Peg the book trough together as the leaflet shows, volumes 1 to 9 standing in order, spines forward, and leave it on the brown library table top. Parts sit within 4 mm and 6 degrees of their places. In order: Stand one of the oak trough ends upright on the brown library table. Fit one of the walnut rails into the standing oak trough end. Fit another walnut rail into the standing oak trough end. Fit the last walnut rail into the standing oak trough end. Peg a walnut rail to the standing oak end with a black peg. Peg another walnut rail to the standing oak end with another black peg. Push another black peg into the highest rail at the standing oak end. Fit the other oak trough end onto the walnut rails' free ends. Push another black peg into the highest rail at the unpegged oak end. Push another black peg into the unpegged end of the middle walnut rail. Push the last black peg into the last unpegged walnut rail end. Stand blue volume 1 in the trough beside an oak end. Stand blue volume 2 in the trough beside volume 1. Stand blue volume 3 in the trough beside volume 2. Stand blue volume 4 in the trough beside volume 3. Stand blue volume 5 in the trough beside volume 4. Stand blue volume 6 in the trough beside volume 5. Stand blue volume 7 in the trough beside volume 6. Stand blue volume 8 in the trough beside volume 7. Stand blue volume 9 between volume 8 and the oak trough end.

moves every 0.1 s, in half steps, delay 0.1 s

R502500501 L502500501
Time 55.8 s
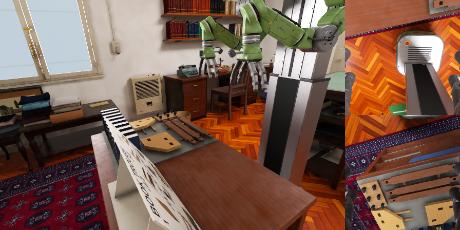C522 R548540502500600500526500403126t518426647i518574647m482574647r482426647e615503530 L572539421500600500474500597126t518574647i518426647m482426647r482574647e643502434

Rt500498499i500503499m500503499r500497499
Rt500490495i500510495m500510495r500490495
Rt500481488i500520489m500520489r500480489
Rt500477483i500524484m500524484r500476484
Rt500481485i500520486m500520486r500480486
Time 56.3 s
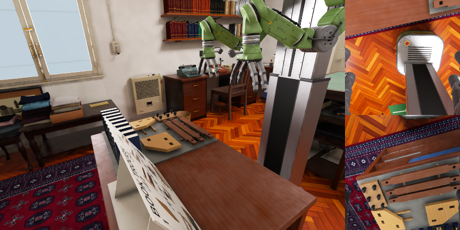C522 R548541503500600500526500403126t518413639i518586641m482586641r482414641e615503530 L572540421500600500474500597126t518574647i518426647m482426647r482574647e643502434

Rt500490490
Rt500496496
Ri500502498m500502498r500498498
hold
B504500506
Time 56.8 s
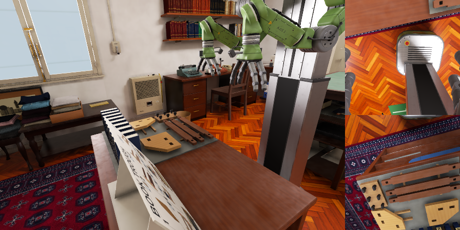C522 R548541503500600500526500403126t518399627i518602629m482602629r482398629e615503530 L572540421500600500474500597126t518574647i518426647m482426647r482574647e643502434

B513499520
B525498539
R493502497 L493502497 B535498554
B540499561
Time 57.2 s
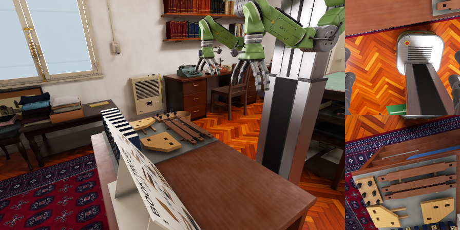C522 R544540497499600500531500405126t518399627i518601629m482601629r482399629e608504527 L572539417499600500469500595126t518574647i518426647m482426647r482574647e641502433

B538499558
B531499547
B519499530
hold
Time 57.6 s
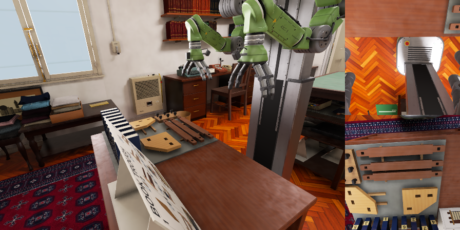C522 R528541478501600500545500411126t518399627i518601629m482601629r482399629e587503517 L567540403501600500455500589126t518574647i518426647m482426647r482574647e635502430

hold
hold
hold
hold
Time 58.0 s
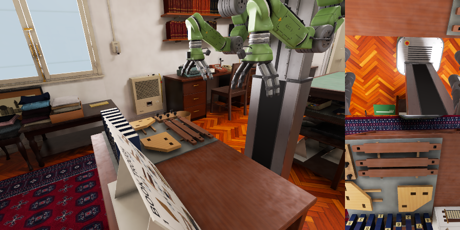C522 R528540474500600500548500412126t518399627i518601629m482601629r482399629e586503516 L570539400500600500452500588126t518574647i518426647m482426647r482574647e635502429

hold
hold
hold
hold
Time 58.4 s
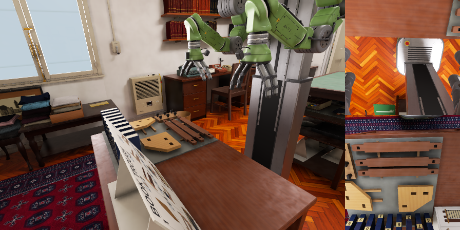C522 R526541473500600500548500412126t518399627i518601629m482601629r482399629e585503516 L568540400500600500452500588126t518574647i518426647m482426647r482574647e635502429

hold
hold
R500506500e498506499 L500506500e498506499
R498518499e500518500 L498518499e500518500
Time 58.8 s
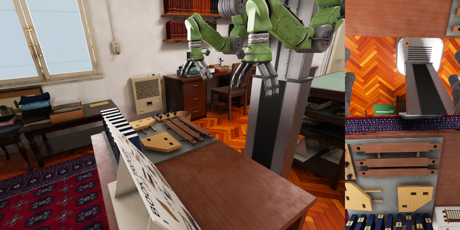C522 R527540474500600500548500412126t518399627i518601629m482601629r482399629e585503516 L568539400500600500452500588126t518574647i518426647m482426647r482574647e635502429

R498532499e500532500 L498532499e500532500
R500542500e500542500 L500542500e500542500
R502552501e500550500 L502552501e500550500
R503558503e502556501 L502558501e500556500
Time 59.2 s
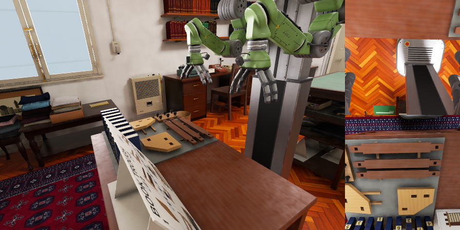C522 R526547473500600500548500412126t518399627i518601629m482601629r482399629e585509516 L568546400500600500452500588126t518574647i518426647m482426647r482574647e635508429

R502554501e500554500 L502554501e500554500
R500546500e500548500 L502546501e500550500
R500544500e500546500 L502544501e500546500
R502546501e500548500 L500546500e500546500
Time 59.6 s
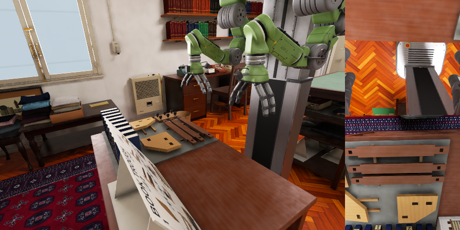C522 R526558474500600500548500412126t518399627i518601629m482601629r482399629e585520516 L568557400500600500452500588126t518574647i518426647m482426647r482574647e635519429

R502548501e500548500 L502548501e500548500
R502548501e500548500 L502548501e500548500
R502544501e500546500 L502544501e500546500
R500542500e500544500 L500542500e500544500
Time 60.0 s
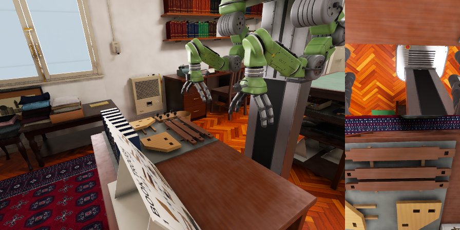C522 R526568474500600500548500412126t518399627i518601629m482601629r482399629e585530516 L568567400500600500452500588126t518574647i518426647m482426647r482574647e635529429

R500542500e498542499 L500542500e500542500
R500538500e500540500 L502538501e500540500
R502530501e497534500 L503530500e497534500
R502516501e497520500 L503516500e497520500
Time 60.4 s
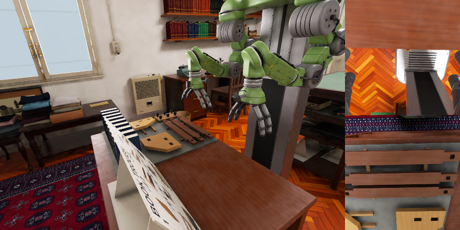C522 R526576474500600500548500412126t518399627i518601629m482601629r482399629e585539516 L568575400500600500452500588126t518574647i518426647m482426647r482574647e635538429

R503504500
hold
hold
hold
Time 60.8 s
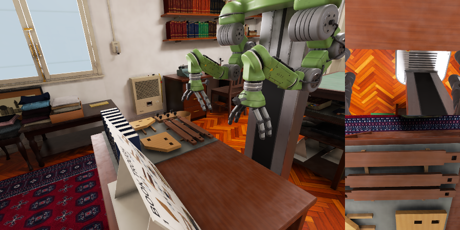C522 R526578474500600500548500412126t518399627i518601629m482601629r482399629e585541516 L568577400500600500452500588126t518574647i518426647m482426647r482574647e635540429

R497502497500508500500t500504503i500496503m500496503r500504503 L500498484493500499500t500497500i500504500m500504500r500496500
R492504494500516500500t500505505i500494504m500494504r500506504 L500496464484500497500t500491500i500509500m500509500r500491500e491510495
R488506490501526498500t500505504 L502494440473498496500t500488500i500512500m500512500r500488500e487516494
R484506485501534498500t500504503i500496502m500496502r500504502 L503492423464498497500t500489500i500511500m500511500r500489500
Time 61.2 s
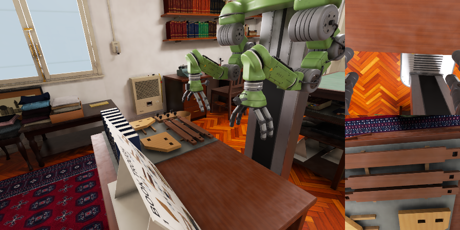C522 R525579473500600500541500409126t518402630i518597632m482597632r482403632e584541515 L568577395501600493452507588120t518568647i518432647m482432647r482568647e634541429

R483506483501538498500t500504503i500497502m500497502r500503502 L503486413460498496500t500492500i500511500m500511500r500489500
R481508482501540498500t500507505i500492505m500492505r500508505 L502480412458498495500t500494500i500511500m500511500r500489500
R483508483501540498500t500502501i500498501m500498501r500502501 L502472412455498495500t500495500i500511500m500511500r500489500
R481508482502540501500t500499499i500501499m500501499r500499499 L501466416455500495500t500495500i500511500m500511500r500489500
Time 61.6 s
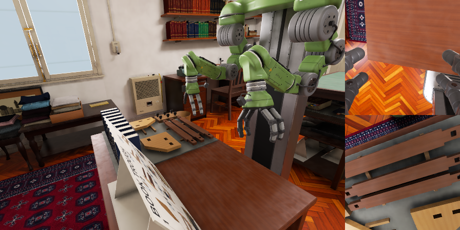C522 R522581469502600502515501401126t518408635i518592635m482592635r482408635e580540512 L569574376505594466452532582096t518557647i518446647m482446647r482554647e631544428

R480508484502540501500 L501460419457500496500t500493500i500511500m500511500r500489500
R481508485500540500500 L500454420457502496500t500492500i500511500m500511500r500489500
R481506485500540500500 L497446423455502495500t500491500i500512500m500512500r500488500
R483508483502540501500 L495444429455502495500t500491500i500512500m500512500r500488500
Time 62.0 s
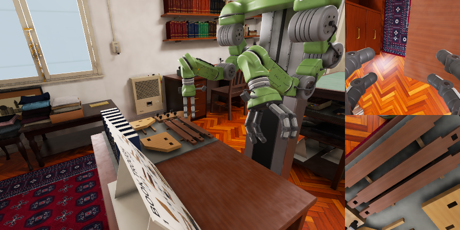C522 R517582466503600502486502401126t518406633i518594634m482594634r482406634e576539509 L569565359508580440453556569075t518549647i518459647m482459647r482541647e628547426

R483508483503540500500 L493440433457504496500t500491500i500512500m500512500r500488500
R483508483503540500500 L493434435456504498500t500492500i500512500m500512500r500488500
R481506482501540498500 L491430441455506495500t500489500i500505500m500505500r500495500
R481506482502540501500 L489426447455506495500t500488500i500505500m500505500r500495500
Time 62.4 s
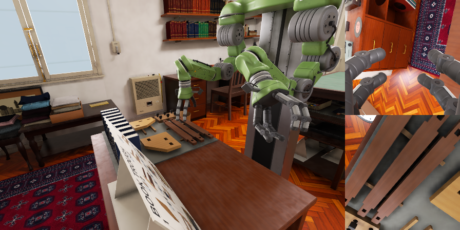C522 R513584462505600503458505409126t518406633i518594634m482594634r482406634e571538506 L567552344508558419457575550050t518538647i518472647m482472647r482528647e625549425

R483506483502540501500 L484422453457508496500t500488500
R483508483502540501500 L481420459457508496500t500497499i500509498m500509498r500491498
R483506483503540500500 L479420465457510493500t500489496i500521493m500521493r500479493
R481506482503540500500 L477418471458510492500t500496499i500504499m500504499r500496499
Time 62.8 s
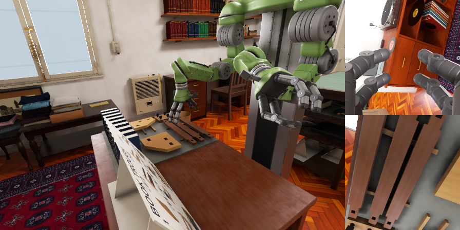C522 R509586458506600504434506425126t518406633i518594634m482594634r482406634e567536502 L563536334506532406462588528033t518527647i518478646m482478646r482522646e622551423

R481506482502540501500 L472418477458512492500t500489498i500509497m500509497r500491497
R481508485502540501500 L470418483458514492500t500502502i500488504m500488504r500512504
R483508486504540501500 L465418490459514493500
R483508483504540501500 L464420494461514491500i500490503m500490503r500510503
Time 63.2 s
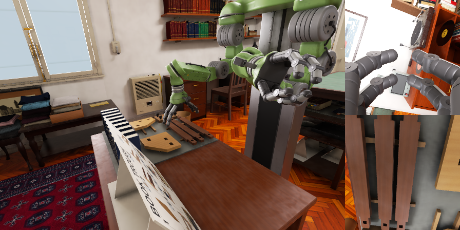C522 R505588455507600504415508448126t518406633i518594634m482594634r482406634e562534499 L557518329499504400469595504021t518520645i518483645m482483645r482517645e619552422

R481506482503540503500 L460424501460516489500
R481508482502540501500 L457428506462518487500t500501500
R483506483503538500500 L454430512462518487500
R481506485503540500500 L451432517463518486500
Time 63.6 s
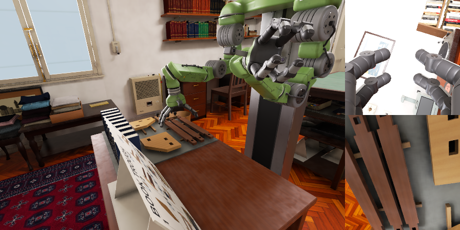C522 R501590451508600505404509474126t518406633i518594634m482594634r482406634e558532495 L548502329488478403476595482031t518524646i518476647m482476647r482524647e616553420

R481506485504540501500 L447438521464520484500
R483508483503540503500 L443444526465520482500
R483508483503538503500 L442450530467520481500
R483508483504540501500 L440458534468520479500
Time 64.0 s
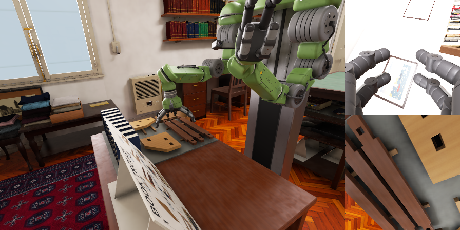C522 R497591447510599505401510503126t518406633i518594634m482594634r482406634e553530491 L536489334473458414483591461032t518524646i518476647m482476647r482524647e614553419

R483506483504540501500 L437464537469522478500
R483506483504540501500 L435472540470524476500
R481506485504540501500 L431482542475528477500
R480506484506540502500 L425494545480530477500
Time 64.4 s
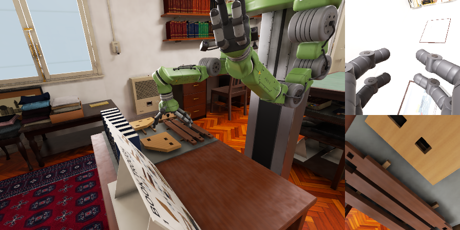C522 R493593443511599506406509532126t518406633i518594634m482594634r482406634e548528487 L522482341453447429490583445032t518524646i518476647m482476647r482524647e612552418

R481508482506540502500 L425504548483532476500
R483508483505538504500 L426510551486534476500
R483506483503538503500 L427518552487534474500
R481506485504538501500e478536482 L433520551489532473500e503470500
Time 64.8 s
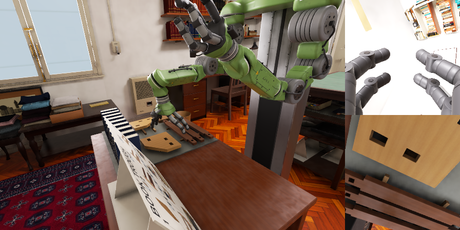C522 R489595440512599507418506557126t518406633i518594634m482594634r482406634e543525483 L505483351431450447490578439032t518524646i518476647m482476647r482524647e611547417

R481506485506538502500 L441526550489530473500
R484508487506536502500 L436530557484532469500
R484504485503536503500e480498484 L442536559487532469500e501456498
R486506486503534503500e480500484 L451544551492530468500e488484493
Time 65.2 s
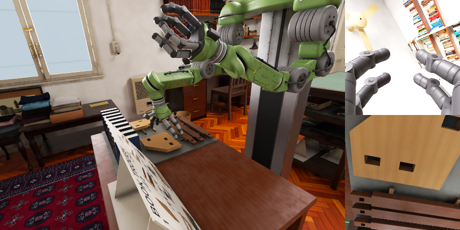C522 R486596437514599508434503575126t518406633i518594634m482594634r482406634e538528479 L494488360417458464491575435032t518524646i518476647m482476647r482524647e612536418

R487504487503528503500e483496486 L455550549494530467500e486488492
R492502491503520503500e488494490 L462556544494528467500e483492489
R497500497502510501500e492498494 L472558531495526465500
L485564516495522462500
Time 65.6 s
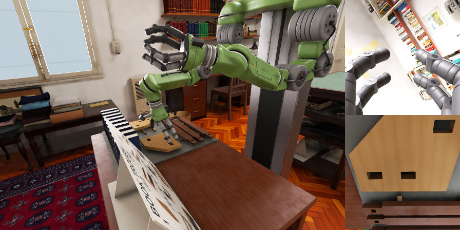C522 R483598434514599508452500588126t518406633i518594634m482594634r482406634e535528477 L483500372403479486494573432032t518524646i518476647m482476647r482524647e610534416

L495564506495520462500
L503570500496518461500
L509568495499518460500
L518570491499516460500
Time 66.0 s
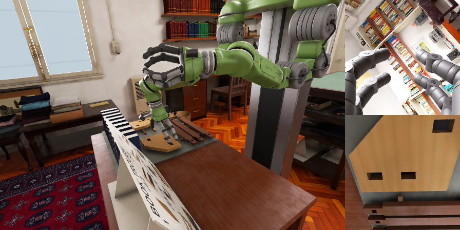C522 R483598434514599508452500588126t518406633i518594634m482594634r482406634e535528477 L482515373400505500504571430032t518524646i518476647m482476647r482524647e608531414

L524570489497514459500
R502498501 L530568485497512459500
L535566485498512458500
L541564487498512458500
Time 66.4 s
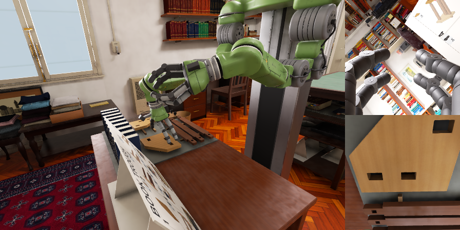C522 R483598434514599508452500588126t518406633i518594634m482594634r482406634e535528477 L487530370406533509517568428032t518524646i518476647m482476647r482524647e606529410

L544562490497512459500
L545560495497512459500
L549556496495512458500
L553552494494512459500
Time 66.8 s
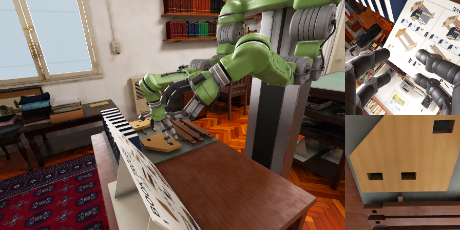C522 R483598434514599508452500588126t518406633i518594634m482594634r482406634e535528477 L496544368420558516529560425032t518524646i518476647m482476647r482524647e604526407

L558548488493510458500
L562544483493508458500
L566540479493508458500
L570536477493508458500
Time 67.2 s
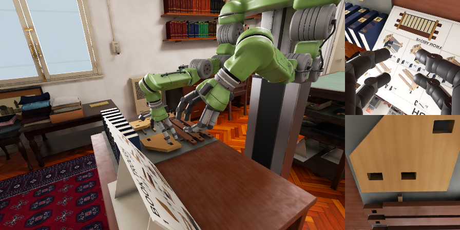C522 R483598434514599508452500588126t518406633i518594634m482594634r482406634e535528477 L509555365441579517540546421032t518524646i518476647m482476647r482524647e603523404

L572528471490508458500
L574522465487506459500
L577518462487506459500
L577512459486504460500
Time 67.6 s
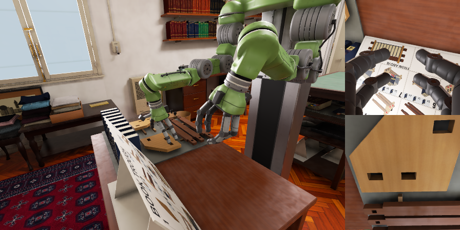C522 R483598434514599508452500588126t518406633i518594634m482594634r482406634e535528477 L524561358467593513546528416032t518524646i518476647m482476647r482524647e601520401

L576504456485504462500
L573500454483504463500
L559496462487504469500
L541496474490504477500
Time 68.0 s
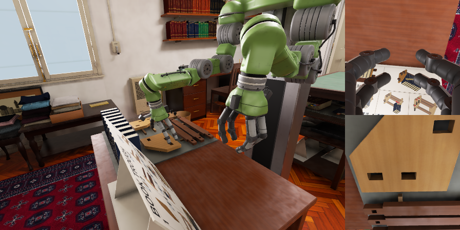C522 R483598434514599508452500588126t518406633i518594634m482594634r482406634e535528477 L540562349492600503548507413032t518524646i518476647m482476647r482524647e600517399

L523496488494502488500
L509498495
L503498500498500499500
hold
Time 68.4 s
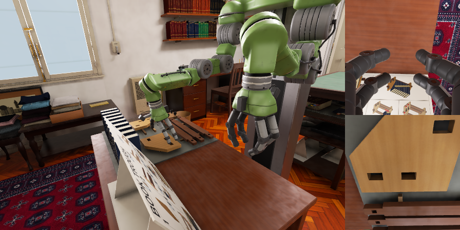C522 R483598434514599508452500588126t518406633i518594634m482594634r482406634e535528477 L545562346500600501548501412032t518524646i518476647m482476647r482524647e599516398

hold
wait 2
R502498504 L501498506
hold
hold
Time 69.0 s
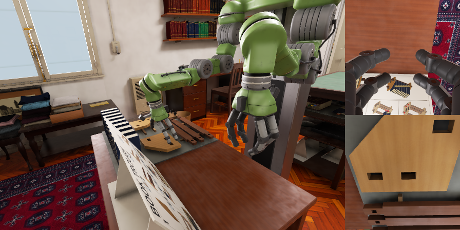C522 R483598434514599508452500588126t518406633i518594634m482594634r482406634e535528477 L544562346500600500548500412032t518524646i518476647m482476647r482524647e599516398

hold
R500514503
R500530503500502500500
R500542503
R499544502
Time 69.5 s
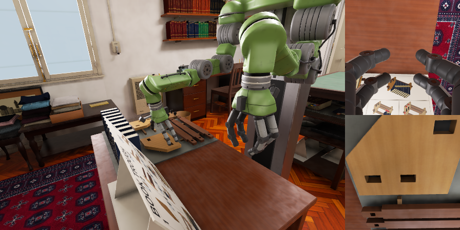C522 R483601434515599508452500588126t518406633i518594634m482594634r482406634e534529477 L544562346500600500548500412032t518524646i518476647m482476647r482524647e599516398

R500538503
R500526503
R503514503
hold
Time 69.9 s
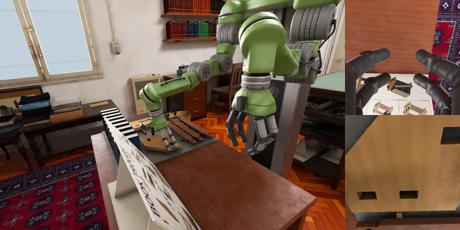C522 R482609434515599508453500588126t518406633i518594634m482594634r482406634e533532476 L544562346500600500548500412032t518524646i518476647m482476647r482524647e599516398

hold
Rt500502502i500497502m500497502r500503502
Rt500508506i500491506m500491506r500509506
Rt500511508i500488508m500488508r500512508
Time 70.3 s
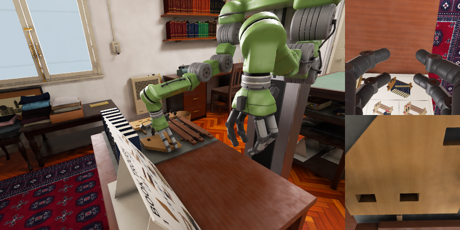C522 R482609434514599508453500588126t518406633i518594634m482594634r482406634e533532476 L544562346500600500548500412032t518524646i518476647m482476647r482524647e599516398

Rt500510508i500493505m500493505r500507505
Rt500499499i500498501m500499500r500501500
Rt500509504i500482508m500483507r500516507
Rt500521507i500463512m500464511r500535511
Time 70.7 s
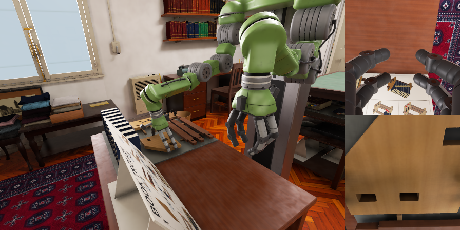C522 R482609434514599507453500588126t518412638i518589637m482588638r482413638e533532476 L544562346500600500548500412032t518524646i518476647m482476647r482524647e599516398

Rt500531510i500449512m500450511r500550511
Rm500451511r500550511
hold
Rm500451511
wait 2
R502480501
R504460501499498502500
R518440494493492499500
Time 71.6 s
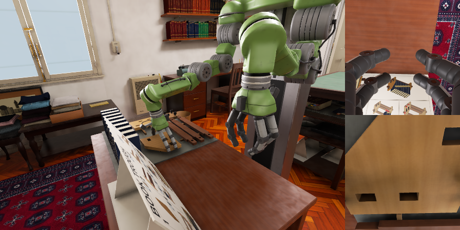C522 R482608435515599508453500588126t518414639i518586638m482585639r482415639e534532476 L544562346500600500548500412032t518524646i518476647m482476647r482524647e599516398

R534438489485486496500 L503496503
R549448483478480492500
R556464481473478491500e532512524
R559474478472476490500
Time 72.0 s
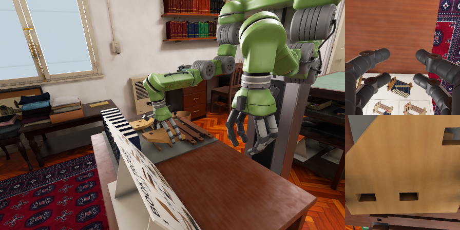C522 R488597432516599500445509583126t518414639i518586638m482585639r482415639e539530480 L544562346500600500548500412032t518524646i518476647m482476647r482524647e599515398

R559476478472474490500
R560474476472474490500
R562476478471474492500
R562476478468474492500
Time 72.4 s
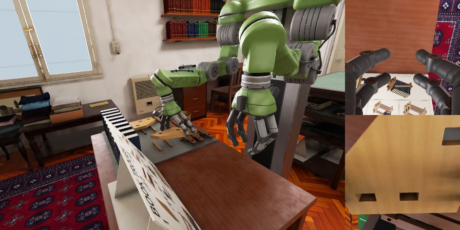C522 R500592427523596484433527569126t518414639i518586638m482585639r482415639e547533485 L544562346500600500548500412032t518524646i518476647m482476647r482524647e599515398

R562476478469474493500
R560474476468476495500
R557478474467478496500
R554482469467478499500
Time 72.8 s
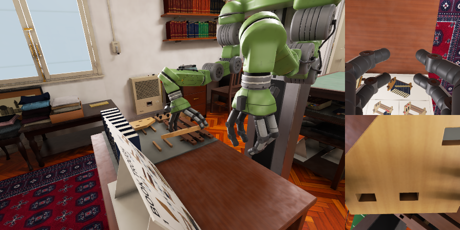C522 R513588422531590469423543548126t518414639i518586638m482585639r482415639e553536490 L544562346500600500548500412032t518524646i518476647m482476647r482524647e599516398

R550488463468478502500
R544496455466480504500e518532507 Le498498499
R539504452466482504500
R534506448465482505500
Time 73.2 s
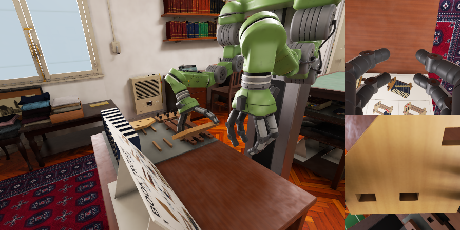C522 R523585413536582454417550525126t518414639i518586638m482585639r482415639e559540493 L544562346500600500548500412032t518524646i518476647m482476647r482524647e599515398

R532508444464484507500
R532508441464484507500
R531510443464484507500
R531508443464484507500
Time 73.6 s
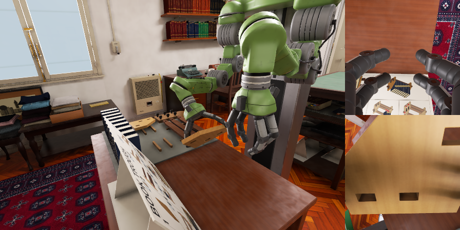C522 R530587401539570441413550502126t518414639i518586638m482585639r482415639e561546493 L544562346500600500548500412032t518524646i518476647m482476647r482524647e599515398

R532510444464484507500
R531510443464486510500
R531510443464488510500
R531510443463488511500
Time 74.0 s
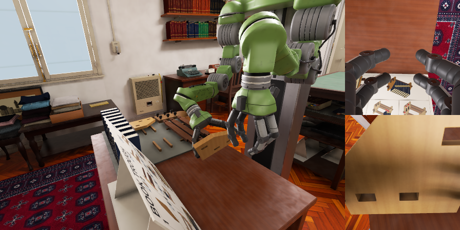C522 R536589390544558431412545482126t518414639i518586638m482585639r482415639e561550490 L544562346500600500548500412032t518524646i518476647m482476647r482524647e599515398

R531510443463490511500
R532510441464492512500
R532510441463494514500
R531510443463494514500t500530510
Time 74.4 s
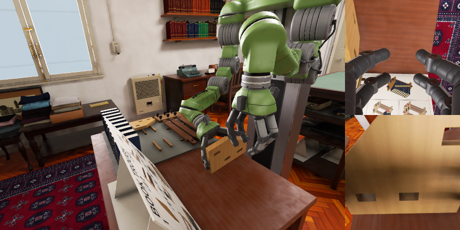C522 R543591376546541421412529463126t518414639i518586638m482585639r482415639e561554486 L544562346500600500548500412032t518524646i518476647m482476647r482524647e599515398

R532510444463496514500
R531510443463496514500
R531516443466496511500
R527526447475496508500
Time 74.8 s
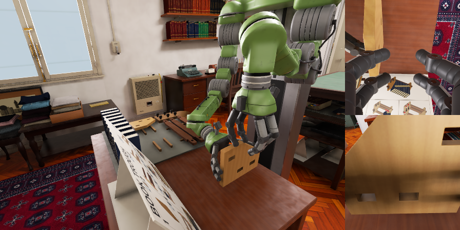C522 R549593365546526416411512455126t518414639i518586638m482585639r482415639e560556479 L544562346500600500548500412032t518524646i518476647m482476647r482524647e599515398

R524536458488500506500
R517536470
R513528480499500502500
R508514491
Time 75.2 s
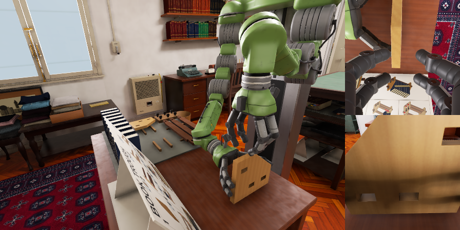C522 R555600354547516413412501452126t518414639i518586638m482585639r482415639e558554468 L544562346500600500548500412032t518524646i518476647m482476647r482524647e599515398

hold
hold
hold
R500504503e498496499 L502512504e497524497
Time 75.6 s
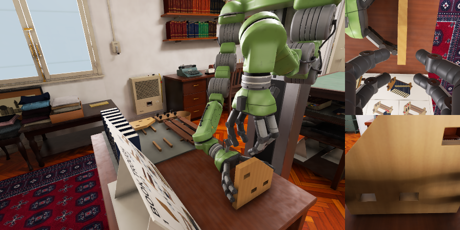C522 R556602352547516413412500452126t518414639i518586638m482585639r482415639e557552465 L544562346500600500548500412032t518524646i518476647m482476647r482524647e599515398

R500510503e490486484 L502528504e497540497
R499508502 L502544504
L500548503
L500554503e502540501
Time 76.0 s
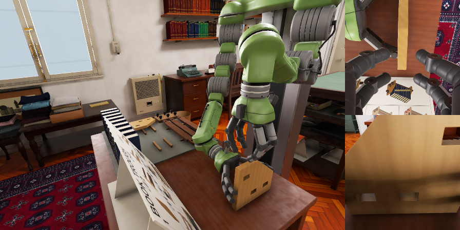C522 R555604352547516413412500452126t519414639i518586638m482585639r482414639e555550463 L545568346500600500548500412032t518524646i518476647m482476647r482524647e599521398

L500550503
R502502504 L500540503
L500528503
L499514502
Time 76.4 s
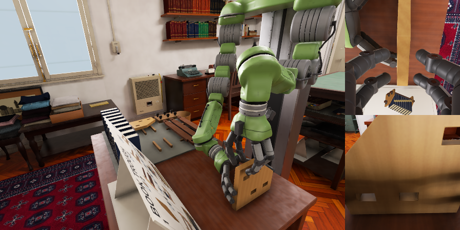C522 R555604352547516413412500452126t519414639i518586638m482585639r482414639e556550463 L545578346500600500548500412032t518524646i518476647m482476647r482524647e600528399

hold
hold
Lt500498500i500503500m500503500r500497500
Lt500492500i500509500m500509500r500491500
Lt500488500i500513500m500513500r500488500
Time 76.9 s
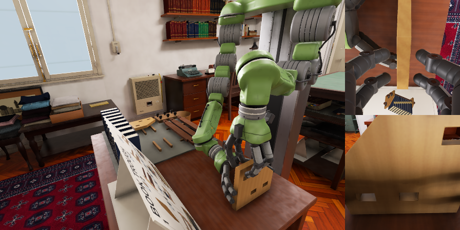C522 R555604352547516413412500452126t519414639i518586638m482585639r482415639e556550463 L544579346500600500548500412031t518524646i518477647m482477647r482523647e600529399

Lt500491500i500508500m500508500r500492500
Lt500493497i500512495m500512495r500488495
Lt500484491i500525486m500525486r500474486
Lt500474485i500537476m500537476r500463476
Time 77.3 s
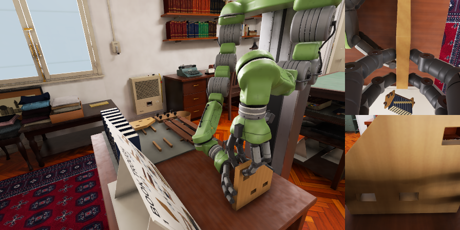C522 R555604352547516413412500452126t519414639i518586638m482585639r482415639e555550463 L544579346500600500548500412013t518515647i518486647m482486647r482515647e600529399

Li500536477m500536477r500462476
Lt500474485i500537476m500537476r500462475
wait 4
L500492503
hold
hold
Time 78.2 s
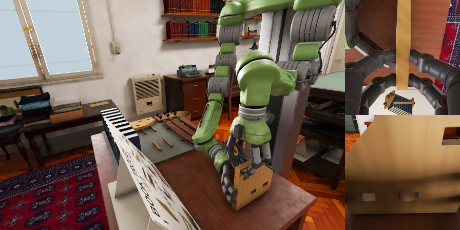C522 R555604352547516413412500452126t519414639i518586638m482585639r482415639e555550463 L544580346500600500548500412010t518513645i518488645m482488645r482513645e600529399

hold
R502496504500500500500
hold
hold
hold
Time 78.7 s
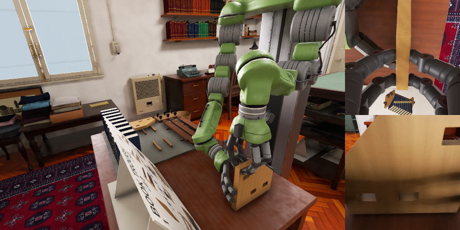C522 R555603352547516413412500452126t518414639i518586638m482585639r482415639e556551463 L544579346500600500547500412010t518513645i518488645m482488645r482513645e600529399

R502496504
hold
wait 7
Rt500517506i500474509m500474509r500526509 L502500501
Rt500501500i500498501m500498501r500502501 L502504501
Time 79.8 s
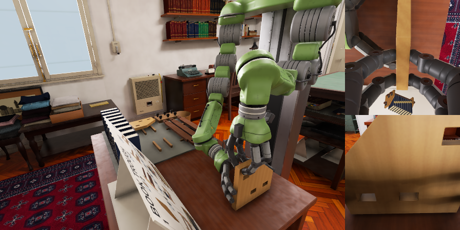C522 R555603352547516413412500452126t518414639i518586638m482585639r482415639e556551464 L544579346500600500548500412010t518513645i518488645m482488645r482513645e600529399

Rt500499499i500501499m500501499r500499499 L500508503
Rt500498499i500501499m500501499r500499499 L500510503
Rt500498499i500501499m500501499r500498499 L502512504
Rt500498498i500502499m500502498r500498498 L502516504
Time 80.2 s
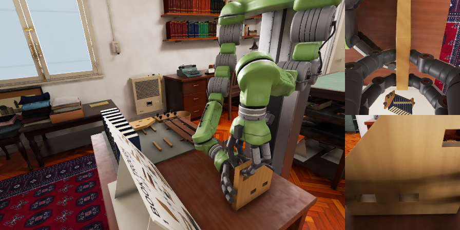C522 R555603352547516413412500452126t518412637i518589637m482588637r482412637e556551464 L544580346500600500548500412010t518513645i518488645m482488645r482513645e600529399

Rt500492493i500509495m500510495r500491495
Rt500492493i500512493m500512493
Ri500509495m500508495r500493496
Rt500498499i500502499m500501499r500497498
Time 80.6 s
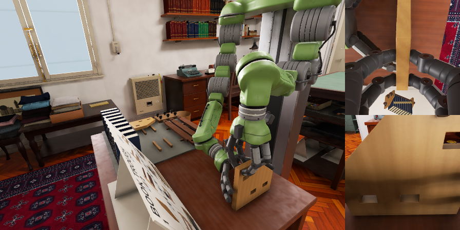C522 R555603352547516413412500452126t518405631i518596632m482596633r482405634e556550464 L544580346500600500548500412009t518513645i518488645m482488645r482513645e600530399

Ri500498501
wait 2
Rm500501500
R494500511
R486502530501500498500
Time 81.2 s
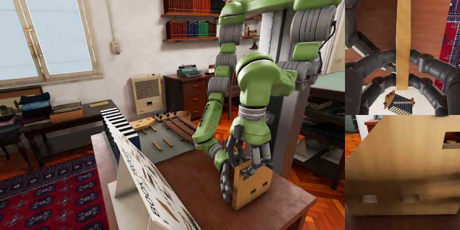C522 R555603352547516413412500452126t518403630i518597632m482597632r482403632e556551464 L544580346500600500548500412009t518513645i518488645m482488645r482513645e600530399

R478500549502500504500t500505504i500494503m500493503r500506503
R471492561499496514500t500511509i500488508m500489507r500512508
R471486564497492526500t500511509i500487508m500489507r500512508
R476484555496490533500t500511508i500489508m500489507r500511507
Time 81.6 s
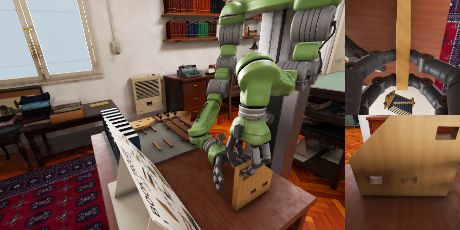C522 R550602362547519414413494451126t518410636i518590636m482591636r482410636e557555473 L544580346500600500548500412009t518513645i518488645m482488645r482513645e600530399

R484486546496490537500t500511507i500488508m500488508r500512508
R485486541496488537500t500511507i500489507m500487508r500512507
R486486543496488537500t500509505i500487505m500488506r500511505
R483486543496488537500t500507502i500487502m500487503r500513502
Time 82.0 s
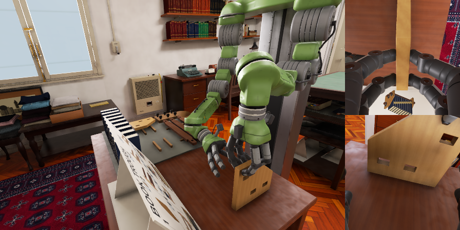C522 R547599372547529417422471445126t518423645i518577645m482578645r482423645e560558483 L544580346500600500548500412009t518513645i518488645m482488645r482513645e600530399

R485488544496488537500t500507501i500489501m500488501r500511501
R483488543497486536500t500505500i500489500m500488500r500512500
R483488543498486537500t500505500i500488500m500489500r500512500
R485486541498484537500t500506500i500488500m500489500r500512500
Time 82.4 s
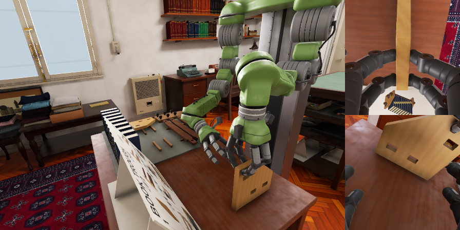C522 R544598381545538419435452441117t518431647i518564647m482564647r482436647e563559490 L544580346500600500548500412009t518513645i518488645m482488645r482513645e600530399

R486486543497482536500t500510500i500488500m500489500r500512500
R485486541498482534500t500510500i500488500m500489500r500512500
R485488541499482533500t500510500i500488500m500489500r500512500
R485486541498480534500t500509500i500488500m500489500r500512500
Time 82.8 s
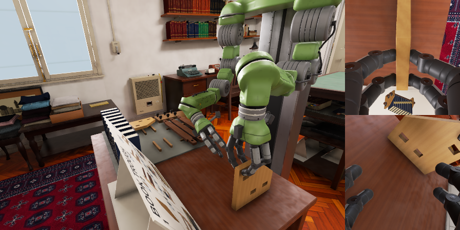C522 R540595391542549424459436435089t518443647i518548647m482549647r482452647e565559494 L544580346500600500548500412009t518513645i518488645m482488645r482513645e600530399

R485488541498478534500t500509500i500488500m500488500r500512500
R485488541498478534500t500509500i500488500m500488500r500512500
R485488541499478533500t500510500i500494500m500488500r500506500
R485486544499478533500t500510500i500495500m500495500r500505500
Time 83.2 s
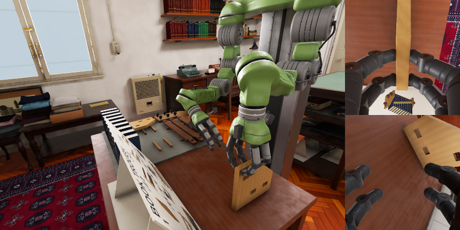C522 R536592400540559429486428432064t518454647i518534647m482536647r482466647e566559497 L544580346500600500548500412009t518513645i518488645m482488645r482513645e600530399

R486486543501478531500t500510500i500496500m500495500r500504500
R486488543501476531500t500512500
R485488541501476531500t500504499i500493499m500492498r500507499
R485488541502474530500t500513497i500479494m500479494r500521494
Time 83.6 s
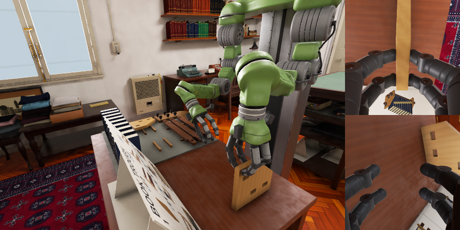C522 R533590409536567435514427433047t518467647i518530647m482530647r482470647e567558500 L544580346500600500548500412009t518513645i518488645m482488645r482513645e599530399

R485488541502474530500t500502500i500499500m500499500r500501500
R487490541502472530500t500502500i500505501m500506501r500495501
R489492542503472528500t500497501
R490494544504472527500m500506501
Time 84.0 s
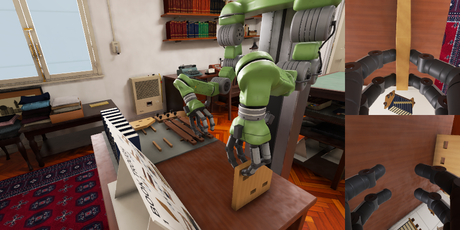C522 R530588418532575442541434438038t518471646i518526646m482526646r482474646e568558502 L544580346500600500548500412009t518513645i518488645m482488645r482513645e599530399

R492496542503470525500
R495502545503470525500
R495504545504468524500
R498508544506468525500
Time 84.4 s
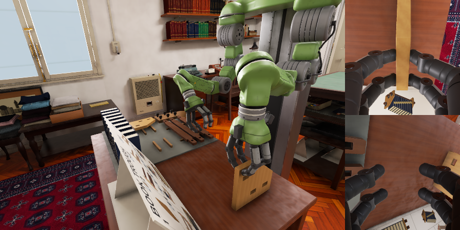C522 R528588427529581450565445448043t518470646i518529646m482529646r482471646e569557503 L544580346500600500548500412009t518513645i518488645m482488645r482513645e599530399

R500508544505468522500
R500510544505468522500
R499508546505468522500
R499510546505468522500
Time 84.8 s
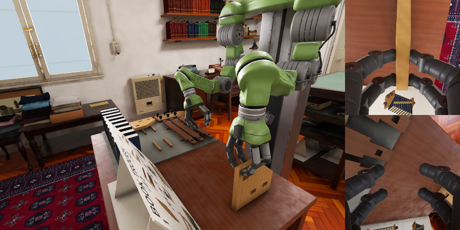C522 R528590437525587458583458463043t518470646i518529646m482529646r482471646e571557505 L544580346500600500548500412009t518513645i518488645m482488645r482513645e599530399

R501510547505468522500
R499510546505466522500
R499510546508466522500
R499508546508466519500
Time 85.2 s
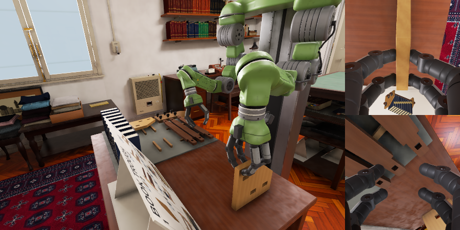C522 R527592447520592467595474484043t518470646i518529646m482529646r482471646e575558508 L544580346500600500548500412009t518513645i518488645m482488645r482513645e599530399

R499508546509466518500
R499510546509466518500e517496511
R500510544510464516500
R500510544509464515500
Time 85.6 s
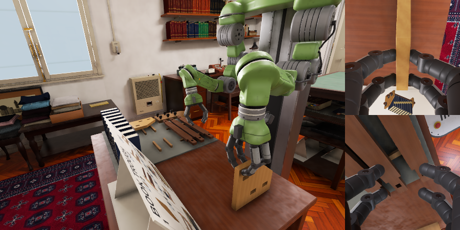C522 R527594457515596476599487506043t518470646i518529646m482529646r482471646e578559511 L544580346500600500548500412009t518513645i518488645m482488645r482513645e599530399

R499510546509464515500
R499510546510466513500
R499508543510466513500
R500508541510468513500
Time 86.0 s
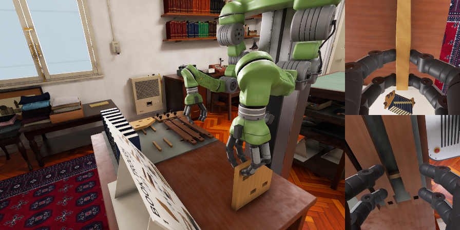C522 R526596466510598485595495531043t518470646i518529646m482529646r482471646e582560513 L544580346500600500548500412009t518513645i518488645m482488645r482513645e599529399

R501508534508472512500
R501506524507480508500
R499504514505488504500
hold
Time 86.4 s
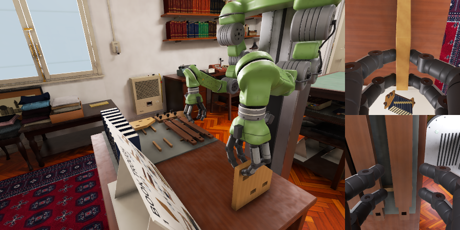C522 R526597473505599491588500547043t518470646i518529646m482529646r482471646e585562515 L544580346500600500548500412009t518513645i518488645m482488645r482513645e599529399

R500500500
Re515460507
Re515462507
Re514464508
Re514464508
R500500497
Re512462510
Re514462508
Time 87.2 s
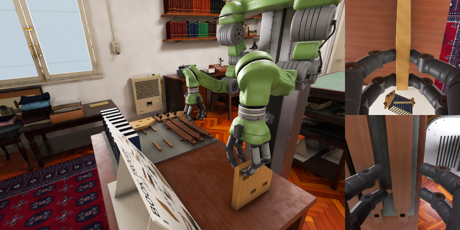C522 R526597473505600492588500548043t518470646i518529646m482529646r482471646e585562515 L544580346500600500548500412009t518513645i518488645m482488645r482513645e600529399

Re514464508
Re514464508
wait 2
R500516500
R500532500e509514505
R500542500e509516505
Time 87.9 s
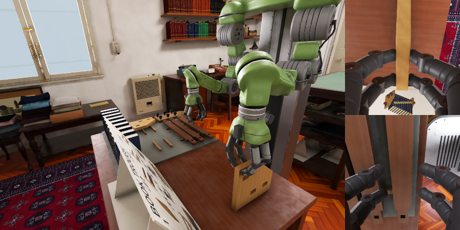C522 R526599473505600492588500548043t518470646i518529646m482529646r482471646e585562515 L544580346500600500548500412009t518513645i518488645m482488645r482513645e600529399

R500542500
R500536500
R498526499499500502500
R500514500
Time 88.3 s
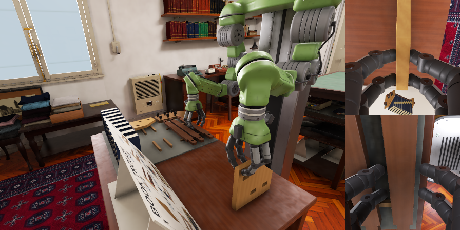C522 R526607473505600492588500548043t518470646i518529646m482529646r482471646e586566516 L544580346500600500548500412009t518513645i518488645m482488645r482513645e599530399

hold
hold
Rt500502500i500498500m500497500r500502500
Rt500508500i500495500m500495500r500505500
Rt500509500
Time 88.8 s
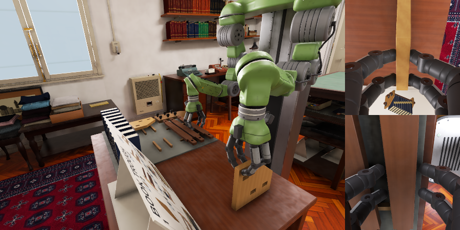C522 R526608473504600491588500548042t518471646i518529646m482529646r482471646e587566516 L544580346500600500548500412009t518513645i518488645m482488645r482513645e599530399

Rt500504500i500495500m500495500r500505500
Rt500498500i500500501m500499500r500505500
Rm500501500
Rt500512496i500484495m500485495r500515495
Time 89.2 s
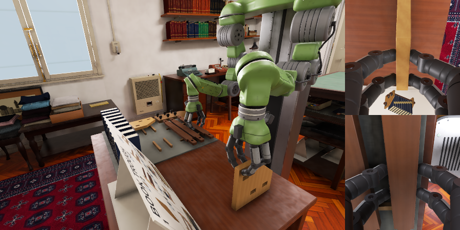C522 R526608473504600491588500548035t518475647i518526647m482526647r482476647e587566516 L544580346500600500548500412009t518513645i518488645m482488645r482513645e599530399

Rt500524491i500468486m500468487r500530487
Rt500532486i500457476m500457477r500541477
Rt500530486i500458477m500458478
Ri500459478
hold
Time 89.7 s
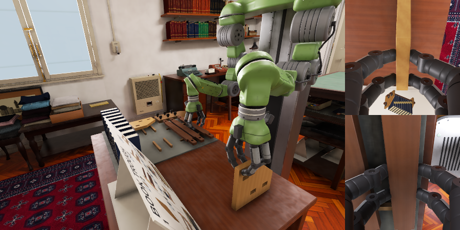C522 R526608473504600491588500548029t518478646i518524646m482524646r482478646e587567516 L544580346500600500548500412009t518513645i518488645m482488645r482513645e599530399

Rt500528487m500460479r500539479
Ri500460479
hold
R501496498
R501480498
R501462493
R502462463
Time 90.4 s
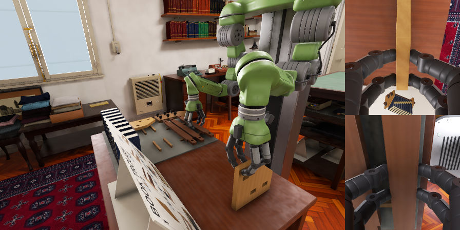C522 R526606473504600491588501548029t518478646i518524646m482524646r482478646e586566516 L544580346500600500548500412009t518513645i518488645m482488645r482513645e599530399

R505472427
R505484401
R505492391
R506498387
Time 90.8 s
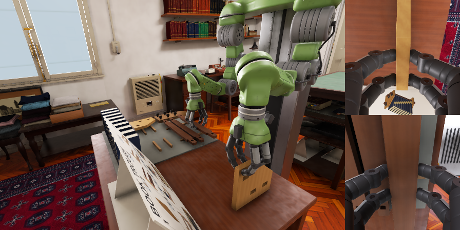C522 R527601461504600492588500548029t518478646i518524646m482524646r482478646e580563512 L544580346500600500548500412009t518513645i518488645m482488645r482513645e599530399

R508500388
R508500388
R507498390
R505498389
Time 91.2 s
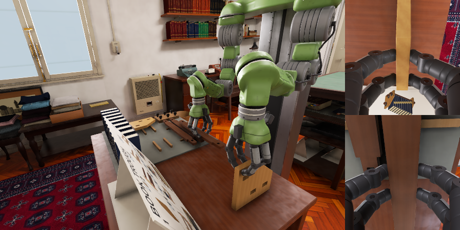C522 R528601435504600492588500548029t518478646i518524646m482524646r482478646e571561500 L544580346500600500548500412009t518513645i518488645m482488645r482513645e599530399

R506498387497500500500
R508498388
R507498390
R505500391
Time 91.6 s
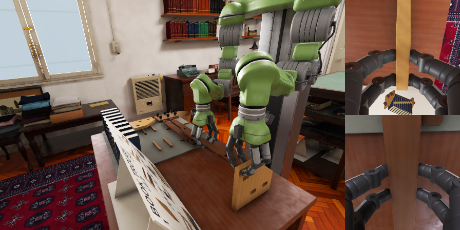C522 R530601412505600492588500548029t518478646i518524646m482524646r482478646e564557484 L544580346500600500548500412009t518513645i518488645m482488645r482513645e600530399

R506502394
R512510412
R517518431
R518524453
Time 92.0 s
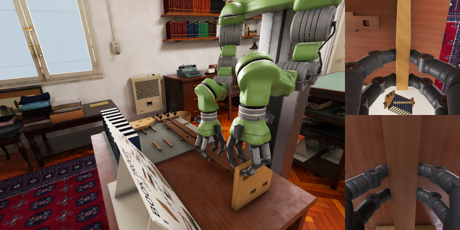C522 R532603392505600492588499548029t518478646i518524646m482524646r482478646e561550468 L544580346500600500548500412009t518513645i518488645m482488645r482513645e600530399

R512520469
R507512485
hold
hold
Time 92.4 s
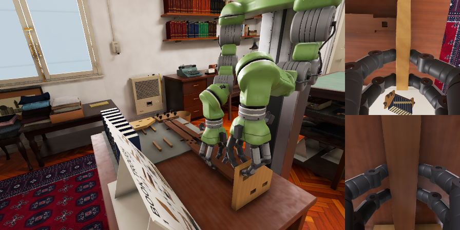C522 R534606386505600492588500548029t518478646i518524646m482524646r482478646e561548462 L544580346500600500548500412009t518513645i518488645m482488645r482513645e600530399

Ri500460480r500538480
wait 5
R500498500
R500496497500500503500
R502496494
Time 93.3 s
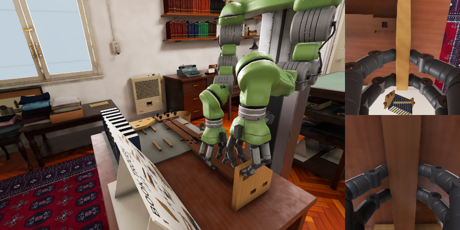C522 R534606386504600491588500548029t518478646i518524646m482524646r482478646e561549463 L544580346500600500548500412009t518513645i518488645m482488645r482513645e600530399

R503498493
R505500491
R505500491
R506498492
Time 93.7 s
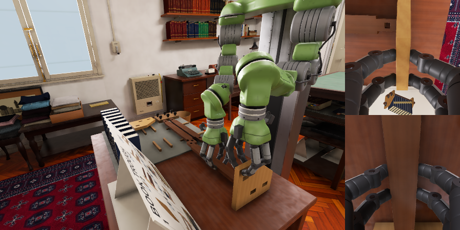C522 R535606385503600491588501548029t518478646i518524646m482524646r482478646e561548461 L544580346500600500548500412009t518513645i518488645m482488645r482513645e600530399

R506498492
R505498491
R505500491
R505498491
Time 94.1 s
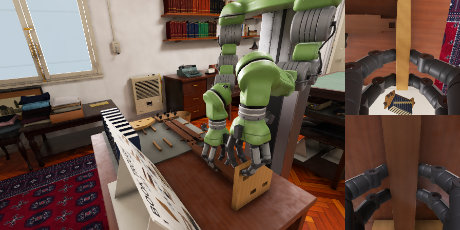C522 R536606383503600491588501548029t518478646i518524646m482524646r482478646e561547460 L544580346500600500548500412009t518513645i518488645m482488645r482513645e600530399

R505498491
R505498491
R506500492
R506498492
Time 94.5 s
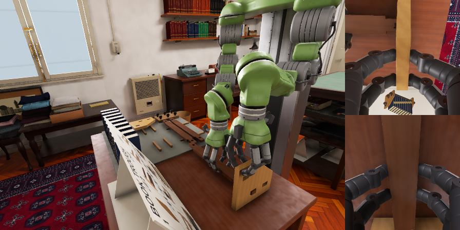C522 R537606381503600491588501548029t518478646i518524646m482524646r482478646e562545458 L544580346500600500548500412009t518513645i518488645m482488645r482513645e600530399

R505498491
R505500491
R505500491
R505500491
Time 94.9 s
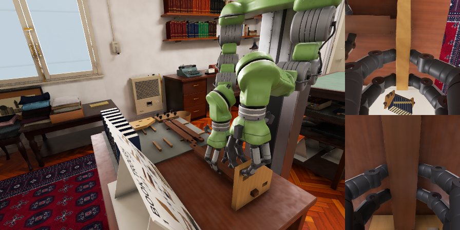C522 R538606379503600491588501548029t518478646i518524646m482524646r482478646e562544457 L544580346500600500548500412009t518513645i518488645m482488645r482513645e600530399

R505500491497500500500
R506502492
R506502492497500497500
R503502493497500497500
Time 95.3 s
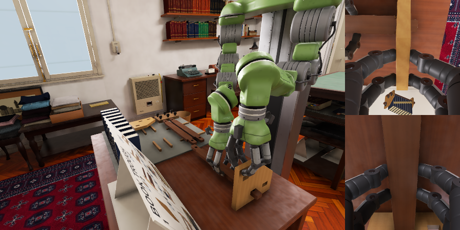C522 R539606377503599490588502548029t518478646i518524646m482524646r482478646e562544455 L544580346500600500548500412009t518513645i518488645m482488645r482513645e600530399

R503502493497500497500
R502502494t500515494i500479492m500478492r500521492
R503500497t500501500i500499500m500499500r500501500
R501500498497500500500t500499500i500501500m500501500r500499500
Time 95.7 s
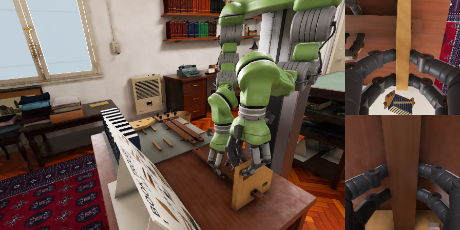C522 R540607375505599489588501548029t519478646i518524646m482524646r482478646e562543455 L544580346500600500548500412009t518513645i518488645m482488645r482513645e600530399

Rt500498500i500501500m500501500r500499500
Rt500498500i500501500m500501500r500499500
Rt500498500i500502500m500502500r500498500
Rt500497500i500502500m500503500r500497500
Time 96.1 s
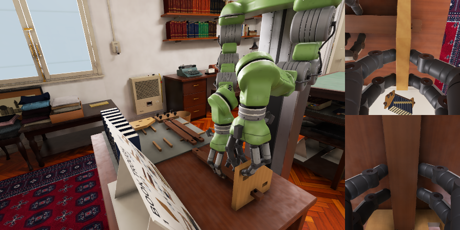C522 R540607375505599488588502548035t519476646i518527647m482526646r482476646e562544455 L544580346500600500548500412009t518513645i518488645m482488645r482513645e600530399

Rt500498500m500502500
Rt500498500m500501500r500497500
hold
Rt500498500
Rr500499500
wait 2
R500480500t500498500i500503500m500502500r500498500
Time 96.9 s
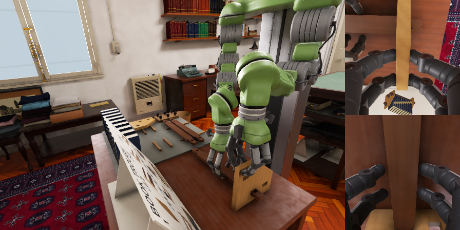C522 R540607375505599488588502548041t519471646i518528647m482529646r482471646e562544455 L544580346500600500548500412009t518513645i518488645m482488645r482513645e600530399

R498462506t500499500i500501500m500501500r500499500
R491454531
R484464561
R475478585503500500500
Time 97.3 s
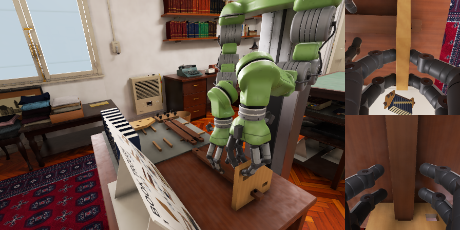C522 R539601377504599487588502548044t519470646i518530647m482530646r482470646e562544457 L544580346500600500548500412009t518513645i518488645m482488645r482513645e600530399

R469492599
R467500605
R469500606
R469500606
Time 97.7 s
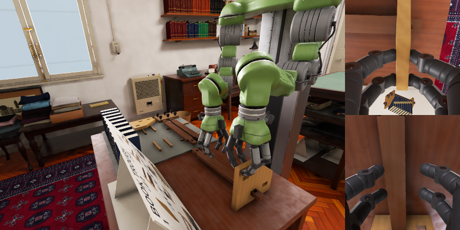C522 R534597395504599487588502548044t519470646i518530647m482530646r482470646e563552471 L544580346500600500548500412009t518513645i518488645m482488645r482513645e600530399

R467502607504500498500
R466502606
R467502605
R469500606
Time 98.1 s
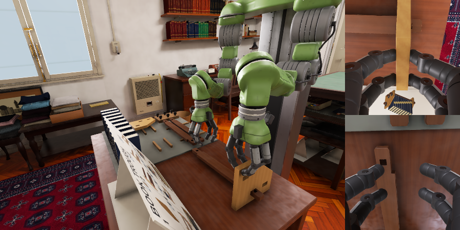C522 R527597417505599488588502548044t519470646i518530647m482530646r482470646e564556486 L544580346500600500548500412009t518513645i518488645m482488645r482513645e600530399

R469502606
R467502605
R467502605
R469500606503500500500
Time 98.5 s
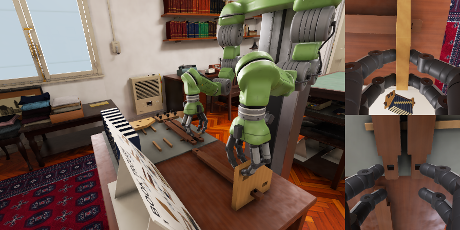C522 R521597438505599488588501548044t519470646i518530647m482530646r482470646e568559499 L544580346500600500548500412009t518513645i518488645m482488645r482513645e599530399

R470500604
R471500597504500501500 Li500536477r500463476
R474502587e511492522
R480502566e509488515
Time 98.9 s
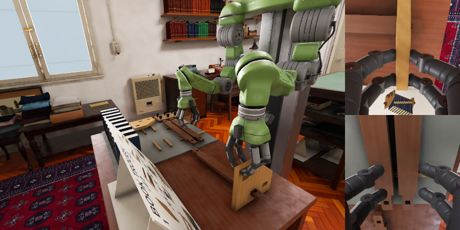C522 R515597457505599489588501548044t519470646i518530647m482530646r482470646e572559507 L544580346500600500548500412009t518513645i518488645m482488645r482513645e599530399

R488500544503500500500
R495500522
hold
hold
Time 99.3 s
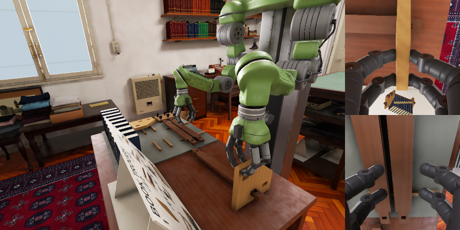C522 R511597469505599490588500548044t519470646i518530647m482530646r482470646e573557509 L544580346500600500547500412009t518513645i518487645m482488645r482513645e600529399

hold
R500500500
R500502500
R503512500506500502500
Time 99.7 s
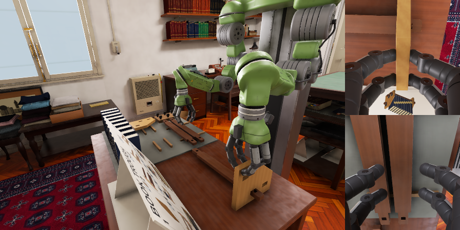C522 R511597469505599490588500548044t519470646i518530647m482530646r482470646e573557509 L544580346500600500547500412009t518513645i518487645m482488645r482513645e600529399

R506524499509500505500
R507532498512500507500
R506534499512500507500
R504528498509500505500
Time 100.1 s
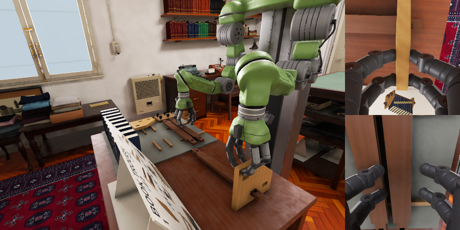C522 R512602469501600497588500548044t519470646i518530647m482530646r482470646e574560509 L544580346500600500547500412009t518513645i518487645m482488645r482513645e600529399

R504520501
R507508503
R513502506
R517502508
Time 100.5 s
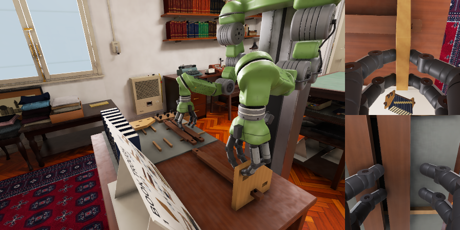C522 R513606470500600500588500548044t519470646i518530647m482530646r482470646e576561510 L544580346500600500547500412009t518513645i518487645m482488645r482513645e600529399

R515502507t500501501
R506502502498500499500
R497504497497500497500
R494508498495500496500
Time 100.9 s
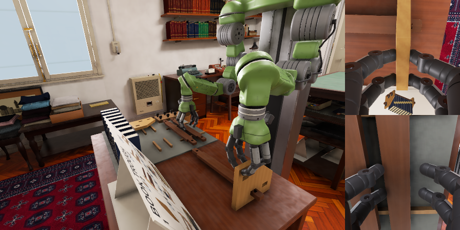C522 R515606471500600499588500548044t519470647i518530647m482530646r482470646e578562511 L544580346500600500548500412009t518513645i518487645m482488645r482513645e599529399

R497508500494500495500
R500506500491500495500
R500504500493500497500t500501499
R500506500493500497500
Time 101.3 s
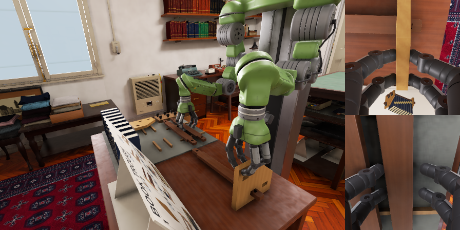C522 R514607471503600494588500548043t519470647i518530647m482530646r482470646e577562511 L544580346500600500548500412009t518513645i518487645m482488645r482513645e600529399

R500504500493500497500
R500502500
hold
Rt499501500
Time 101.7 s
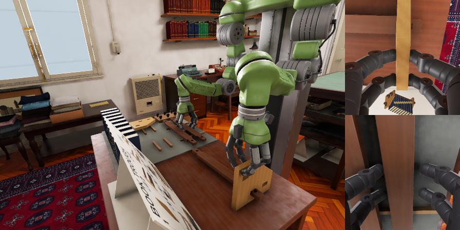C522 R514608471505599490588500548043t518471646i518530647m482530646r482470646e577562511 L544580346500600500548500412009t518513645i518487645m482488645r482513645e600529399

Rt500503500i500497500m500498500r500502500
Rt500505500i500495500m500492500r500508500
Rt500499500i500495500m500494500r500506500
Rt500498500i500495500
Ri500495500m500501500r500499500
Rt500507499i500492498m500492498r500508498
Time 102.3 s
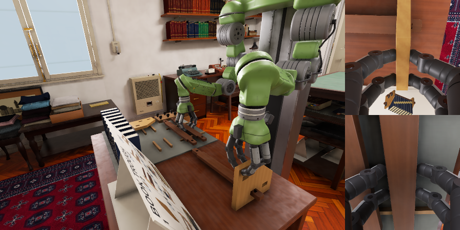C522 R514608471505599490588500548037t518472646i518525647m482525647r482475647e577562511 L544580346500600500548500412009t518513645i518487645m482488645r482513645e600529399

Rt500519495i500476491m500475491r500525491
Rt500529489i500463481m500462481r500539481
Rt500529486i500460477m500459477r500542477
Rt500528487m500460478
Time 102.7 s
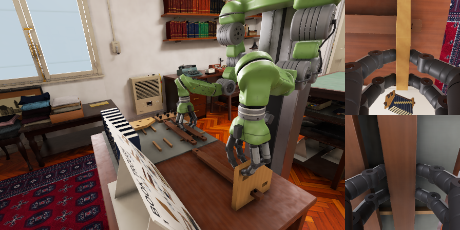C522 R514608471505599490588500548030t518476646i518522646m482522646r482476646e577562511 L544580346500600500548500412009t518513645i518487645m482488645r482513645e600529399

Rr500541478
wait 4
R503500500
hold
hold
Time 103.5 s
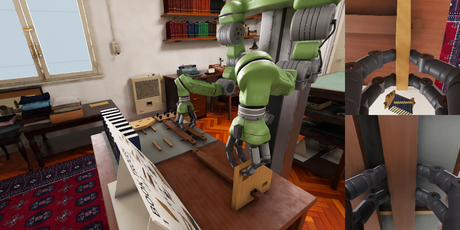C522 R514608471505599490588500548029t518476646i518522646m482522646r482477646e578562511 L544580346500600500548500412009t518513645i518487645m482488645r482513645e600529399

hold
R501478498
R503458493
R514458460
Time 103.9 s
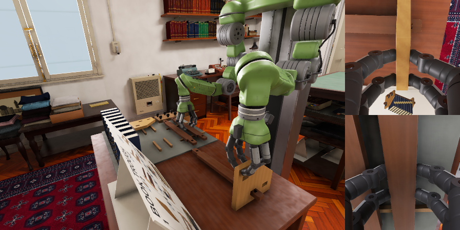C522 R514606470505599490588500548029t518476646i518522646m482522646r482477646e578562511 L544580346500600500547500412009t518513645i518487645m482488645r482513645e600529399

R531472427
R539486403
R543494393
R544498391
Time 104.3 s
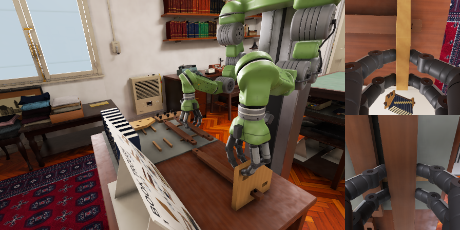C522 R520601456505599491588500548029t518476646i518522646m482522646r482477646e575559509 L544580346500600500548500412009t518513645i518487645m482488645r482513645e599529399

R544498391
R544498391498502499500
R545498390
R545498390
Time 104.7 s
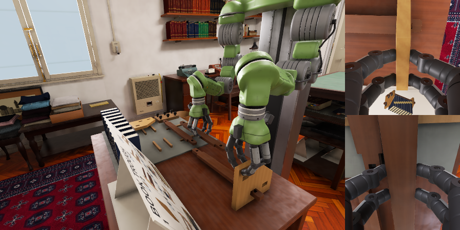C522 R529601434505599491588500547029t518476646i518522646m482522646r482477646e571557500 L544580346500600500548500412009t518513645i518487645m482488645r482513645e600529399

R544498391
R544500391
R541500395
R537510409
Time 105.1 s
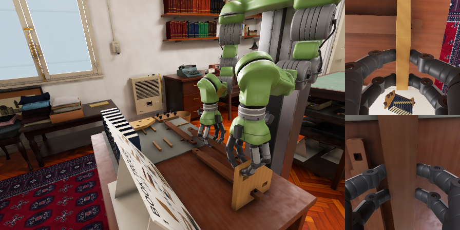C522 R538601411505599491588499547029t518476646i518522646m482522646r482477646e568554486 L544580346500600500548500412009t518513645i518488645m482488645r482513645e600529399

R532518428
R525522450
R516520467
R508514483
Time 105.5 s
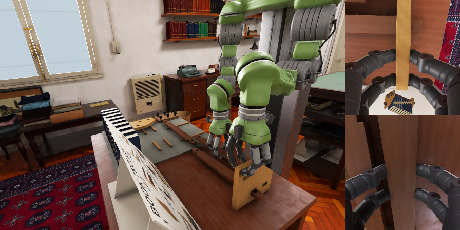C522 R544604398505599491588499547029t518476646i518522646m482522646r482477646e568551475 L544580346500600500548500412009t518513645i518487645m482488645r482513645e600529399

hold
R500498500
hold
hold
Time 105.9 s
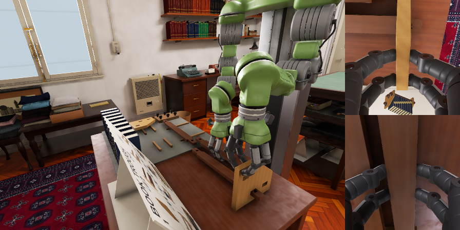C522 R545606396505599490588500547029t518476646i518522646m482522646r482477646e568552474 L544580346500600500548500412009t518513645i518488645m482488645r482513645e600529399

hold
hold
R499500502
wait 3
R501498498500502500500
R503498493
R506498489
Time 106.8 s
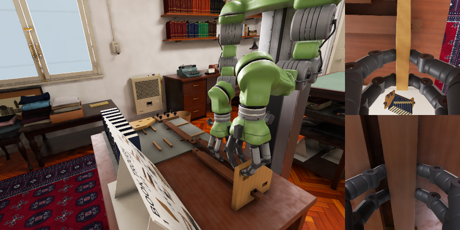C522 R545606396505599490589500547029t518476646i518522646m482522646r482477646e568552474 L544580346500600500548500412009t518513645i518488645m482488645r482513645e600529399

R506500489
R505500491
R505498491
R505498491
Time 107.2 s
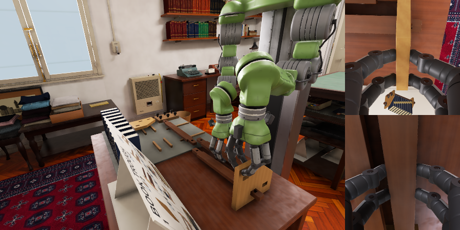C522 R546606394505599490589500546029t518476646i518522646m482522646r482477646e568551472 L544580346500600500548500412009t518513645i518488645m482488645r482513645e600529399

R508500491
R508500491
R506498489
R506498489
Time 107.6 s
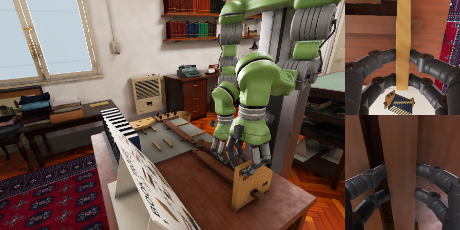C522 R547606392505599490589500546029t518476646i518522646m482522646r482477646e568550471 L544580346500600500548500412009t518513645i518488645m482488645r482513645e600529399

R506498489
R505500491
R505500491
R505498491
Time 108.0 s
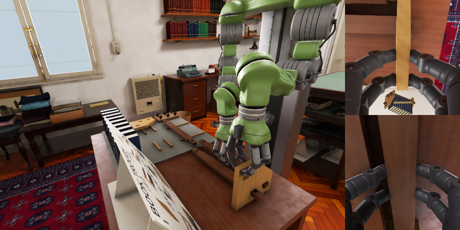C522 R548606390505599490589500546029t518476646i518522646m482522646r482477646e568549469 L544580346500600500548500412009t518513645i518488645m482488645r482513645e600529399

R506498489
R506500489497500500500
R506502489
R506502492498500499500
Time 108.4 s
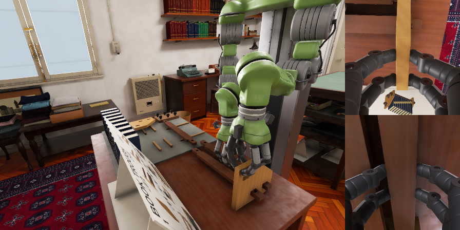C522 R549606388505599490589500546029t518476646i518522646m482522646r482477646e568549467 L544580346500600500548500412009t518513645i518488645m482488645r482513645e600529399

R506502492497502497500
R505502491
R505504491496500499500
R503502493t500514495i500478492m500477492r500522492
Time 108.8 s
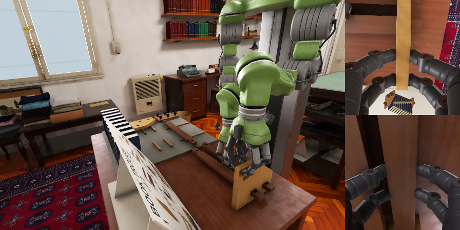C522 R551606386506599488589500546029t518476646i518522646m482522646r482477646e568549467 L544580346500600500548500412009t518513645i518488645m482488645r482513645e600529399

R503502497498500499500t501500500i500499500m500499500r500501500
R501498498t500499500i500501500m500501500r500499500 Li501536478
Rt500499500i500501500m500501500r500499500
Rt499499500i500501500m500501500r500499500 L503516503
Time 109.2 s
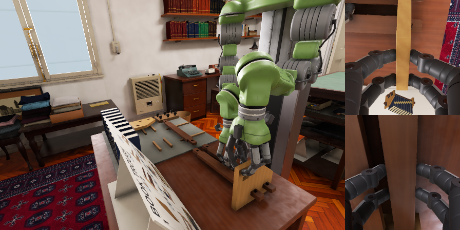C522 R551607385507599487589500546033t519475646i518524647m482524646r482475646e568549467 L544580346500600500547500412009t518513645i518488645m482488645r482513645e600529399

Rt500498500i500501500m500501500r500498500
Rm500501500
hold
Rt500501500
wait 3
R499482502t500499500i500501500m500501500r500499500
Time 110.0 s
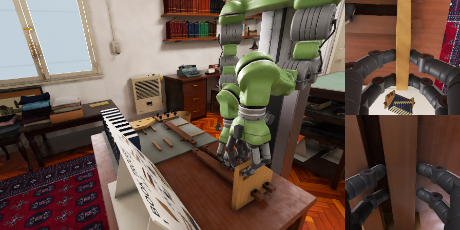C522 R551607385507599487589500546036t518473646i518525647m482526646r482473646e568549467 L544580346500600500547500412009t518513645i518488645m482488645r482513645e600529399

R498464506t500497500i500505500m500504500r500496500
R484454526r500496500
R469462552t500497500i500505500m500504500
R454476573
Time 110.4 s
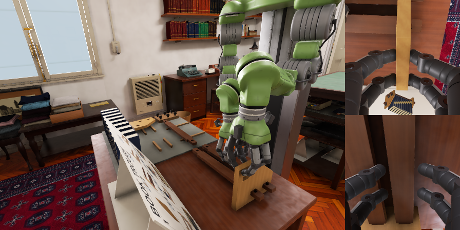C522 R550601387507599487589500546041t518471646i518528647m482529646r482471646e568548468 L544580346500600500547500412009t518513645i518488645m482488645r482513645e600529399

R445492587
R442500592503498500500
R440500593
R440500593
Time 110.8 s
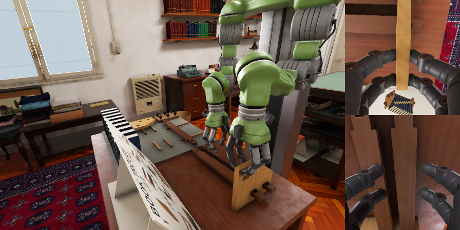C522 R540598403507599486589500546045t518470646i518531647m482531646r482469646e567551480 L544580346500600500547500412009t518513645i518488645m482488645r482513645e600529399

R442500592
R442502592
R443502593e499514543
R442500594e497512539
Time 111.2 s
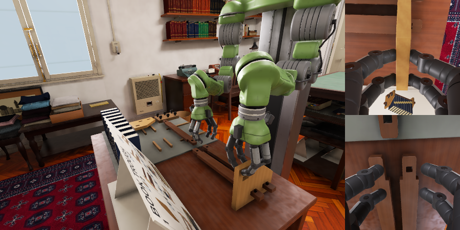C522 R527597422507599487589500547045t518469646i518531647m482531646r482469646e566553491 L544580346500600500547500412009t518513645i518488645m482488645r482513645e600529399

R442500592503498503500
R442500592
R442500592
R444500591503500500500
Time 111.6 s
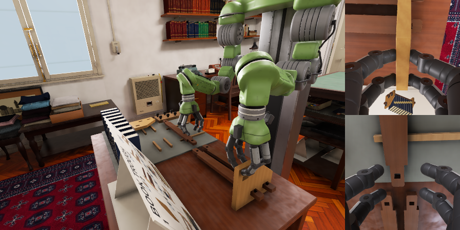C522 R515597441506599487588501547045t518469646i518531647m482531646r482469646e566556499 L544580346500600500547500412009t518513645i518488645m482488645r482513645e600529399

R443500590
R447500585
R453498575
R465498556
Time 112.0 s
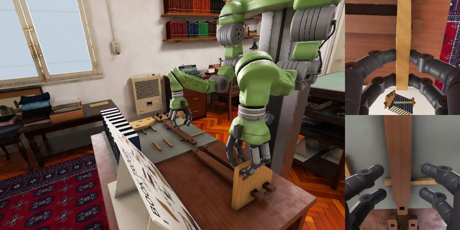C522 R504597459507599488588500547045t518469646i518531647m482531646r482469646e564555503 L544580346500600500547500412009t518513645i518488645m482488645r482513645e599529399

R478500536
R489500517
hold
hold
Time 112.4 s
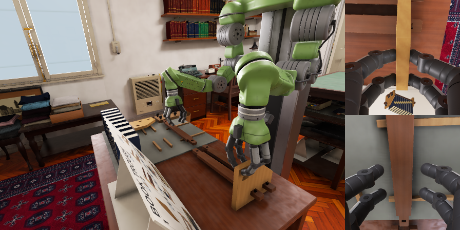C522 R498597468507599488588500547045t518469646i518531647m482531646r482469646e562555505 L544580346500600500547500412009t518513645i518488645m482488645r482513645e600529399

hold
hold
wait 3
R503514497
R503530497502498501500
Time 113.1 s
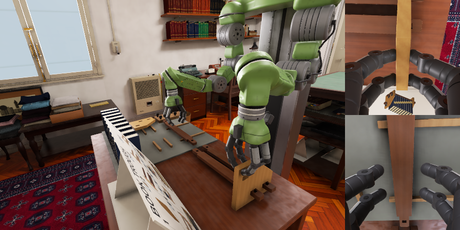C522 R498597468506599488588500547045t518469646i518531647m482531646r482469646e562555505 L544580346500600500547500412009t518513645i518488645m482488645r482513645e600529399

R503542500
R500542500
R500536500
R501526498
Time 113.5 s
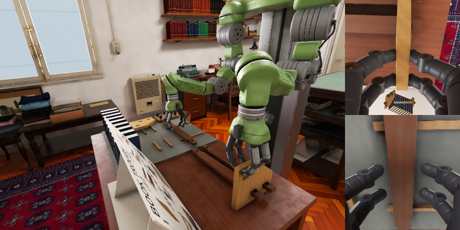C522 R498605468506599489588500548045t518469646i518531647m482531646r482469646e563559505 L544580346500600500547500412009t518513645i518488645m482488645r482513645e600529399

R503514500
hold
hold
Rt500502500i500497500m500498500r500502500
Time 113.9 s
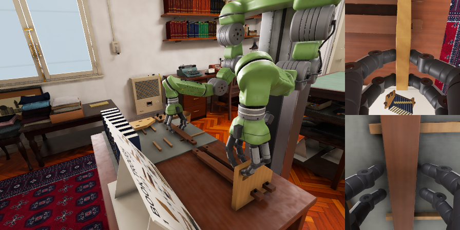C522 R498608468506599489588500548045t518469646i518531647m482531646r482469646e564560505 L544580346500600500547500412009t518513645i518488645m482488645r482513645e600529399

Rt500507500i500491500m500492500r500508500
Rt500502501i500498500m500499500r500501500
Rt500508498i500488496m500488497r500512497
Rt500501500i500498500m500498500r500501500
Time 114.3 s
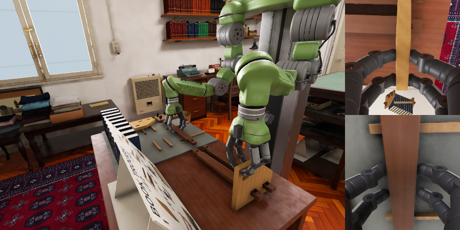C522 R498608468506599489588500548036t518474647i518526647m482527646r482473646e564560505 L544580346500600500547500412009t518513645i518488645m482488645r482513645e600529399

Rt500504500i500496500m500496500r500504500
Rt500507499i500490498m500491498r500510498
Rt500519493i500473489m500474490r500526490
Rt500528487i500460479m500460480r500539480
Rt500529486i500460478m500460479r500540479
Rt500528487
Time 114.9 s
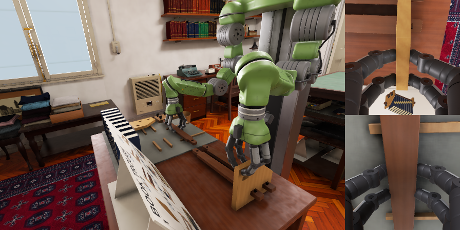C522 R498608468506599489588500548029t518477646i518523646m482523646r482477645e564560505 L544580346500600500547500412009t518513645i518488645m482488645r482513645e600529399

hold
hold
R501480498
R502462494
R508452468
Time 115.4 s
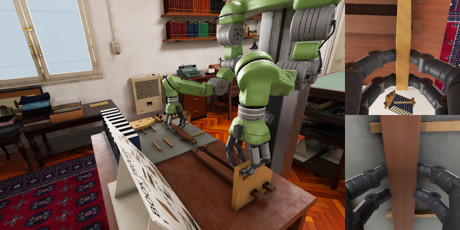C522 R498606468506599489588500548029t518477646i518523646m482523646r482477645e564560505 L544580346500600500547500412009t518513645i518488645m482488645r482513645e600529399

R516454439501500498500
R523460414
R527468403
R527470396e484484459
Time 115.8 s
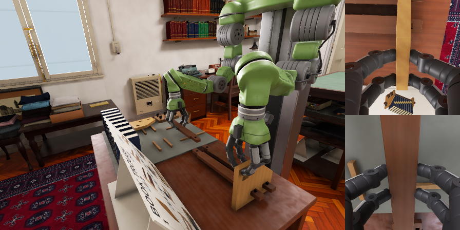C522 R502597455506599490588500548029t518477646i518523646m482523646r482477645e561555501 L544580346500600500547500412009t518513645i518488645m482488645r482513645e599529399

R526472398e484484456
R526472398e485482452
R528472399497502500500e485478449
R528472399e487476446
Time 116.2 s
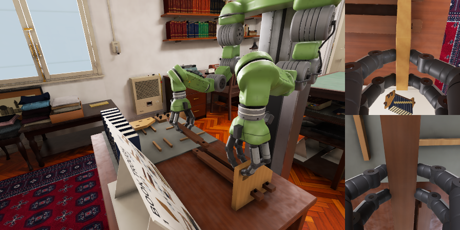C522 R507592433506599490588500548029t518477646i518523646m482523646r482477645e558551492 L544580346500600500547500412009t518513645i518488645m482488645r482513645e600530399

R528472399e485472442
R526472398e486470437
R528472399e487468436
R526474400e489468434 Le500506500
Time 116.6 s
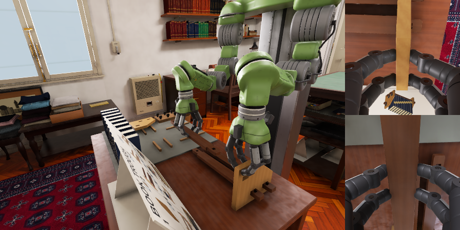C522 R513586413506599489588500547029t518477646i518523646m482523646r482477645e555545480 L544580346500600500547500412009t518513645i518488645m482488645r482513645e600530399

R527478403
R524494419
R525510438
R521520458
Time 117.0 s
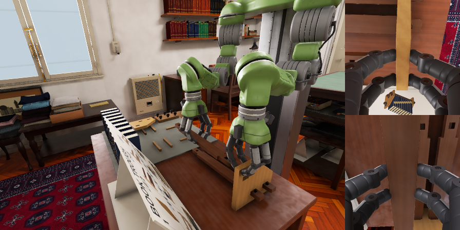C522 R518584394506599490588499547029t518477646i518523646m482523646r482477645e553538466 L544580346500600500547500412009t518513645i518488645m482488645r482513645e600529399

R514518470
R506512487
hold
hold
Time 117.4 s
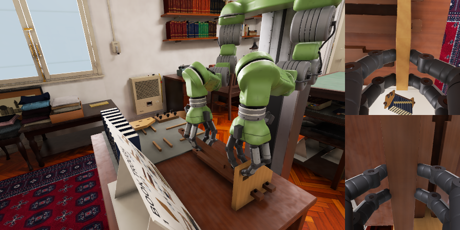C522 R521587389506599489588500547029t518477646i518523646m482523646r482477645e554538462 L544580346500600500547500412009t518513645i518488645m482488645r482513645e600529399

hold
hold
hold
R500500503
hold
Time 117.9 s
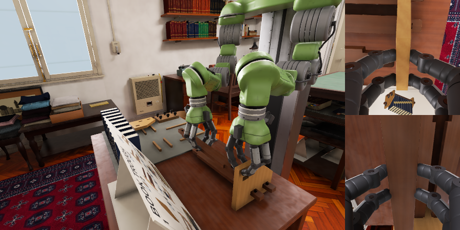C522 R521587389506599489588500547029t518477646i518523646m482523646r482477645e554538462 L544580346500600500547500412009t518513645i518488645m482488645r482513645e600529399

R499500502
hold
hold
hold
R503498497
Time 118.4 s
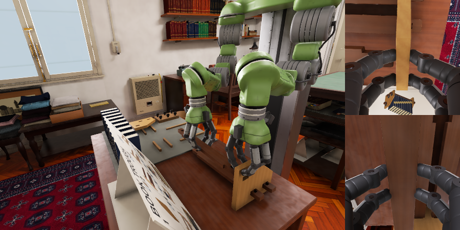C522 R521587389506599489588500547029t518477646i518523646m482523646r482477645e554538462 L544580346500600500547500412009t518513645i518488645m482488645r482513645e600529399

R503498493500498500500
R506498489
R506498489
R506498489
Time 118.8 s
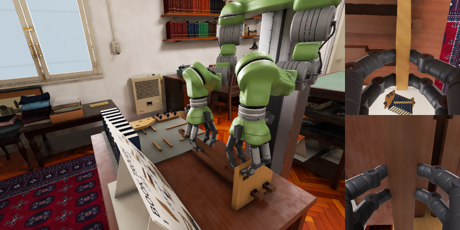C522 R522587388506599489588500548029t518477646i518523646m482523646r482477645e554538461 L544580346500600500547500412009t518513645i518488645m482488645r482513645e600529399

R506498489
R506500489
R506500489
R506500489
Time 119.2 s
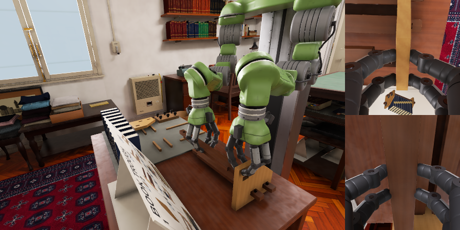C522 R523587385506599489588500548029t518477646i518523646m482523646r482477645e554537460 L544580346500600500547500412009t518513645i518488645m482488645r482513645e600529399

R506498489
R506498489
R506498489
R506500489
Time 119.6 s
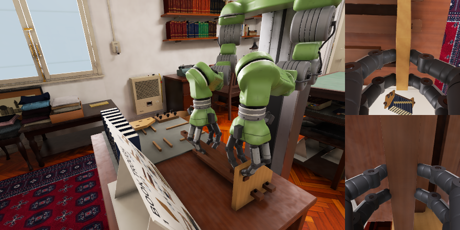C522 R524587383506599489588500548029t518477646i518523646m482523646r482477645e554536458 L544580346500600500547500412009t518513645i518488645m482488645r482513645e600529399

R508500491
R506498492
R505498491498500499500
R506500489
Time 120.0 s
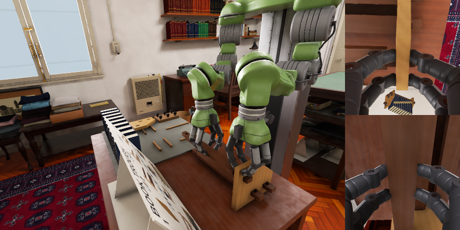C522 R525587381506599489588500548029t518477646i518523646m482523646r482477645e555535457 L544580346500600500547500412009t518513645i518488645m482488645r482513645e600529399

R506504489498500499500
R505504491496500499500
R505502491496500499500
R506504492496500499500
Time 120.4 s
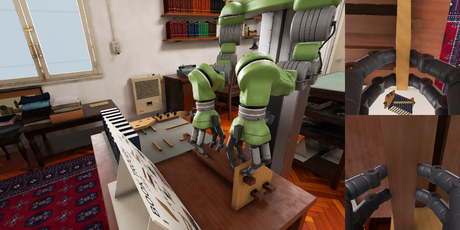C522 R526587379507599487588500548029t518477646i518523646m482523646r482477645e555535456 L544580346500600500547500412009t518513645i518488645m482488645r482513645e600529399

R506504492497500497500t500521492i500469486m500469486r500530487
Rt500507498i500488497m500489497r500511497 Lt500474485i501536479m501538475
Rt500499500i500501500m500501500r500500501
R501498498t500499500m500501500r500499500
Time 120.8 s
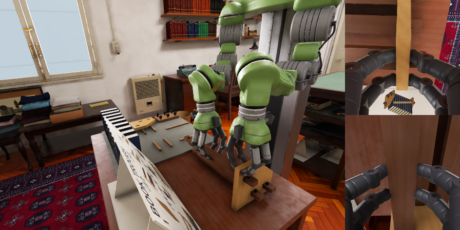C522 R527588378508599485588500548031t518476646i518523646m482523646r482477646e555535456 L544580346500600500547500412009t518513645i518488645m482488645r482513645e600529399

Rt500499500i500502500m500501500r500499500
Rt500498500i500501500m500501500r500498500
Ri500502500m500502500r500498500
hold
hold
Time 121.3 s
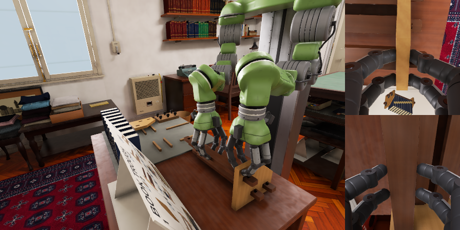C522 R527588377508599485588500548037t518474646i518526646m482526646r482474646e555535456 L544580346500600500547500412009t518512645i518487645m482488645r482513645e600529399

Rt500499500i500502500m500502500r500499500
Rt500498500r500498500
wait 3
R500478500t500498500i500503500m500503500r500498500
R497458507500502500500t500496500i500504500m500504500r500497500
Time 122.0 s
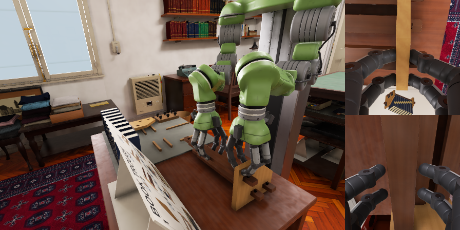C522 R527588377508599485588500548041t518471646i518528646m482528646r482471646e555535456 L544580346500600500547500412009t518512645i518487645m482488645r482513645e600529399

R481454533500512500500t500491500i500509500m500509500r500491500
R466466565504522498500t500487500i500513500m500513500r500487500
R451482589505530497500t500484500i500517500m500517500r500483500
R445492600505534497500t500482500i500519500m500519500r500481500
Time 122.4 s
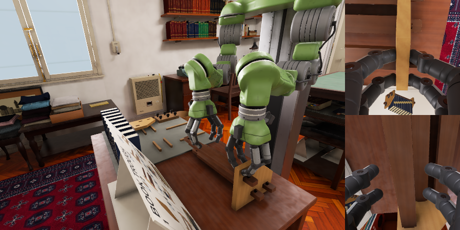C522 R524580384507599485591500541057t518463646i518536646m482536646r482464646e554534460 L544580346499600500547500412009t518512645i518487645m482488645r482513645e600529399

R443500606507536495500t500482500i500519500m500519500r500481500 L501516506497500497500
R444500604507536495500t500483500i500519500m500519500r500481500 L501516508495500496500
R443502603507536495500t500484501i500519500m500519500r500481500e489514555 L500516510495498496500e501508506
R442502604507536495500t500482498i500519498m500519498r500481498 L501516508495498496500e500510510
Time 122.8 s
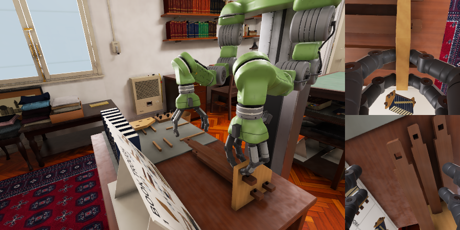C522 R511579407506599486599496514107t518439647i518561647m482561647r482439647e552538473 L544580347501600498547498412009t518512645i518487645m482488645r482513645e599530399

R443502603508536496500t500481495i500518495m500518495r500482495 L501516508495500496500
R444500604508536496500t500482491i500517491m500517491r500482491 L500516510495500496500
R446502605507536498500t500483489i500518488m500518488r500482488 L500516510495500496500
R444500604505536497500t500487491m500514491r500486491 L500516510495500496500
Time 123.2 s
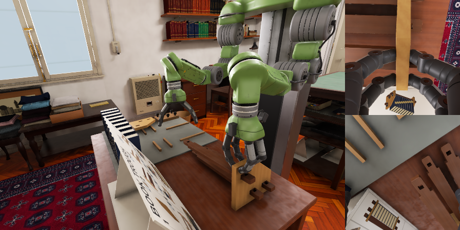C522 R499579428505599488599493488126t518416641i518583641m482583641r482417641e551539483 L543580349503600494548493412009t518512645i518487645m482488645r482513645e599530401

R446502605505536497500 L500516510495500496500
R449502605505536497500 L501516508495500496500
R452504605507534498500t500500499r500499499e488502537 L501516508495498496500
R453504606507534498500e487502536 L501516508495498496500
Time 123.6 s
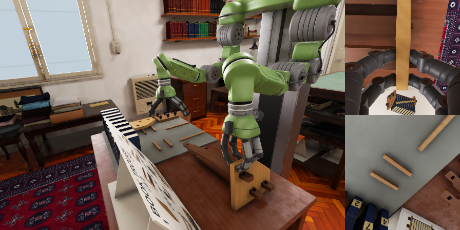C522 R488579450505599490593492463126t518405633i518593634m482594634r482406634e549538493 L542580350505599490547489412009t518512645i518487645m482488645r482513645e599531403

R453504606507536498500e487500536 L499512507495500496500
R453504606506536499500e485498534 L501508506497500497500
R454504604506536499500e484500533 L503500503
R456504606506536499500e479500532 L503494503
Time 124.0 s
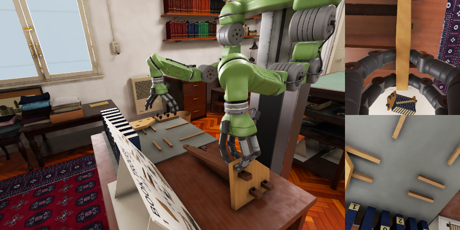C522 R478580472504600492580492441126t518406633i518593634m482594634r482406634e546538500 L541580351507599487547485413009t518513645i518488645m482488645r482513645e598531404

R459502608506536499500e478498534
R462502611504536501500e480498535 L503494503
R472502614504536501500e484500536
R481504616504536501500e490502538
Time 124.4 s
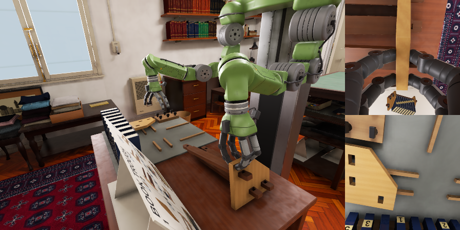C522 R469581494503600494562493422126t518406633i518593634m482594634r482406634e542538507 L542580351507599487547485413010t518513645i518487645m482488645r482513645e599531404

R496504617504536501500e500504538
R507504616504538501500e507504539
R515502615504536501500e513506538
R521502614506536499500e512506533
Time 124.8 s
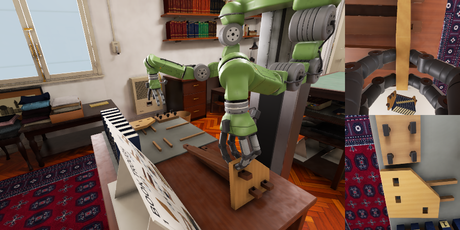C522 R468582518502600495540495408126t518406633i518593634m482594634r482406634e542538515 L542580351507599487547485413010t518513645i518487646m482488645r482513645e599531404

R524504614506536499500e512506533
R524504614504536501500e509504533
R524504614504536501500e507504536
R524502614504536501500e501504537
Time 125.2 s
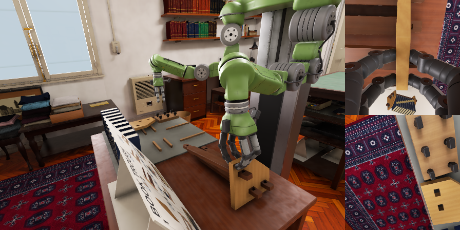C522 R472583541501600497515497401126t518406633i518593634m482594634r482406634e544539523 L542580351507599487547485413010t518513645i518487646m482488645r482513645e599531404

R523502608504534501500
R521502599504530501500
R517500575503522500500
R511500550503516500500
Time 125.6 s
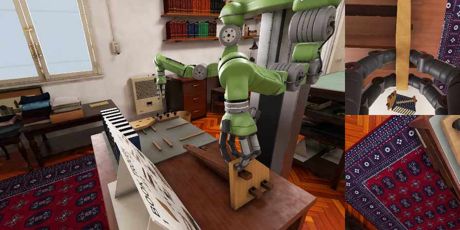C522 R477584563500600499492499400126t518406633i518593634m482594634r482406634e545539531 L542579351507599487547485413010t518513645i518487646m482488645r482513645e599531404

R507498523
hold
R503498500 Li501536477m501538475
hold
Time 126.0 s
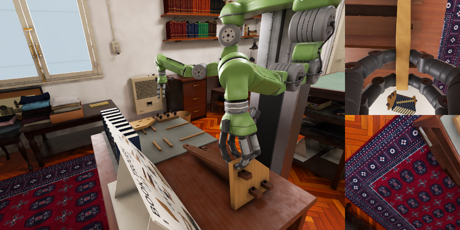C522 R477584568500600500487500401126t518406633i518593634m482594634r482406634e544539533 L542580351507599487547485413010t518513645i518487646m482488645r482513645e599531404

hold
hold
L503498500
R504498498 L504498498
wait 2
L504498501
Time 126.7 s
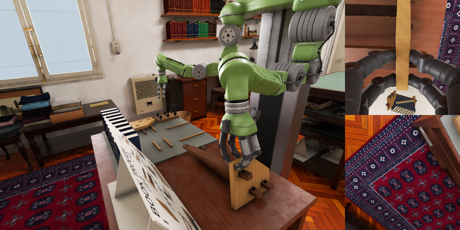C522 R478584567500600500487500401126t518406633i518593634m482594634r482406634e544539533 L542580351507599487547485413010t518512645i518487645m482488645r482513645e599531404

R503498500
L503498500t500487494i500520491m500521490r500479491
Lt500499500i500501500m500501500r500499500
Lt500501500i500499500m500499500r500501500
Lt500501500i500499500m500499500
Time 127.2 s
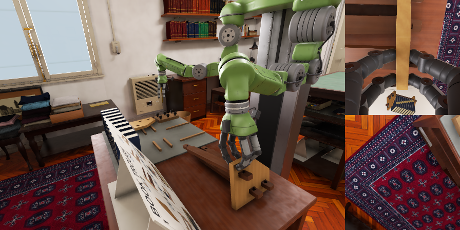C522 R478584567500600500487500401126t518406633i518593634m482594634r482406634e544539533 L542580351507599487547485413012t518514645i518486646m482486646r482514646e599531404

Lt500502499i500499499m500499499r500501499
Lt500502499i500498499m500498499r500502499
Lt500506500i500493500m500494500r500506500
Lt500506502m500493501r500507501
Lr500505501
Lr500503501
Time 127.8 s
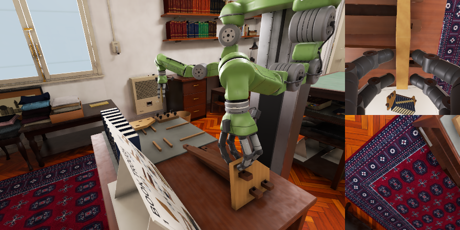C522 R478584567500600500487500401126t518406633i518593634m482594634r482406634e544539533 L542579351507599487547485413024t518520645i518480646m482481646r482519646e599531404

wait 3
Lt500501500
L503502500
hold
hold
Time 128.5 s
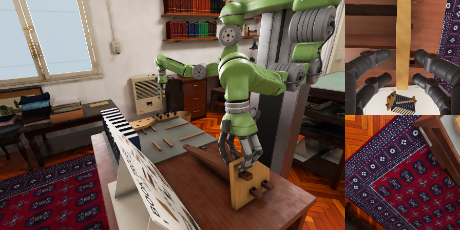C522 R478584567500600500487500401126t518406633i518593634m482594634r482406634e544539533 L542580351507599487547485413029t518523647i518478646m482478646r482522647e599531404

hold
R503494500e500496500 L503494500e500492500
R503480500e500484500 L503480500e500480500
R503464500e497470500 L503466500e498470499
R503454500e497464500 L503458500e497464497
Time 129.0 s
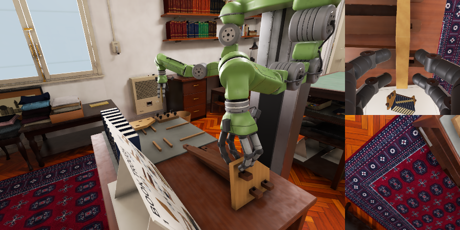C522 R478582567500600500487500401126t518406633i518593634m482594634r482406634e544538533 L542578351507599487547485413029t518523647i518478646m482478646r482522647e599530404

R503458500e497464500 L503460500e497464497
R501472498e500470500 L501472498e500468500
Re501482498 Le500482500
hold
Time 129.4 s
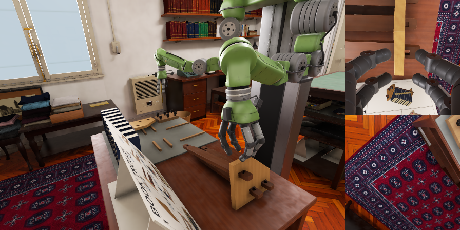C522 R478575567500600500487500401126t518406633i518593634m482594634r482406634e544531533 L542571351507599487547485413029t518523647i518478646m482478646r482522647e599523404

L503500500
hold
hold
L496500520502494501500r500501500
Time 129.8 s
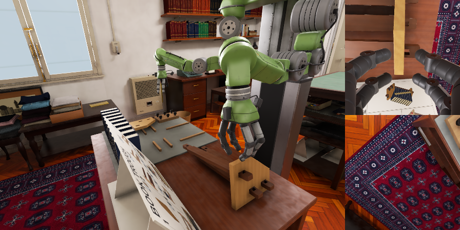C522 R478575567500600500487500401126t518406633i518593634m482594634r482406634e544530533 L542571351507599487547485413029t518523647i518478646m482478646r482522647e599522404

L486500543503488503500
L476502571507482503500
L470502589511476506500
L466506603513472506500
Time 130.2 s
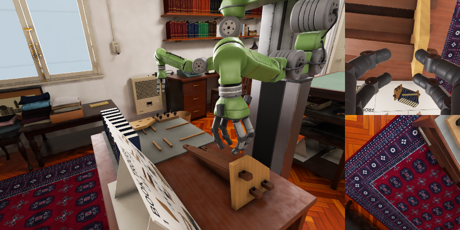C522 R478575567500600500487500401126t518406633i518593634m482594634r482406634e544530533 L538571362506599491556489418029t518523647i518478646m482478646r482523647e599521407

L465506608514470508500
L465506608514470508500
L465506608515470507500
L463504609515470507500
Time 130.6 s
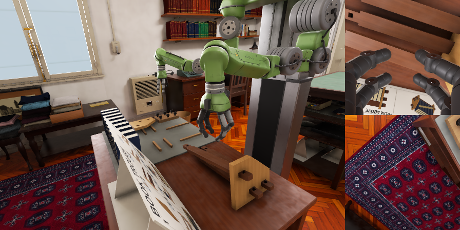C522 R478575567500600500487500401126t518406633i518593634m482594634r482406634e544530533 L530572384502600500572498431029t518523647i518478646m482478646r482523647e600518413

L463506609515468507500
L465508608515470507500
L466510609515470507500
L471512610516470505500
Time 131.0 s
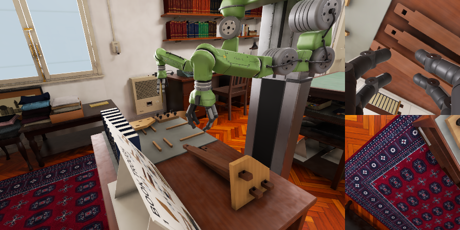C522 R478575567500600500487500401126t518406633i518593634m482594634r482406634e544530533 L523574403497600508584506446029t518523647i518478646m482478646r482523647e599519419

L475514611516470505500
L478518610517470504500
L478522610517470504500
L479524609517470501500
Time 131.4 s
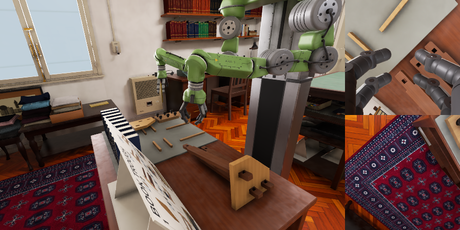C522 R478575567500600500487500401126t518406633i518593634m482594634r482406634e544530533 L517577427492598517593513466029t518523647i518478646m482478646r482523647e599520424

L482526609517470501500
R503498500 L483526610519472502500
L483526610519472502500
L482524611518472499500
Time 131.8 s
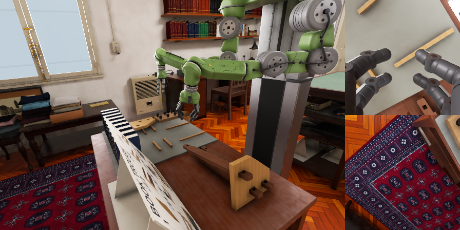C522 R478575567500600500487500401126t518406633i518593634m482594634r482406634e544530533 L512583452487595527598516490029t518523647i518478646m482478646r482523647e598522429

L482526611520472498500
L482526611521472499500
L482526609520472498500
L482524609520472498500
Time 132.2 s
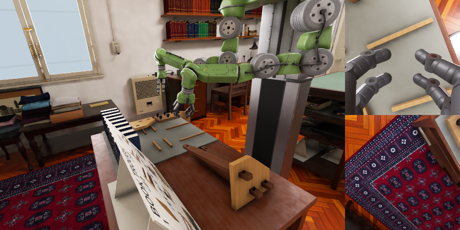C522 R478575567500600500487500401126t518406633i518593634m482594634r482406634e544530533 L508588473483592535599514509029t518523647i518478646m482478646r482523647e594524435

L482524609521472496500
L483526610521472496500
L482524609521474496500
L484524606520476498500
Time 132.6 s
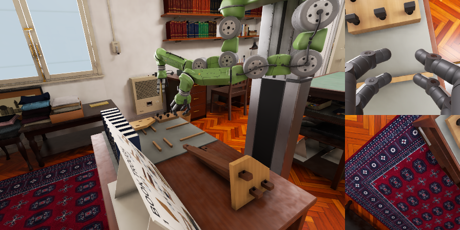C522 R478575567500600500487500401126t518406633i518593634m482594634r482406634e545530533 L504594498479587544594507532030t518523647i518478646m482478646r482523647e589525442

L485522596518476499500
L489516571514482498500
L494508546510488500500
L498502522
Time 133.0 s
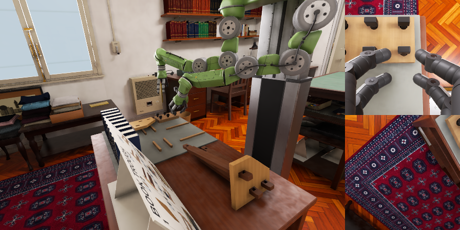C522 R478575568500600500487500401126t518406633i518593634m482594634r482406634e545530533 L500598516474583549589500546029t518523647i518478646m482478646r482523647e584526450

hold
L500496500502498501500
hold
hold
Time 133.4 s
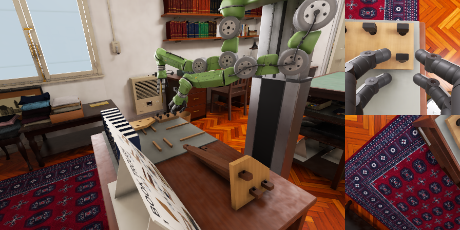C522 R478575567500600500487500401126t518406633i518593634m482594634r482406634e545530533 L500598518473582550588500548029t518523647i518478646m482478646r482523647e583526451

L503510500
Re499498502 L503522500e496516502
L503530500502502501500
L501528498
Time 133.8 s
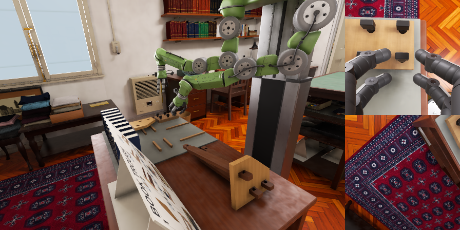C522 R478575567500600500487500401126t518406633i518593634m482594634r482406634e545530533 L500602518473582550588500548029t518523647i518478646m482478646r482523647e583528452

L501524498
L503522500
L503512500
hold
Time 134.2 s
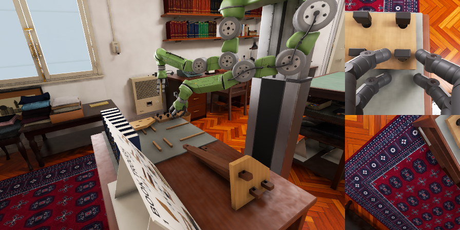C522 R478575567500600500487500401126t518406633i518593634m482594634r482406634e545530533 L500607518473582551588500547029t518523647i518478646m482478646r482523647e582530452

hold
Lt500497500i500502500m500502500r500497500
Lt500491500i500507500m500508500r500492500
Lt500498499i500502499m500503499r500497499
Lt500491497i500513496m500514496r500486496
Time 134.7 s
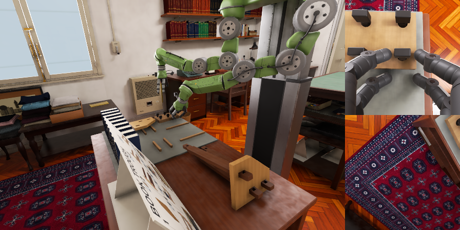C522 R478575567500600500487500401126t518406633i518593634m482594634r482406634e545530533 L500607518472582551588500547025t518520647i518479646m482479647r482521647e582530452

Lt500497500i500502500m500503500r500497500
Lt500500501i500499501m500502501r500497501
Lt500501500i500499500r500502501
Lt500492496i500514495m500511495r500489495
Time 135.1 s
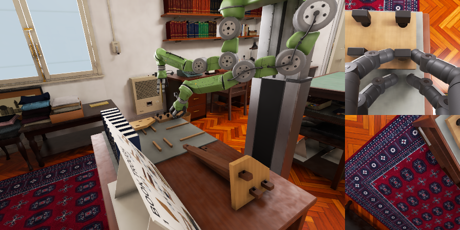C522 R478575567500600500487500401126t518406633i518593634m482594634r482406634e545530533 L500607518472582551588500547018t518516647i518482646m482487646r482514646e582530452

Lt500481492i500526489m500525488r500475488
Lt500477490i500531485m500529484r500471485
Lm500521488r500479488
Lm500521488r500479488
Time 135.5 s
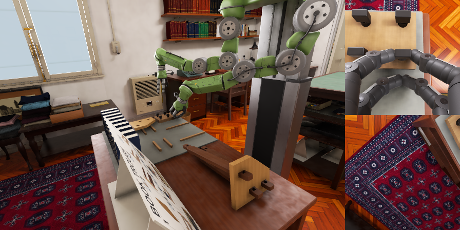C522 R478575567500600500487500401126t518406633i518593634m482594634r482406634e545530533 L500607518473582551588500547014t518514646i518485645m482495642r482505642e582530452

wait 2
L501488498
L501476498
L503460500
L504450495
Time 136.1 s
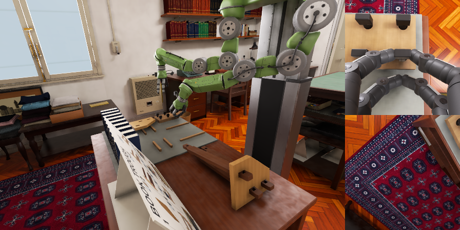C522 R478575567500600500487500401126t518406633i518593634m482594634r482406634e545530533 L500604518472582551588500547014t518514646i518485645m482495642r482505642e582530452

L508446471501500498500
L512450440
L517464411
L521476394503500500500
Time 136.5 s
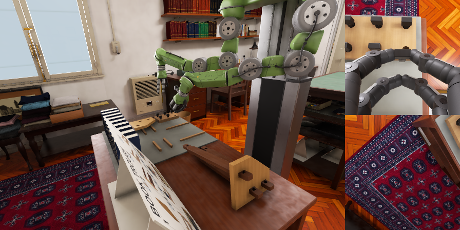C522 R478575568500600500487500401126t518406633i518593634m482594634r482406634e545530533 L501594510472581551588500548014t518514646i518485645m482495642r482505642e587528447

L523484385
L522486384
L522486384
L523486385501500498500
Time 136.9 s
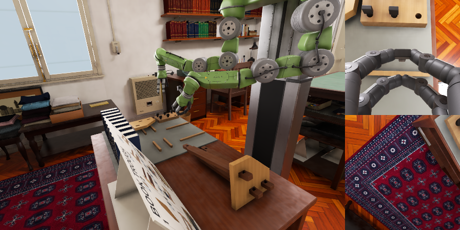C522 R478575567500600500487500401126t518406633i518593634m482594634r482406634e545530533 L505590487472581552588499548014t518514646i518485645m482495642r482505642e596529436

L523486385503502497500
L522486384
L522486384
L523486382501500498500
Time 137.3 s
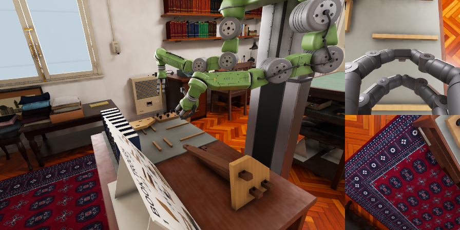C522 R478575567500600500487500401126t518406633i518593634m482594634r482406634e544530533 L509587464473580554588498547014t518514646i518485645m482495642r482505642e603528428

L523486385
L522486384
L523486385
L523484385501500498500
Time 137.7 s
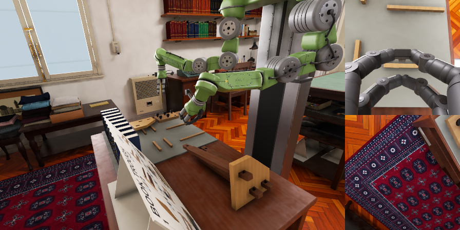C522 R478575567500600500487500401126t518406633i518593634m482594634r482406634e544530533 L514584440473580554588497547014t518514646i518485645m482495642r482505642e606527423

L529482385
L533480385501500498500
L538478389
L541476392501502498500
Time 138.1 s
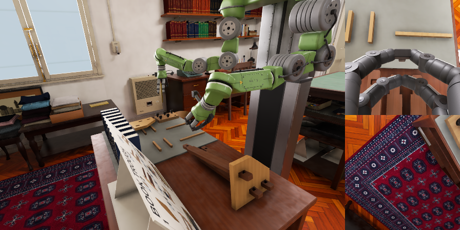C522 R478575567500600500487500401126t518406633i518593634m482594634r482406634e544530533 L520581417474579555588496547014t518514646i518485645m482495642r482505642e606525416

L545472393
L548468395501500498500
L553468396
L554468397500500497500
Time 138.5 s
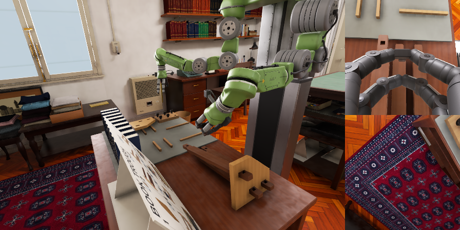C522 R478575567500600500487500401126t518406633i518593634m482594634r482406634e544530533 L529575396474579556588495547014t518514646i518485645m482495642r482505642e606521409

L554468397
L553468399501502498500
L556472399
L559476398501500498500
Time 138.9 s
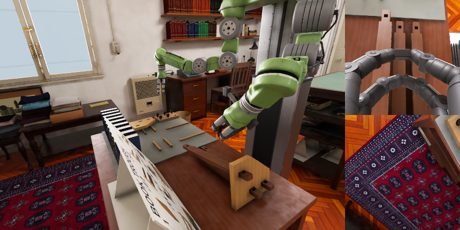C522 R478575567500600500487500401126t518406633i518593634m482594634r482406634e544530533 L539568375475578557588494547014t518514646i518485645m482495642r482505642e605516400

L563482399501500498500
L568490403501500498500
L571504408
L573520415501500498500
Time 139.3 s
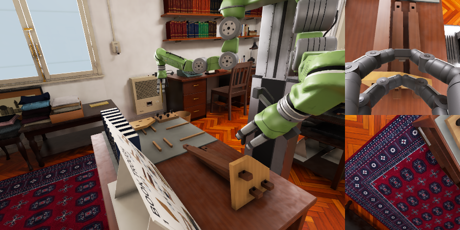C522 R478575567500600500487500401126t518406633i518593634m482594634r482406634e544530533 L552566355475578558588493547014t518514646i518485645m482495642r482505642e606512387

L570550438
L563578463500500497500
L554598490500500497500
L543604507
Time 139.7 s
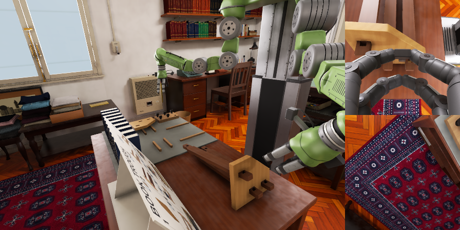C522 R478574567500600500487500401126t518406633i518593634m482594634r482406634e544530533 L566577344476577559588491547014t518514646i518485645m482495642r482505642e609516378

L526592521500500500500
L510572529
L496546530
L490526528498500499500
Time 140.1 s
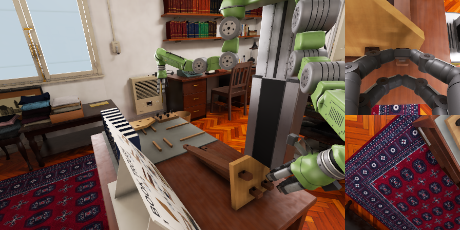C522 R478574567500600500487500401126t518406633i518593634m482594634r482406634e544530533 L570595348477577560588491546014t518514646i518485645m482495642r482505642e612529380

L492510517
hold
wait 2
L500500503
L499502507500498500500
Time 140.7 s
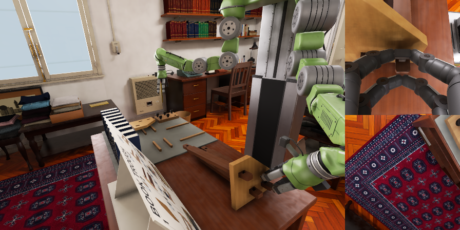C522 R478575567500600500487500401126t518406633i518593634m482594634r482406634e544530533 L569597350477577559588491546014t518514646i518485645m482495642r482505642e612532383

L500504510
L501506508497498500500
L502506504
L503506503496500502500
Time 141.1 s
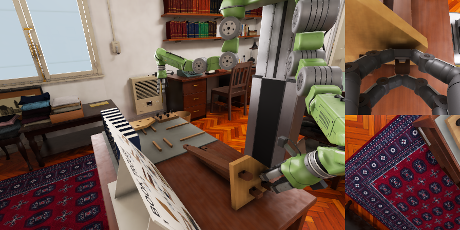C522 R478575567500600500487500401126t518406633i518593634m482594634r482406634e544530533 L568598352477578558588491547014t518514646i518485645m482495642r482505642e612533385

L504506501493500502500
L503504503490500500500
L503500503491500498500
L503500503491500498500
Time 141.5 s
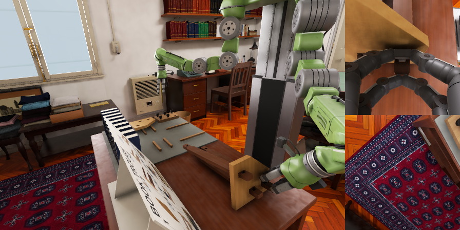C522 R478574567500600500487500401126t518406633i518593634m482594634r482406634e544530533 L568599352476580555588494548014t518514646i518485645m482495642r482505642e613535388

L503502500490500500500
L502504501492500501500
L502504501492500501500
L503506503492500501500
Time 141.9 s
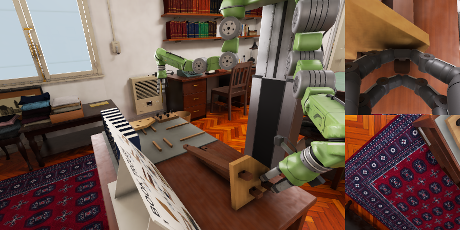C522 R478575567500600500487500401126t518406633i518593634m482594634r482406634e544530533 L569600352477584549587496548014t518514646i518485645m482495642r482505642e614537391

L504508501492500501500
L503508500493502502500
L503510500493502502500
L503510500494500501500
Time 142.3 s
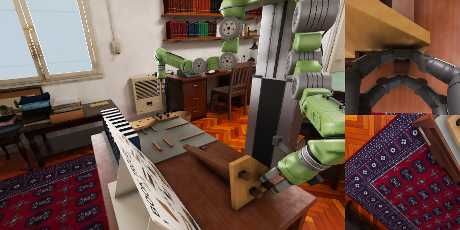C522 R478575567500600500487500401126t518406633i518593634m482594634r482406634e544530533 L569601352476586545588499548014t518514646i518485645m482495642r482505642e615539394

L504510501494500501500
L504512501494500501500
L502512501
L501500498500500500500
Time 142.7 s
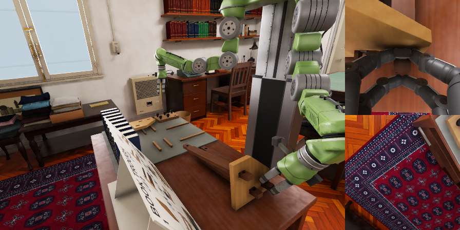C522 R478575568500600500487500401126t518406633i518593634m482594634r482406634e544530533 L569602352475588541588502547014t519514646i518485645m482495642r482505642e616541396

hold
hold
hold
hold
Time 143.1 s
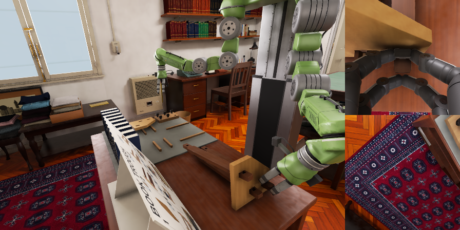C522 R478575567500600500487500401126t518406633i518593634m482594634r482406634e544530533 L569602352476588541588502547014t519514646i518485645m482495642r482505642e616541396

hold
L502506501
L503512503
L503512503498498499500
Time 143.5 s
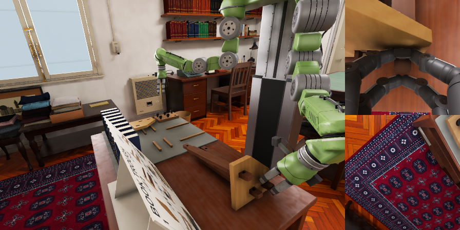C522 R478575567500600500487500401126t518406633i518593634m482594634r482406634e544530533 L569603352475588541588503547014t519514646i518485645m482495642r482505642e616541396

Lt500485493i500524489m500516491r500484491
Lt500495498i500509497m500506497r500494497
Lt500501500i500500501m500499500r500501500
Lt500501500i500499500m500499500r500501500
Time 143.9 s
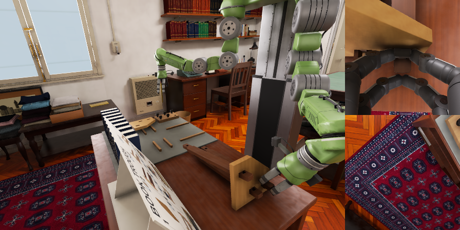C522 R478575568500600500487500401126t518406633i518593634m482594634r482406634e544530533 L569603352476588540588503548015t519514645i518484645m482494643r482505642e616541396

Lt500502500i500499500m500499500r500502500
Lt500502500i500498500m500498500r500502500
Lt500505500i500495500m500493501r500507501
Lt500506500i500493500m500490502r500510502
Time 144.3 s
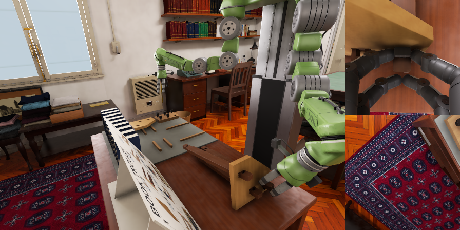C522 R478574567500600500487500401126t518406633i518593634m482594634r482406634e544530533 L569604352476588540588502548020t519517646i518482646m482492643r482508643e616542397

Lt500507501i500492501m500489503r500511503
L500500500t500506501i500493501m500492502r500509502
Li500494502m500494502r500506502
L503500497t500501501i500498501
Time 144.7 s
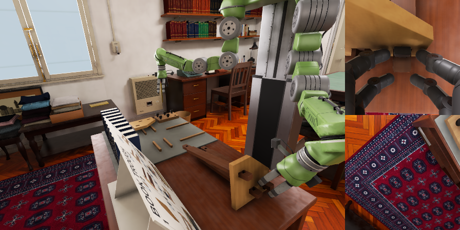C522 R478574567500600500487500401126t518406633i518593634m482594634r482406634e544530533 L569604352476588540588502548033t519525646i518476646m482481646r482519646e616542397

L505498497t500497500i500503500m500503500r500497500
Lt500490497i500513496m500512496r500488496
Lt500484495i500523492m500521492r500479492
Lt500500501i500500501m500496501r500504501
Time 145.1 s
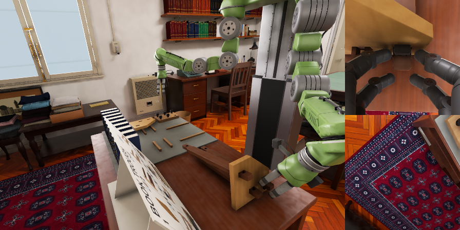C522 R478575567500600500487500401126t518406633i518593634m482594634r482406634e544530533 L569604351476588540588502548022t519519645i518482645m482485645r482515645e616542396

Li500493503
Lt500507503i500491504
Lt500503501
Li500499500
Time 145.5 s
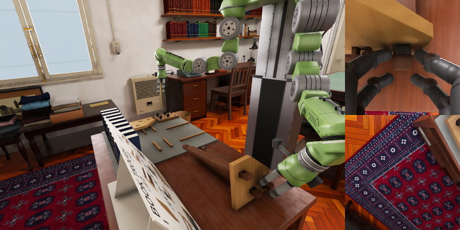C522 R478575567500600500487500401126t518406633i518593634m482594634r482406634e544530533 L570604351476588540588502548029t519522647i518478647m482480646r482520646e616542396

Lt500500499
Lm500499500
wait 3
L506482492m500499500r500501500
L509462482t500501500i500499500r500502500
L506436474502500501500
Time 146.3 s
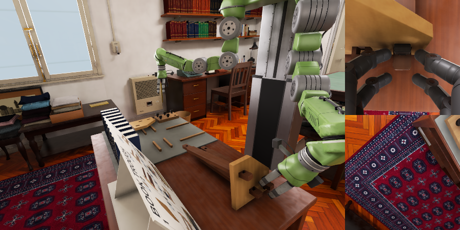C522 R478575567500600500487500401126t518406633i518593634m482594634r482406634e544530533 L570603351476588540588502548029t519522646i518478647m482478647r482521647e616541396

L499418473r500501500
L486402473
L475396477
L464396487502502501500e477418474
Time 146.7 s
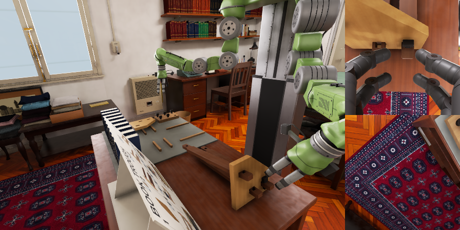C522 R478574567500600500487500401126t518406633i518593634m482594634r482406634e544530533 L569587346475588541588502548031t519523646i518477647m482477647r482523647e615532391

L456402503504502501500
L445426533
L435454561
L432476581502500501500e486504543
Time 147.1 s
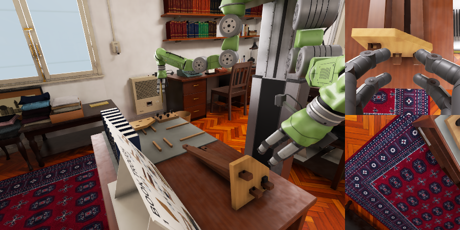C522 R478575567500600500487500401126t518406633i518593634m482594634r482406634e545529533 L560568346475587542588502548031t519523646i518477647m482477647r482523647e610517389

L434494591503500503500e489518545
L439508595
L442514594504500501500
L446520595
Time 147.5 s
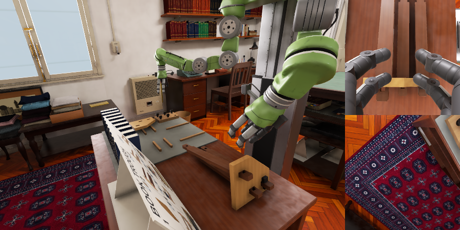C522 R478575567500600500487500401126t518406633i518593634m482594634r482406634e545529533 L546566364475587543588502548031t519523646i518477647m482477647r482523647e608519398

L451526596
L452528598503500503500
L452530598
L453530596503500503500
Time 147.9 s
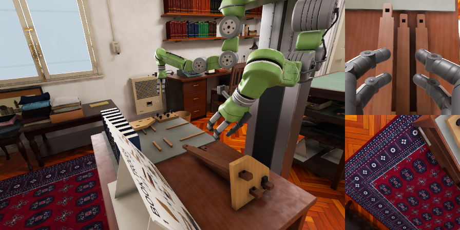C522 R478575567500600500487500401126t518406633i518593634m482594634r482406634e545529533 L535571384475586544588501548031t519523646i518477647m482477647r482523647e608523408

L453532596
L455530594503500503500
L455528597
L458526600
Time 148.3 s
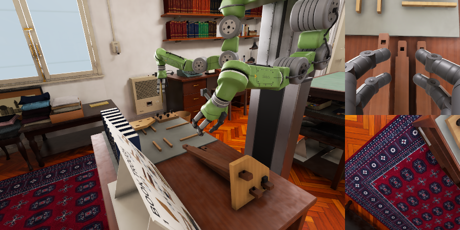C522 R478575567500600500487500401126t518406633i518593634m482594634r482406634e545529533 L525577404475585545588501547031t519523646i518477647m482477647r482523647e607528414

L461524602503498503500
L464522602
L466522603503500503500
L466518603
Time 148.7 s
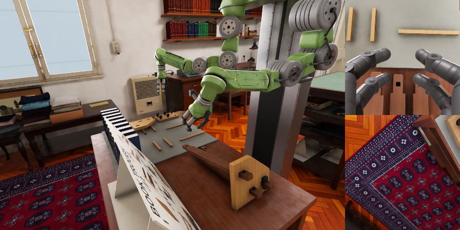C522 R478575567500600500487500401126t518406633i518593634m482594634r482406634e545529533 L516583425474585546588500548031t519523646i518477647m482477647r482523647e606531419

L468516603503500503500
L470518604
L469518606
L469516606503500503500
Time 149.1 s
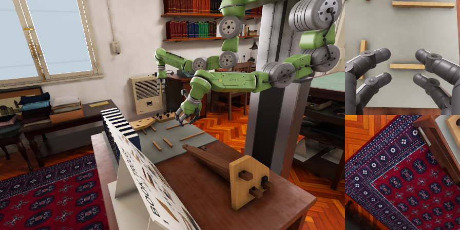C522 R478575567500600500487500401126t518406633i518593634m482594634r482406634e545529533 L509587447474584547588500548031t519523646i518477647m482477647r482523647e602532424

L467516605
L467516605
L467516605
L469516606503500503500
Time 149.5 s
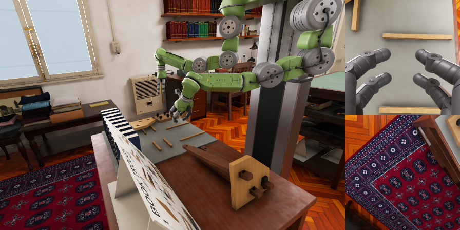C522 R478575567500600500487500401126t518406633i518593634m482594634r482406634e545529533 L502590469474584548588500547031t519523646i518477647m482477647r482523647e595533430

L469516606
L469516606
L468514603503498503500
L469512599
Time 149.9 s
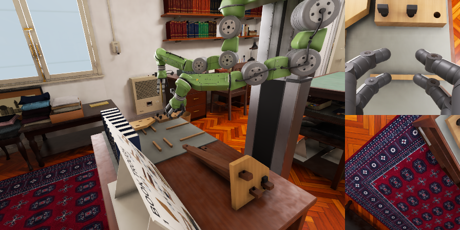C522 R478575567500600500487500401126t518406633i518593634m482594634r482406634e545529533 L495594491474583549588500547031t519523646i518477647m482477647r482523647e585531439

L473512588
L480508566
L486504543
L495500519
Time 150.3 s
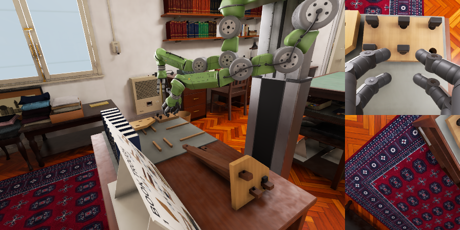C522 R478575568500600500487500401126t518406633i518593634m482594634r482406634e545529533 L489597509473582550588499548031t519523646i518477647m482477647r482523647e575527449

L499498504502500501500
hold
hold
hold
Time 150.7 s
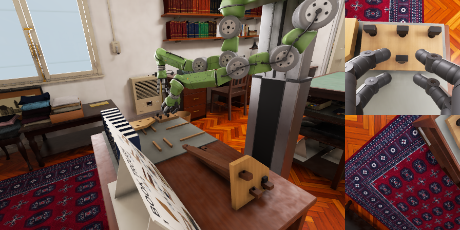C522 R478575567500600500487500401126t518406633i518593634m482594634r482406634e545529533 L488597512473582551588500548031t519523646i518477647m482477647r482523647e574526451

Le507526498
L503498500
Re497498500 Le504518498
L503504500e496496502
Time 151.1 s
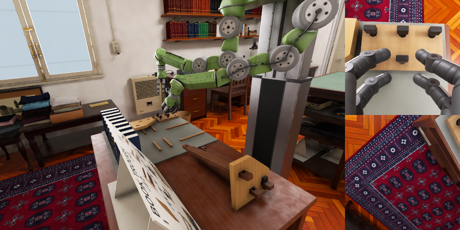C522 R478575567500600500487500401126t518406633i518593634m482594634r482406634e545529533 L488597512473582551588500548031t519523646i518477647m482477647r482523647e574528450

L504518498e492494504
L501526498e490492502
L504534498
L501528498502500501500
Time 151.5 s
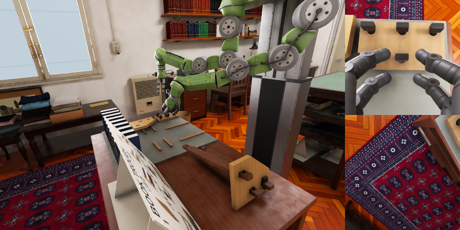C522 R478575567500600500487500401126t518406633i518593634m482594634r482406634e545529533 L488601512473582551588500548031t519523646i518477647m482477647r482523647e573528451

L504526498
L504520498
hold
hold
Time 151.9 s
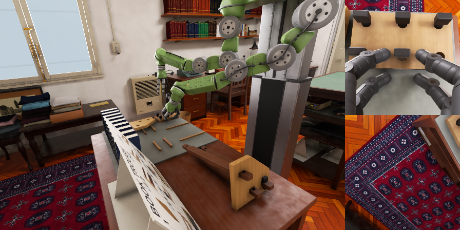C522 R478575567500600500487500401126t518406633i518593634m482594634r482406634e545529533 L488607511473582551588499548031t519523646i518477647m482477647r482523647e572529451

hold
Lt500495500i500506500m500505500r500495500
Lt500489500i500510500r500489500
Li500505500m500505500r500490500
Lt500495500i500506500m500505500r500495500
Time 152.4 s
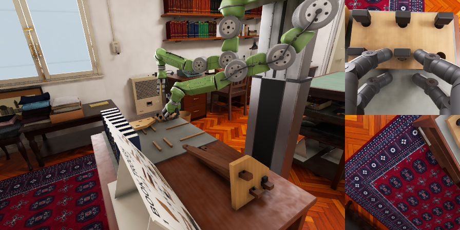C522 R478575567500600500487500401126t518406633i518593634m482594634r482406634e545529533 L488607512473582551588500548026t519521646i518479647m482479647r482521647e572529451

Lt500501500i500501499m500505500r500497500
Lt500498499i500504498m500502499r500498499
Lt500489496i500514494m500511495r500487495
Lt500481492i500524490m500521490r500478489
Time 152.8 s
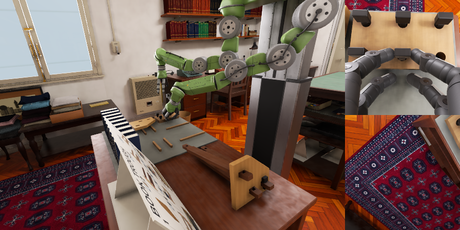C522 R478575567500600500487500401126t518406633i518593634m482594634r482406634e545529533 L488607512473582551588500548018t519517647i518483647m482485647r482513647e572529451

Lt500477489i500530485m500526486r500474485
Lt500480490i500529486m500518491r500482490
Lt500481491i500527487m500515492r500484491
Lt500483492i500526488m500514493r500486493
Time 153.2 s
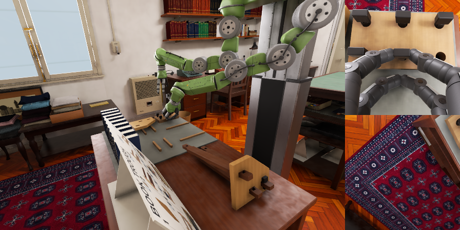C522 R478575567500600500487500401126t518406633i518593634m482594634r482406634e545529533 L488607512473582551588500548014t519513646i518484646m482493643r482504642e572529451

Lt500483493i500525489m500513494r500487494
Lt500484493i500524490m500512495
Lr500488494
L504492498t500485493i500522491m500511495r500489494
L504482498t500486494i500521491m500510495r500490495
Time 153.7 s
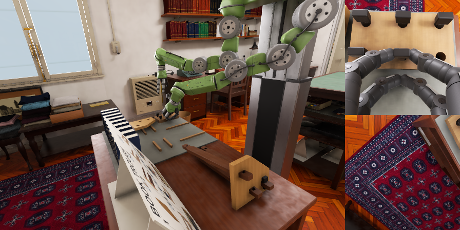C522 R478575567500600500487500401126t518406633i518593634m482594634r482406634e545529533 L488607512473582551588500548015t519514646i518483647m482493643r482504643e572529451

L503468500i500520492m500509496r500491496
L501454498t500487494m500508496r500492496
L507448485t500487495i500519493
L515448459m500507497r500492496
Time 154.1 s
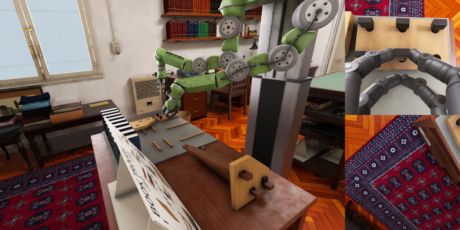C522 R478575567500600500487500401126t518406633i518593634m482594634r482406634e545529533 L488601511472581551588500548015t519514646i518483647m482493643r482504643e574529450

L526456429
L532470405503500500500t500488495i500518493r500493497
L535482392i500517493m500506497r500494497
L535486390t500489496i500516494m500505498r500495498
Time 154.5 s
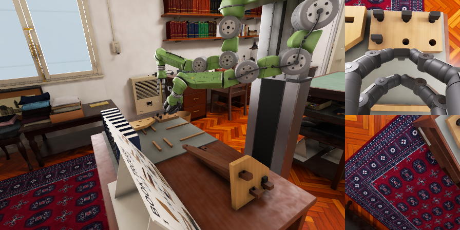C522 R478575567500600500487500401126t518406633i518593634m482594634r482406634e545529533 L492592499472581551588500548015t519514647i518483647m482492643r482504643e582531442

L537486391501500498500t500490496
L537488391504502498500i500515494m500504498
L537488391i500515495r500496498
L537486391i500514495
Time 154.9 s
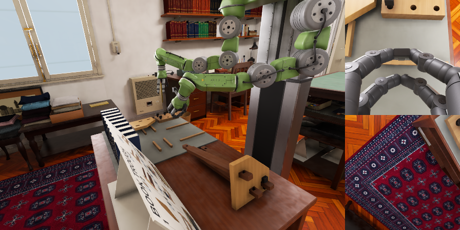C522 R478575567500600500487500401126t518406633i518593634m482594634r482406634e545529533 L499589477472580553588499548015t519514647i518483647m482492644r482504644e593534432

L537486391501500498500t500490496
L536486388m500504499r500497498
L536486388501500498500
L537486391501500498500
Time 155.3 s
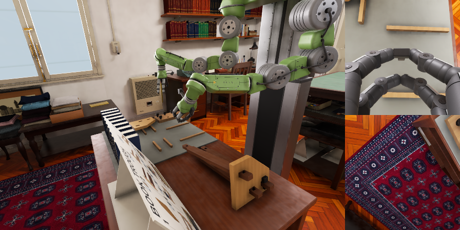C522 R478575567500600500487500401126t518406633i518593634m482594634r482406634e545529533 L506587454472579554588498548015t519514647i518483647m482492644r482504643e601534425

L537486391503500500500
L537486391
L539484390501502498500
L541484392503500497500
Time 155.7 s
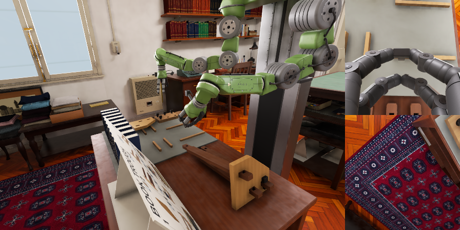C522 R478575567500600500487500401126t518406633i518593634m482594634r482406634e545529533 L513583432472578555588498548015t519514647i518483647m482492644r482505643e605533420

L543478393
L547476394501500498500
L548474395e499486466
L550472399503502500500e497486462
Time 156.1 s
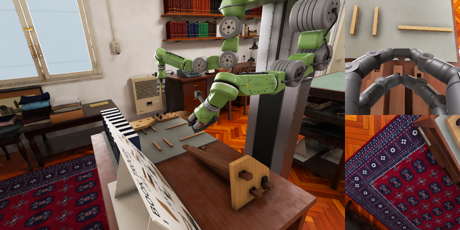C522 R478575567500600500487500401126t518406633i518593634m482594634r482406634e545529533 L522579411472578556588496548015t519514647i518483647m482492644r482505643e606529414

L550470399
L553470399501500498500
L553470399501500498500
L553468399
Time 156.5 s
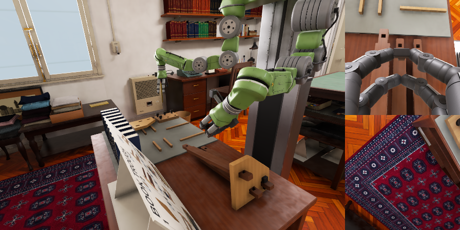C522 R478575567500600500487500401126t518406633i518593634m482594634r482406634e545529533 L532573390473577557588496548015t519514647i518483647m482492644r482505643e606525406

L553470399503500500500e492472443
L553474399e493476438
L556480399501500498500e494474434
L556484399501500498500e495470429
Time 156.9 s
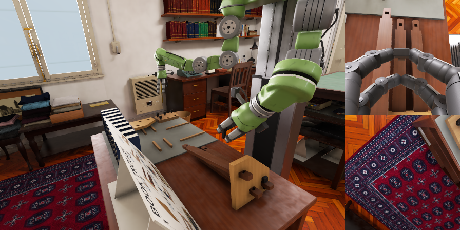C522 R478575567500600500487500401126t518406633i518593634m482594634r482406634e545529533 L542568370472576559588495548015t519514647i518483647m482492644r482505643e606520395

L556496401501500498500e498478426
Re498500499 L556508401501500498500e499488425
L550532412501500498500
L542562429
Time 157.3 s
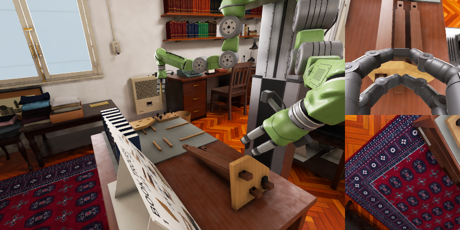C522 R478575567500600500487500401126t518406633i518593634m482594634r482406634e545528533 L553567350473575560588493548015t519514647i518483647m482492644r482505643e605515380

L529590454500500500500
L519606477500500500500
Re498498499 L507600498e497556487
Re497506500 L497584513e499526502
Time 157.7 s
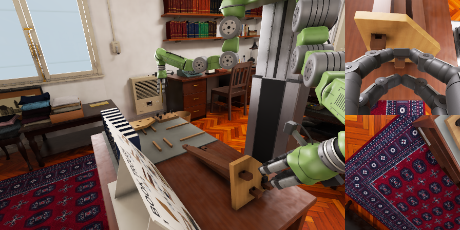C522 R478574567500600500487500401126t518406633i518593634m482594634r482406634e545528533 L560583339474574562588492547015t519514647i518483647m482492644r482505643e606523370

L490558522497498500500
L486536527
L490518522
L496506512
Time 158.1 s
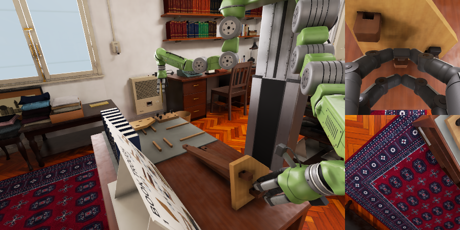C522 R478574567500600500487500401126t518406633i518593634m482594634r482406634e545529533 L558596342474574562588492547015t519514647i518483647m482492644r482505643e605528371

hold
hold
L502500501
L499502504
L497504507501498498500
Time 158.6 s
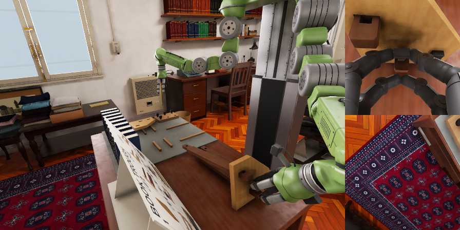C522 R478574567500600500487500401126t518406633i518593634m482594634r482406634e545529533 L557597343473574562588492548015t519514647i518483647m482492644r482505643e605529372

L498506509498498499500
L501506506
L503506505494500501500
L503506505493500499500
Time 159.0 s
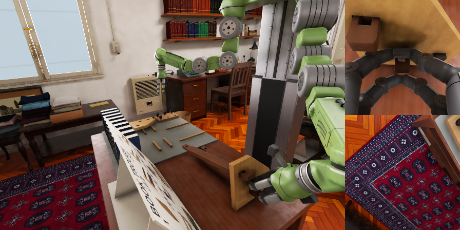C522 R478574567500600500487500401126t518406633i518593634m482594634r482406634e545529533 L556598344473575561587492548015t519514647i518483647m482492644r482505643e605530374

L502508507493500499500
L501506506490500500500m500504498r500495498
L502504504490500500500
L502504504490500500500
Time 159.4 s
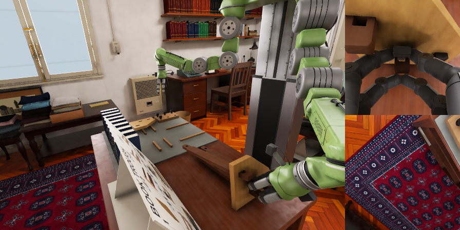C522 R478575567500600500487500401126t518406633i518593634m482594634r482406634e545529533 L557599345473577558587494549015t519514647i518483647m482492644r482505643e606533377

L502504504492500501500t500491497i500514495m500505498r500494498
L503504503492500501500t500494498i500510497m500504499r500496499
L503506503492500501500t500495498i500508497m500502499r500497499
L502506501492500501500t500497499i500506498m500501500r500499500
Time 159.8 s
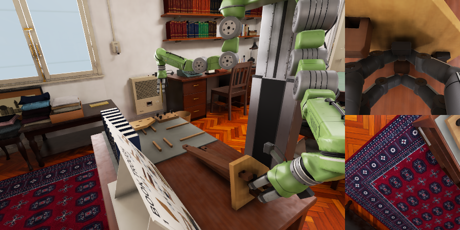C522 R478574567500600500487500401126t518406633i518593634m482594634r482406634e545529533 L557600346473581551587498549006t519510646i518488646m482492644r482505644e607536382

L503506503493500499500t500498500i500504499m500499501r500501501
L502504501493500499500t500499499i500502499m500497501r500502501
L502504501t500499500i500501500m500497501r500503501
L502504501496500499500m500497501r500503501
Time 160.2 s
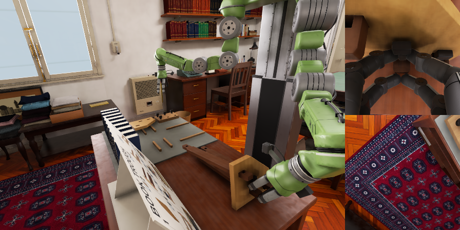C522 R478575567500600500487500401126t518406633i518593634m482594634r482406634e545529533 L557602346473584547587500549007t519511646i518488646m482491645r482506645e608538384

L502504501494500498500i500501500m500497501r500503501
L500504503493500499500t499500500
L500504503494500501500i500501500r500502501
L502504501496500499500
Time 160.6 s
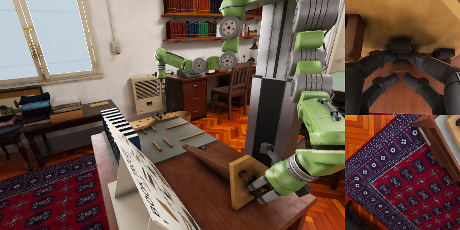C522 R478574567500600500487500401126t518406633i518593634m482594634r482406634e545529533 L557603345474586543587501549008t519511646i518487646m482487646r482509646e609539386

L502506501494500498500i500499500m500499501
L502506501494500498500t501500500
Lm500499500r500501500
hold
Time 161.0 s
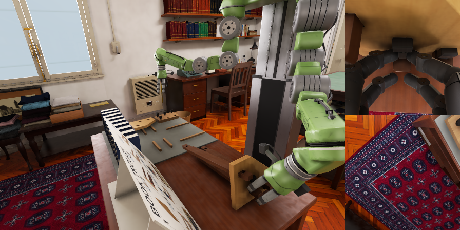C522 R478575567500600500487500401126t518406633i518593634m482594634r482406634e545529533 L557603345475588540587503549008t518511646i518487646m482486647r482510646e609540388

Lt500501500i500500501r500501500
Li500500501
Lt500502500i500499500m500499500r500501500
Lt500502500i500497500m500498500r500502500
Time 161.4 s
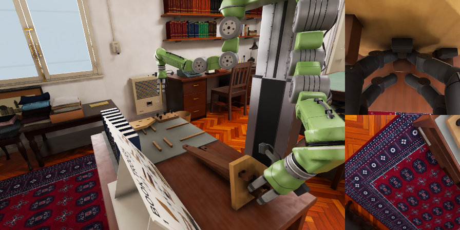C522 R478575567500600500487500401126t518406633i518593634m482594634r482406634e545529533 L557603345475588540587503549009t518512646i518488646m482486646r482511646e609540388

Lt500503500i500496500m500497500r500503500
Lt500508500i500492501m500494500r500508500
Lt500512500i500487501m500493500r500509500
Lt501512501i500486502r500508500
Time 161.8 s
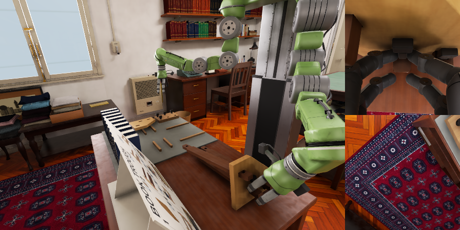C522 R478575567500600500487500401126t518406633i518593634m482594634r482406634e545529533 L557604346475588540587503549012t518514646i518487645m482483646r482514646e609540388

Lt501509501i500487502
Lt500501501i500490502
L503498500i500499500m500501500r500499500
L505496497t500492498i500513497m500511497r500489497
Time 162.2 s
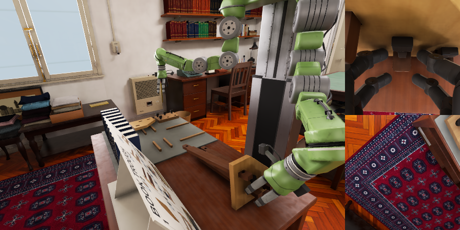C522 R478574567500600500487500401126t518406633i518593634m482594634r482406634e545529533 L557604345475588540587502549037t519525646i518473647m482478646r482521646e609540388

Lt500485495i500525492m500521493r500479492
Lt500482493i500528490m500525490r500476490
Lt500504502i500495503m500492503r500509503
Lt500511504i500485506
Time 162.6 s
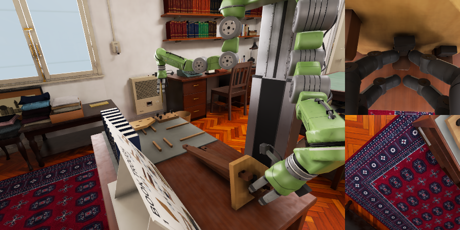C522 R478575567500600500487500401126t518406633i518593634m482594634r482406634e545529533 L557603345475588540587502549011t518515644i518488643m482491642r482508642e609540388

Lt500515505i500480507m500485505
Lt500506502i500490503
Lt500501500i500497500
Lt500498499i500501499
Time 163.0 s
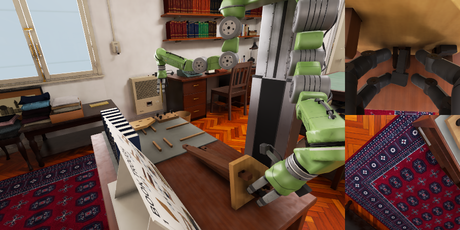C522 R478575567500600500487500401126t518406633i518593634m482594634r482406634e545529533 L557603345475588540587502549032t518524647i518477647m482479647r482521647e609540388

Lr500501500
Lt500499500i500501500
hold
hold
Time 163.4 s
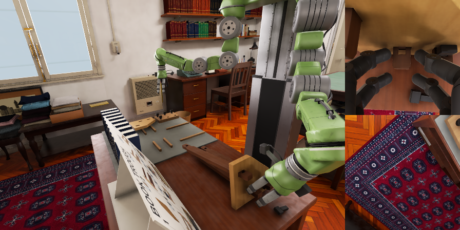C522 R478575567500600500487500401126t518406633i518593634m482594634r482406634e545529533 L557603345475588540587502549029t518522646i518478646m482479647r482522647e609540388

hold
L506482492m500499500
L513466484t500502500i500497500m500497500r500503500
L515458481501492493500t500507500i500493500m500493500r500507500
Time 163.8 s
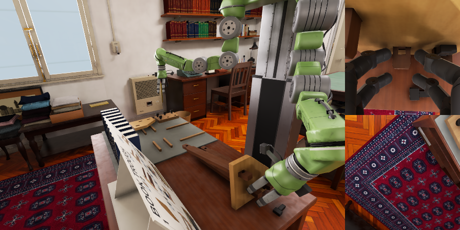C522 R478575567500600500487500401126t518406633i518593634m482594634r482406634e545529533 L558603344475588540587502549028t518522647i518478647m482478647r482522647e609539387

L514464486503484484500
L512474489506478477500m500495500
L508486493506476474500
L508494496507474472500
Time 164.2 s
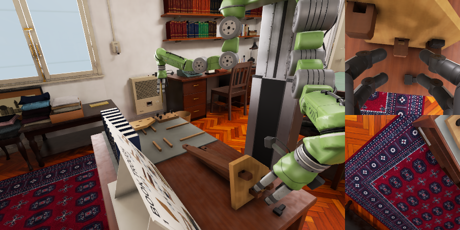C522 R478574567500600500487500401126t518406633i518593634m482594634r482406634e545529533 L560595341479590539582494557041t518529647i518472647m482472647r482528647e608534385

L507494498507474472500
L510494498505474471500
L508494496504474473500
L507494498504472473500
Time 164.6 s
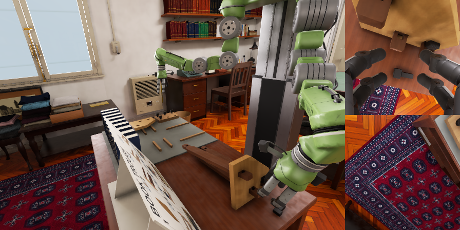C522 R478575567500600500487500401126t518406633i518593634m482594634r482406634e545529533 L562594340489591541569478569042t518529647i518471647m482471647r482529647e605529382

L507494498504472473500
L508494496501474473500
L508494496500474472500
L508494499498474470500e485486490
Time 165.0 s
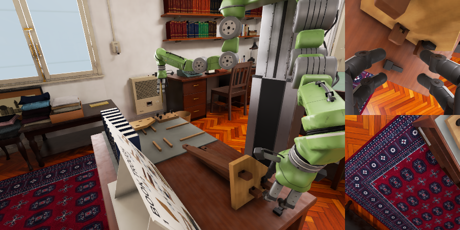C522 R478575567500600500487500401126t518406633i518593634m482594634r482406634e545529533 L564593340500591542546462581042t518529647i518471647m482471647r482529647e602524379

L508494499497474472500
Re498498499 L508494499497474472500e483498492
L507494498497474472500
L507494498497474472500
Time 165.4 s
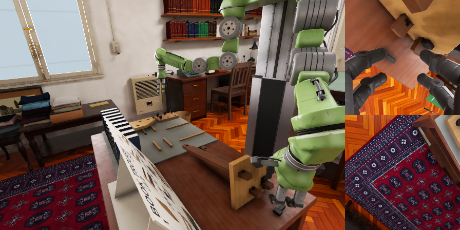C522 R478575567500600500487500401126t518406633i518593634m482594634r482406634e545529533 L565592339511590542521457588042t518529647i518471647m482471647r482529647e599522377

L507494498496474473500
L508494496494474472500
L510496498493474471500
L507494498491474472500
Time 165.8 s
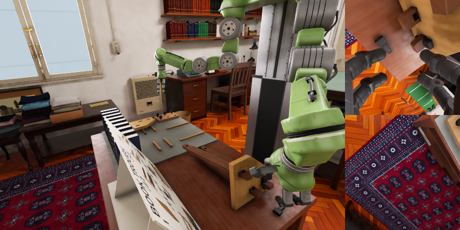C522 R478575567500600500487500401126t518406633i518593634m482594634r482406634e545529533 L567592338521588542495457590042t518529647i518471647m482471647r482529647e595518374

L508496499491474472500
L507494498491476472500
L507494498489476473500
L507494498487476472500
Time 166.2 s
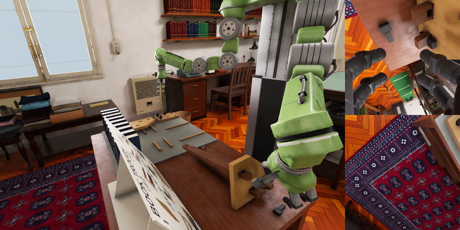C522 R478575567500600500487500401126t518406633i518593634m482594634r482406634e545529533 L568591338531585542471466589042t518529647i518471647m482471647r482529647e592515372

L510494498487476472500
L508494499487476472500
L508494499489478473500
L507496498487478474500
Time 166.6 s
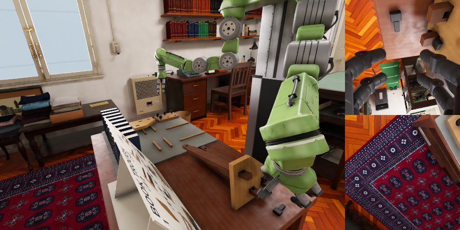C522 R478575567500600500487500401126t518406633i518593634m482594634r482406634e545529533 L570590337539582541452480586042t518529647i518471647m482471647r482529647e588514371

L507496498489480478500
L506496499491486482500
L506496499494490488500
Re498498499 L504498501e495506496
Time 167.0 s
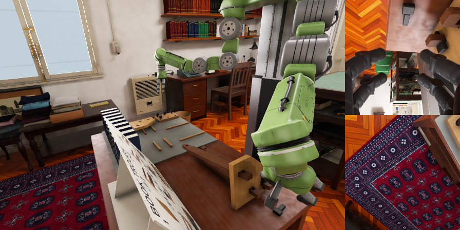C522 R478575567500600500487500401126t518406633i518593634m482594634r482406634e545529533 L571589337548577541437497578042t518529647i518471647m482471647r482529647e585512368

hold
hold
hold
hold
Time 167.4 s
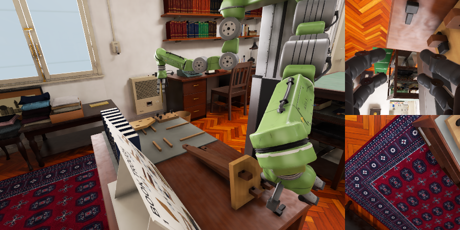C522 R478575567500600500487500401126t518406633i518593634m482594634r482406634e545529533 L571589337549577542435500576042t518529647i518471647m482471647r482529647e585513368

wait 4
R502504501 L503502503
R502516501e500520500 L503516503e499516502
R503532500e497538500 L500534503e497536500
R503548500e497552500 L500548503e497552497
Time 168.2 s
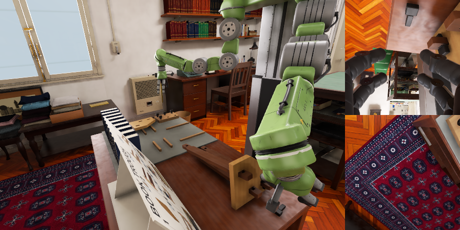C522 R478576567500600500487500401126t518406633i518593634m482594634r482406634e545530533 L571590337549577541435500576042t518529647i518471647m482471647r482529647e585514368

R500554500e497554500 L502552501e497554497
R500554500e498554499 L504552501e498554499
R503544500e498548499 L503544500e498548499
R504530501e498534499 L502530501e498534499
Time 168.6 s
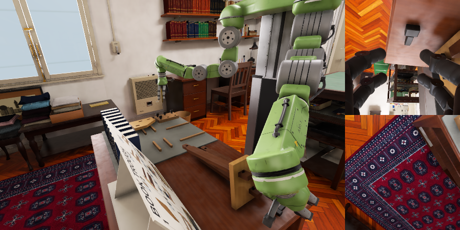C522 R477588567500600500487500401126t518406633i518593634m482594634r482406634e545541533 L571602337549577542435500576042t518529647i518471647m482471647r482529647e585525368

hold
hold
hold
hold
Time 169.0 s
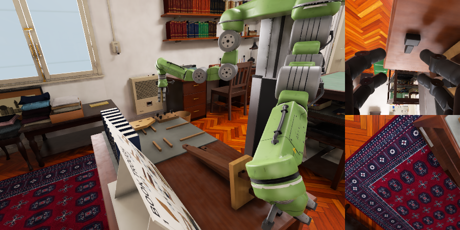C522 R478591567500600500487500401126t518406633i518593634m482594634r482406634e545545533 L571605337549577542435500576042t518529647i518471647m482471647r482529647e585529368

hold
L502510507
L501520511500498500500
L502522510
L502518504
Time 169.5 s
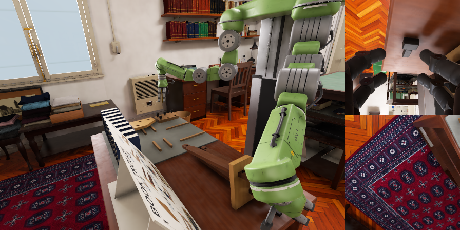C522 R478591567500600500487500401126t518406633i518593634m482594634r482406634e545545533 L571608338549577542435500576042t518529647i518471647m482471647r482529647e585531369

L502516501
L502514501
hold
Lt501500500
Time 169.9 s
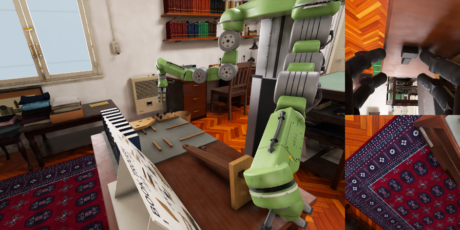C522 R478591568500600500487500401126t518406633i518593634m482594634r482406634e545545533 L571610338549577542435500576042t517529646i518471647m482471647r482529647e584533368

Lt501495500i500506500m500506500r500494500
Lt501489500i500512500m500511500r500488500
Lt501489500i500512500m500512500r500488500
Lt501487500i500501499m500512500r500488500
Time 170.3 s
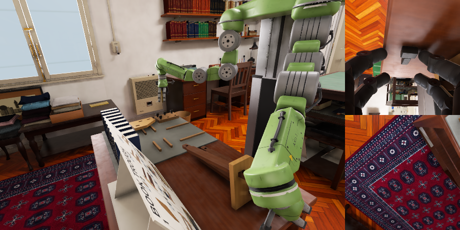C522 R478591568500600500487500401126t518406633i518593634m482594634r482406634e545545533 L571610338548577542435499576036t517525647i518473648m482477647r482522647e584533368

Lt501494500m500506500r500494500
Lt501494500m500505500r500495500
Lt501493499
Lt501490496i500515496m500512495r500488495
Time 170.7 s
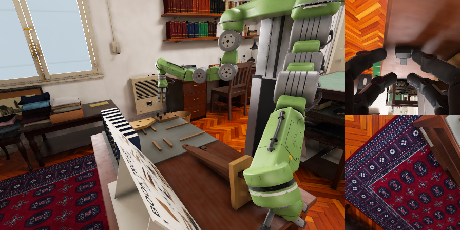C522 R478591568500600500487500401126t518406633i518593634m482594634r482406634e545545533 L570610338548577542435499576031t517518647i518472647m482486647r482514647e584533368

Lt501483492i500528490m500523488r500477488
Lt501479489i500536485m500529483r500471482
Lt501486492m500523486r500477486
Lt500487493i500533486r500477486
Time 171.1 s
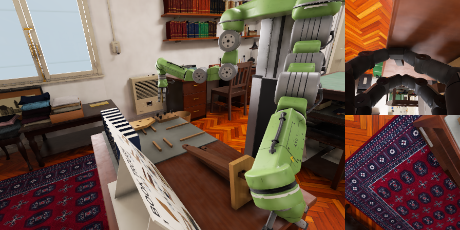C522 R478591567500600500487500401126t518406633i518593634m482594634r482406634e545545533 L571610337549577542435500576015t518507643i518477645m482495643r482505643e584533368

Lt500487494m500523487r500477487
hold
hold
L503500513
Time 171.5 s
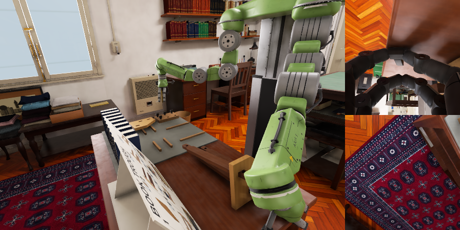C522 R478591567500600500487500401126t518406633i518593634m482594634r482406634e545545533 L571610337549577541435501576015t518507643i518476646m482495643r482505643e584533368

L506498515
L508498519
L509500520t500489494i500532486m500522487r500478487e509514515
L508500519
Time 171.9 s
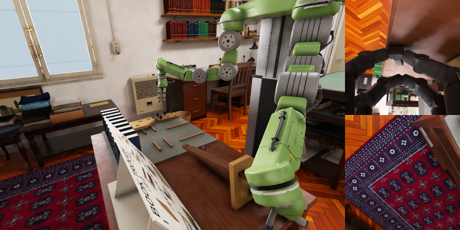C522 R478591567500600500487500401126t518406633i518593634m482594634r482406634e545545533 L572610338549577541435501576014t518507643i518477646m482495643r482505643e585533370

Lt500490495i500522492m500516492r500483492
Lt500495498i500506499m500506498r500494498
Lt500498499i500497501m500499500r500501500
Lt500499499i500496501
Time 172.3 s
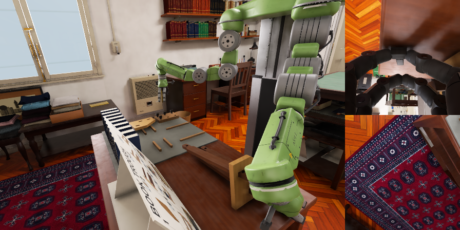C522 R478591568500600500487500401126t518406633i518593634m482594634r482406634e545545533 L572610340549577542435500576016t518511645i518480645m482494644r482506644e586535371

Lt500499499i500496500m500499499r500501499
Lt500500499i500496500m500498499r500502499
Lt500506500i500493500m500492500r500508500
Lt500512501i500489501m500487502r500513502
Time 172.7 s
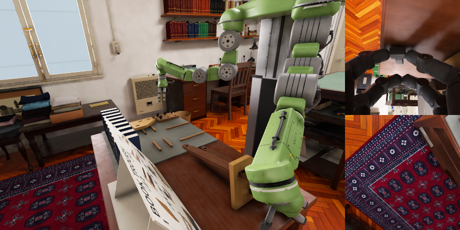C522 R478591567500600500487500401126t518406633i518593634m482594634r482406634e545545533 L572610340549577542435500576019t518511644i518476645m482492643r482508644e586535371

Lt500514502i500488502m500487503r500513503
Lt501513502i500488501m500490502r500510502
Lt501509502i500489502
Lt501506502i500496501m500497501r500503501
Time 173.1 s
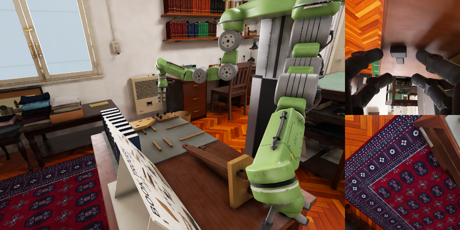C522 R478591567500600500487500401126t518406633i518593634m482594634r482406634e545545533 L573610340549577542435500576044t518524646i518465646m482479646r482521646e586535371

Li500504501
Li500508500
Li500509499r500501500
Lt500500501i500502500m500502500r500499500
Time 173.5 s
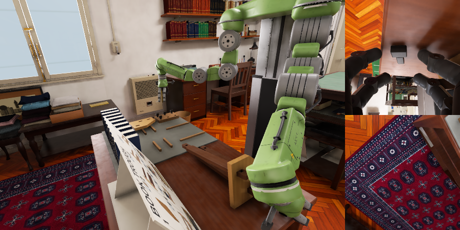C522 R478591567500600500487500401126t518406633i518593634m482594634r482406634e545545533 L573610340548577542435500576043t519526647i518467647m482476647r482524647e586535371

Lt500497500i500505500
L503500503500498500500t500496500i500505500
L504500501498496499500i500502500r500499500
L504500501498494499500t500492497i500513496m500511496r500488496
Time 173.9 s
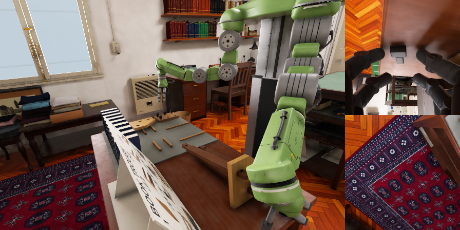C522 R478591567500600500487500401126t518406633i518593634m482594634r482406634e545545533 L572610340548577542434500575038t518524647i518470647m482478647r482523647e586535371

L506500502500494500500t500485494i500524492m500522491r500478491
L506500502500494500500t500486494m500521491r500478491
L504498501500494500500t500505502i500503501m500491503r500509503
L504496498500494500500t500509504
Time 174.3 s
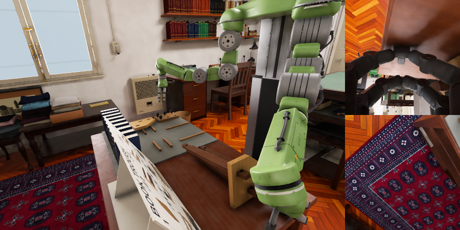C522 R478591567500600500487500401126t518406633i518593634m482594634r482406634e545545533 L573610340547577544431500572016t518514643i518483643m482494640r482506641e587534370

L504498501t500510504i500494504
Lt500504502i500497502
Lt500501500
L502498501i500499500
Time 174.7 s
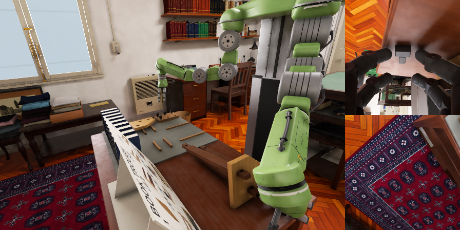C522 R478591567500600500487500401126t518406633i518593634m482594634r482406634e545545533 L573610340546577545430500571029t518523647i518479647m482479646r482521646e587534370

L502502501t500499499
L504504501502502501500
L504506501t500499500
hold
Li500499500r500499500
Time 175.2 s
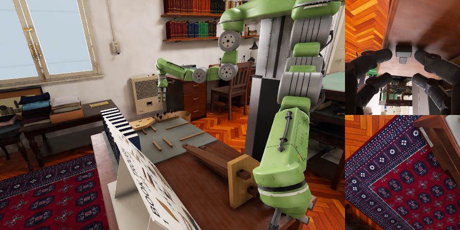C522 R478591568500600500487500401126t518406633i518593634m482594634r482406634e545545533 L573610340546577545430500572027t518522646i518479646m482478646r482522646e587534369

Lt500495500i500504500m500504500r500495500
hold
Li500507501m500504500r500495500
Lt501495500i500504500m500504500r500495500
Lt500495500i500504500m500504500r500495500
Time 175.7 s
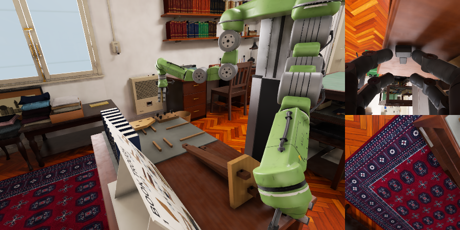C522 R478591567500600500487500401126t518406633i518593634m482594634r482406634e545545533 L573610339546577545430500572022t518518647i518480646m482482646r482518647e587534369

Li500505500m500504500
Lm500504500
Lt500494498i500510497m500508497r500492497
Lt501486494i500522491m500518492r500481491
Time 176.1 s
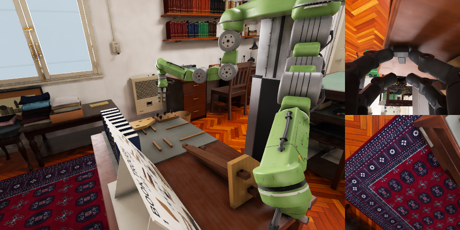C522 R478591567500600500487500401126t518406633i518593634m482594634r482406634e545545533 L573610339546577544430500572018t518515647i518481647m482485646r482513647e587534369

Lt501481490i500529486m500523487r500475486
Lt500484492i500525489m500516492r500484491
Lr500485493
L502504504
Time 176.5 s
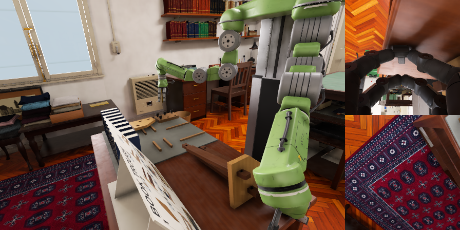C522 R478591567500600500487500401126t518406633i518593634m482594634r482406634e545545533 L573610339546577545430500572014t518513646i518483646m482494643r482504643e587534369

hold
Lt501485493
L502500504
L501494506t500485494i500523491m500513494r500487493
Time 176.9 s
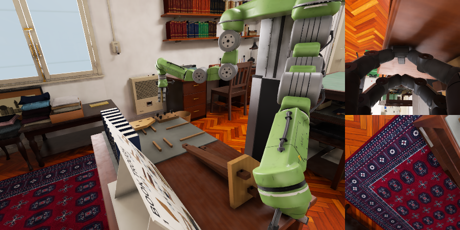C522 R478591567500600500487500401126t518406633i518593634m482594634r482406634e545545533 L573610339546577545430500572015t518513646i518483646m482494643r482504643e587534369

L502490504500500500500t500486494
L502486501t500488495i500519493m500509496r500491496
L503488503t500493497i500511496m500502499r500498499
Lt500494498i500509497m500501500r500499500
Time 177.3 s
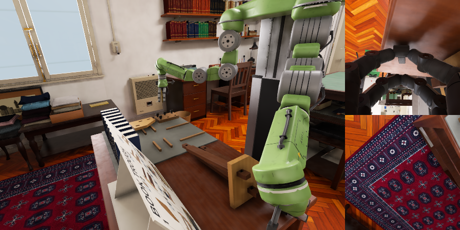C522 R478591567500600500487500401126t518406633i518593634m482594634r482406634e545545533 L573608340546577545430500572015t518513646i518483646m482493643r482504643e588533370

Lm500501500r500499500
hold
Lr500499499
R502492501e498494499 L502492501e500496500
R502478501e498480499 L502478501i500508498m500501500e500482500
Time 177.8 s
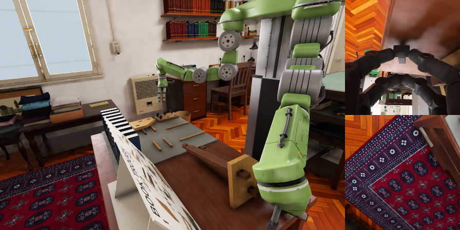C522 R478591567500600500487500401126t518406633i518593634m482594634r482406634e545545533 L573608340546577545430500572016t518514647i518483646m482492644r482506644e588532370

R502460501e498464499 L502460501t500494498r500499500e498464499
R503448500e498452499 L502448501e498450499
R503444500e497448500 L503444503e500446500
R503446500e497448500 L503446503r500499500e500448500
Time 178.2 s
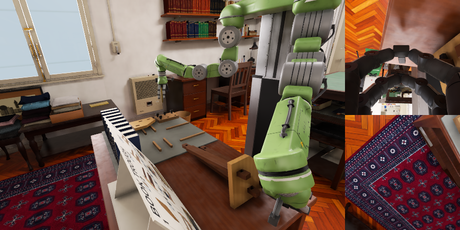C522 R478584567500600500487500401126t518406633i518593634m482594634r482406634e545539533 L573601340546577545430500572016t518514647i518482647m482492645r482506644e588525370

R500454500e497454500 L502454501e498456499
R500470500e501464498 L502470501t500495498m500500499r500501500e498468499
Re500484500 Li500508498
R503498500e500496500 Li500507498m500499500e500496500
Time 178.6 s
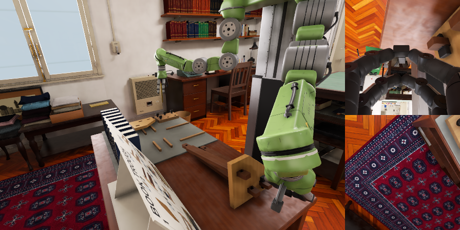C522 R478575567500600500487500401126t518406633i518593634m482594634r482406634e545529533 L573592340546577545430500572016t518514647i518482647m482492645r482506645e588516370

Re500500500 Li500508497m500500501r500499499
Lt500494498i500509497m500501500
L503498500
L503498500500502503500
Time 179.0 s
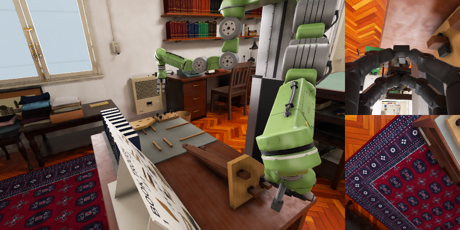C522 R478575567500600500487500401126t518406633i518593634m482594634r482406634e545529533 L573592340546577545430500572016t518514647i518483647m482491645r482506644e588516370

L502498501504504508500
L499498502507510513500
L496498502512514520500
L496500502516518525500
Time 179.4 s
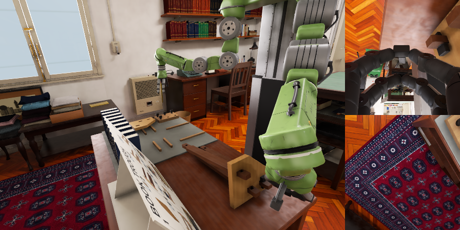C522 R478575567500600500487500401126t518406633i518593634m482594634r482406634e545529533 L573591340544578545433495574016t518514647i518483647m482492644r482506644e588516370

L494500501519520528500
L494498501519520531500r500499500
L494498501519520531500t500492497i500511496m500503499r500497499
L496500502516520531500i500512495m500505498r500496498
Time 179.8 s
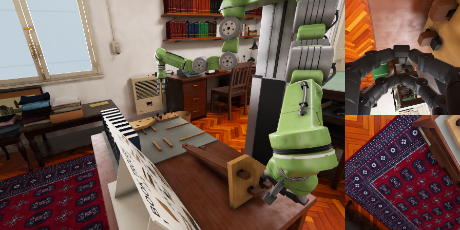C522 R478574567500600500487500401126t518406633i518593634m482594634r482406634e545529533 L571592340536579549444477580016t518514647i518483647m482492644r482506644e591518370

L494500501515520530500t500490496i500514495m500506498r500494498
L496500502515520530500i500514495m500507497r500494497
L494498501513520531500i501513496m500505498r500495498
L495500503512520533500t500492497i501511497m500503499r500497499
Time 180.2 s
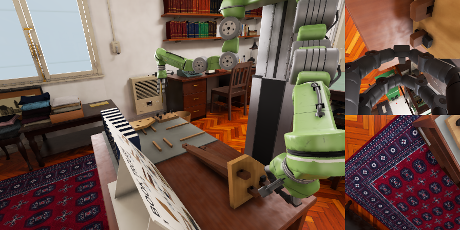C522 R478574567500600500487500401126t518406633i518593634m482594634r482406634e545529533 L569592340525580554466455583015t518514647i518483646m482493644r482505644e593519369

L493500502512520533500t500491496i501512496m500504498
L494500501512520533500i501513495m500505498r500495498
L494498501509522533500t500492497i501512496m500503499r500497499
L496500502509522533500t500493497i501510496m500502499r500498499
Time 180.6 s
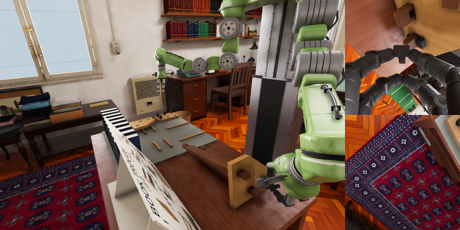C522 R478574567500600500487500401126t518406633i518593634m482594634r482406634e545529533 L567592340515580558490443581016t518514647i518483647m482493644r482506644e595521368

L496500502508520535500t500492497i501512496m500503499r500497499
L496500502506520533500t500491497i501513495m500505498r500495498
L493498502505520535500t500492497i501512496m500504498r500496498
L493498502505520535500t500493497i501511496m500502499r500498499e510504498
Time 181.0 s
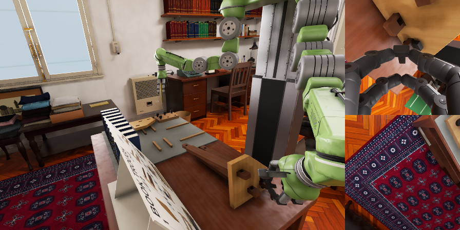C522 R478574567500600500487500401126t518406633i518593634m482594634r482406634e545529533 L566592341505579561517439578016t518514647i518483647m482493644r482505644e598523368

L496500502505518535500t500495498i501507498m500499500r500502501
L496500502504518534500i501507498
L493502502502520535500i501507498r500501500
L494500501501520534500i501508498r500499500e508504496
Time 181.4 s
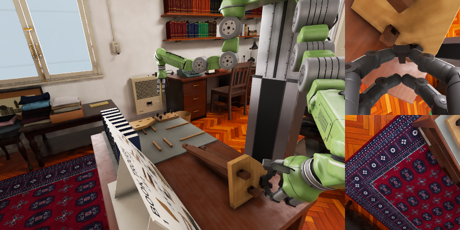C522 R478574567500600500487500401126t518406633i518593634m482594634r482406634e545528533 L564592341495577563539443573016t518514647i518483647m482492644r482506644e601525368

L494500501500518536500t500494498i501509497m500501500r500498499
L494498501500518536500i501508497r500499500
L495500503500518536500i501508497
Re498502499 L494498501497518536500i501508497e510504500
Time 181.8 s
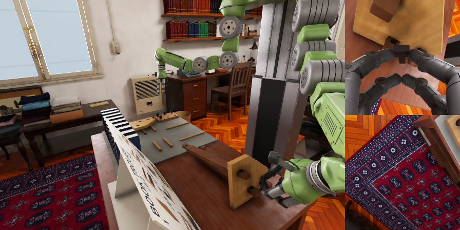C522 R478575567500600500487500401126t518406633i518593634m482594634r482406634e545528533 L562593341484574565564457564016t518514647i518482647m482492645r482506644e603527368

L495502503497518536500i501508498
L493500502495518535500t500495498i501507498m500500499
L493500502495516535500i501507498
L493502505496514533500i501507498m500499500
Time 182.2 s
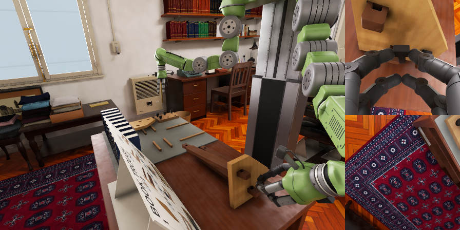C522 R478574567500600500487500401126t518406633i518593634m482594634r482406634e545528533 L560593341474570566580477555016t518514647i518482647m482492645r482507645e605528368

L492508514497512526500i501508497
L488512521498508519500t500494498i501508497m500501500
L487514526i501509497
L490510522i501508497
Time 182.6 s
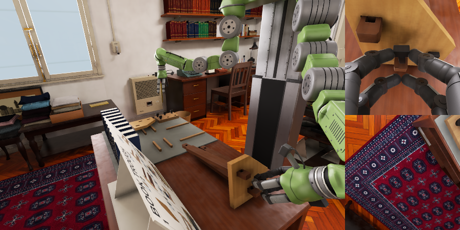C522 R478574567500600500487500401126t518406633i518593634m482594634r482406634e545528533 L557594343467566567587494548016t518514647i518482647m482491644r482506645e606532370

Li501508497
L501500506
hold
L502500501i501508498
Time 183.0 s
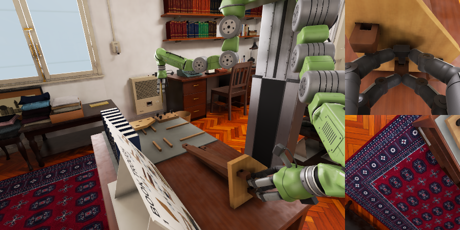C522 R478574567500600500487500401126t518406633i518593634m482594634r482406634e545528533 L556596346467566567587495548016t518514647i518483646m482492644r482506645e606534372

hold
hold
L502500501t500495498i501508497
L502504501499500502500i501508497
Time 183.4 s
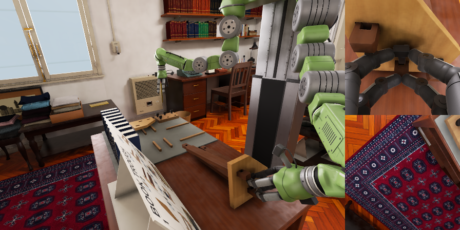C522 R478574567500600500487500401126t518406633i518593634m482594634r482406634e545528533 L556596346467566567587495548016t518514647i518482647m482492644r482506645e606534372

L500506500500502503500i501508497
L502506501i501508498
Li501508498
L502500501t500494498i501508498
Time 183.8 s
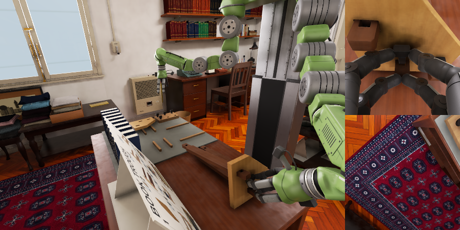C522 R478574567500600500487500401126t518406633i518593634m482594634r482406634e545528533 L556597346466565568588496548016t518514647i518482647m482492644r482506645e606534372

Li501508497
Li501508497
L502498501499500502500i501508497
L502500501i501507498
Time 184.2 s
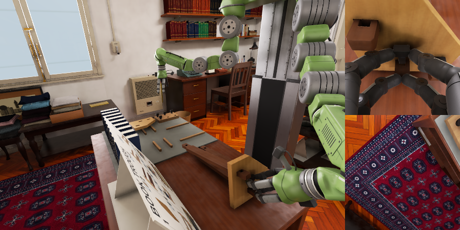C522 R478574567500600500487500401126t518406633i518593634m482594634r482406634e545528533 L555597346466566568588496548016t518514647i518483647m482492644r482506645e606535372

L502502501497498500500i501507498
L503502503497498500500t500495498i502507498
L503502503496498502500i502508497
L503502503i502508497
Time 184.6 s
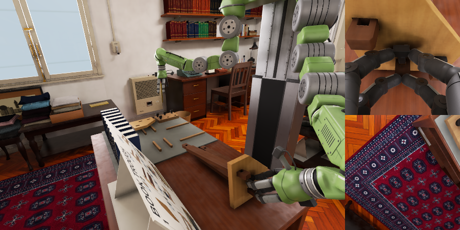C522 R478574567500600500487500401126t518406633i518593634m482594634r482406634e545528533 L556598346465567566587497548016t518514647i518482647m482492644r482506645e607536373

L503502500497500500500i502508497m500500501
L503502500497500500500i502507498m500501500
L502502501496500499500t500494498i502507498
L503500503496500499500i502507498
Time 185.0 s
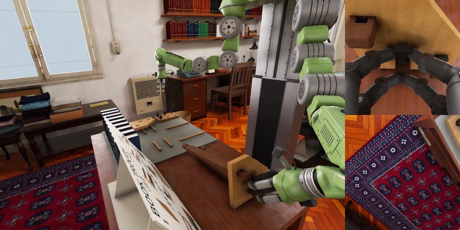C522 R478574567500600500487500401126t518406633i518593634m482594634r482406634e545528533 L556599346465568564587499549016t518515647i518483647m482491645r482506645e607537374

L502498501494500498500i502507498
L502498501494500498500i502507498m500500499
L502498501494500498500t500495498i502507498
L502498501494500498500i502507498m500499500r500501500
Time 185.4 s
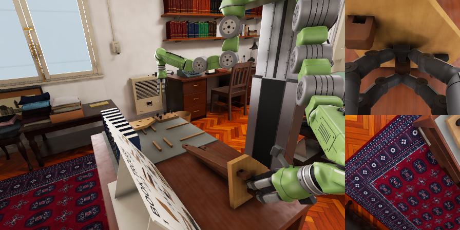C522 R478574567500600500487500401126t518406633i518593634m482594634r482406634e545528533 L556599346466571562587500549016t518514647i518482647m482492644r482506645e607538376

L502500501495500496500i502508497
L503498500495500496500i502508497m500501500r500500499
L503498500494500498500t500494498i502509497r500499499
L502498501493500497500i502509497r500498499
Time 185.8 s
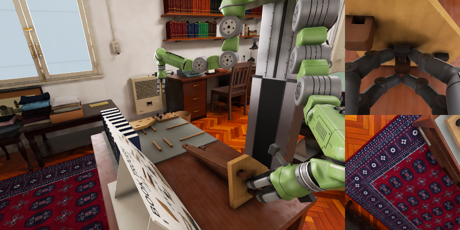C522 R478574567500600500487500401126t518406633i518593634m482594634r482406634e545528533 L556599346468574559587499549016t518515647i518483647m482491644r482507644e608539378

L502500501493500497500i502509497m500502499
L502500501494500498500t500493497i502509497
L502500501494500498500i502509497
L502500501494500498500i502509497
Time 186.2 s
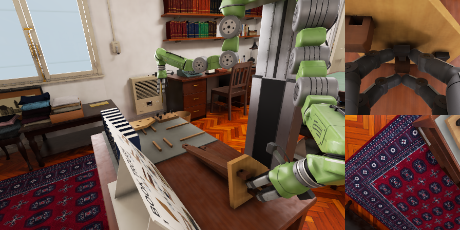C522 R478574567500600500487500401126t518406633i518593634m482594634r482406634e545528533 L556599346469577555587500549016t518514647i518483647m482492644r482506644e608540380

L502500501493500499500i502509497
L503500500493500499500i502510497m500502500r500498500
L503498500i502510496r500498499
L502500501498500499500i502510496
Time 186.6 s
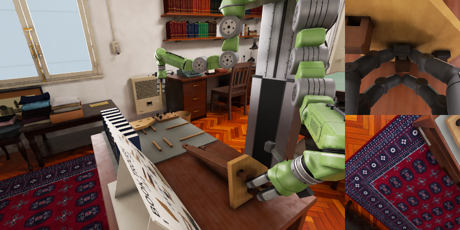C522 R478574567500600500487500401126t518406633i518593634m482594634r482406634e545528533 L556599346470580551587501549016t518514647i518483647m482492644r482506644e608542383

L502500501498500499500i502510497m500502499
Li502509497
Li502509497
Li502510497
L503500500497500500500i502510497
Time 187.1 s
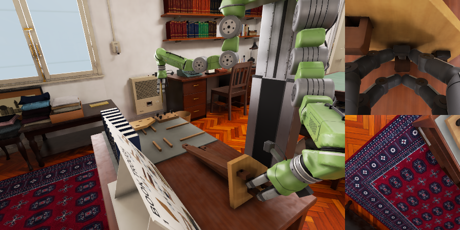C522 R478574567500600500487500401126t518406633i518593634m482594634r482406634e545528533 L556600346471581551587501549016t518514647i518483646m482492644r482506644e608542383

L503500503i502510497
L503500503496500499500i502510497
L503500503496500499500i502510497
L502500501494502501500i502510497
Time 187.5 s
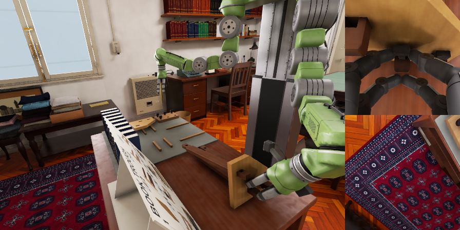C522 R478574567500600500487500401126t518406633i518593634m482594634r482406634e545528533 L556600346471582549587502549016t518514647i518483647m482492644r482506644e609543384

L502502501i502510497
L502502501496500499500i502510497
L503502500496500499500i502510497
L502502501496500499500i502510497
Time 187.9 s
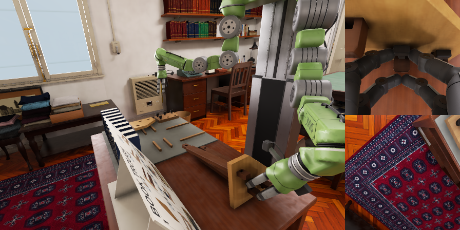C522 R478574567500600500487500401126t518406633i518593634m482594634r482406634e545528533 L556600346471584547588503548016t518514647i518483647m482492644r482506644e609544386

L503504503496500499500i502510497
L502504501496500499500i502510497
L503504500496500499500i502510497
L503504500496500499500i502510497
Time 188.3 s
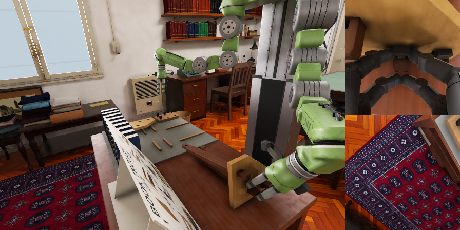C522 R478574567500600500487500401126t518406633i518593634m482594634r482406634e545528533 L556601346472585544588504548016t518514647i518483647m482492644r482506644e609545387

L503504500496500499500i503510497
L503506500496500499500i503510497
L503506500497500497500i503510497r500498500
L503506500497500497500i503510497
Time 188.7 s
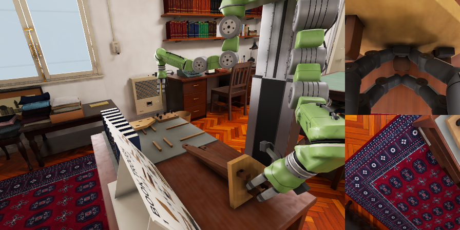C522 R478575567500600500487500401126t518406633i518593634m482594634r482406634e545528533 L556602346472587541588505548016t519514647i518483647m482492644r482506644e609545388

L503506500497500497500i503510497
Li503510496
L502500501498500499500i503510496
Lt499494498i503510496r500499499
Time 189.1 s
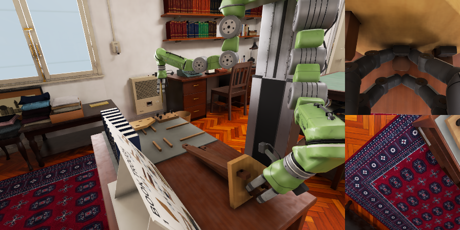C522 R478575567500600500487500401126t518406633i518593634m482594634r482406634e545528533 L557603346474588540588504548016t519514647i518483647m482492644r482506644e609546389

Li503509497m500501500
Li503509497
L503500500t500494498i503510497
L503502500i503510497
Li503510497
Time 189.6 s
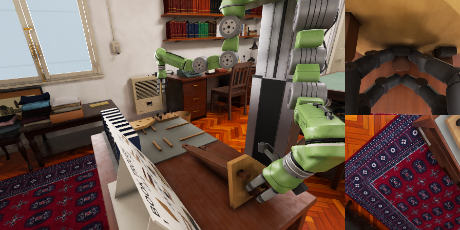C522 R478575567500600500487500401126t518406633i518593634m482594634r482406634e545528533 L556603346474588540588504548016t518514647i518483646m482492645r482506644e609546389

Lt500495499i502507498
Lt500498500i501502500m500501500r500499500
Lt500501500i500499500m500499500r500501500
Li500499500m500498500r500502500
Lt500502499i500498499m500497500r500502500
Lt500503500i500498500m500497500r500503500
Lt500506500i500494500m500492501r500508501
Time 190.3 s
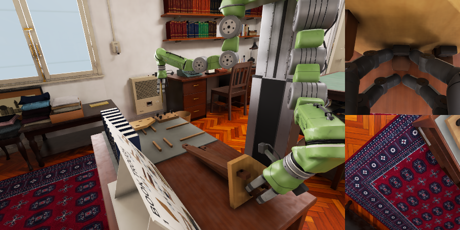C522 R478575567500600500487500401126t518406633i518593634m482594634r482406634e545528533 L557604346474588540588504548020t518516647i518480647m482490645r482508644e609546389

Li500495500m500491501r500511501
Li500497500m500491502r500511502
Li500501500m500494501
L501500498i500502500r500505501
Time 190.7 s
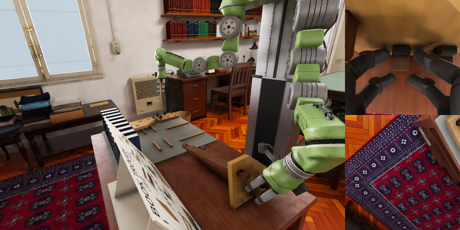C522 R478574567500600500487500401126t518406633i518593634m482594634r482406634e545528533 L557604346474588540588504548030t518521647i518476647m482482646r482517645e609546389

L503498497i500502500m500498500
L505498494
hold
hold
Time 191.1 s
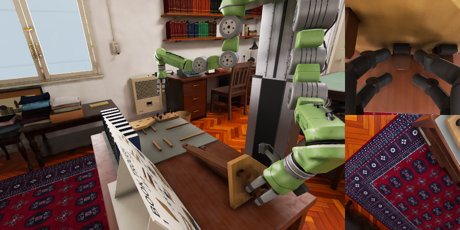C522 R478574567500600500487500401126t518406633i518593634m482594634r482406634e545528533 L557604345474588540588504548028t518522647i518478647m482479646r482522646e609546389

L502498501
hold
L503494500t500501500m500499500
L506480492
L513460484i500499500r500501500
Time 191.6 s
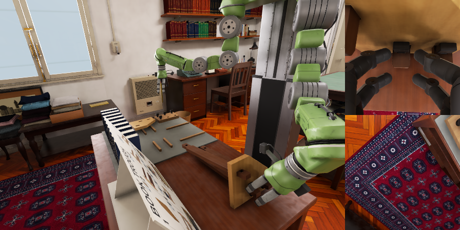C522 R478574567500600500487500401126t518406633i518593634m482594634r482406634e545528533 L557603345474588540588504548029t518522647i518478647m482478646r482522646e609546388

L513434480
L512412482
L506396487502500501500
L499388494
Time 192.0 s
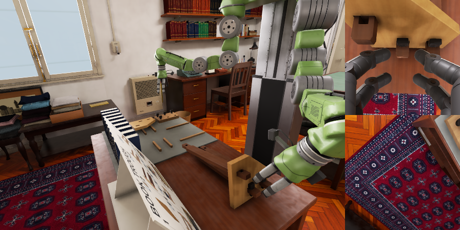C522 R478574567500600500487500401126t518406633i518593634m482594634r482406634e545528533 L559588341474588539588505548030t518522647i518477647m482477646r482523646e610540386

L489390514504500501500
L474402538
L460434568506502499500
L450464591
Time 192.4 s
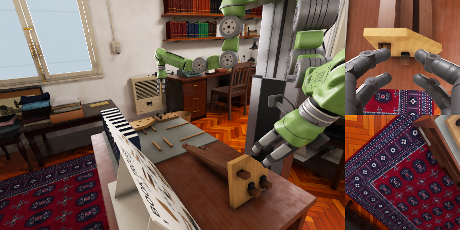C522 R478574567500600500487500401126t518406633i518593634m482594634r482406634e545528533 L556568345473588540587505548030t518522647i518477647m482477646r482523646e609526387

L446490603
L444504604504500501500
L446514605
L448520602504500501500
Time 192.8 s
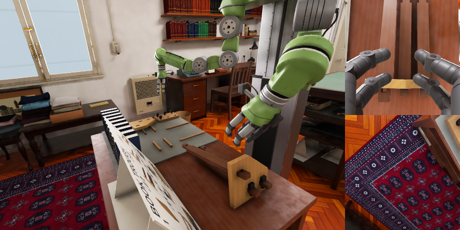C522 R478575567500600500487500401126t518406633i518593634m482594634r482406634e545528533 L544566366474587542588504548030t518522647i518477647m482477646r482523646e608526398

L450526601
L450530601
L450532601503500503500
L452532600
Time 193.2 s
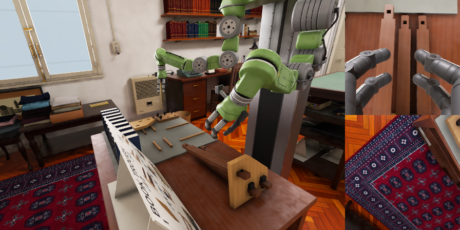C522 R478575567500600500487500401126t518406633i518593634m482594634r482406634e545528533 L533572387474587543588503548030t518522647i518477647m482477646r482523646e608532407

L452532600504500501500
L452532600
L451530599503500503500
L451528602
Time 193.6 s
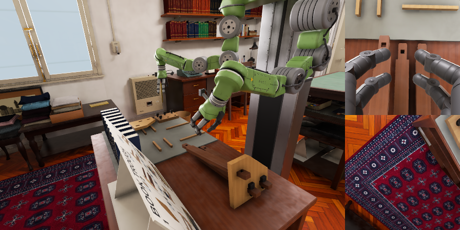C522 R478575567500600500487500401126t518406633i518593634m482594634r482406634e545528533 L523578407474586544588502548030t518522647i518477647m482477646r482523646e607537414

L451524602503500503500
L452522600503500503500
L451520602503500503500
L453518603503500503500
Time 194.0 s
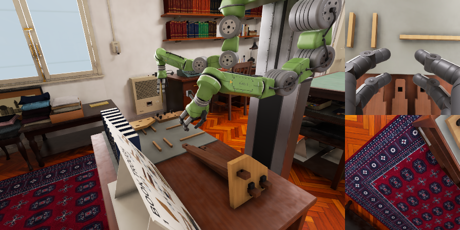C522 R478575567500600500487500401126t518406633i518593634m482594634r482406634e545528533 L513584428474585546588502548030t518523647i518477647m482477646r482523646e604539419

L453518603503500503500
L453518603503500503500
L453518603
L453518603503500503500
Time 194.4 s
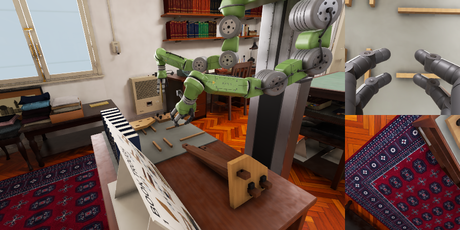C522 R478575567500600500487500401126t518406633i518593634m482594634r482406634e545528533 L502588450474584547588501547030t518523647i518477647m482477646r482523646e597540424

L453518603
L452516605503498503500
L452516605
L453516603503500503500
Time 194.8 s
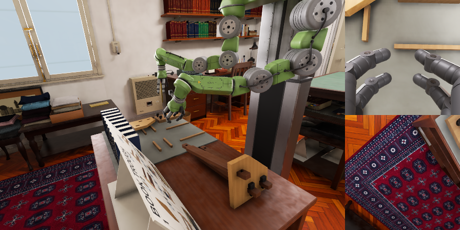C522 R478575567500600500487500401126t518406633i518593634m482594634r482406634e545528533 L492592471473583548588500548030t518523647i518477647m482477646r482523646e587538431

L453516603
L452516600
L455514597503498503500
L458512587
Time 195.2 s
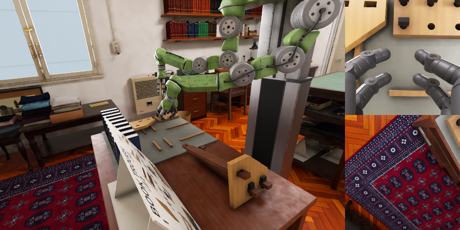C522 R478575567500600500487500401126t518406633i518593634m482594634r482406634e545528533 L482596492474583549588500547030t518523647i518477647m482477646r482523646e574532441

L470510566
L480504543
L494502521
L499496504
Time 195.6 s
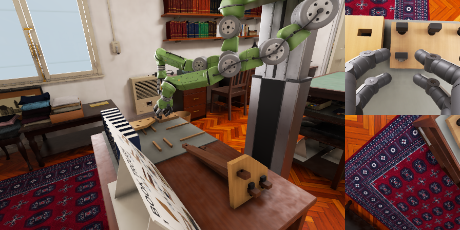C522 R478575568500600500487500401126t518406633i518593634m482594634r482406634e545528533 L476598505473582550588500548030t518523647i518477647m482477646r482523646e563523449

hold
hold
hold
L503498500
R503502500e496508502 L503502500e497504500
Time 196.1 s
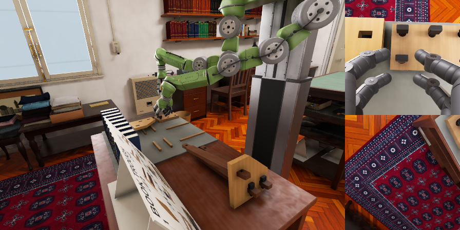C522 R478575567500600500487500401126t518406633i518593634m482594634r482406634e545528533 L476598505472582550588500548030t518523647i518477647m482477646r482523646e563522450

R503514500e496522502 L503514500e497516500
R503528500e496532502 L504528498e497530500
R503532500e496534502 L503532500e497532500
R501524498e497528500 L503524500e497526500
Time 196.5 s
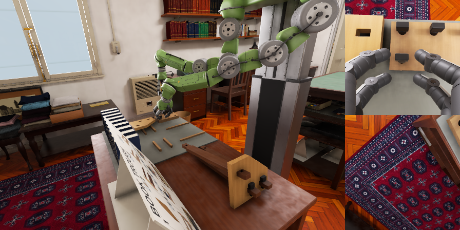C522 R478578568500600500487500401126t518406633i518593634m482594634r482406634e545532533 L476601505472582550588500548030t518523647i518477647m482477646r482523646e563526450

hold
L504500498
hold
hold
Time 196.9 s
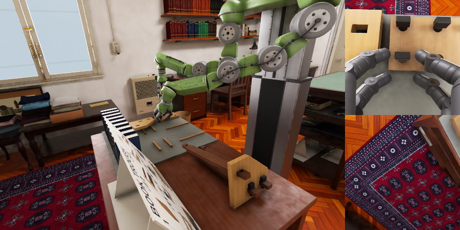C522 R477581568500600500487500401126t518406633i518593634m482594634r482406634e545536533 L475605505472582550588500548030t518523647i518477647m482477646r482523646e563530450

hold
L503504497502500501500
L503510497504500501500t500496500i500503500m500502500r500498500
L504510495t500494500i500509500m500508500r500492500
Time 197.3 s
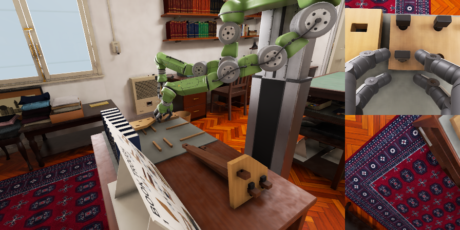C522 R478581567500600500487500401126t518406633i518593634m482594634r482406634e545536533 L476606505472582551588500548030t518522647i518477647m482477646r482523646e563530450

Li500510500m500510500r500490500
Lt500494500i500505500m500505500r500496500
Lt500497500m500505500r500495500
Lt500494498i500508497m500506498r500494498
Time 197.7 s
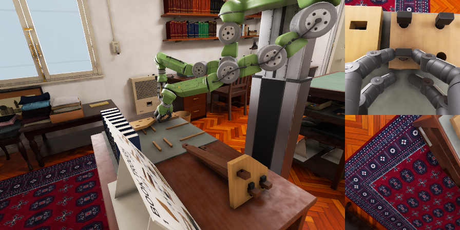C522 R478581567500600500487500401126t518406633i518593634m482594634r482406634e545536533 L475607505472581552588500548018t518517647i518483647m482485646r482515646e562530449

Lt500487494i500521491m500517492r500482492
Lt500480490i500531484m500526486r500474486
Li500529485m500520489r500480489
hold
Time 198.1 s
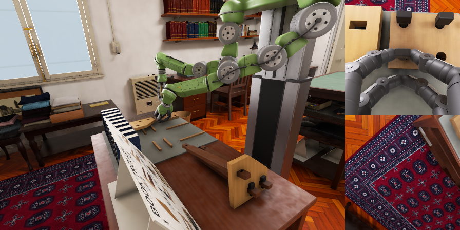C522 R478581567500600500487500401126t518406633i518593634m482594634r482406634e545536533 L475607505472581551588500548014t518515646i518485646m482495642r482505642e562530449

Li500528487m500516492r500484492
Lt501482492
hold
hold
Li500527487m500515492r500485492
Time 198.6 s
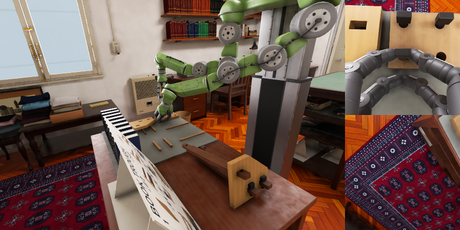C522 R478581567500600500487500401126t518406633i518593634m482594634r482406634e545536533 L476607505472581551588500548014t519515646i518485647m482495643r482505643e562530449

L504496498t499483493i500526488m500514493r500486493
hold
Li500525489r500487494
L504496498t500484493m500513494
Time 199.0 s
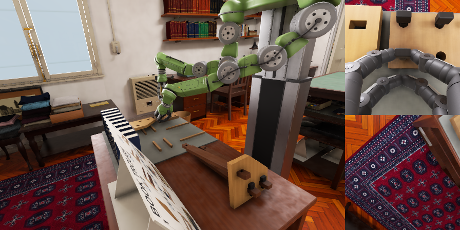C522 R478581567500600500487500401126t518406633i518593634m482594634r482406634e545536533 L476607505472581551588500548014t518515647i518485647m482495643r482506643e563530449

Li500524489m500512494r500488494
Lt501485494i500523490m500511495r500489495
R503494500 L503492500i500522491m500510495r500490495
R503482500e499484502 L503480500t500486494i500521491e496480502
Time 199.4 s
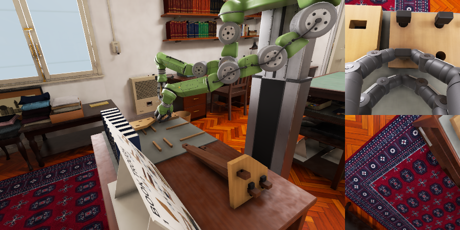C522 R478581567500600500487500401126t518406633i518593634m482594634r482406634e545536533 L476607505472581551588500548015t518515647i518485647m482495643r482506643e563531449

R503468500e499468502 L503466500e496464502
R504462498e499462502 L504460498i500520491m500509496r500491496e496456502
R504472498e497474500 L507472498e497470500
Lt500487494
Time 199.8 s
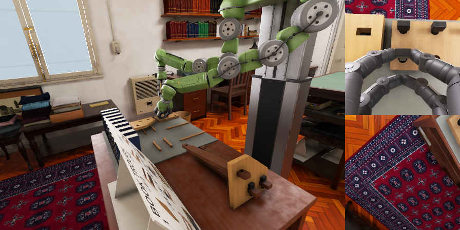C522 R478575567500600500487500401126t518406633i518593634m482594634r482406634e545530533 L476600505472581551588500548015t518515647i518485647m482494643r482506643e563525449

R503496500
hold
hold
Lt500485494i500522490m500511495r500489495
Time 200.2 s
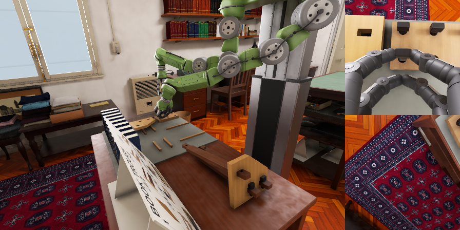C522 R478575568500600500487500401126t518406633i518593634m482594634r482406634e545529533 L476600505472581551588500548015t518515647i518485647m482494643r482506643e563524449

L504490498
L505474497
L511460483
L526462452
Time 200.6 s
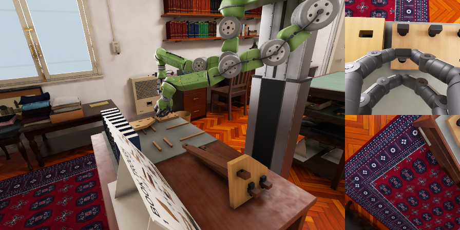C522 R478575568500600500487500401126t518406633i518593634m482594634r482406634e545529533 L476597504472581551588500548015t518515647i518485647m482495643r482506643e564524449

L542472419501500498500
L552480401
L552482398
L552486398503502497500
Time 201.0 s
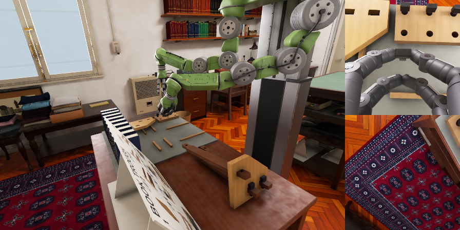C522 R478575567500600500487500401126t518406633i518593634m482594634r482406634e545529533 L484591488472581552588500548015t518515647i518485647m482495643r482506643e575531440

L550486396t500486494i500521491m500510495r500490495
L550486396
L550486396501500498500
L551484395503500497500
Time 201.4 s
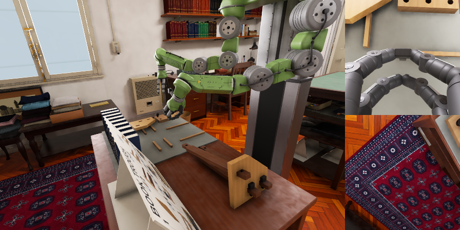C522 R478575568500600500487500401126t518406633i518593634m482594634r482406634e545529533 L493589470473581553588498548015t518515647i518485647m482494643r482506643e587536430

L551484395
L551484395503502497500
L552486398
L552486398
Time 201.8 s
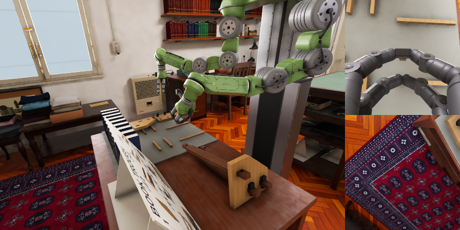C522 R478575567500600500487500401126t518406633i518593634m482594634r482406634e545529533 L504585446474580554588496548015t518515647i518485647m482494643r482506643e596537423

L552486398501500498500
L551484395
L551482395503500497500
L553480396
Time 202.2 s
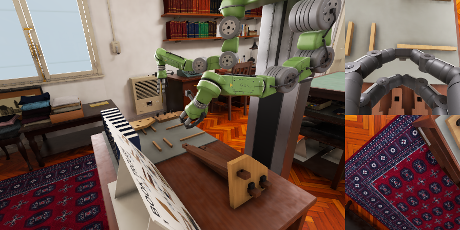C522 R478575568500600500487500401126t518406633i518593634m482594634r482406634e545529533 L514582425473579555587496548015t518515647i518485647m482494643r482506643e603536418

L552476398
L552474398501502498500e502486466
L552470398503502497500
L552472401
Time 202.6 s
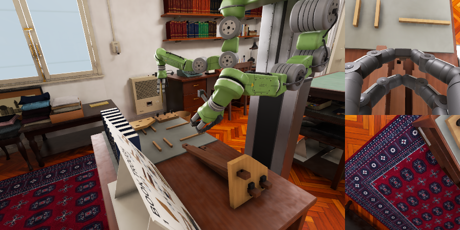C522 R478575568500600500487500401126t518406633i518593634m482594634r482406634e545529533 L524577404474579556588495548015t518515647i518485647m482494643r482506643e605533412

L552468401
L553468399501500498500
L553466399501500498500
L553470399503500497500
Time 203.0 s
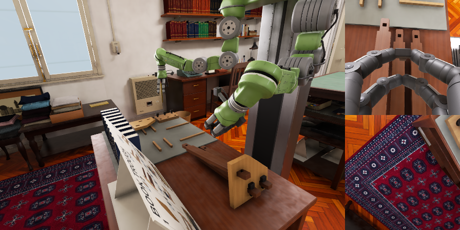C522 R478575568500600500487500401126t518406633i518593634m482594634r482406634e545529533 L535570384475578557587493548015t518515647i518485647m482494643r482506643e605527404

L552472398
L550478396
L548484395501500498500e492464430
L547492394e490470423
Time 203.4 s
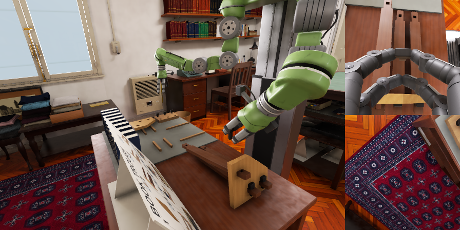C522 R478575567500600500487500401126t518406633i518593634m482594634r482406634e545529533 L545565364476578558587491548015t518515647i518485647m482494643r482506643e604518392

Re500498500 L538500395500500497500e488480419
L522520399500500497500
L502538417
L482548455
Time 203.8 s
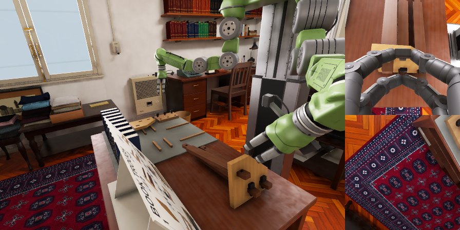C522 R478575567500600500487500401126t518406633i518593634m482594634r482406634e545529533 L551567343477577560587489548015t518515647i518485647m482494643r482506643e602513375

L472548490
L475534516
L484520523
hold
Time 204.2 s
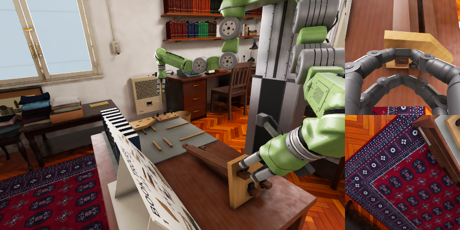C522 R478574567500600500487500401126t518406633i518593634m482594634r482406634e545529533 L546576341477577559587489548015t518515647i518485647m482494643r482506643e598519370

hold
hold
hold
L502500501
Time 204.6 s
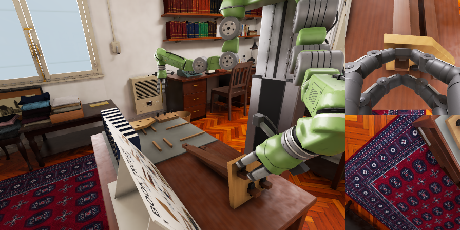C522 R478574567500600500487500401126t518406633i518593634m482594634r482406634e545529533 L546576342477578559587490548015t518515647i518485647m482494643r482506643e598521372

hold
L499500504
hold
hold
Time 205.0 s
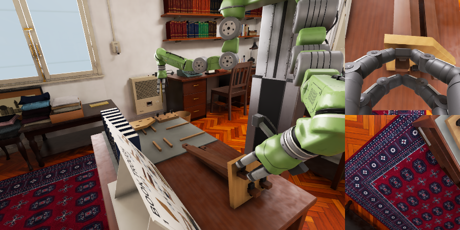C522 R478574567500600500487500401126t518406633i518593634m482594634r482406634e545529533 L545577342477578559587490548015t518515647i518485647m482494643r482506643e598521372

hold
L501502506503500500500
L498506512
hold
hold
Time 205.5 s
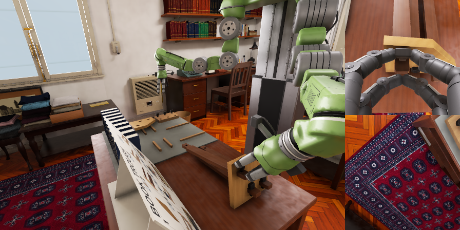C522 R478574567500600500487500401126t518406633i518593634m482594634r482406634e545529533 L545578343477577560587489548015t518515647i518485647m482494643r482506643e598521372

L502500501
L502500501
hold
L502500501497498500500
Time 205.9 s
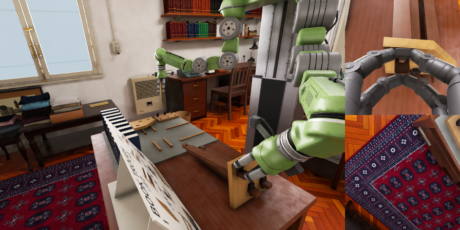C522 R478574567500600500487500401126t518406633i518593634m482594634r482406634e545529533 L545578343477577560587489548015t518515647i518485647m482494643r482506643e598522372

L503502503
L503504503
L502502501497500500500
L502504501496500502500
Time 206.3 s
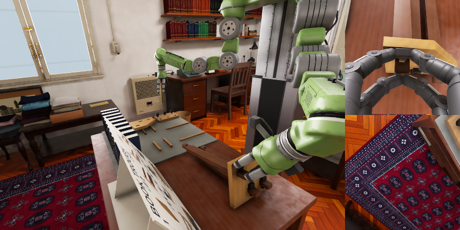C522 R478574567500600500487500401126t518406633i518593634m482594634r482406634e545529533 L545579344477578558587489549015t518515647i518485647m482494643r482506643e598523373

L503504503496500502500
L503502503494500501500
L503500503493500499500
L503500503491500498500
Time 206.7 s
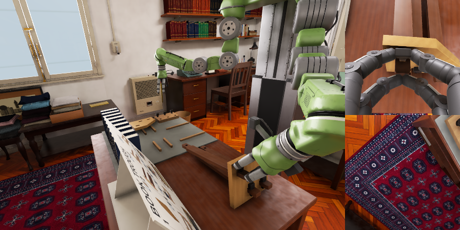C522 R478574567500600500487500401126t518406633i518593634m482594634r482406634e545529533 L545580344476579556587491549015t518515647i518485647m482494643r482506643e599525375

L503500503491500498500
L502500504493500499500
L503500503493500499500
hold
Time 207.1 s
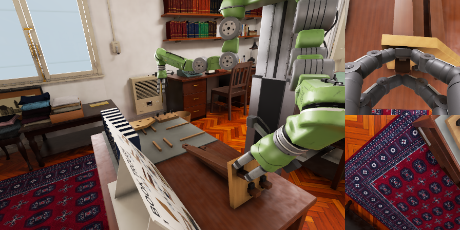C522 R478574567500600500487500401126t518406633i518593634m482594634r482406634e545529533 L545580344477583551587493550015t518515647i518485647m482494643r482506643e600527378

hold
L502500501
hold
hold
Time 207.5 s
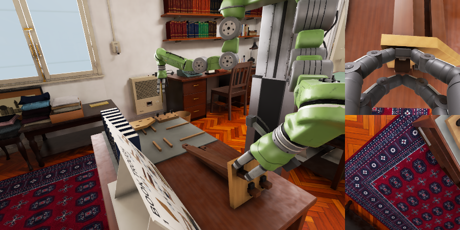C522 R478574567500600500487500401126t518406633i518593634m482594634r482406634e545529533 L545580344477584550587494550015t518515647i518485647m482494643r482506643e600527379

L504502501496500502500
L503504503493500502500
L503506503492500501500
L503508503493500502500i500522490
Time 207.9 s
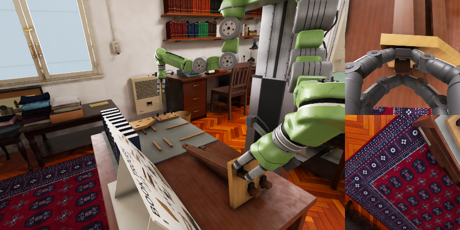C522 R478574567500600500487500401126t518406633i518593634m482594634r482406634e545529533 L545581344477585547587496550015t518515647i518485647m482494643r482506643e601529380

L502510501494500501500
L503510500494500501500
L502510501494500501500
L503512503494500501500
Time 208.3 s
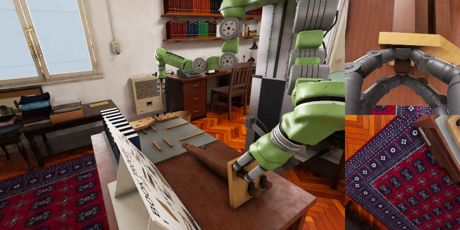C522 R478575567500600500487500401126t518406633i518593634m482594634r482406634e545529533 L545582344476587544587499550015t518515647i518485647m482494643r482506643e601531382

L503512503494500501500
L503512503
L503508503497500500500
Lt500489496i500517493m500508496r500492496
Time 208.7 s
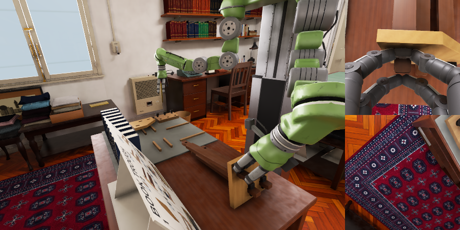C522 R478574567500600500487500401126t518406633i518593634m482594634r482406634e545529533 L545584344475588541587501550015t518515646i518485647m482494643r482506643e602533384

L502504501t500496499i500506498m500503499r500497499
Lt500501500i500499500m500499500r500501500
Lt500501500i500499500m500499500r500501500
Lt500502500i500499500m500498500r500502500
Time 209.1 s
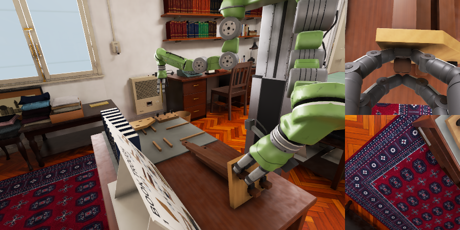C522 R478575567500600500487500401126t518406633i518593634m482594634r482406634e545529533 L545584344475588540587502550016t518516647i518484647m482494644r482507644e602534384

Lt500502500i500498500m500498500r500502500
Lt500506500i500495500m500492501r500508501
Lt500507500i500493500m500489502r500511502
Lt501507500i500493500m500489502r500511502
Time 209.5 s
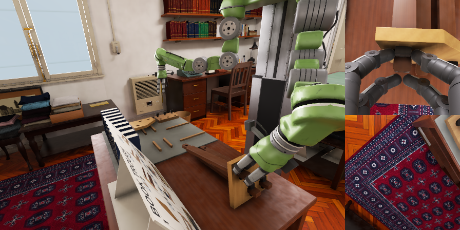C522 R478574567500600500487500401126t518406633i518593634m482594634r482406634e545529533 L545585344476588540587501550021t518518647i518482647m482491644r482510644e602534384

Lt501506500m500492502
Lm500495501r500505501
L503498500i500501500
L505498497i500502500
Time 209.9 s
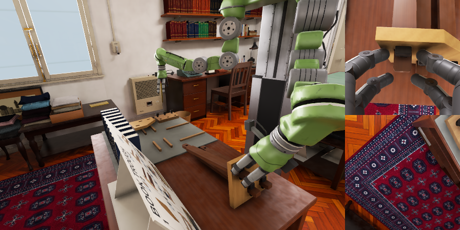C522 R478574567500600500487500401126t518406633i518593634m482594634r482406634e545529533 L545585344476588540587502550034t518525646i518475647m482480646r482520646e602534384

Lt500501500
Lt500497500i500502500
Lt500496500
Lt500496500
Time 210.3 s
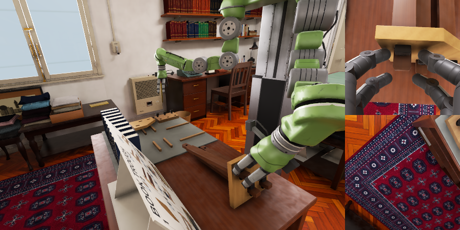C522 R478574567500600500487500401126t518406633i518593634m482594634r482406634e545529533 L546585343475588540587502550033t519526646i518477647m482478646r482522646e602534384

hold
hold
L503498500
L501498498
hold
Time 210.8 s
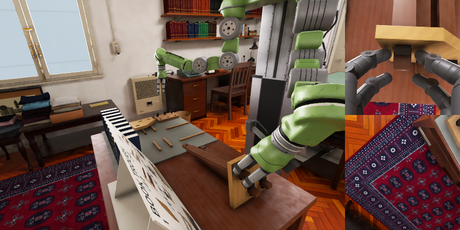C522 R478574567500600500487500401126t518406633i518593634m482594634r482406634e545529533 L546585343475588540587502550028t519522646i518478647m482478646r482522646e602534384

hold
hold
R493504484500508500500i500498501r500501501 L508480493i500499500m500499500r500501500
R482512462500516500500t500504503i500491505m500494504r500508505 L513462484500502500500t500502500i500498500m500498500r500502500
R469520436502526501500t500501501i500499500m500499500r500502501 L511454483494510501500
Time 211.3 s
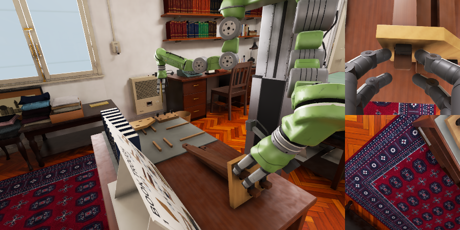C522 R477575566500600500485500401126t518406633i518593634m482594634r482406634e545529533 L546583343476588540587501550028t519522646i518478647m482478646r482522646e602533383

R460528419500532503500t500503502i500494504m500495503r500505503 L508458491489520501500m500498500e491468495
R455532410500538503500t500499500i500504498m500501499r500498498 L503470500485530503500
R453532408500540503500 L498480506482534503500
R453534406500540503500t500499500e472508467 L496488512482536503500
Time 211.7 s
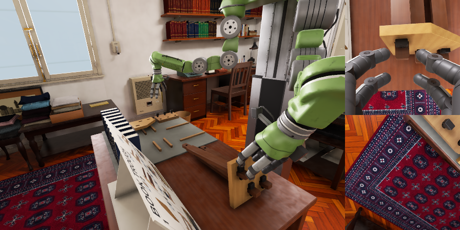C522 R469580551500600501464501407126t518409635i518588637m482591636r482410636e542529527 L547575340479591537592506538032t519524646i518476647m482476647r482523646e601527382

R451532404500538503500e468506466 L494484511482536503500
R453532406499538502500 L496486512483534502500
R451530404500540503500 L496486512480534502500
R454532404500540503500 L496486512480536502500
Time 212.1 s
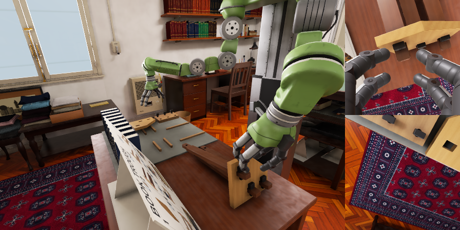C522 R459587532500600502439501420126t518408635i518592635m482592635r482408635e536530520 L546573342486595529599511513032t519524646i518476647m482476647r482524646e600529386

R454532404499540504500 L496488512482536503500
R455530410499538504500 L496488512483536502500
R458526418499534504500 L496490512483536502500
R469518439499524504500 L494492513484536500500
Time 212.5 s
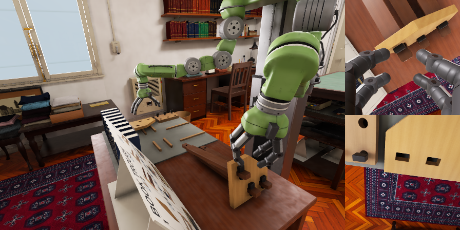C522 R450594514499600503421501438126t518408635i518592635m482592635r482408635e527527512 L545571344489597520599513489032t519524646i518476647m482476647r482524646e599531390

R480512461497516503500 L496496515484536497500
R491504482499508502500 L495498516485536496500
R498500493 L495498516485536496500
L493500518487536494500
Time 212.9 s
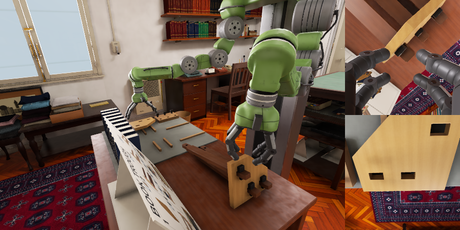C522 R444598503499600503412500452126t518408635i518592635m482592635r482408635e522524508 L544570346495599509591509460032t519524646i518476647m482476647r482524646e598533393

L495502516487536494500
L493502515488536493500
L493500515488538490500
L493500515488538490500
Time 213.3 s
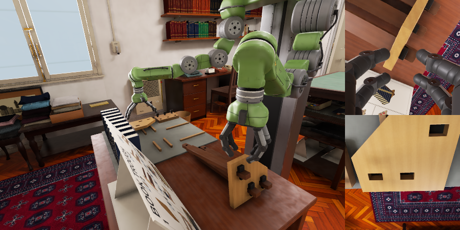C522 R444598502498600503412500452126t518408635i518592635m482592635r482408635e522525508 L542570349500600501578500437032t519524646i518476647m482476647r482524646e596535397

L495500516489536491500
L495502516489534491500
L496500515491530492500
L497500510492524494500
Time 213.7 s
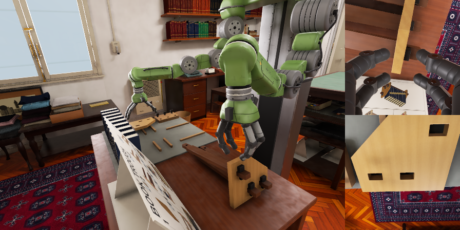C522 R444598502498600503412500452126t518408635i518592635m482592635r482408635e522525508 L541570352506599491559490420032t519524646i518476647m482476647r482524646e595537401

L499500507495516496500
hold
hold
hold
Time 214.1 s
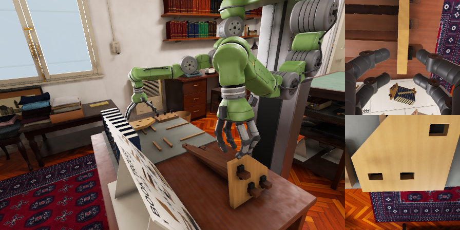C522 R444598502498600503412500452126t518408635i518592635m482592635r482408635e522525508 L540571354508599487548485414032t519524646i518476647m482476647r482524646e594538402

R504518501 L503516497499500502500
R504538501 L504534495e503520503
R503546500 L505542494498500499500e509516505
R501538498e494506498 L505536494e506512502
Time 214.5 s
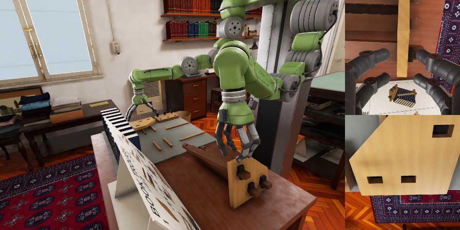C522 R444602503499600503412500452126t518408635i518592635m482592635r482408635e521526508 L540574353507599486548485414032t519524646i518476647m482476647r482524646e595540403

R501528498e494504498 L503522497e505508504
R501516498e494504498 L503506500499502502500
R495506496
R494502495
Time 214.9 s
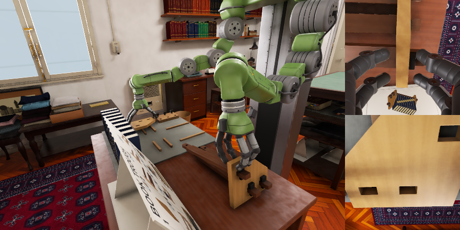C522 R444608502499600503412500452126t518408635i518592635m482592635r482408635e520527508 L540579352508599486548484414032t519524646i518476647m482476647r482524646e596542403

hold
R503502500
R504506501
R504510501t500504503i500497502m500498501r500502502
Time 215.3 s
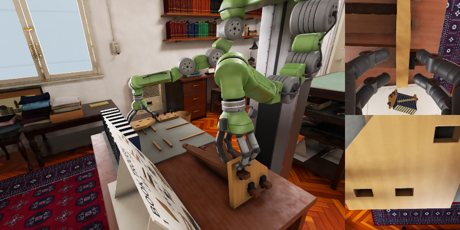C522 R443609502499600503412500452126t518408635i518592635m482592635r482408635e519527507 L540579352508599485547484413032t519524646i518476647m482476647r482524646e596542403

R504510501t500507505i500491506m500493505r500508506
R506506502t500502501i500494504m500495504r500506504
Rt500511505i500485507m500486507r500515507
Rt500521508i500468510m500470510r500531510
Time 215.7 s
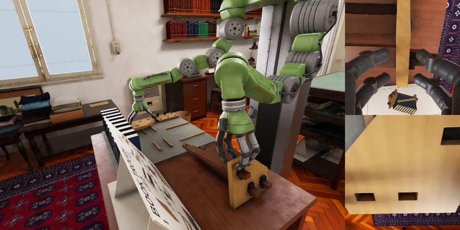C522 R443611502498600503412500452126t518411637i518588638m482588638r482412637e519528508 L541579352508599485547484413032t519524646i518476647m482476647r482524646e596542403

Rt500530510i500452511m500455510r500545511
Lt500495500i500506500m500505500r500495500
Lt500489500i500511500m500511500r500490500
Lt500489500i500512500m500512500r500489500
Lt500498499i500505499m500504499r500496499
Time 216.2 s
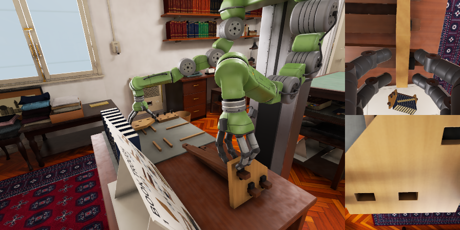C522 R443611502498600503412500452126t518414638i518585639m482584639r482414638e519528508 L541579352508599485547484413024t519520646i518480647m482480647r482520646e596542403

Lt500489495i500518492m500517493r500483493
Lt500479489i500532482m500530483r500470483
Lt500472485i500540474m500539475r500461475
hold
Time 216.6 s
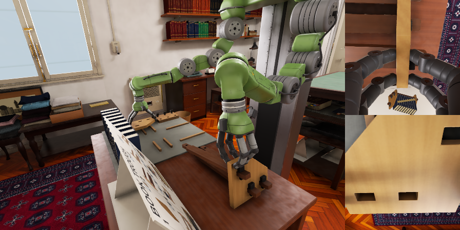C522 R443611502498600503412500452126t518414638i518585639m482584639r482414638e519528508 L540579352508599486547484413010t519513645i518487646m482487645r482513645e596542403

Lm500537476r500463476
hold
hold
hold
Ri500454510m500457509r500542510
hold
L502494501
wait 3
R504480501e500484500 L502502501
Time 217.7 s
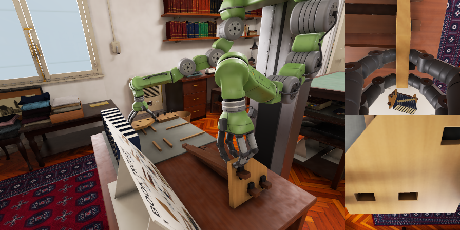C522 R443611502498600503412500452126t518413638i518585639m482584639r482414638e519528508 L540579352507599486547484413010t519513645i518487646m482487645r482513645e596542403

R508456499498500499500e506480499 L502506501
R521436481490502497500 L503508500
R543436460480500489500 L504512501
R556444440471500485500e523496500 L504516501
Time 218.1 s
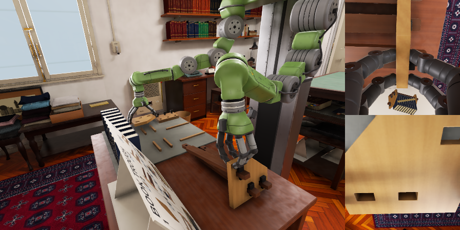C522 R446602499500600498412499453126t518413638i518584639m482584639r482414638e521525508 L540580352507599485547483413010t519513645i518487646m482487645r482513645e596541404

R565458429467500481500e523502500 L503518500
R569468424464500478500t500527509i500454510m500456510r500541511 L505518497503498500500
R570466423462500477500 L508518493506498502500
R571468421462500477500e523504500 L509518492507500503500
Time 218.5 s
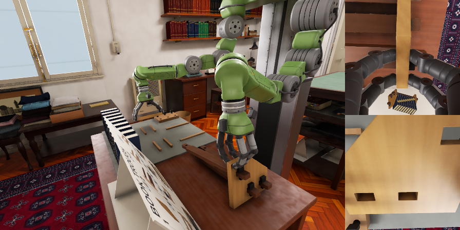C522 R460594485512596476412499453126t518413638i518584639m482584639r482413638e528525508 L540580352507599486548484414009t519512645i518487645m482487645r482513645e596541403

R571468421464498478500 L509518492507500503500
R571468421464498478500 L510518490506500502500
R570468423462498477500e524504499 L510518490506500502500
R571470421462500477500e525514497 L509518492509500502500
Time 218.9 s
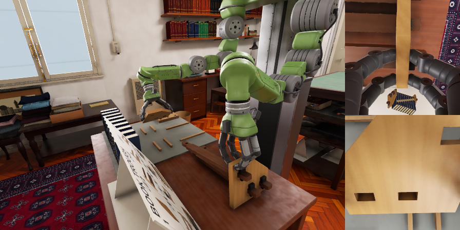C522 R474587469525585453412500453126t518413638i518584639m482584639r482413638e534525508 L541579350505599489548489413009t519512645i518487645m482487645r482513645e596541402

R571470421462500477500 L509518492509500502500
R571468421461500479500 L509520492506500502500
R571470421461498479500 L509520492506500502500
R571470421464498478500 L508518493507500503500
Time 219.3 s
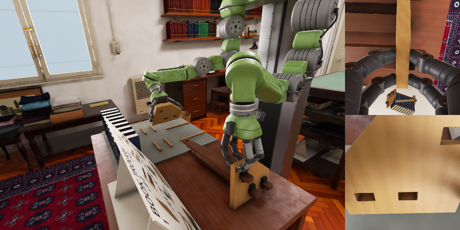C522 R489581453536565433412500453126t518413638i518584639m482584639r482413638e541528507 L542579349502600493548493412009t519512645i518487645m482487645r482513645e597540400

R570470420464500478500 L509518492507500503500
R571470418462500477500 L509518492506500502500
R571470421461500479500 L509518492506500502500
R569472424462500480500 L509518492507498503500
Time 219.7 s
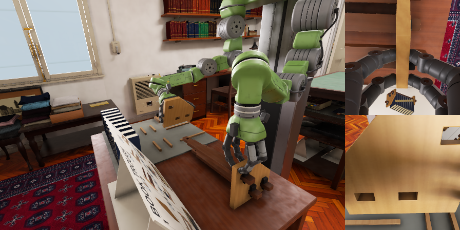C522 R503575437544541420412501452126t518413638i518584639m482584639r482413638e547530505 L543579347500600497548498412009t519512645i518487645m482487645r482513645e597539398

R562474432465500482500 L509518492507498503500
R548480446474500484500i500453510m500455509r500540510 L509518492507500501500
R532486464483500489500 L509518492507500501500
R516492480491500495500 L509518492506500502500
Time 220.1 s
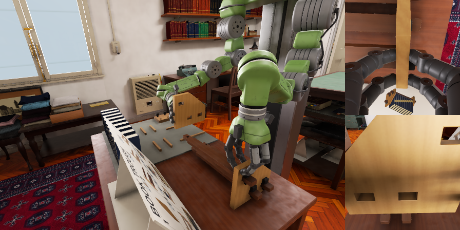C522 R515570425547519414412501452126t518413637i518584639m482583640r482413638e553533503 L543579346498600502548503412009t519512645i518487645m482487645r482512645e598538396

L509518492506500502500
L509518492507500503500
L509518492507500503500
L511518493506500502500
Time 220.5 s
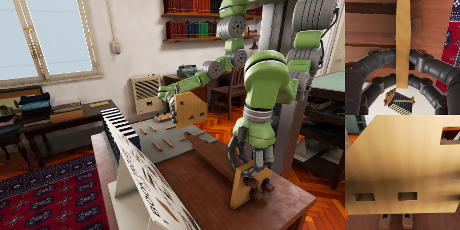C522 R516569423547516413412501452126t518413637i518584639m482583640r482413637e554534503 L544579344496600506548507412009t519512645i518487645m482487645r482512645e598538394

L509518495506500502500
hold
L506518499
hold
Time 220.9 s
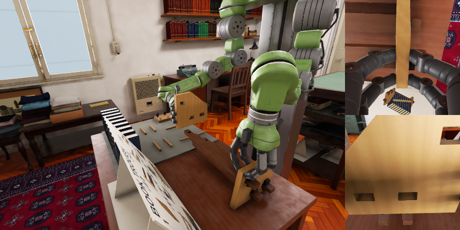C522 R516569423547516413412501452126t518413637i518584639m482583640r482413637e554534503 L545580343494599509547511413009t519512645i518487645m482487645r482512645e599537393

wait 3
R500500497
hold
R500500497
hold
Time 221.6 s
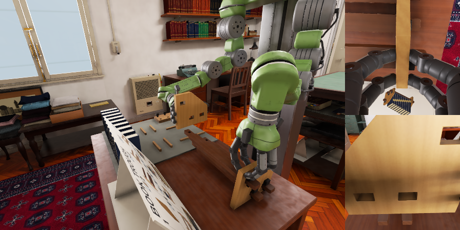C522 R516569423548516413412501452126t518413637i518584639m482583640r482413637e554534503 L545580343494599509548511413009t519512645i518487645m482487645r482512645e599537393

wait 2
R501518498 L503518505500500497500
R503538497 L502518507498500496500
R503562497 L502518507
R501574498499502502500e487540494 Le503508505
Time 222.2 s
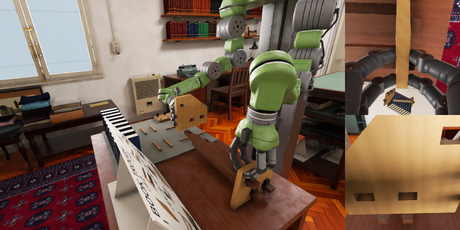C522 R516573423548516414412501452126t518413637i518584639m482583640r482413637e553535503 L545580343495600508548509413009t519512645i518487645m482487645r482512645e598537393

R501584498
R503582497
R502572494
R505564494500500500500
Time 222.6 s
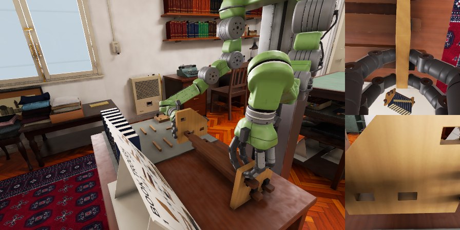C522 R516589423547515413412500452126t518413637i518584639m482583640r482413637e549542501 L545580344495600507548509413009t519512645i518487645m482487645r482512645e598537393

R503546493
R504532495
R503516497
hold
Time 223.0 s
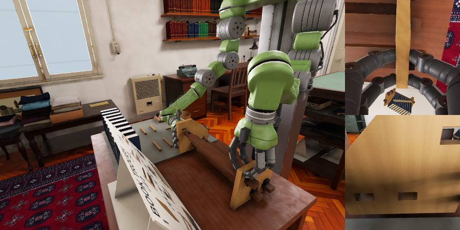C522 R517600422548514413412500452126t518413637i518584639m482583640r482413637e544545499 L545580344495600507548509413009t519512645i518487645m482487645r482512645e598537393

hold
hold
R500500497499502502500
R501500496
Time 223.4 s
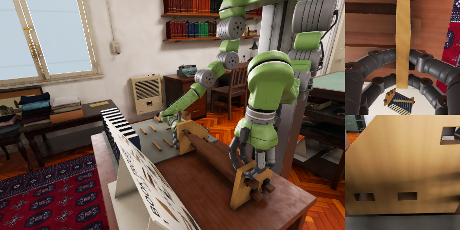C522 R517600422547515413412500452126t518413637i518584639m482583640r482413637e544545499 L545580344495600507548509413009t519512645i518487645m482487645r482512645e598537393

R503500493i500454510m500455510r500539511
R503498493
R503498493
R503498493
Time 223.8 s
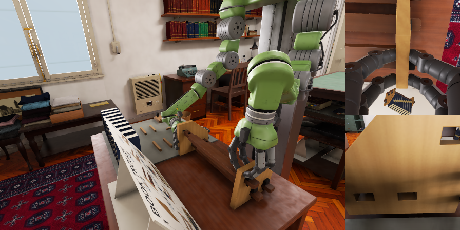C522 R517601421547514413412499453126t518413637i518584639m482583640r482413637e545545498 L545580344495600507548509413009t519512645i518487645m482487645r482512645e598537393

Re513512503
R503500497
hold
hold
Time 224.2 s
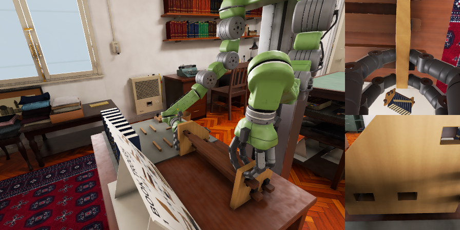C522 R517601420547515413412499453126t518413637i518584639m482583640r482413637e546546498 L545580344495600507548509413009t519512645i518487645m482487645r482512645e598537393

hold
R501498496
R503498493
R506498489502500501500
R506500489
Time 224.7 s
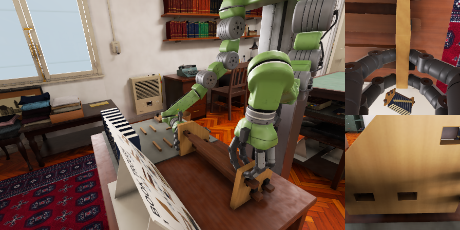C522 R518600419547515413412499453126t518413637i518584639m482583640r482413637e546546498 L545580344495600507548509413009t519512645i518487645m482487645r482512645e598537393

R506500489
R506500489
R506498489
R506498489
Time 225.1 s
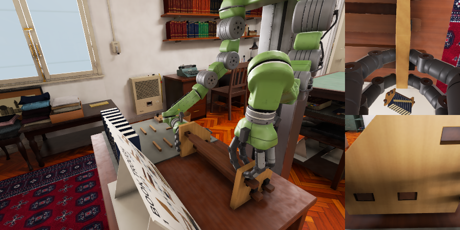C522 R519601417546515413412499453126t518413637i518584639m482583640r482413637e547546498 L545580344495600507548509413009t519512645i518487645m482487645r482512645e598537393

R506498489
R506500489
R504500488
R504500488
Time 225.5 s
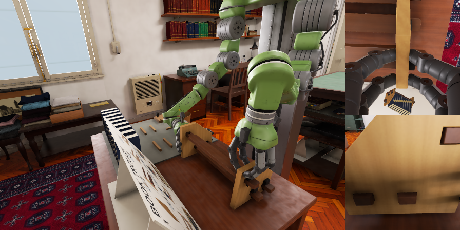C522 R520600415547515413412499453126t518413637i518584639m482583640r482413637e547546497 L545580344495600507548509413009t519512645i518487645m482487645r482512645e598537393

hold
R504498495
hold
hold
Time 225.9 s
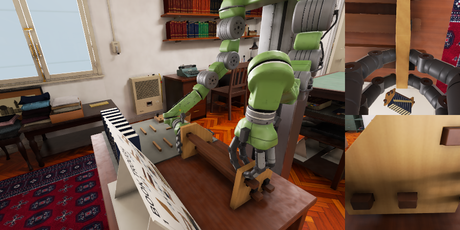C522 R520600414546515413412499453126t518413637i518584639m482583640r482413637e547546496 L545580344495600507548509413009t519512645i518487645m482487645r482512645e598537393

hold
R501502498m500454510 L502518504498500499500
R502504494500498500500 L502518507497500497500
R503506493 L501518508495500496500
R503506493 L498518509
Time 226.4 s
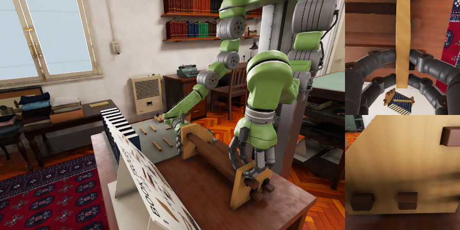C522 R521601413547515413412499452126t518413637i518584639m482583640r482413637e547546496 L544579344495600506548507412009t519512645i518487645m482487645r482512645e598537394

R505506494 L498516509497500497500
R505504494 L498516509495500496500
R503504493 L498516509
R503506493 L497516510497500497500
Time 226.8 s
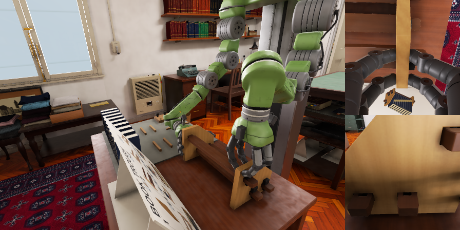C522 R522602412547515413412499452126t518413637i518584639m482583640r482413637e546547495 L544579345497600503548504412009t519512645i518487645m482487645r482513645e598538395

R502506494 L498516509495498496500
R503508497t500520508i500466510m500465510r500529510 L498516509
Rt500507504i500489505m500489505r500509505 L499516507498500499500
R501502498500500500500t500499500i500501500m500501500r500499500 L500516503
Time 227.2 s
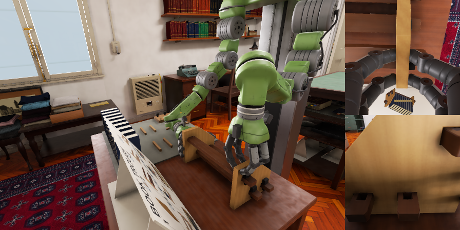C522 R522604411547515413412499452126t519412637i518584639m482583640r482413637e546547494 L543579346499600500548500412009t519512645i518487645m482487645r482512645e597538397

Rt500499499i500501499m500501499r500499499
Rt500499498i500502498m500502498r500499499
Rt500499498i500502499m500502498r500498499
Rt500494495i500507497m500507497r500493497
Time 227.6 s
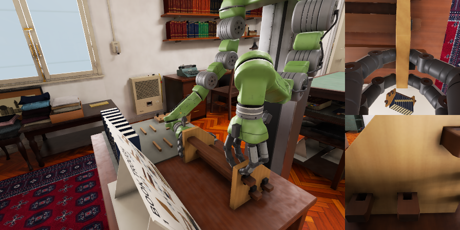C522 R522604411547515413412499452126t519410635i518587637m482585638r482410636e545547494 L543579347499600499548500412009t519512645i518487645m482487645r482512645e597538397

R501500498i500509496m500509496r500492496
Ri500507496m500508496r500495497
Rt500499499r500500499
Rm500502498
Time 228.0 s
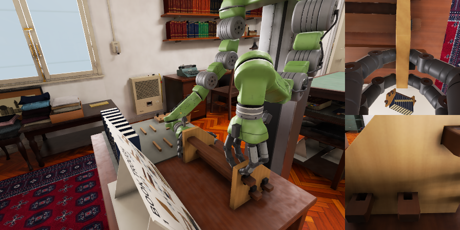C522 R522604411547515413412499452126t519404631i518595634m482594634r482403632e545547494 L543579347499600499548500412009t519512645i518487645m482487645r482512645e597538397

hold
Rm500501499r500499499
Rt500500501i500501500r500498499
hold
R499500502t500498498i500503498m500503498r500496497 L502514501
R492498517t500498498r500497498 L502510501
R481494536t500503503i500498501m500497502r500503502 L502506501
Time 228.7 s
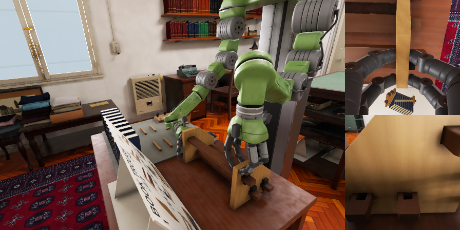C522 R522604411547515413412499452126t519404630i518598632m482596632r482404632e545547494 L543579347499600499548500412009t519512645i518487645m482487645r482512645e597538397

R473490563504500501500t500509508i500491505m500490506r500509506 L502502501
R469488583507500503500t500511509i500487508m500487508r500513508 L502498501t500476487i500537477m500536478r500465478
R472490598512500507500t500512509i500488508m500489508r500511508 L503496503t500477488i500535479m500533480r500467480
R476490606517498508500t500511508i500489508m500489508r500510507 Lt500479489i500533481m500532482r500468482
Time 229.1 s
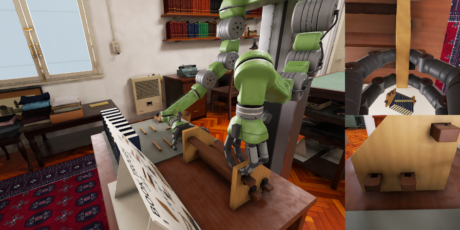C522 R516602425546519413412500453126t519412638i518589637m482587638r482413638e546546500 L543579346500600500548500412010t519512645i518487645m482487645r482513645e597538397

R478490610518498509500t500510507i500489507m500489507r500512507 Lt500479490i500532482m500530483r500470483
R478490610518498509500t500510505i500488507m500486506r500514506 Lt500480490i500531483m500529484r500471484
R479490609520498511500t500509503i500487504m500486503r500513504 Lt500481491i500530484m500528485r500471485
R477490608520498511500t500508501i500488502m500489501r500510501 Li500529484m500527485r500472485
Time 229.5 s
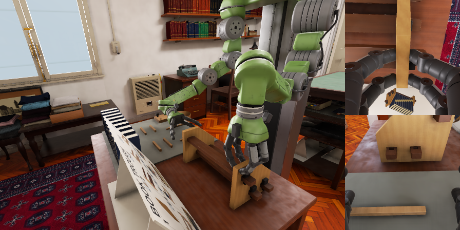C522 R510601447545533417412500453126t519425646i518576645m482574646r482426646e550544508 L543579347499600500548500412010t519513645i518487646m482487645r482513645e598538397

R477492608518498509500t500505500i500489501m500489500r500511500 Lt500482491i500528485m500526486r500473486
R476492609519498508500t500504500i500489500m500488500r500512500e493484528 Lt500483492i500527486m500526487r500474487
R476492609521500509500t500505500i500488500m500488500r500512500e493484528 Lm500525487
R476490609520500511500t500509500i500488500m500488500r500512500e490482528 L502498501i500526486r500475487e497504497
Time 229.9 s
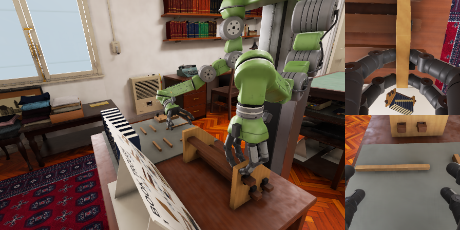C522 R505599469542547422412500453113t519432647i518562647m482559647r482440647e550540514 L543579347500600500548500412010t519513645i518487646m482487645r482513645e598538397

R476490609520498511500t500510500i500488500m500488500r500512500e486480527 Le497504497
R477492608521498509500t500510500i500488500m500488500r500512500e483482527 L502498501i500526487m500524488
R477492608521498509500t500509500i500488500m500488500r500512500e480482528 L502498501500500500500t500484493r500475488
R477492608520498511500t500509500i500488500m500488500r500512500e481484531 Li500525487
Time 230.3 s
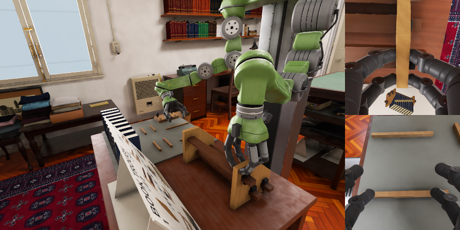C522 R500598491538559429412500453087t519444647i518547647m482545647r482454647e548537520 L543579347500600500548500412010t519513645i518487646m482487645r482513645e598538397

R476490609520498511500t500509500i500488500m500488500r500512500e481482531 Lr500476488
R476490609521500509500t500510500i500488500m500488500r500512500e479484532
R475490608521500509500t500510500i500488500m500488500r500512500e476482532 Li500524488m500523489
R476490606520498511500t500510500i500488500m500494500r500511500e478482534
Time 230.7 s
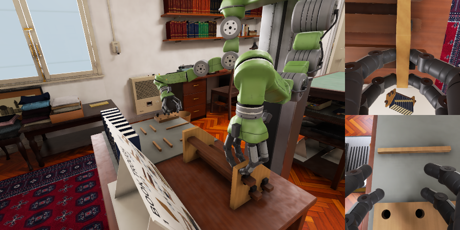C522 R495597514533571438412500453062t519456647i518534647m482531647r482468647e545533527 L543579347500600500548500412010t519513645i518487646m482487645r482513645e597538397

R478490601520498511500t500512500i500495500m500495500r500505500
R483492591518500509500t500512500i500495500m500496500r500504500 Lt500485493m500522489r500477489
R486494568515500507500t500512500i500497500
R492496545509500505500t500503499i500493499m500494499r500507499e489490514 Li500523488
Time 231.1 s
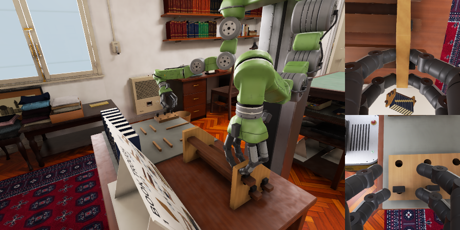C522 R490596534528580447412500453039t519470647i518525647m482525647r482476647e541530533 L543579347500600500548500412010t519513645i518487646m482487645r482513645e597539397

R495498522506498502500t500512496i500480493m500480493r500520493
Rt500503500i500499500m500500501r500499500
R503498500t500509498i500492497m500492497r500508497
Rt500498502i500510503m500510503r500489503
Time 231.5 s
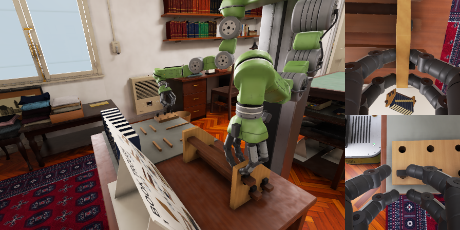C522 R489596538528582450412500452020t519479645i518514644m482515645r482485644e539529536 L543579347500600500548500412010t519513645i518487646m482487645r482513645e598538397

Rr500493502
Rm500508502
Ri500504501
hold
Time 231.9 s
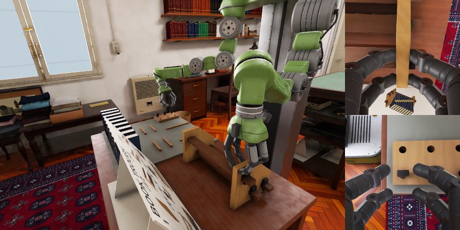C522 R489595538528582450412500452028t519477647i518522646m482522646r482478646e539529535 L543579347500600500548500412010t519513645i518487646m482487645r482513645e597538397

R502498501 L503500500
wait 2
R503498500
hold
R503506500
R503520500
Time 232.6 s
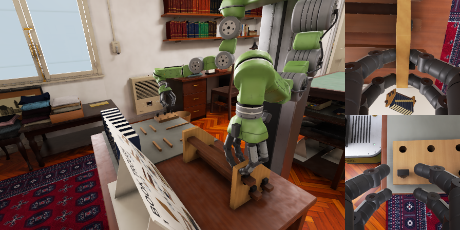C522 R489595538528582450412500452029t519477647i518522646m482523646r482477647e539529536 L543579347500600500548500412010t519513645i518487646m482487645r482513645e597538397

R501532498
R503536497499502502500
R503536497
R504534498
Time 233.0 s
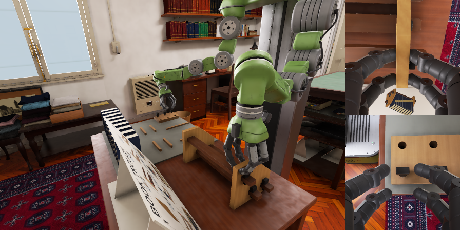C522 R489601538528582449412500452029t519477647i518523646m482523646r482477647e539533536 L543579347500600500548500412010t519513645i518487646m482487645r482513645e597538397

R503524500
hold
hold
hold
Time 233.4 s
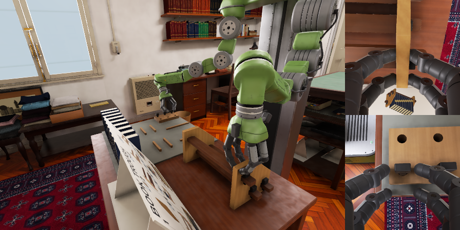C522 R489607538527582449412500453029t519477647i518523646m482523646r482477647e539536536 L543579347500600500548500412010t519513645i518487646m482487645r482513645e597538397

Rt500506500i500495500m500495500r500505500
Rt500510500i500490500m500490500r500510500
Rt500505498i500493498m500493498r500508498
Rt500501500i500499500m500499500r500501500
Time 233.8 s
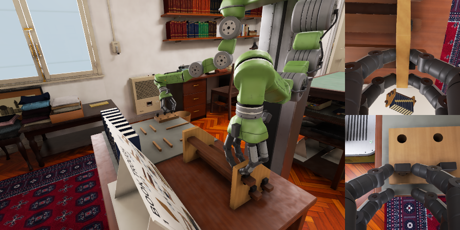C522 R489607538527582449412500453018t519484647i518518647m482517646r482483647e539536536 L543579347500600500548500412010t519513645i518487646m482487645r482513645e597538397

Rm500497500r500503500
Rt500507498i500491498m500492498r500508498
Rt500516494i500478491m500479491r500521491
Rt500523489i500468483m500472484r500529483
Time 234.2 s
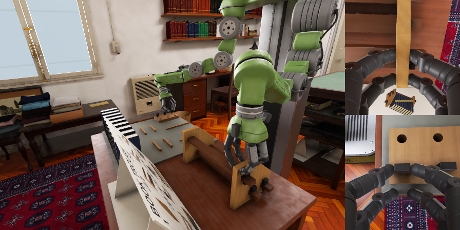C522 R489607538527582449412500453016t519484646i518516646m482511645r482489645e539536536 L543579347500600500548500412010t519513645i518487646m482487645r482513645e597538397

Ri500470484m500478488r500523487
Rt500522489i500469484m500480489
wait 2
R503488500
R503476500
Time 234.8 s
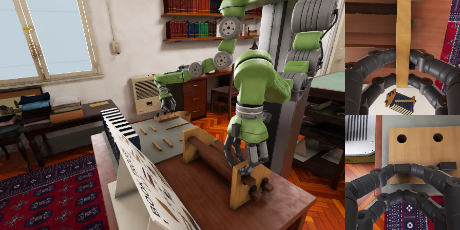C522 R489606538527582449412500453014t519485646i518515646m482505642r482495642e539536536 L543579347500600500548500412010t519513645i518487646m482487645r482513645e597538397

R501460498
R502450494
R505446471498500499500
R508448442498498496500
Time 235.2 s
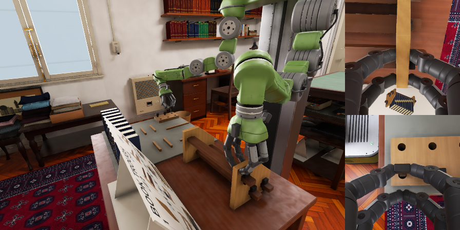C522 R489598537526582449412499453014t519485646i518515646m482505642r482495642e540532535 L543579347500600500548500412010t519513645i518487646m482487645r482513645e597538397

R512460412495498493500
R513472392495498493500e520490457
R514480383495500493500e521500455
R514480383495500493500
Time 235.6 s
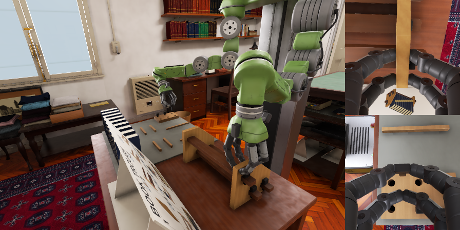C522 R491591519530580448412502452014t519485646i518515646m482505642r482495642e544527528 L543579347500600500548500412010t519513645i518487646m482487645r482513645e597538397

R514482383493500492500
R513482385493500492500
R514482383493500492500
R514482383494500495500
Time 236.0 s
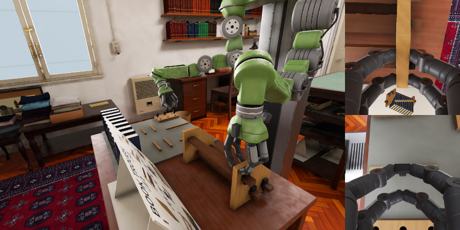C522 R494587495534577446412505452014t519485646i518515646m482505642r482495642e548526519 L543579347500600500548500412010t519513645i518487646m482487645r482513645e598538397

R514482383494500495500
R513480385495500493500e501506467
R514480383495500493500
R514482383494500495500
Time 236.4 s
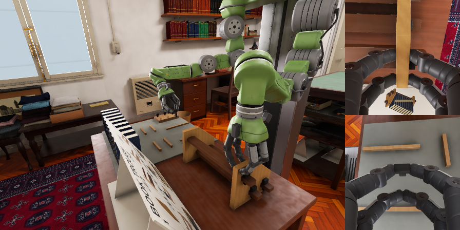C522 R497583471537574444413507451014t519485646i518515646m482505642r482495642e550526512 L543579347500600500548500412010t519513645i518487646m482487645r482513645e597538397

R514480383494500495500
R513482385495500493500
R513482385495500493500
R513482385494500495500
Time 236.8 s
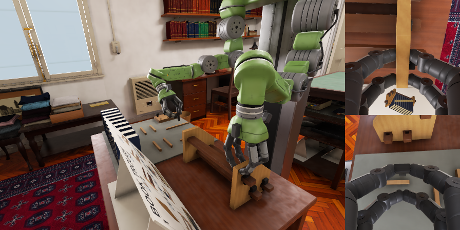C522 R499580448541571443414510451014t519485646i518515646m482505642r482495642e548525505 L543579347500600500548500412010t519513645i518487646m482487645r482513645e597538397

R513480385494500495500
R513482388494500495500
R517492403495502496500
R519504423497502497500
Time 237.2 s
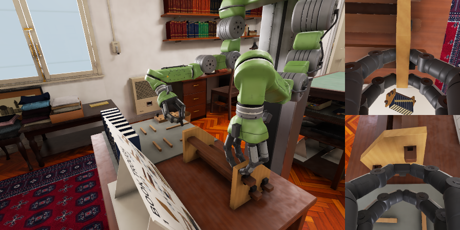C522 R502577427544568441414511449014t519485646i518515646m482505642r482495642e544524496 L543579347500600500548500412010t519513645i518487646m482487645r482513645e598538397

R517512447
R515514466
R510510485
hold
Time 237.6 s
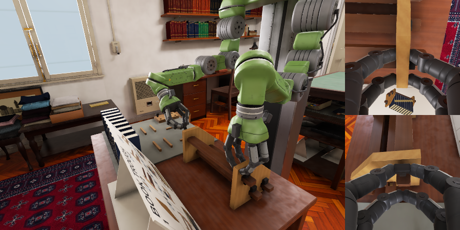C522 R505579414544567440414512450014t519485646i518515646m482505642r482495642e543525491 L543579347500600500548500412010t519513645i518487646m482487645r482513645e598538397

R502500501
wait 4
R500498503
hold
hold
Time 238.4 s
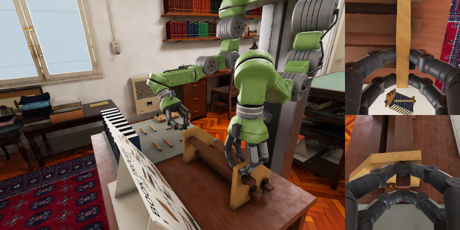C522 R505579414544567440414512450014t519485646i518515646m482505642r482495642e544526491 L543579347500600500548500412010t519513645i518487646m482487645r482513645e598538397

hold
R504502498
R505504494498500499500
hold
hold
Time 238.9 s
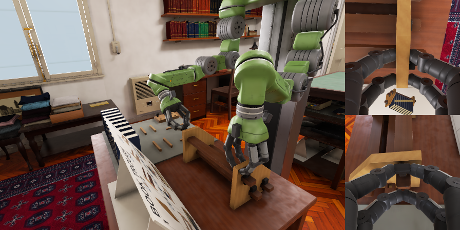C522 R506580413544567440414512450014t519485646i518515646m482505642r482495642e544526491 L543579347500600500548500412010t519513645i518487646m482487645r482513645e598538397

R502498501
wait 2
R503500500500498503500
R504502501
R504504501500500503500
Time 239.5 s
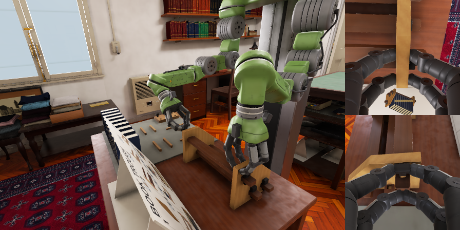C522 R506580413544567440415511449014t519485646i518515646m482505642r482495642e544526490 L543579347500600500548500412010t519513645i518487646m482487645r482513645e598538397

R504504501500502503500
R504504501503500505500
R504502501505500507500
R504502501505500507500
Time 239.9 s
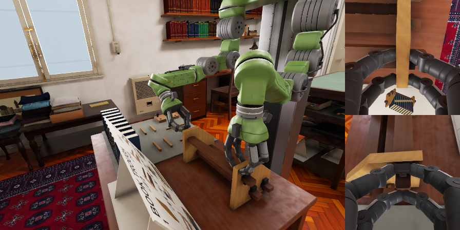C522 R506581413543568441414510450014t519485646i518515646m482505642r482495642e545527491 L543579347500600500548500412010t519513645i518487646m482487645r482513645e598538397

R504502501505500507500
R502500501507500508500
R502500501505502507500
hold
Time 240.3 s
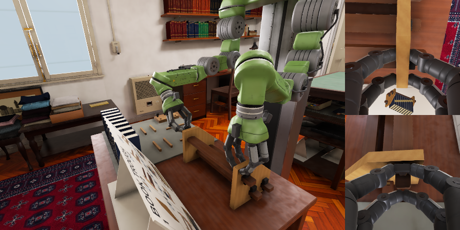C522 R506581413538573444413507450014t519485646i518515646m482505642r482495642e547527490 L543579347500600500548500412010t519513645i518487646m482487645r482513645e598538397

R503500503502500501500
hold
hold
hold
R502500501500500503500
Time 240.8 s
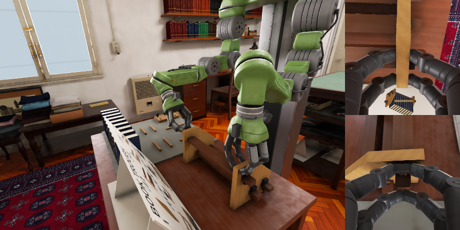C522 R507582413538574444413507451014t519485646i518515646m482505642r482495642e547527491 L543579347500600500548500412010t519513645i518487646m482487645r482513645e598538397

R503504500502500504500
R503506500503500505500
R504508501505500507500
R504512501504500508500
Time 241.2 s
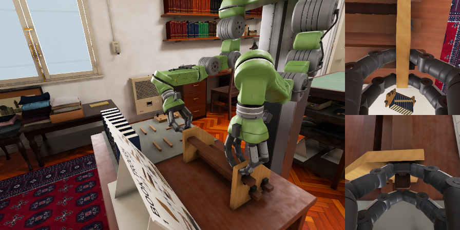C522 R507582413536575445413505451013t519485646i518515646m482505642r482495642e548527490 L543579347500600500548500412010t519513645i518487646m482487645r482513645e597538397

R503508500
R502508501502500504500
R503508503502500504500
R503508503502500507500
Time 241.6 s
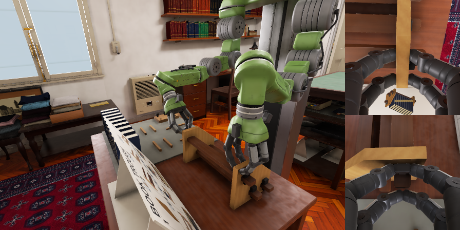C522 R507584413533578447413503451014t519485646i518515646m482505642r482495642e549528491 L543579347500600500548500412010t519513645i518487646m482487645r482513645e597538397

R503508503
R502506501502500504500
hold
Rt500511496i500483493m500490495r500511495
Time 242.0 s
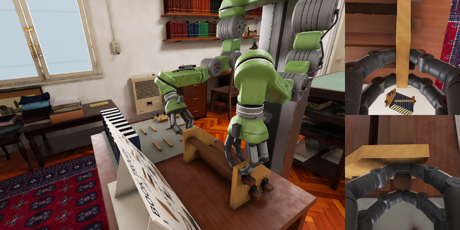C522 R507585413530579447413501451013t519485646i518515646m482505642r482495642e551529491 L543579347500600500548500412010t519513645i518487646m482487645r482513645e597538397

Rt499500500i500499500m500499500r500501500 Li500523489m500521490r500476488
Rt500499500i500501500m500501500r500499500
Rt500498500i500501500m500501500r500499500
Rt500499499i500502499m500502499r500498499
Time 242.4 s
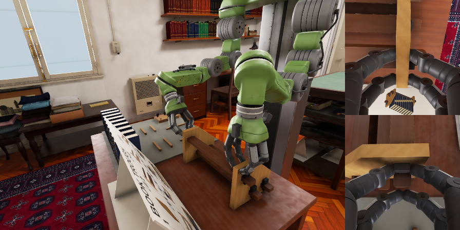C522 R507586413530580448413500451017t518484646i518517646m482507643r482493643e551529491 L543579347500600500548500412010t519513645i518487646m482487645r482513645e597538397

Rt500498500i500502500m500502500r500498500
Rt500494500i500507500m500510502r500489502
Ri500506501m500512503r500487503
Ri500504500m500512503r500488503
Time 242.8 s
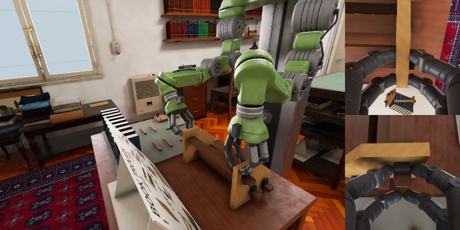C522 R507586413530580448413500451022t519481646i518519646m482510643r482490643e551529491 L543579347500600500548500412010t519513645i518487646m482487645r482513645e598538397

Ri500502500m500508502r500492502
R500498503m500505501
R499498504i500501501m500503501
R498498506
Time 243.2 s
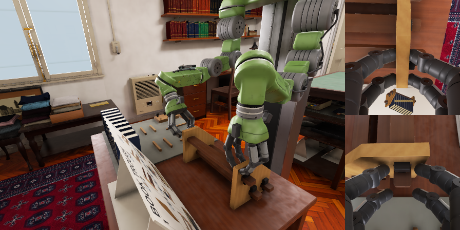C522 R507586413530580448413500451031t519477646i518523646m482521646r482478646e551529491 L543579347500600500548500412010t519513645i518487646m482487645r482513645e598538397

Rr500499500
hold
hold
R497482513
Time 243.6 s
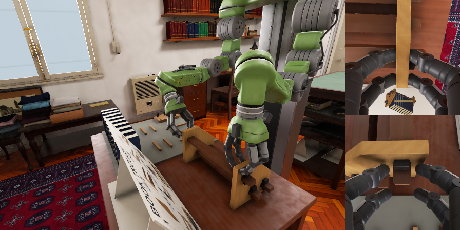C522 R507586413530580448413500451031t519477646i518524647m482523646r482477646e551529491 L543579347500600500548500412010t519513645i518487646m482487645r482513645e598538397

R490468528t500499500i500499499
R480468556t500500501
R474478580
R474494600
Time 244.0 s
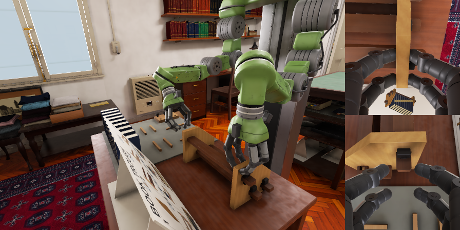C522 R504581421529580448413500451031t519476647i518523646m482523646r482477646e551527494 L543579347500600500548500412010t519513645i518487646m482487645r482513645e598538397

R475508608
R475516614503500500500e503508538
R475516614e500508536
R475516614e496504533
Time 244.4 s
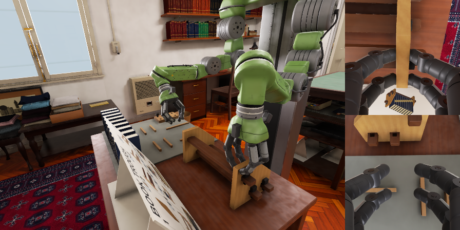C522 R499582440529580447413500451030t519477647i518523646m482523646r482477646e552528502 L543579347500600500548500412010t519513645i518487646m482487645r482513645e597538397

R475516614e491500531
R475518614502500501500e488500531
R475518614e483500530
R474518615503500500500e478498531
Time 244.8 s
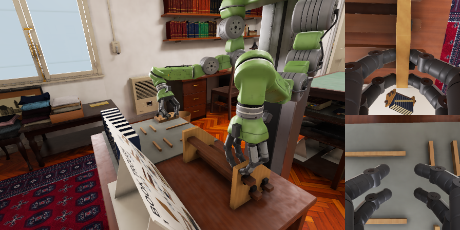C522 R493586466529580448412500452030t519477647i518523646m482523646r482477646e551528509 L543579347500600500548500412010t519513645i518487646m482487645r482513645e598538397

R474516615e472498531
R475516614504500501500e471498533
R475516614e468500536 Le498500499
R475516614
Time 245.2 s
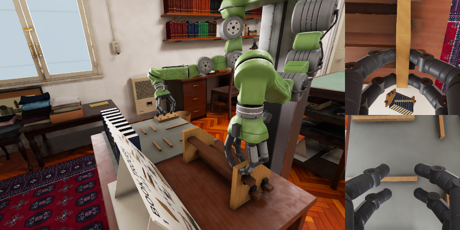C522 R487589489528581448412500452030t519477647i518523646m482523646r482477646e547528515 L543579347500600500548500412010t519513645i518487646m482487645r482513645e597538397

R475514614
R475516614
R475516614503500503500
R475514608
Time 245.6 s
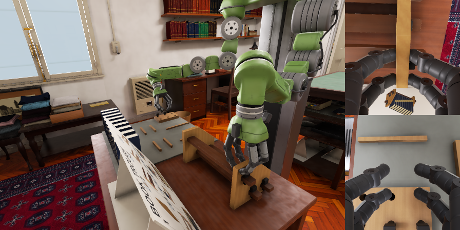C522 R482593512529581448412500452030t519477647i518523646m482523646r482477646e538527524 L543579347500600500548500412010t519513645i518487646m482487645r482513645e598538397

R478512598
R484508574
R491506549
R496502525
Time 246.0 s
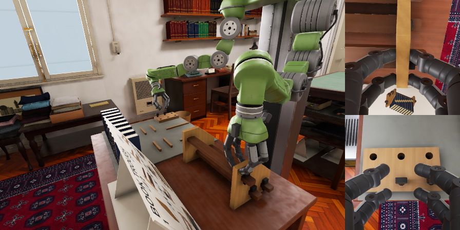C522 R477595530528581449412500452030t519477647i518523646m482523646r482477646e530525534 L543579347500600500548500412010t519513645i518487646m482487645r482513645e598538397

hold
hold
hold
hold
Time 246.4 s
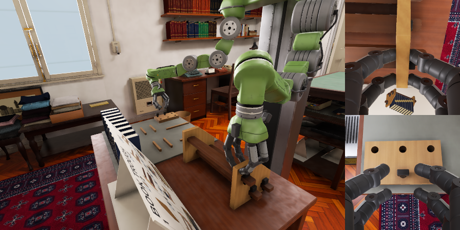C522 R477595532528582449412500452030t519477647i518523646m482523647r482477646e529525535 L543579347500600500548500412010t519513645i518487646m482487645r482513645e598538397

hold
hold
R504498498
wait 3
R501512498500502500500
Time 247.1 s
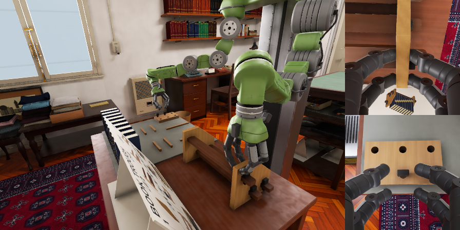C522 R477595532528582450412500452030t519477647i518523646m482523646r482477646e529525535 L543579347500600500548500412010t519513645i518487646m482487645r482513645e598538397

R503528497
R503536497
R501538498
R501534498
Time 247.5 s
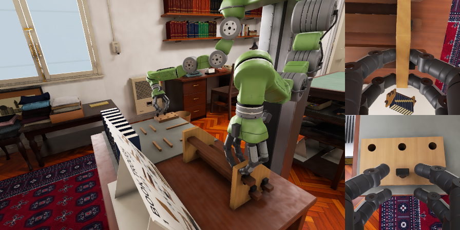C522 R477600531528582449412500452030t519477647i518523646m482523646r482477646e529528535 L543579347500600500548500412010t519513645i518487646m482487645r482513645e598538397

R503528500
R503516500
hold
hold
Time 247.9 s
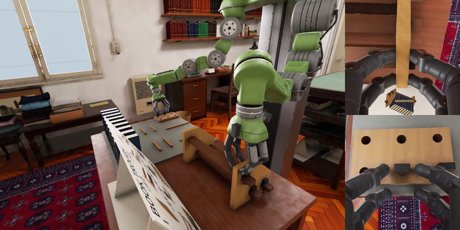C522 R477607531528581449412500453030t519477647i518523646m482523646r482477646e528531536 L543579347500600500548500412010t519513645i518487646m482487645r482513645e598538397

Rt500504499i500498500m500497500r500502500
Rt500506499i500493500m500492500r500508500
Ri500490500m500490500r500511500
Rt500505500m500495500r500505500
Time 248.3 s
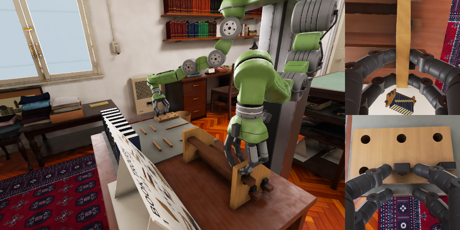C522 R477607531527582449412500453023t519481646i518520646m482519647r482480647e528531536 L543579347500600500548500412010t519513645i518487646m482487645r482513645e598538397

Rt500504500i500496500m500495500r500505500
Rt500503499i500496498m500495498r500505498
Rt500511495i500483493m500483493r500517493
Rt500519491i500472486m500474486r500526486
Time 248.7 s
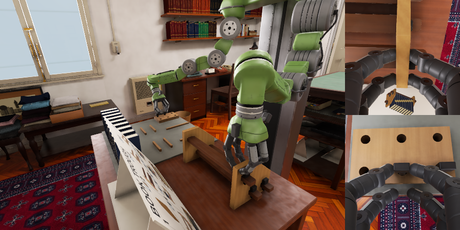C522 R477607531527582449412500453017t519483647i518516646m482512646r482488646e528531536 L543579347500600500548500412010t519513645i518487646m482487645r482513645e598538397

Rt500521490i500470484m500474485r500525485
Rt500522490i500469484r500522487
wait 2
R503488500e503500497
R503474500e505496497
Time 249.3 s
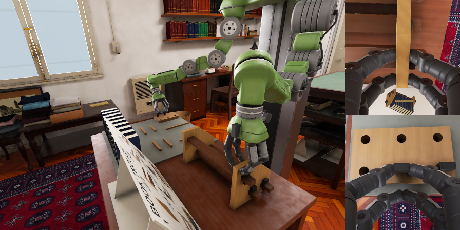C522 R477606531527582449412500453014t519485646i518514646m482505643r482495642e528531536 L543579347500600500548500412010t519513645i518487646m482487645r482513645e598538397

R503460500e505490497
R505452494
R510452472498500499500
R518458445497500495500
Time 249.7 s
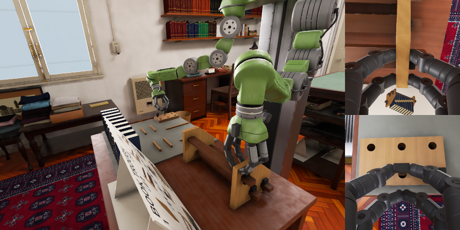C522 R477598531527582449412500453014t519485646i518514646m482505643r482495642e530529535 L543579347500600500548500412010t519513645i518487646m482487645r482513645e598538397

R527474419495498493500
R534488404493498492500
R536498395493498492500
R537500394493500492500
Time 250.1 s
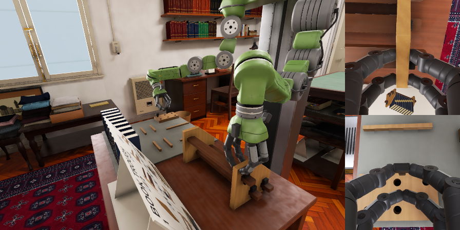C522 R482594514530579447412502452014t519485646i518514646m482505643r482495642e535527528 L543579347500600500548500412010t519513645i518487646m482487645r482513645e598538397

R536502395493500492500
R535500392493500492500
R534500394492498494500
R536500395492498494500e522514466
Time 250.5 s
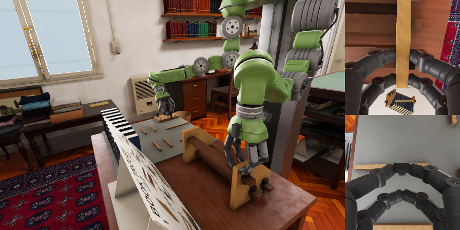C522 R489594492535576445413505452014t519485646i518514646m482505643r482495642e542528519 L543579347500600500548500412010t519513645i518487646m482487645r482513645e598538397

R536502395493500492500
R536500395493500492500
R536500395493500492500
R534500394492500494500
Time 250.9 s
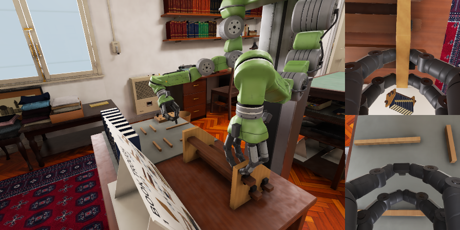C522 R496594471539572443413507451014t519485646i518514646m482505643r482495642e547530512 L543579347500600500548500412010t519513645i518487646m482487645r482513645e598538397

R533500395492500494500
R534500397492500494500
R534500397493500492500
R534500397493500492500
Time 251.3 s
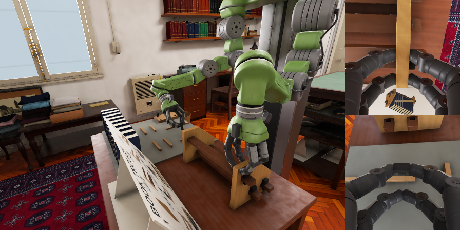C522 R503594449542568440414509450014t519485646i518514646m482505643r482495642e549531506 L543579347500600500548500412010t519513645i518487646m482487645r482513645e598538397

R534502397492500494500
R533502401494500495500
R529508416495500496500
R526514433
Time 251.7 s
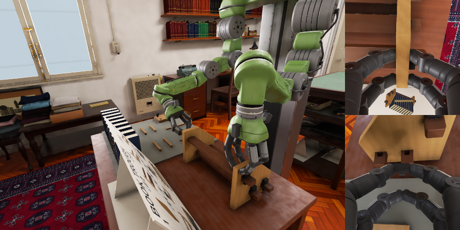C522 R510595429546564438415512449014t519485646i518514646m482505643r482495642e549533499 L543579347500600500548500412010t519513645i518487646m482487645r482513645e598538397

R521518455
R515516471497502500500
R508508486
hold
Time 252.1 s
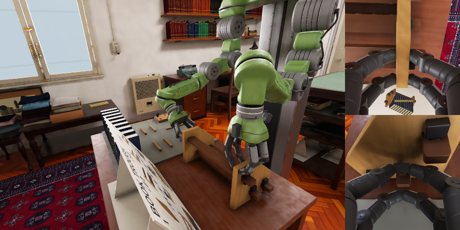C522 R514598420546563437415512449014t519485646i518514646m482505643r482495642e549534495 L543579347500600500548500412010t519513645i518487646m482487645r482513645e598538397

hold
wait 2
R500500503
hold
hold
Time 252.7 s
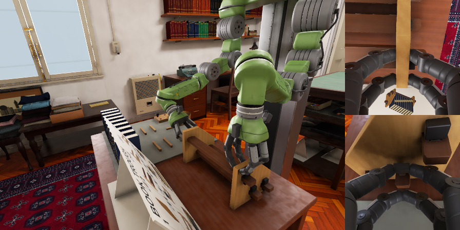C522 R514598420546562437415511449014t519485646i518514646m482505643r482495642e549535495 L543579347500600500548500412010t519513645i518487646m482487645r482513645e598538397

hold
R504500498
R505502494
hold
hold
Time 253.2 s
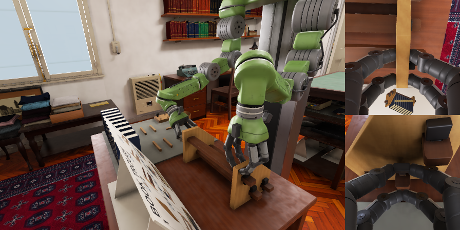C522 R514599419546562437415511449014t519485646i518514646m482505643r482495642e549535495 L543579347500600500548500412010t519513645i518487646m482487645r482513645e598538397

hold
R503500500
R504502498502500501500
R506502499
R504502501500500503500
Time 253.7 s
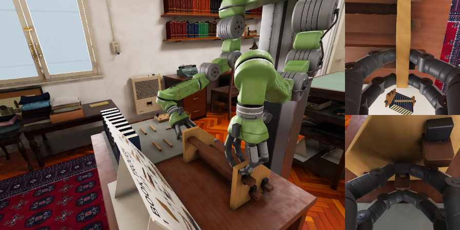C522 R515599418546563437415511449014t519485646i518514646m482505643r482495642e549535495 L543579347500600500548500412010t519513645i518487646m482487645r482513645e598538397

R504504501501500506500
R503504500502500507500
R504504498503500505500
R504502498503500505500
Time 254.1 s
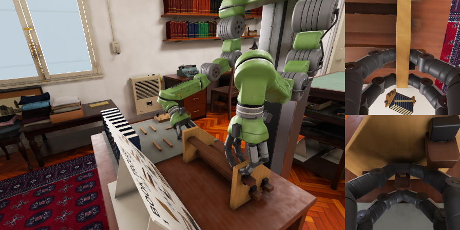C522 R515600418544565438414509449014t519485646i518514646m482505643r482495642e551535495 L543579347500600500548500412010t519513645i518487646m482487645r482513645e598538397

R506500499505502507500
R506500499505502507500
R503500500503500505500
hold
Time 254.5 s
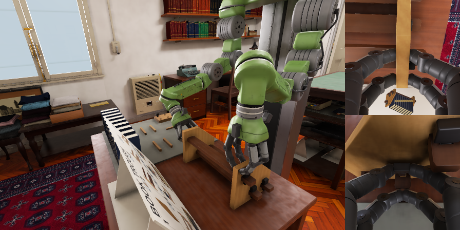C522 R516601418540569440414507450014t519485646i518514646m482505643r482495642e553536495 L543579347500600500548500412010t519513645i518487646m482487645r482513645e598538397

hold
hold
R504500501500502503500
R504502501502502504500
R504504501502502507500
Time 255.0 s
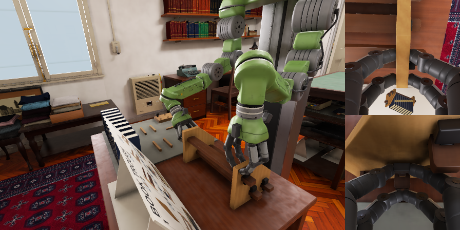C522 R516601418539570440413506450014t519485646i518514646m482505643r482495642e554536495 L543579347500600500548500412010t519513645i518487646m482487645r482513645e598538397

R503504500502502507500
R504506501502502507500
R503504500503502505500
R503504500503500505500
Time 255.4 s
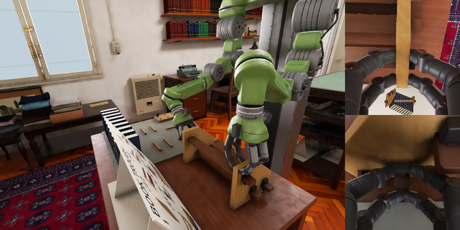C522 R516602418535573441413503452014t519485646i518514646m482505643r482495642e556536496 L543579347500600500548500412010t519513645i518487646m482487645r482513645e598538397

R503504500503500505500
R502504501505500504500
R502504501505500504500
R502504501505500504500
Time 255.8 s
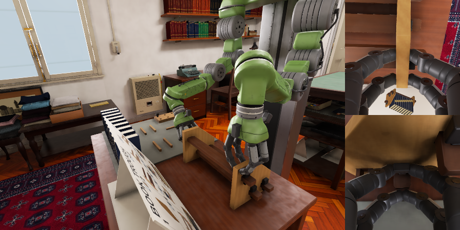C522 R516603418533575443412502452014t519485646i518514646m482505643r482495642e557536496 L543579347500600500548500412010t519513645i518487646m482487645r482513645e598538397

R503506500503500505500
R503504500
R503504500503500503500
R503504500505500504500
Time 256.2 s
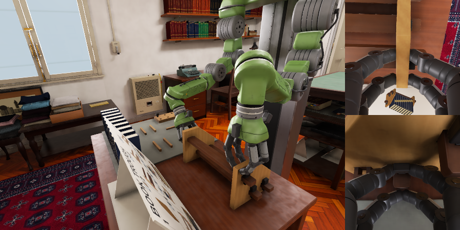C522 R516604418531577445413500452013t519485646i518514646m482505643r482495642e558537496 L543579347500600500548500412010t519513645i518487646m482487645r482513645e598538397

R503504500505500504500
R503504500502502504500
hold
R502502501502500501500t500511496i500483494m500489495r500511495
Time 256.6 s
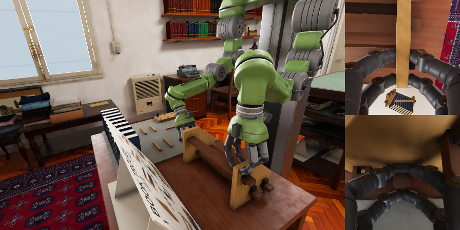C522 R516605418529579446412499452014t519485646i518514646m482505643r482495642e558537496 L543579347500600500548500412010t519513645i518487646m482487645r482513645e598538397

Rt500499500i500499500m500499500r500501500
Ri500501500m500501500r500499500
Rt500499500i500501500m500501500r500499500
Rt500499499i500502499m500502499r500498499
Rt500498500i500502500m500502500
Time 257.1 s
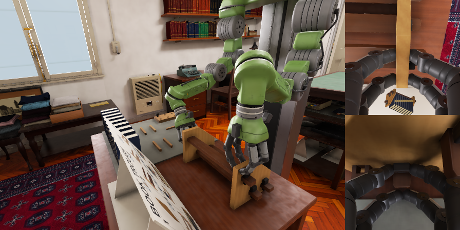C522 R516605418529580447412499452018t519483646i518517646m482507643r482493643e559537496 L543579347500600500548500412010t519513645i518487646m482487645r482513645e598538397

Rt500492500i500507500m500511501r500489501
Rt500492501i500508501m500513503r500487503
Rt500492501i500508501m500512503r500488504
Rt500494500i500507500m500508502r500492502
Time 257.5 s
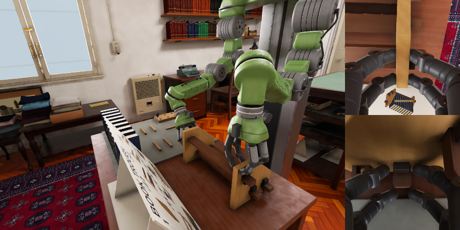C522 R516605418529580447412499452030t519476646i518522646m482517645r482483645e559537496 L543579347500600500548500412010t519513645i518487646m482487645r482513645e598538397

R502498501t499496500i500505500r500496501
R501498506t500499500
Rt500503500i500499500m500502500r500498500
R499498504t500504500i500497500
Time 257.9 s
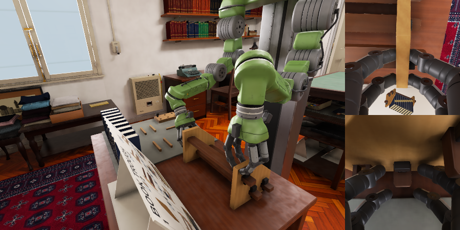C522 R516605418529580447412499452039t518472646i518527646m482522646r482478646e559537496 L543579347500600500548500412010t519513645i518487646m482487645r482513645e598538397

Rt500501500i500499500m500499500r500501500
Rt500507498i500489497m500489497r500511497
Rt500502500i500499500m500500501r500500501
R498490506t500505499i500493499m500494499r500506499
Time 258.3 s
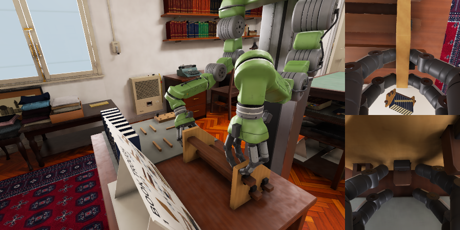C522 R516605418529580447412499452028t518477646i518521645m482519645r482481645e559537496 L543579347500600500548500412010t519513645i518487646m482487645r482513645e598538397

R493476518t500498502i500504502m500506502r500494502
R483464537t500499501i500502501m500504501r500496501
R472464560e499494520
R462472580m500502500r500498500
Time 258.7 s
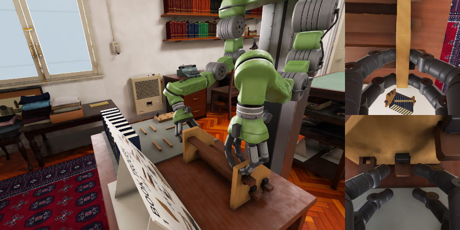C522 R514600424528580447412499452029t518477647i518522646m482522647r482478647e559535498 L543579347500600500548500412010t519513645i518487646m482487645r482513645e598538397

R456486593
R454494599
R453498603503500500500
R453498603
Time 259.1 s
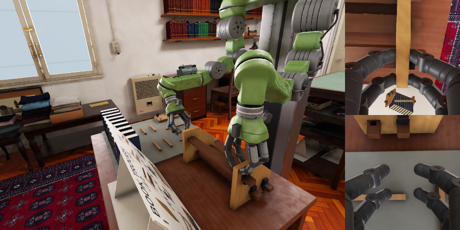C522 R504597442528580446412499452030t518477647i518523646m482523647r482477647e558534503 L543579347500600500548500412010t519513645i518487646m482487645r482513645e598538397

R453498603
R453498603
R453498603
R454498604504500501500
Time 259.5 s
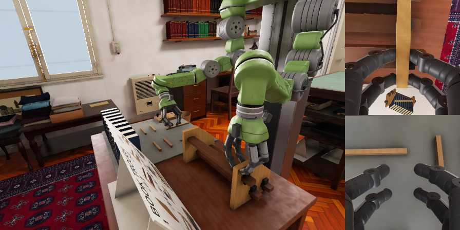C522 R494597463528580447412499452030t518477647i518523646m482523647r482477646e553533508 L543579347500600500548500412010t519513645i518487646m482487645r482513645e598538397

R453496603
R453496603
R453496603 Lt500484493i500522490m500520491r500476487
R453498603
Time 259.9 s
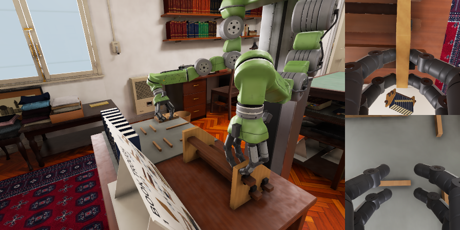C522 R484596484528580448412500452030t518477647i518523646m482523647r482477646e544530514 L543579347500600500548500412010t519513645i518487646m482487645r482513645e598538397

R453496603503500503500
R454496602
R454496602504500501500
R454496599
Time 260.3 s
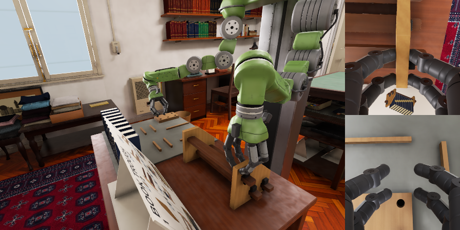C522 R475596505528581448412500452030t518477647i518523646m482523647r482477646e532526522 L543579347500600500548500412010t519513645i518487646m482487646r482513645e598538397

R456496593
R465496575503500503500
R476496555
R488496531 Lt500486493i500522490m500520491r500477488
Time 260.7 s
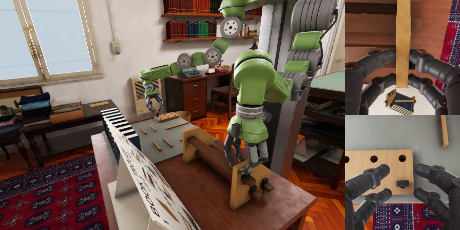C522 R466596522528581449412500452030t518477647i518523646m482523647r482477646e520521532 L543579347500600500548500412010t519513645i518487646m482487646r482513645e598538397

hold
hold
hold
R501498498
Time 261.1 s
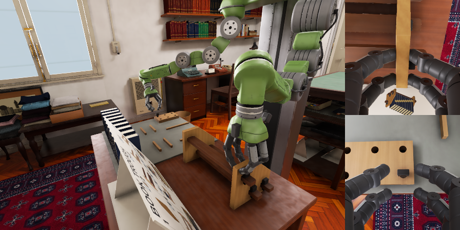C522 R465595525528582449412500452030t518477647i518523646m482523647r482477646e518520535 L543579347500600500548500412011t519513645i518487646m482487646r482513645e598538397

hold
hold
R503512500e498514499 Le498498499
R504528498
R504538498
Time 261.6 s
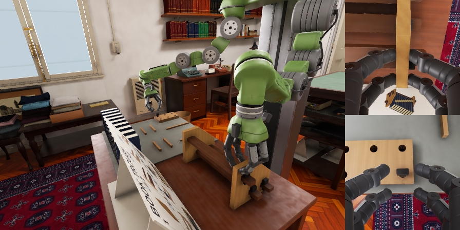C522 R465597525528582450412500452030t518477647i518523646m482523647r482477646e518521535 L543579347500600500548500412011t519513645i518487646m482487646r482513645e598538397

R501536498
R501534498
R501528498
R503516497
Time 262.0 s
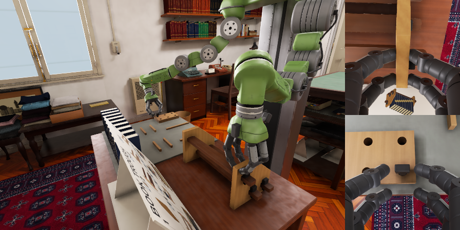C522 R465605525528582449412500452030t518477647i518523646m482523647r482477646e516524535 L543579347500600500548500412011t519513645i518487646m482487646r482513645e598538397

R503504500
Lt500485493i500523489m500521490
Rt500503500i500498500m500497500r500503500
Rt500509500i500492500m500492500r500508500
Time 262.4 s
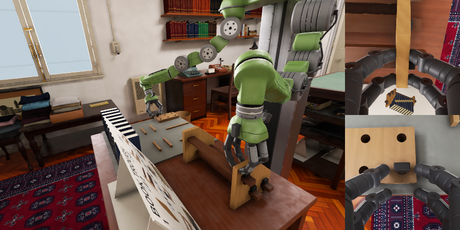C522 R465607525528582450412500452030t518477647i518523646m482523647r482477646e515525535 L543579347500600500548500412010t519513645i518487646m482487646r482513645e598538397

Rt500503499i500497499m500497499r500503499
Rt500510496i500486495m500486495r500514495
Rt500503500i500497500m500497500r500503500
Rt500498501i500503501m500498501
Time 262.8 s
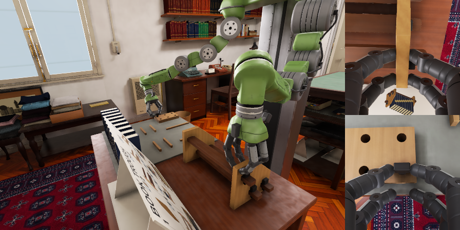C522 R465607525527582450412500452016t518484645i518516645m482514644r482486644e515525535 L543579347500600500548500412010t519513645i518487646m482487646r482513645e598538397

Rm500501502r500499502
Rt500505498i500492497m500495498r500505498
Rt500516494i500479492m500481492r500519492
Rt500523490i500469485m500472485r500528485
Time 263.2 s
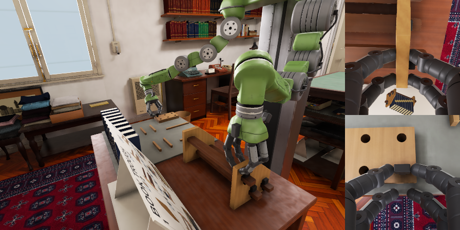C522 R465607525527582450412500452017t518484646i518517645m482512645r482488645e515525535 L543579347500600500548500412010t519513645i518487646m482487646r482513645e598538397

Rt500522490i500470485
Ri500470485m500479488r500521488
Rt500522489
hold
hold
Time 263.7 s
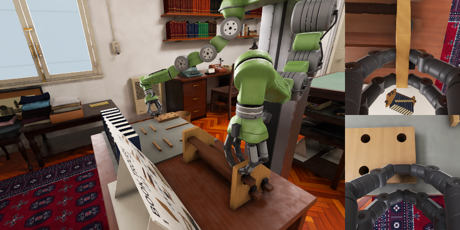C522 R465607525527582450412500452014t518485646i518515645m482505642r482495642e515525535 L543579347500600500548500412010t519513645i518487646m482487646r482513645e598538397

hold
hold
R505496497
hold
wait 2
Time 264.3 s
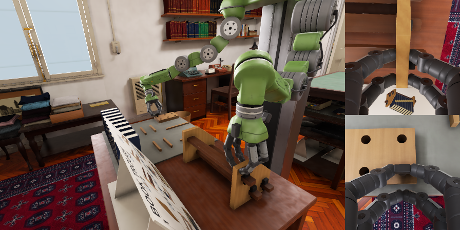C522 R465606525527582450412500452014t518486646i518515645m482505642r482495642e516525535 L543579347500600500548500412010t519513645i518487646m482487646r482513645e598538397

R503488500
R503476500e507498498
R503460500e511500496
R505450494498500499500e513498493 Le498500499
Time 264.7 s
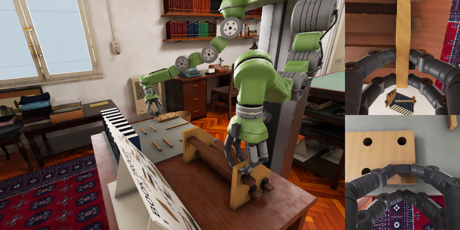C522 R465604525527582450412500452014t518486646i518515645m482505642r482495642e517525535 L543579347500600500548500412010t519513645i518487646m482487646r482513645e598538397

R514444473
R527446447497500497500
R543458421497500495500
R550470406495498493500
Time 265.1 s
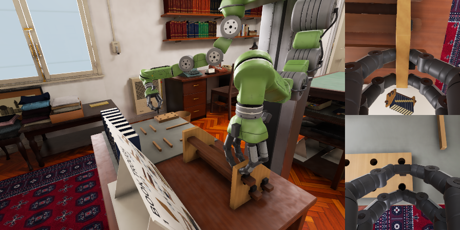C522 R468593518528581449412500452014t518486646i518515645m482505642r482495642e522525531 L543579347500600500548500412010t519513645i518487646m482487646r482513645e598538397

R553478399493498492500
R552478398493498492500e544506455 Le498502499
R552480398493500492500
R550480396493498492500
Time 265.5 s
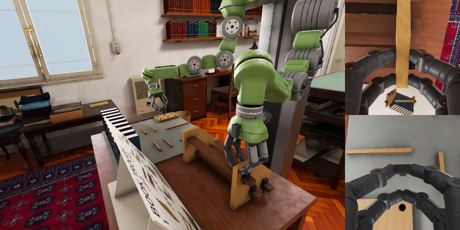C522 R478588498531579447412502452014t518486646i518515645m482505642r482495642e533526522 L543579347500600500548500412010t519513645i518487646m482487646r482513645e598538397

R551480395493498492500
R552478398493498492500
R553480399493500492500
R552480398493500492500
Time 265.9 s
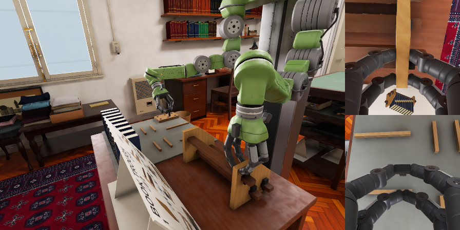C522 R488584477535576445413505451014t518486646i518515645m482505642r482495642e542526514 L543579347500600500548500412010t519513645i518487646m482487646r482513645e598538397

R552484398495498493500e531508471
R555486400495498493500
R562498404493500492500
R567510407493500492500
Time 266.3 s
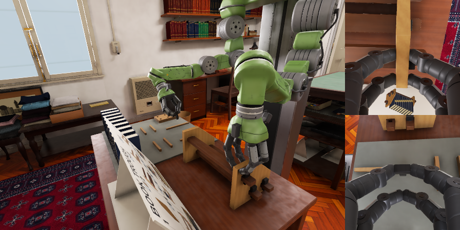C522 R499581457538573443413507450014t518486646i518515645m482505642r482495642e549527508 L543579347500600500548500412010t519513645i518487646m482487646r482513645e598538397

R572526417493500492500
R576538425495498493500
R578548432495500493500
R577550436494500495500
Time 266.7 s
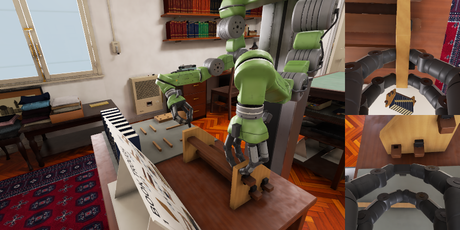C522 R514587440542569442414510450014t518486646i518515645m482505642r482495642e557530505 L543579347500600500548500412010t519513645i518487646m482487646r482513645e597538397

R562546445495500496500
R546538452497500497500
R530530463
R520522472
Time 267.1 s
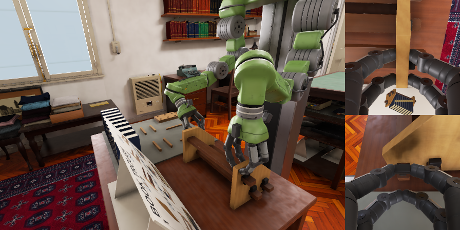C522 R525596429544567440415511449014t518486646i518515645m482505642r482495642e563535503 L543579347500600500548500412010t519513645i518487646m482487646r482513645e597538397

R510510485
hold
hold
hold
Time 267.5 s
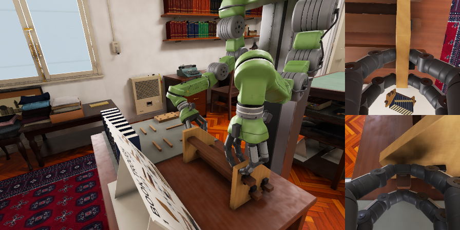C522 R527598426544567440414511449014t518486646i518515645m482505642r482495642e563536502 L543579347500600500548500412010t519513645i518487646m482487646r482513645e598538397

hold
hold
R500500503
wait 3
R503500497
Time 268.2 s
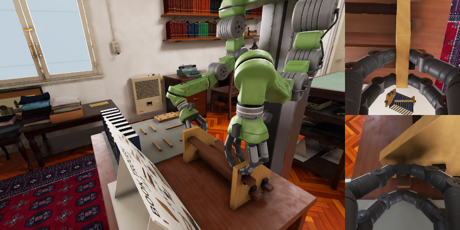C522 R527598426544567440414511449014t518486646i518515645m482505642r482495642e563536502 L543579347500600500548500412010t519513645i518487646m482487646r482513645e597538397

R503502493
hold
hold
hold
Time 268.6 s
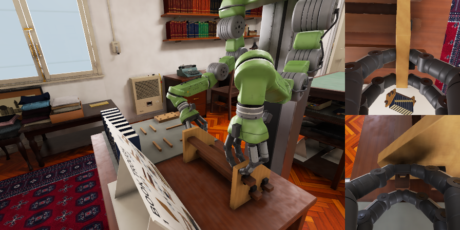C522 R527598425544567440414511449014t518486646i518515645m482505642r482495642e563537502 L543579347500600500548500412010t519513645i518487646m482487646r482513645e597538397

R503500500
R504502501
R506504499499500502500
R504506501500500503500
R504506501502500504500
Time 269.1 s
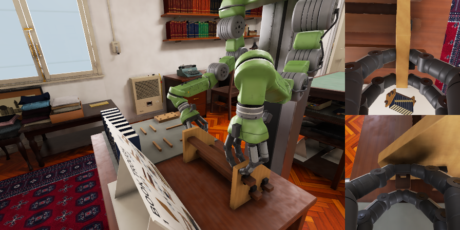C522 R528599425544567440414510449014t518486646i518515645m482505642r482495642e563537502 L543579347500600500548500412010t519513645i518487646m482487646r482513645e598538397

R504502501503500505500
R503500500505500507500
R503500500507500508500
R503502500505502507500
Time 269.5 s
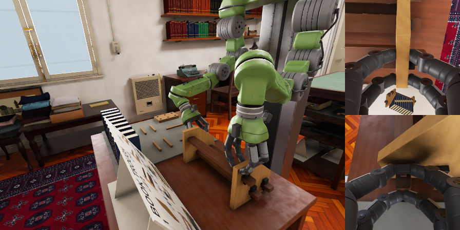C522 R528600425541570442414509450014t518486646i518515645m482505642r482495642e565537502 L543579347500600500548500412010t519513645i518487646m482487646r482513645e597538397

R504500501505502507500
R502500501503500505500
R502500501
hold
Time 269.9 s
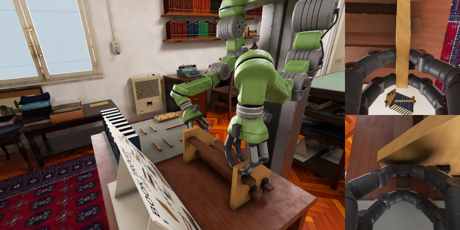C522 R528600425538573444414507450014t518486646i518515645m482505642r482495642e566537503 L543579347500600500548500412010t519513645i518487646m482487646r482513645e597538397

Lr500478489
hold
R502500501500500503500
R504502501503500505500
R504504501505500507500
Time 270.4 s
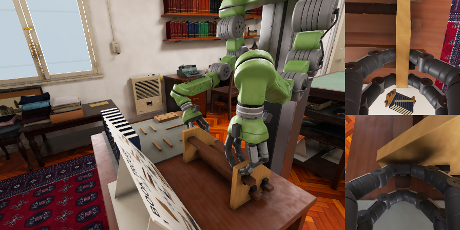C522 R528601425537574444413506450014t518486646i518515645m482505642r482495642e567537503 L543579347500600500548500412010t519513645i518487646m482487646r482513645e597538397

R503506500504502508500
R503508500502502507500
R504508501503500505500
R502506501502500504500
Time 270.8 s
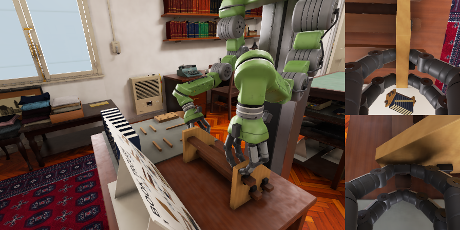C522 R529602425533577446413503451014t518486646i518515645m482505642r482495642e568537504 L543579347500600500548500412010t519513645i518487646m482487646r482513645e597538397

R502508501502500504500
R503510503502500504500
R503514503503500505500
R503514503
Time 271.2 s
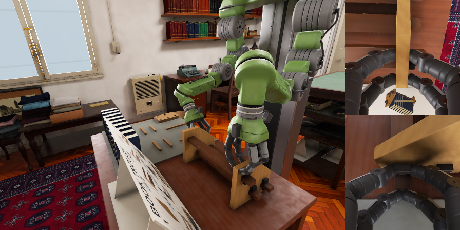C522 R529603424531579447413501451013t519486646i518515645m482505642r482495642e569538504 L543579347500600500548500412010t519513645i518487646m482487646r482513645e597538397

hold
R503510503502500501500t500511496i500484494m500489495r500511495
Rt500499500i500499500m500499500r500501500
Ri500501500m500501500r500499500
Rt500499500i500501500m500501500r500499500
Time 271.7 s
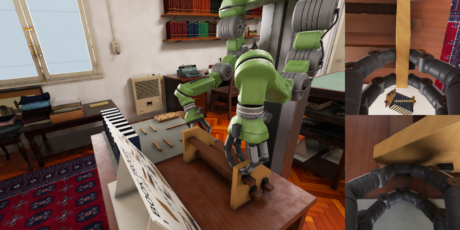C522 R529604424530579447413499451015t519485646i518516646m482506643r482494643e570538504 L543579347500600500548500412010t519513645i518487646m482487646r482513645e597538397

Rt500499499i500501499m500502499r500498499
Rt500498500i500502500m500502500r500498500
Rt500493500i500507500m500511501r500489501
Rt500493501i500509501m500513503r500487503
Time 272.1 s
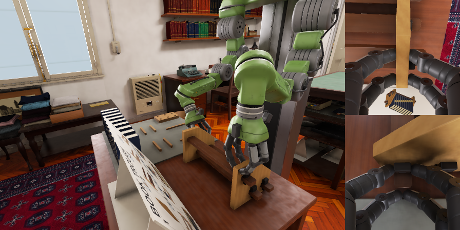C522 R529605425530580447413500451019t519483646i518518646m482508643r482492643e570538504 L543579347500600500548500412010t519513645i518487646m482487646r482513645e597538397

Ri500510501m500512503r500488503
Ri500508501m500508502r500492502
R500498503i500506501
R499498504t499500500
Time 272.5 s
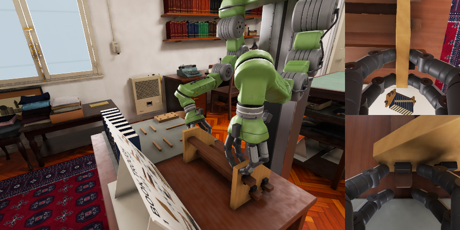C522 R529605425530580447413500451034t519476646i518526646m482521646r482479646e570538504 L543579347500600500548500412010t519513645i518487646m482487646r482513645e597538397

R499500504i500500501
R499500504i500495500
Ri500494500
R502498501
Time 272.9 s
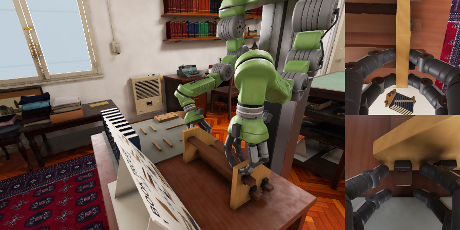C522 R528605425530580447413500451036t518476646i518528647m482523646r482477646e570538504 L543579347500600500548500412010t519513645i518487646m482487646r482513645e597538397

hold
hold
R496484512 L502500501
R486466524500502500500t501497500i500503500m500504501r500496501 L503500503t500489496i500518492m500517493r500483493
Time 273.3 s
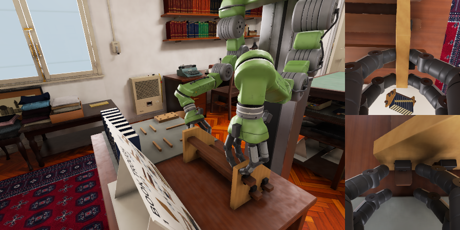C522 R528605425530580447413500451032t518476646i518524647m482523646r482477646e570538504 L543579347500600500548500412010t519513645i518487646m482487646r482513645e597538397

R461454533500504500500t501492500i500508500m500510501r500490501 Lt500496499i500507498m500506498r500494498
R437456537502508501500t500486500i500514499m500515500r500485500 Lt500501500i500499500m500499500r500501500
R414458536502512501500t500483500i500517500m500518500r500482500
R403466535502516501500t500482500i500519500m500519500r500481500 Lt500502500i500498500m500498500r500501500
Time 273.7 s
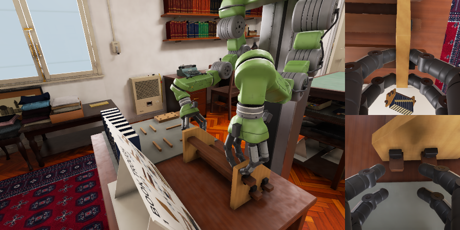C522 R521597431528580447411500454045t519469647i518530647m482530647r482470647e568535505 L543579347500600500548500412012t519514646i518486647m482486646r482514646e598538397

R396468534502518501500t500482500i500519500m500519500r500481500 Lt500502500i500498500m500498500r500502500
R396468537502518501500t500482500i500519500m500519500r500481500 L502496501t500506500i500493500m500494500r500506500
R402466545500518503500t500484500i500517500m500517500r500483500 L502480501t500508500i500491500m500491500r500509500
R408464554502518504500t500489500 L502460501t500507501r500508501
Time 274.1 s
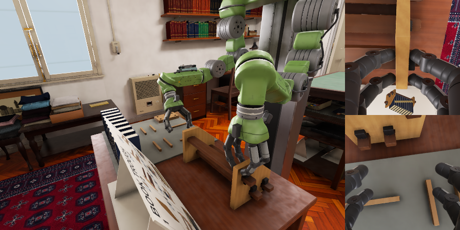C522 R500590438521580444407500464090t518446647i518553647m482553647r482447647e557532503 L543579347500600500548500412019t519517646i518483647m482483646r482517646e598538397

R416464566502518504500m500506499 L502440501t500505501
R421462573500520503500r500498499 L502428501
R429462582500520503500 L502438501
R435462587502518501500 L500456503r500501500
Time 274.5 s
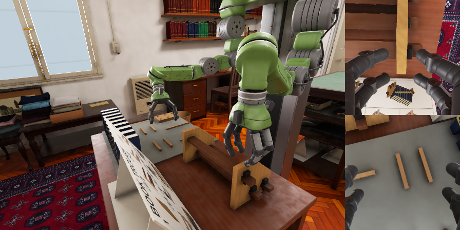C522 R481583450513581442403498477112t519436647i518563647m482564647r482436647e548528505 L543569347499600499548500412034t519524647i518475647m482475646r482524647e597532397

R440460590500516500500t500501500 L502478501
R443462590499518502500
R444460591500518503500
R444458591500518503500e466484532
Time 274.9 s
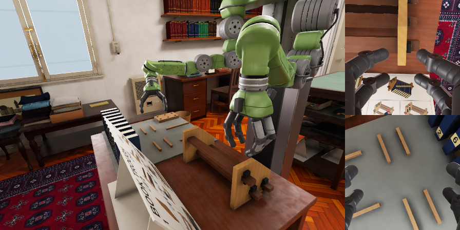C522 R468575468505580440401498489111t519436647i518564647m482564646r482436646e542524511 L543563347500600500548500412034t519525647i518475647m482475646r482525647e597527396

R449456592499516502500
R450458594499518502500
R453456593499518502500e464478538
R455454594499518502500
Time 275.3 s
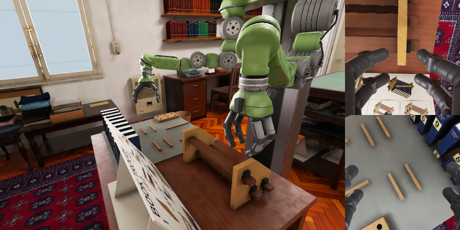C522 R458568485498580440400497500111t519436647i518564647m482564646r482436646e535519518 L543563347500600500548500412034t519525647i518475647m482475646r482525647e597527396

R458452594499518502500
R459452595499516502500e464482545 Le502474504
R459454595497516500500e462486547
R459454595497518500500e464474548
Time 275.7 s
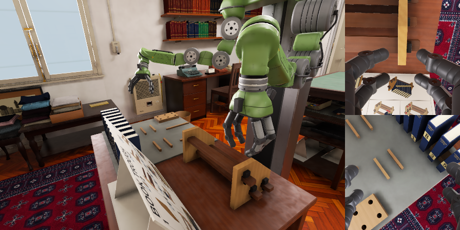C522 R447558507489579439401497514111t519436647i518564647m482564646r482436646e528514527 L543563347500600500548500412034t519525647i518475647m482475646r482525647e597526397

R461456590499518502500e467476548 Le498502499
R466456580497516503500e470476543 Le498496499
R475468560499512502500
R484476539499508502500 L503498500
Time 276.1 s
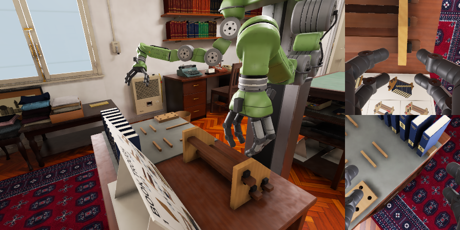C522 R438549526482577439403497525111t519436647i518564647m482564646r482436646e521509537 L543563347500600500548500412034t519525647i518475647m482475646r482525647e597524397

R495488519
hold
hold
hold
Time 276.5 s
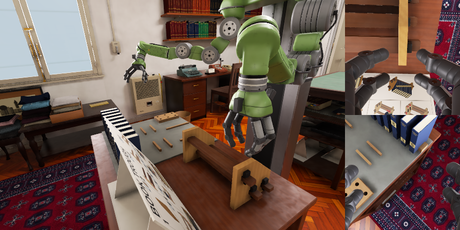C522 R435546531480576439404497528111t519436647i518564647m482564646r482436646e519506540 L543563347500600500548500412034t519525647i518475647m482475646r482525647e597524397

hold
hold
R505496497
hold
hold
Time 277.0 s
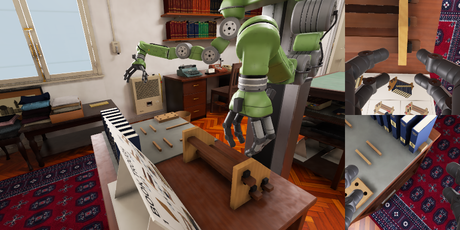C522 R435546531479576439404497528111t519436647i518564647m482564646r482436646e520506540 L543563347500600500548500412034t519525647i518475647m482475646r482525647e597524397

hold
hold
B498496506
B496490516
B493482529
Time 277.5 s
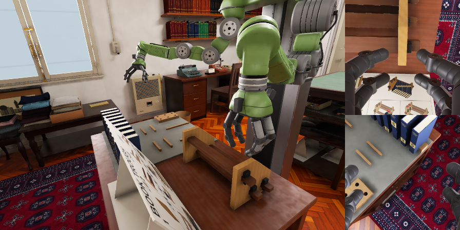C522 R435546530480577439404497528111t519436647i518564647m482564646r482436646e520507540 L544563347500600500548500412034t519525647i518475647m482475646r482525647e598524397

B490474540
R501500506500500500500 B487467551
B485461561
B483456568
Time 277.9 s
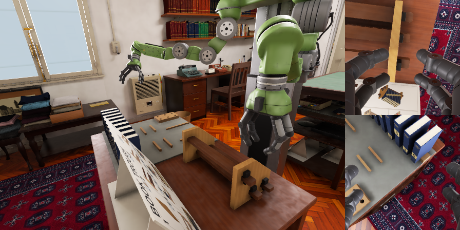C522 R430546520486577437402497517111t519436647i518564647m482564646r482436646e512507539 L557563349500600500557500418034t519525647i518475647m482475646r482525647e605524406

B482452574
B482449579
B482447583
B481447583
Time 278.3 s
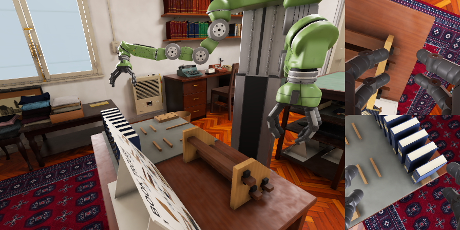C522 R422546500500577436400497497111t519436647i518564647m482564646r482436646e499506534 L582563359500600500573500432034t519525647i518475647m482475646r482525647e617524423

B481448582
B482450578
R503498500 B484452574
B486455568
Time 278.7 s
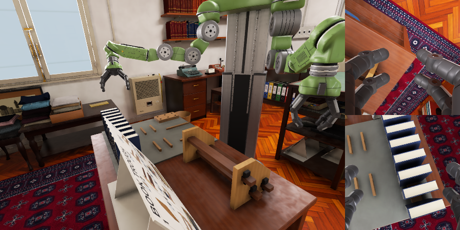C522 R419546478513577437403497476111t519436647i518564647m482564646r482436646e485506527 L604563373500600500586500448034t519525647i518475647m482475646r482525647e626524446

B488460561
B490467550
B491475539
B492483527
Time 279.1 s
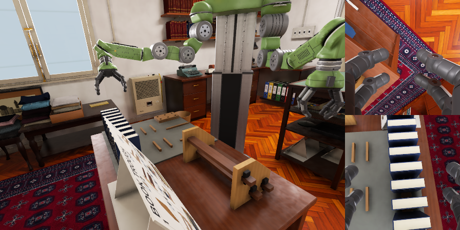C522 R421545457525577441410496457111t519436647i518564647m482564646r482436646e474506517 L623562391500600499594500467034t519525647i518475647m482475646r482525647e628524463

B495492515
hold
hold
hold
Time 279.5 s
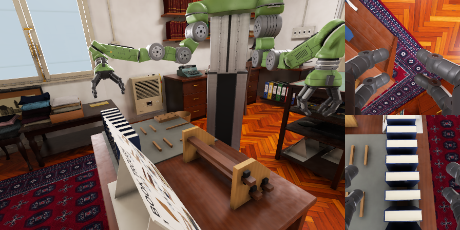C522 R421545450528577442412497452111t519436647i518564647m482564646r482436646e472506514 L626562396500600499596500472034t519525647i518475647m482475646r482525647e628524468

hold
hold
R488508498
hold
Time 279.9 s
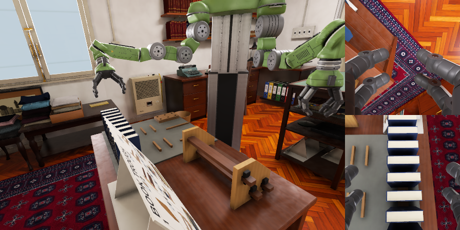C522 R422545450528577442412496453111t519436647i518564647m482564646r482436646e472506515 L627563396500600499596500472034t519525647i518475647m482475646r482525647e628524468

hold
hold
hold
hold
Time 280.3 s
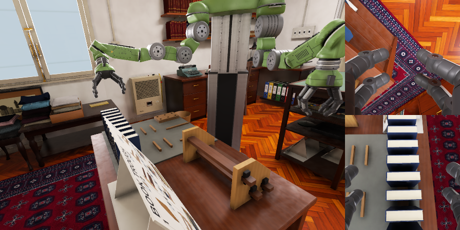C522 R422545451528577442412496453111t519436647i518564647m482564646r482436646e472506515 L627563396500600499596500472034t519525647i518475647m482475646r482525647e628524468

R491516498e513514506 L496512499e508512506
R493530497e513530506 L496528499e508528506
R494548498e513546506 L497546497e508544506
R494558495e513552506 L498554496e508552506
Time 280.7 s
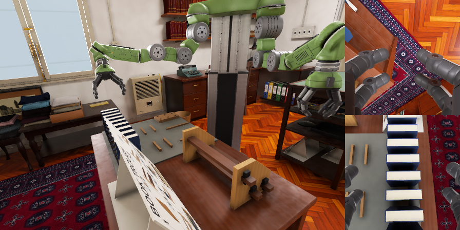C522 R421548451528577442412496453111t519436647i518564647m482564646r482436646e472508515 L627565396500600499596500472034t519525647i518475647m482475646r482525647e628526468

R494564495e513556506 L498560496e508556506
R494558495e513554506 L497556497e507554508
R494552498e513552506 L498552499e507550508
R494540498e513544506 L498540499e508542506
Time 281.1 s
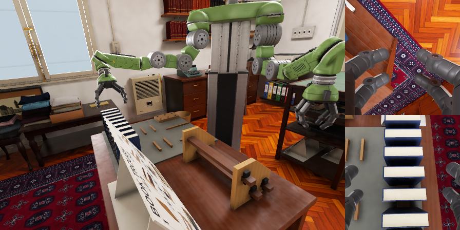C522 R422559450528577442412496453111t519436647i518564647m482564646r482436646e472519515 L627576396500600499596500472034t519525647i518475647m482475646r482525647e628537468

R494526498e512530504 L498524499e506526505
hold
hold
hold
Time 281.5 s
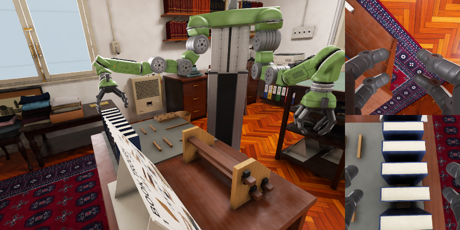C522 R422564450528577442412496453111t519436647i518564647m482564646r482436646e472525515 L627581396500600499596500472034t519525647i518475647m482475646r482525647e628542468

hold
R491526495
R488544493
R488552490 L497502497
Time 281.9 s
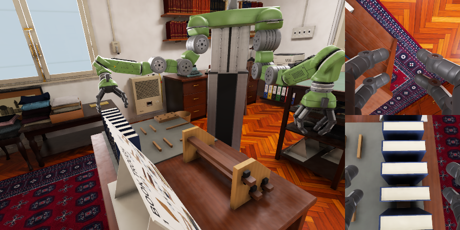C522 R421565450528577442412496453111t519436647i518564647m482564646r482436646e472525515 L627581396500600499596500472034t519525647i518475647m482475646r482525647e628542468

R489544491
R492530494
hold
hold
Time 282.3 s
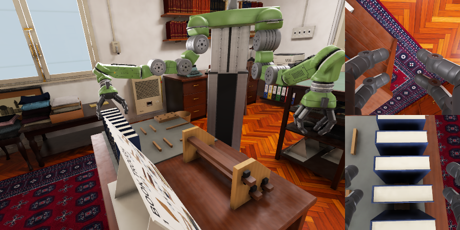C522 R420573449528577442412497452111t519436647i518564647m482564646r482436646e471528514 L627581396500600499596500472034t519525647i518475647m482475646r482525647e628542468

hold
hold
hold
R491508495
R488510496
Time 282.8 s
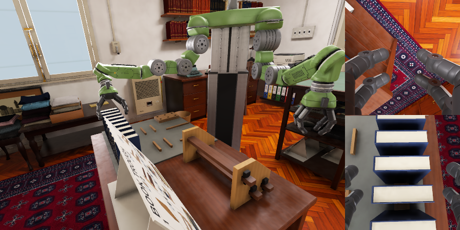C522 R421573449528577442412496453111t519436647i518564647m482564646r482436646e471528514 L627581396500600499596500472034t519525647i518475647m482475646r482525647e628542468

R487510494
R488510496
hold
hold
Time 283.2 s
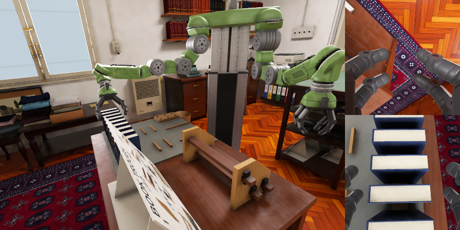C522 R420573449528577442412496452111t519436647i518564647m482564646r482436646e470528514 L627581396500600499596500472034t519525647i518475647m482475646r482525647e628542468

hold
R495516496
R498524499
R498528499
R496522499
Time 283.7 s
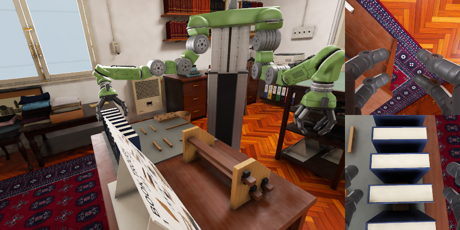C522 R420576449528577442412497453111t519436647i518564647m482564646r482436646e471529514 L627581396500600499596500472034t519525647i518475647m482475646r482525647e628542468

R496516499
hold
hold
R494506495t500503500i500499499m500497500r500504500
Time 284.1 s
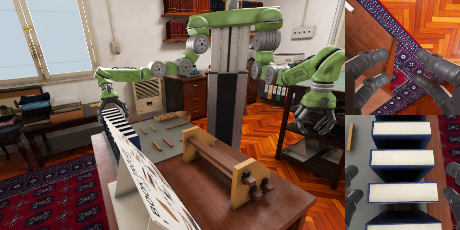C522 R421578450528577442412496453111t519436647i518564647m482564646r482436646e471531514 L627581396500600499596500472034t519525647i518475647m482475646r482525647e628542468

Rt500508499i500493499m500491500r500509500
Rt500511499i500489499m500487500r500513500
Rt500509500i500489500m500489500r500506500
Rt500506500i500494500m500494500r500506500
Rt500496501i500496501m500495501r500505501
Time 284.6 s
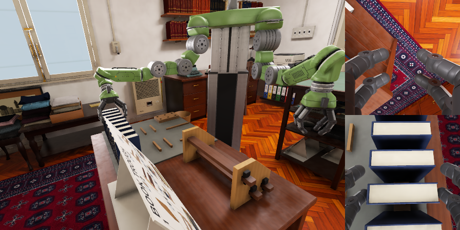C522 R421578449528577442412496453091t518447646i518554646m482554646r482446646e471531514 L627581396500600499596500472034t519525647i518475647m482475646r482525647e628542468

Rt500503502i500485501m500483501r500518501
Rt500513501i500471498m500468498r500532498
Rt500524499i500462494m500458494r500542494
Rt500518499i500474495m500460495r500540495
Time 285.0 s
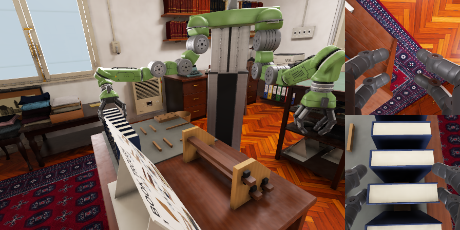C522 R421578449528577442412496453073t518451648i518540647m482553647r482447647e471531514 L627581396500600499596500472034t519525647i518475647m482475646r482525647e628542468

Rt500491499i500523501m500497500r500503500
Rm500496500
hold
Rm500494500r500505500
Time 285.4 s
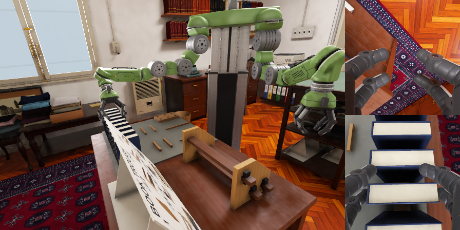C522 R421578449528577442412496453066t518455647i518537647m482554646r482447647e471531514 L627581396500600499596500472034t519525647i518475647m482475646r482525647e628542468

Rm500493500r500506500
R494504498i500501500m500492500r500507500
R494496498
R493484497m500491500r500508500
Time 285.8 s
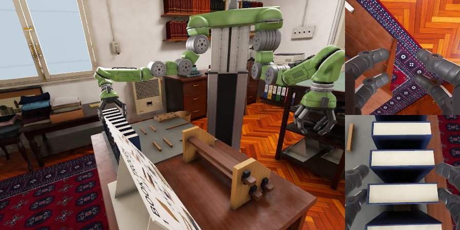C522 R421578449528577442412497453083t518450647i518550646m482554646r482447646e471531514 L627581396500600499596500472034t519525647i518475647m482475646r482525647e628542468

R493468497m500490500r500509500
R496456499500498500500
R508438506m500489500r500510500
R524424514m500489501r500511500e533492516
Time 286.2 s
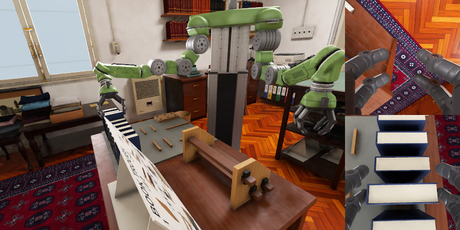C522 R421570450528577442412496452083t518450647i518550647m482553646r482446646e472528514 L627581396500600499596500472034t519525647i518475647m482475646r482525647e628542468

R544418525m500488501r500512500e551500526 Le506504505
R559422532
R570422531m500487501r500513501
R577428526
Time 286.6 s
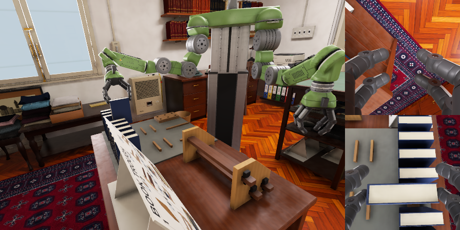C522 R431553455527577442412495453084t518450647i518550647m482553646r482447646e479526518 L627581396500600499596500472034t519525647i518475647m482475646r482525647e628542468

R582436507m500486500r500514501e569490520
R588446486r500515500e563508507 Le506502505
R590464462m500485500r500516500
R589476443
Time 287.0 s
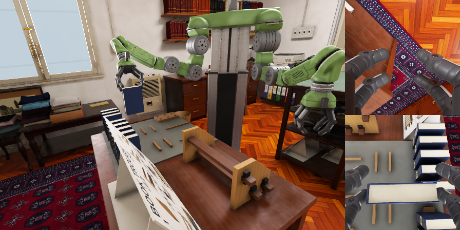C522 R449540456527577442412495453084t518450647i518550647m482553647r482446646e491526521 L627581396500600499596500472034t519525647i518475647m482475646r482525647e628543468

R589490431m500484500r500517500
R586496425500498497500r500518500
R583500423m500483499
R583500423r500519500
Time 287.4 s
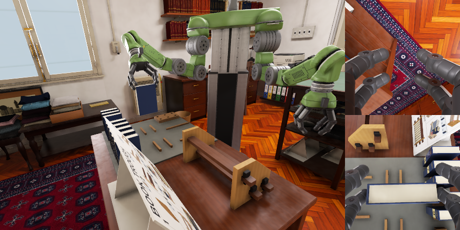C522 R468537443528577442412496452084t518450647i518550647m482553647r482447646e501529517 L627581396500600499596500472034t519525647i518475647m482475646r482525647e628542468

R583500423m500482499
R581500424r500520499
R581500424m500481499r500521499
R583500423
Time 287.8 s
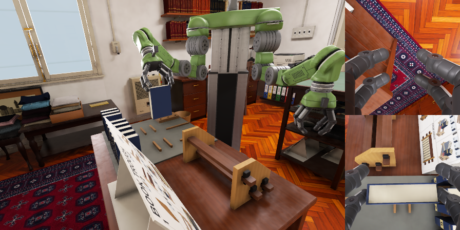C522 R484537429528577442412496452084t518450647i518550647m482552646r482447646e508531511 L627581396500600499596500472034t519525647i518475647m482475646r482525647e628543468

R583500423r500521499
R583498423m500480499r500522499
R581500424m500479499
R581498424r500523499
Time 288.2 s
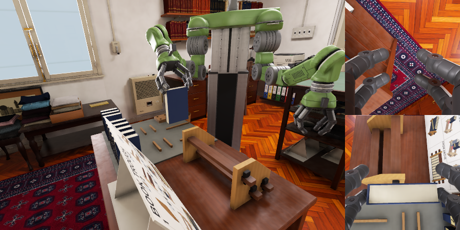C522 R504536412529577443412497452084t518450647i518550647m482553646r482447646e514532504 L627581396500600499596500472034t519525647i518475647m482475646r482525647e628543468

R583500423m500478499
R583498423m500477499r500524499
R583500423
R581498424m500476499r500525499
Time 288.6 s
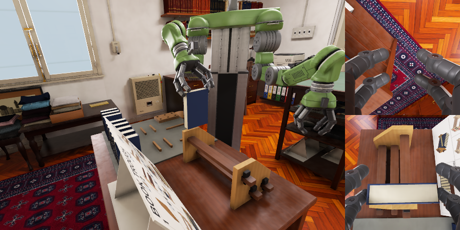C522 R521536396529577443413497452084t518450647i518550647m482553646r482447646e520530495 L627581396500600499596500472034t519525647i518475647m482475646r482525647e628543468

R581500424
R584498424m500475499r500526499
R584498424
R583498423m500474499
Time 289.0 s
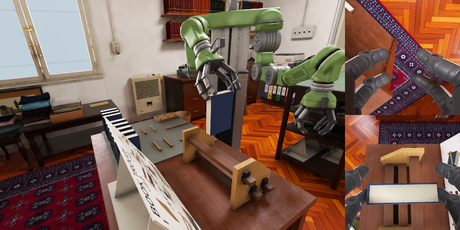C522 R539536381529577443413497452084t518450647i518550647m482553646r482448646e527526484 L627581396500600499596500472034t519525647i518475647m482475646r482525647e628543468

R581500424r500527498
R576508428m500473499
R554542443r500528498
R526576462m500472499
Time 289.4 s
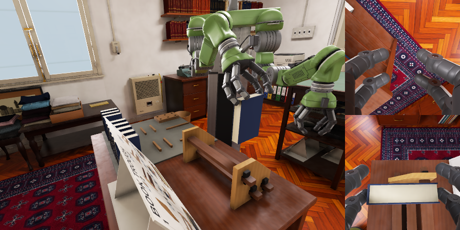C522 R556536366529577443413497452084t518450647i518550647m482553646r482448646e535519474 L627581396500600499596500472034t519525647i518475647m482475646r482525647e628543468

R505590478498500499500
R493580487m500471499r500529498
R490574490m500471498
R493568492m500470498r500530498
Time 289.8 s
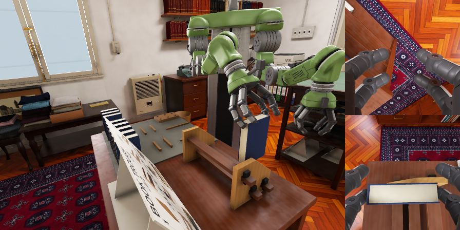C522 R558551362529577443413497452084t518450647i518550647m482553646r482448646e537525472 L627581396500600499596500472034t519525647i518475647m482475646r482525647e628542468

R495558493
R494544495m500469498
R495524496r500531497
Rm500468497
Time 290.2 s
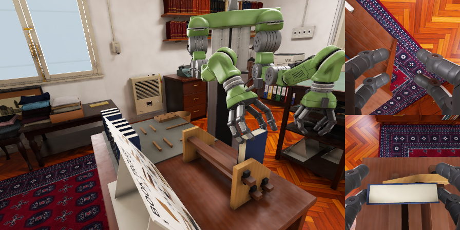C522 R558563361529576442413497452084t518450647i518550647m482553647r482448646e536530472 L627581396500600499596500472034t519525647i518475647m482475646r482525647e628542468

Rr500532497
hold
Rm500467497r500533497
hold
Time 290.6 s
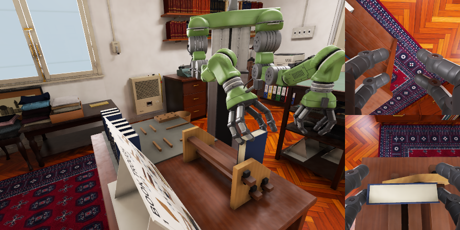C522 R558564361529576442412497452084t518450647i518550647m482553647r482448646e536530472 L627581396500600499596500472034t519525647i518475647m482475646r482525647e628542468

R495508493m500466496
R493516487501500498500r500534497
R491522482r500534496
R493522484m500465496r500535496
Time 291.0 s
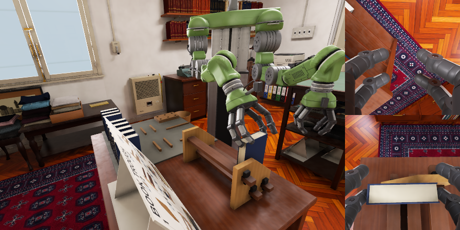C522 R557565360530576443412498452084t518450647i518550647m482552646r482448646e536530471 L627581396500600499596500472034t519525647i518475647m482475646r482525647e628542468

R493520489
R495516493r500536496
R497512497t500493500i500507500m500471498r500529499
R498508499t500487500i500512500m500477501r500523502
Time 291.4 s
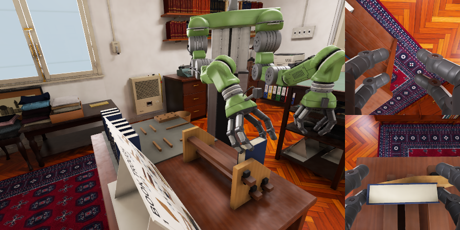C522 R556569358530576443412498452084t518450647i518550647m482552646r482448646e536530470 L627581396500600499596500472034t519525647i518475647m482475646r482525647e628542468

R498506499501500498500t500483500i500517500m500484504r500515505
Rt500489500m500488505r500513505
Rt500494500m500490505r500510504
Rm500493503r500508503
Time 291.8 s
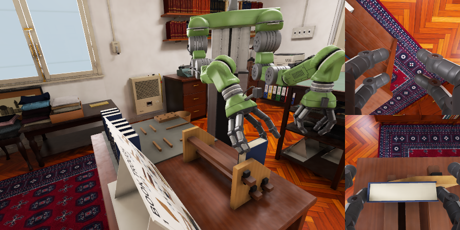C522 R556568358530576443412498452117t519433647i518567647m482553650r482446650e536530470 L627581396500600499596500472034t519525647i518475647m482475646r482525647e628542468

Rm500496502r500505502
Rm500499501r500502501
Rm500502500r500500499
Rm500504498r500497498
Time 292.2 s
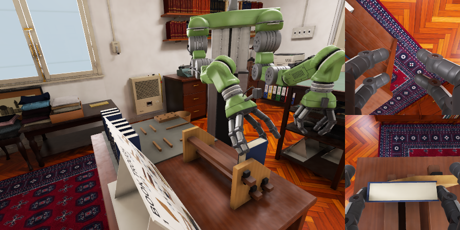C522 R556569358530576443412498452119t519432647i518568647m482554651r482445652e536529469 L627581396500600499596500472034t519525647i518475647m482475646r482525647e628542468

Rm500507498r500495498
Rm500510497r500492498
Rm500510497r500490497
Rm500508497r500491497
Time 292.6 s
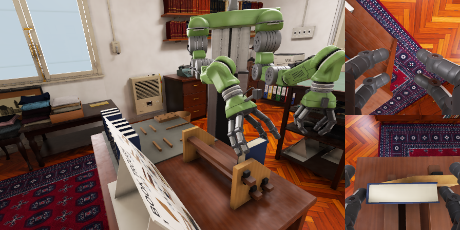C522 R556569358530576443412498452119t519432647i518568647m482562649r482440649e536530470 L627581396500600499596500472034t519525647i518475647m482475646r482525647e628542468

hold
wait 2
R498502499
hold
R500502497
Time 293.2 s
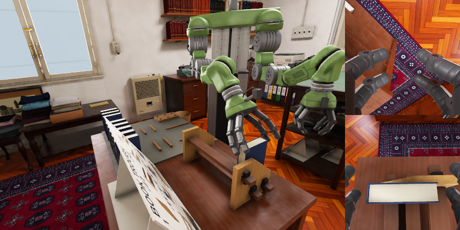C522 R557569358530576443412498452119t519432647i518568647m482568647r482432647e536530470 L627581396500600499596500472034t519525647i518475647m482475646r482525647e628542468

hold
hold
R497482497
R492462501t500503500i500497500m500498500r500503500
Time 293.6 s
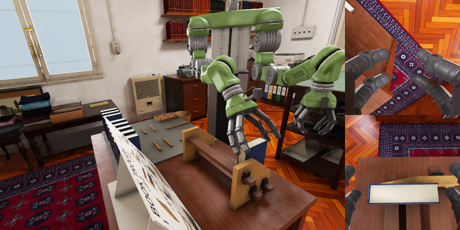C522 R557569358530576443412498452119t519432647i518568647m482568647r482432647e536530469 L627581396500600499596500472034t519525647i518475647m482475646r482525647e628542468

R462458515t500504500i500495501m500495501r500505501
R431474532t500513502i500482503m500482503r500518503
R405490542500500500500t500501500i500499500m500499500r500501500
R396502547t500508502i500487502m500487502r500513502
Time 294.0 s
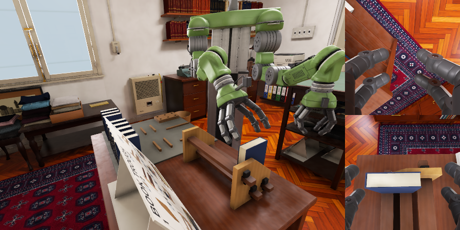C522 R548561362530576443412498452102t519440648i518558648m482559648r482442648e533529472 L627581396500600499596500472034t519525647i518475647m482475646r482525647e628542468

R390512550t500495499i500507498m500507498r500493498
R391512549i500506498
R391510549
R393510550502500501500t500498499
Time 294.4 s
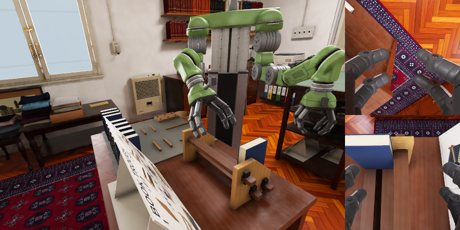C522 R527562373530576442412498452108t519437648i518561647m482562647r482439647e523534480 L627581396500600499596500472034t519525647i518475647m482475646r482525647e628542468

R392512551
R390512550
R390512550r500499500e465510531
R391510549e466508529
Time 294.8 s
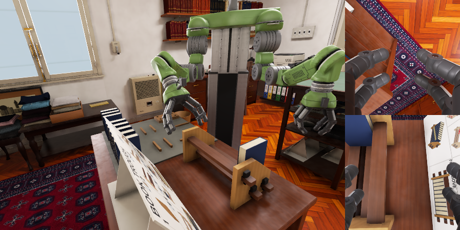C522 R505563384529576442412497452111t519436647i518564646m482564647r482437647e514536487 L627581396500600499596500472034t519525647i518475647m482475646r482525647e628542468

R391512549e467504528
R393510547e466498526
R394512548e466498526
R393510547e464494525
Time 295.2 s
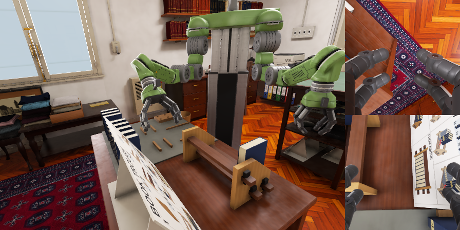C522 R486564393529576442412497452111t519436647i518564646m482564647r482436647e505536491 L627581396500600499596500472034t519525647i518475647m482475646r482525647e628543468

R391510549e463492524
R391510549500500503500
R391510549
R393510547
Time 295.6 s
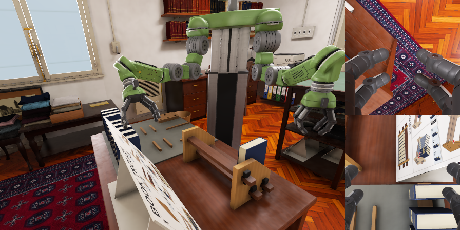C522 R465565404529576442412497452112t519436647i518564646m482564647r482436647e494534495 L627581396500600499596500472034t519525647i518475647m482475646r482525647e628543468

R397510545500502500500
R406510540
R426508531
R449506518
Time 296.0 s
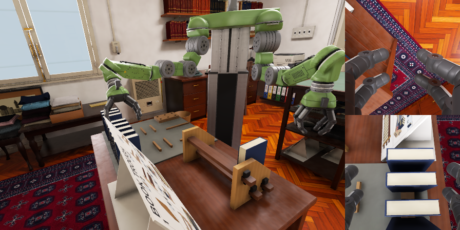C522 R445566414529576442412497452112t519436647i518564646m482564647r482436647e483529498 L627581396500600499596500472034t519525647i518475647m482475646r482525647e628543468

R474506507
R488506498
hold
hold
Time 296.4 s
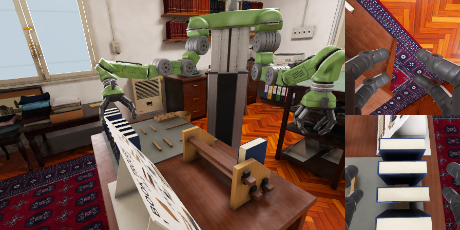C522 R439567417528576442412496452112t519436647i518564646m482564647r482436647e479527498 L627581396500600499596500472034t519525647i518475647m482475646r482525647e628543468

R494520495
R492536494
R492548494
R494548495
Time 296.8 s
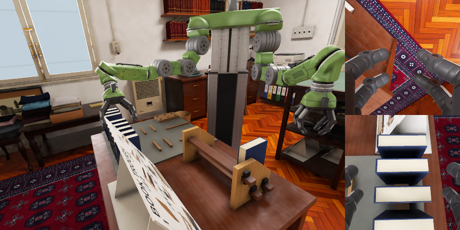C522 R438571416528576442412496452112t519436647i518564646m482564647r482436647e479528498 L627581396500600499596500472034t519525647i518475647m482475646r482525647e628543468

R495544496
R495534496
R494522495
hold
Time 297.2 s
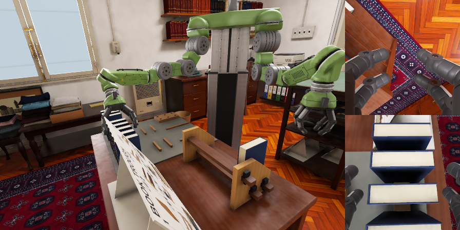C522 R439578416528576442412497452112t519436647i518564646m482564647r482436647e480532498 L627581396500600499596500472034t519525647i518475647m482475646r482525647e628543468

hold
Rt500503500i500497500m500498500r500503500
Rt500508500i500491500m500492500r500508500
Rt500512500i500487500m500489500r500512500
Ri500489500m500489500r500511500
Rt500506500i500494500m500496500r500505500
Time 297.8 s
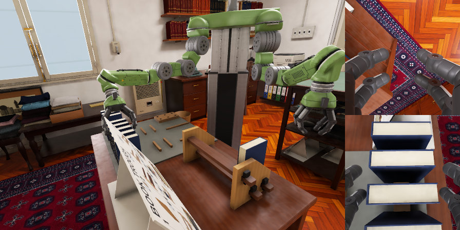C522 R438578416528576442412496453097t519443647i518557646m482557647r482443647e480532498 L627581396500600499596500472034t519525647i518475647m482475646r482525647e628543468

Rt500499500i500499500m500499500r500501500
Rt500498501i500490501m500489501r500511501
Rt500508501i500476499m500475499r500525499
Rt500520499i500463494m500461495r500540495
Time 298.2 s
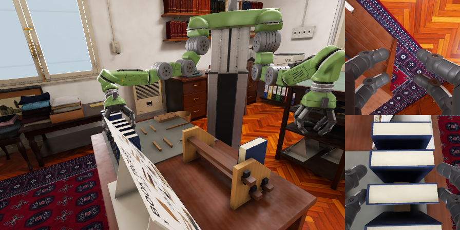C522 R438578416528576442412496453087t518447647i518550647m482554647r482446647e480532498 L627581396500600499596500472034t519525647i518475647m482475646r482525647e628543468

Rt500521499i500468493m500460494r500540494
Rt500491499i500519501m500497500r500503500
Rt500486500
Rm500496500r500504500
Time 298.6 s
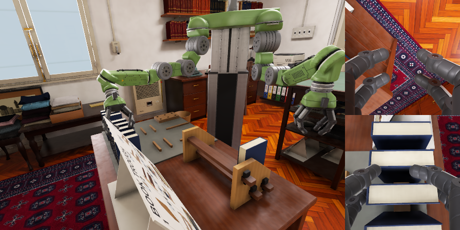C522 R438578416528576442412496453039t518464647i518519643m482553647r482447647e480532498 L627581396500600499596500472034t519525647i518475647m482475646r482525647e628543468

hold
Rm500494500r500506500
Rm500493500r500507500
Rm500492500r500508500
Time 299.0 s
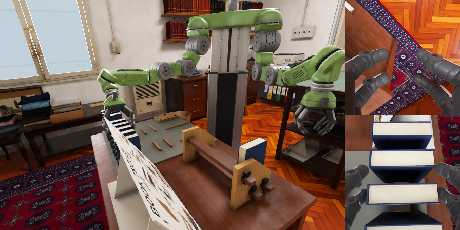C522 R438578416528576442412496453083t518450647i518550647m482554646r482446646e479532498 L627581396500600499596500472034t519525647i518475647m482475646r482525647e628543468

R495500496
R495490496m500491501r500509501
R494476495r500510501
R493462497m500490501
R502448501m500489500r500511500
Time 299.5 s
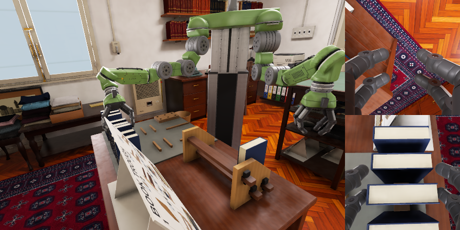C522 R438575416528576442412496453084t518450647i518550647m482554647r482447646e480531498 L627581396500600499596500472034t519525647i518475647m482475646r482525647e628543468

R517430508m500488500r500511500e527492514
R535420518r500512500
R553420527m500487500r500513500
R566426533m500487500
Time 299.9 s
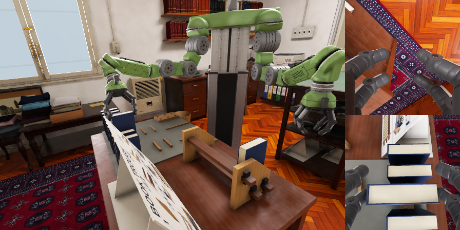C522 R442562418527576442412496453084t518450647i518550647m482553646r482447646e483528500 L627581396500600499596500472034t519525647i518475647m482475646r482525647e628542468

R570428531501498498500m500486500r500514500
R576432520
R583440505m500485500r500515500
R591454486r500516500e557500505 Le506500505
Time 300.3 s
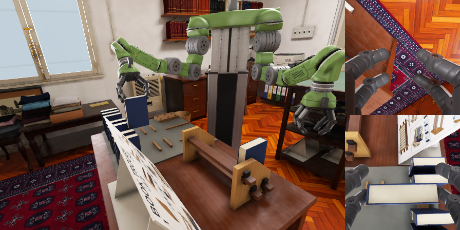C522 R459545425527576441412495453084t518450647i518550647m482553646r482447646e493527506 L627581396500600499596500472034t519525647i518475647m482475646r482525647e628543468

R595466468m500484500
R596480454r500517500
R594490444m500483500
R592498440m500482499r500518500
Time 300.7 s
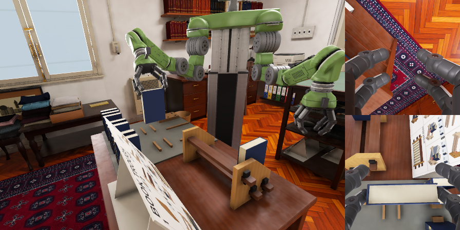C522 R479538418528577442412496453084t518450647i518550647m482553646r482447646e503527505 L627581396500600499596500472034t519525647i518475647m482475646r482525647e628542468

R590500436r500519499
R590500436m500481499
R590500436r500520499
R591498438m500480499r500520499
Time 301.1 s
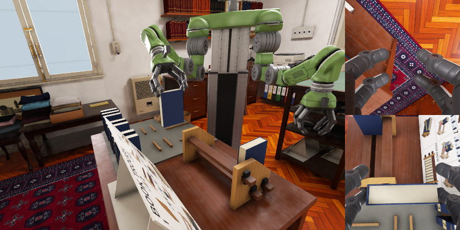C522 R499537406528577442412496452084t518450647i518550647m482553646r482447646e511528500 L627581396500600499596500472034t519525647i518475647m482475646r482525647e628542468

R591498438r500521499
R589498438m500479499
R589498438r500522499
R589500438m500478499
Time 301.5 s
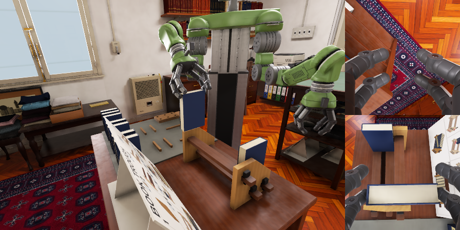C522 R518537393528577443412497452084t518450647i518550647m482553646r482447646e518527493 L627581396500600499596500472034t519525647i518475647m482475646r482525647e628542468

R589500438r500523499
R589498438m500477499
R591498438r500524499
R591500438m500476499
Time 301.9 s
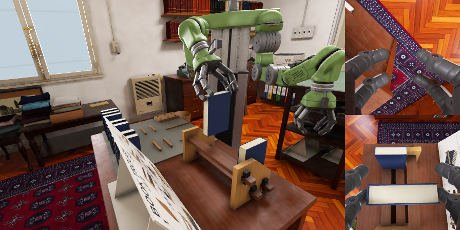C522 R537536381528577443412497452084t518450647i518550647m482553646r482447646e526524485 L627581396500600499596500472034t519525647i518475647m482475646r482525647e628542468

R589504438r500525499
R570528446
R539566462m500475499r500526499
R510588478
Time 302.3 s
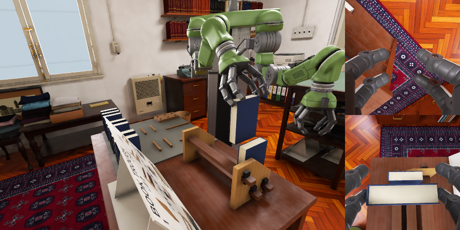C522 R554539370528577443412496452084t518450647i518550647m482553646r482447646e534520477 L627581396500600499596500472034t519525647i518475647m482475646r482525647e628542468

R494586488m500474499r500527499
R492574491
R492570494m500473499r500528499
R493560492r500528498
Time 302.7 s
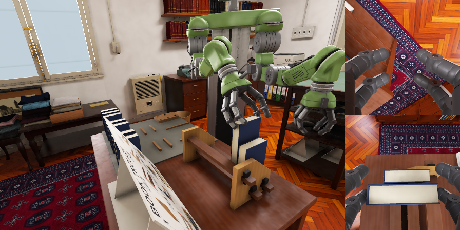C522 R554556367528577442412496452084t518450647i518550647m482553646r482448646e535528477 L626581396500600499596500472034t519525647i518475647m482475646r482525647e628542468

R494552495m500472499
R494532495m500471499r500529498
hold
R496504499500498500500m500470498
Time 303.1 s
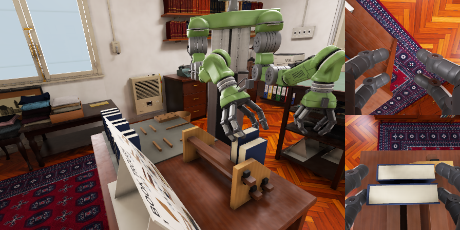C522 R554564366528577442412496452084t518450647i518550647m482553647r482448646e535532477 L627581396500600499596500472034t519525647i518475647m482475646r482525647e628542468

Rr500530498
R498504499m500469497r500530497
Rr500531497
hold
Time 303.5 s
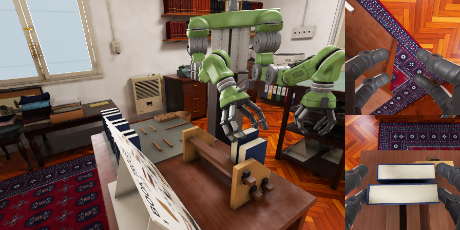C522 R554564366529576442413496452084t518450647i518550647m482553647r482448646e535533477 L627581396500600499596500472034t519525647i518475647m482475646r482525647e628542468

Rm500468497r500532497
R497502497
R496510492m500467497
R496518486500502500500m500467496r500533496
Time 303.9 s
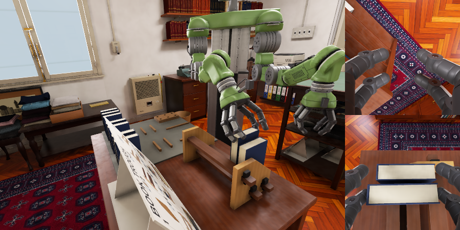C522 R554565366529576442413496452084t518450647i518550647m482553647r482448646e535533477 L627581396500600499596500472034t519525647i518475647m482475646r482525647e628542468

R494522485m500466496
R497520487
R498518493m500466496r500534496
R498514496t500496500i500504500m500469498r500530498
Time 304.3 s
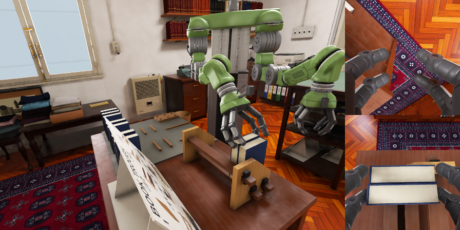C522 R554569364528577442412496452084t518450647i518550647m482552646r482448646e535533475 L627581396500600499596500472034t519525647i518475647m482475646r482525647e628542468

Rt500490500i500510500m500475500r500525500
Rt500485500i500515500m500482503r500518503
Rt500487500i500515500m500487505r500512505
Rt500490500m500490505r500509505
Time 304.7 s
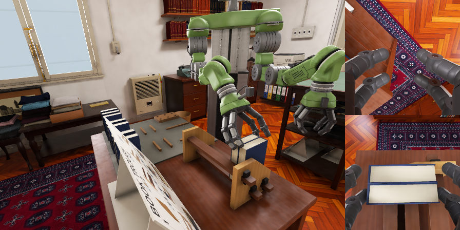C522 R554569364528576442412496452107t519438647i518561647m482553648r482447648e535533475 L627581396500600499596500472034t519525647i518475647m482475646r482525647e628542468

Rm500492503r500507503
Rm500495502r500504502
Rt500501500m500498501r500501501
Rm500501500r500499500
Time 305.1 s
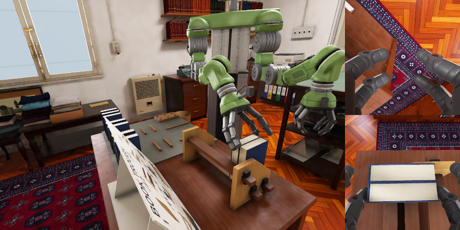C522 R553569364528576442412496452121t519431647i518568647m482554651r482446651e535533475 L627581396500600499596500472034t519525647i518475647m482475646r482525647e628542468

Rm500503499r500496499
Rm500506498r500494498
Rm500508498r500490497
Rm500510497r500490497
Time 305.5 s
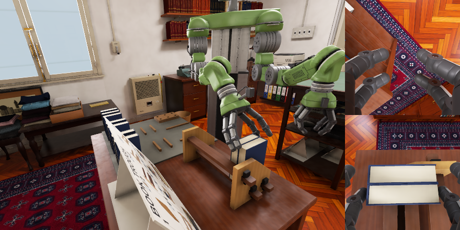C522 R554570364528577442412496452120t519432647i518568647m482558650r482442650e535533475 L627581396500600499596500472034t519525647i518475647m482475646r482525647e628542468

Rm500508497r500492497
Rm500506498
R497500497
R496482499
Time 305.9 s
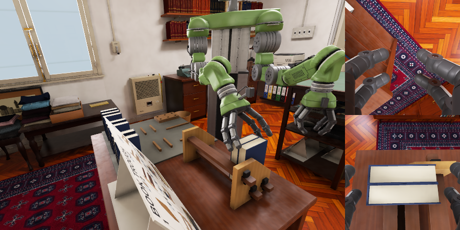C522 R554570364528576442412496452120t519432647i518568647m482567647r482433647e535533475 L627581396500600499596500472034t519525647i518475647m482475646r482525647e628542468

R492464504t500504500i500498500m500498500r500503500
R467462522i500496501m500497501r500504501
R438472542t500512502i500483503m500483503r500517503
R414488559t500501500i500497500m500498500r500501500
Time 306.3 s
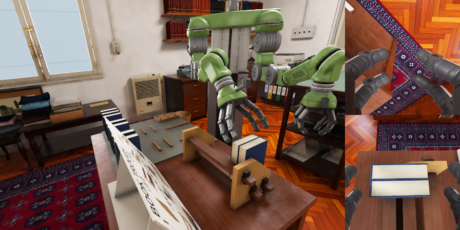C522 R551563365528576442412496452115t519435647i518567647m482566647r482435647e534532477 L627581396500600499596500472034t519525647i518475647m482475646r482525647e628542468

R406502566t500507501i500488502m500488502r500513502
R402510567503500500500t500495499i500506498m500506498r500493498
R403510566t500502500i500494500m500495500r500506500
R403510566t500495499i500507498m500507498r500492498
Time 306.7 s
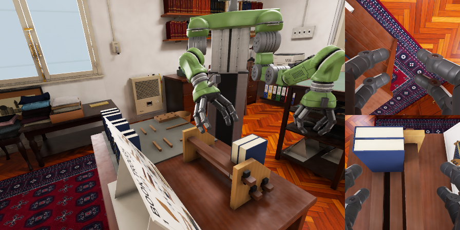C522 R531562380528576442412496453103t519439648i518558648m482558649r482442648e526536487 L626581396500600499596500472034t519525647i518475647m482475646r482525647e628542468

R404510569
R402510567
R402510567m500503499
R402510567
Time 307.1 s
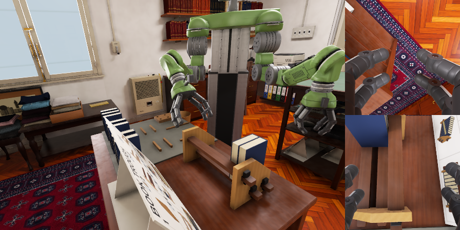C522 R512562395528576442412496453110t519436647i518563647m482563647r482437647e520540497 L627581396500600499596500472034t519525647i518475647m482475646r482525647e628542468

R402510567
R402510567
R402510567
R402508567
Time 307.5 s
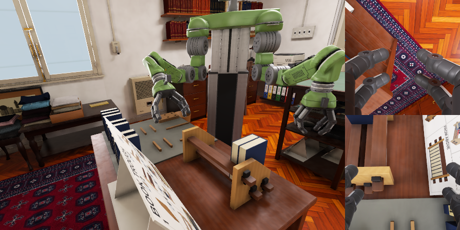C522 R493563409528576442412496453111t519436647i518563647m482564647r482436647e514540505 L627581396500600499596500472034t519525647i518475647m482475646r482525647e628542468

R402510567
R402508567
R402510567
R403508566
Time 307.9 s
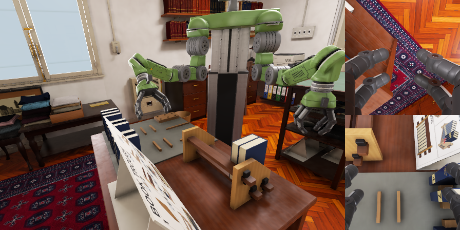C522 R473564423528576442412496453111t519436647i518563647m482564647r482436647e506539510 L627581396500600499596500472034t519525647i518475647m482475646r482525647e628542468

R403508566
R403508566
R402510567
R402510567
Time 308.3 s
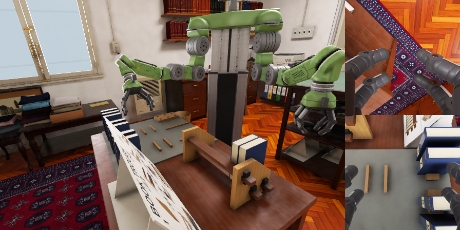C522 R454565438528576442412496452111t519436647i518563647m482564647r482436647e497536514 L627581396500600499596500472034t519525647i518475647m482475646r482525647e628542468

R402510567
R403508566
R402508567
R400508566
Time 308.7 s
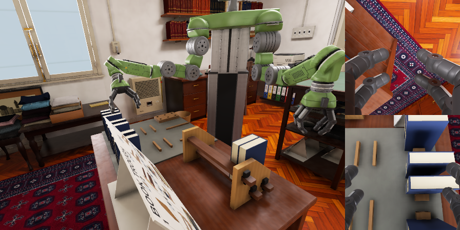C522 R435566452529576442412497452111t519436647i518563647m482564647r482436647e485532517 L627581396500600499596500472034t519525647i518475647m482475646r482525647e628542468

R400510566
R404510562
R411510557
R428508542
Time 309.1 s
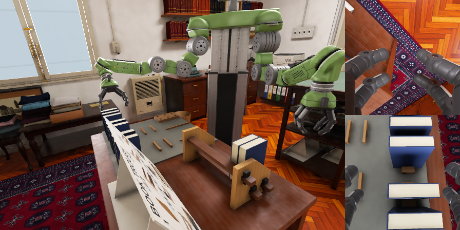C522 R416566466529576442412497452111t519436647i518563647m482564647r482436647e471525522 L627581396500600499596500472034t519525647i518475647m482475646r482525647e628542468

R449508525
R471506510
hold
hold
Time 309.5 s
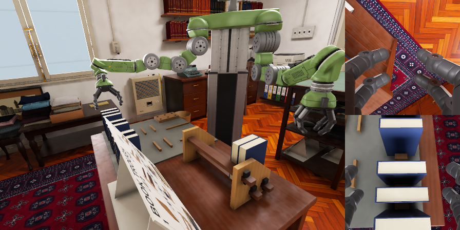C522 R408567471529577442412497452111t519436647i518563647m482564647r482436647e463520524 L627581396500600499596500472034t519525647i518475647m482475646r482525647e628542468

hold
R491522495
R491538495
R493548497
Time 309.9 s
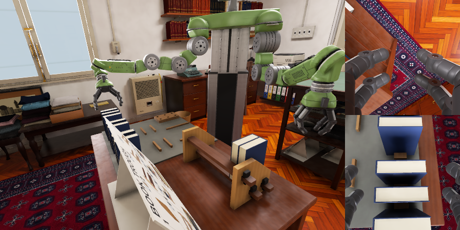C522 R408569471528577442412496452111t519436647i518563647m482564647r482436647e463521524 L627581396500600499596500472034t519525647i518475647m482475646r482525647e628542468

R493548497
R493544497
R493534497
R491522498
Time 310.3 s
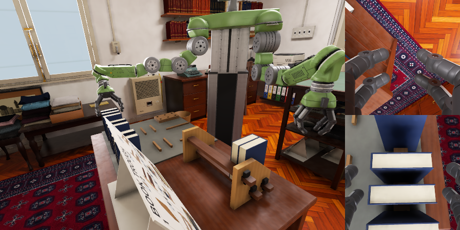C522 R409577471528577442412496452111t519436647i518563647m482564647r482436647e463525524 L627581396500600499596500472034t519525647i518475647m482475646r482525647e628542468

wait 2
Rt500503500i500498500m500498500r500503500
Rt500509500i500492500m500492500r500508500
Rt500512500i500489500m500488500r500512500
Ri500489500m500489500r500511500
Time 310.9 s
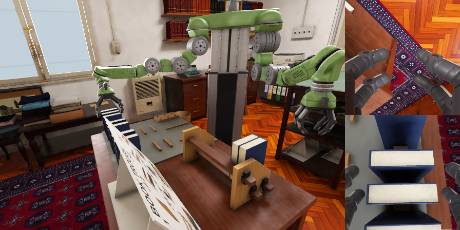C522 R409578471528577442412496453106t519439647i518561647m482561647r482439647e463526524 L627581396500600499596500472034t519525647i518475647m482475646r482525647e628542468

Rt500506500i500496500m500495500r500505500
Rt500501500i500501500m500499500r500501500
Rt500498501i500492501m500489501r500511501
Rt500508501i500477499m500475499r500525499
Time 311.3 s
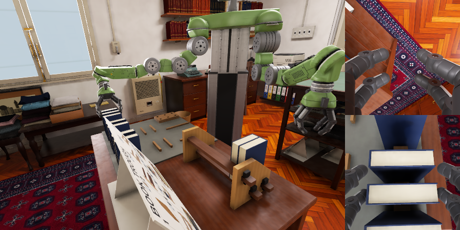C522 R409578471528577442412496453088t518449647i518553647m482554647r482445646e463526524 L627581396500600499596500472034t519525647i518475647m482475646r482525647e628542468

Rt500519499i500462495m500461495r500540495
Rt500521499i500466494m500458494r500542494
Rt500491499i500517500m500498500r500503500
Rt500486500m500497500r500503500
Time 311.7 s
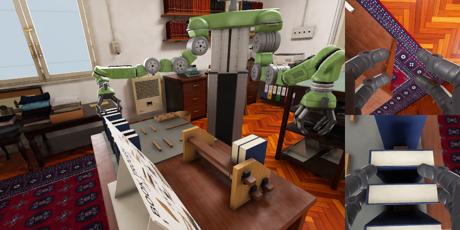C522 R409578471528577442412496453041t518464647i518521644m482552647r482447647e463526524 L627581396500600499596500472034t519525647i518475647m482475646r482525647e628542468

Rr500504500
Rm500495500r500506500
Rm500494500r500507500
Rr500508500
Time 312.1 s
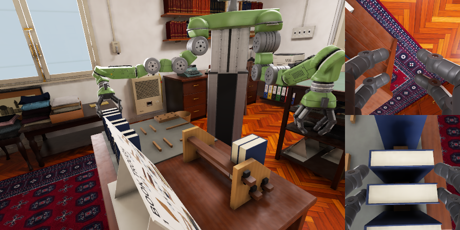C522 R409578471528577442412496453082t518450647i518548647m482554646r482446646e463526524 L627581396500600499596500472034t519525647i518475647m482475646r482525647e628542468

R491496498m500493500
R491484498m500492500r500509500
R491470495
R493458497m500491500r500510500
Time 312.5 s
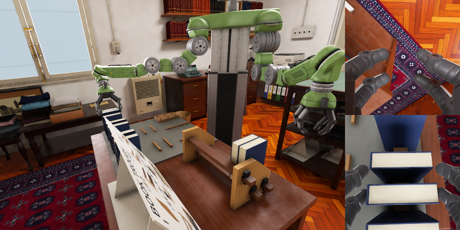C522 R408576471528577442412496453084t518450647i518550646m482554646r482447646e463525524 L626581396500600499596500472034t519525647i518475647m482475646r482525647e628542468

R493434497m500490500r500511500
R493416499m500489500r500511501
R491406498r500512501
R493406497m500488500
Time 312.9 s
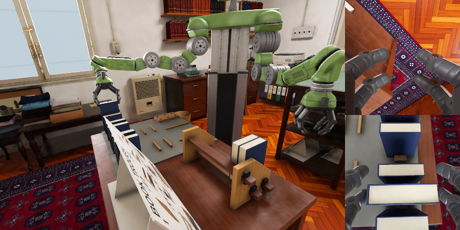C522 R409561471528577442412496453084t518450647i518550646m482553646r482447646e464518524 L627581396500600499596500472034t519525647i518475647m482475646r482525647e628542468

R498406493m500487501r500513501
R507410488r500514501
R533426472m500486500
R560446454m500486500r500515500
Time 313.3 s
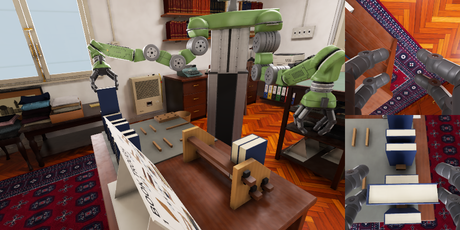C522 R410541470527577442412496453084t518450647i518550646m482553646r482447647e464507523 L627581396500600499596500472034t519525647i518475647m482475646r482525647e628542468

R582474440m500485500r500515500
R590492433m500484500r500516500
R594504432500498497500
R594504432m500483500r500517499
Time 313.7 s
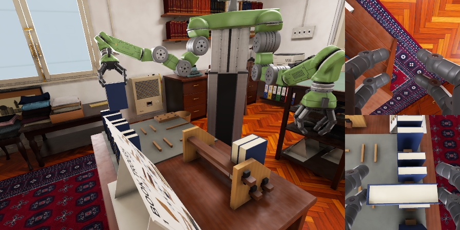C522 R428536458527577442412495453084t518450647i518550646m482553646r482447647e476510520 L627581396500600499596500472034t519525647i518475647m482475646r482525647e628542468

R594504432
R594504432m500482500r500518499
R594504432
R594504432m500481500r500519499
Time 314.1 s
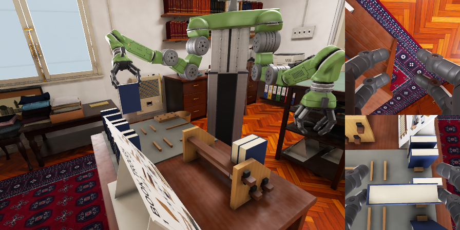C522 R448536445527577442412496453084t518450647i518550646m482553646r482447646e489516516 L627581396500600499596500472034t519525647i518475647m482475646r482525647e628542468

R594504432m500480500
R594502432r500520499
R594504432m500479500
R592502433
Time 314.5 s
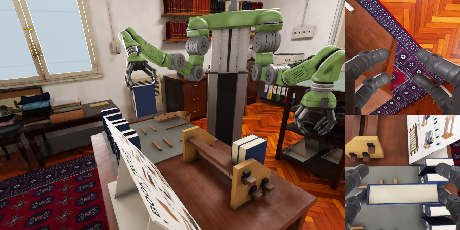C522 R468536431527577442412496453084t518450647i518550646m482553646r482447646e500522512 L627581396500600499596500472034t519525647i518475647m482475646r482525647e628542468

R592502433m500478499r500521499
R592502433
R594502434m500477499r500522499
R595502433498498499500m500476499
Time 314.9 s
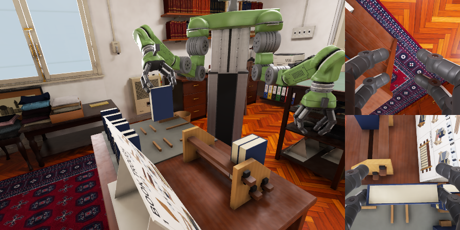C522 R488536418528577442412496453084t518450647i518550646m482553646r482447646e508526506 L627581396500600499596500472034t519525647i518475647m482475646r482525647e628542468

R594502432r500523499
R594502432m500475499
R592502433r500524499
R594500434m500474499
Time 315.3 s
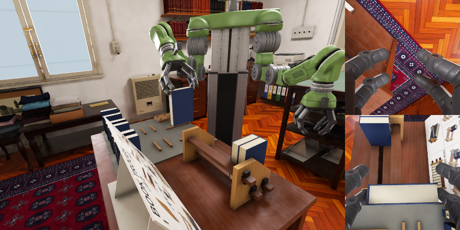C522 R506536406528577443412496452084t518450647i518550646m482553646r482447646e516527500 L627581396500600499596500472034t519525647i518475647m482475646r482525647e628542468

R594502434r500525499
R594502432m500473499
R594502432r500526499
R594502432
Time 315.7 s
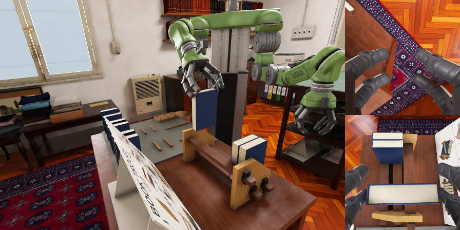C522 R526536393529577443412497452084t518450647i518550646m482553646r482447646e523526493 L627581396500600499596500472034t519525647i518475647m482475646r482525647e628542468

R594502434m500472498r500527498
R590508436
R565538447r500528498
R537572460m500471498r500529498
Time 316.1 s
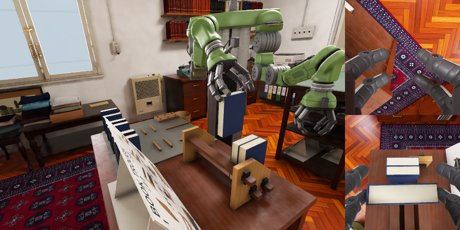C522 R546536379529577443412497452084t518450647i518550646m482552646r482447646e531522483 L627581396500600499596500472034t519525647i518475647m482475646r482525647e628542468

R512588476
R498584486m500470498r500530498
R492578491
R492572491m500470497
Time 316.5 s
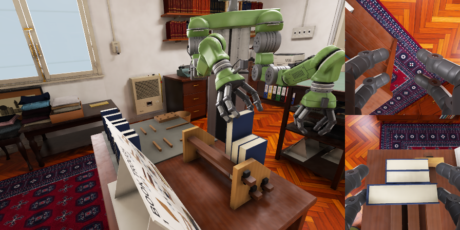C522 R552551374529577443412496452084t518450647i518550646m482552646r482447646e534529482 L627581396500600499596500472034t519525647i518475647m482475646r482525647e628542468

R493560492m500469497r500531497
R494546495
R495526496r500532497
Rm500468497
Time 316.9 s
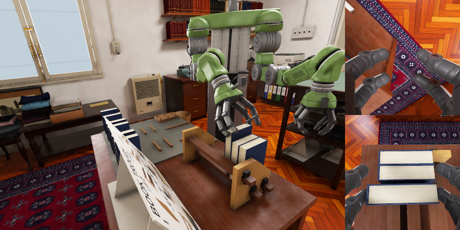C522 R551564372529577442412496452084t518450647i518550646m482552646r482447646e533534483 L627581396500600499596500472034t519525647i518475647m482475646r482525647e628542468

Rr500533497
hold
Rm500467497r500534497
Rm500467496
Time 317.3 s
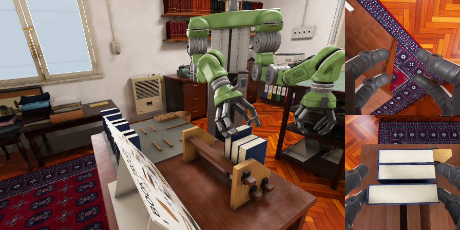C522 R551564372529576442412496452084t518450647i518550646m482552646r482447646e533535483 L627581396500600499596500472034t519525647i518475647m482475646r482525647e628542468

Rm500466496r500535496
hold
R495506496r500536496
R494516488m500465496
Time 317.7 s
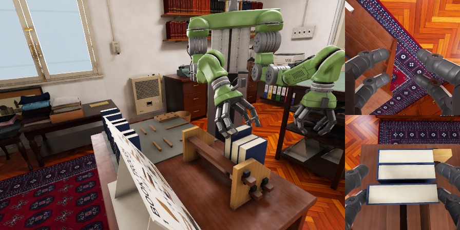C522 R551564372529576442412496452084t518450647i518550646m482552646r482447646e533535483 L627581396500600499596500472034t519525647i518475647m482475646r482525647e628542468

R494522485
R496522486499500502500m500464495r500537495
R496518492
R498516496r500538495
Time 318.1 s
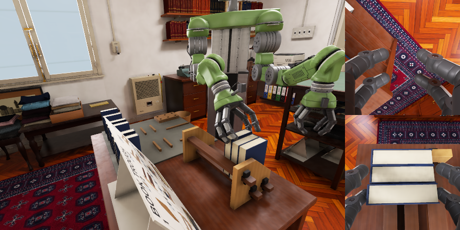C522 R550568370528576442412495452084t518450647i518550646m482552646r482447646e533535481 L627581396500600499596500472034t519525647i518475647m482475646r482525647e628542468

R497512497t500493499i500507500m500470498r500532498
Rt500488499i500512500m500476501r500525501
Rt500484500i500517500m500484504r500518505
Rt500487500m500486505r500515505
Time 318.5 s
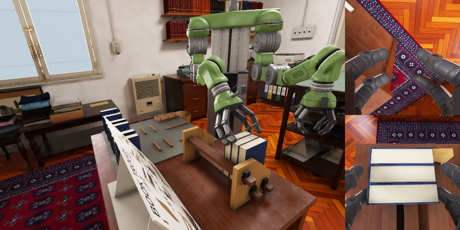C522 R550569370528576441412495452100t518441646i518558647m482553647r482448647e533536481 L627581396500600499596500472034t519525647i518475647m482475646r482525647e628542468

Rm500489504r500512505
R498510499m500491503r500509503
Rm500494502r500506502
Rt500501500m500496501r500503501
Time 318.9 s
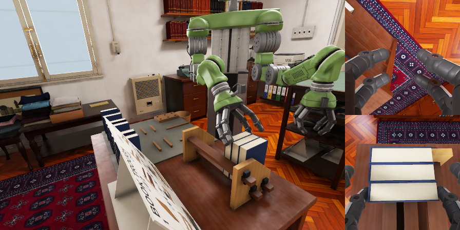C522 R550569370528576441412495452120t519431647i518568647m482555651r482447651e533536481 L627581396500600499596500472034t519525647i518475647m482475646r482525647e628542468

Rm500499500r500499499
Rm500501500r500496499
Rm500504499r500494498
Rm500506498r500491497
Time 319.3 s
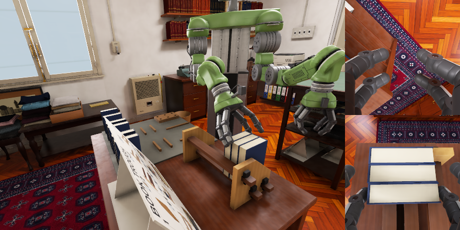C522 R550570370528576442412495452119t519432647i518568647m482556651r482445651e533536481 L627581396500600499596500472034t519525647i518475647m482475646r482525647e628542468

Rm500508497r500489496
Rm500509497r500491497
Rr500494498
Rm500505498
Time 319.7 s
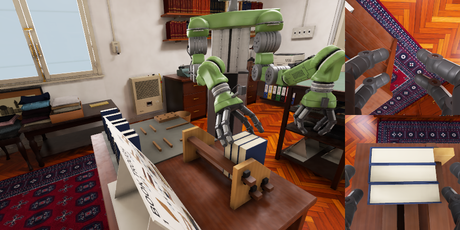C522 R550569370528576442412495452119t519432647i518568647m482564648r482434647e533536481 L627581396500600499596500472034t519525647i518475647m482475646r482525647e628542468

hold
Rr500499500
hold
hold
R497484497
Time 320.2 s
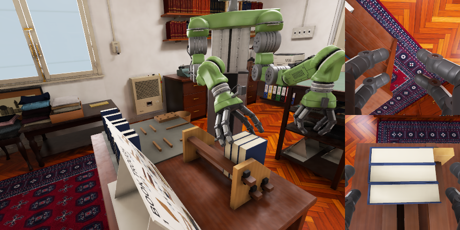C522 R550569370528576442412495452120t519432646i518568647m482568646r482432647e533536481 L627581396500600499596500472034t519525647i518475647m482475646r482525647e628542468

R492466501t500503500i500497500m500496500r500503500
R467458512t500504501i500495501m500494501r500505501
R440468526t500513502i500482503m500481503r500518503
R416482538t500501500i500499500m500498500r500501500
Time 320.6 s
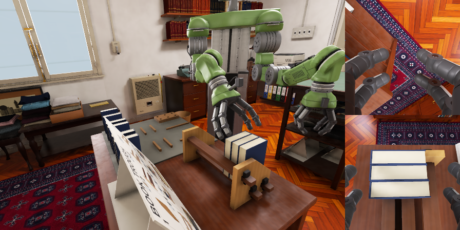C522 R546563372528576441412495452113t519435647i518565647m482564647r482435647e532534482 L627581396500600499596500472034t519525647i518475647m482475646r482525647e628542468

R405498544503500500500t500507501i500487502m500487502r500512502
R398506547t500495499i500507498m500508498r500493498
R398506547t500497499
R398506547
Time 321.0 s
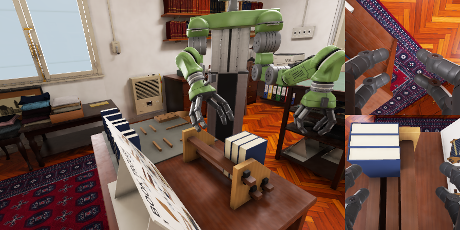C522 R528561381528576442412495452102t519439648i518557648m482557648r482442648e525535488 L627581396500600499596500472034t519525647i518475647m482475646r482525647e628542468

R400506548
R398506547m500502500
R400506545501500498500
R400508545
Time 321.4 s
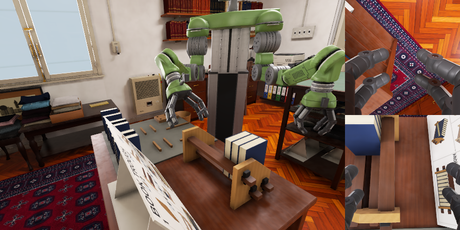C522 R507561391528576442412495452111t519436647i518563647m482564646r482436647e517536494 L627581396500600499596500472034t519525647i518475647m482475646r482525647e628542468

R400506545
R398506547
R398506544
R397508532
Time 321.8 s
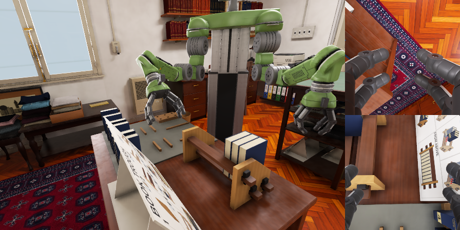C522 R487561401528576442412496452111t519436647i518563647m482564647r482436647e509535498 L627581396500600499596500472034t519525647i518475647m482475646r482525647e628542468

R392512516
R391518492
R396522470
R404524456
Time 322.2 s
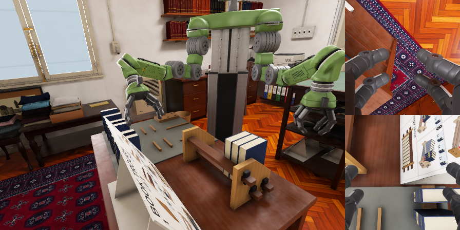C522 R469563404529576442412497452111t519436647i518563647m482564647r482436647e497531496 L627581396500600499596500472034t519525647i518475647m482475646r482525647e628542468

R416522451
R437518460
R457512470
R475510483
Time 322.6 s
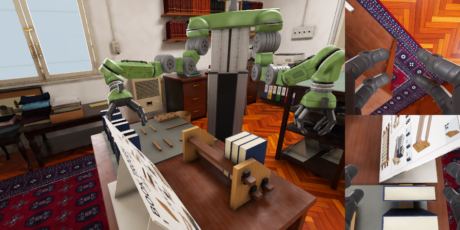C522 R452567396529576443413497451111t519436647i518564647m482564647r482436647e485522487 L626581396500600499596500472034t519525647i518475647m482475646r482525647e628542468

hold
R493506492
hold
R493508492
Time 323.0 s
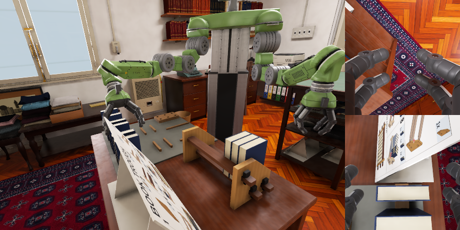C522 R450567395528576442412496452111t519436647i518564647m482564647r482436647e483520486 L627581396500600499596500472034t519525647i518475647m482475646r482525647e628542468

R493520492
R493534489
R493546489503502500500
R493548489
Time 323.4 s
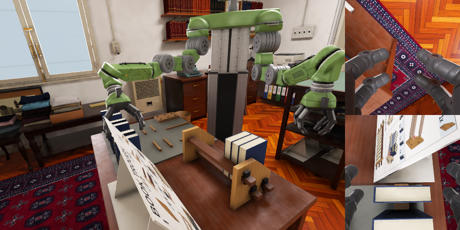C522 R450571394528576442412496452111t519436647i518564647m482564647r482436647e483521485 L627581396500600499596500472034t519525647i518475647m482475646r482525647e628542468

R493544492
R494534495
R494522495
hold
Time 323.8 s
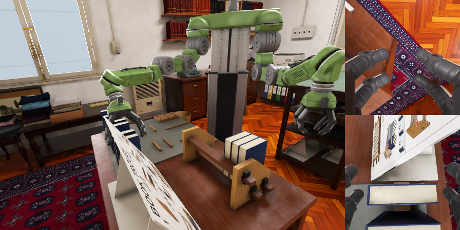C522 R450577394528577443412497453111t519436647i518564647m482564647r482436647e483524485 L627581396500600499596500472034t519525647i518475647m482475646r482525647e628542468

R492506494
Rt500504500i500497500m500497500r500502500
Rt500509500i500492500m500492500r500508500
Rt500512500i500488500m500488500r500511500
Rt500510500i500489500m500489500r500511500
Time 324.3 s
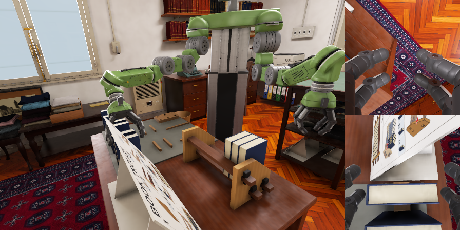C522 R450578394528577443412497453105t519440647i518561647m482561647r482439647e483524485 L627581396500600499596500472034t519525647i518475647m482475646r482525647e628542468

Ri500495500m500495500r500504500
Rt500498500
Rt500498501i500490501m500489501r500511501
Rt500508501i500476499m500474499r500526499
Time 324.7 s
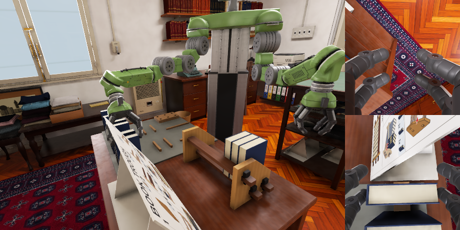C522 R450578394528577443412497453088t518448647i518551647m482554646r482445647e483524485 L627581396500600499596500472034t519525647i518475647m482475646r482525647e628542468

Rt500521500i500463495m500460495r500540495
Rt500520499i500469494m500460495r500540495
Rt500491499i500519501m500498500r500503500
Rt500486500i500530503m500497500r500503500
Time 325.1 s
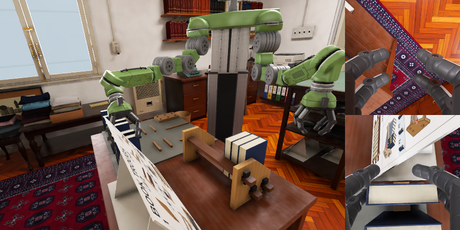C522 R450578394528577443412497453035t518466647i518517643m482552647r482447647e483524485 L627581396500600499596500472034t519525647i518475647m482475646r482525647e628542468

Rr500504500
Rm500495500r500506500
Rm500494500r500507500
R492504494m500493500
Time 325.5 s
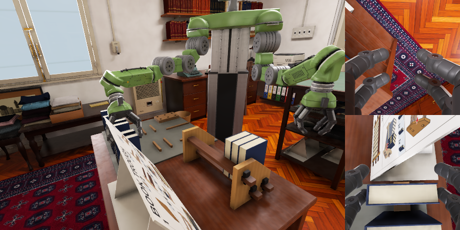C522 R450578394528577443412497453083t518450647i518549647m482554646r482446646e483524485 L627581396500600499596500472034t519525647i518475647m482475646r482525647e628542468

R492496494r500508500
R492484494m500492500r500509500
R494468495r500510500
R498456496m500491500r500510500
R512438502m500490500r500510500
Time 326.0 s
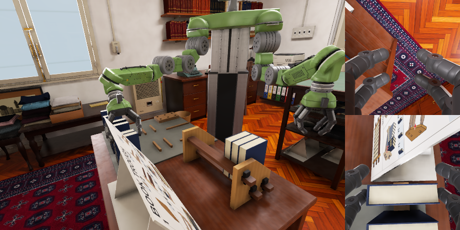C522 R450575394528577443412497453083t518450647i518550647m482554646r482447646e483523485 L627581396500600499596500472034t519525647i518475647m482475646r482525647e628542468

R528424507m500489500r500511500
R550420515m500488500
R565422519r500512500
R576426520m500487500r500513500
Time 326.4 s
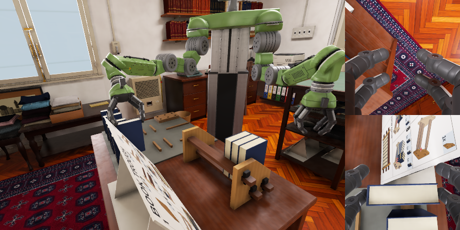C522 R456560396527577442412496453083t518450647i518550647m482553646r482447646e488521488 L627581396500600499596500472034t519525647i518475647m482475646r482525647e628542468

R579430517
R585438509m500486500r500514500
R592446500
R600460491m500485501r500515501
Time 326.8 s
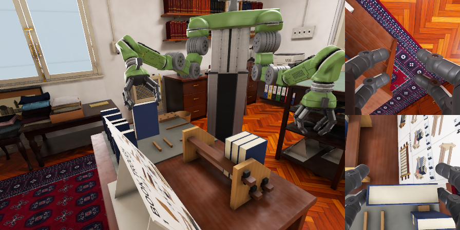C522 R473545400527577442411496454083t518450647i518550647m482553646r482447646e499520494 L627581396500600499596500472034t519525647i518475647m482475646r482525647e628542468

R603472483m500484501r500516501
R605484474
R606492467m500483500r500517500
R604498463
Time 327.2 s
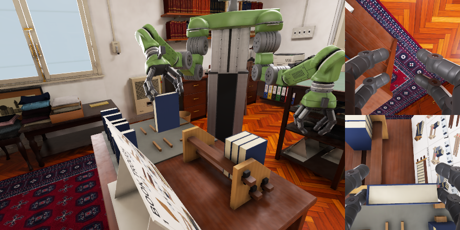C522 R494538398527577442412496453083t518450647i518550647m482553646r482447647e510519495 L627581396500600499596500472034t519525647i518475647m482475646r482525647e628542468

R603498465m500482500r500518500
R603496465498498499500r500519500
R604498466m500481500
R604500466r500520499
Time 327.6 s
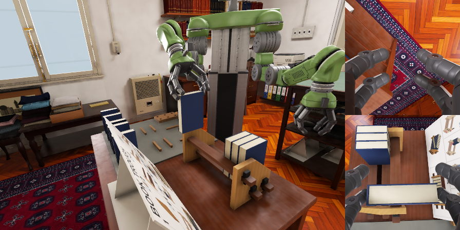C522 R516537391527577442412496453083t518450647i518550647m482553647r482447647e519520493 L627581396500600499596500472034t519525647i518475647m482475646r482525647e628542468

R604498466m500480499
R603502465r500521499
R596510467m500479499r500521499
R565544473r500522499
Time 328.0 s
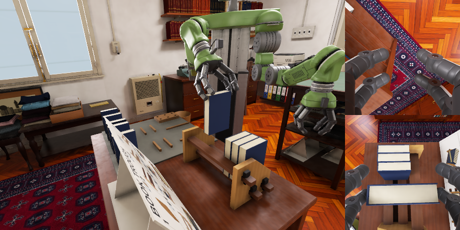C522 R539536384528577442412496453083t518450647i518550647m482553646r482447646e528520489 L627581396500600499596500472034t519525647i518475647m482475646r482525647e628542468

R530578478m500478499
R504590485r500523499
R495580491m500477499
R493570492r500524498
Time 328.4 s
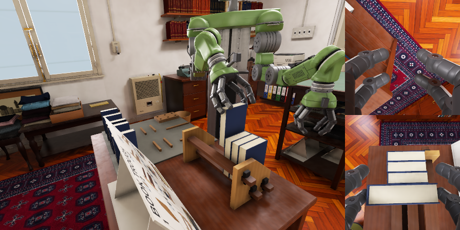C522 R548549380528577443412496453083t518450647i518550647m482553646r482447646e533525488 L627581396500600499596500472034t519525647i518475647m482475646r482525647e628542468

R493566492m500476499
R495554493r500525498
R495544496
R495524496m500475498r500525498
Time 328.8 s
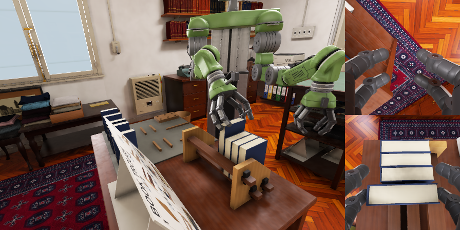C522 R548562378528577442412496452083t518450647i518550647m482553646r482447646e532531489 L627581396500600499596500472034t519525647i518475647m482475646r482525647e628542468

Rm500474498r500526498
R497502497
Rr500527498
Rm500473498
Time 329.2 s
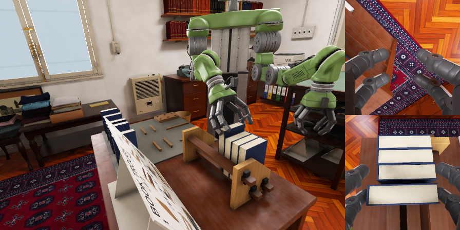C522 R547564378528577442412496452083t518450647i518550647m482553646r482447646e532532489 L627581396500600499596500472034t519525647i518475647m482475646r482525647e628542468

Rr500528498
Rm500472498
Rr500529497
Rm500471497
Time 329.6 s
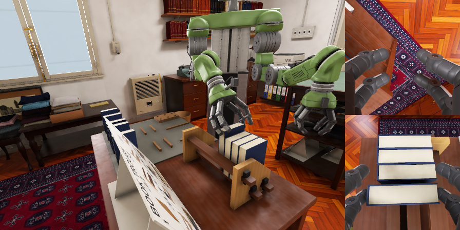C522 R547565378528577442412496453083t518450647i518550647m482553646r482447646e532532489 L627581396500600499596500472034t519525647i518475647m482475646r482525647e628542468

hold
R497504495m500470497r500530497
R496512489
R495520483502500501500r500531497
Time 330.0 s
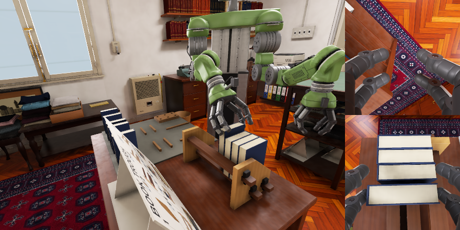C522 R547565378528577442412496453083t518450647i518550647m482553646r482448646e532532488 L627581396500600499596500472034t519525647i518475647m482475646r482525647e628542468

R496522486m500469497
R496518492r500532497
R497516497m500468497
R498512499t500494499i500507500m500474499r500526499
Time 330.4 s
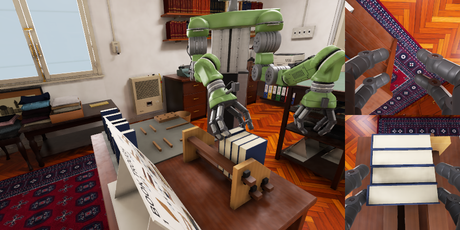C522 R547568375528577443412496452083t518450647i518550647m482552646r482448646e532533486 L627581396500600499596500472034t519525647i518475647m482475646r482525647e628542468

R498508499t500488499i500512500m500480501r500520502
Rt500486500i500517500m500488504r500512505
Rt500486500m500491505r500509505
Rm500494504r500506504
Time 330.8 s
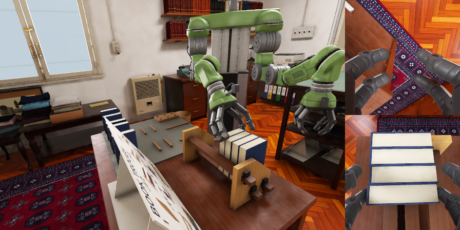C522 R547569376528577442412496452104t519440647i518560647m482553647r482447648e532533486 L627581396500600499596500472034t519525647i518475647m482475646r482525647e628542468

Rm500496503r500503503
Rm500499501r500501501
Rt500501500m500501500r500498500
Rm500504499r500496499
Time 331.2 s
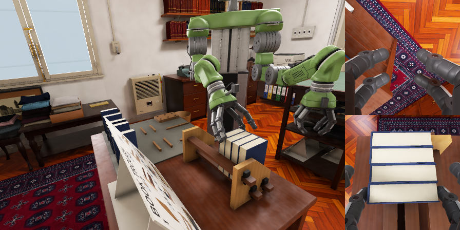C522 R547569376528577443412496453120t519431647i518567647m482554651r482446651e532533486 L627581396500600499596500472034t519525647i518475647m482475646r482525647e628542468

Rm500506499r500493498
Rm500509498r500490497
Rm500510497r500490496
Rr500492497
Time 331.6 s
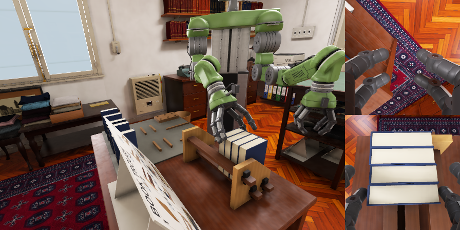C522 R547569375528577443412496452119t519432647i518567647m482560650r482440650e532533486 L627581396500600499596500472034t519525647i518475647m482475646r482525647e628542468

Rm500505498
hold
Rm500501499
hold
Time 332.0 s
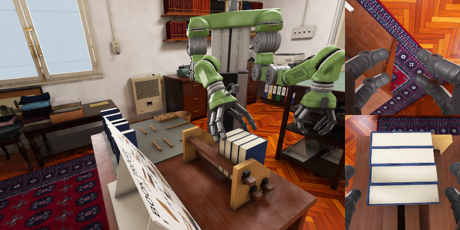C522 R547569375528577443412496453119t519432647i518567647m482568647r482432647e532533486 L627581396500600499596500472034t519525647i518475647m482475646r482525647e628542468

R497494497
R497474497
R482460509t500504500i500497500m500496500r500504500
R455464530t500507501i500491502m500490502r500509502
R429478550t500502500i500499500m500499500r500501500
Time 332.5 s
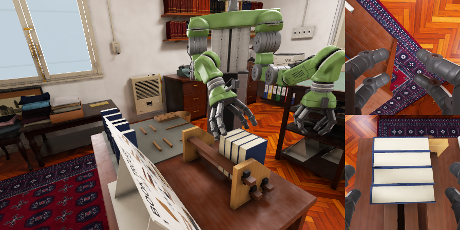C522 R546564376527577443412496453118t519433647i518567647m482567647r482433647e532531487 L627581396500600499596500472034t519525647i518475647m482475646r482525647e628542468

R410494561t500503501i500494501m500494501r500506501
R405504564t500512502i500482502m500482502r500519502
R403510566t500500501i500499500m500499500r500501500
R403508566t500497499i500505499m500506499r500494499
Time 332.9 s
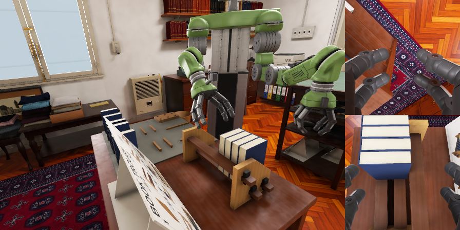C522 R530561388527577442412496453103t519439648i518559648m482558648r482442648e526533496 L627581396500600499596500472034t519525647i518475647m482475646r482525647e628542468

R402510567
R402508567i500506498r500494498
R402510567t500499499r500498499
R402510567
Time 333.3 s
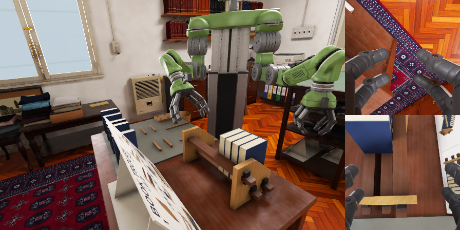C522 R511562402528577442412496453110t519437647i518563647m482563647r482437647e521535506 L627581396500600499596500472034t519525647i518475647m482475646r482525647e628542468

R403510566
R402508567
R400508566
R402510567
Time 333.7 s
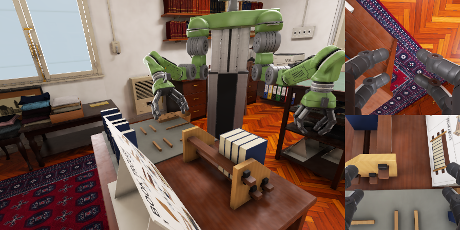C522 R492563417528577442412496453111t519436646i518563647m482564647r482436647e515537512 L627581396500600499596500472034t519525647i518475647m482475646r482525647e628542468

R402510567
R402508567
R403508566
R402510565
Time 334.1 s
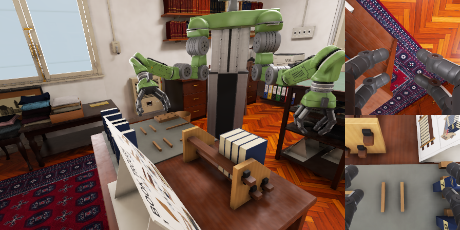C522 R473564431528577442412496452111t519436646i518563647m482564647r482436647e508536516 L627581396500600499596500472034t519525647i518475647m482475646r482525647e628542468

R402510565
R402510567
R402508567
R402508567
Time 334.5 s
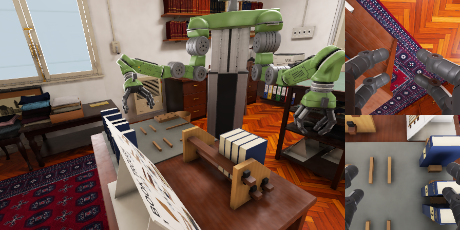C522 R456564443528577442412496452111t519436646i518563647m482564647r482436647e498533518 L627581396500600499596500472034t519525647i518475647m482475646r482525647e628542468

R403508566500500500500
R403510566
R402510567
R402508565
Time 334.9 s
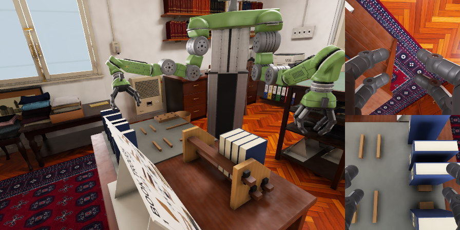C522 R434565460529576442412497452111t519436646i518563647m482564647r482436647e484529522 L627581396500600499596500472034t519525647i518475647m482475646r482525647e628542468

R402508565
R400510563
R403510560
R416508550
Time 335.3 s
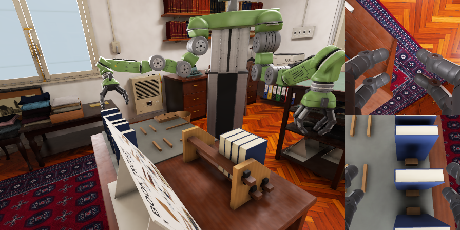C522 R415566474529576442413497452111t519436646i518563647m482564647r482436647e469522526 L627581396500600499596500472034t519525647i518475647m482475646r482525647e628542468

R436508535
R457508519
R475506506
hold
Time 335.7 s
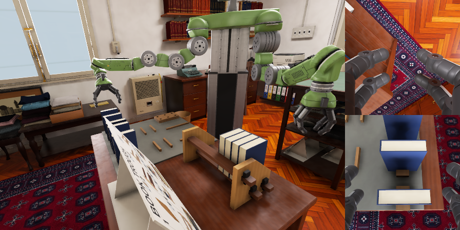C522 R403567482529576442412497452111t519436646i518564647m482564647r482436647e458516529 L627581396500600499596500472034t519525647i518475647m482475646r482525647e628542468

hold
R490506497500502500500
hold
R490506497
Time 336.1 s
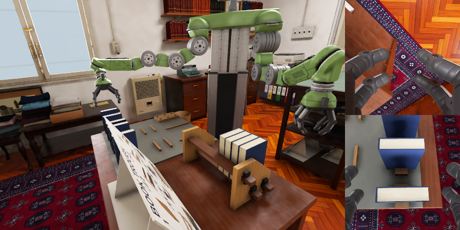C522 R403567482528577442412496452111t519436646i518563647m482564647r482436647e458516529 L627581396500600499596500472034t519525647i518475647m482475646r482525647e628542468

hold
R490512497
R488526496
R488540496
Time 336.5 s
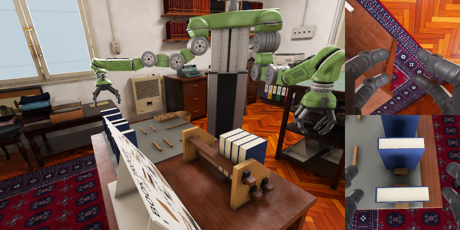C522 R403568482528577442412496453111t519436646i518564647m482564647r482436647e459516529 L627581396500600499596500472034t519525647i518475647m482475646r482525647e628542468

R488548496
R487548497
R488542496
R488530498
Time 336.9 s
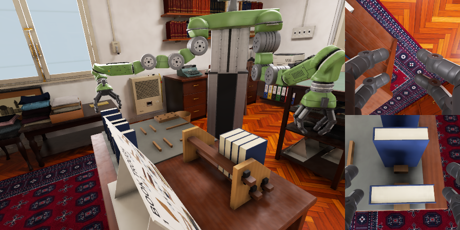C522 R403576482528577442412497453111t519436646i518563647m482564647r482436647e458520529 L627581396500600499596500472034t519525647i518475647m482475646r482525647e628542468

hold
hold
R488506496
Rt500507500i500495500m500496500r500504500
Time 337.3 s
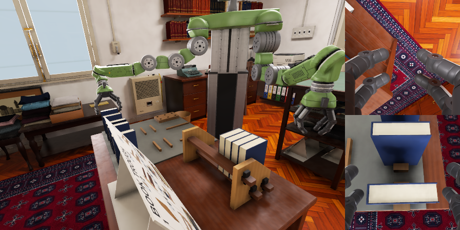C522 R403578482528577442412496453111t519436646i518564647m482564647r482436647e458522529 L627581396500600499596500472034t519525647i518475647m482475646r482525647e628542468

Rt500512500i500489500m500491500r500510500
R488506498t500512500i500488500m500489500r500511500
Ri500495500m500490500r500510500
Rt500503500i500495500m500496500r500504500
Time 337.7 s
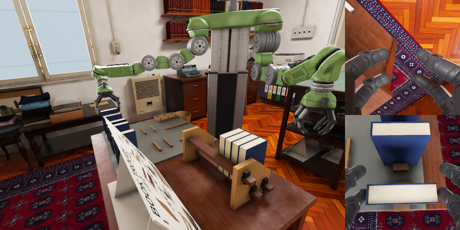C522 R403578482528577442412496453089t518448646i518553646m482555647r482445647e458522529 L627581396500600499596500472034t519525647i518475647m482475646r482525647e628542468

Rt500497501r500502500
Rt500501501i500485500m500486500r500514500
Rt500512501i500472498m500471499r500529499
Rt500523499i500462493m500459494r500542494
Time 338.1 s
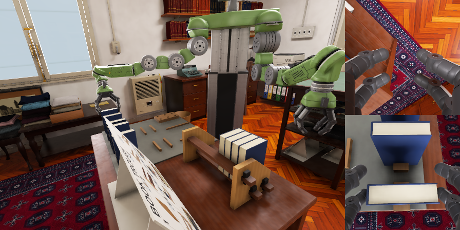C522 R403578482528577442412496453081t518448647i518545647m482553647r482446646e458522529 L627581396500600499596500472034t519525647i518475647m482475646r482525647e628542468

Rt500516499i500475495m500464496r500537496
Rt500491499i500522502m500497500r500503500
Rr500503500
Rr500504500
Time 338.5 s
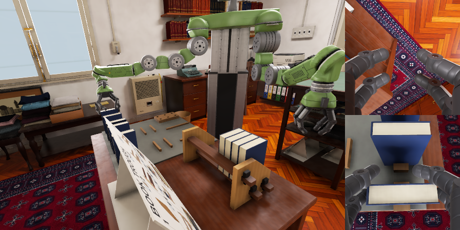C522 R403578482528577442412496453054t518459647i518529646m482553647r482447647e458522529 L627581396500600499596500472034t519525647i518475647m482475646r482525647e628542468

Rm500495500r500506500
Rm500494500r500507500
Rm500493499r500508500
hold
Rm500492500r500509501
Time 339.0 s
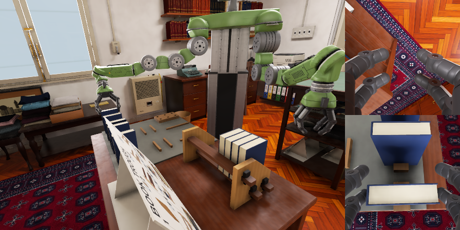C522 R403578482528577442412496453083t518450647i518549647m482554646r482446646e458522529 L627581396500600499596500472034t519525647i518475647m482475646r482525647e628542468

Rm500491500
Rm500490501r500510501
Rr500511500
Rm500489501
R488504498m500488501r500512500
R488496498r500512500
R488486498m500487500r500513500
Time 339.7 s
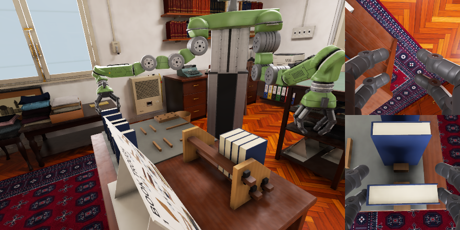C522 R403578482528577442412496453083t518450647i518549647m482553646r482447646e458522529 L627581396500600499596500472034t519525647i518475647m482475646r482525647e628542468

R488472498500498500500m500486500
R490458497r500514500
R490438497m500485500r500515500
R490418497
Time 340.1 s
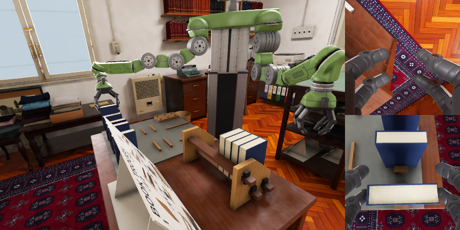C522 R403571482528577442412496452083t518450647i518549647m482553646r482447646e458519529 L627581396500600499596500472034t519525647i518475647m482475646r482525647e628542468

R488408498m500484500r500516500
R491406498
R497406495m500483500r500517500
R503408490m500482500
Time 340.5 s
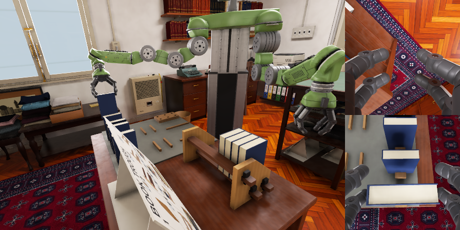C522 R403551482528577442412496452083t518450647i518550647m482553646r482447646e458508529 L627581396500600499596500472034t519525647i518475647m482475646r482525647e628542468

R527424473r500518500
R555442454m500481500r500519500
R579470440
R591490435m500480500r500520500
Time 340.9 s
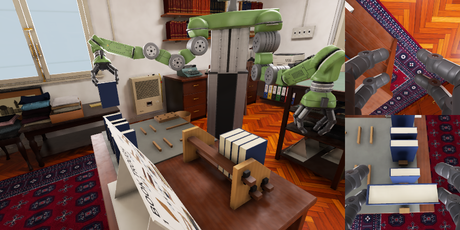C522 R411536476527577442412495453083t518450647i518550647m482553646r482447646e463505527 L627581396500600499596500472034t519525647i518475647m482475646r482525647e628542468

R595504433
R594504432m500479500r500521500
R592504433
R594504432m500478500r500522500
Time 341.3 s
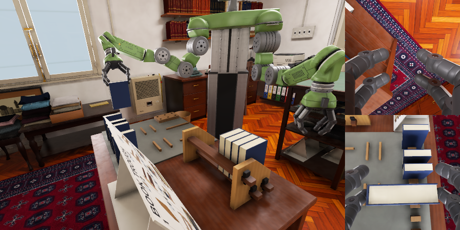C522 R429535465527577442412495453083t518450647i518550647m482553646r482447646e479513522 L627581396500600499596500472034t519525647i518475647m482475646r482525647e628542468

R594504432
R595504430r500523499
R594504432m500477499r500524499
R595504430
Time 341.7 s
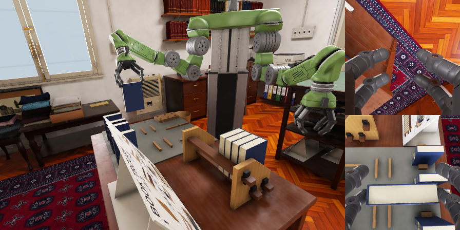C522 R451535450527577442412496453083t518450647i518550647m482553647r482447646e492518519 L627581396500600499596500472034t519525647i518475647m482475646r482525647e628542468

R594504432m500476499r500525499
R594504432
R594504432m500475499r500526499
R595502433m500475498r500526498
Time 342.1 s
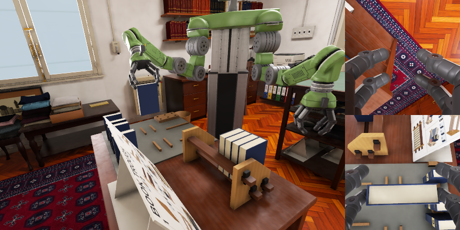C522 R471535436528577442412496453083t518450647i518550647m482553647r482447646e501527514 L627581396500600499596500472034t519525647i518475647m482475646r482525647e628542468

R594502434m500474498r500527498
R594502434
R592502433r500528498
R594502432m500473498
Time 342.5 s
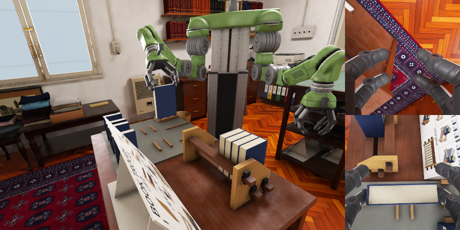C522 R492536423528577443412496452083t518450647i518550647m482552647r482447646e510531509 L627581396500600499596500472034t519525647i518475647m482475646r482525647e628542468

R592502433r500529498
R592502433m500472498
R594502434m500472497r500530497
R594502434
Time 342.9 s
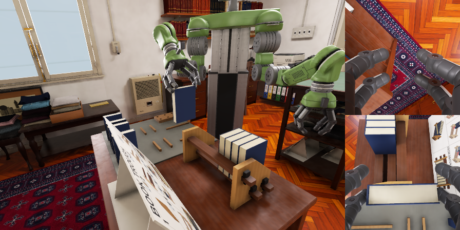C522 R512536410528577443412496452083t518450647i518550647m482552647r482447646e517532503 L627581396500600499596500472034t519525647i518475647m482475646r482525647e628542468

R594502434m500471497
R594502432r500531497
R594502432m500470497
R591506435r500532497
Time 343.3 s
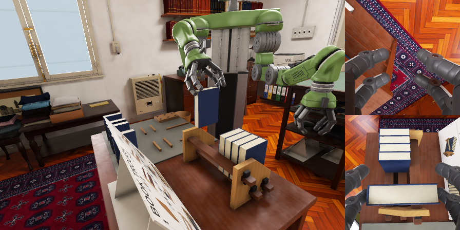C522 R532536396528577443412497452083t518450647i518550647m482552646r482447646e524531495 L627581396500600499596500472034t519525647i518475647m482475646r482525647e628542468

R568536447m500469497
R540572460r500533496
R513588474
R498584486m500468496
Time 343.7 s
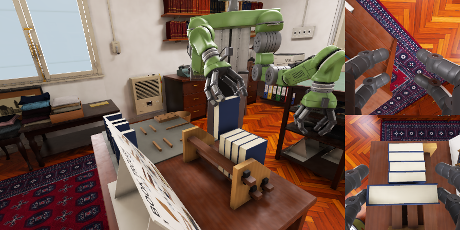C522 R545545386528577443412496452083t518450647i518550647m482552646r482448646e531532489 L627581396500600499596500472034t519525647i518475647m482475646r482525647e628542468

R492578491r500534496
R492572494m500467496
R492562494
R495548493r500535496
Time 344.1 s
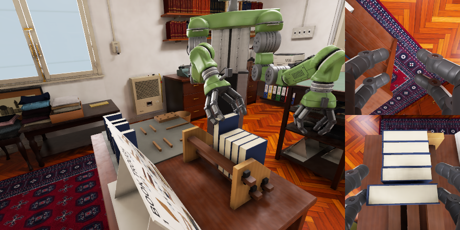C522 R544560385528577442412496452083t518450647i518550647m482552646r482448646e531540491 L627581396500600499596500472034t519525647i518475647m482475646r482525647e628542468

R495528496m500466496
R496512499501500498500r500536495
Rm500465496
hold
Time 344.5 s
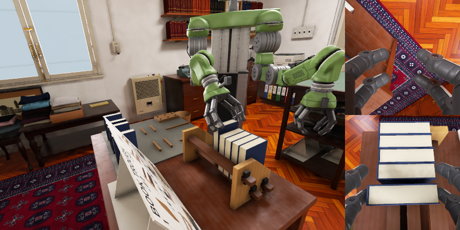C522 R544564384529577443412497452083t518450647i518550647m482552646r482448646e531543492 L627581396500600499596500472034t519525647i518475647m482475646r482525647e628542468

Rm500464495r500537495
hold
hold
Rm500463495r500538495
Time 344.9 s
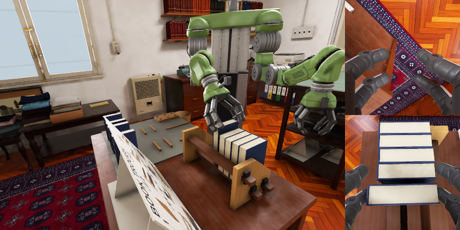C522 R544564384529577443412497452083t518450647i518550647m482552646r482448646e531543492 L627581396500600499596500472034t519525647i518475647m482475646r482525647e628542468

hold
R498504496
R497512487502500501500m500462495
R497520482r500539494
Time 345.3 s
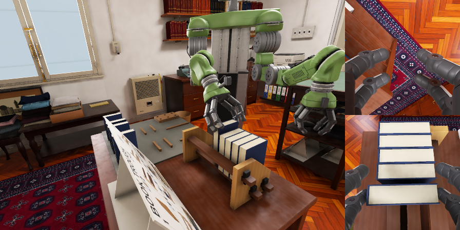C522 R544565384529577443412497452083t518450647i518550647m482552646r482448646e531543492 L627581396500600499596500472034t519525647i518475647m482475646r482525647e628542468

R498520483
R498520490
R497516495m500461494
R497514497t500494500i500506500m500466497r500535497
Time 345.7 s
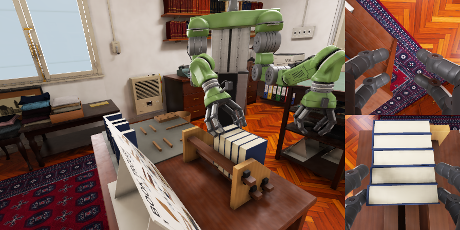C522 R544568381528577443412497452083t518450647i518550647m482552646r482448646e531543490 L627581396500600499596500472034t519525647i518475647m482475646r482525647e628542468

Rt500489500i500512500m500472500r500529500
Rt500487500i500516499m500479503r500522503
Rt500486500i500514500m500483505r500518505
R497506497m500486505r500515505
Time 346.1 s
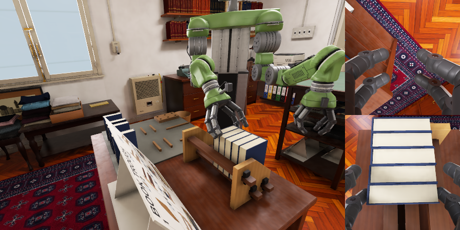C522 R544569381528577443412497452107t519439647i518562647m482553648r482447648e531543490 L627581396500600499596500472034t519525647i518475647m482475646r482525647e628542468

R497508497502500501500i500504500m500488504r500512504
Rm500491502r500509502
Rt500501500m500495501r500507501
Rm500498500r500504500
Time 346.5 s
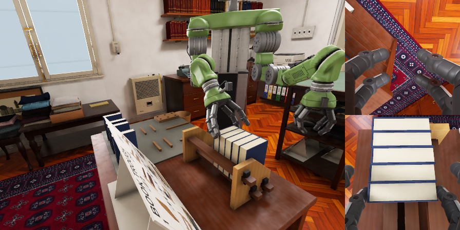C522 R544568382528578443412496452121t519431647i518568647m482553651r482446651e531543489 L627581396500600499596500472034t519525647i518475647m482475646r482525647e628542468

Rm500500499r500501500
Rm500503499r500498499
Rm500505499r500496499
Rm500507498r500494498
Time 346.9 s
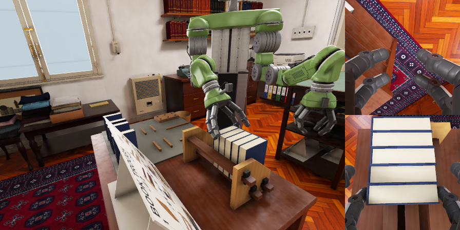C522 R544569381528578444412496452120t519432647i518568647m482555650r482445651e531543489 L627581396500600499596500472034t519525647i518475647m482475646r482525647e628542468

Rm500510497r500491497
Rm500509497r500490497
R497496497m500507498
R497476497
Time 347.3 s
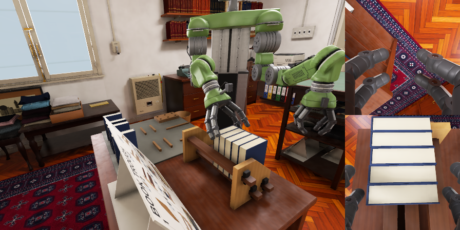C522 R544569381528578443412496452120t519432647i518568647m482565648r482436648e531543489 L627581396500600499596500472034t519525647i518475647m482475646r482525647e628542468

R483460505t500504500i500496500m500498499r500502499
R451464517t500508501i500494502m500494501r500505501
R419478530t500502500i500500499m500500499r500500499
R397496538t500501501i500497501m500497501r500503501
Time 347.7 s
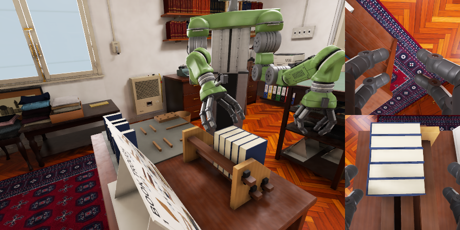C522 R538562384527578443412496452111t519437647i518565648m482563647r482436647e529540490 L627581396500600499596500472034t519525647i518475647m482475646r482525647e628542468

R391506543t500508501i500485502m500484502r500516502
R388512543500500500500t500500499i500499500m500500499r500500499
R389510542t500505500i500492501m500491501r500508501
R391510540t500494499i500507498m500509498r500491498
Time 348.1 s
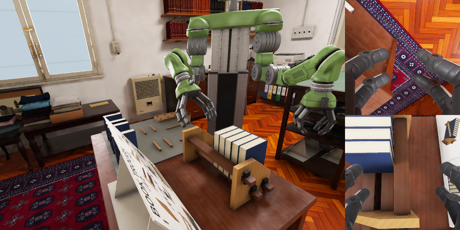C522 R516562393528577443412496452102t519440647i518558649m482557648r482443648e521541495 L627581396500600499596500472034t519525647i518475647m482475646r482525647e628542468

R391510543i500505498
R389510542
R389510542
R389512542501500498500
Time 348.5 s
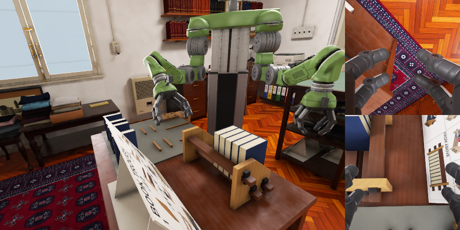C522 R494563402528577443412496452111t519436647i518563647m482563647r482437647e512541499 L627581396500600499596500472034t519525647i518475647m482475646r482525647e628542468

R389510542
R389512542500500500500
R389510542
R388512543
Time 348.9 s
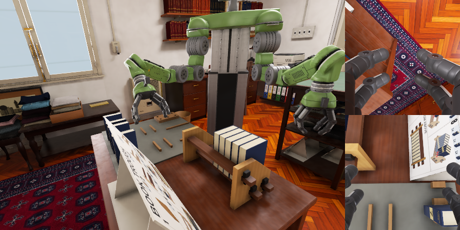C522 R472565411529577443412497452112t519436647i518564646m482564646r482436647e502538501 L627581396500600499596500472034t519525647i518475647m482475646r482525647e628542468

R389510542
R389512542
R391510540
R393510540
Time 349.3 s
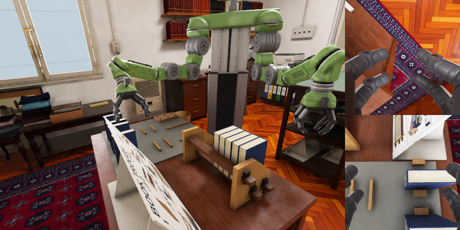C522 R450566421529577443412497452112t519436647i518564646m482564646r482436647e490534503 L627581396500600499596500472034t519525647i518475647m482475646r482525647e628542468

R407510533
R430508523
R454506512
R478506502
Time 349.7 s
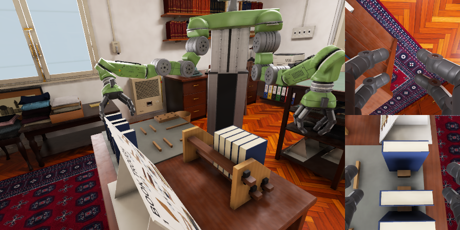C522 R434567427529577443412497452112t519436647i518564646m482564646r482436647e478527503 L626581396500600499596500472034t519525647i518475647m482475646r482525647e628542468

hold
hold
R494504495
hold
hold
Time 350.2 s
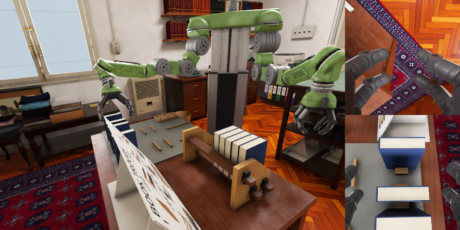C522 R432567428528577443412496452112t519436647i518564646m482564646r482436647e477527504 L627581396500600499596500472034t519525647i518475647m482475646r482525647e628542468

hold
hold
R494506495
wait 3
R495520496498500499500
R494536495
R494548495
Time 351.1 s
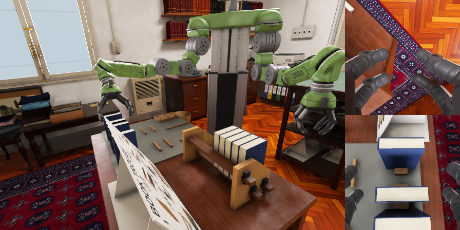C522 R432568427528577442412496452112t519436647i518564646m482564646r482436647e477527504 L627581396500600499596500472034t519525647i518475647m482475646r482525647e628542468

R494546495
R495544496
R495534496
R494522498
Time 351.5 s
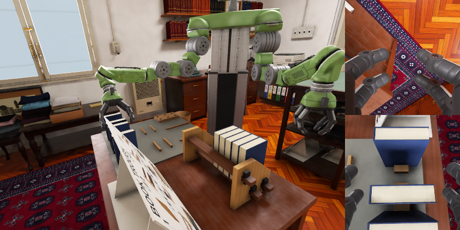C522 R432575427529576442412497452112t519436647i518564646m482564646r482436647e477531504 L627581396500600499596500472034t519525647i518475647m482475646r482525647e628542468

hold
hold
Rt500504500i500497500m500497500r500503500
Rt500509500i500491500m500491500r500508500
Rt500512500i500488500m500488500r500512500
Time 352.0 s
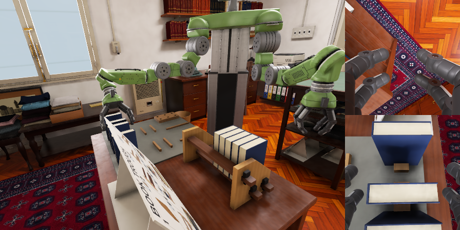C522 R432578427528576442412496452111t519436647i518563646m482563646r482437647e477532504 L627581396500600499596500472034t519525647i518475647m482475646r482525647e628542468

Rt500510500i500489500m500489500r500511500
Rt500506500i500495500m500495500r500505500
Rt500497500i500497500m500496500r500503500
Rt500501501i500486500m500483500r500516500
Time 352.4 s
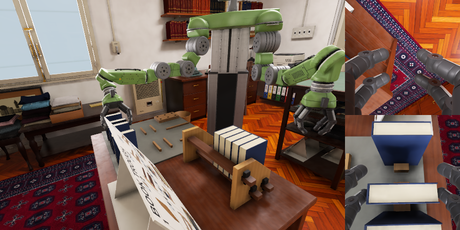C522 R432578427528576442412496452087t518449647i518551646m482554646r482446646e477532504 L627581396500600499596500472034t519525647i518475647m482475646r482525647e628542468

Rt500512501i500471498m500469498r500531498
Rt500523499i500462494m500458494r500542494
Rt500516499i500476496m500463496r500537496
Rt500491498i500523501m500497500r500503500
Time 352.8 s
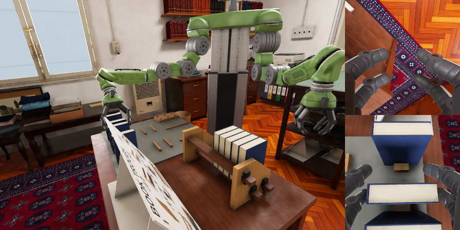C522 R432578427528576442412496452064t518454648i518534646m482553646r482447646e477532504 L627581396500600499596500472034t519525647i518475647m482475646r482525647e628542468

Rt500484500i500532504
Rm500496500r500504500
Rm500494501
Rt500499500m500493501r500506501
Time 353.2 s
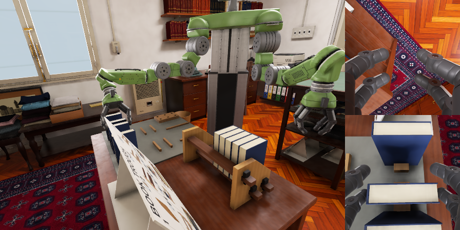C522 R432578427528576442412496452079t518451647i518546647m482554646r482446646e477532504 L627581396500600499596500472034t519525647i518475647m482475646r482525647e628542468

R494504495r500507501
R494496495m500492501r500508501
R495484496m500491501
R494468498m500491500r500509500
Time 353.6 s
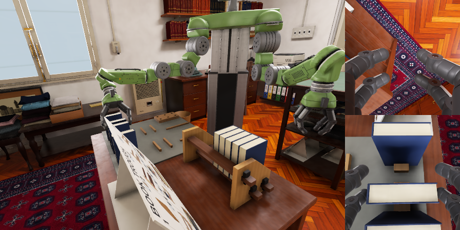C522 R432577427528576442412496452083t518450647i518549647m482554647r482446647e477532504 L627581396500600499596500472034t519525647i518475647m482475646r482525647e628542468

R497456497m500490500r500510500
R510438503m500490500r500511500
R529422508m500489500
R551416516r500512500
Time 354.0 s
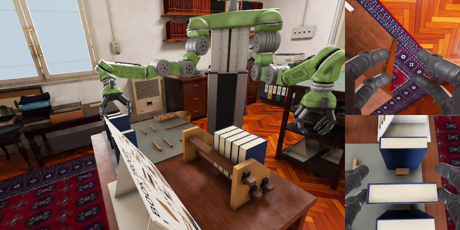C522 R434566428528576442412496453083t518450647i518549647m482553647r482447646e478528504 L627581396500600499596500472034t519525647i518475647m482475646r482525647e628542468

R569418520m500488500
R579424520m500487500r500513500
R583428515r500514500
R588438502m500486500
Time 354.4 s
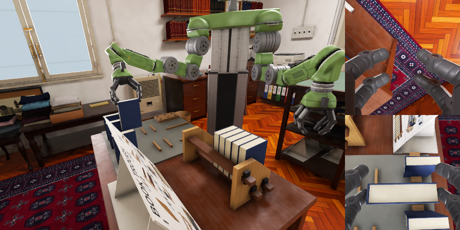C522 R449549432527576441412495453084t518450647i518549647m482553646r482447646e489525509 L627581396500600499596500472034t519525647i518475647m482475646r482525647e628542468

R596448490r500515500
R601464473m500485500
R603476462m500484500r500516500
R603488452
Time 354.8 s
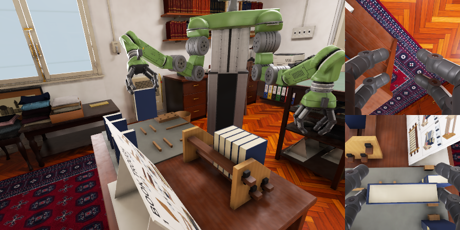C522 R469539430527576442412495453084t518450647i518549647m482553646r482447646e501524511 L627581396500600499596500472034t519525647i518475647m482475646r482525647e628542468

R602494446m500483500r500517500
R602498443m500483499r500518499
R599500444m500482499
R599500444r500519499
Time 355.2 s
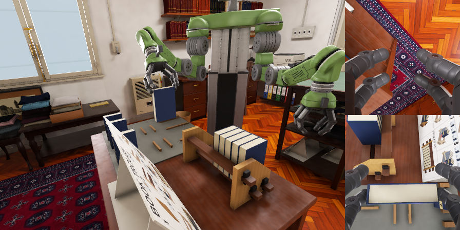C522 R491537419528577442412496453084t518450647i518549647m482553646r482447646e510530508 L627581396500600499596500472034t519525647i518475647m482475646r482525647e628542468

R599498444m500481499
R601498445r500520500
R599498444m500480500
R599498444r500521500
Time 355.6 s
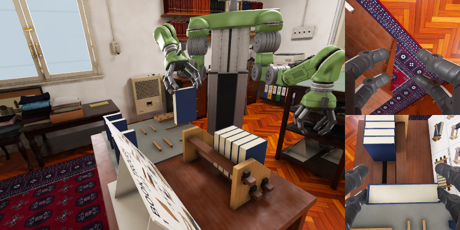C522 R512537408528577442412496452084t518450647i518549647m482553646r482447646e518531503 L627581396500600499596500472034t519525647i518475647m482475646r482525647e628542468

R599498444m500479500
R600498447r500522499
R594506447m500478499r500522499
R569540456m500477499r500523499
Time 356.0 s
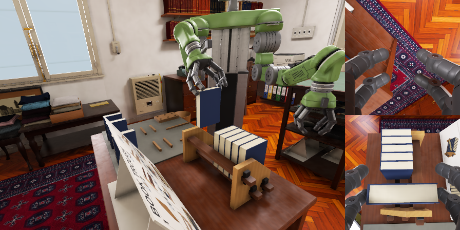C522 R533536397528577442412496452084t518450647i518549647m482553646r482447646e525530497 L627581396500600499596500472034t519525647i518475647m482475646r482525647e628542468

R539574467
R511590480m500476499r500524499
R496584489498498499500
R492578491m500475499r500525499
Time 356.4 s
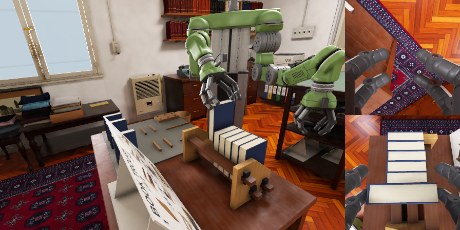C522 R541549391528577442412496452084t518450647i518549647m482553646r482447646e530535495 L627581396500600499596500472034t519525647i518475647m482475646r482525647e628542468

R493570492
R495558493m500474499r500526499
R495546496
R495526496m500473499
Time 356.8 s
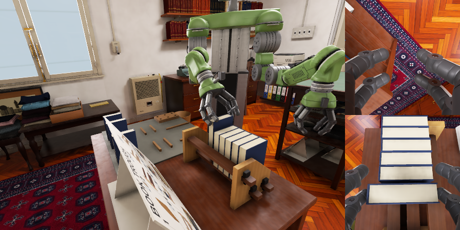C522 R541562390529576442413497451084t518450647i518549647m482553646r482447646e530541497 L627581396500600499596500472034t519525647i518475647m482475646r482525647e628542468

Rr500527498
Rr500528498
Rm500472498
R497504497r500529498
R496510492m500471498
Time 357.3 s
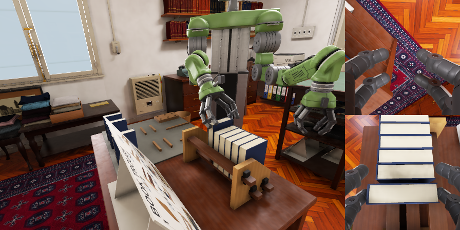C522 R541564390529576442413496451084t518450647i518549647m482552646r482447646e530543497 L627581396500600499596500472034t519525647i518475647m482475646r482525647e628542468

R496518486502500501500r500530498
R496522486m500470498
R496520489
R497518495r500531498
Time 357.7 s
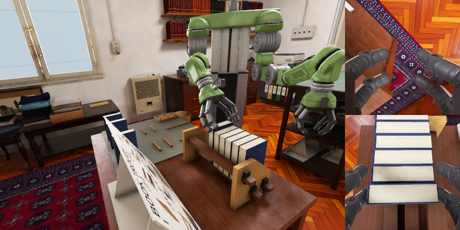C522 R540567388529577443413496451084t518450647i518549647m482552646r482447646e530543496 L627581396500600499596500472034t519525647i518475647m482475646r482525647e628542468

R497514497t500496500i500505500m500473499r500528499
Rt500491500i500510500m500479501r500522501
Rt500486500i500515500m500486504r500515504
Rt500488500i500515500m500491505r500509505
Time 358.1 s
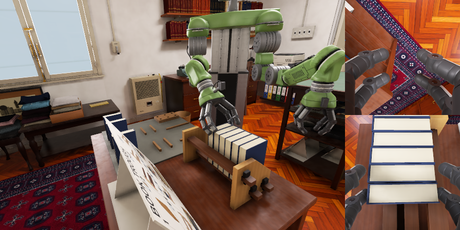C522 R540569388529577442413496451096t518444647i518556647m482553647r482448647e530544496 L627581396500600499596500472034t519525647i518475647m482475646r482525647e628542468

R497506497t500491499m500494504r500506504
Rt500495500m500496503r500503503
R498510496m500499502r500500502
Rt500499500m500502500r500498500
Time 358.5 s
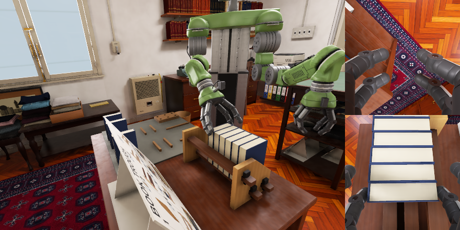C522 R540569388529577442413496452120t519432647i518568647m482554651r482446651e530544496 L627581396500600499596500472034t519525647i518475647m482475646r482525647e628542468

Rm500504499r500496499
Rm500506498r500493498
Rm500510497r500490497
Rm500510497r500490497
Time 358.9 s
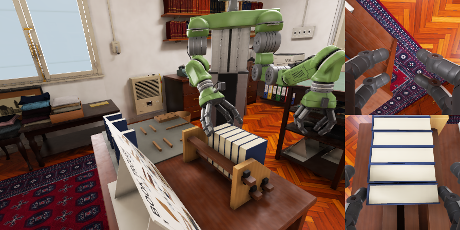C522 R540569388529577443413496451120t519432647i518569647m482559650r482441650e530544496 L627581396500600499596500472034t519525647i518475647m482475646r482525647e628542468

Rm500508497r500493497
hold
Rr500498499
R497500497
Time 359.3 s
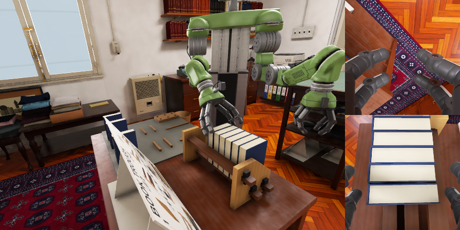C522 R540569388529577442413496451120t519432646i518569647m482568647r482433647e530544496 L627581396500600499596500472034t519525647i518475647m482475646r482525647e628542468

R497484497
R493468499t500504500i500498500m500498500r500502500
R466462504t500504501i500496501m500496501r500504501
R436470510t500512502i500483503m500483503r500517503
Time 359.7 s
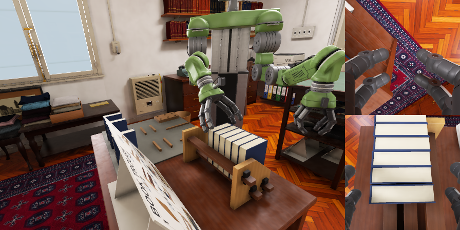C522 R539565388529577442413496451117t519434647i518567647m482567647r482434647e530542495 L627581396500600499596500472034t519525647i518475647m482475646r482525647e628542468

R410486513t500501500i500497500m500498500r500502500
R398502515t500506501i500490502m500489502r500510502
R392512519500502500500t500495499i500506498m500506498r500493498
R392512519t500503500i500494500m500493500r500506500
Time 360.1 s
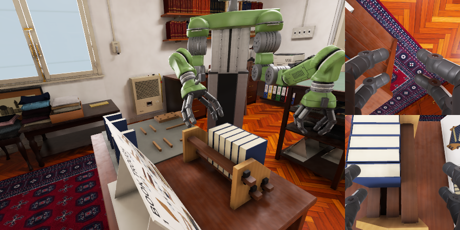C522 R521562391529576442413496452102t519440648i518558649m482558649r482442649e523540496 L627581396500600499596500472034t519525647i518475647m482475646r482525647e628542468

R394512517t500496499i500506498m500507498r500493498
R392510516
R391512517
R391512517r500497499
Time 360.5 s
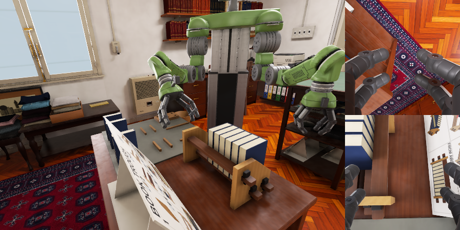C522 R500563395528576442412496452109t519437647i518562647m482562647r482438647e514539496 L627581396500600499596500472034t519525647i518475647m482475646r482525647e628542468

R392512516
R392510516
R391510517
R391512517
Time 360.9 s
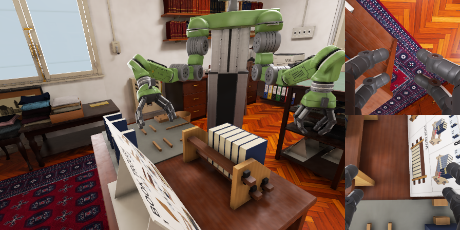C522 R478565399529576442412496452111t519436647i518564647m482564647r482436647e504535495 L627581396500600499596500472034t519525647i518475647m482475646r482525647e628542468

R391512517
R392512516
R398510515
R409510511
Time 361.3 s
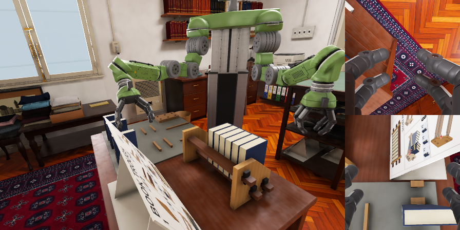C522 R457566403529576442412497452111t519436647i518564647m482564647r482436647e491530493 L627581396500600499596500472034t519525647i518475647m482475646r482525647e628542468

R428510506
R452508502
R473506499
hold
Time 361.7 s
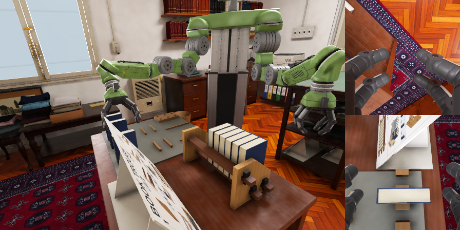C522 R445567406529576442412496452111t519436647i518564647m482564647r482436647e482524492 L627581396500600499596500472034t519525647i518475647m482475646r482525647e628542468

hold
hold
R495520493
R495536493501500498500
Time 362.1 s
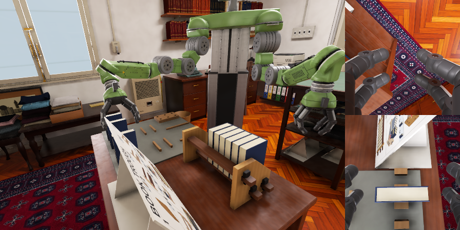C522 R444567406528576442412496452111t519436647i518564647m482564647r482436647e481524492 L627581396500600499596500472034t519525647i518475647m482475646r482525647e628542468

R495548493
R494548495
R495544496
R494534495
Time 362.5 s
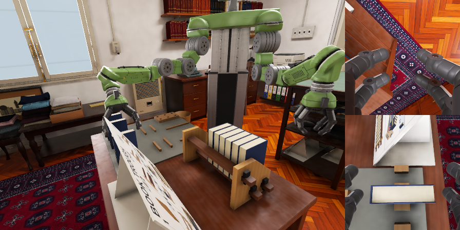C522 R444575405529577442412497452111t519436647i518564647m482564647r482436647e481526492 L627581396500600499596500472034t519525647i518475647m482475646r482525647e628542468

R494522495
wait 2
Rt500504500i500498500m500498500r500503500
Rt500510500i500492500m500492500r500508500
Rt500513500i500489500m500488500r500512500
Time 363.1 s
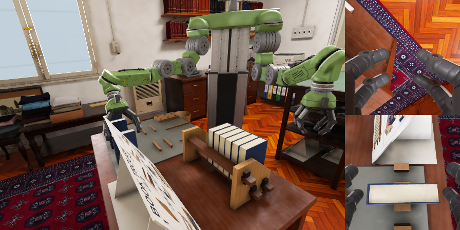C522 R444578405528577442412497452111t519437647i518563647m482564647r482436647e481528492 L627581396500600499596500472034t519525647i518475647m482475646r482525647e628542468

Ri500489500m500488500r500511500
Ri500496500m500495500r500505500
Rt499500500i500501500m500499500r500501500
Rt500497501i500492501m500489501r500511501
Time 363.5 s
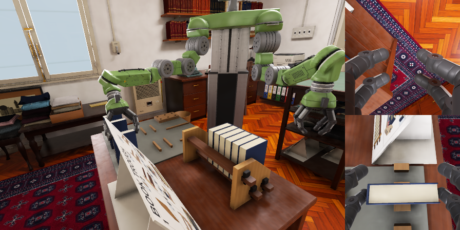C522 R444578405528577442412497452087t518449647i518552647m482554647r482446647e481528492 L627581396500600499596500472034t519525647i518475647m482475646r482525647e628542468

Rt500507501i500477499m500475499r500525499
Rt500519499i500462495m500461495r500539495
Rt500521499i500466494m500458494r500542494
Rt500492499i500516500m500497500r500502500
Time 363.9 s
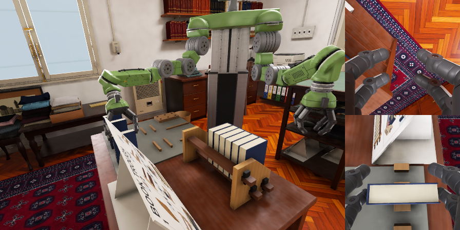C522 R444578405528577442412497452062t518456648i518534646m482553647r482448647e481528492 L627581396500600499596500472034t519525647i518475647m482475646r482525647e628542468

Rt500486500m500497500r500503500
Rm500496500
Rm500494500r500505500
Rm500493500r500506500
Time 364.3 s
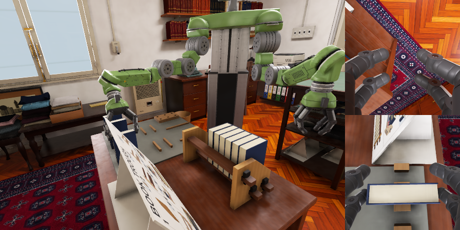C522 R444578405528577442412497452078t518451647i518545647m482554646r482446646e481528492 L627581396500600499596500472034t519525647i518475647m482475646r482525647e628542468

R494504495i500502500m500492500
R494494495r500507500
R494484495m500491500r500508500
R494468495m500491500
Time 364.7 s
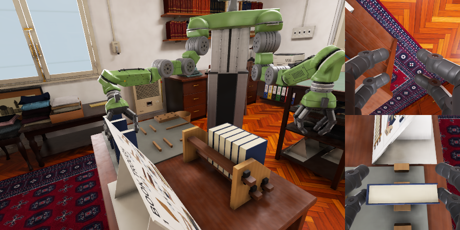C522 R444578405529577442412497452083t518450647i518550647m482554646r482446646e481528492 L627581396500600499596500472034t519525647i518475647m482475646r482525647e628542468

R497456497m500490501r500509501
R512436502m500490501r500510501
R531424509m500489501r500511501
R554418515r500512500
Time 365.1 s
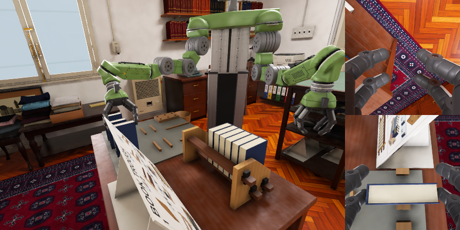C522 R446566406528577442412496453084t518450647i518550647m482553646r482446646e482525493 L627581396500600499596500472034t519525647i518475647m482475646r482525647e628542468

R569418520m500488500
R579424520m500487500r500513500
R583428518r500513500
R592438510m500486500r500514500
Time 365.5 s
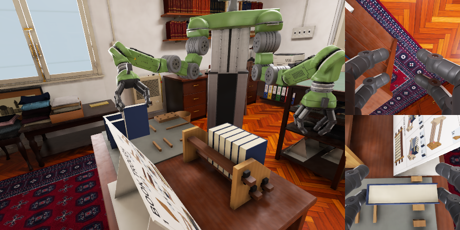C522 R461549411527577442412496453084t518450647i518550647m482553646r482447646e492523498 L627581396500600499596500472034t519525647i518475647m482475646r482525647e628542468

R598448502r500515500
R606464493m500485500
R609474485r500516500
R611486477m500484500r500517500
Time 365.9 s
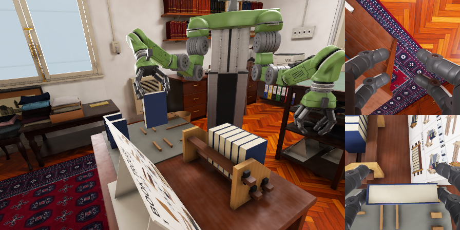C522 R482539411527577442412496453084t518450647i518550647m482553646r482447646e504522502 L627581396500600499596500472034t519525647i518475647m482475646r482525647e628542468

R611494474
R612498472m500483500r500518500
R611498471
R611498471m500482500r500519500
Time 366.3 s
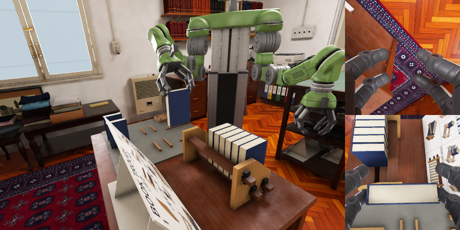C522 R506537406528577442412496453084t518450647i518550647m482553646r482447646e515526502 L627581396500600499596500472034t519525647i518475647m482475646r482525647e628542468

R609498473
R611498474m500481500r500520500
R607504473m500480499r500520499
R577538475r500521499
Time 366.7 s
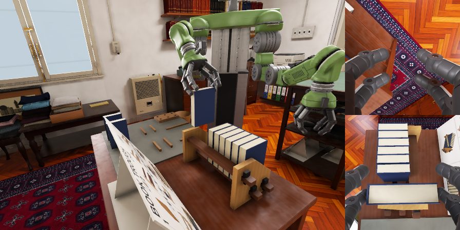C522 R529536401528577442412496453084t518450647i518550647m482553646r482447646e524529500 L627581396500600499596500472034t519525647i518475647m482475646r482525647e628542468

R545574480m500479499
R515588484r500522499
R499584489m500478499
R492574491r500523499
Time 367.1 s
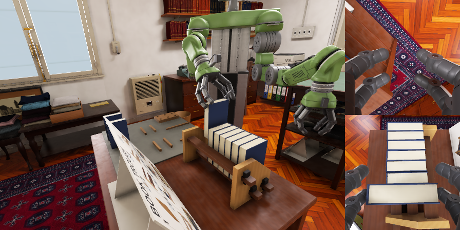C522 R538550397528577443412497452084t518450647i518550647m482553646r482447646e529535500 L627581396500600499596500472034t519525647i518475647m482475646r482525647e628542468

R493570492
R495556493m500477499r500524499
R495546496
R495526496m500476499r500525499
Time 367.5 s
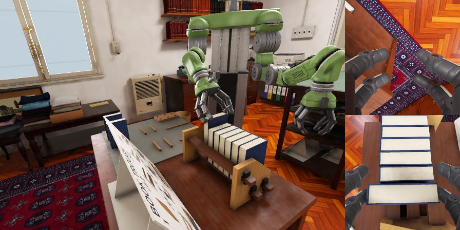C522 R537562396528577442412497452084t518450647i518550647m482553646r482447646e529541502 L627581396500600499596500472034t519525647i518475647m482475646r482525647e628542468

hold
Rm500475498r500526498
hold
Rm500474498r500527498
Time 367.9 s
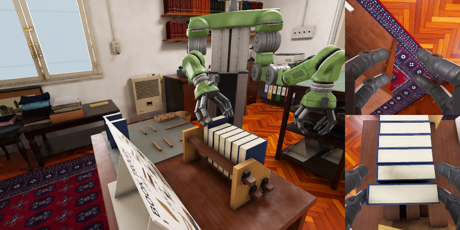C522 R537565396528577442412497452084t518450647i518550647m482553646r482447646e529543503 L627581396500600499596500472034t519525647i518475647m482475646r482525647e628542468

R497506495
R496516489502498501500m500473498r500528498
R496522486
R494520488r500529498
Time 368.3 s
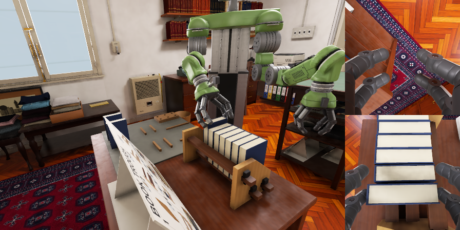C522 R537566395528577443413496452084t518450647i518550647m482552646r482447646e529543502 L627581396500600499596500472034t519525647i518475647m482475646r482525647e628542468

R496518492m500472498
R498516496r500530498
R498510499t500493500i500507500m500478500r500523500
Rt500488500i500513500m500485502r500517502
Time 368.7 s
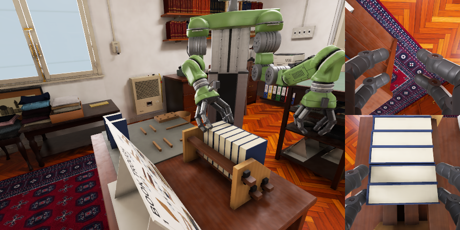C522 R537569394528577443413496451084t518450647i518550647m482552646r482447646e529544501 L627581396500600499596500472034t519525647i518475647m482475646r482525647e628542468

R497506497500500500500t500484500i500517500m500492505r500509505
R497506497t500488500m500495505r500506505
Rt500492500m500497504r500503504
Rm500499502r500500502
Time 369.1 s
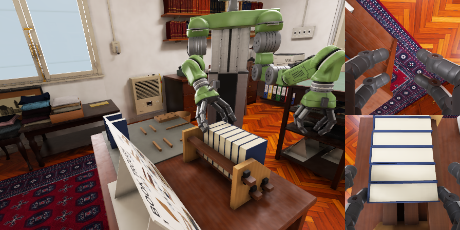C522 R537569394528577443413496451117t518433647i518567647m482554650r482447650e529544501 L627581396500600499596500472034t519525647i518475647m482475646r482525647e628542468

Rm500502500r500497500
Rt500501500m500504499r500495499
Rm500507498r500493498
Rm500510497r500490497
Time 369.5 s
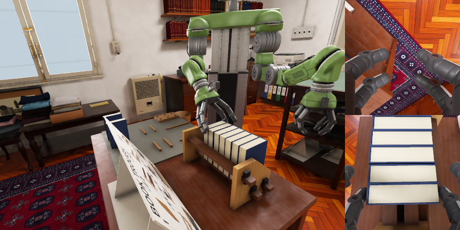C522 R537570394528577443413496451120t518432647i518568647m482557650r482443651e529544501 L627581396500600499596500472034t519525647i518475647m482475646r482525647e628542468

Rm500509497r500490497
Rm500507497r500493497
Rr500496498
hold
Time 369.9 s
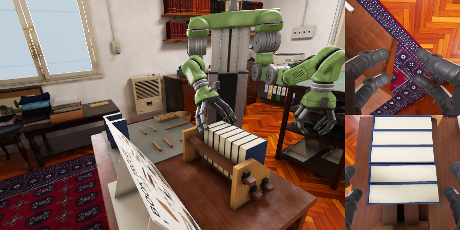C522 R537569394528577443413496451119t518432647i518568647m482567647r482434647e529544501 L627581396500600499596500472034t519525647i518475647m482475646r482525647e628542468

hold
R497482497
R492464501t500503500i500497500m500497500r500503500
R466458516t500504500i500495501m500494501r500505501
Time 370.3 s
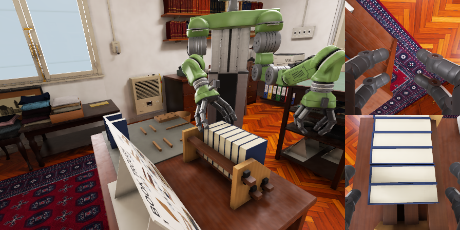C522 R537567394528577443413496452119t518432647i518568647m482568646r482432647e529543501 L627581396500600499596500472034t519525647i518475647m482475646r482525647e628542468

R435472533t500513502i500482503m500481503r500518503
R411486544t500501500i500498501m500497501r500502501
R401502549t500509502i500486502m500486502r500515502
R397510551t500495498i500507498m500508498r500492498
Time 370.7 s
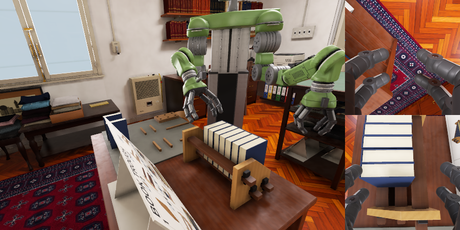C522 R524561401528577442413496452102t518440648i518558649m482557649r482442649e526541504 L627581396500600499596500472034t519525647i518475647m482475646r482525647e628542468

R397512551i500506498m500507498
R397510551
R399510552
R397508551
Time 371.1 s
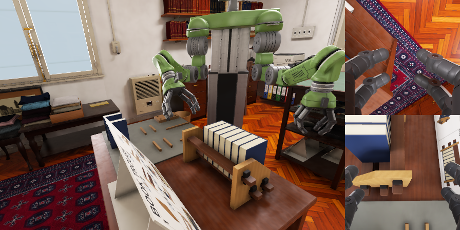C522 R503562412529577442413496451110t518436646i518563647m482563647r482437647e519541510 L627581396500600499596500472034t519525647i518475647m482475646r482525647e628542468

R397508551
R397510551
R397510551
R397510551
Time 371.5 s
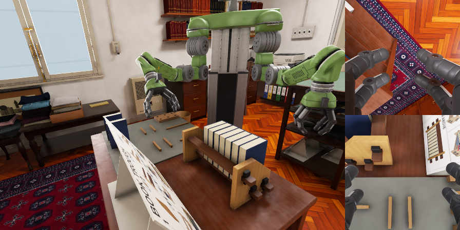C522 R483563423529577443413496451111t518436646i518563647m482563647r482436647e512540513 L627581396500600499596500472034t519525647i518475647m482475646r482525647e628542468

R397512551500502500500
R397510551
R399510552
R397510551
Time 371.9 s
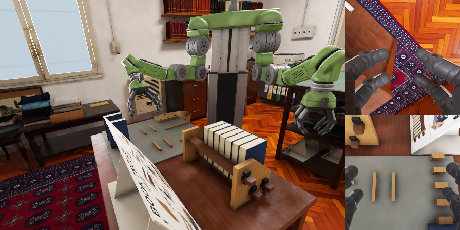C522 R462564434529576442412496452111t518436646i518563647m482563647r482436647e502537514 L627581396500600499596500472034t519525647i518475647m482475646r482525647e628542468

R396512552
R395510551
R397510551
R397510551
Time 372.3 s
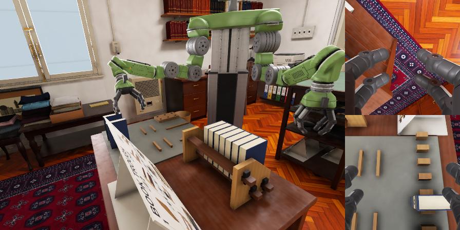C522 R442566445529576442412497452111t518436646i518563647m482563647r482436647e490533516 L627581396500600499596500472034t519525647i518475647m482475646r482525647e628542468

R396510550
R400510548
R406510543
R428510532
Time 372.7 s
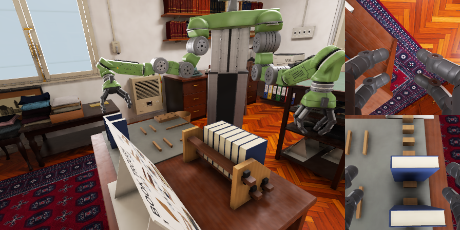C522 R422567456529576442413497452111t518436646i518563647m482563647r482436647e475526518 L627581396500600499596500472034t519525647i518475647m482475646r482525647e628542468

R449508518
R472506506
hold
R493506497
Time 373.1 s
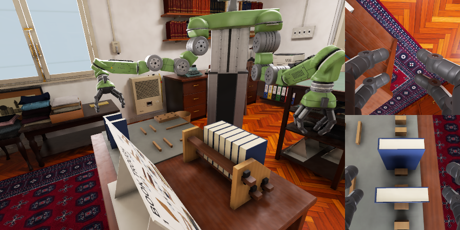C522 R414567460529576442412496452111t518436646i518563647m482563647r482436647e467522519 L627581396500600499596500472034t519525647i518475647m482475646r482525647e628542468

hold
R493508497
R493522497
R493536497501502498500
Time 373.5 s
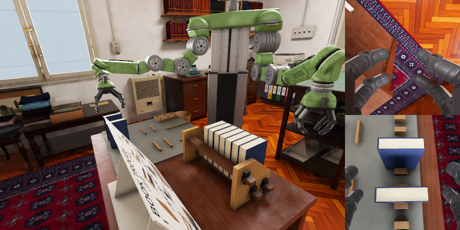C522 R414567460528577442412496452111t518436646i518563647m482563647r482436647e467522519 L627581396500600499596500472034t519525647i518475647m482475646r482525647e628542468

R494546495
R493546497
R493542497
R493534497
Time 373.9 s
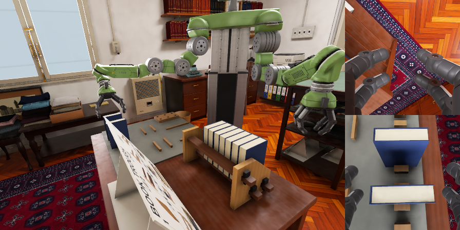C522 R414575460528577442412497453111t518436646i518563647m482563647r482436647e467526519 L627581396500600499596500472034t519525647i518475647m482475646r482525647e628542468

R493522497
hold
hold
R494506498t500506500i500498500m500497500r500502500
Rt500512500i500492500m500492500r500508500
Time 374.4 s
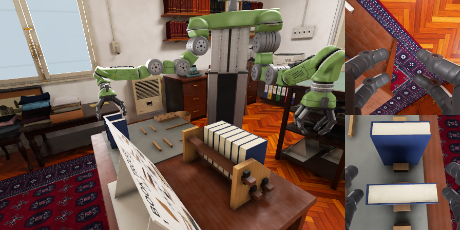C522 R414578460528577442412497453111t518436646i518563647m482563647r482436647e467528519 L627581396500600499596500472034t519525647i518475647m482475646r482525647e628542468

Rt500513500i500489500m500488500r500511500
Ri500489500m500489500r500511500
Rt500497501i500497501m500496501r500503501
Rt500504501i500486501m500485501r500514501
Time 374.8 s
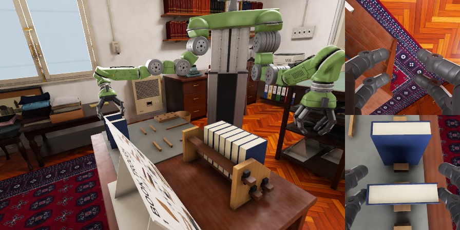C522 R415578460528577442412497453087t518449646i518553647m482554646r482446647e468528519 L627581396500600499596500472034t519525647i518475647m482475646r482525647e628542468

Rt500515500i500473499m500470499r500529499
Rt500525498i500463495m500460495r500539495
hold
Rt500488500i500520500m500497499r500503499
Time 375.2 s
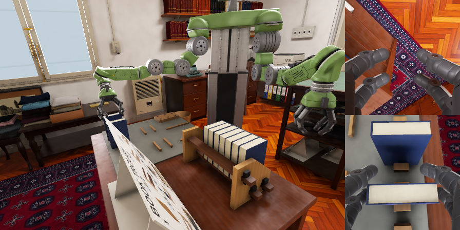C522 R415578460528577442412497453043t518466646i518524645m482552647r482448647e468528519 L627581396500600499596500472034t519525647i518475647m482475646r482525647e628542468

hold
Rm500496499r500504499
hold
Rt500499500m500494500r500506500
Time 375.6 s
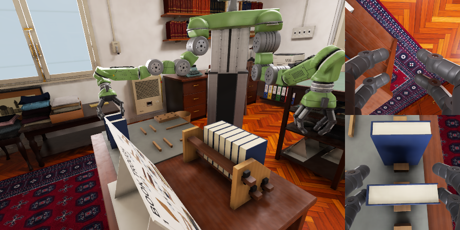C522 R415578460528577442412497453081t518450647i518548647m482554646r482446646e468528519 L627581396500600499596500472034t519525647i518475647m482475646r482525647e628542468

Rm500493500r500507500
Rm500492500r500508500
hold
Rm500491501r500509501
Rm500490501r500510501
R491502498
R491494498m500489501r500511501
R493484497m500488501
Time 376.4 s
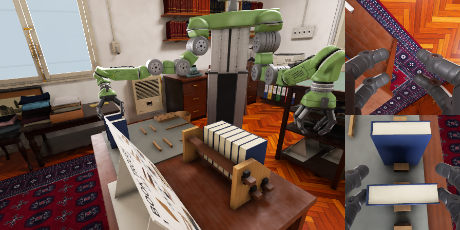C522 R415578460528577442412497453084t518450647i518550647m482553646r482447646e468528519 L627581396500600499596500472034t519525647i518475647m482475646r482525647e628542468

R493470497r500512500
R494458498m500487501r500513500
R494436498m500487500r500514500
R494418498m500486500r500514500
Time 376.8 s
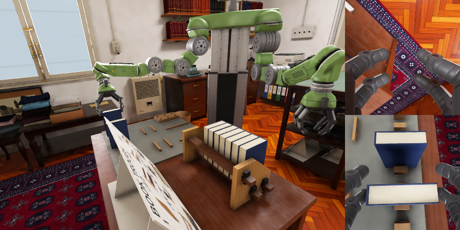C522 R415571460528577442412497453084t518450647i518550647m482553647r482447646e468525519 L627581396500600499596500472034t519525647i518475647m482475646r482525647e628542468

R493408497r500515500
R494408498m500485500
R499408494r500516500
R508410491m500484500
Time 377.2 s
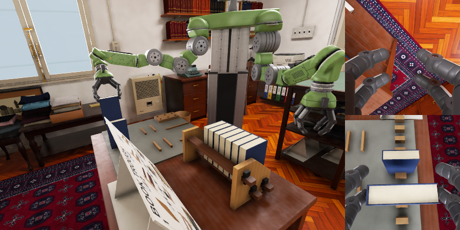C522 R415551460528577442412496453084t518450647i518550647m482553647r482447646e468514519 L627581396500600499596500472034t519525647i518475647m482475646r482525647e628542468

R533424478m500483500r500517500
R560442466r500518500
R586470457
R596490451m500482500r500519500
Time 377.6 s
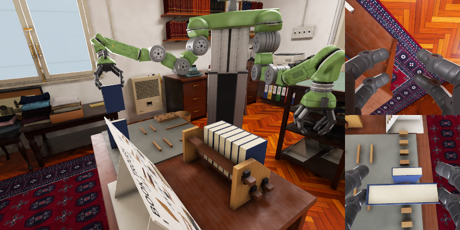C522 R422537457527577442412496453084t518450647i518550647m482553647r482447646e472509518 L626581396500600499596500472034t519525647i518475647m482475646r482525647e628542468

R601504448m500481499r500519499
R601504448r500520499
R603506449m500480499
R603504449r500521499
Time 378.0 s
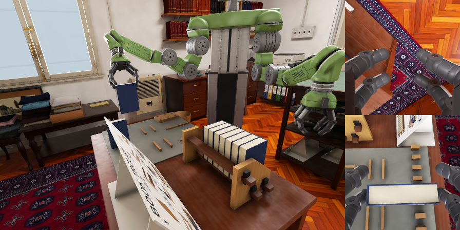C522 R446536446527577442412496454084t518450647i518550647m482553646r482447646e488515516 L627581396500600499596500472034t519525647i518475647m482475646r482525647e628542468

R603504449m500479499
R603504449r500522499
R603504449m500478499
R601504448
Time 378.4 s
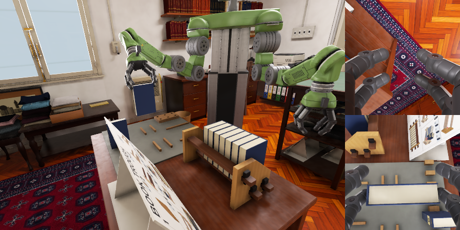C522 R467536436527577442412496453084t518450647i518550647m482553646r482447646e500524514 L627581396500600499596500472034t519525647i518475647m482475646r482525647e628542468

R603504449m500477499r500523499
R603504449500498497500
R603502449m500476499r500524499
R601502448m500476498
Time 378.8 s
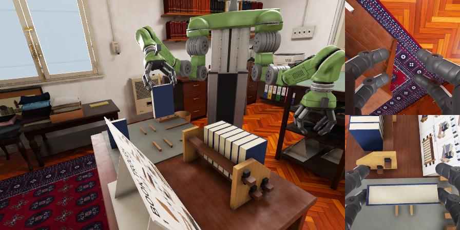C522 R489536426528577442412496453084t518450647i518550647m482553646r482447646e509532510 L627581396500600499596500472034t519525647i518475647m482475646r482525647e628542468

R601502451m500475498r500525499
R601504451r500525498
R601502451m500474498r500526498
R601502451500498500500
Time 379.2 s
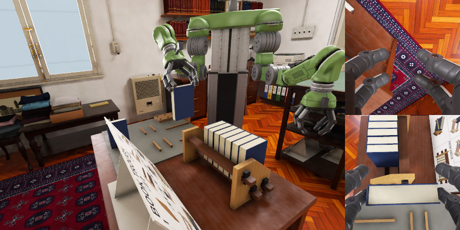C522 R511536416528577442412497453084t518450647i518550647m482553646r482447646e517534507 L627581396500600499596500472034t519525647i518475647m482475646r482525647e628542468

R601502451m500473498r500527498
R596510451
R569542458r500528498
R538576472m500472498
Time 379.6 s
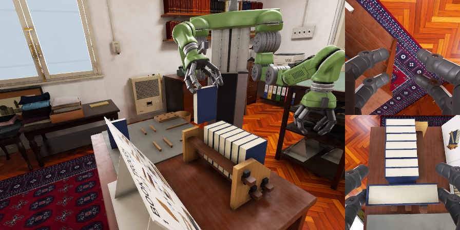C522 R532537406528577443412497452084t518450647i518550647m482552646r482447646e525535502 L627581396500600499596500472034t519525647i518475647m482475646r482525647e628542468

R509590482r500529498
R496584489m500471498
R492576491r500530498
R493570492m500470497r500530497
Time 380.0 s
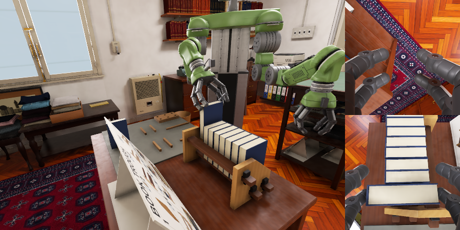C522 R535554403528577443412497452084t518450647i518550647m482552646r482447646e528543503 L626581396500600499596500472034t519525647i518475647m482475646r482525647e628542468

R495558493r500531497
R494544495
R495526496m500469497r500532497
hold
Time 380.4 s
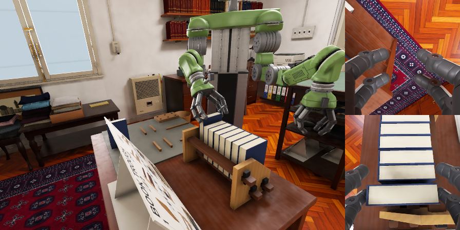C522 R534564402528577443412497452084t518450647i518550647m482552646r482447646e528549505 L627581396500600499596500472034t519525647i518475647m482475646r482525647e628542468

Rm500468497
Rr500533497
R497504497m500467497
R496510492r500534496
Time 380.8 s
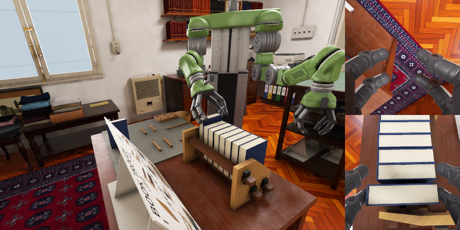C522 R534565402528577443412497452084t518450647i518550647m482552646r482447646e529549506 L627581396500600499596500472034t519525647i518475647m482475646r482525647e628542468

R496518486500500503500
R497522485m500466496r500535496
R497520487500502503500
R498518493m500465496
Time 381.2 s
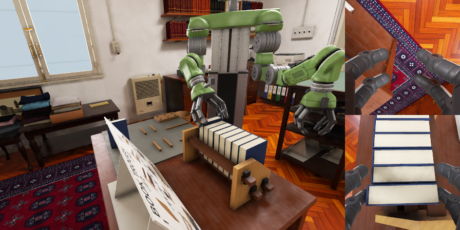C522 R534568400527577443412495452084t518450647i518550647m482552646r482448646e529550505 L627581396500600499596500472034t519525647i518475647m482475646r482525647e628542468

R497512497t500496500i500504500m500469498r500532497
R497508500t500490500i500510500m500474500r500527500
Rt500485500i500515500m500481503r500520503
Rt500487500i500515500m500486505r500514505
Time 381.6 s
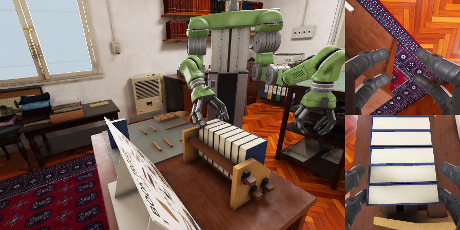C522 R534569400526577442412495453096t518444647i518556647m482553647r482448647e529550505 L627581396500600499596500472034t519525647i518475647m482475646r482525647e628542468

Rt500490500m500489505r500511505
Rm500491504r500508504
R498510496m500493502r500504502
Rt500500499m500496501r500501501
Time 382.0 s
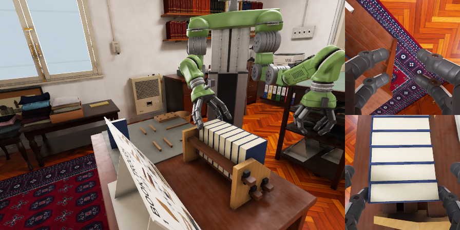C522 R534569400526577442412495453121t518431647i518568647m482555651r482448651e529550505 L627581396500600499596500472034t519525647i518475647m482475646r482525647e628542468

Rm500498501r500498500
Rt500501500m500501500r500495499
Rm500503499r500493498
Rm500505498r500489496
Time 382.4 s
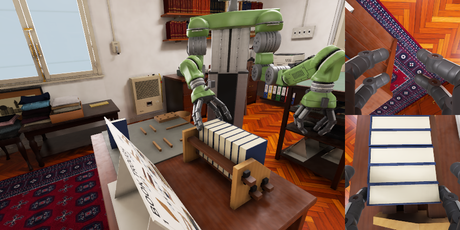C522 R534570399526577442412495453121t518432646i518568647m482556651r482445651e529551505 L627581396500600499596500472034t519525647i518475647m482475646r482525647e628542468

Rm500508497r500490496
Rm500509497r500492497
Rm500508497
R497500497e508490509
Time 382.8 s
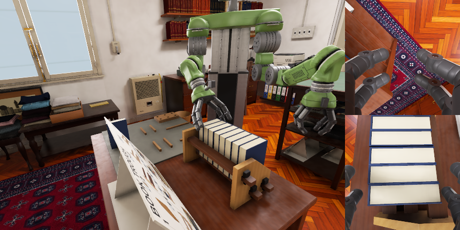C522 R534570399526577442412495453120t518432647i518568647m482564648r482434647e529551505 L627581396500600499596500472034t519525647i518475647m482475646r482525647e628542468

R496484499e509482505
R492466501t500504500i500497500m500498500r500502500e504480501
R466462511t500505500i500495501m500495501r500504501
R434470521t500513502i500482503m500482503r500518503
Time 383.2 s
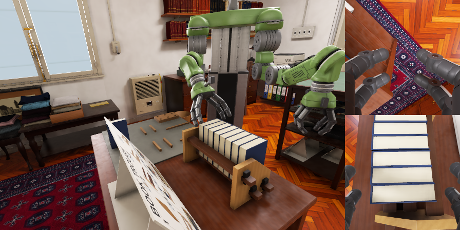C522 R533565400526577442412495453117t518434647i518567647m482566647r482434647e529548505 L627581396500600499596500471034t519525647i518475647m482475646r482525647e628542468

R407488530t500501500i500499500m500499500r500501500
R396502534t500507502i500487502m500487502r500513502
R393510534t500495499i500507498m500507498r500493498
R393510534
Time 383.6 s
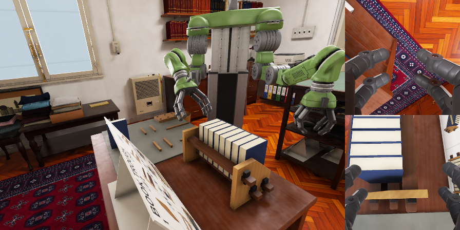C522 R515562407527577442412495453100t518441648i518557649m482556649r482444649e523546506 L627581396500600499596500472034t519525647i518475647m482475646r482525647e628542468

R393510534t500495498
R391510536501500498500
R391510536
R391510536e464494510
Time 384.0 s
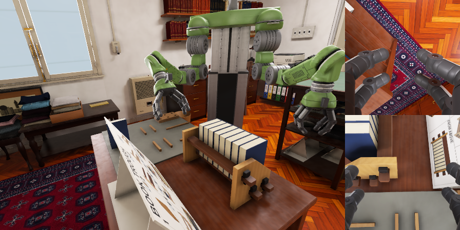C522 R493563414527577442412496453111t518437647i518564647m482563647r482437647e515544508 L627581396500600499596500472034t519525647i518475647m482475646r482525647e628542468

R391510536500500500500m500501500e462494508
R391512536e461490507
R391510536e458484507
R393510534e457482506
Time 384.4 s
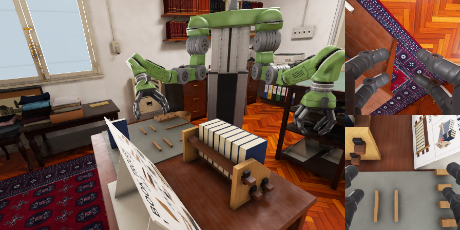C522 R471564422528577442412496452112t518436646i518564647m482564647r482437647e505542509 L627581396500600499596500472034t519525647i518475647m482475646r482525647e628542468

R391510536e454480506
R391512536e451478507
R391512536500500500500e448476507
R393510534e445474507
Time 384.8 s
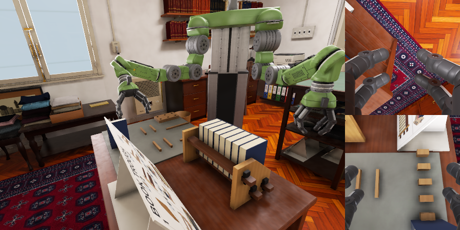C522 R450566430528577442412496452112t518436646i518564647m482564647r482437647e492537509 L627581396500600499596500472034t519525647i518475647m482475646r482525647e628542468

R397510532e447474506
R405510529
R427508521
R450506511
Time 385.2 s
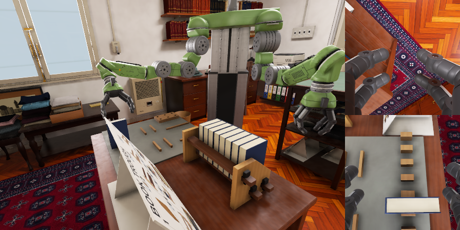C522 R430567437529576442413497452112t518436646i518564647m482564647r482437647e478531509 L627581396500600499596500472034t519525647i518475647m482475646r482525647e628542468

R472508503
hold
R494506495500502500500
hold
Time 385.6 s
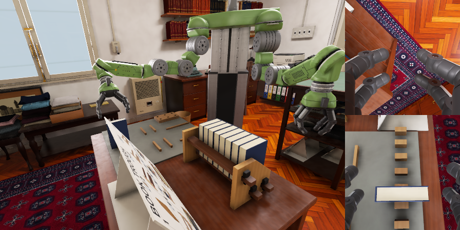C522 R426567439529577442412496452112t518436646i518564647m482564647r482437647e474528509 L627581396500600499596500472034t519525647i518475647m482475646r482525647e628542468

R495508496
R495520496
R495534496
R494546495
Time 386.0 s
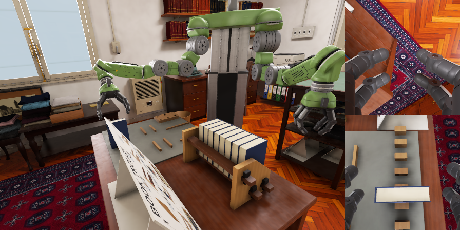C522 R427569438528576442412496453112t518436646i518564647m482564647r482437647e474529509 L627581396500600499596500472034t519525647i518475647m482475646r482525647e628542468

R494548495
R495542496
R495534496
R494522498
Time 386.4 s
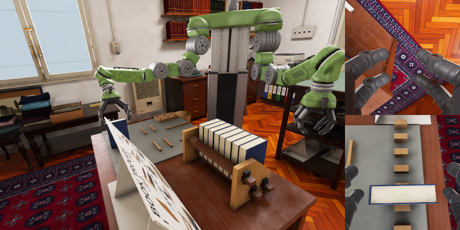C522 R427577438528576442412496452112t518436646i518564647m482564647r482437647e475532509 L627581396500600499596500472034t519525647i518475647m482475646r482525647e628542468

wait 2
Rt500503500i500498500m500498500r500502500
Rt500509500i500492500m500492500r500508500
Rt500512500i500489500m500488500r500511500
Rt500510500i500489500m500488500r500511500
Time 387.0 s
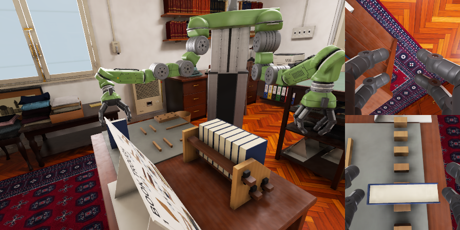C522 R427578438528576442412496453106t518439647i518562647m482562647r482439647e475533509 L627581396500600499596500472034t519525647i518475647m482475646r482525647e628542468

Rt500506500i500496500m500495500r500504500
Rt500501500m500499500r500500499
Rt500498501i500491501m500489501r500510501
Rt500507501i500477499m500475499r500525499
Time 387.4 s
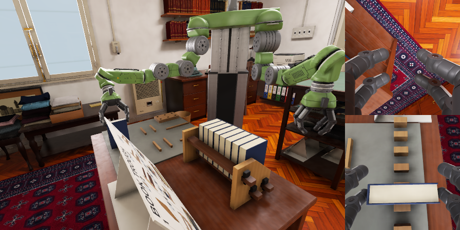C522 R427578438528576442412496453087t518449647i518553647m482555647r482446647e475533509 L627581396500600499596500472034t519525647i518475647m482475646r482525647e628542468

Rt500519500i500463495m500461496r500539496
Rt500521499i500467494m500459494r500540494
Rt500492499i500517500m500497500r500502500
Rt500486500m500496500r500502500
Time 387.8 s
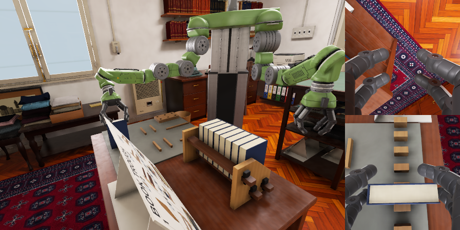C522 R427578438528576442412496453041t518464647i518522644m482553647r482448647e475533509 L627581396500600499596500472034t519525647i518475647m482475646r482525647e628542468

Rr500503500
Rm500494500
Ri500504500m500493500r500505500
Rm500492500r500506500
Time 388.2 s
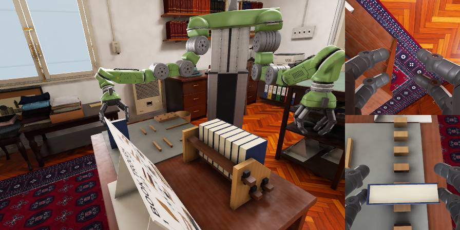C522 R427578438528576442412496453082t518450647i518549646m482554646r482447646e475533509 L627581396500600499596500472034t519525647i518475647m482475646r482525647e628542468

R495496496m500491500r500507500
R495484496m500491500
R494468495m500490500r500508500
R496456499r500509500
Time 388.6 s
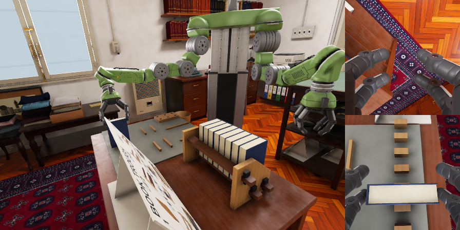C522 R427576438528576442412497453084t518450647i518550647m482553646r482446646e475533509 L627581396500600499596500472034t519525647i518475647m482475646r482525647e628542468

R509438502m500490500r500510500
R527424509m500489501r500511501
R550418515r500512501e551488520
R566422520m500488501e559494522
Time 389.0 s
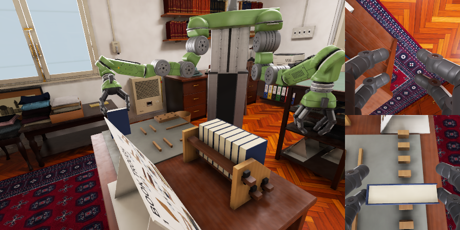C522 R430564439528576442412496453084t518450647i518550647m482553646r482446646e477529510 L626581396500600499596500472034t519525647i518475647m482475646r482525647e628542468

R575424519r500513500
R579428517m500487500r500514500
R585436507
R591444496m500486500r500515500e567492516
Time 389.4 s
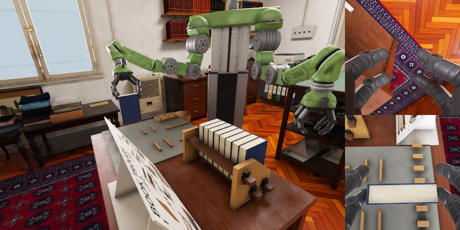C522 R447546444527576441412495454084t518450647i518550647m482553646r482447646e489527515 L627581396500600499596500472034t519525647i518475647m482475646r482525647e628542468

R598456481m500485500
R601466471r500516500
R599476459m500484500r500517500
R599484454
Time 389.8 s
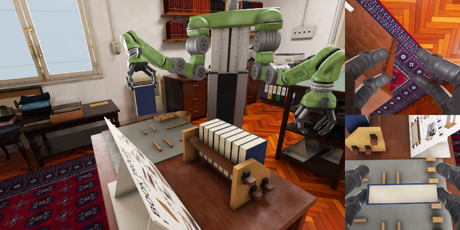C522 R467537441527577442412495453084t518450647i518550647m482553646r482447646e500528516 L627581396500600499596500472034t519525647i518475647m482475646r482525647e628542468

R600490452m500483500r500518500
R600492452r500519500
R600492449500498497500m500482500
R600490449r500520500
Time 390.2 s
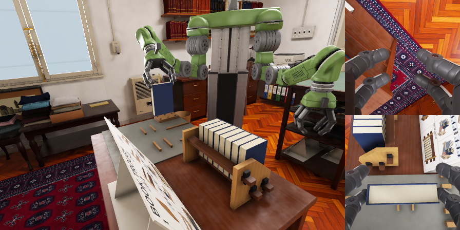C522 R489534431527577442412496453084t518450647i518550647m482553646r482447646e509533513 L627581396500600499596500472034t519525647i518475647m482475646r482525647e628542468

R599490451m500481499r500520499
R600490452r500521499
R597490453m500480499
R599490451r500521499
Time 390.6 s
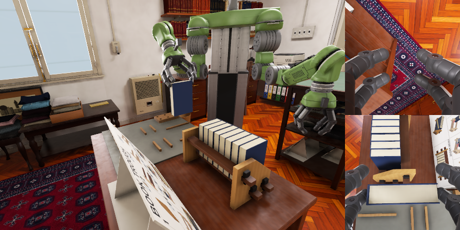C522 R510532421528576442412497453084t518450647i518550647m482553646r482447646e517534509 L627581396500600499596500472034t519525647i518475647m482475646r482525647e628542468

R596492451m500479499r500522499
R589500453m500478499
R560524461r500523499
R525548469m500477499
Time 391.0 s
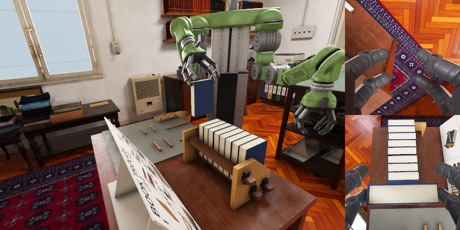C522 R529531412528576442412497452084t518450647i518550647m482553646r482447646e524534504 L627581396500600499596500472034t519525647i518475647m482475646r482525647e628542468

R501554480r500524499
R493544487m500476499
R493524492r500525499
Rm500475499
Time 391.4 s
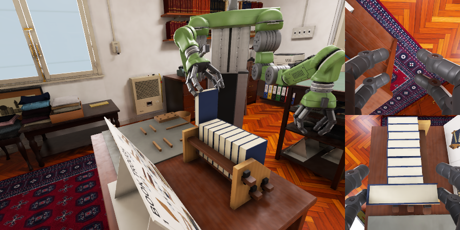C522 R531539409529576442412497452084t518450647i518550647m482553646r482447646e526539503 L626581396500600499596500472034t519525647i518475647m482475646r482525647e628542468

R498502499
Rm500474498r500526498
Rr500527498
Rm500473498
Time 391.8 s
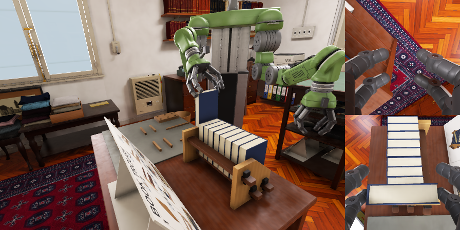C522 R531540408529576442412497452084t518450647i518550647m482553646r482447646e526540503 L627581396500600499596500472034t519525647i518475647m482475646r482525647e628542468

hold
R497502497m500472498r500528498
hold
Rr500529498
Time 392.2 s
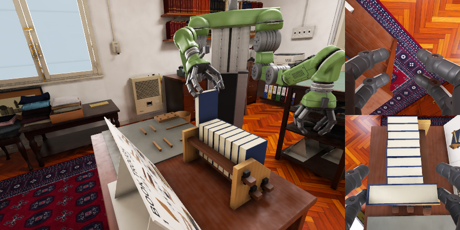C522 R531540408529576442412497452084t518450647i518550647m482553646r482447646e526540503 L627581396500600499596500472034t519525647i518475647m482475646r482525647e628542468

R497502497m500471498
R497504495r500530498
R498506490500498500500m500470498
R499508489499498502500r500531497e508508491 Le509500505
R498508490m500469498e509512489 Le508498506
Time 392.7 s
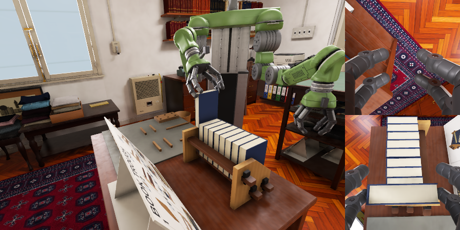C522 R531541407529576442412497452084t518450647i518550647m482553646r482448646e526540503 L627581396500600499596500472034t519525647i518475647m482475646r482525647e628542468

R498510493
R498508496m500468497r500532497
R498512499
R497512497r500533497
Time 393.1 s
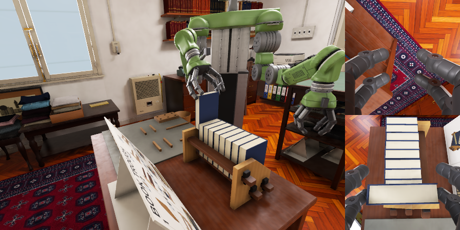C522 R531542406529576442413496452084t518450647i518550647m482552646r482448646e526542501 L627581396500600499596500472034t519525647i518475647m482475646r482525647e628541468

R497514497m500467497
R497512497
Rm500466497r500534496
hold
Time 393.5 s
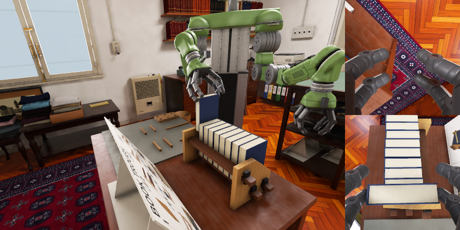C522 R531544406529576442413496452084t518450647i518550647m482552646r482448646e526543502 L627581396500600499596500472034t519525647i518475647m482475646r482525647e628541468

Rr500535496
Rm500465496
R496506499r500536496
R496522499502500501500m500464496
R497540500r500537495
R497554500
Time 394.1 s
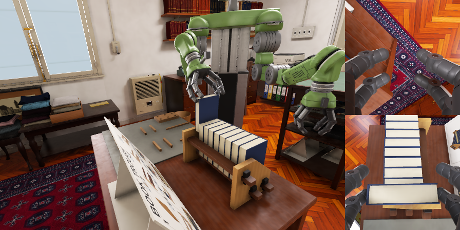C522 R531545406528576442413496452084t518450647i518550647m482552646r482448646e526544502 L627581396500600499596500472034t519525647i518475647m482475646r482525647e628541468

R496560499m500463496
R494560498r500538495
R494562498m500462495
R495558496
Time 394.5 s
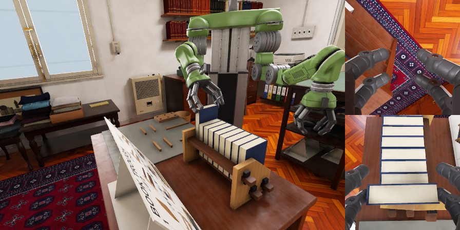C522 R531557406528577442413495452084t518450647i518550647m482552646r482448646e527550505 L627581396500600499596500472034t519525647i518475647m482475646r482525647e628541468

R495552496r500539495
R495538496m500461495
R496528499r500540494
R497518497
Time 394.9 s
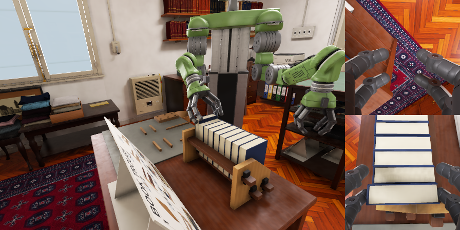C522 R530567406528577442413495452084t518450647i518550647m482552646r482448646e528554508 L627581396500600499596500472034t519525647i518475647m482475646r482525647e628541468

R497516497t500495499i500504500m500465496r500536496
Rt500490500i500510500m500470500r500530500
Rt500485500i500515500m500477503r500523503
Rt500488500i500514500m500482505r500519505
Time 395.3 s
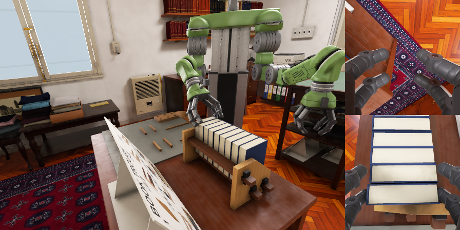C522 R530569406528576442413495452092t518446647i518554647m482553646r482448646e528555508 L627581396500600499596500472034t519525647i518475647m482475646r482525647e628541468

Rt500490500m500484505r500515505
Rm500486504r500512504
Rm500489502r500509502
Rt501500500m500492501r500506501
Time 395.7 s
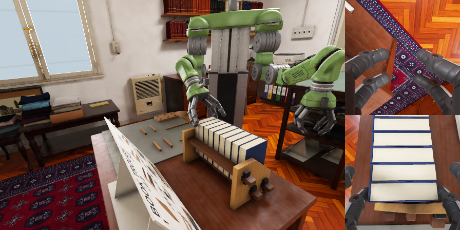C522 R530568406528576442413495452119t518432647i518567647m482554651r482448651e528555508 L627581396500600499596500472034t519525647i518475647m482475646r482525647e628541468

Rt500501500m500495500r500503500
Rm500497500r500500499
R498508499m500500499r500497499
Rm500502499r500495499
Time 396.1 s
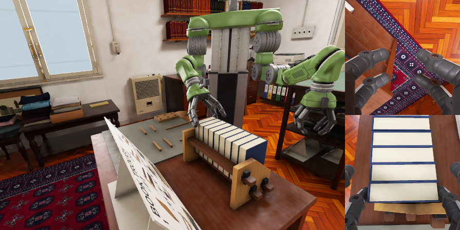C522 R530569406528577442413495452120t518432647i518568647m482555651r482446651e528555508 L627581396500600499596500472034t519525647i518475647m482475646r482525647e628541468

Rm500505498r500492498
Rm500506498r500489497
Rm500509498r500490497
Rm500509498
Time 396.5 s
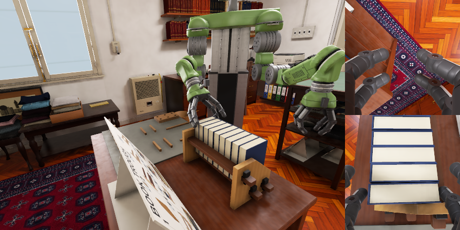C522 R530569406528577442413495452120t518432647i518568647m482559649r482439649e528555509 L627581396500600499596500472034t519525647i518475647m482475646r482525647e628541468

hold
R497494497
R497476497
R488458508
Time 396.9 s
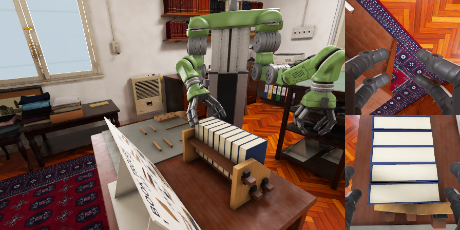C522 R530569406528577442413495452120t518432647i518568647m482567647r482433647e528555508 L627581396500600499596500472034t519525647i518475647m482475646r482525647e628541468

R476448524
R459450544
R445458559e493488528 Le508500506
R441466563e494490533
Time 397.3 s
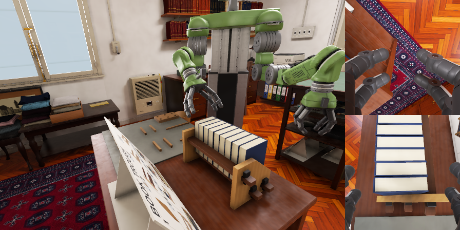C522 R526559411528576442413495452120t518432647i518568647m482567647r482433647e526551510 L627581396500600499596500472034t519525647i518475647m482475646r482525647e628541468

R445472559e496488533 Le507506503
R457480547e499488527
R469490532503500500500e500494516
R480496515e504498508
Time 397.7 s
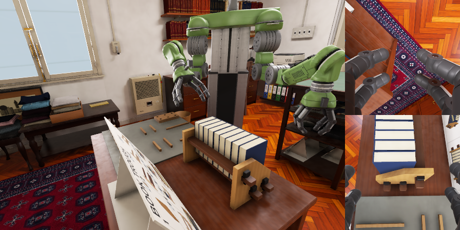C522 R516552423528576441412495452120t518432647i518568647m482567647r482433647e524549515 L627581396500600499596500471034t519525647i518475647m482475646r482525647e628542468

R489500504e506498505
Re509498505
hold
hold
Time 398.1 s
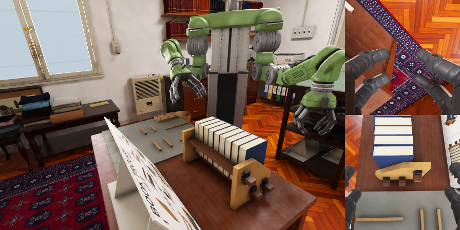C522 R514551425528576442412495452120t518432647i518568647m482567647r482433647e523549516 L627581396500600499596500472034t519525647i518475647m482475646r482525647e628542468

hold
hold
hold
hold
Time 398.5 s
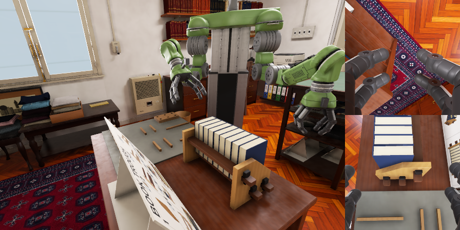C522 R514551425528577442412495452120t518432647i518568647m482567647r482433647e523549516 L627581396500600499596500472034t519525647i518475647m482475646r482525647e628542468

hold
hold
hold
hold
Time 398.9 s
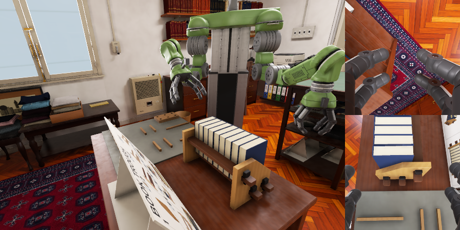C522 R514551425528577442412495452120t518432647i518568647m482567647r482433647e523549516 L627581396500600499596500472034t519525647i518475647m482475646r482525647e628542468

done
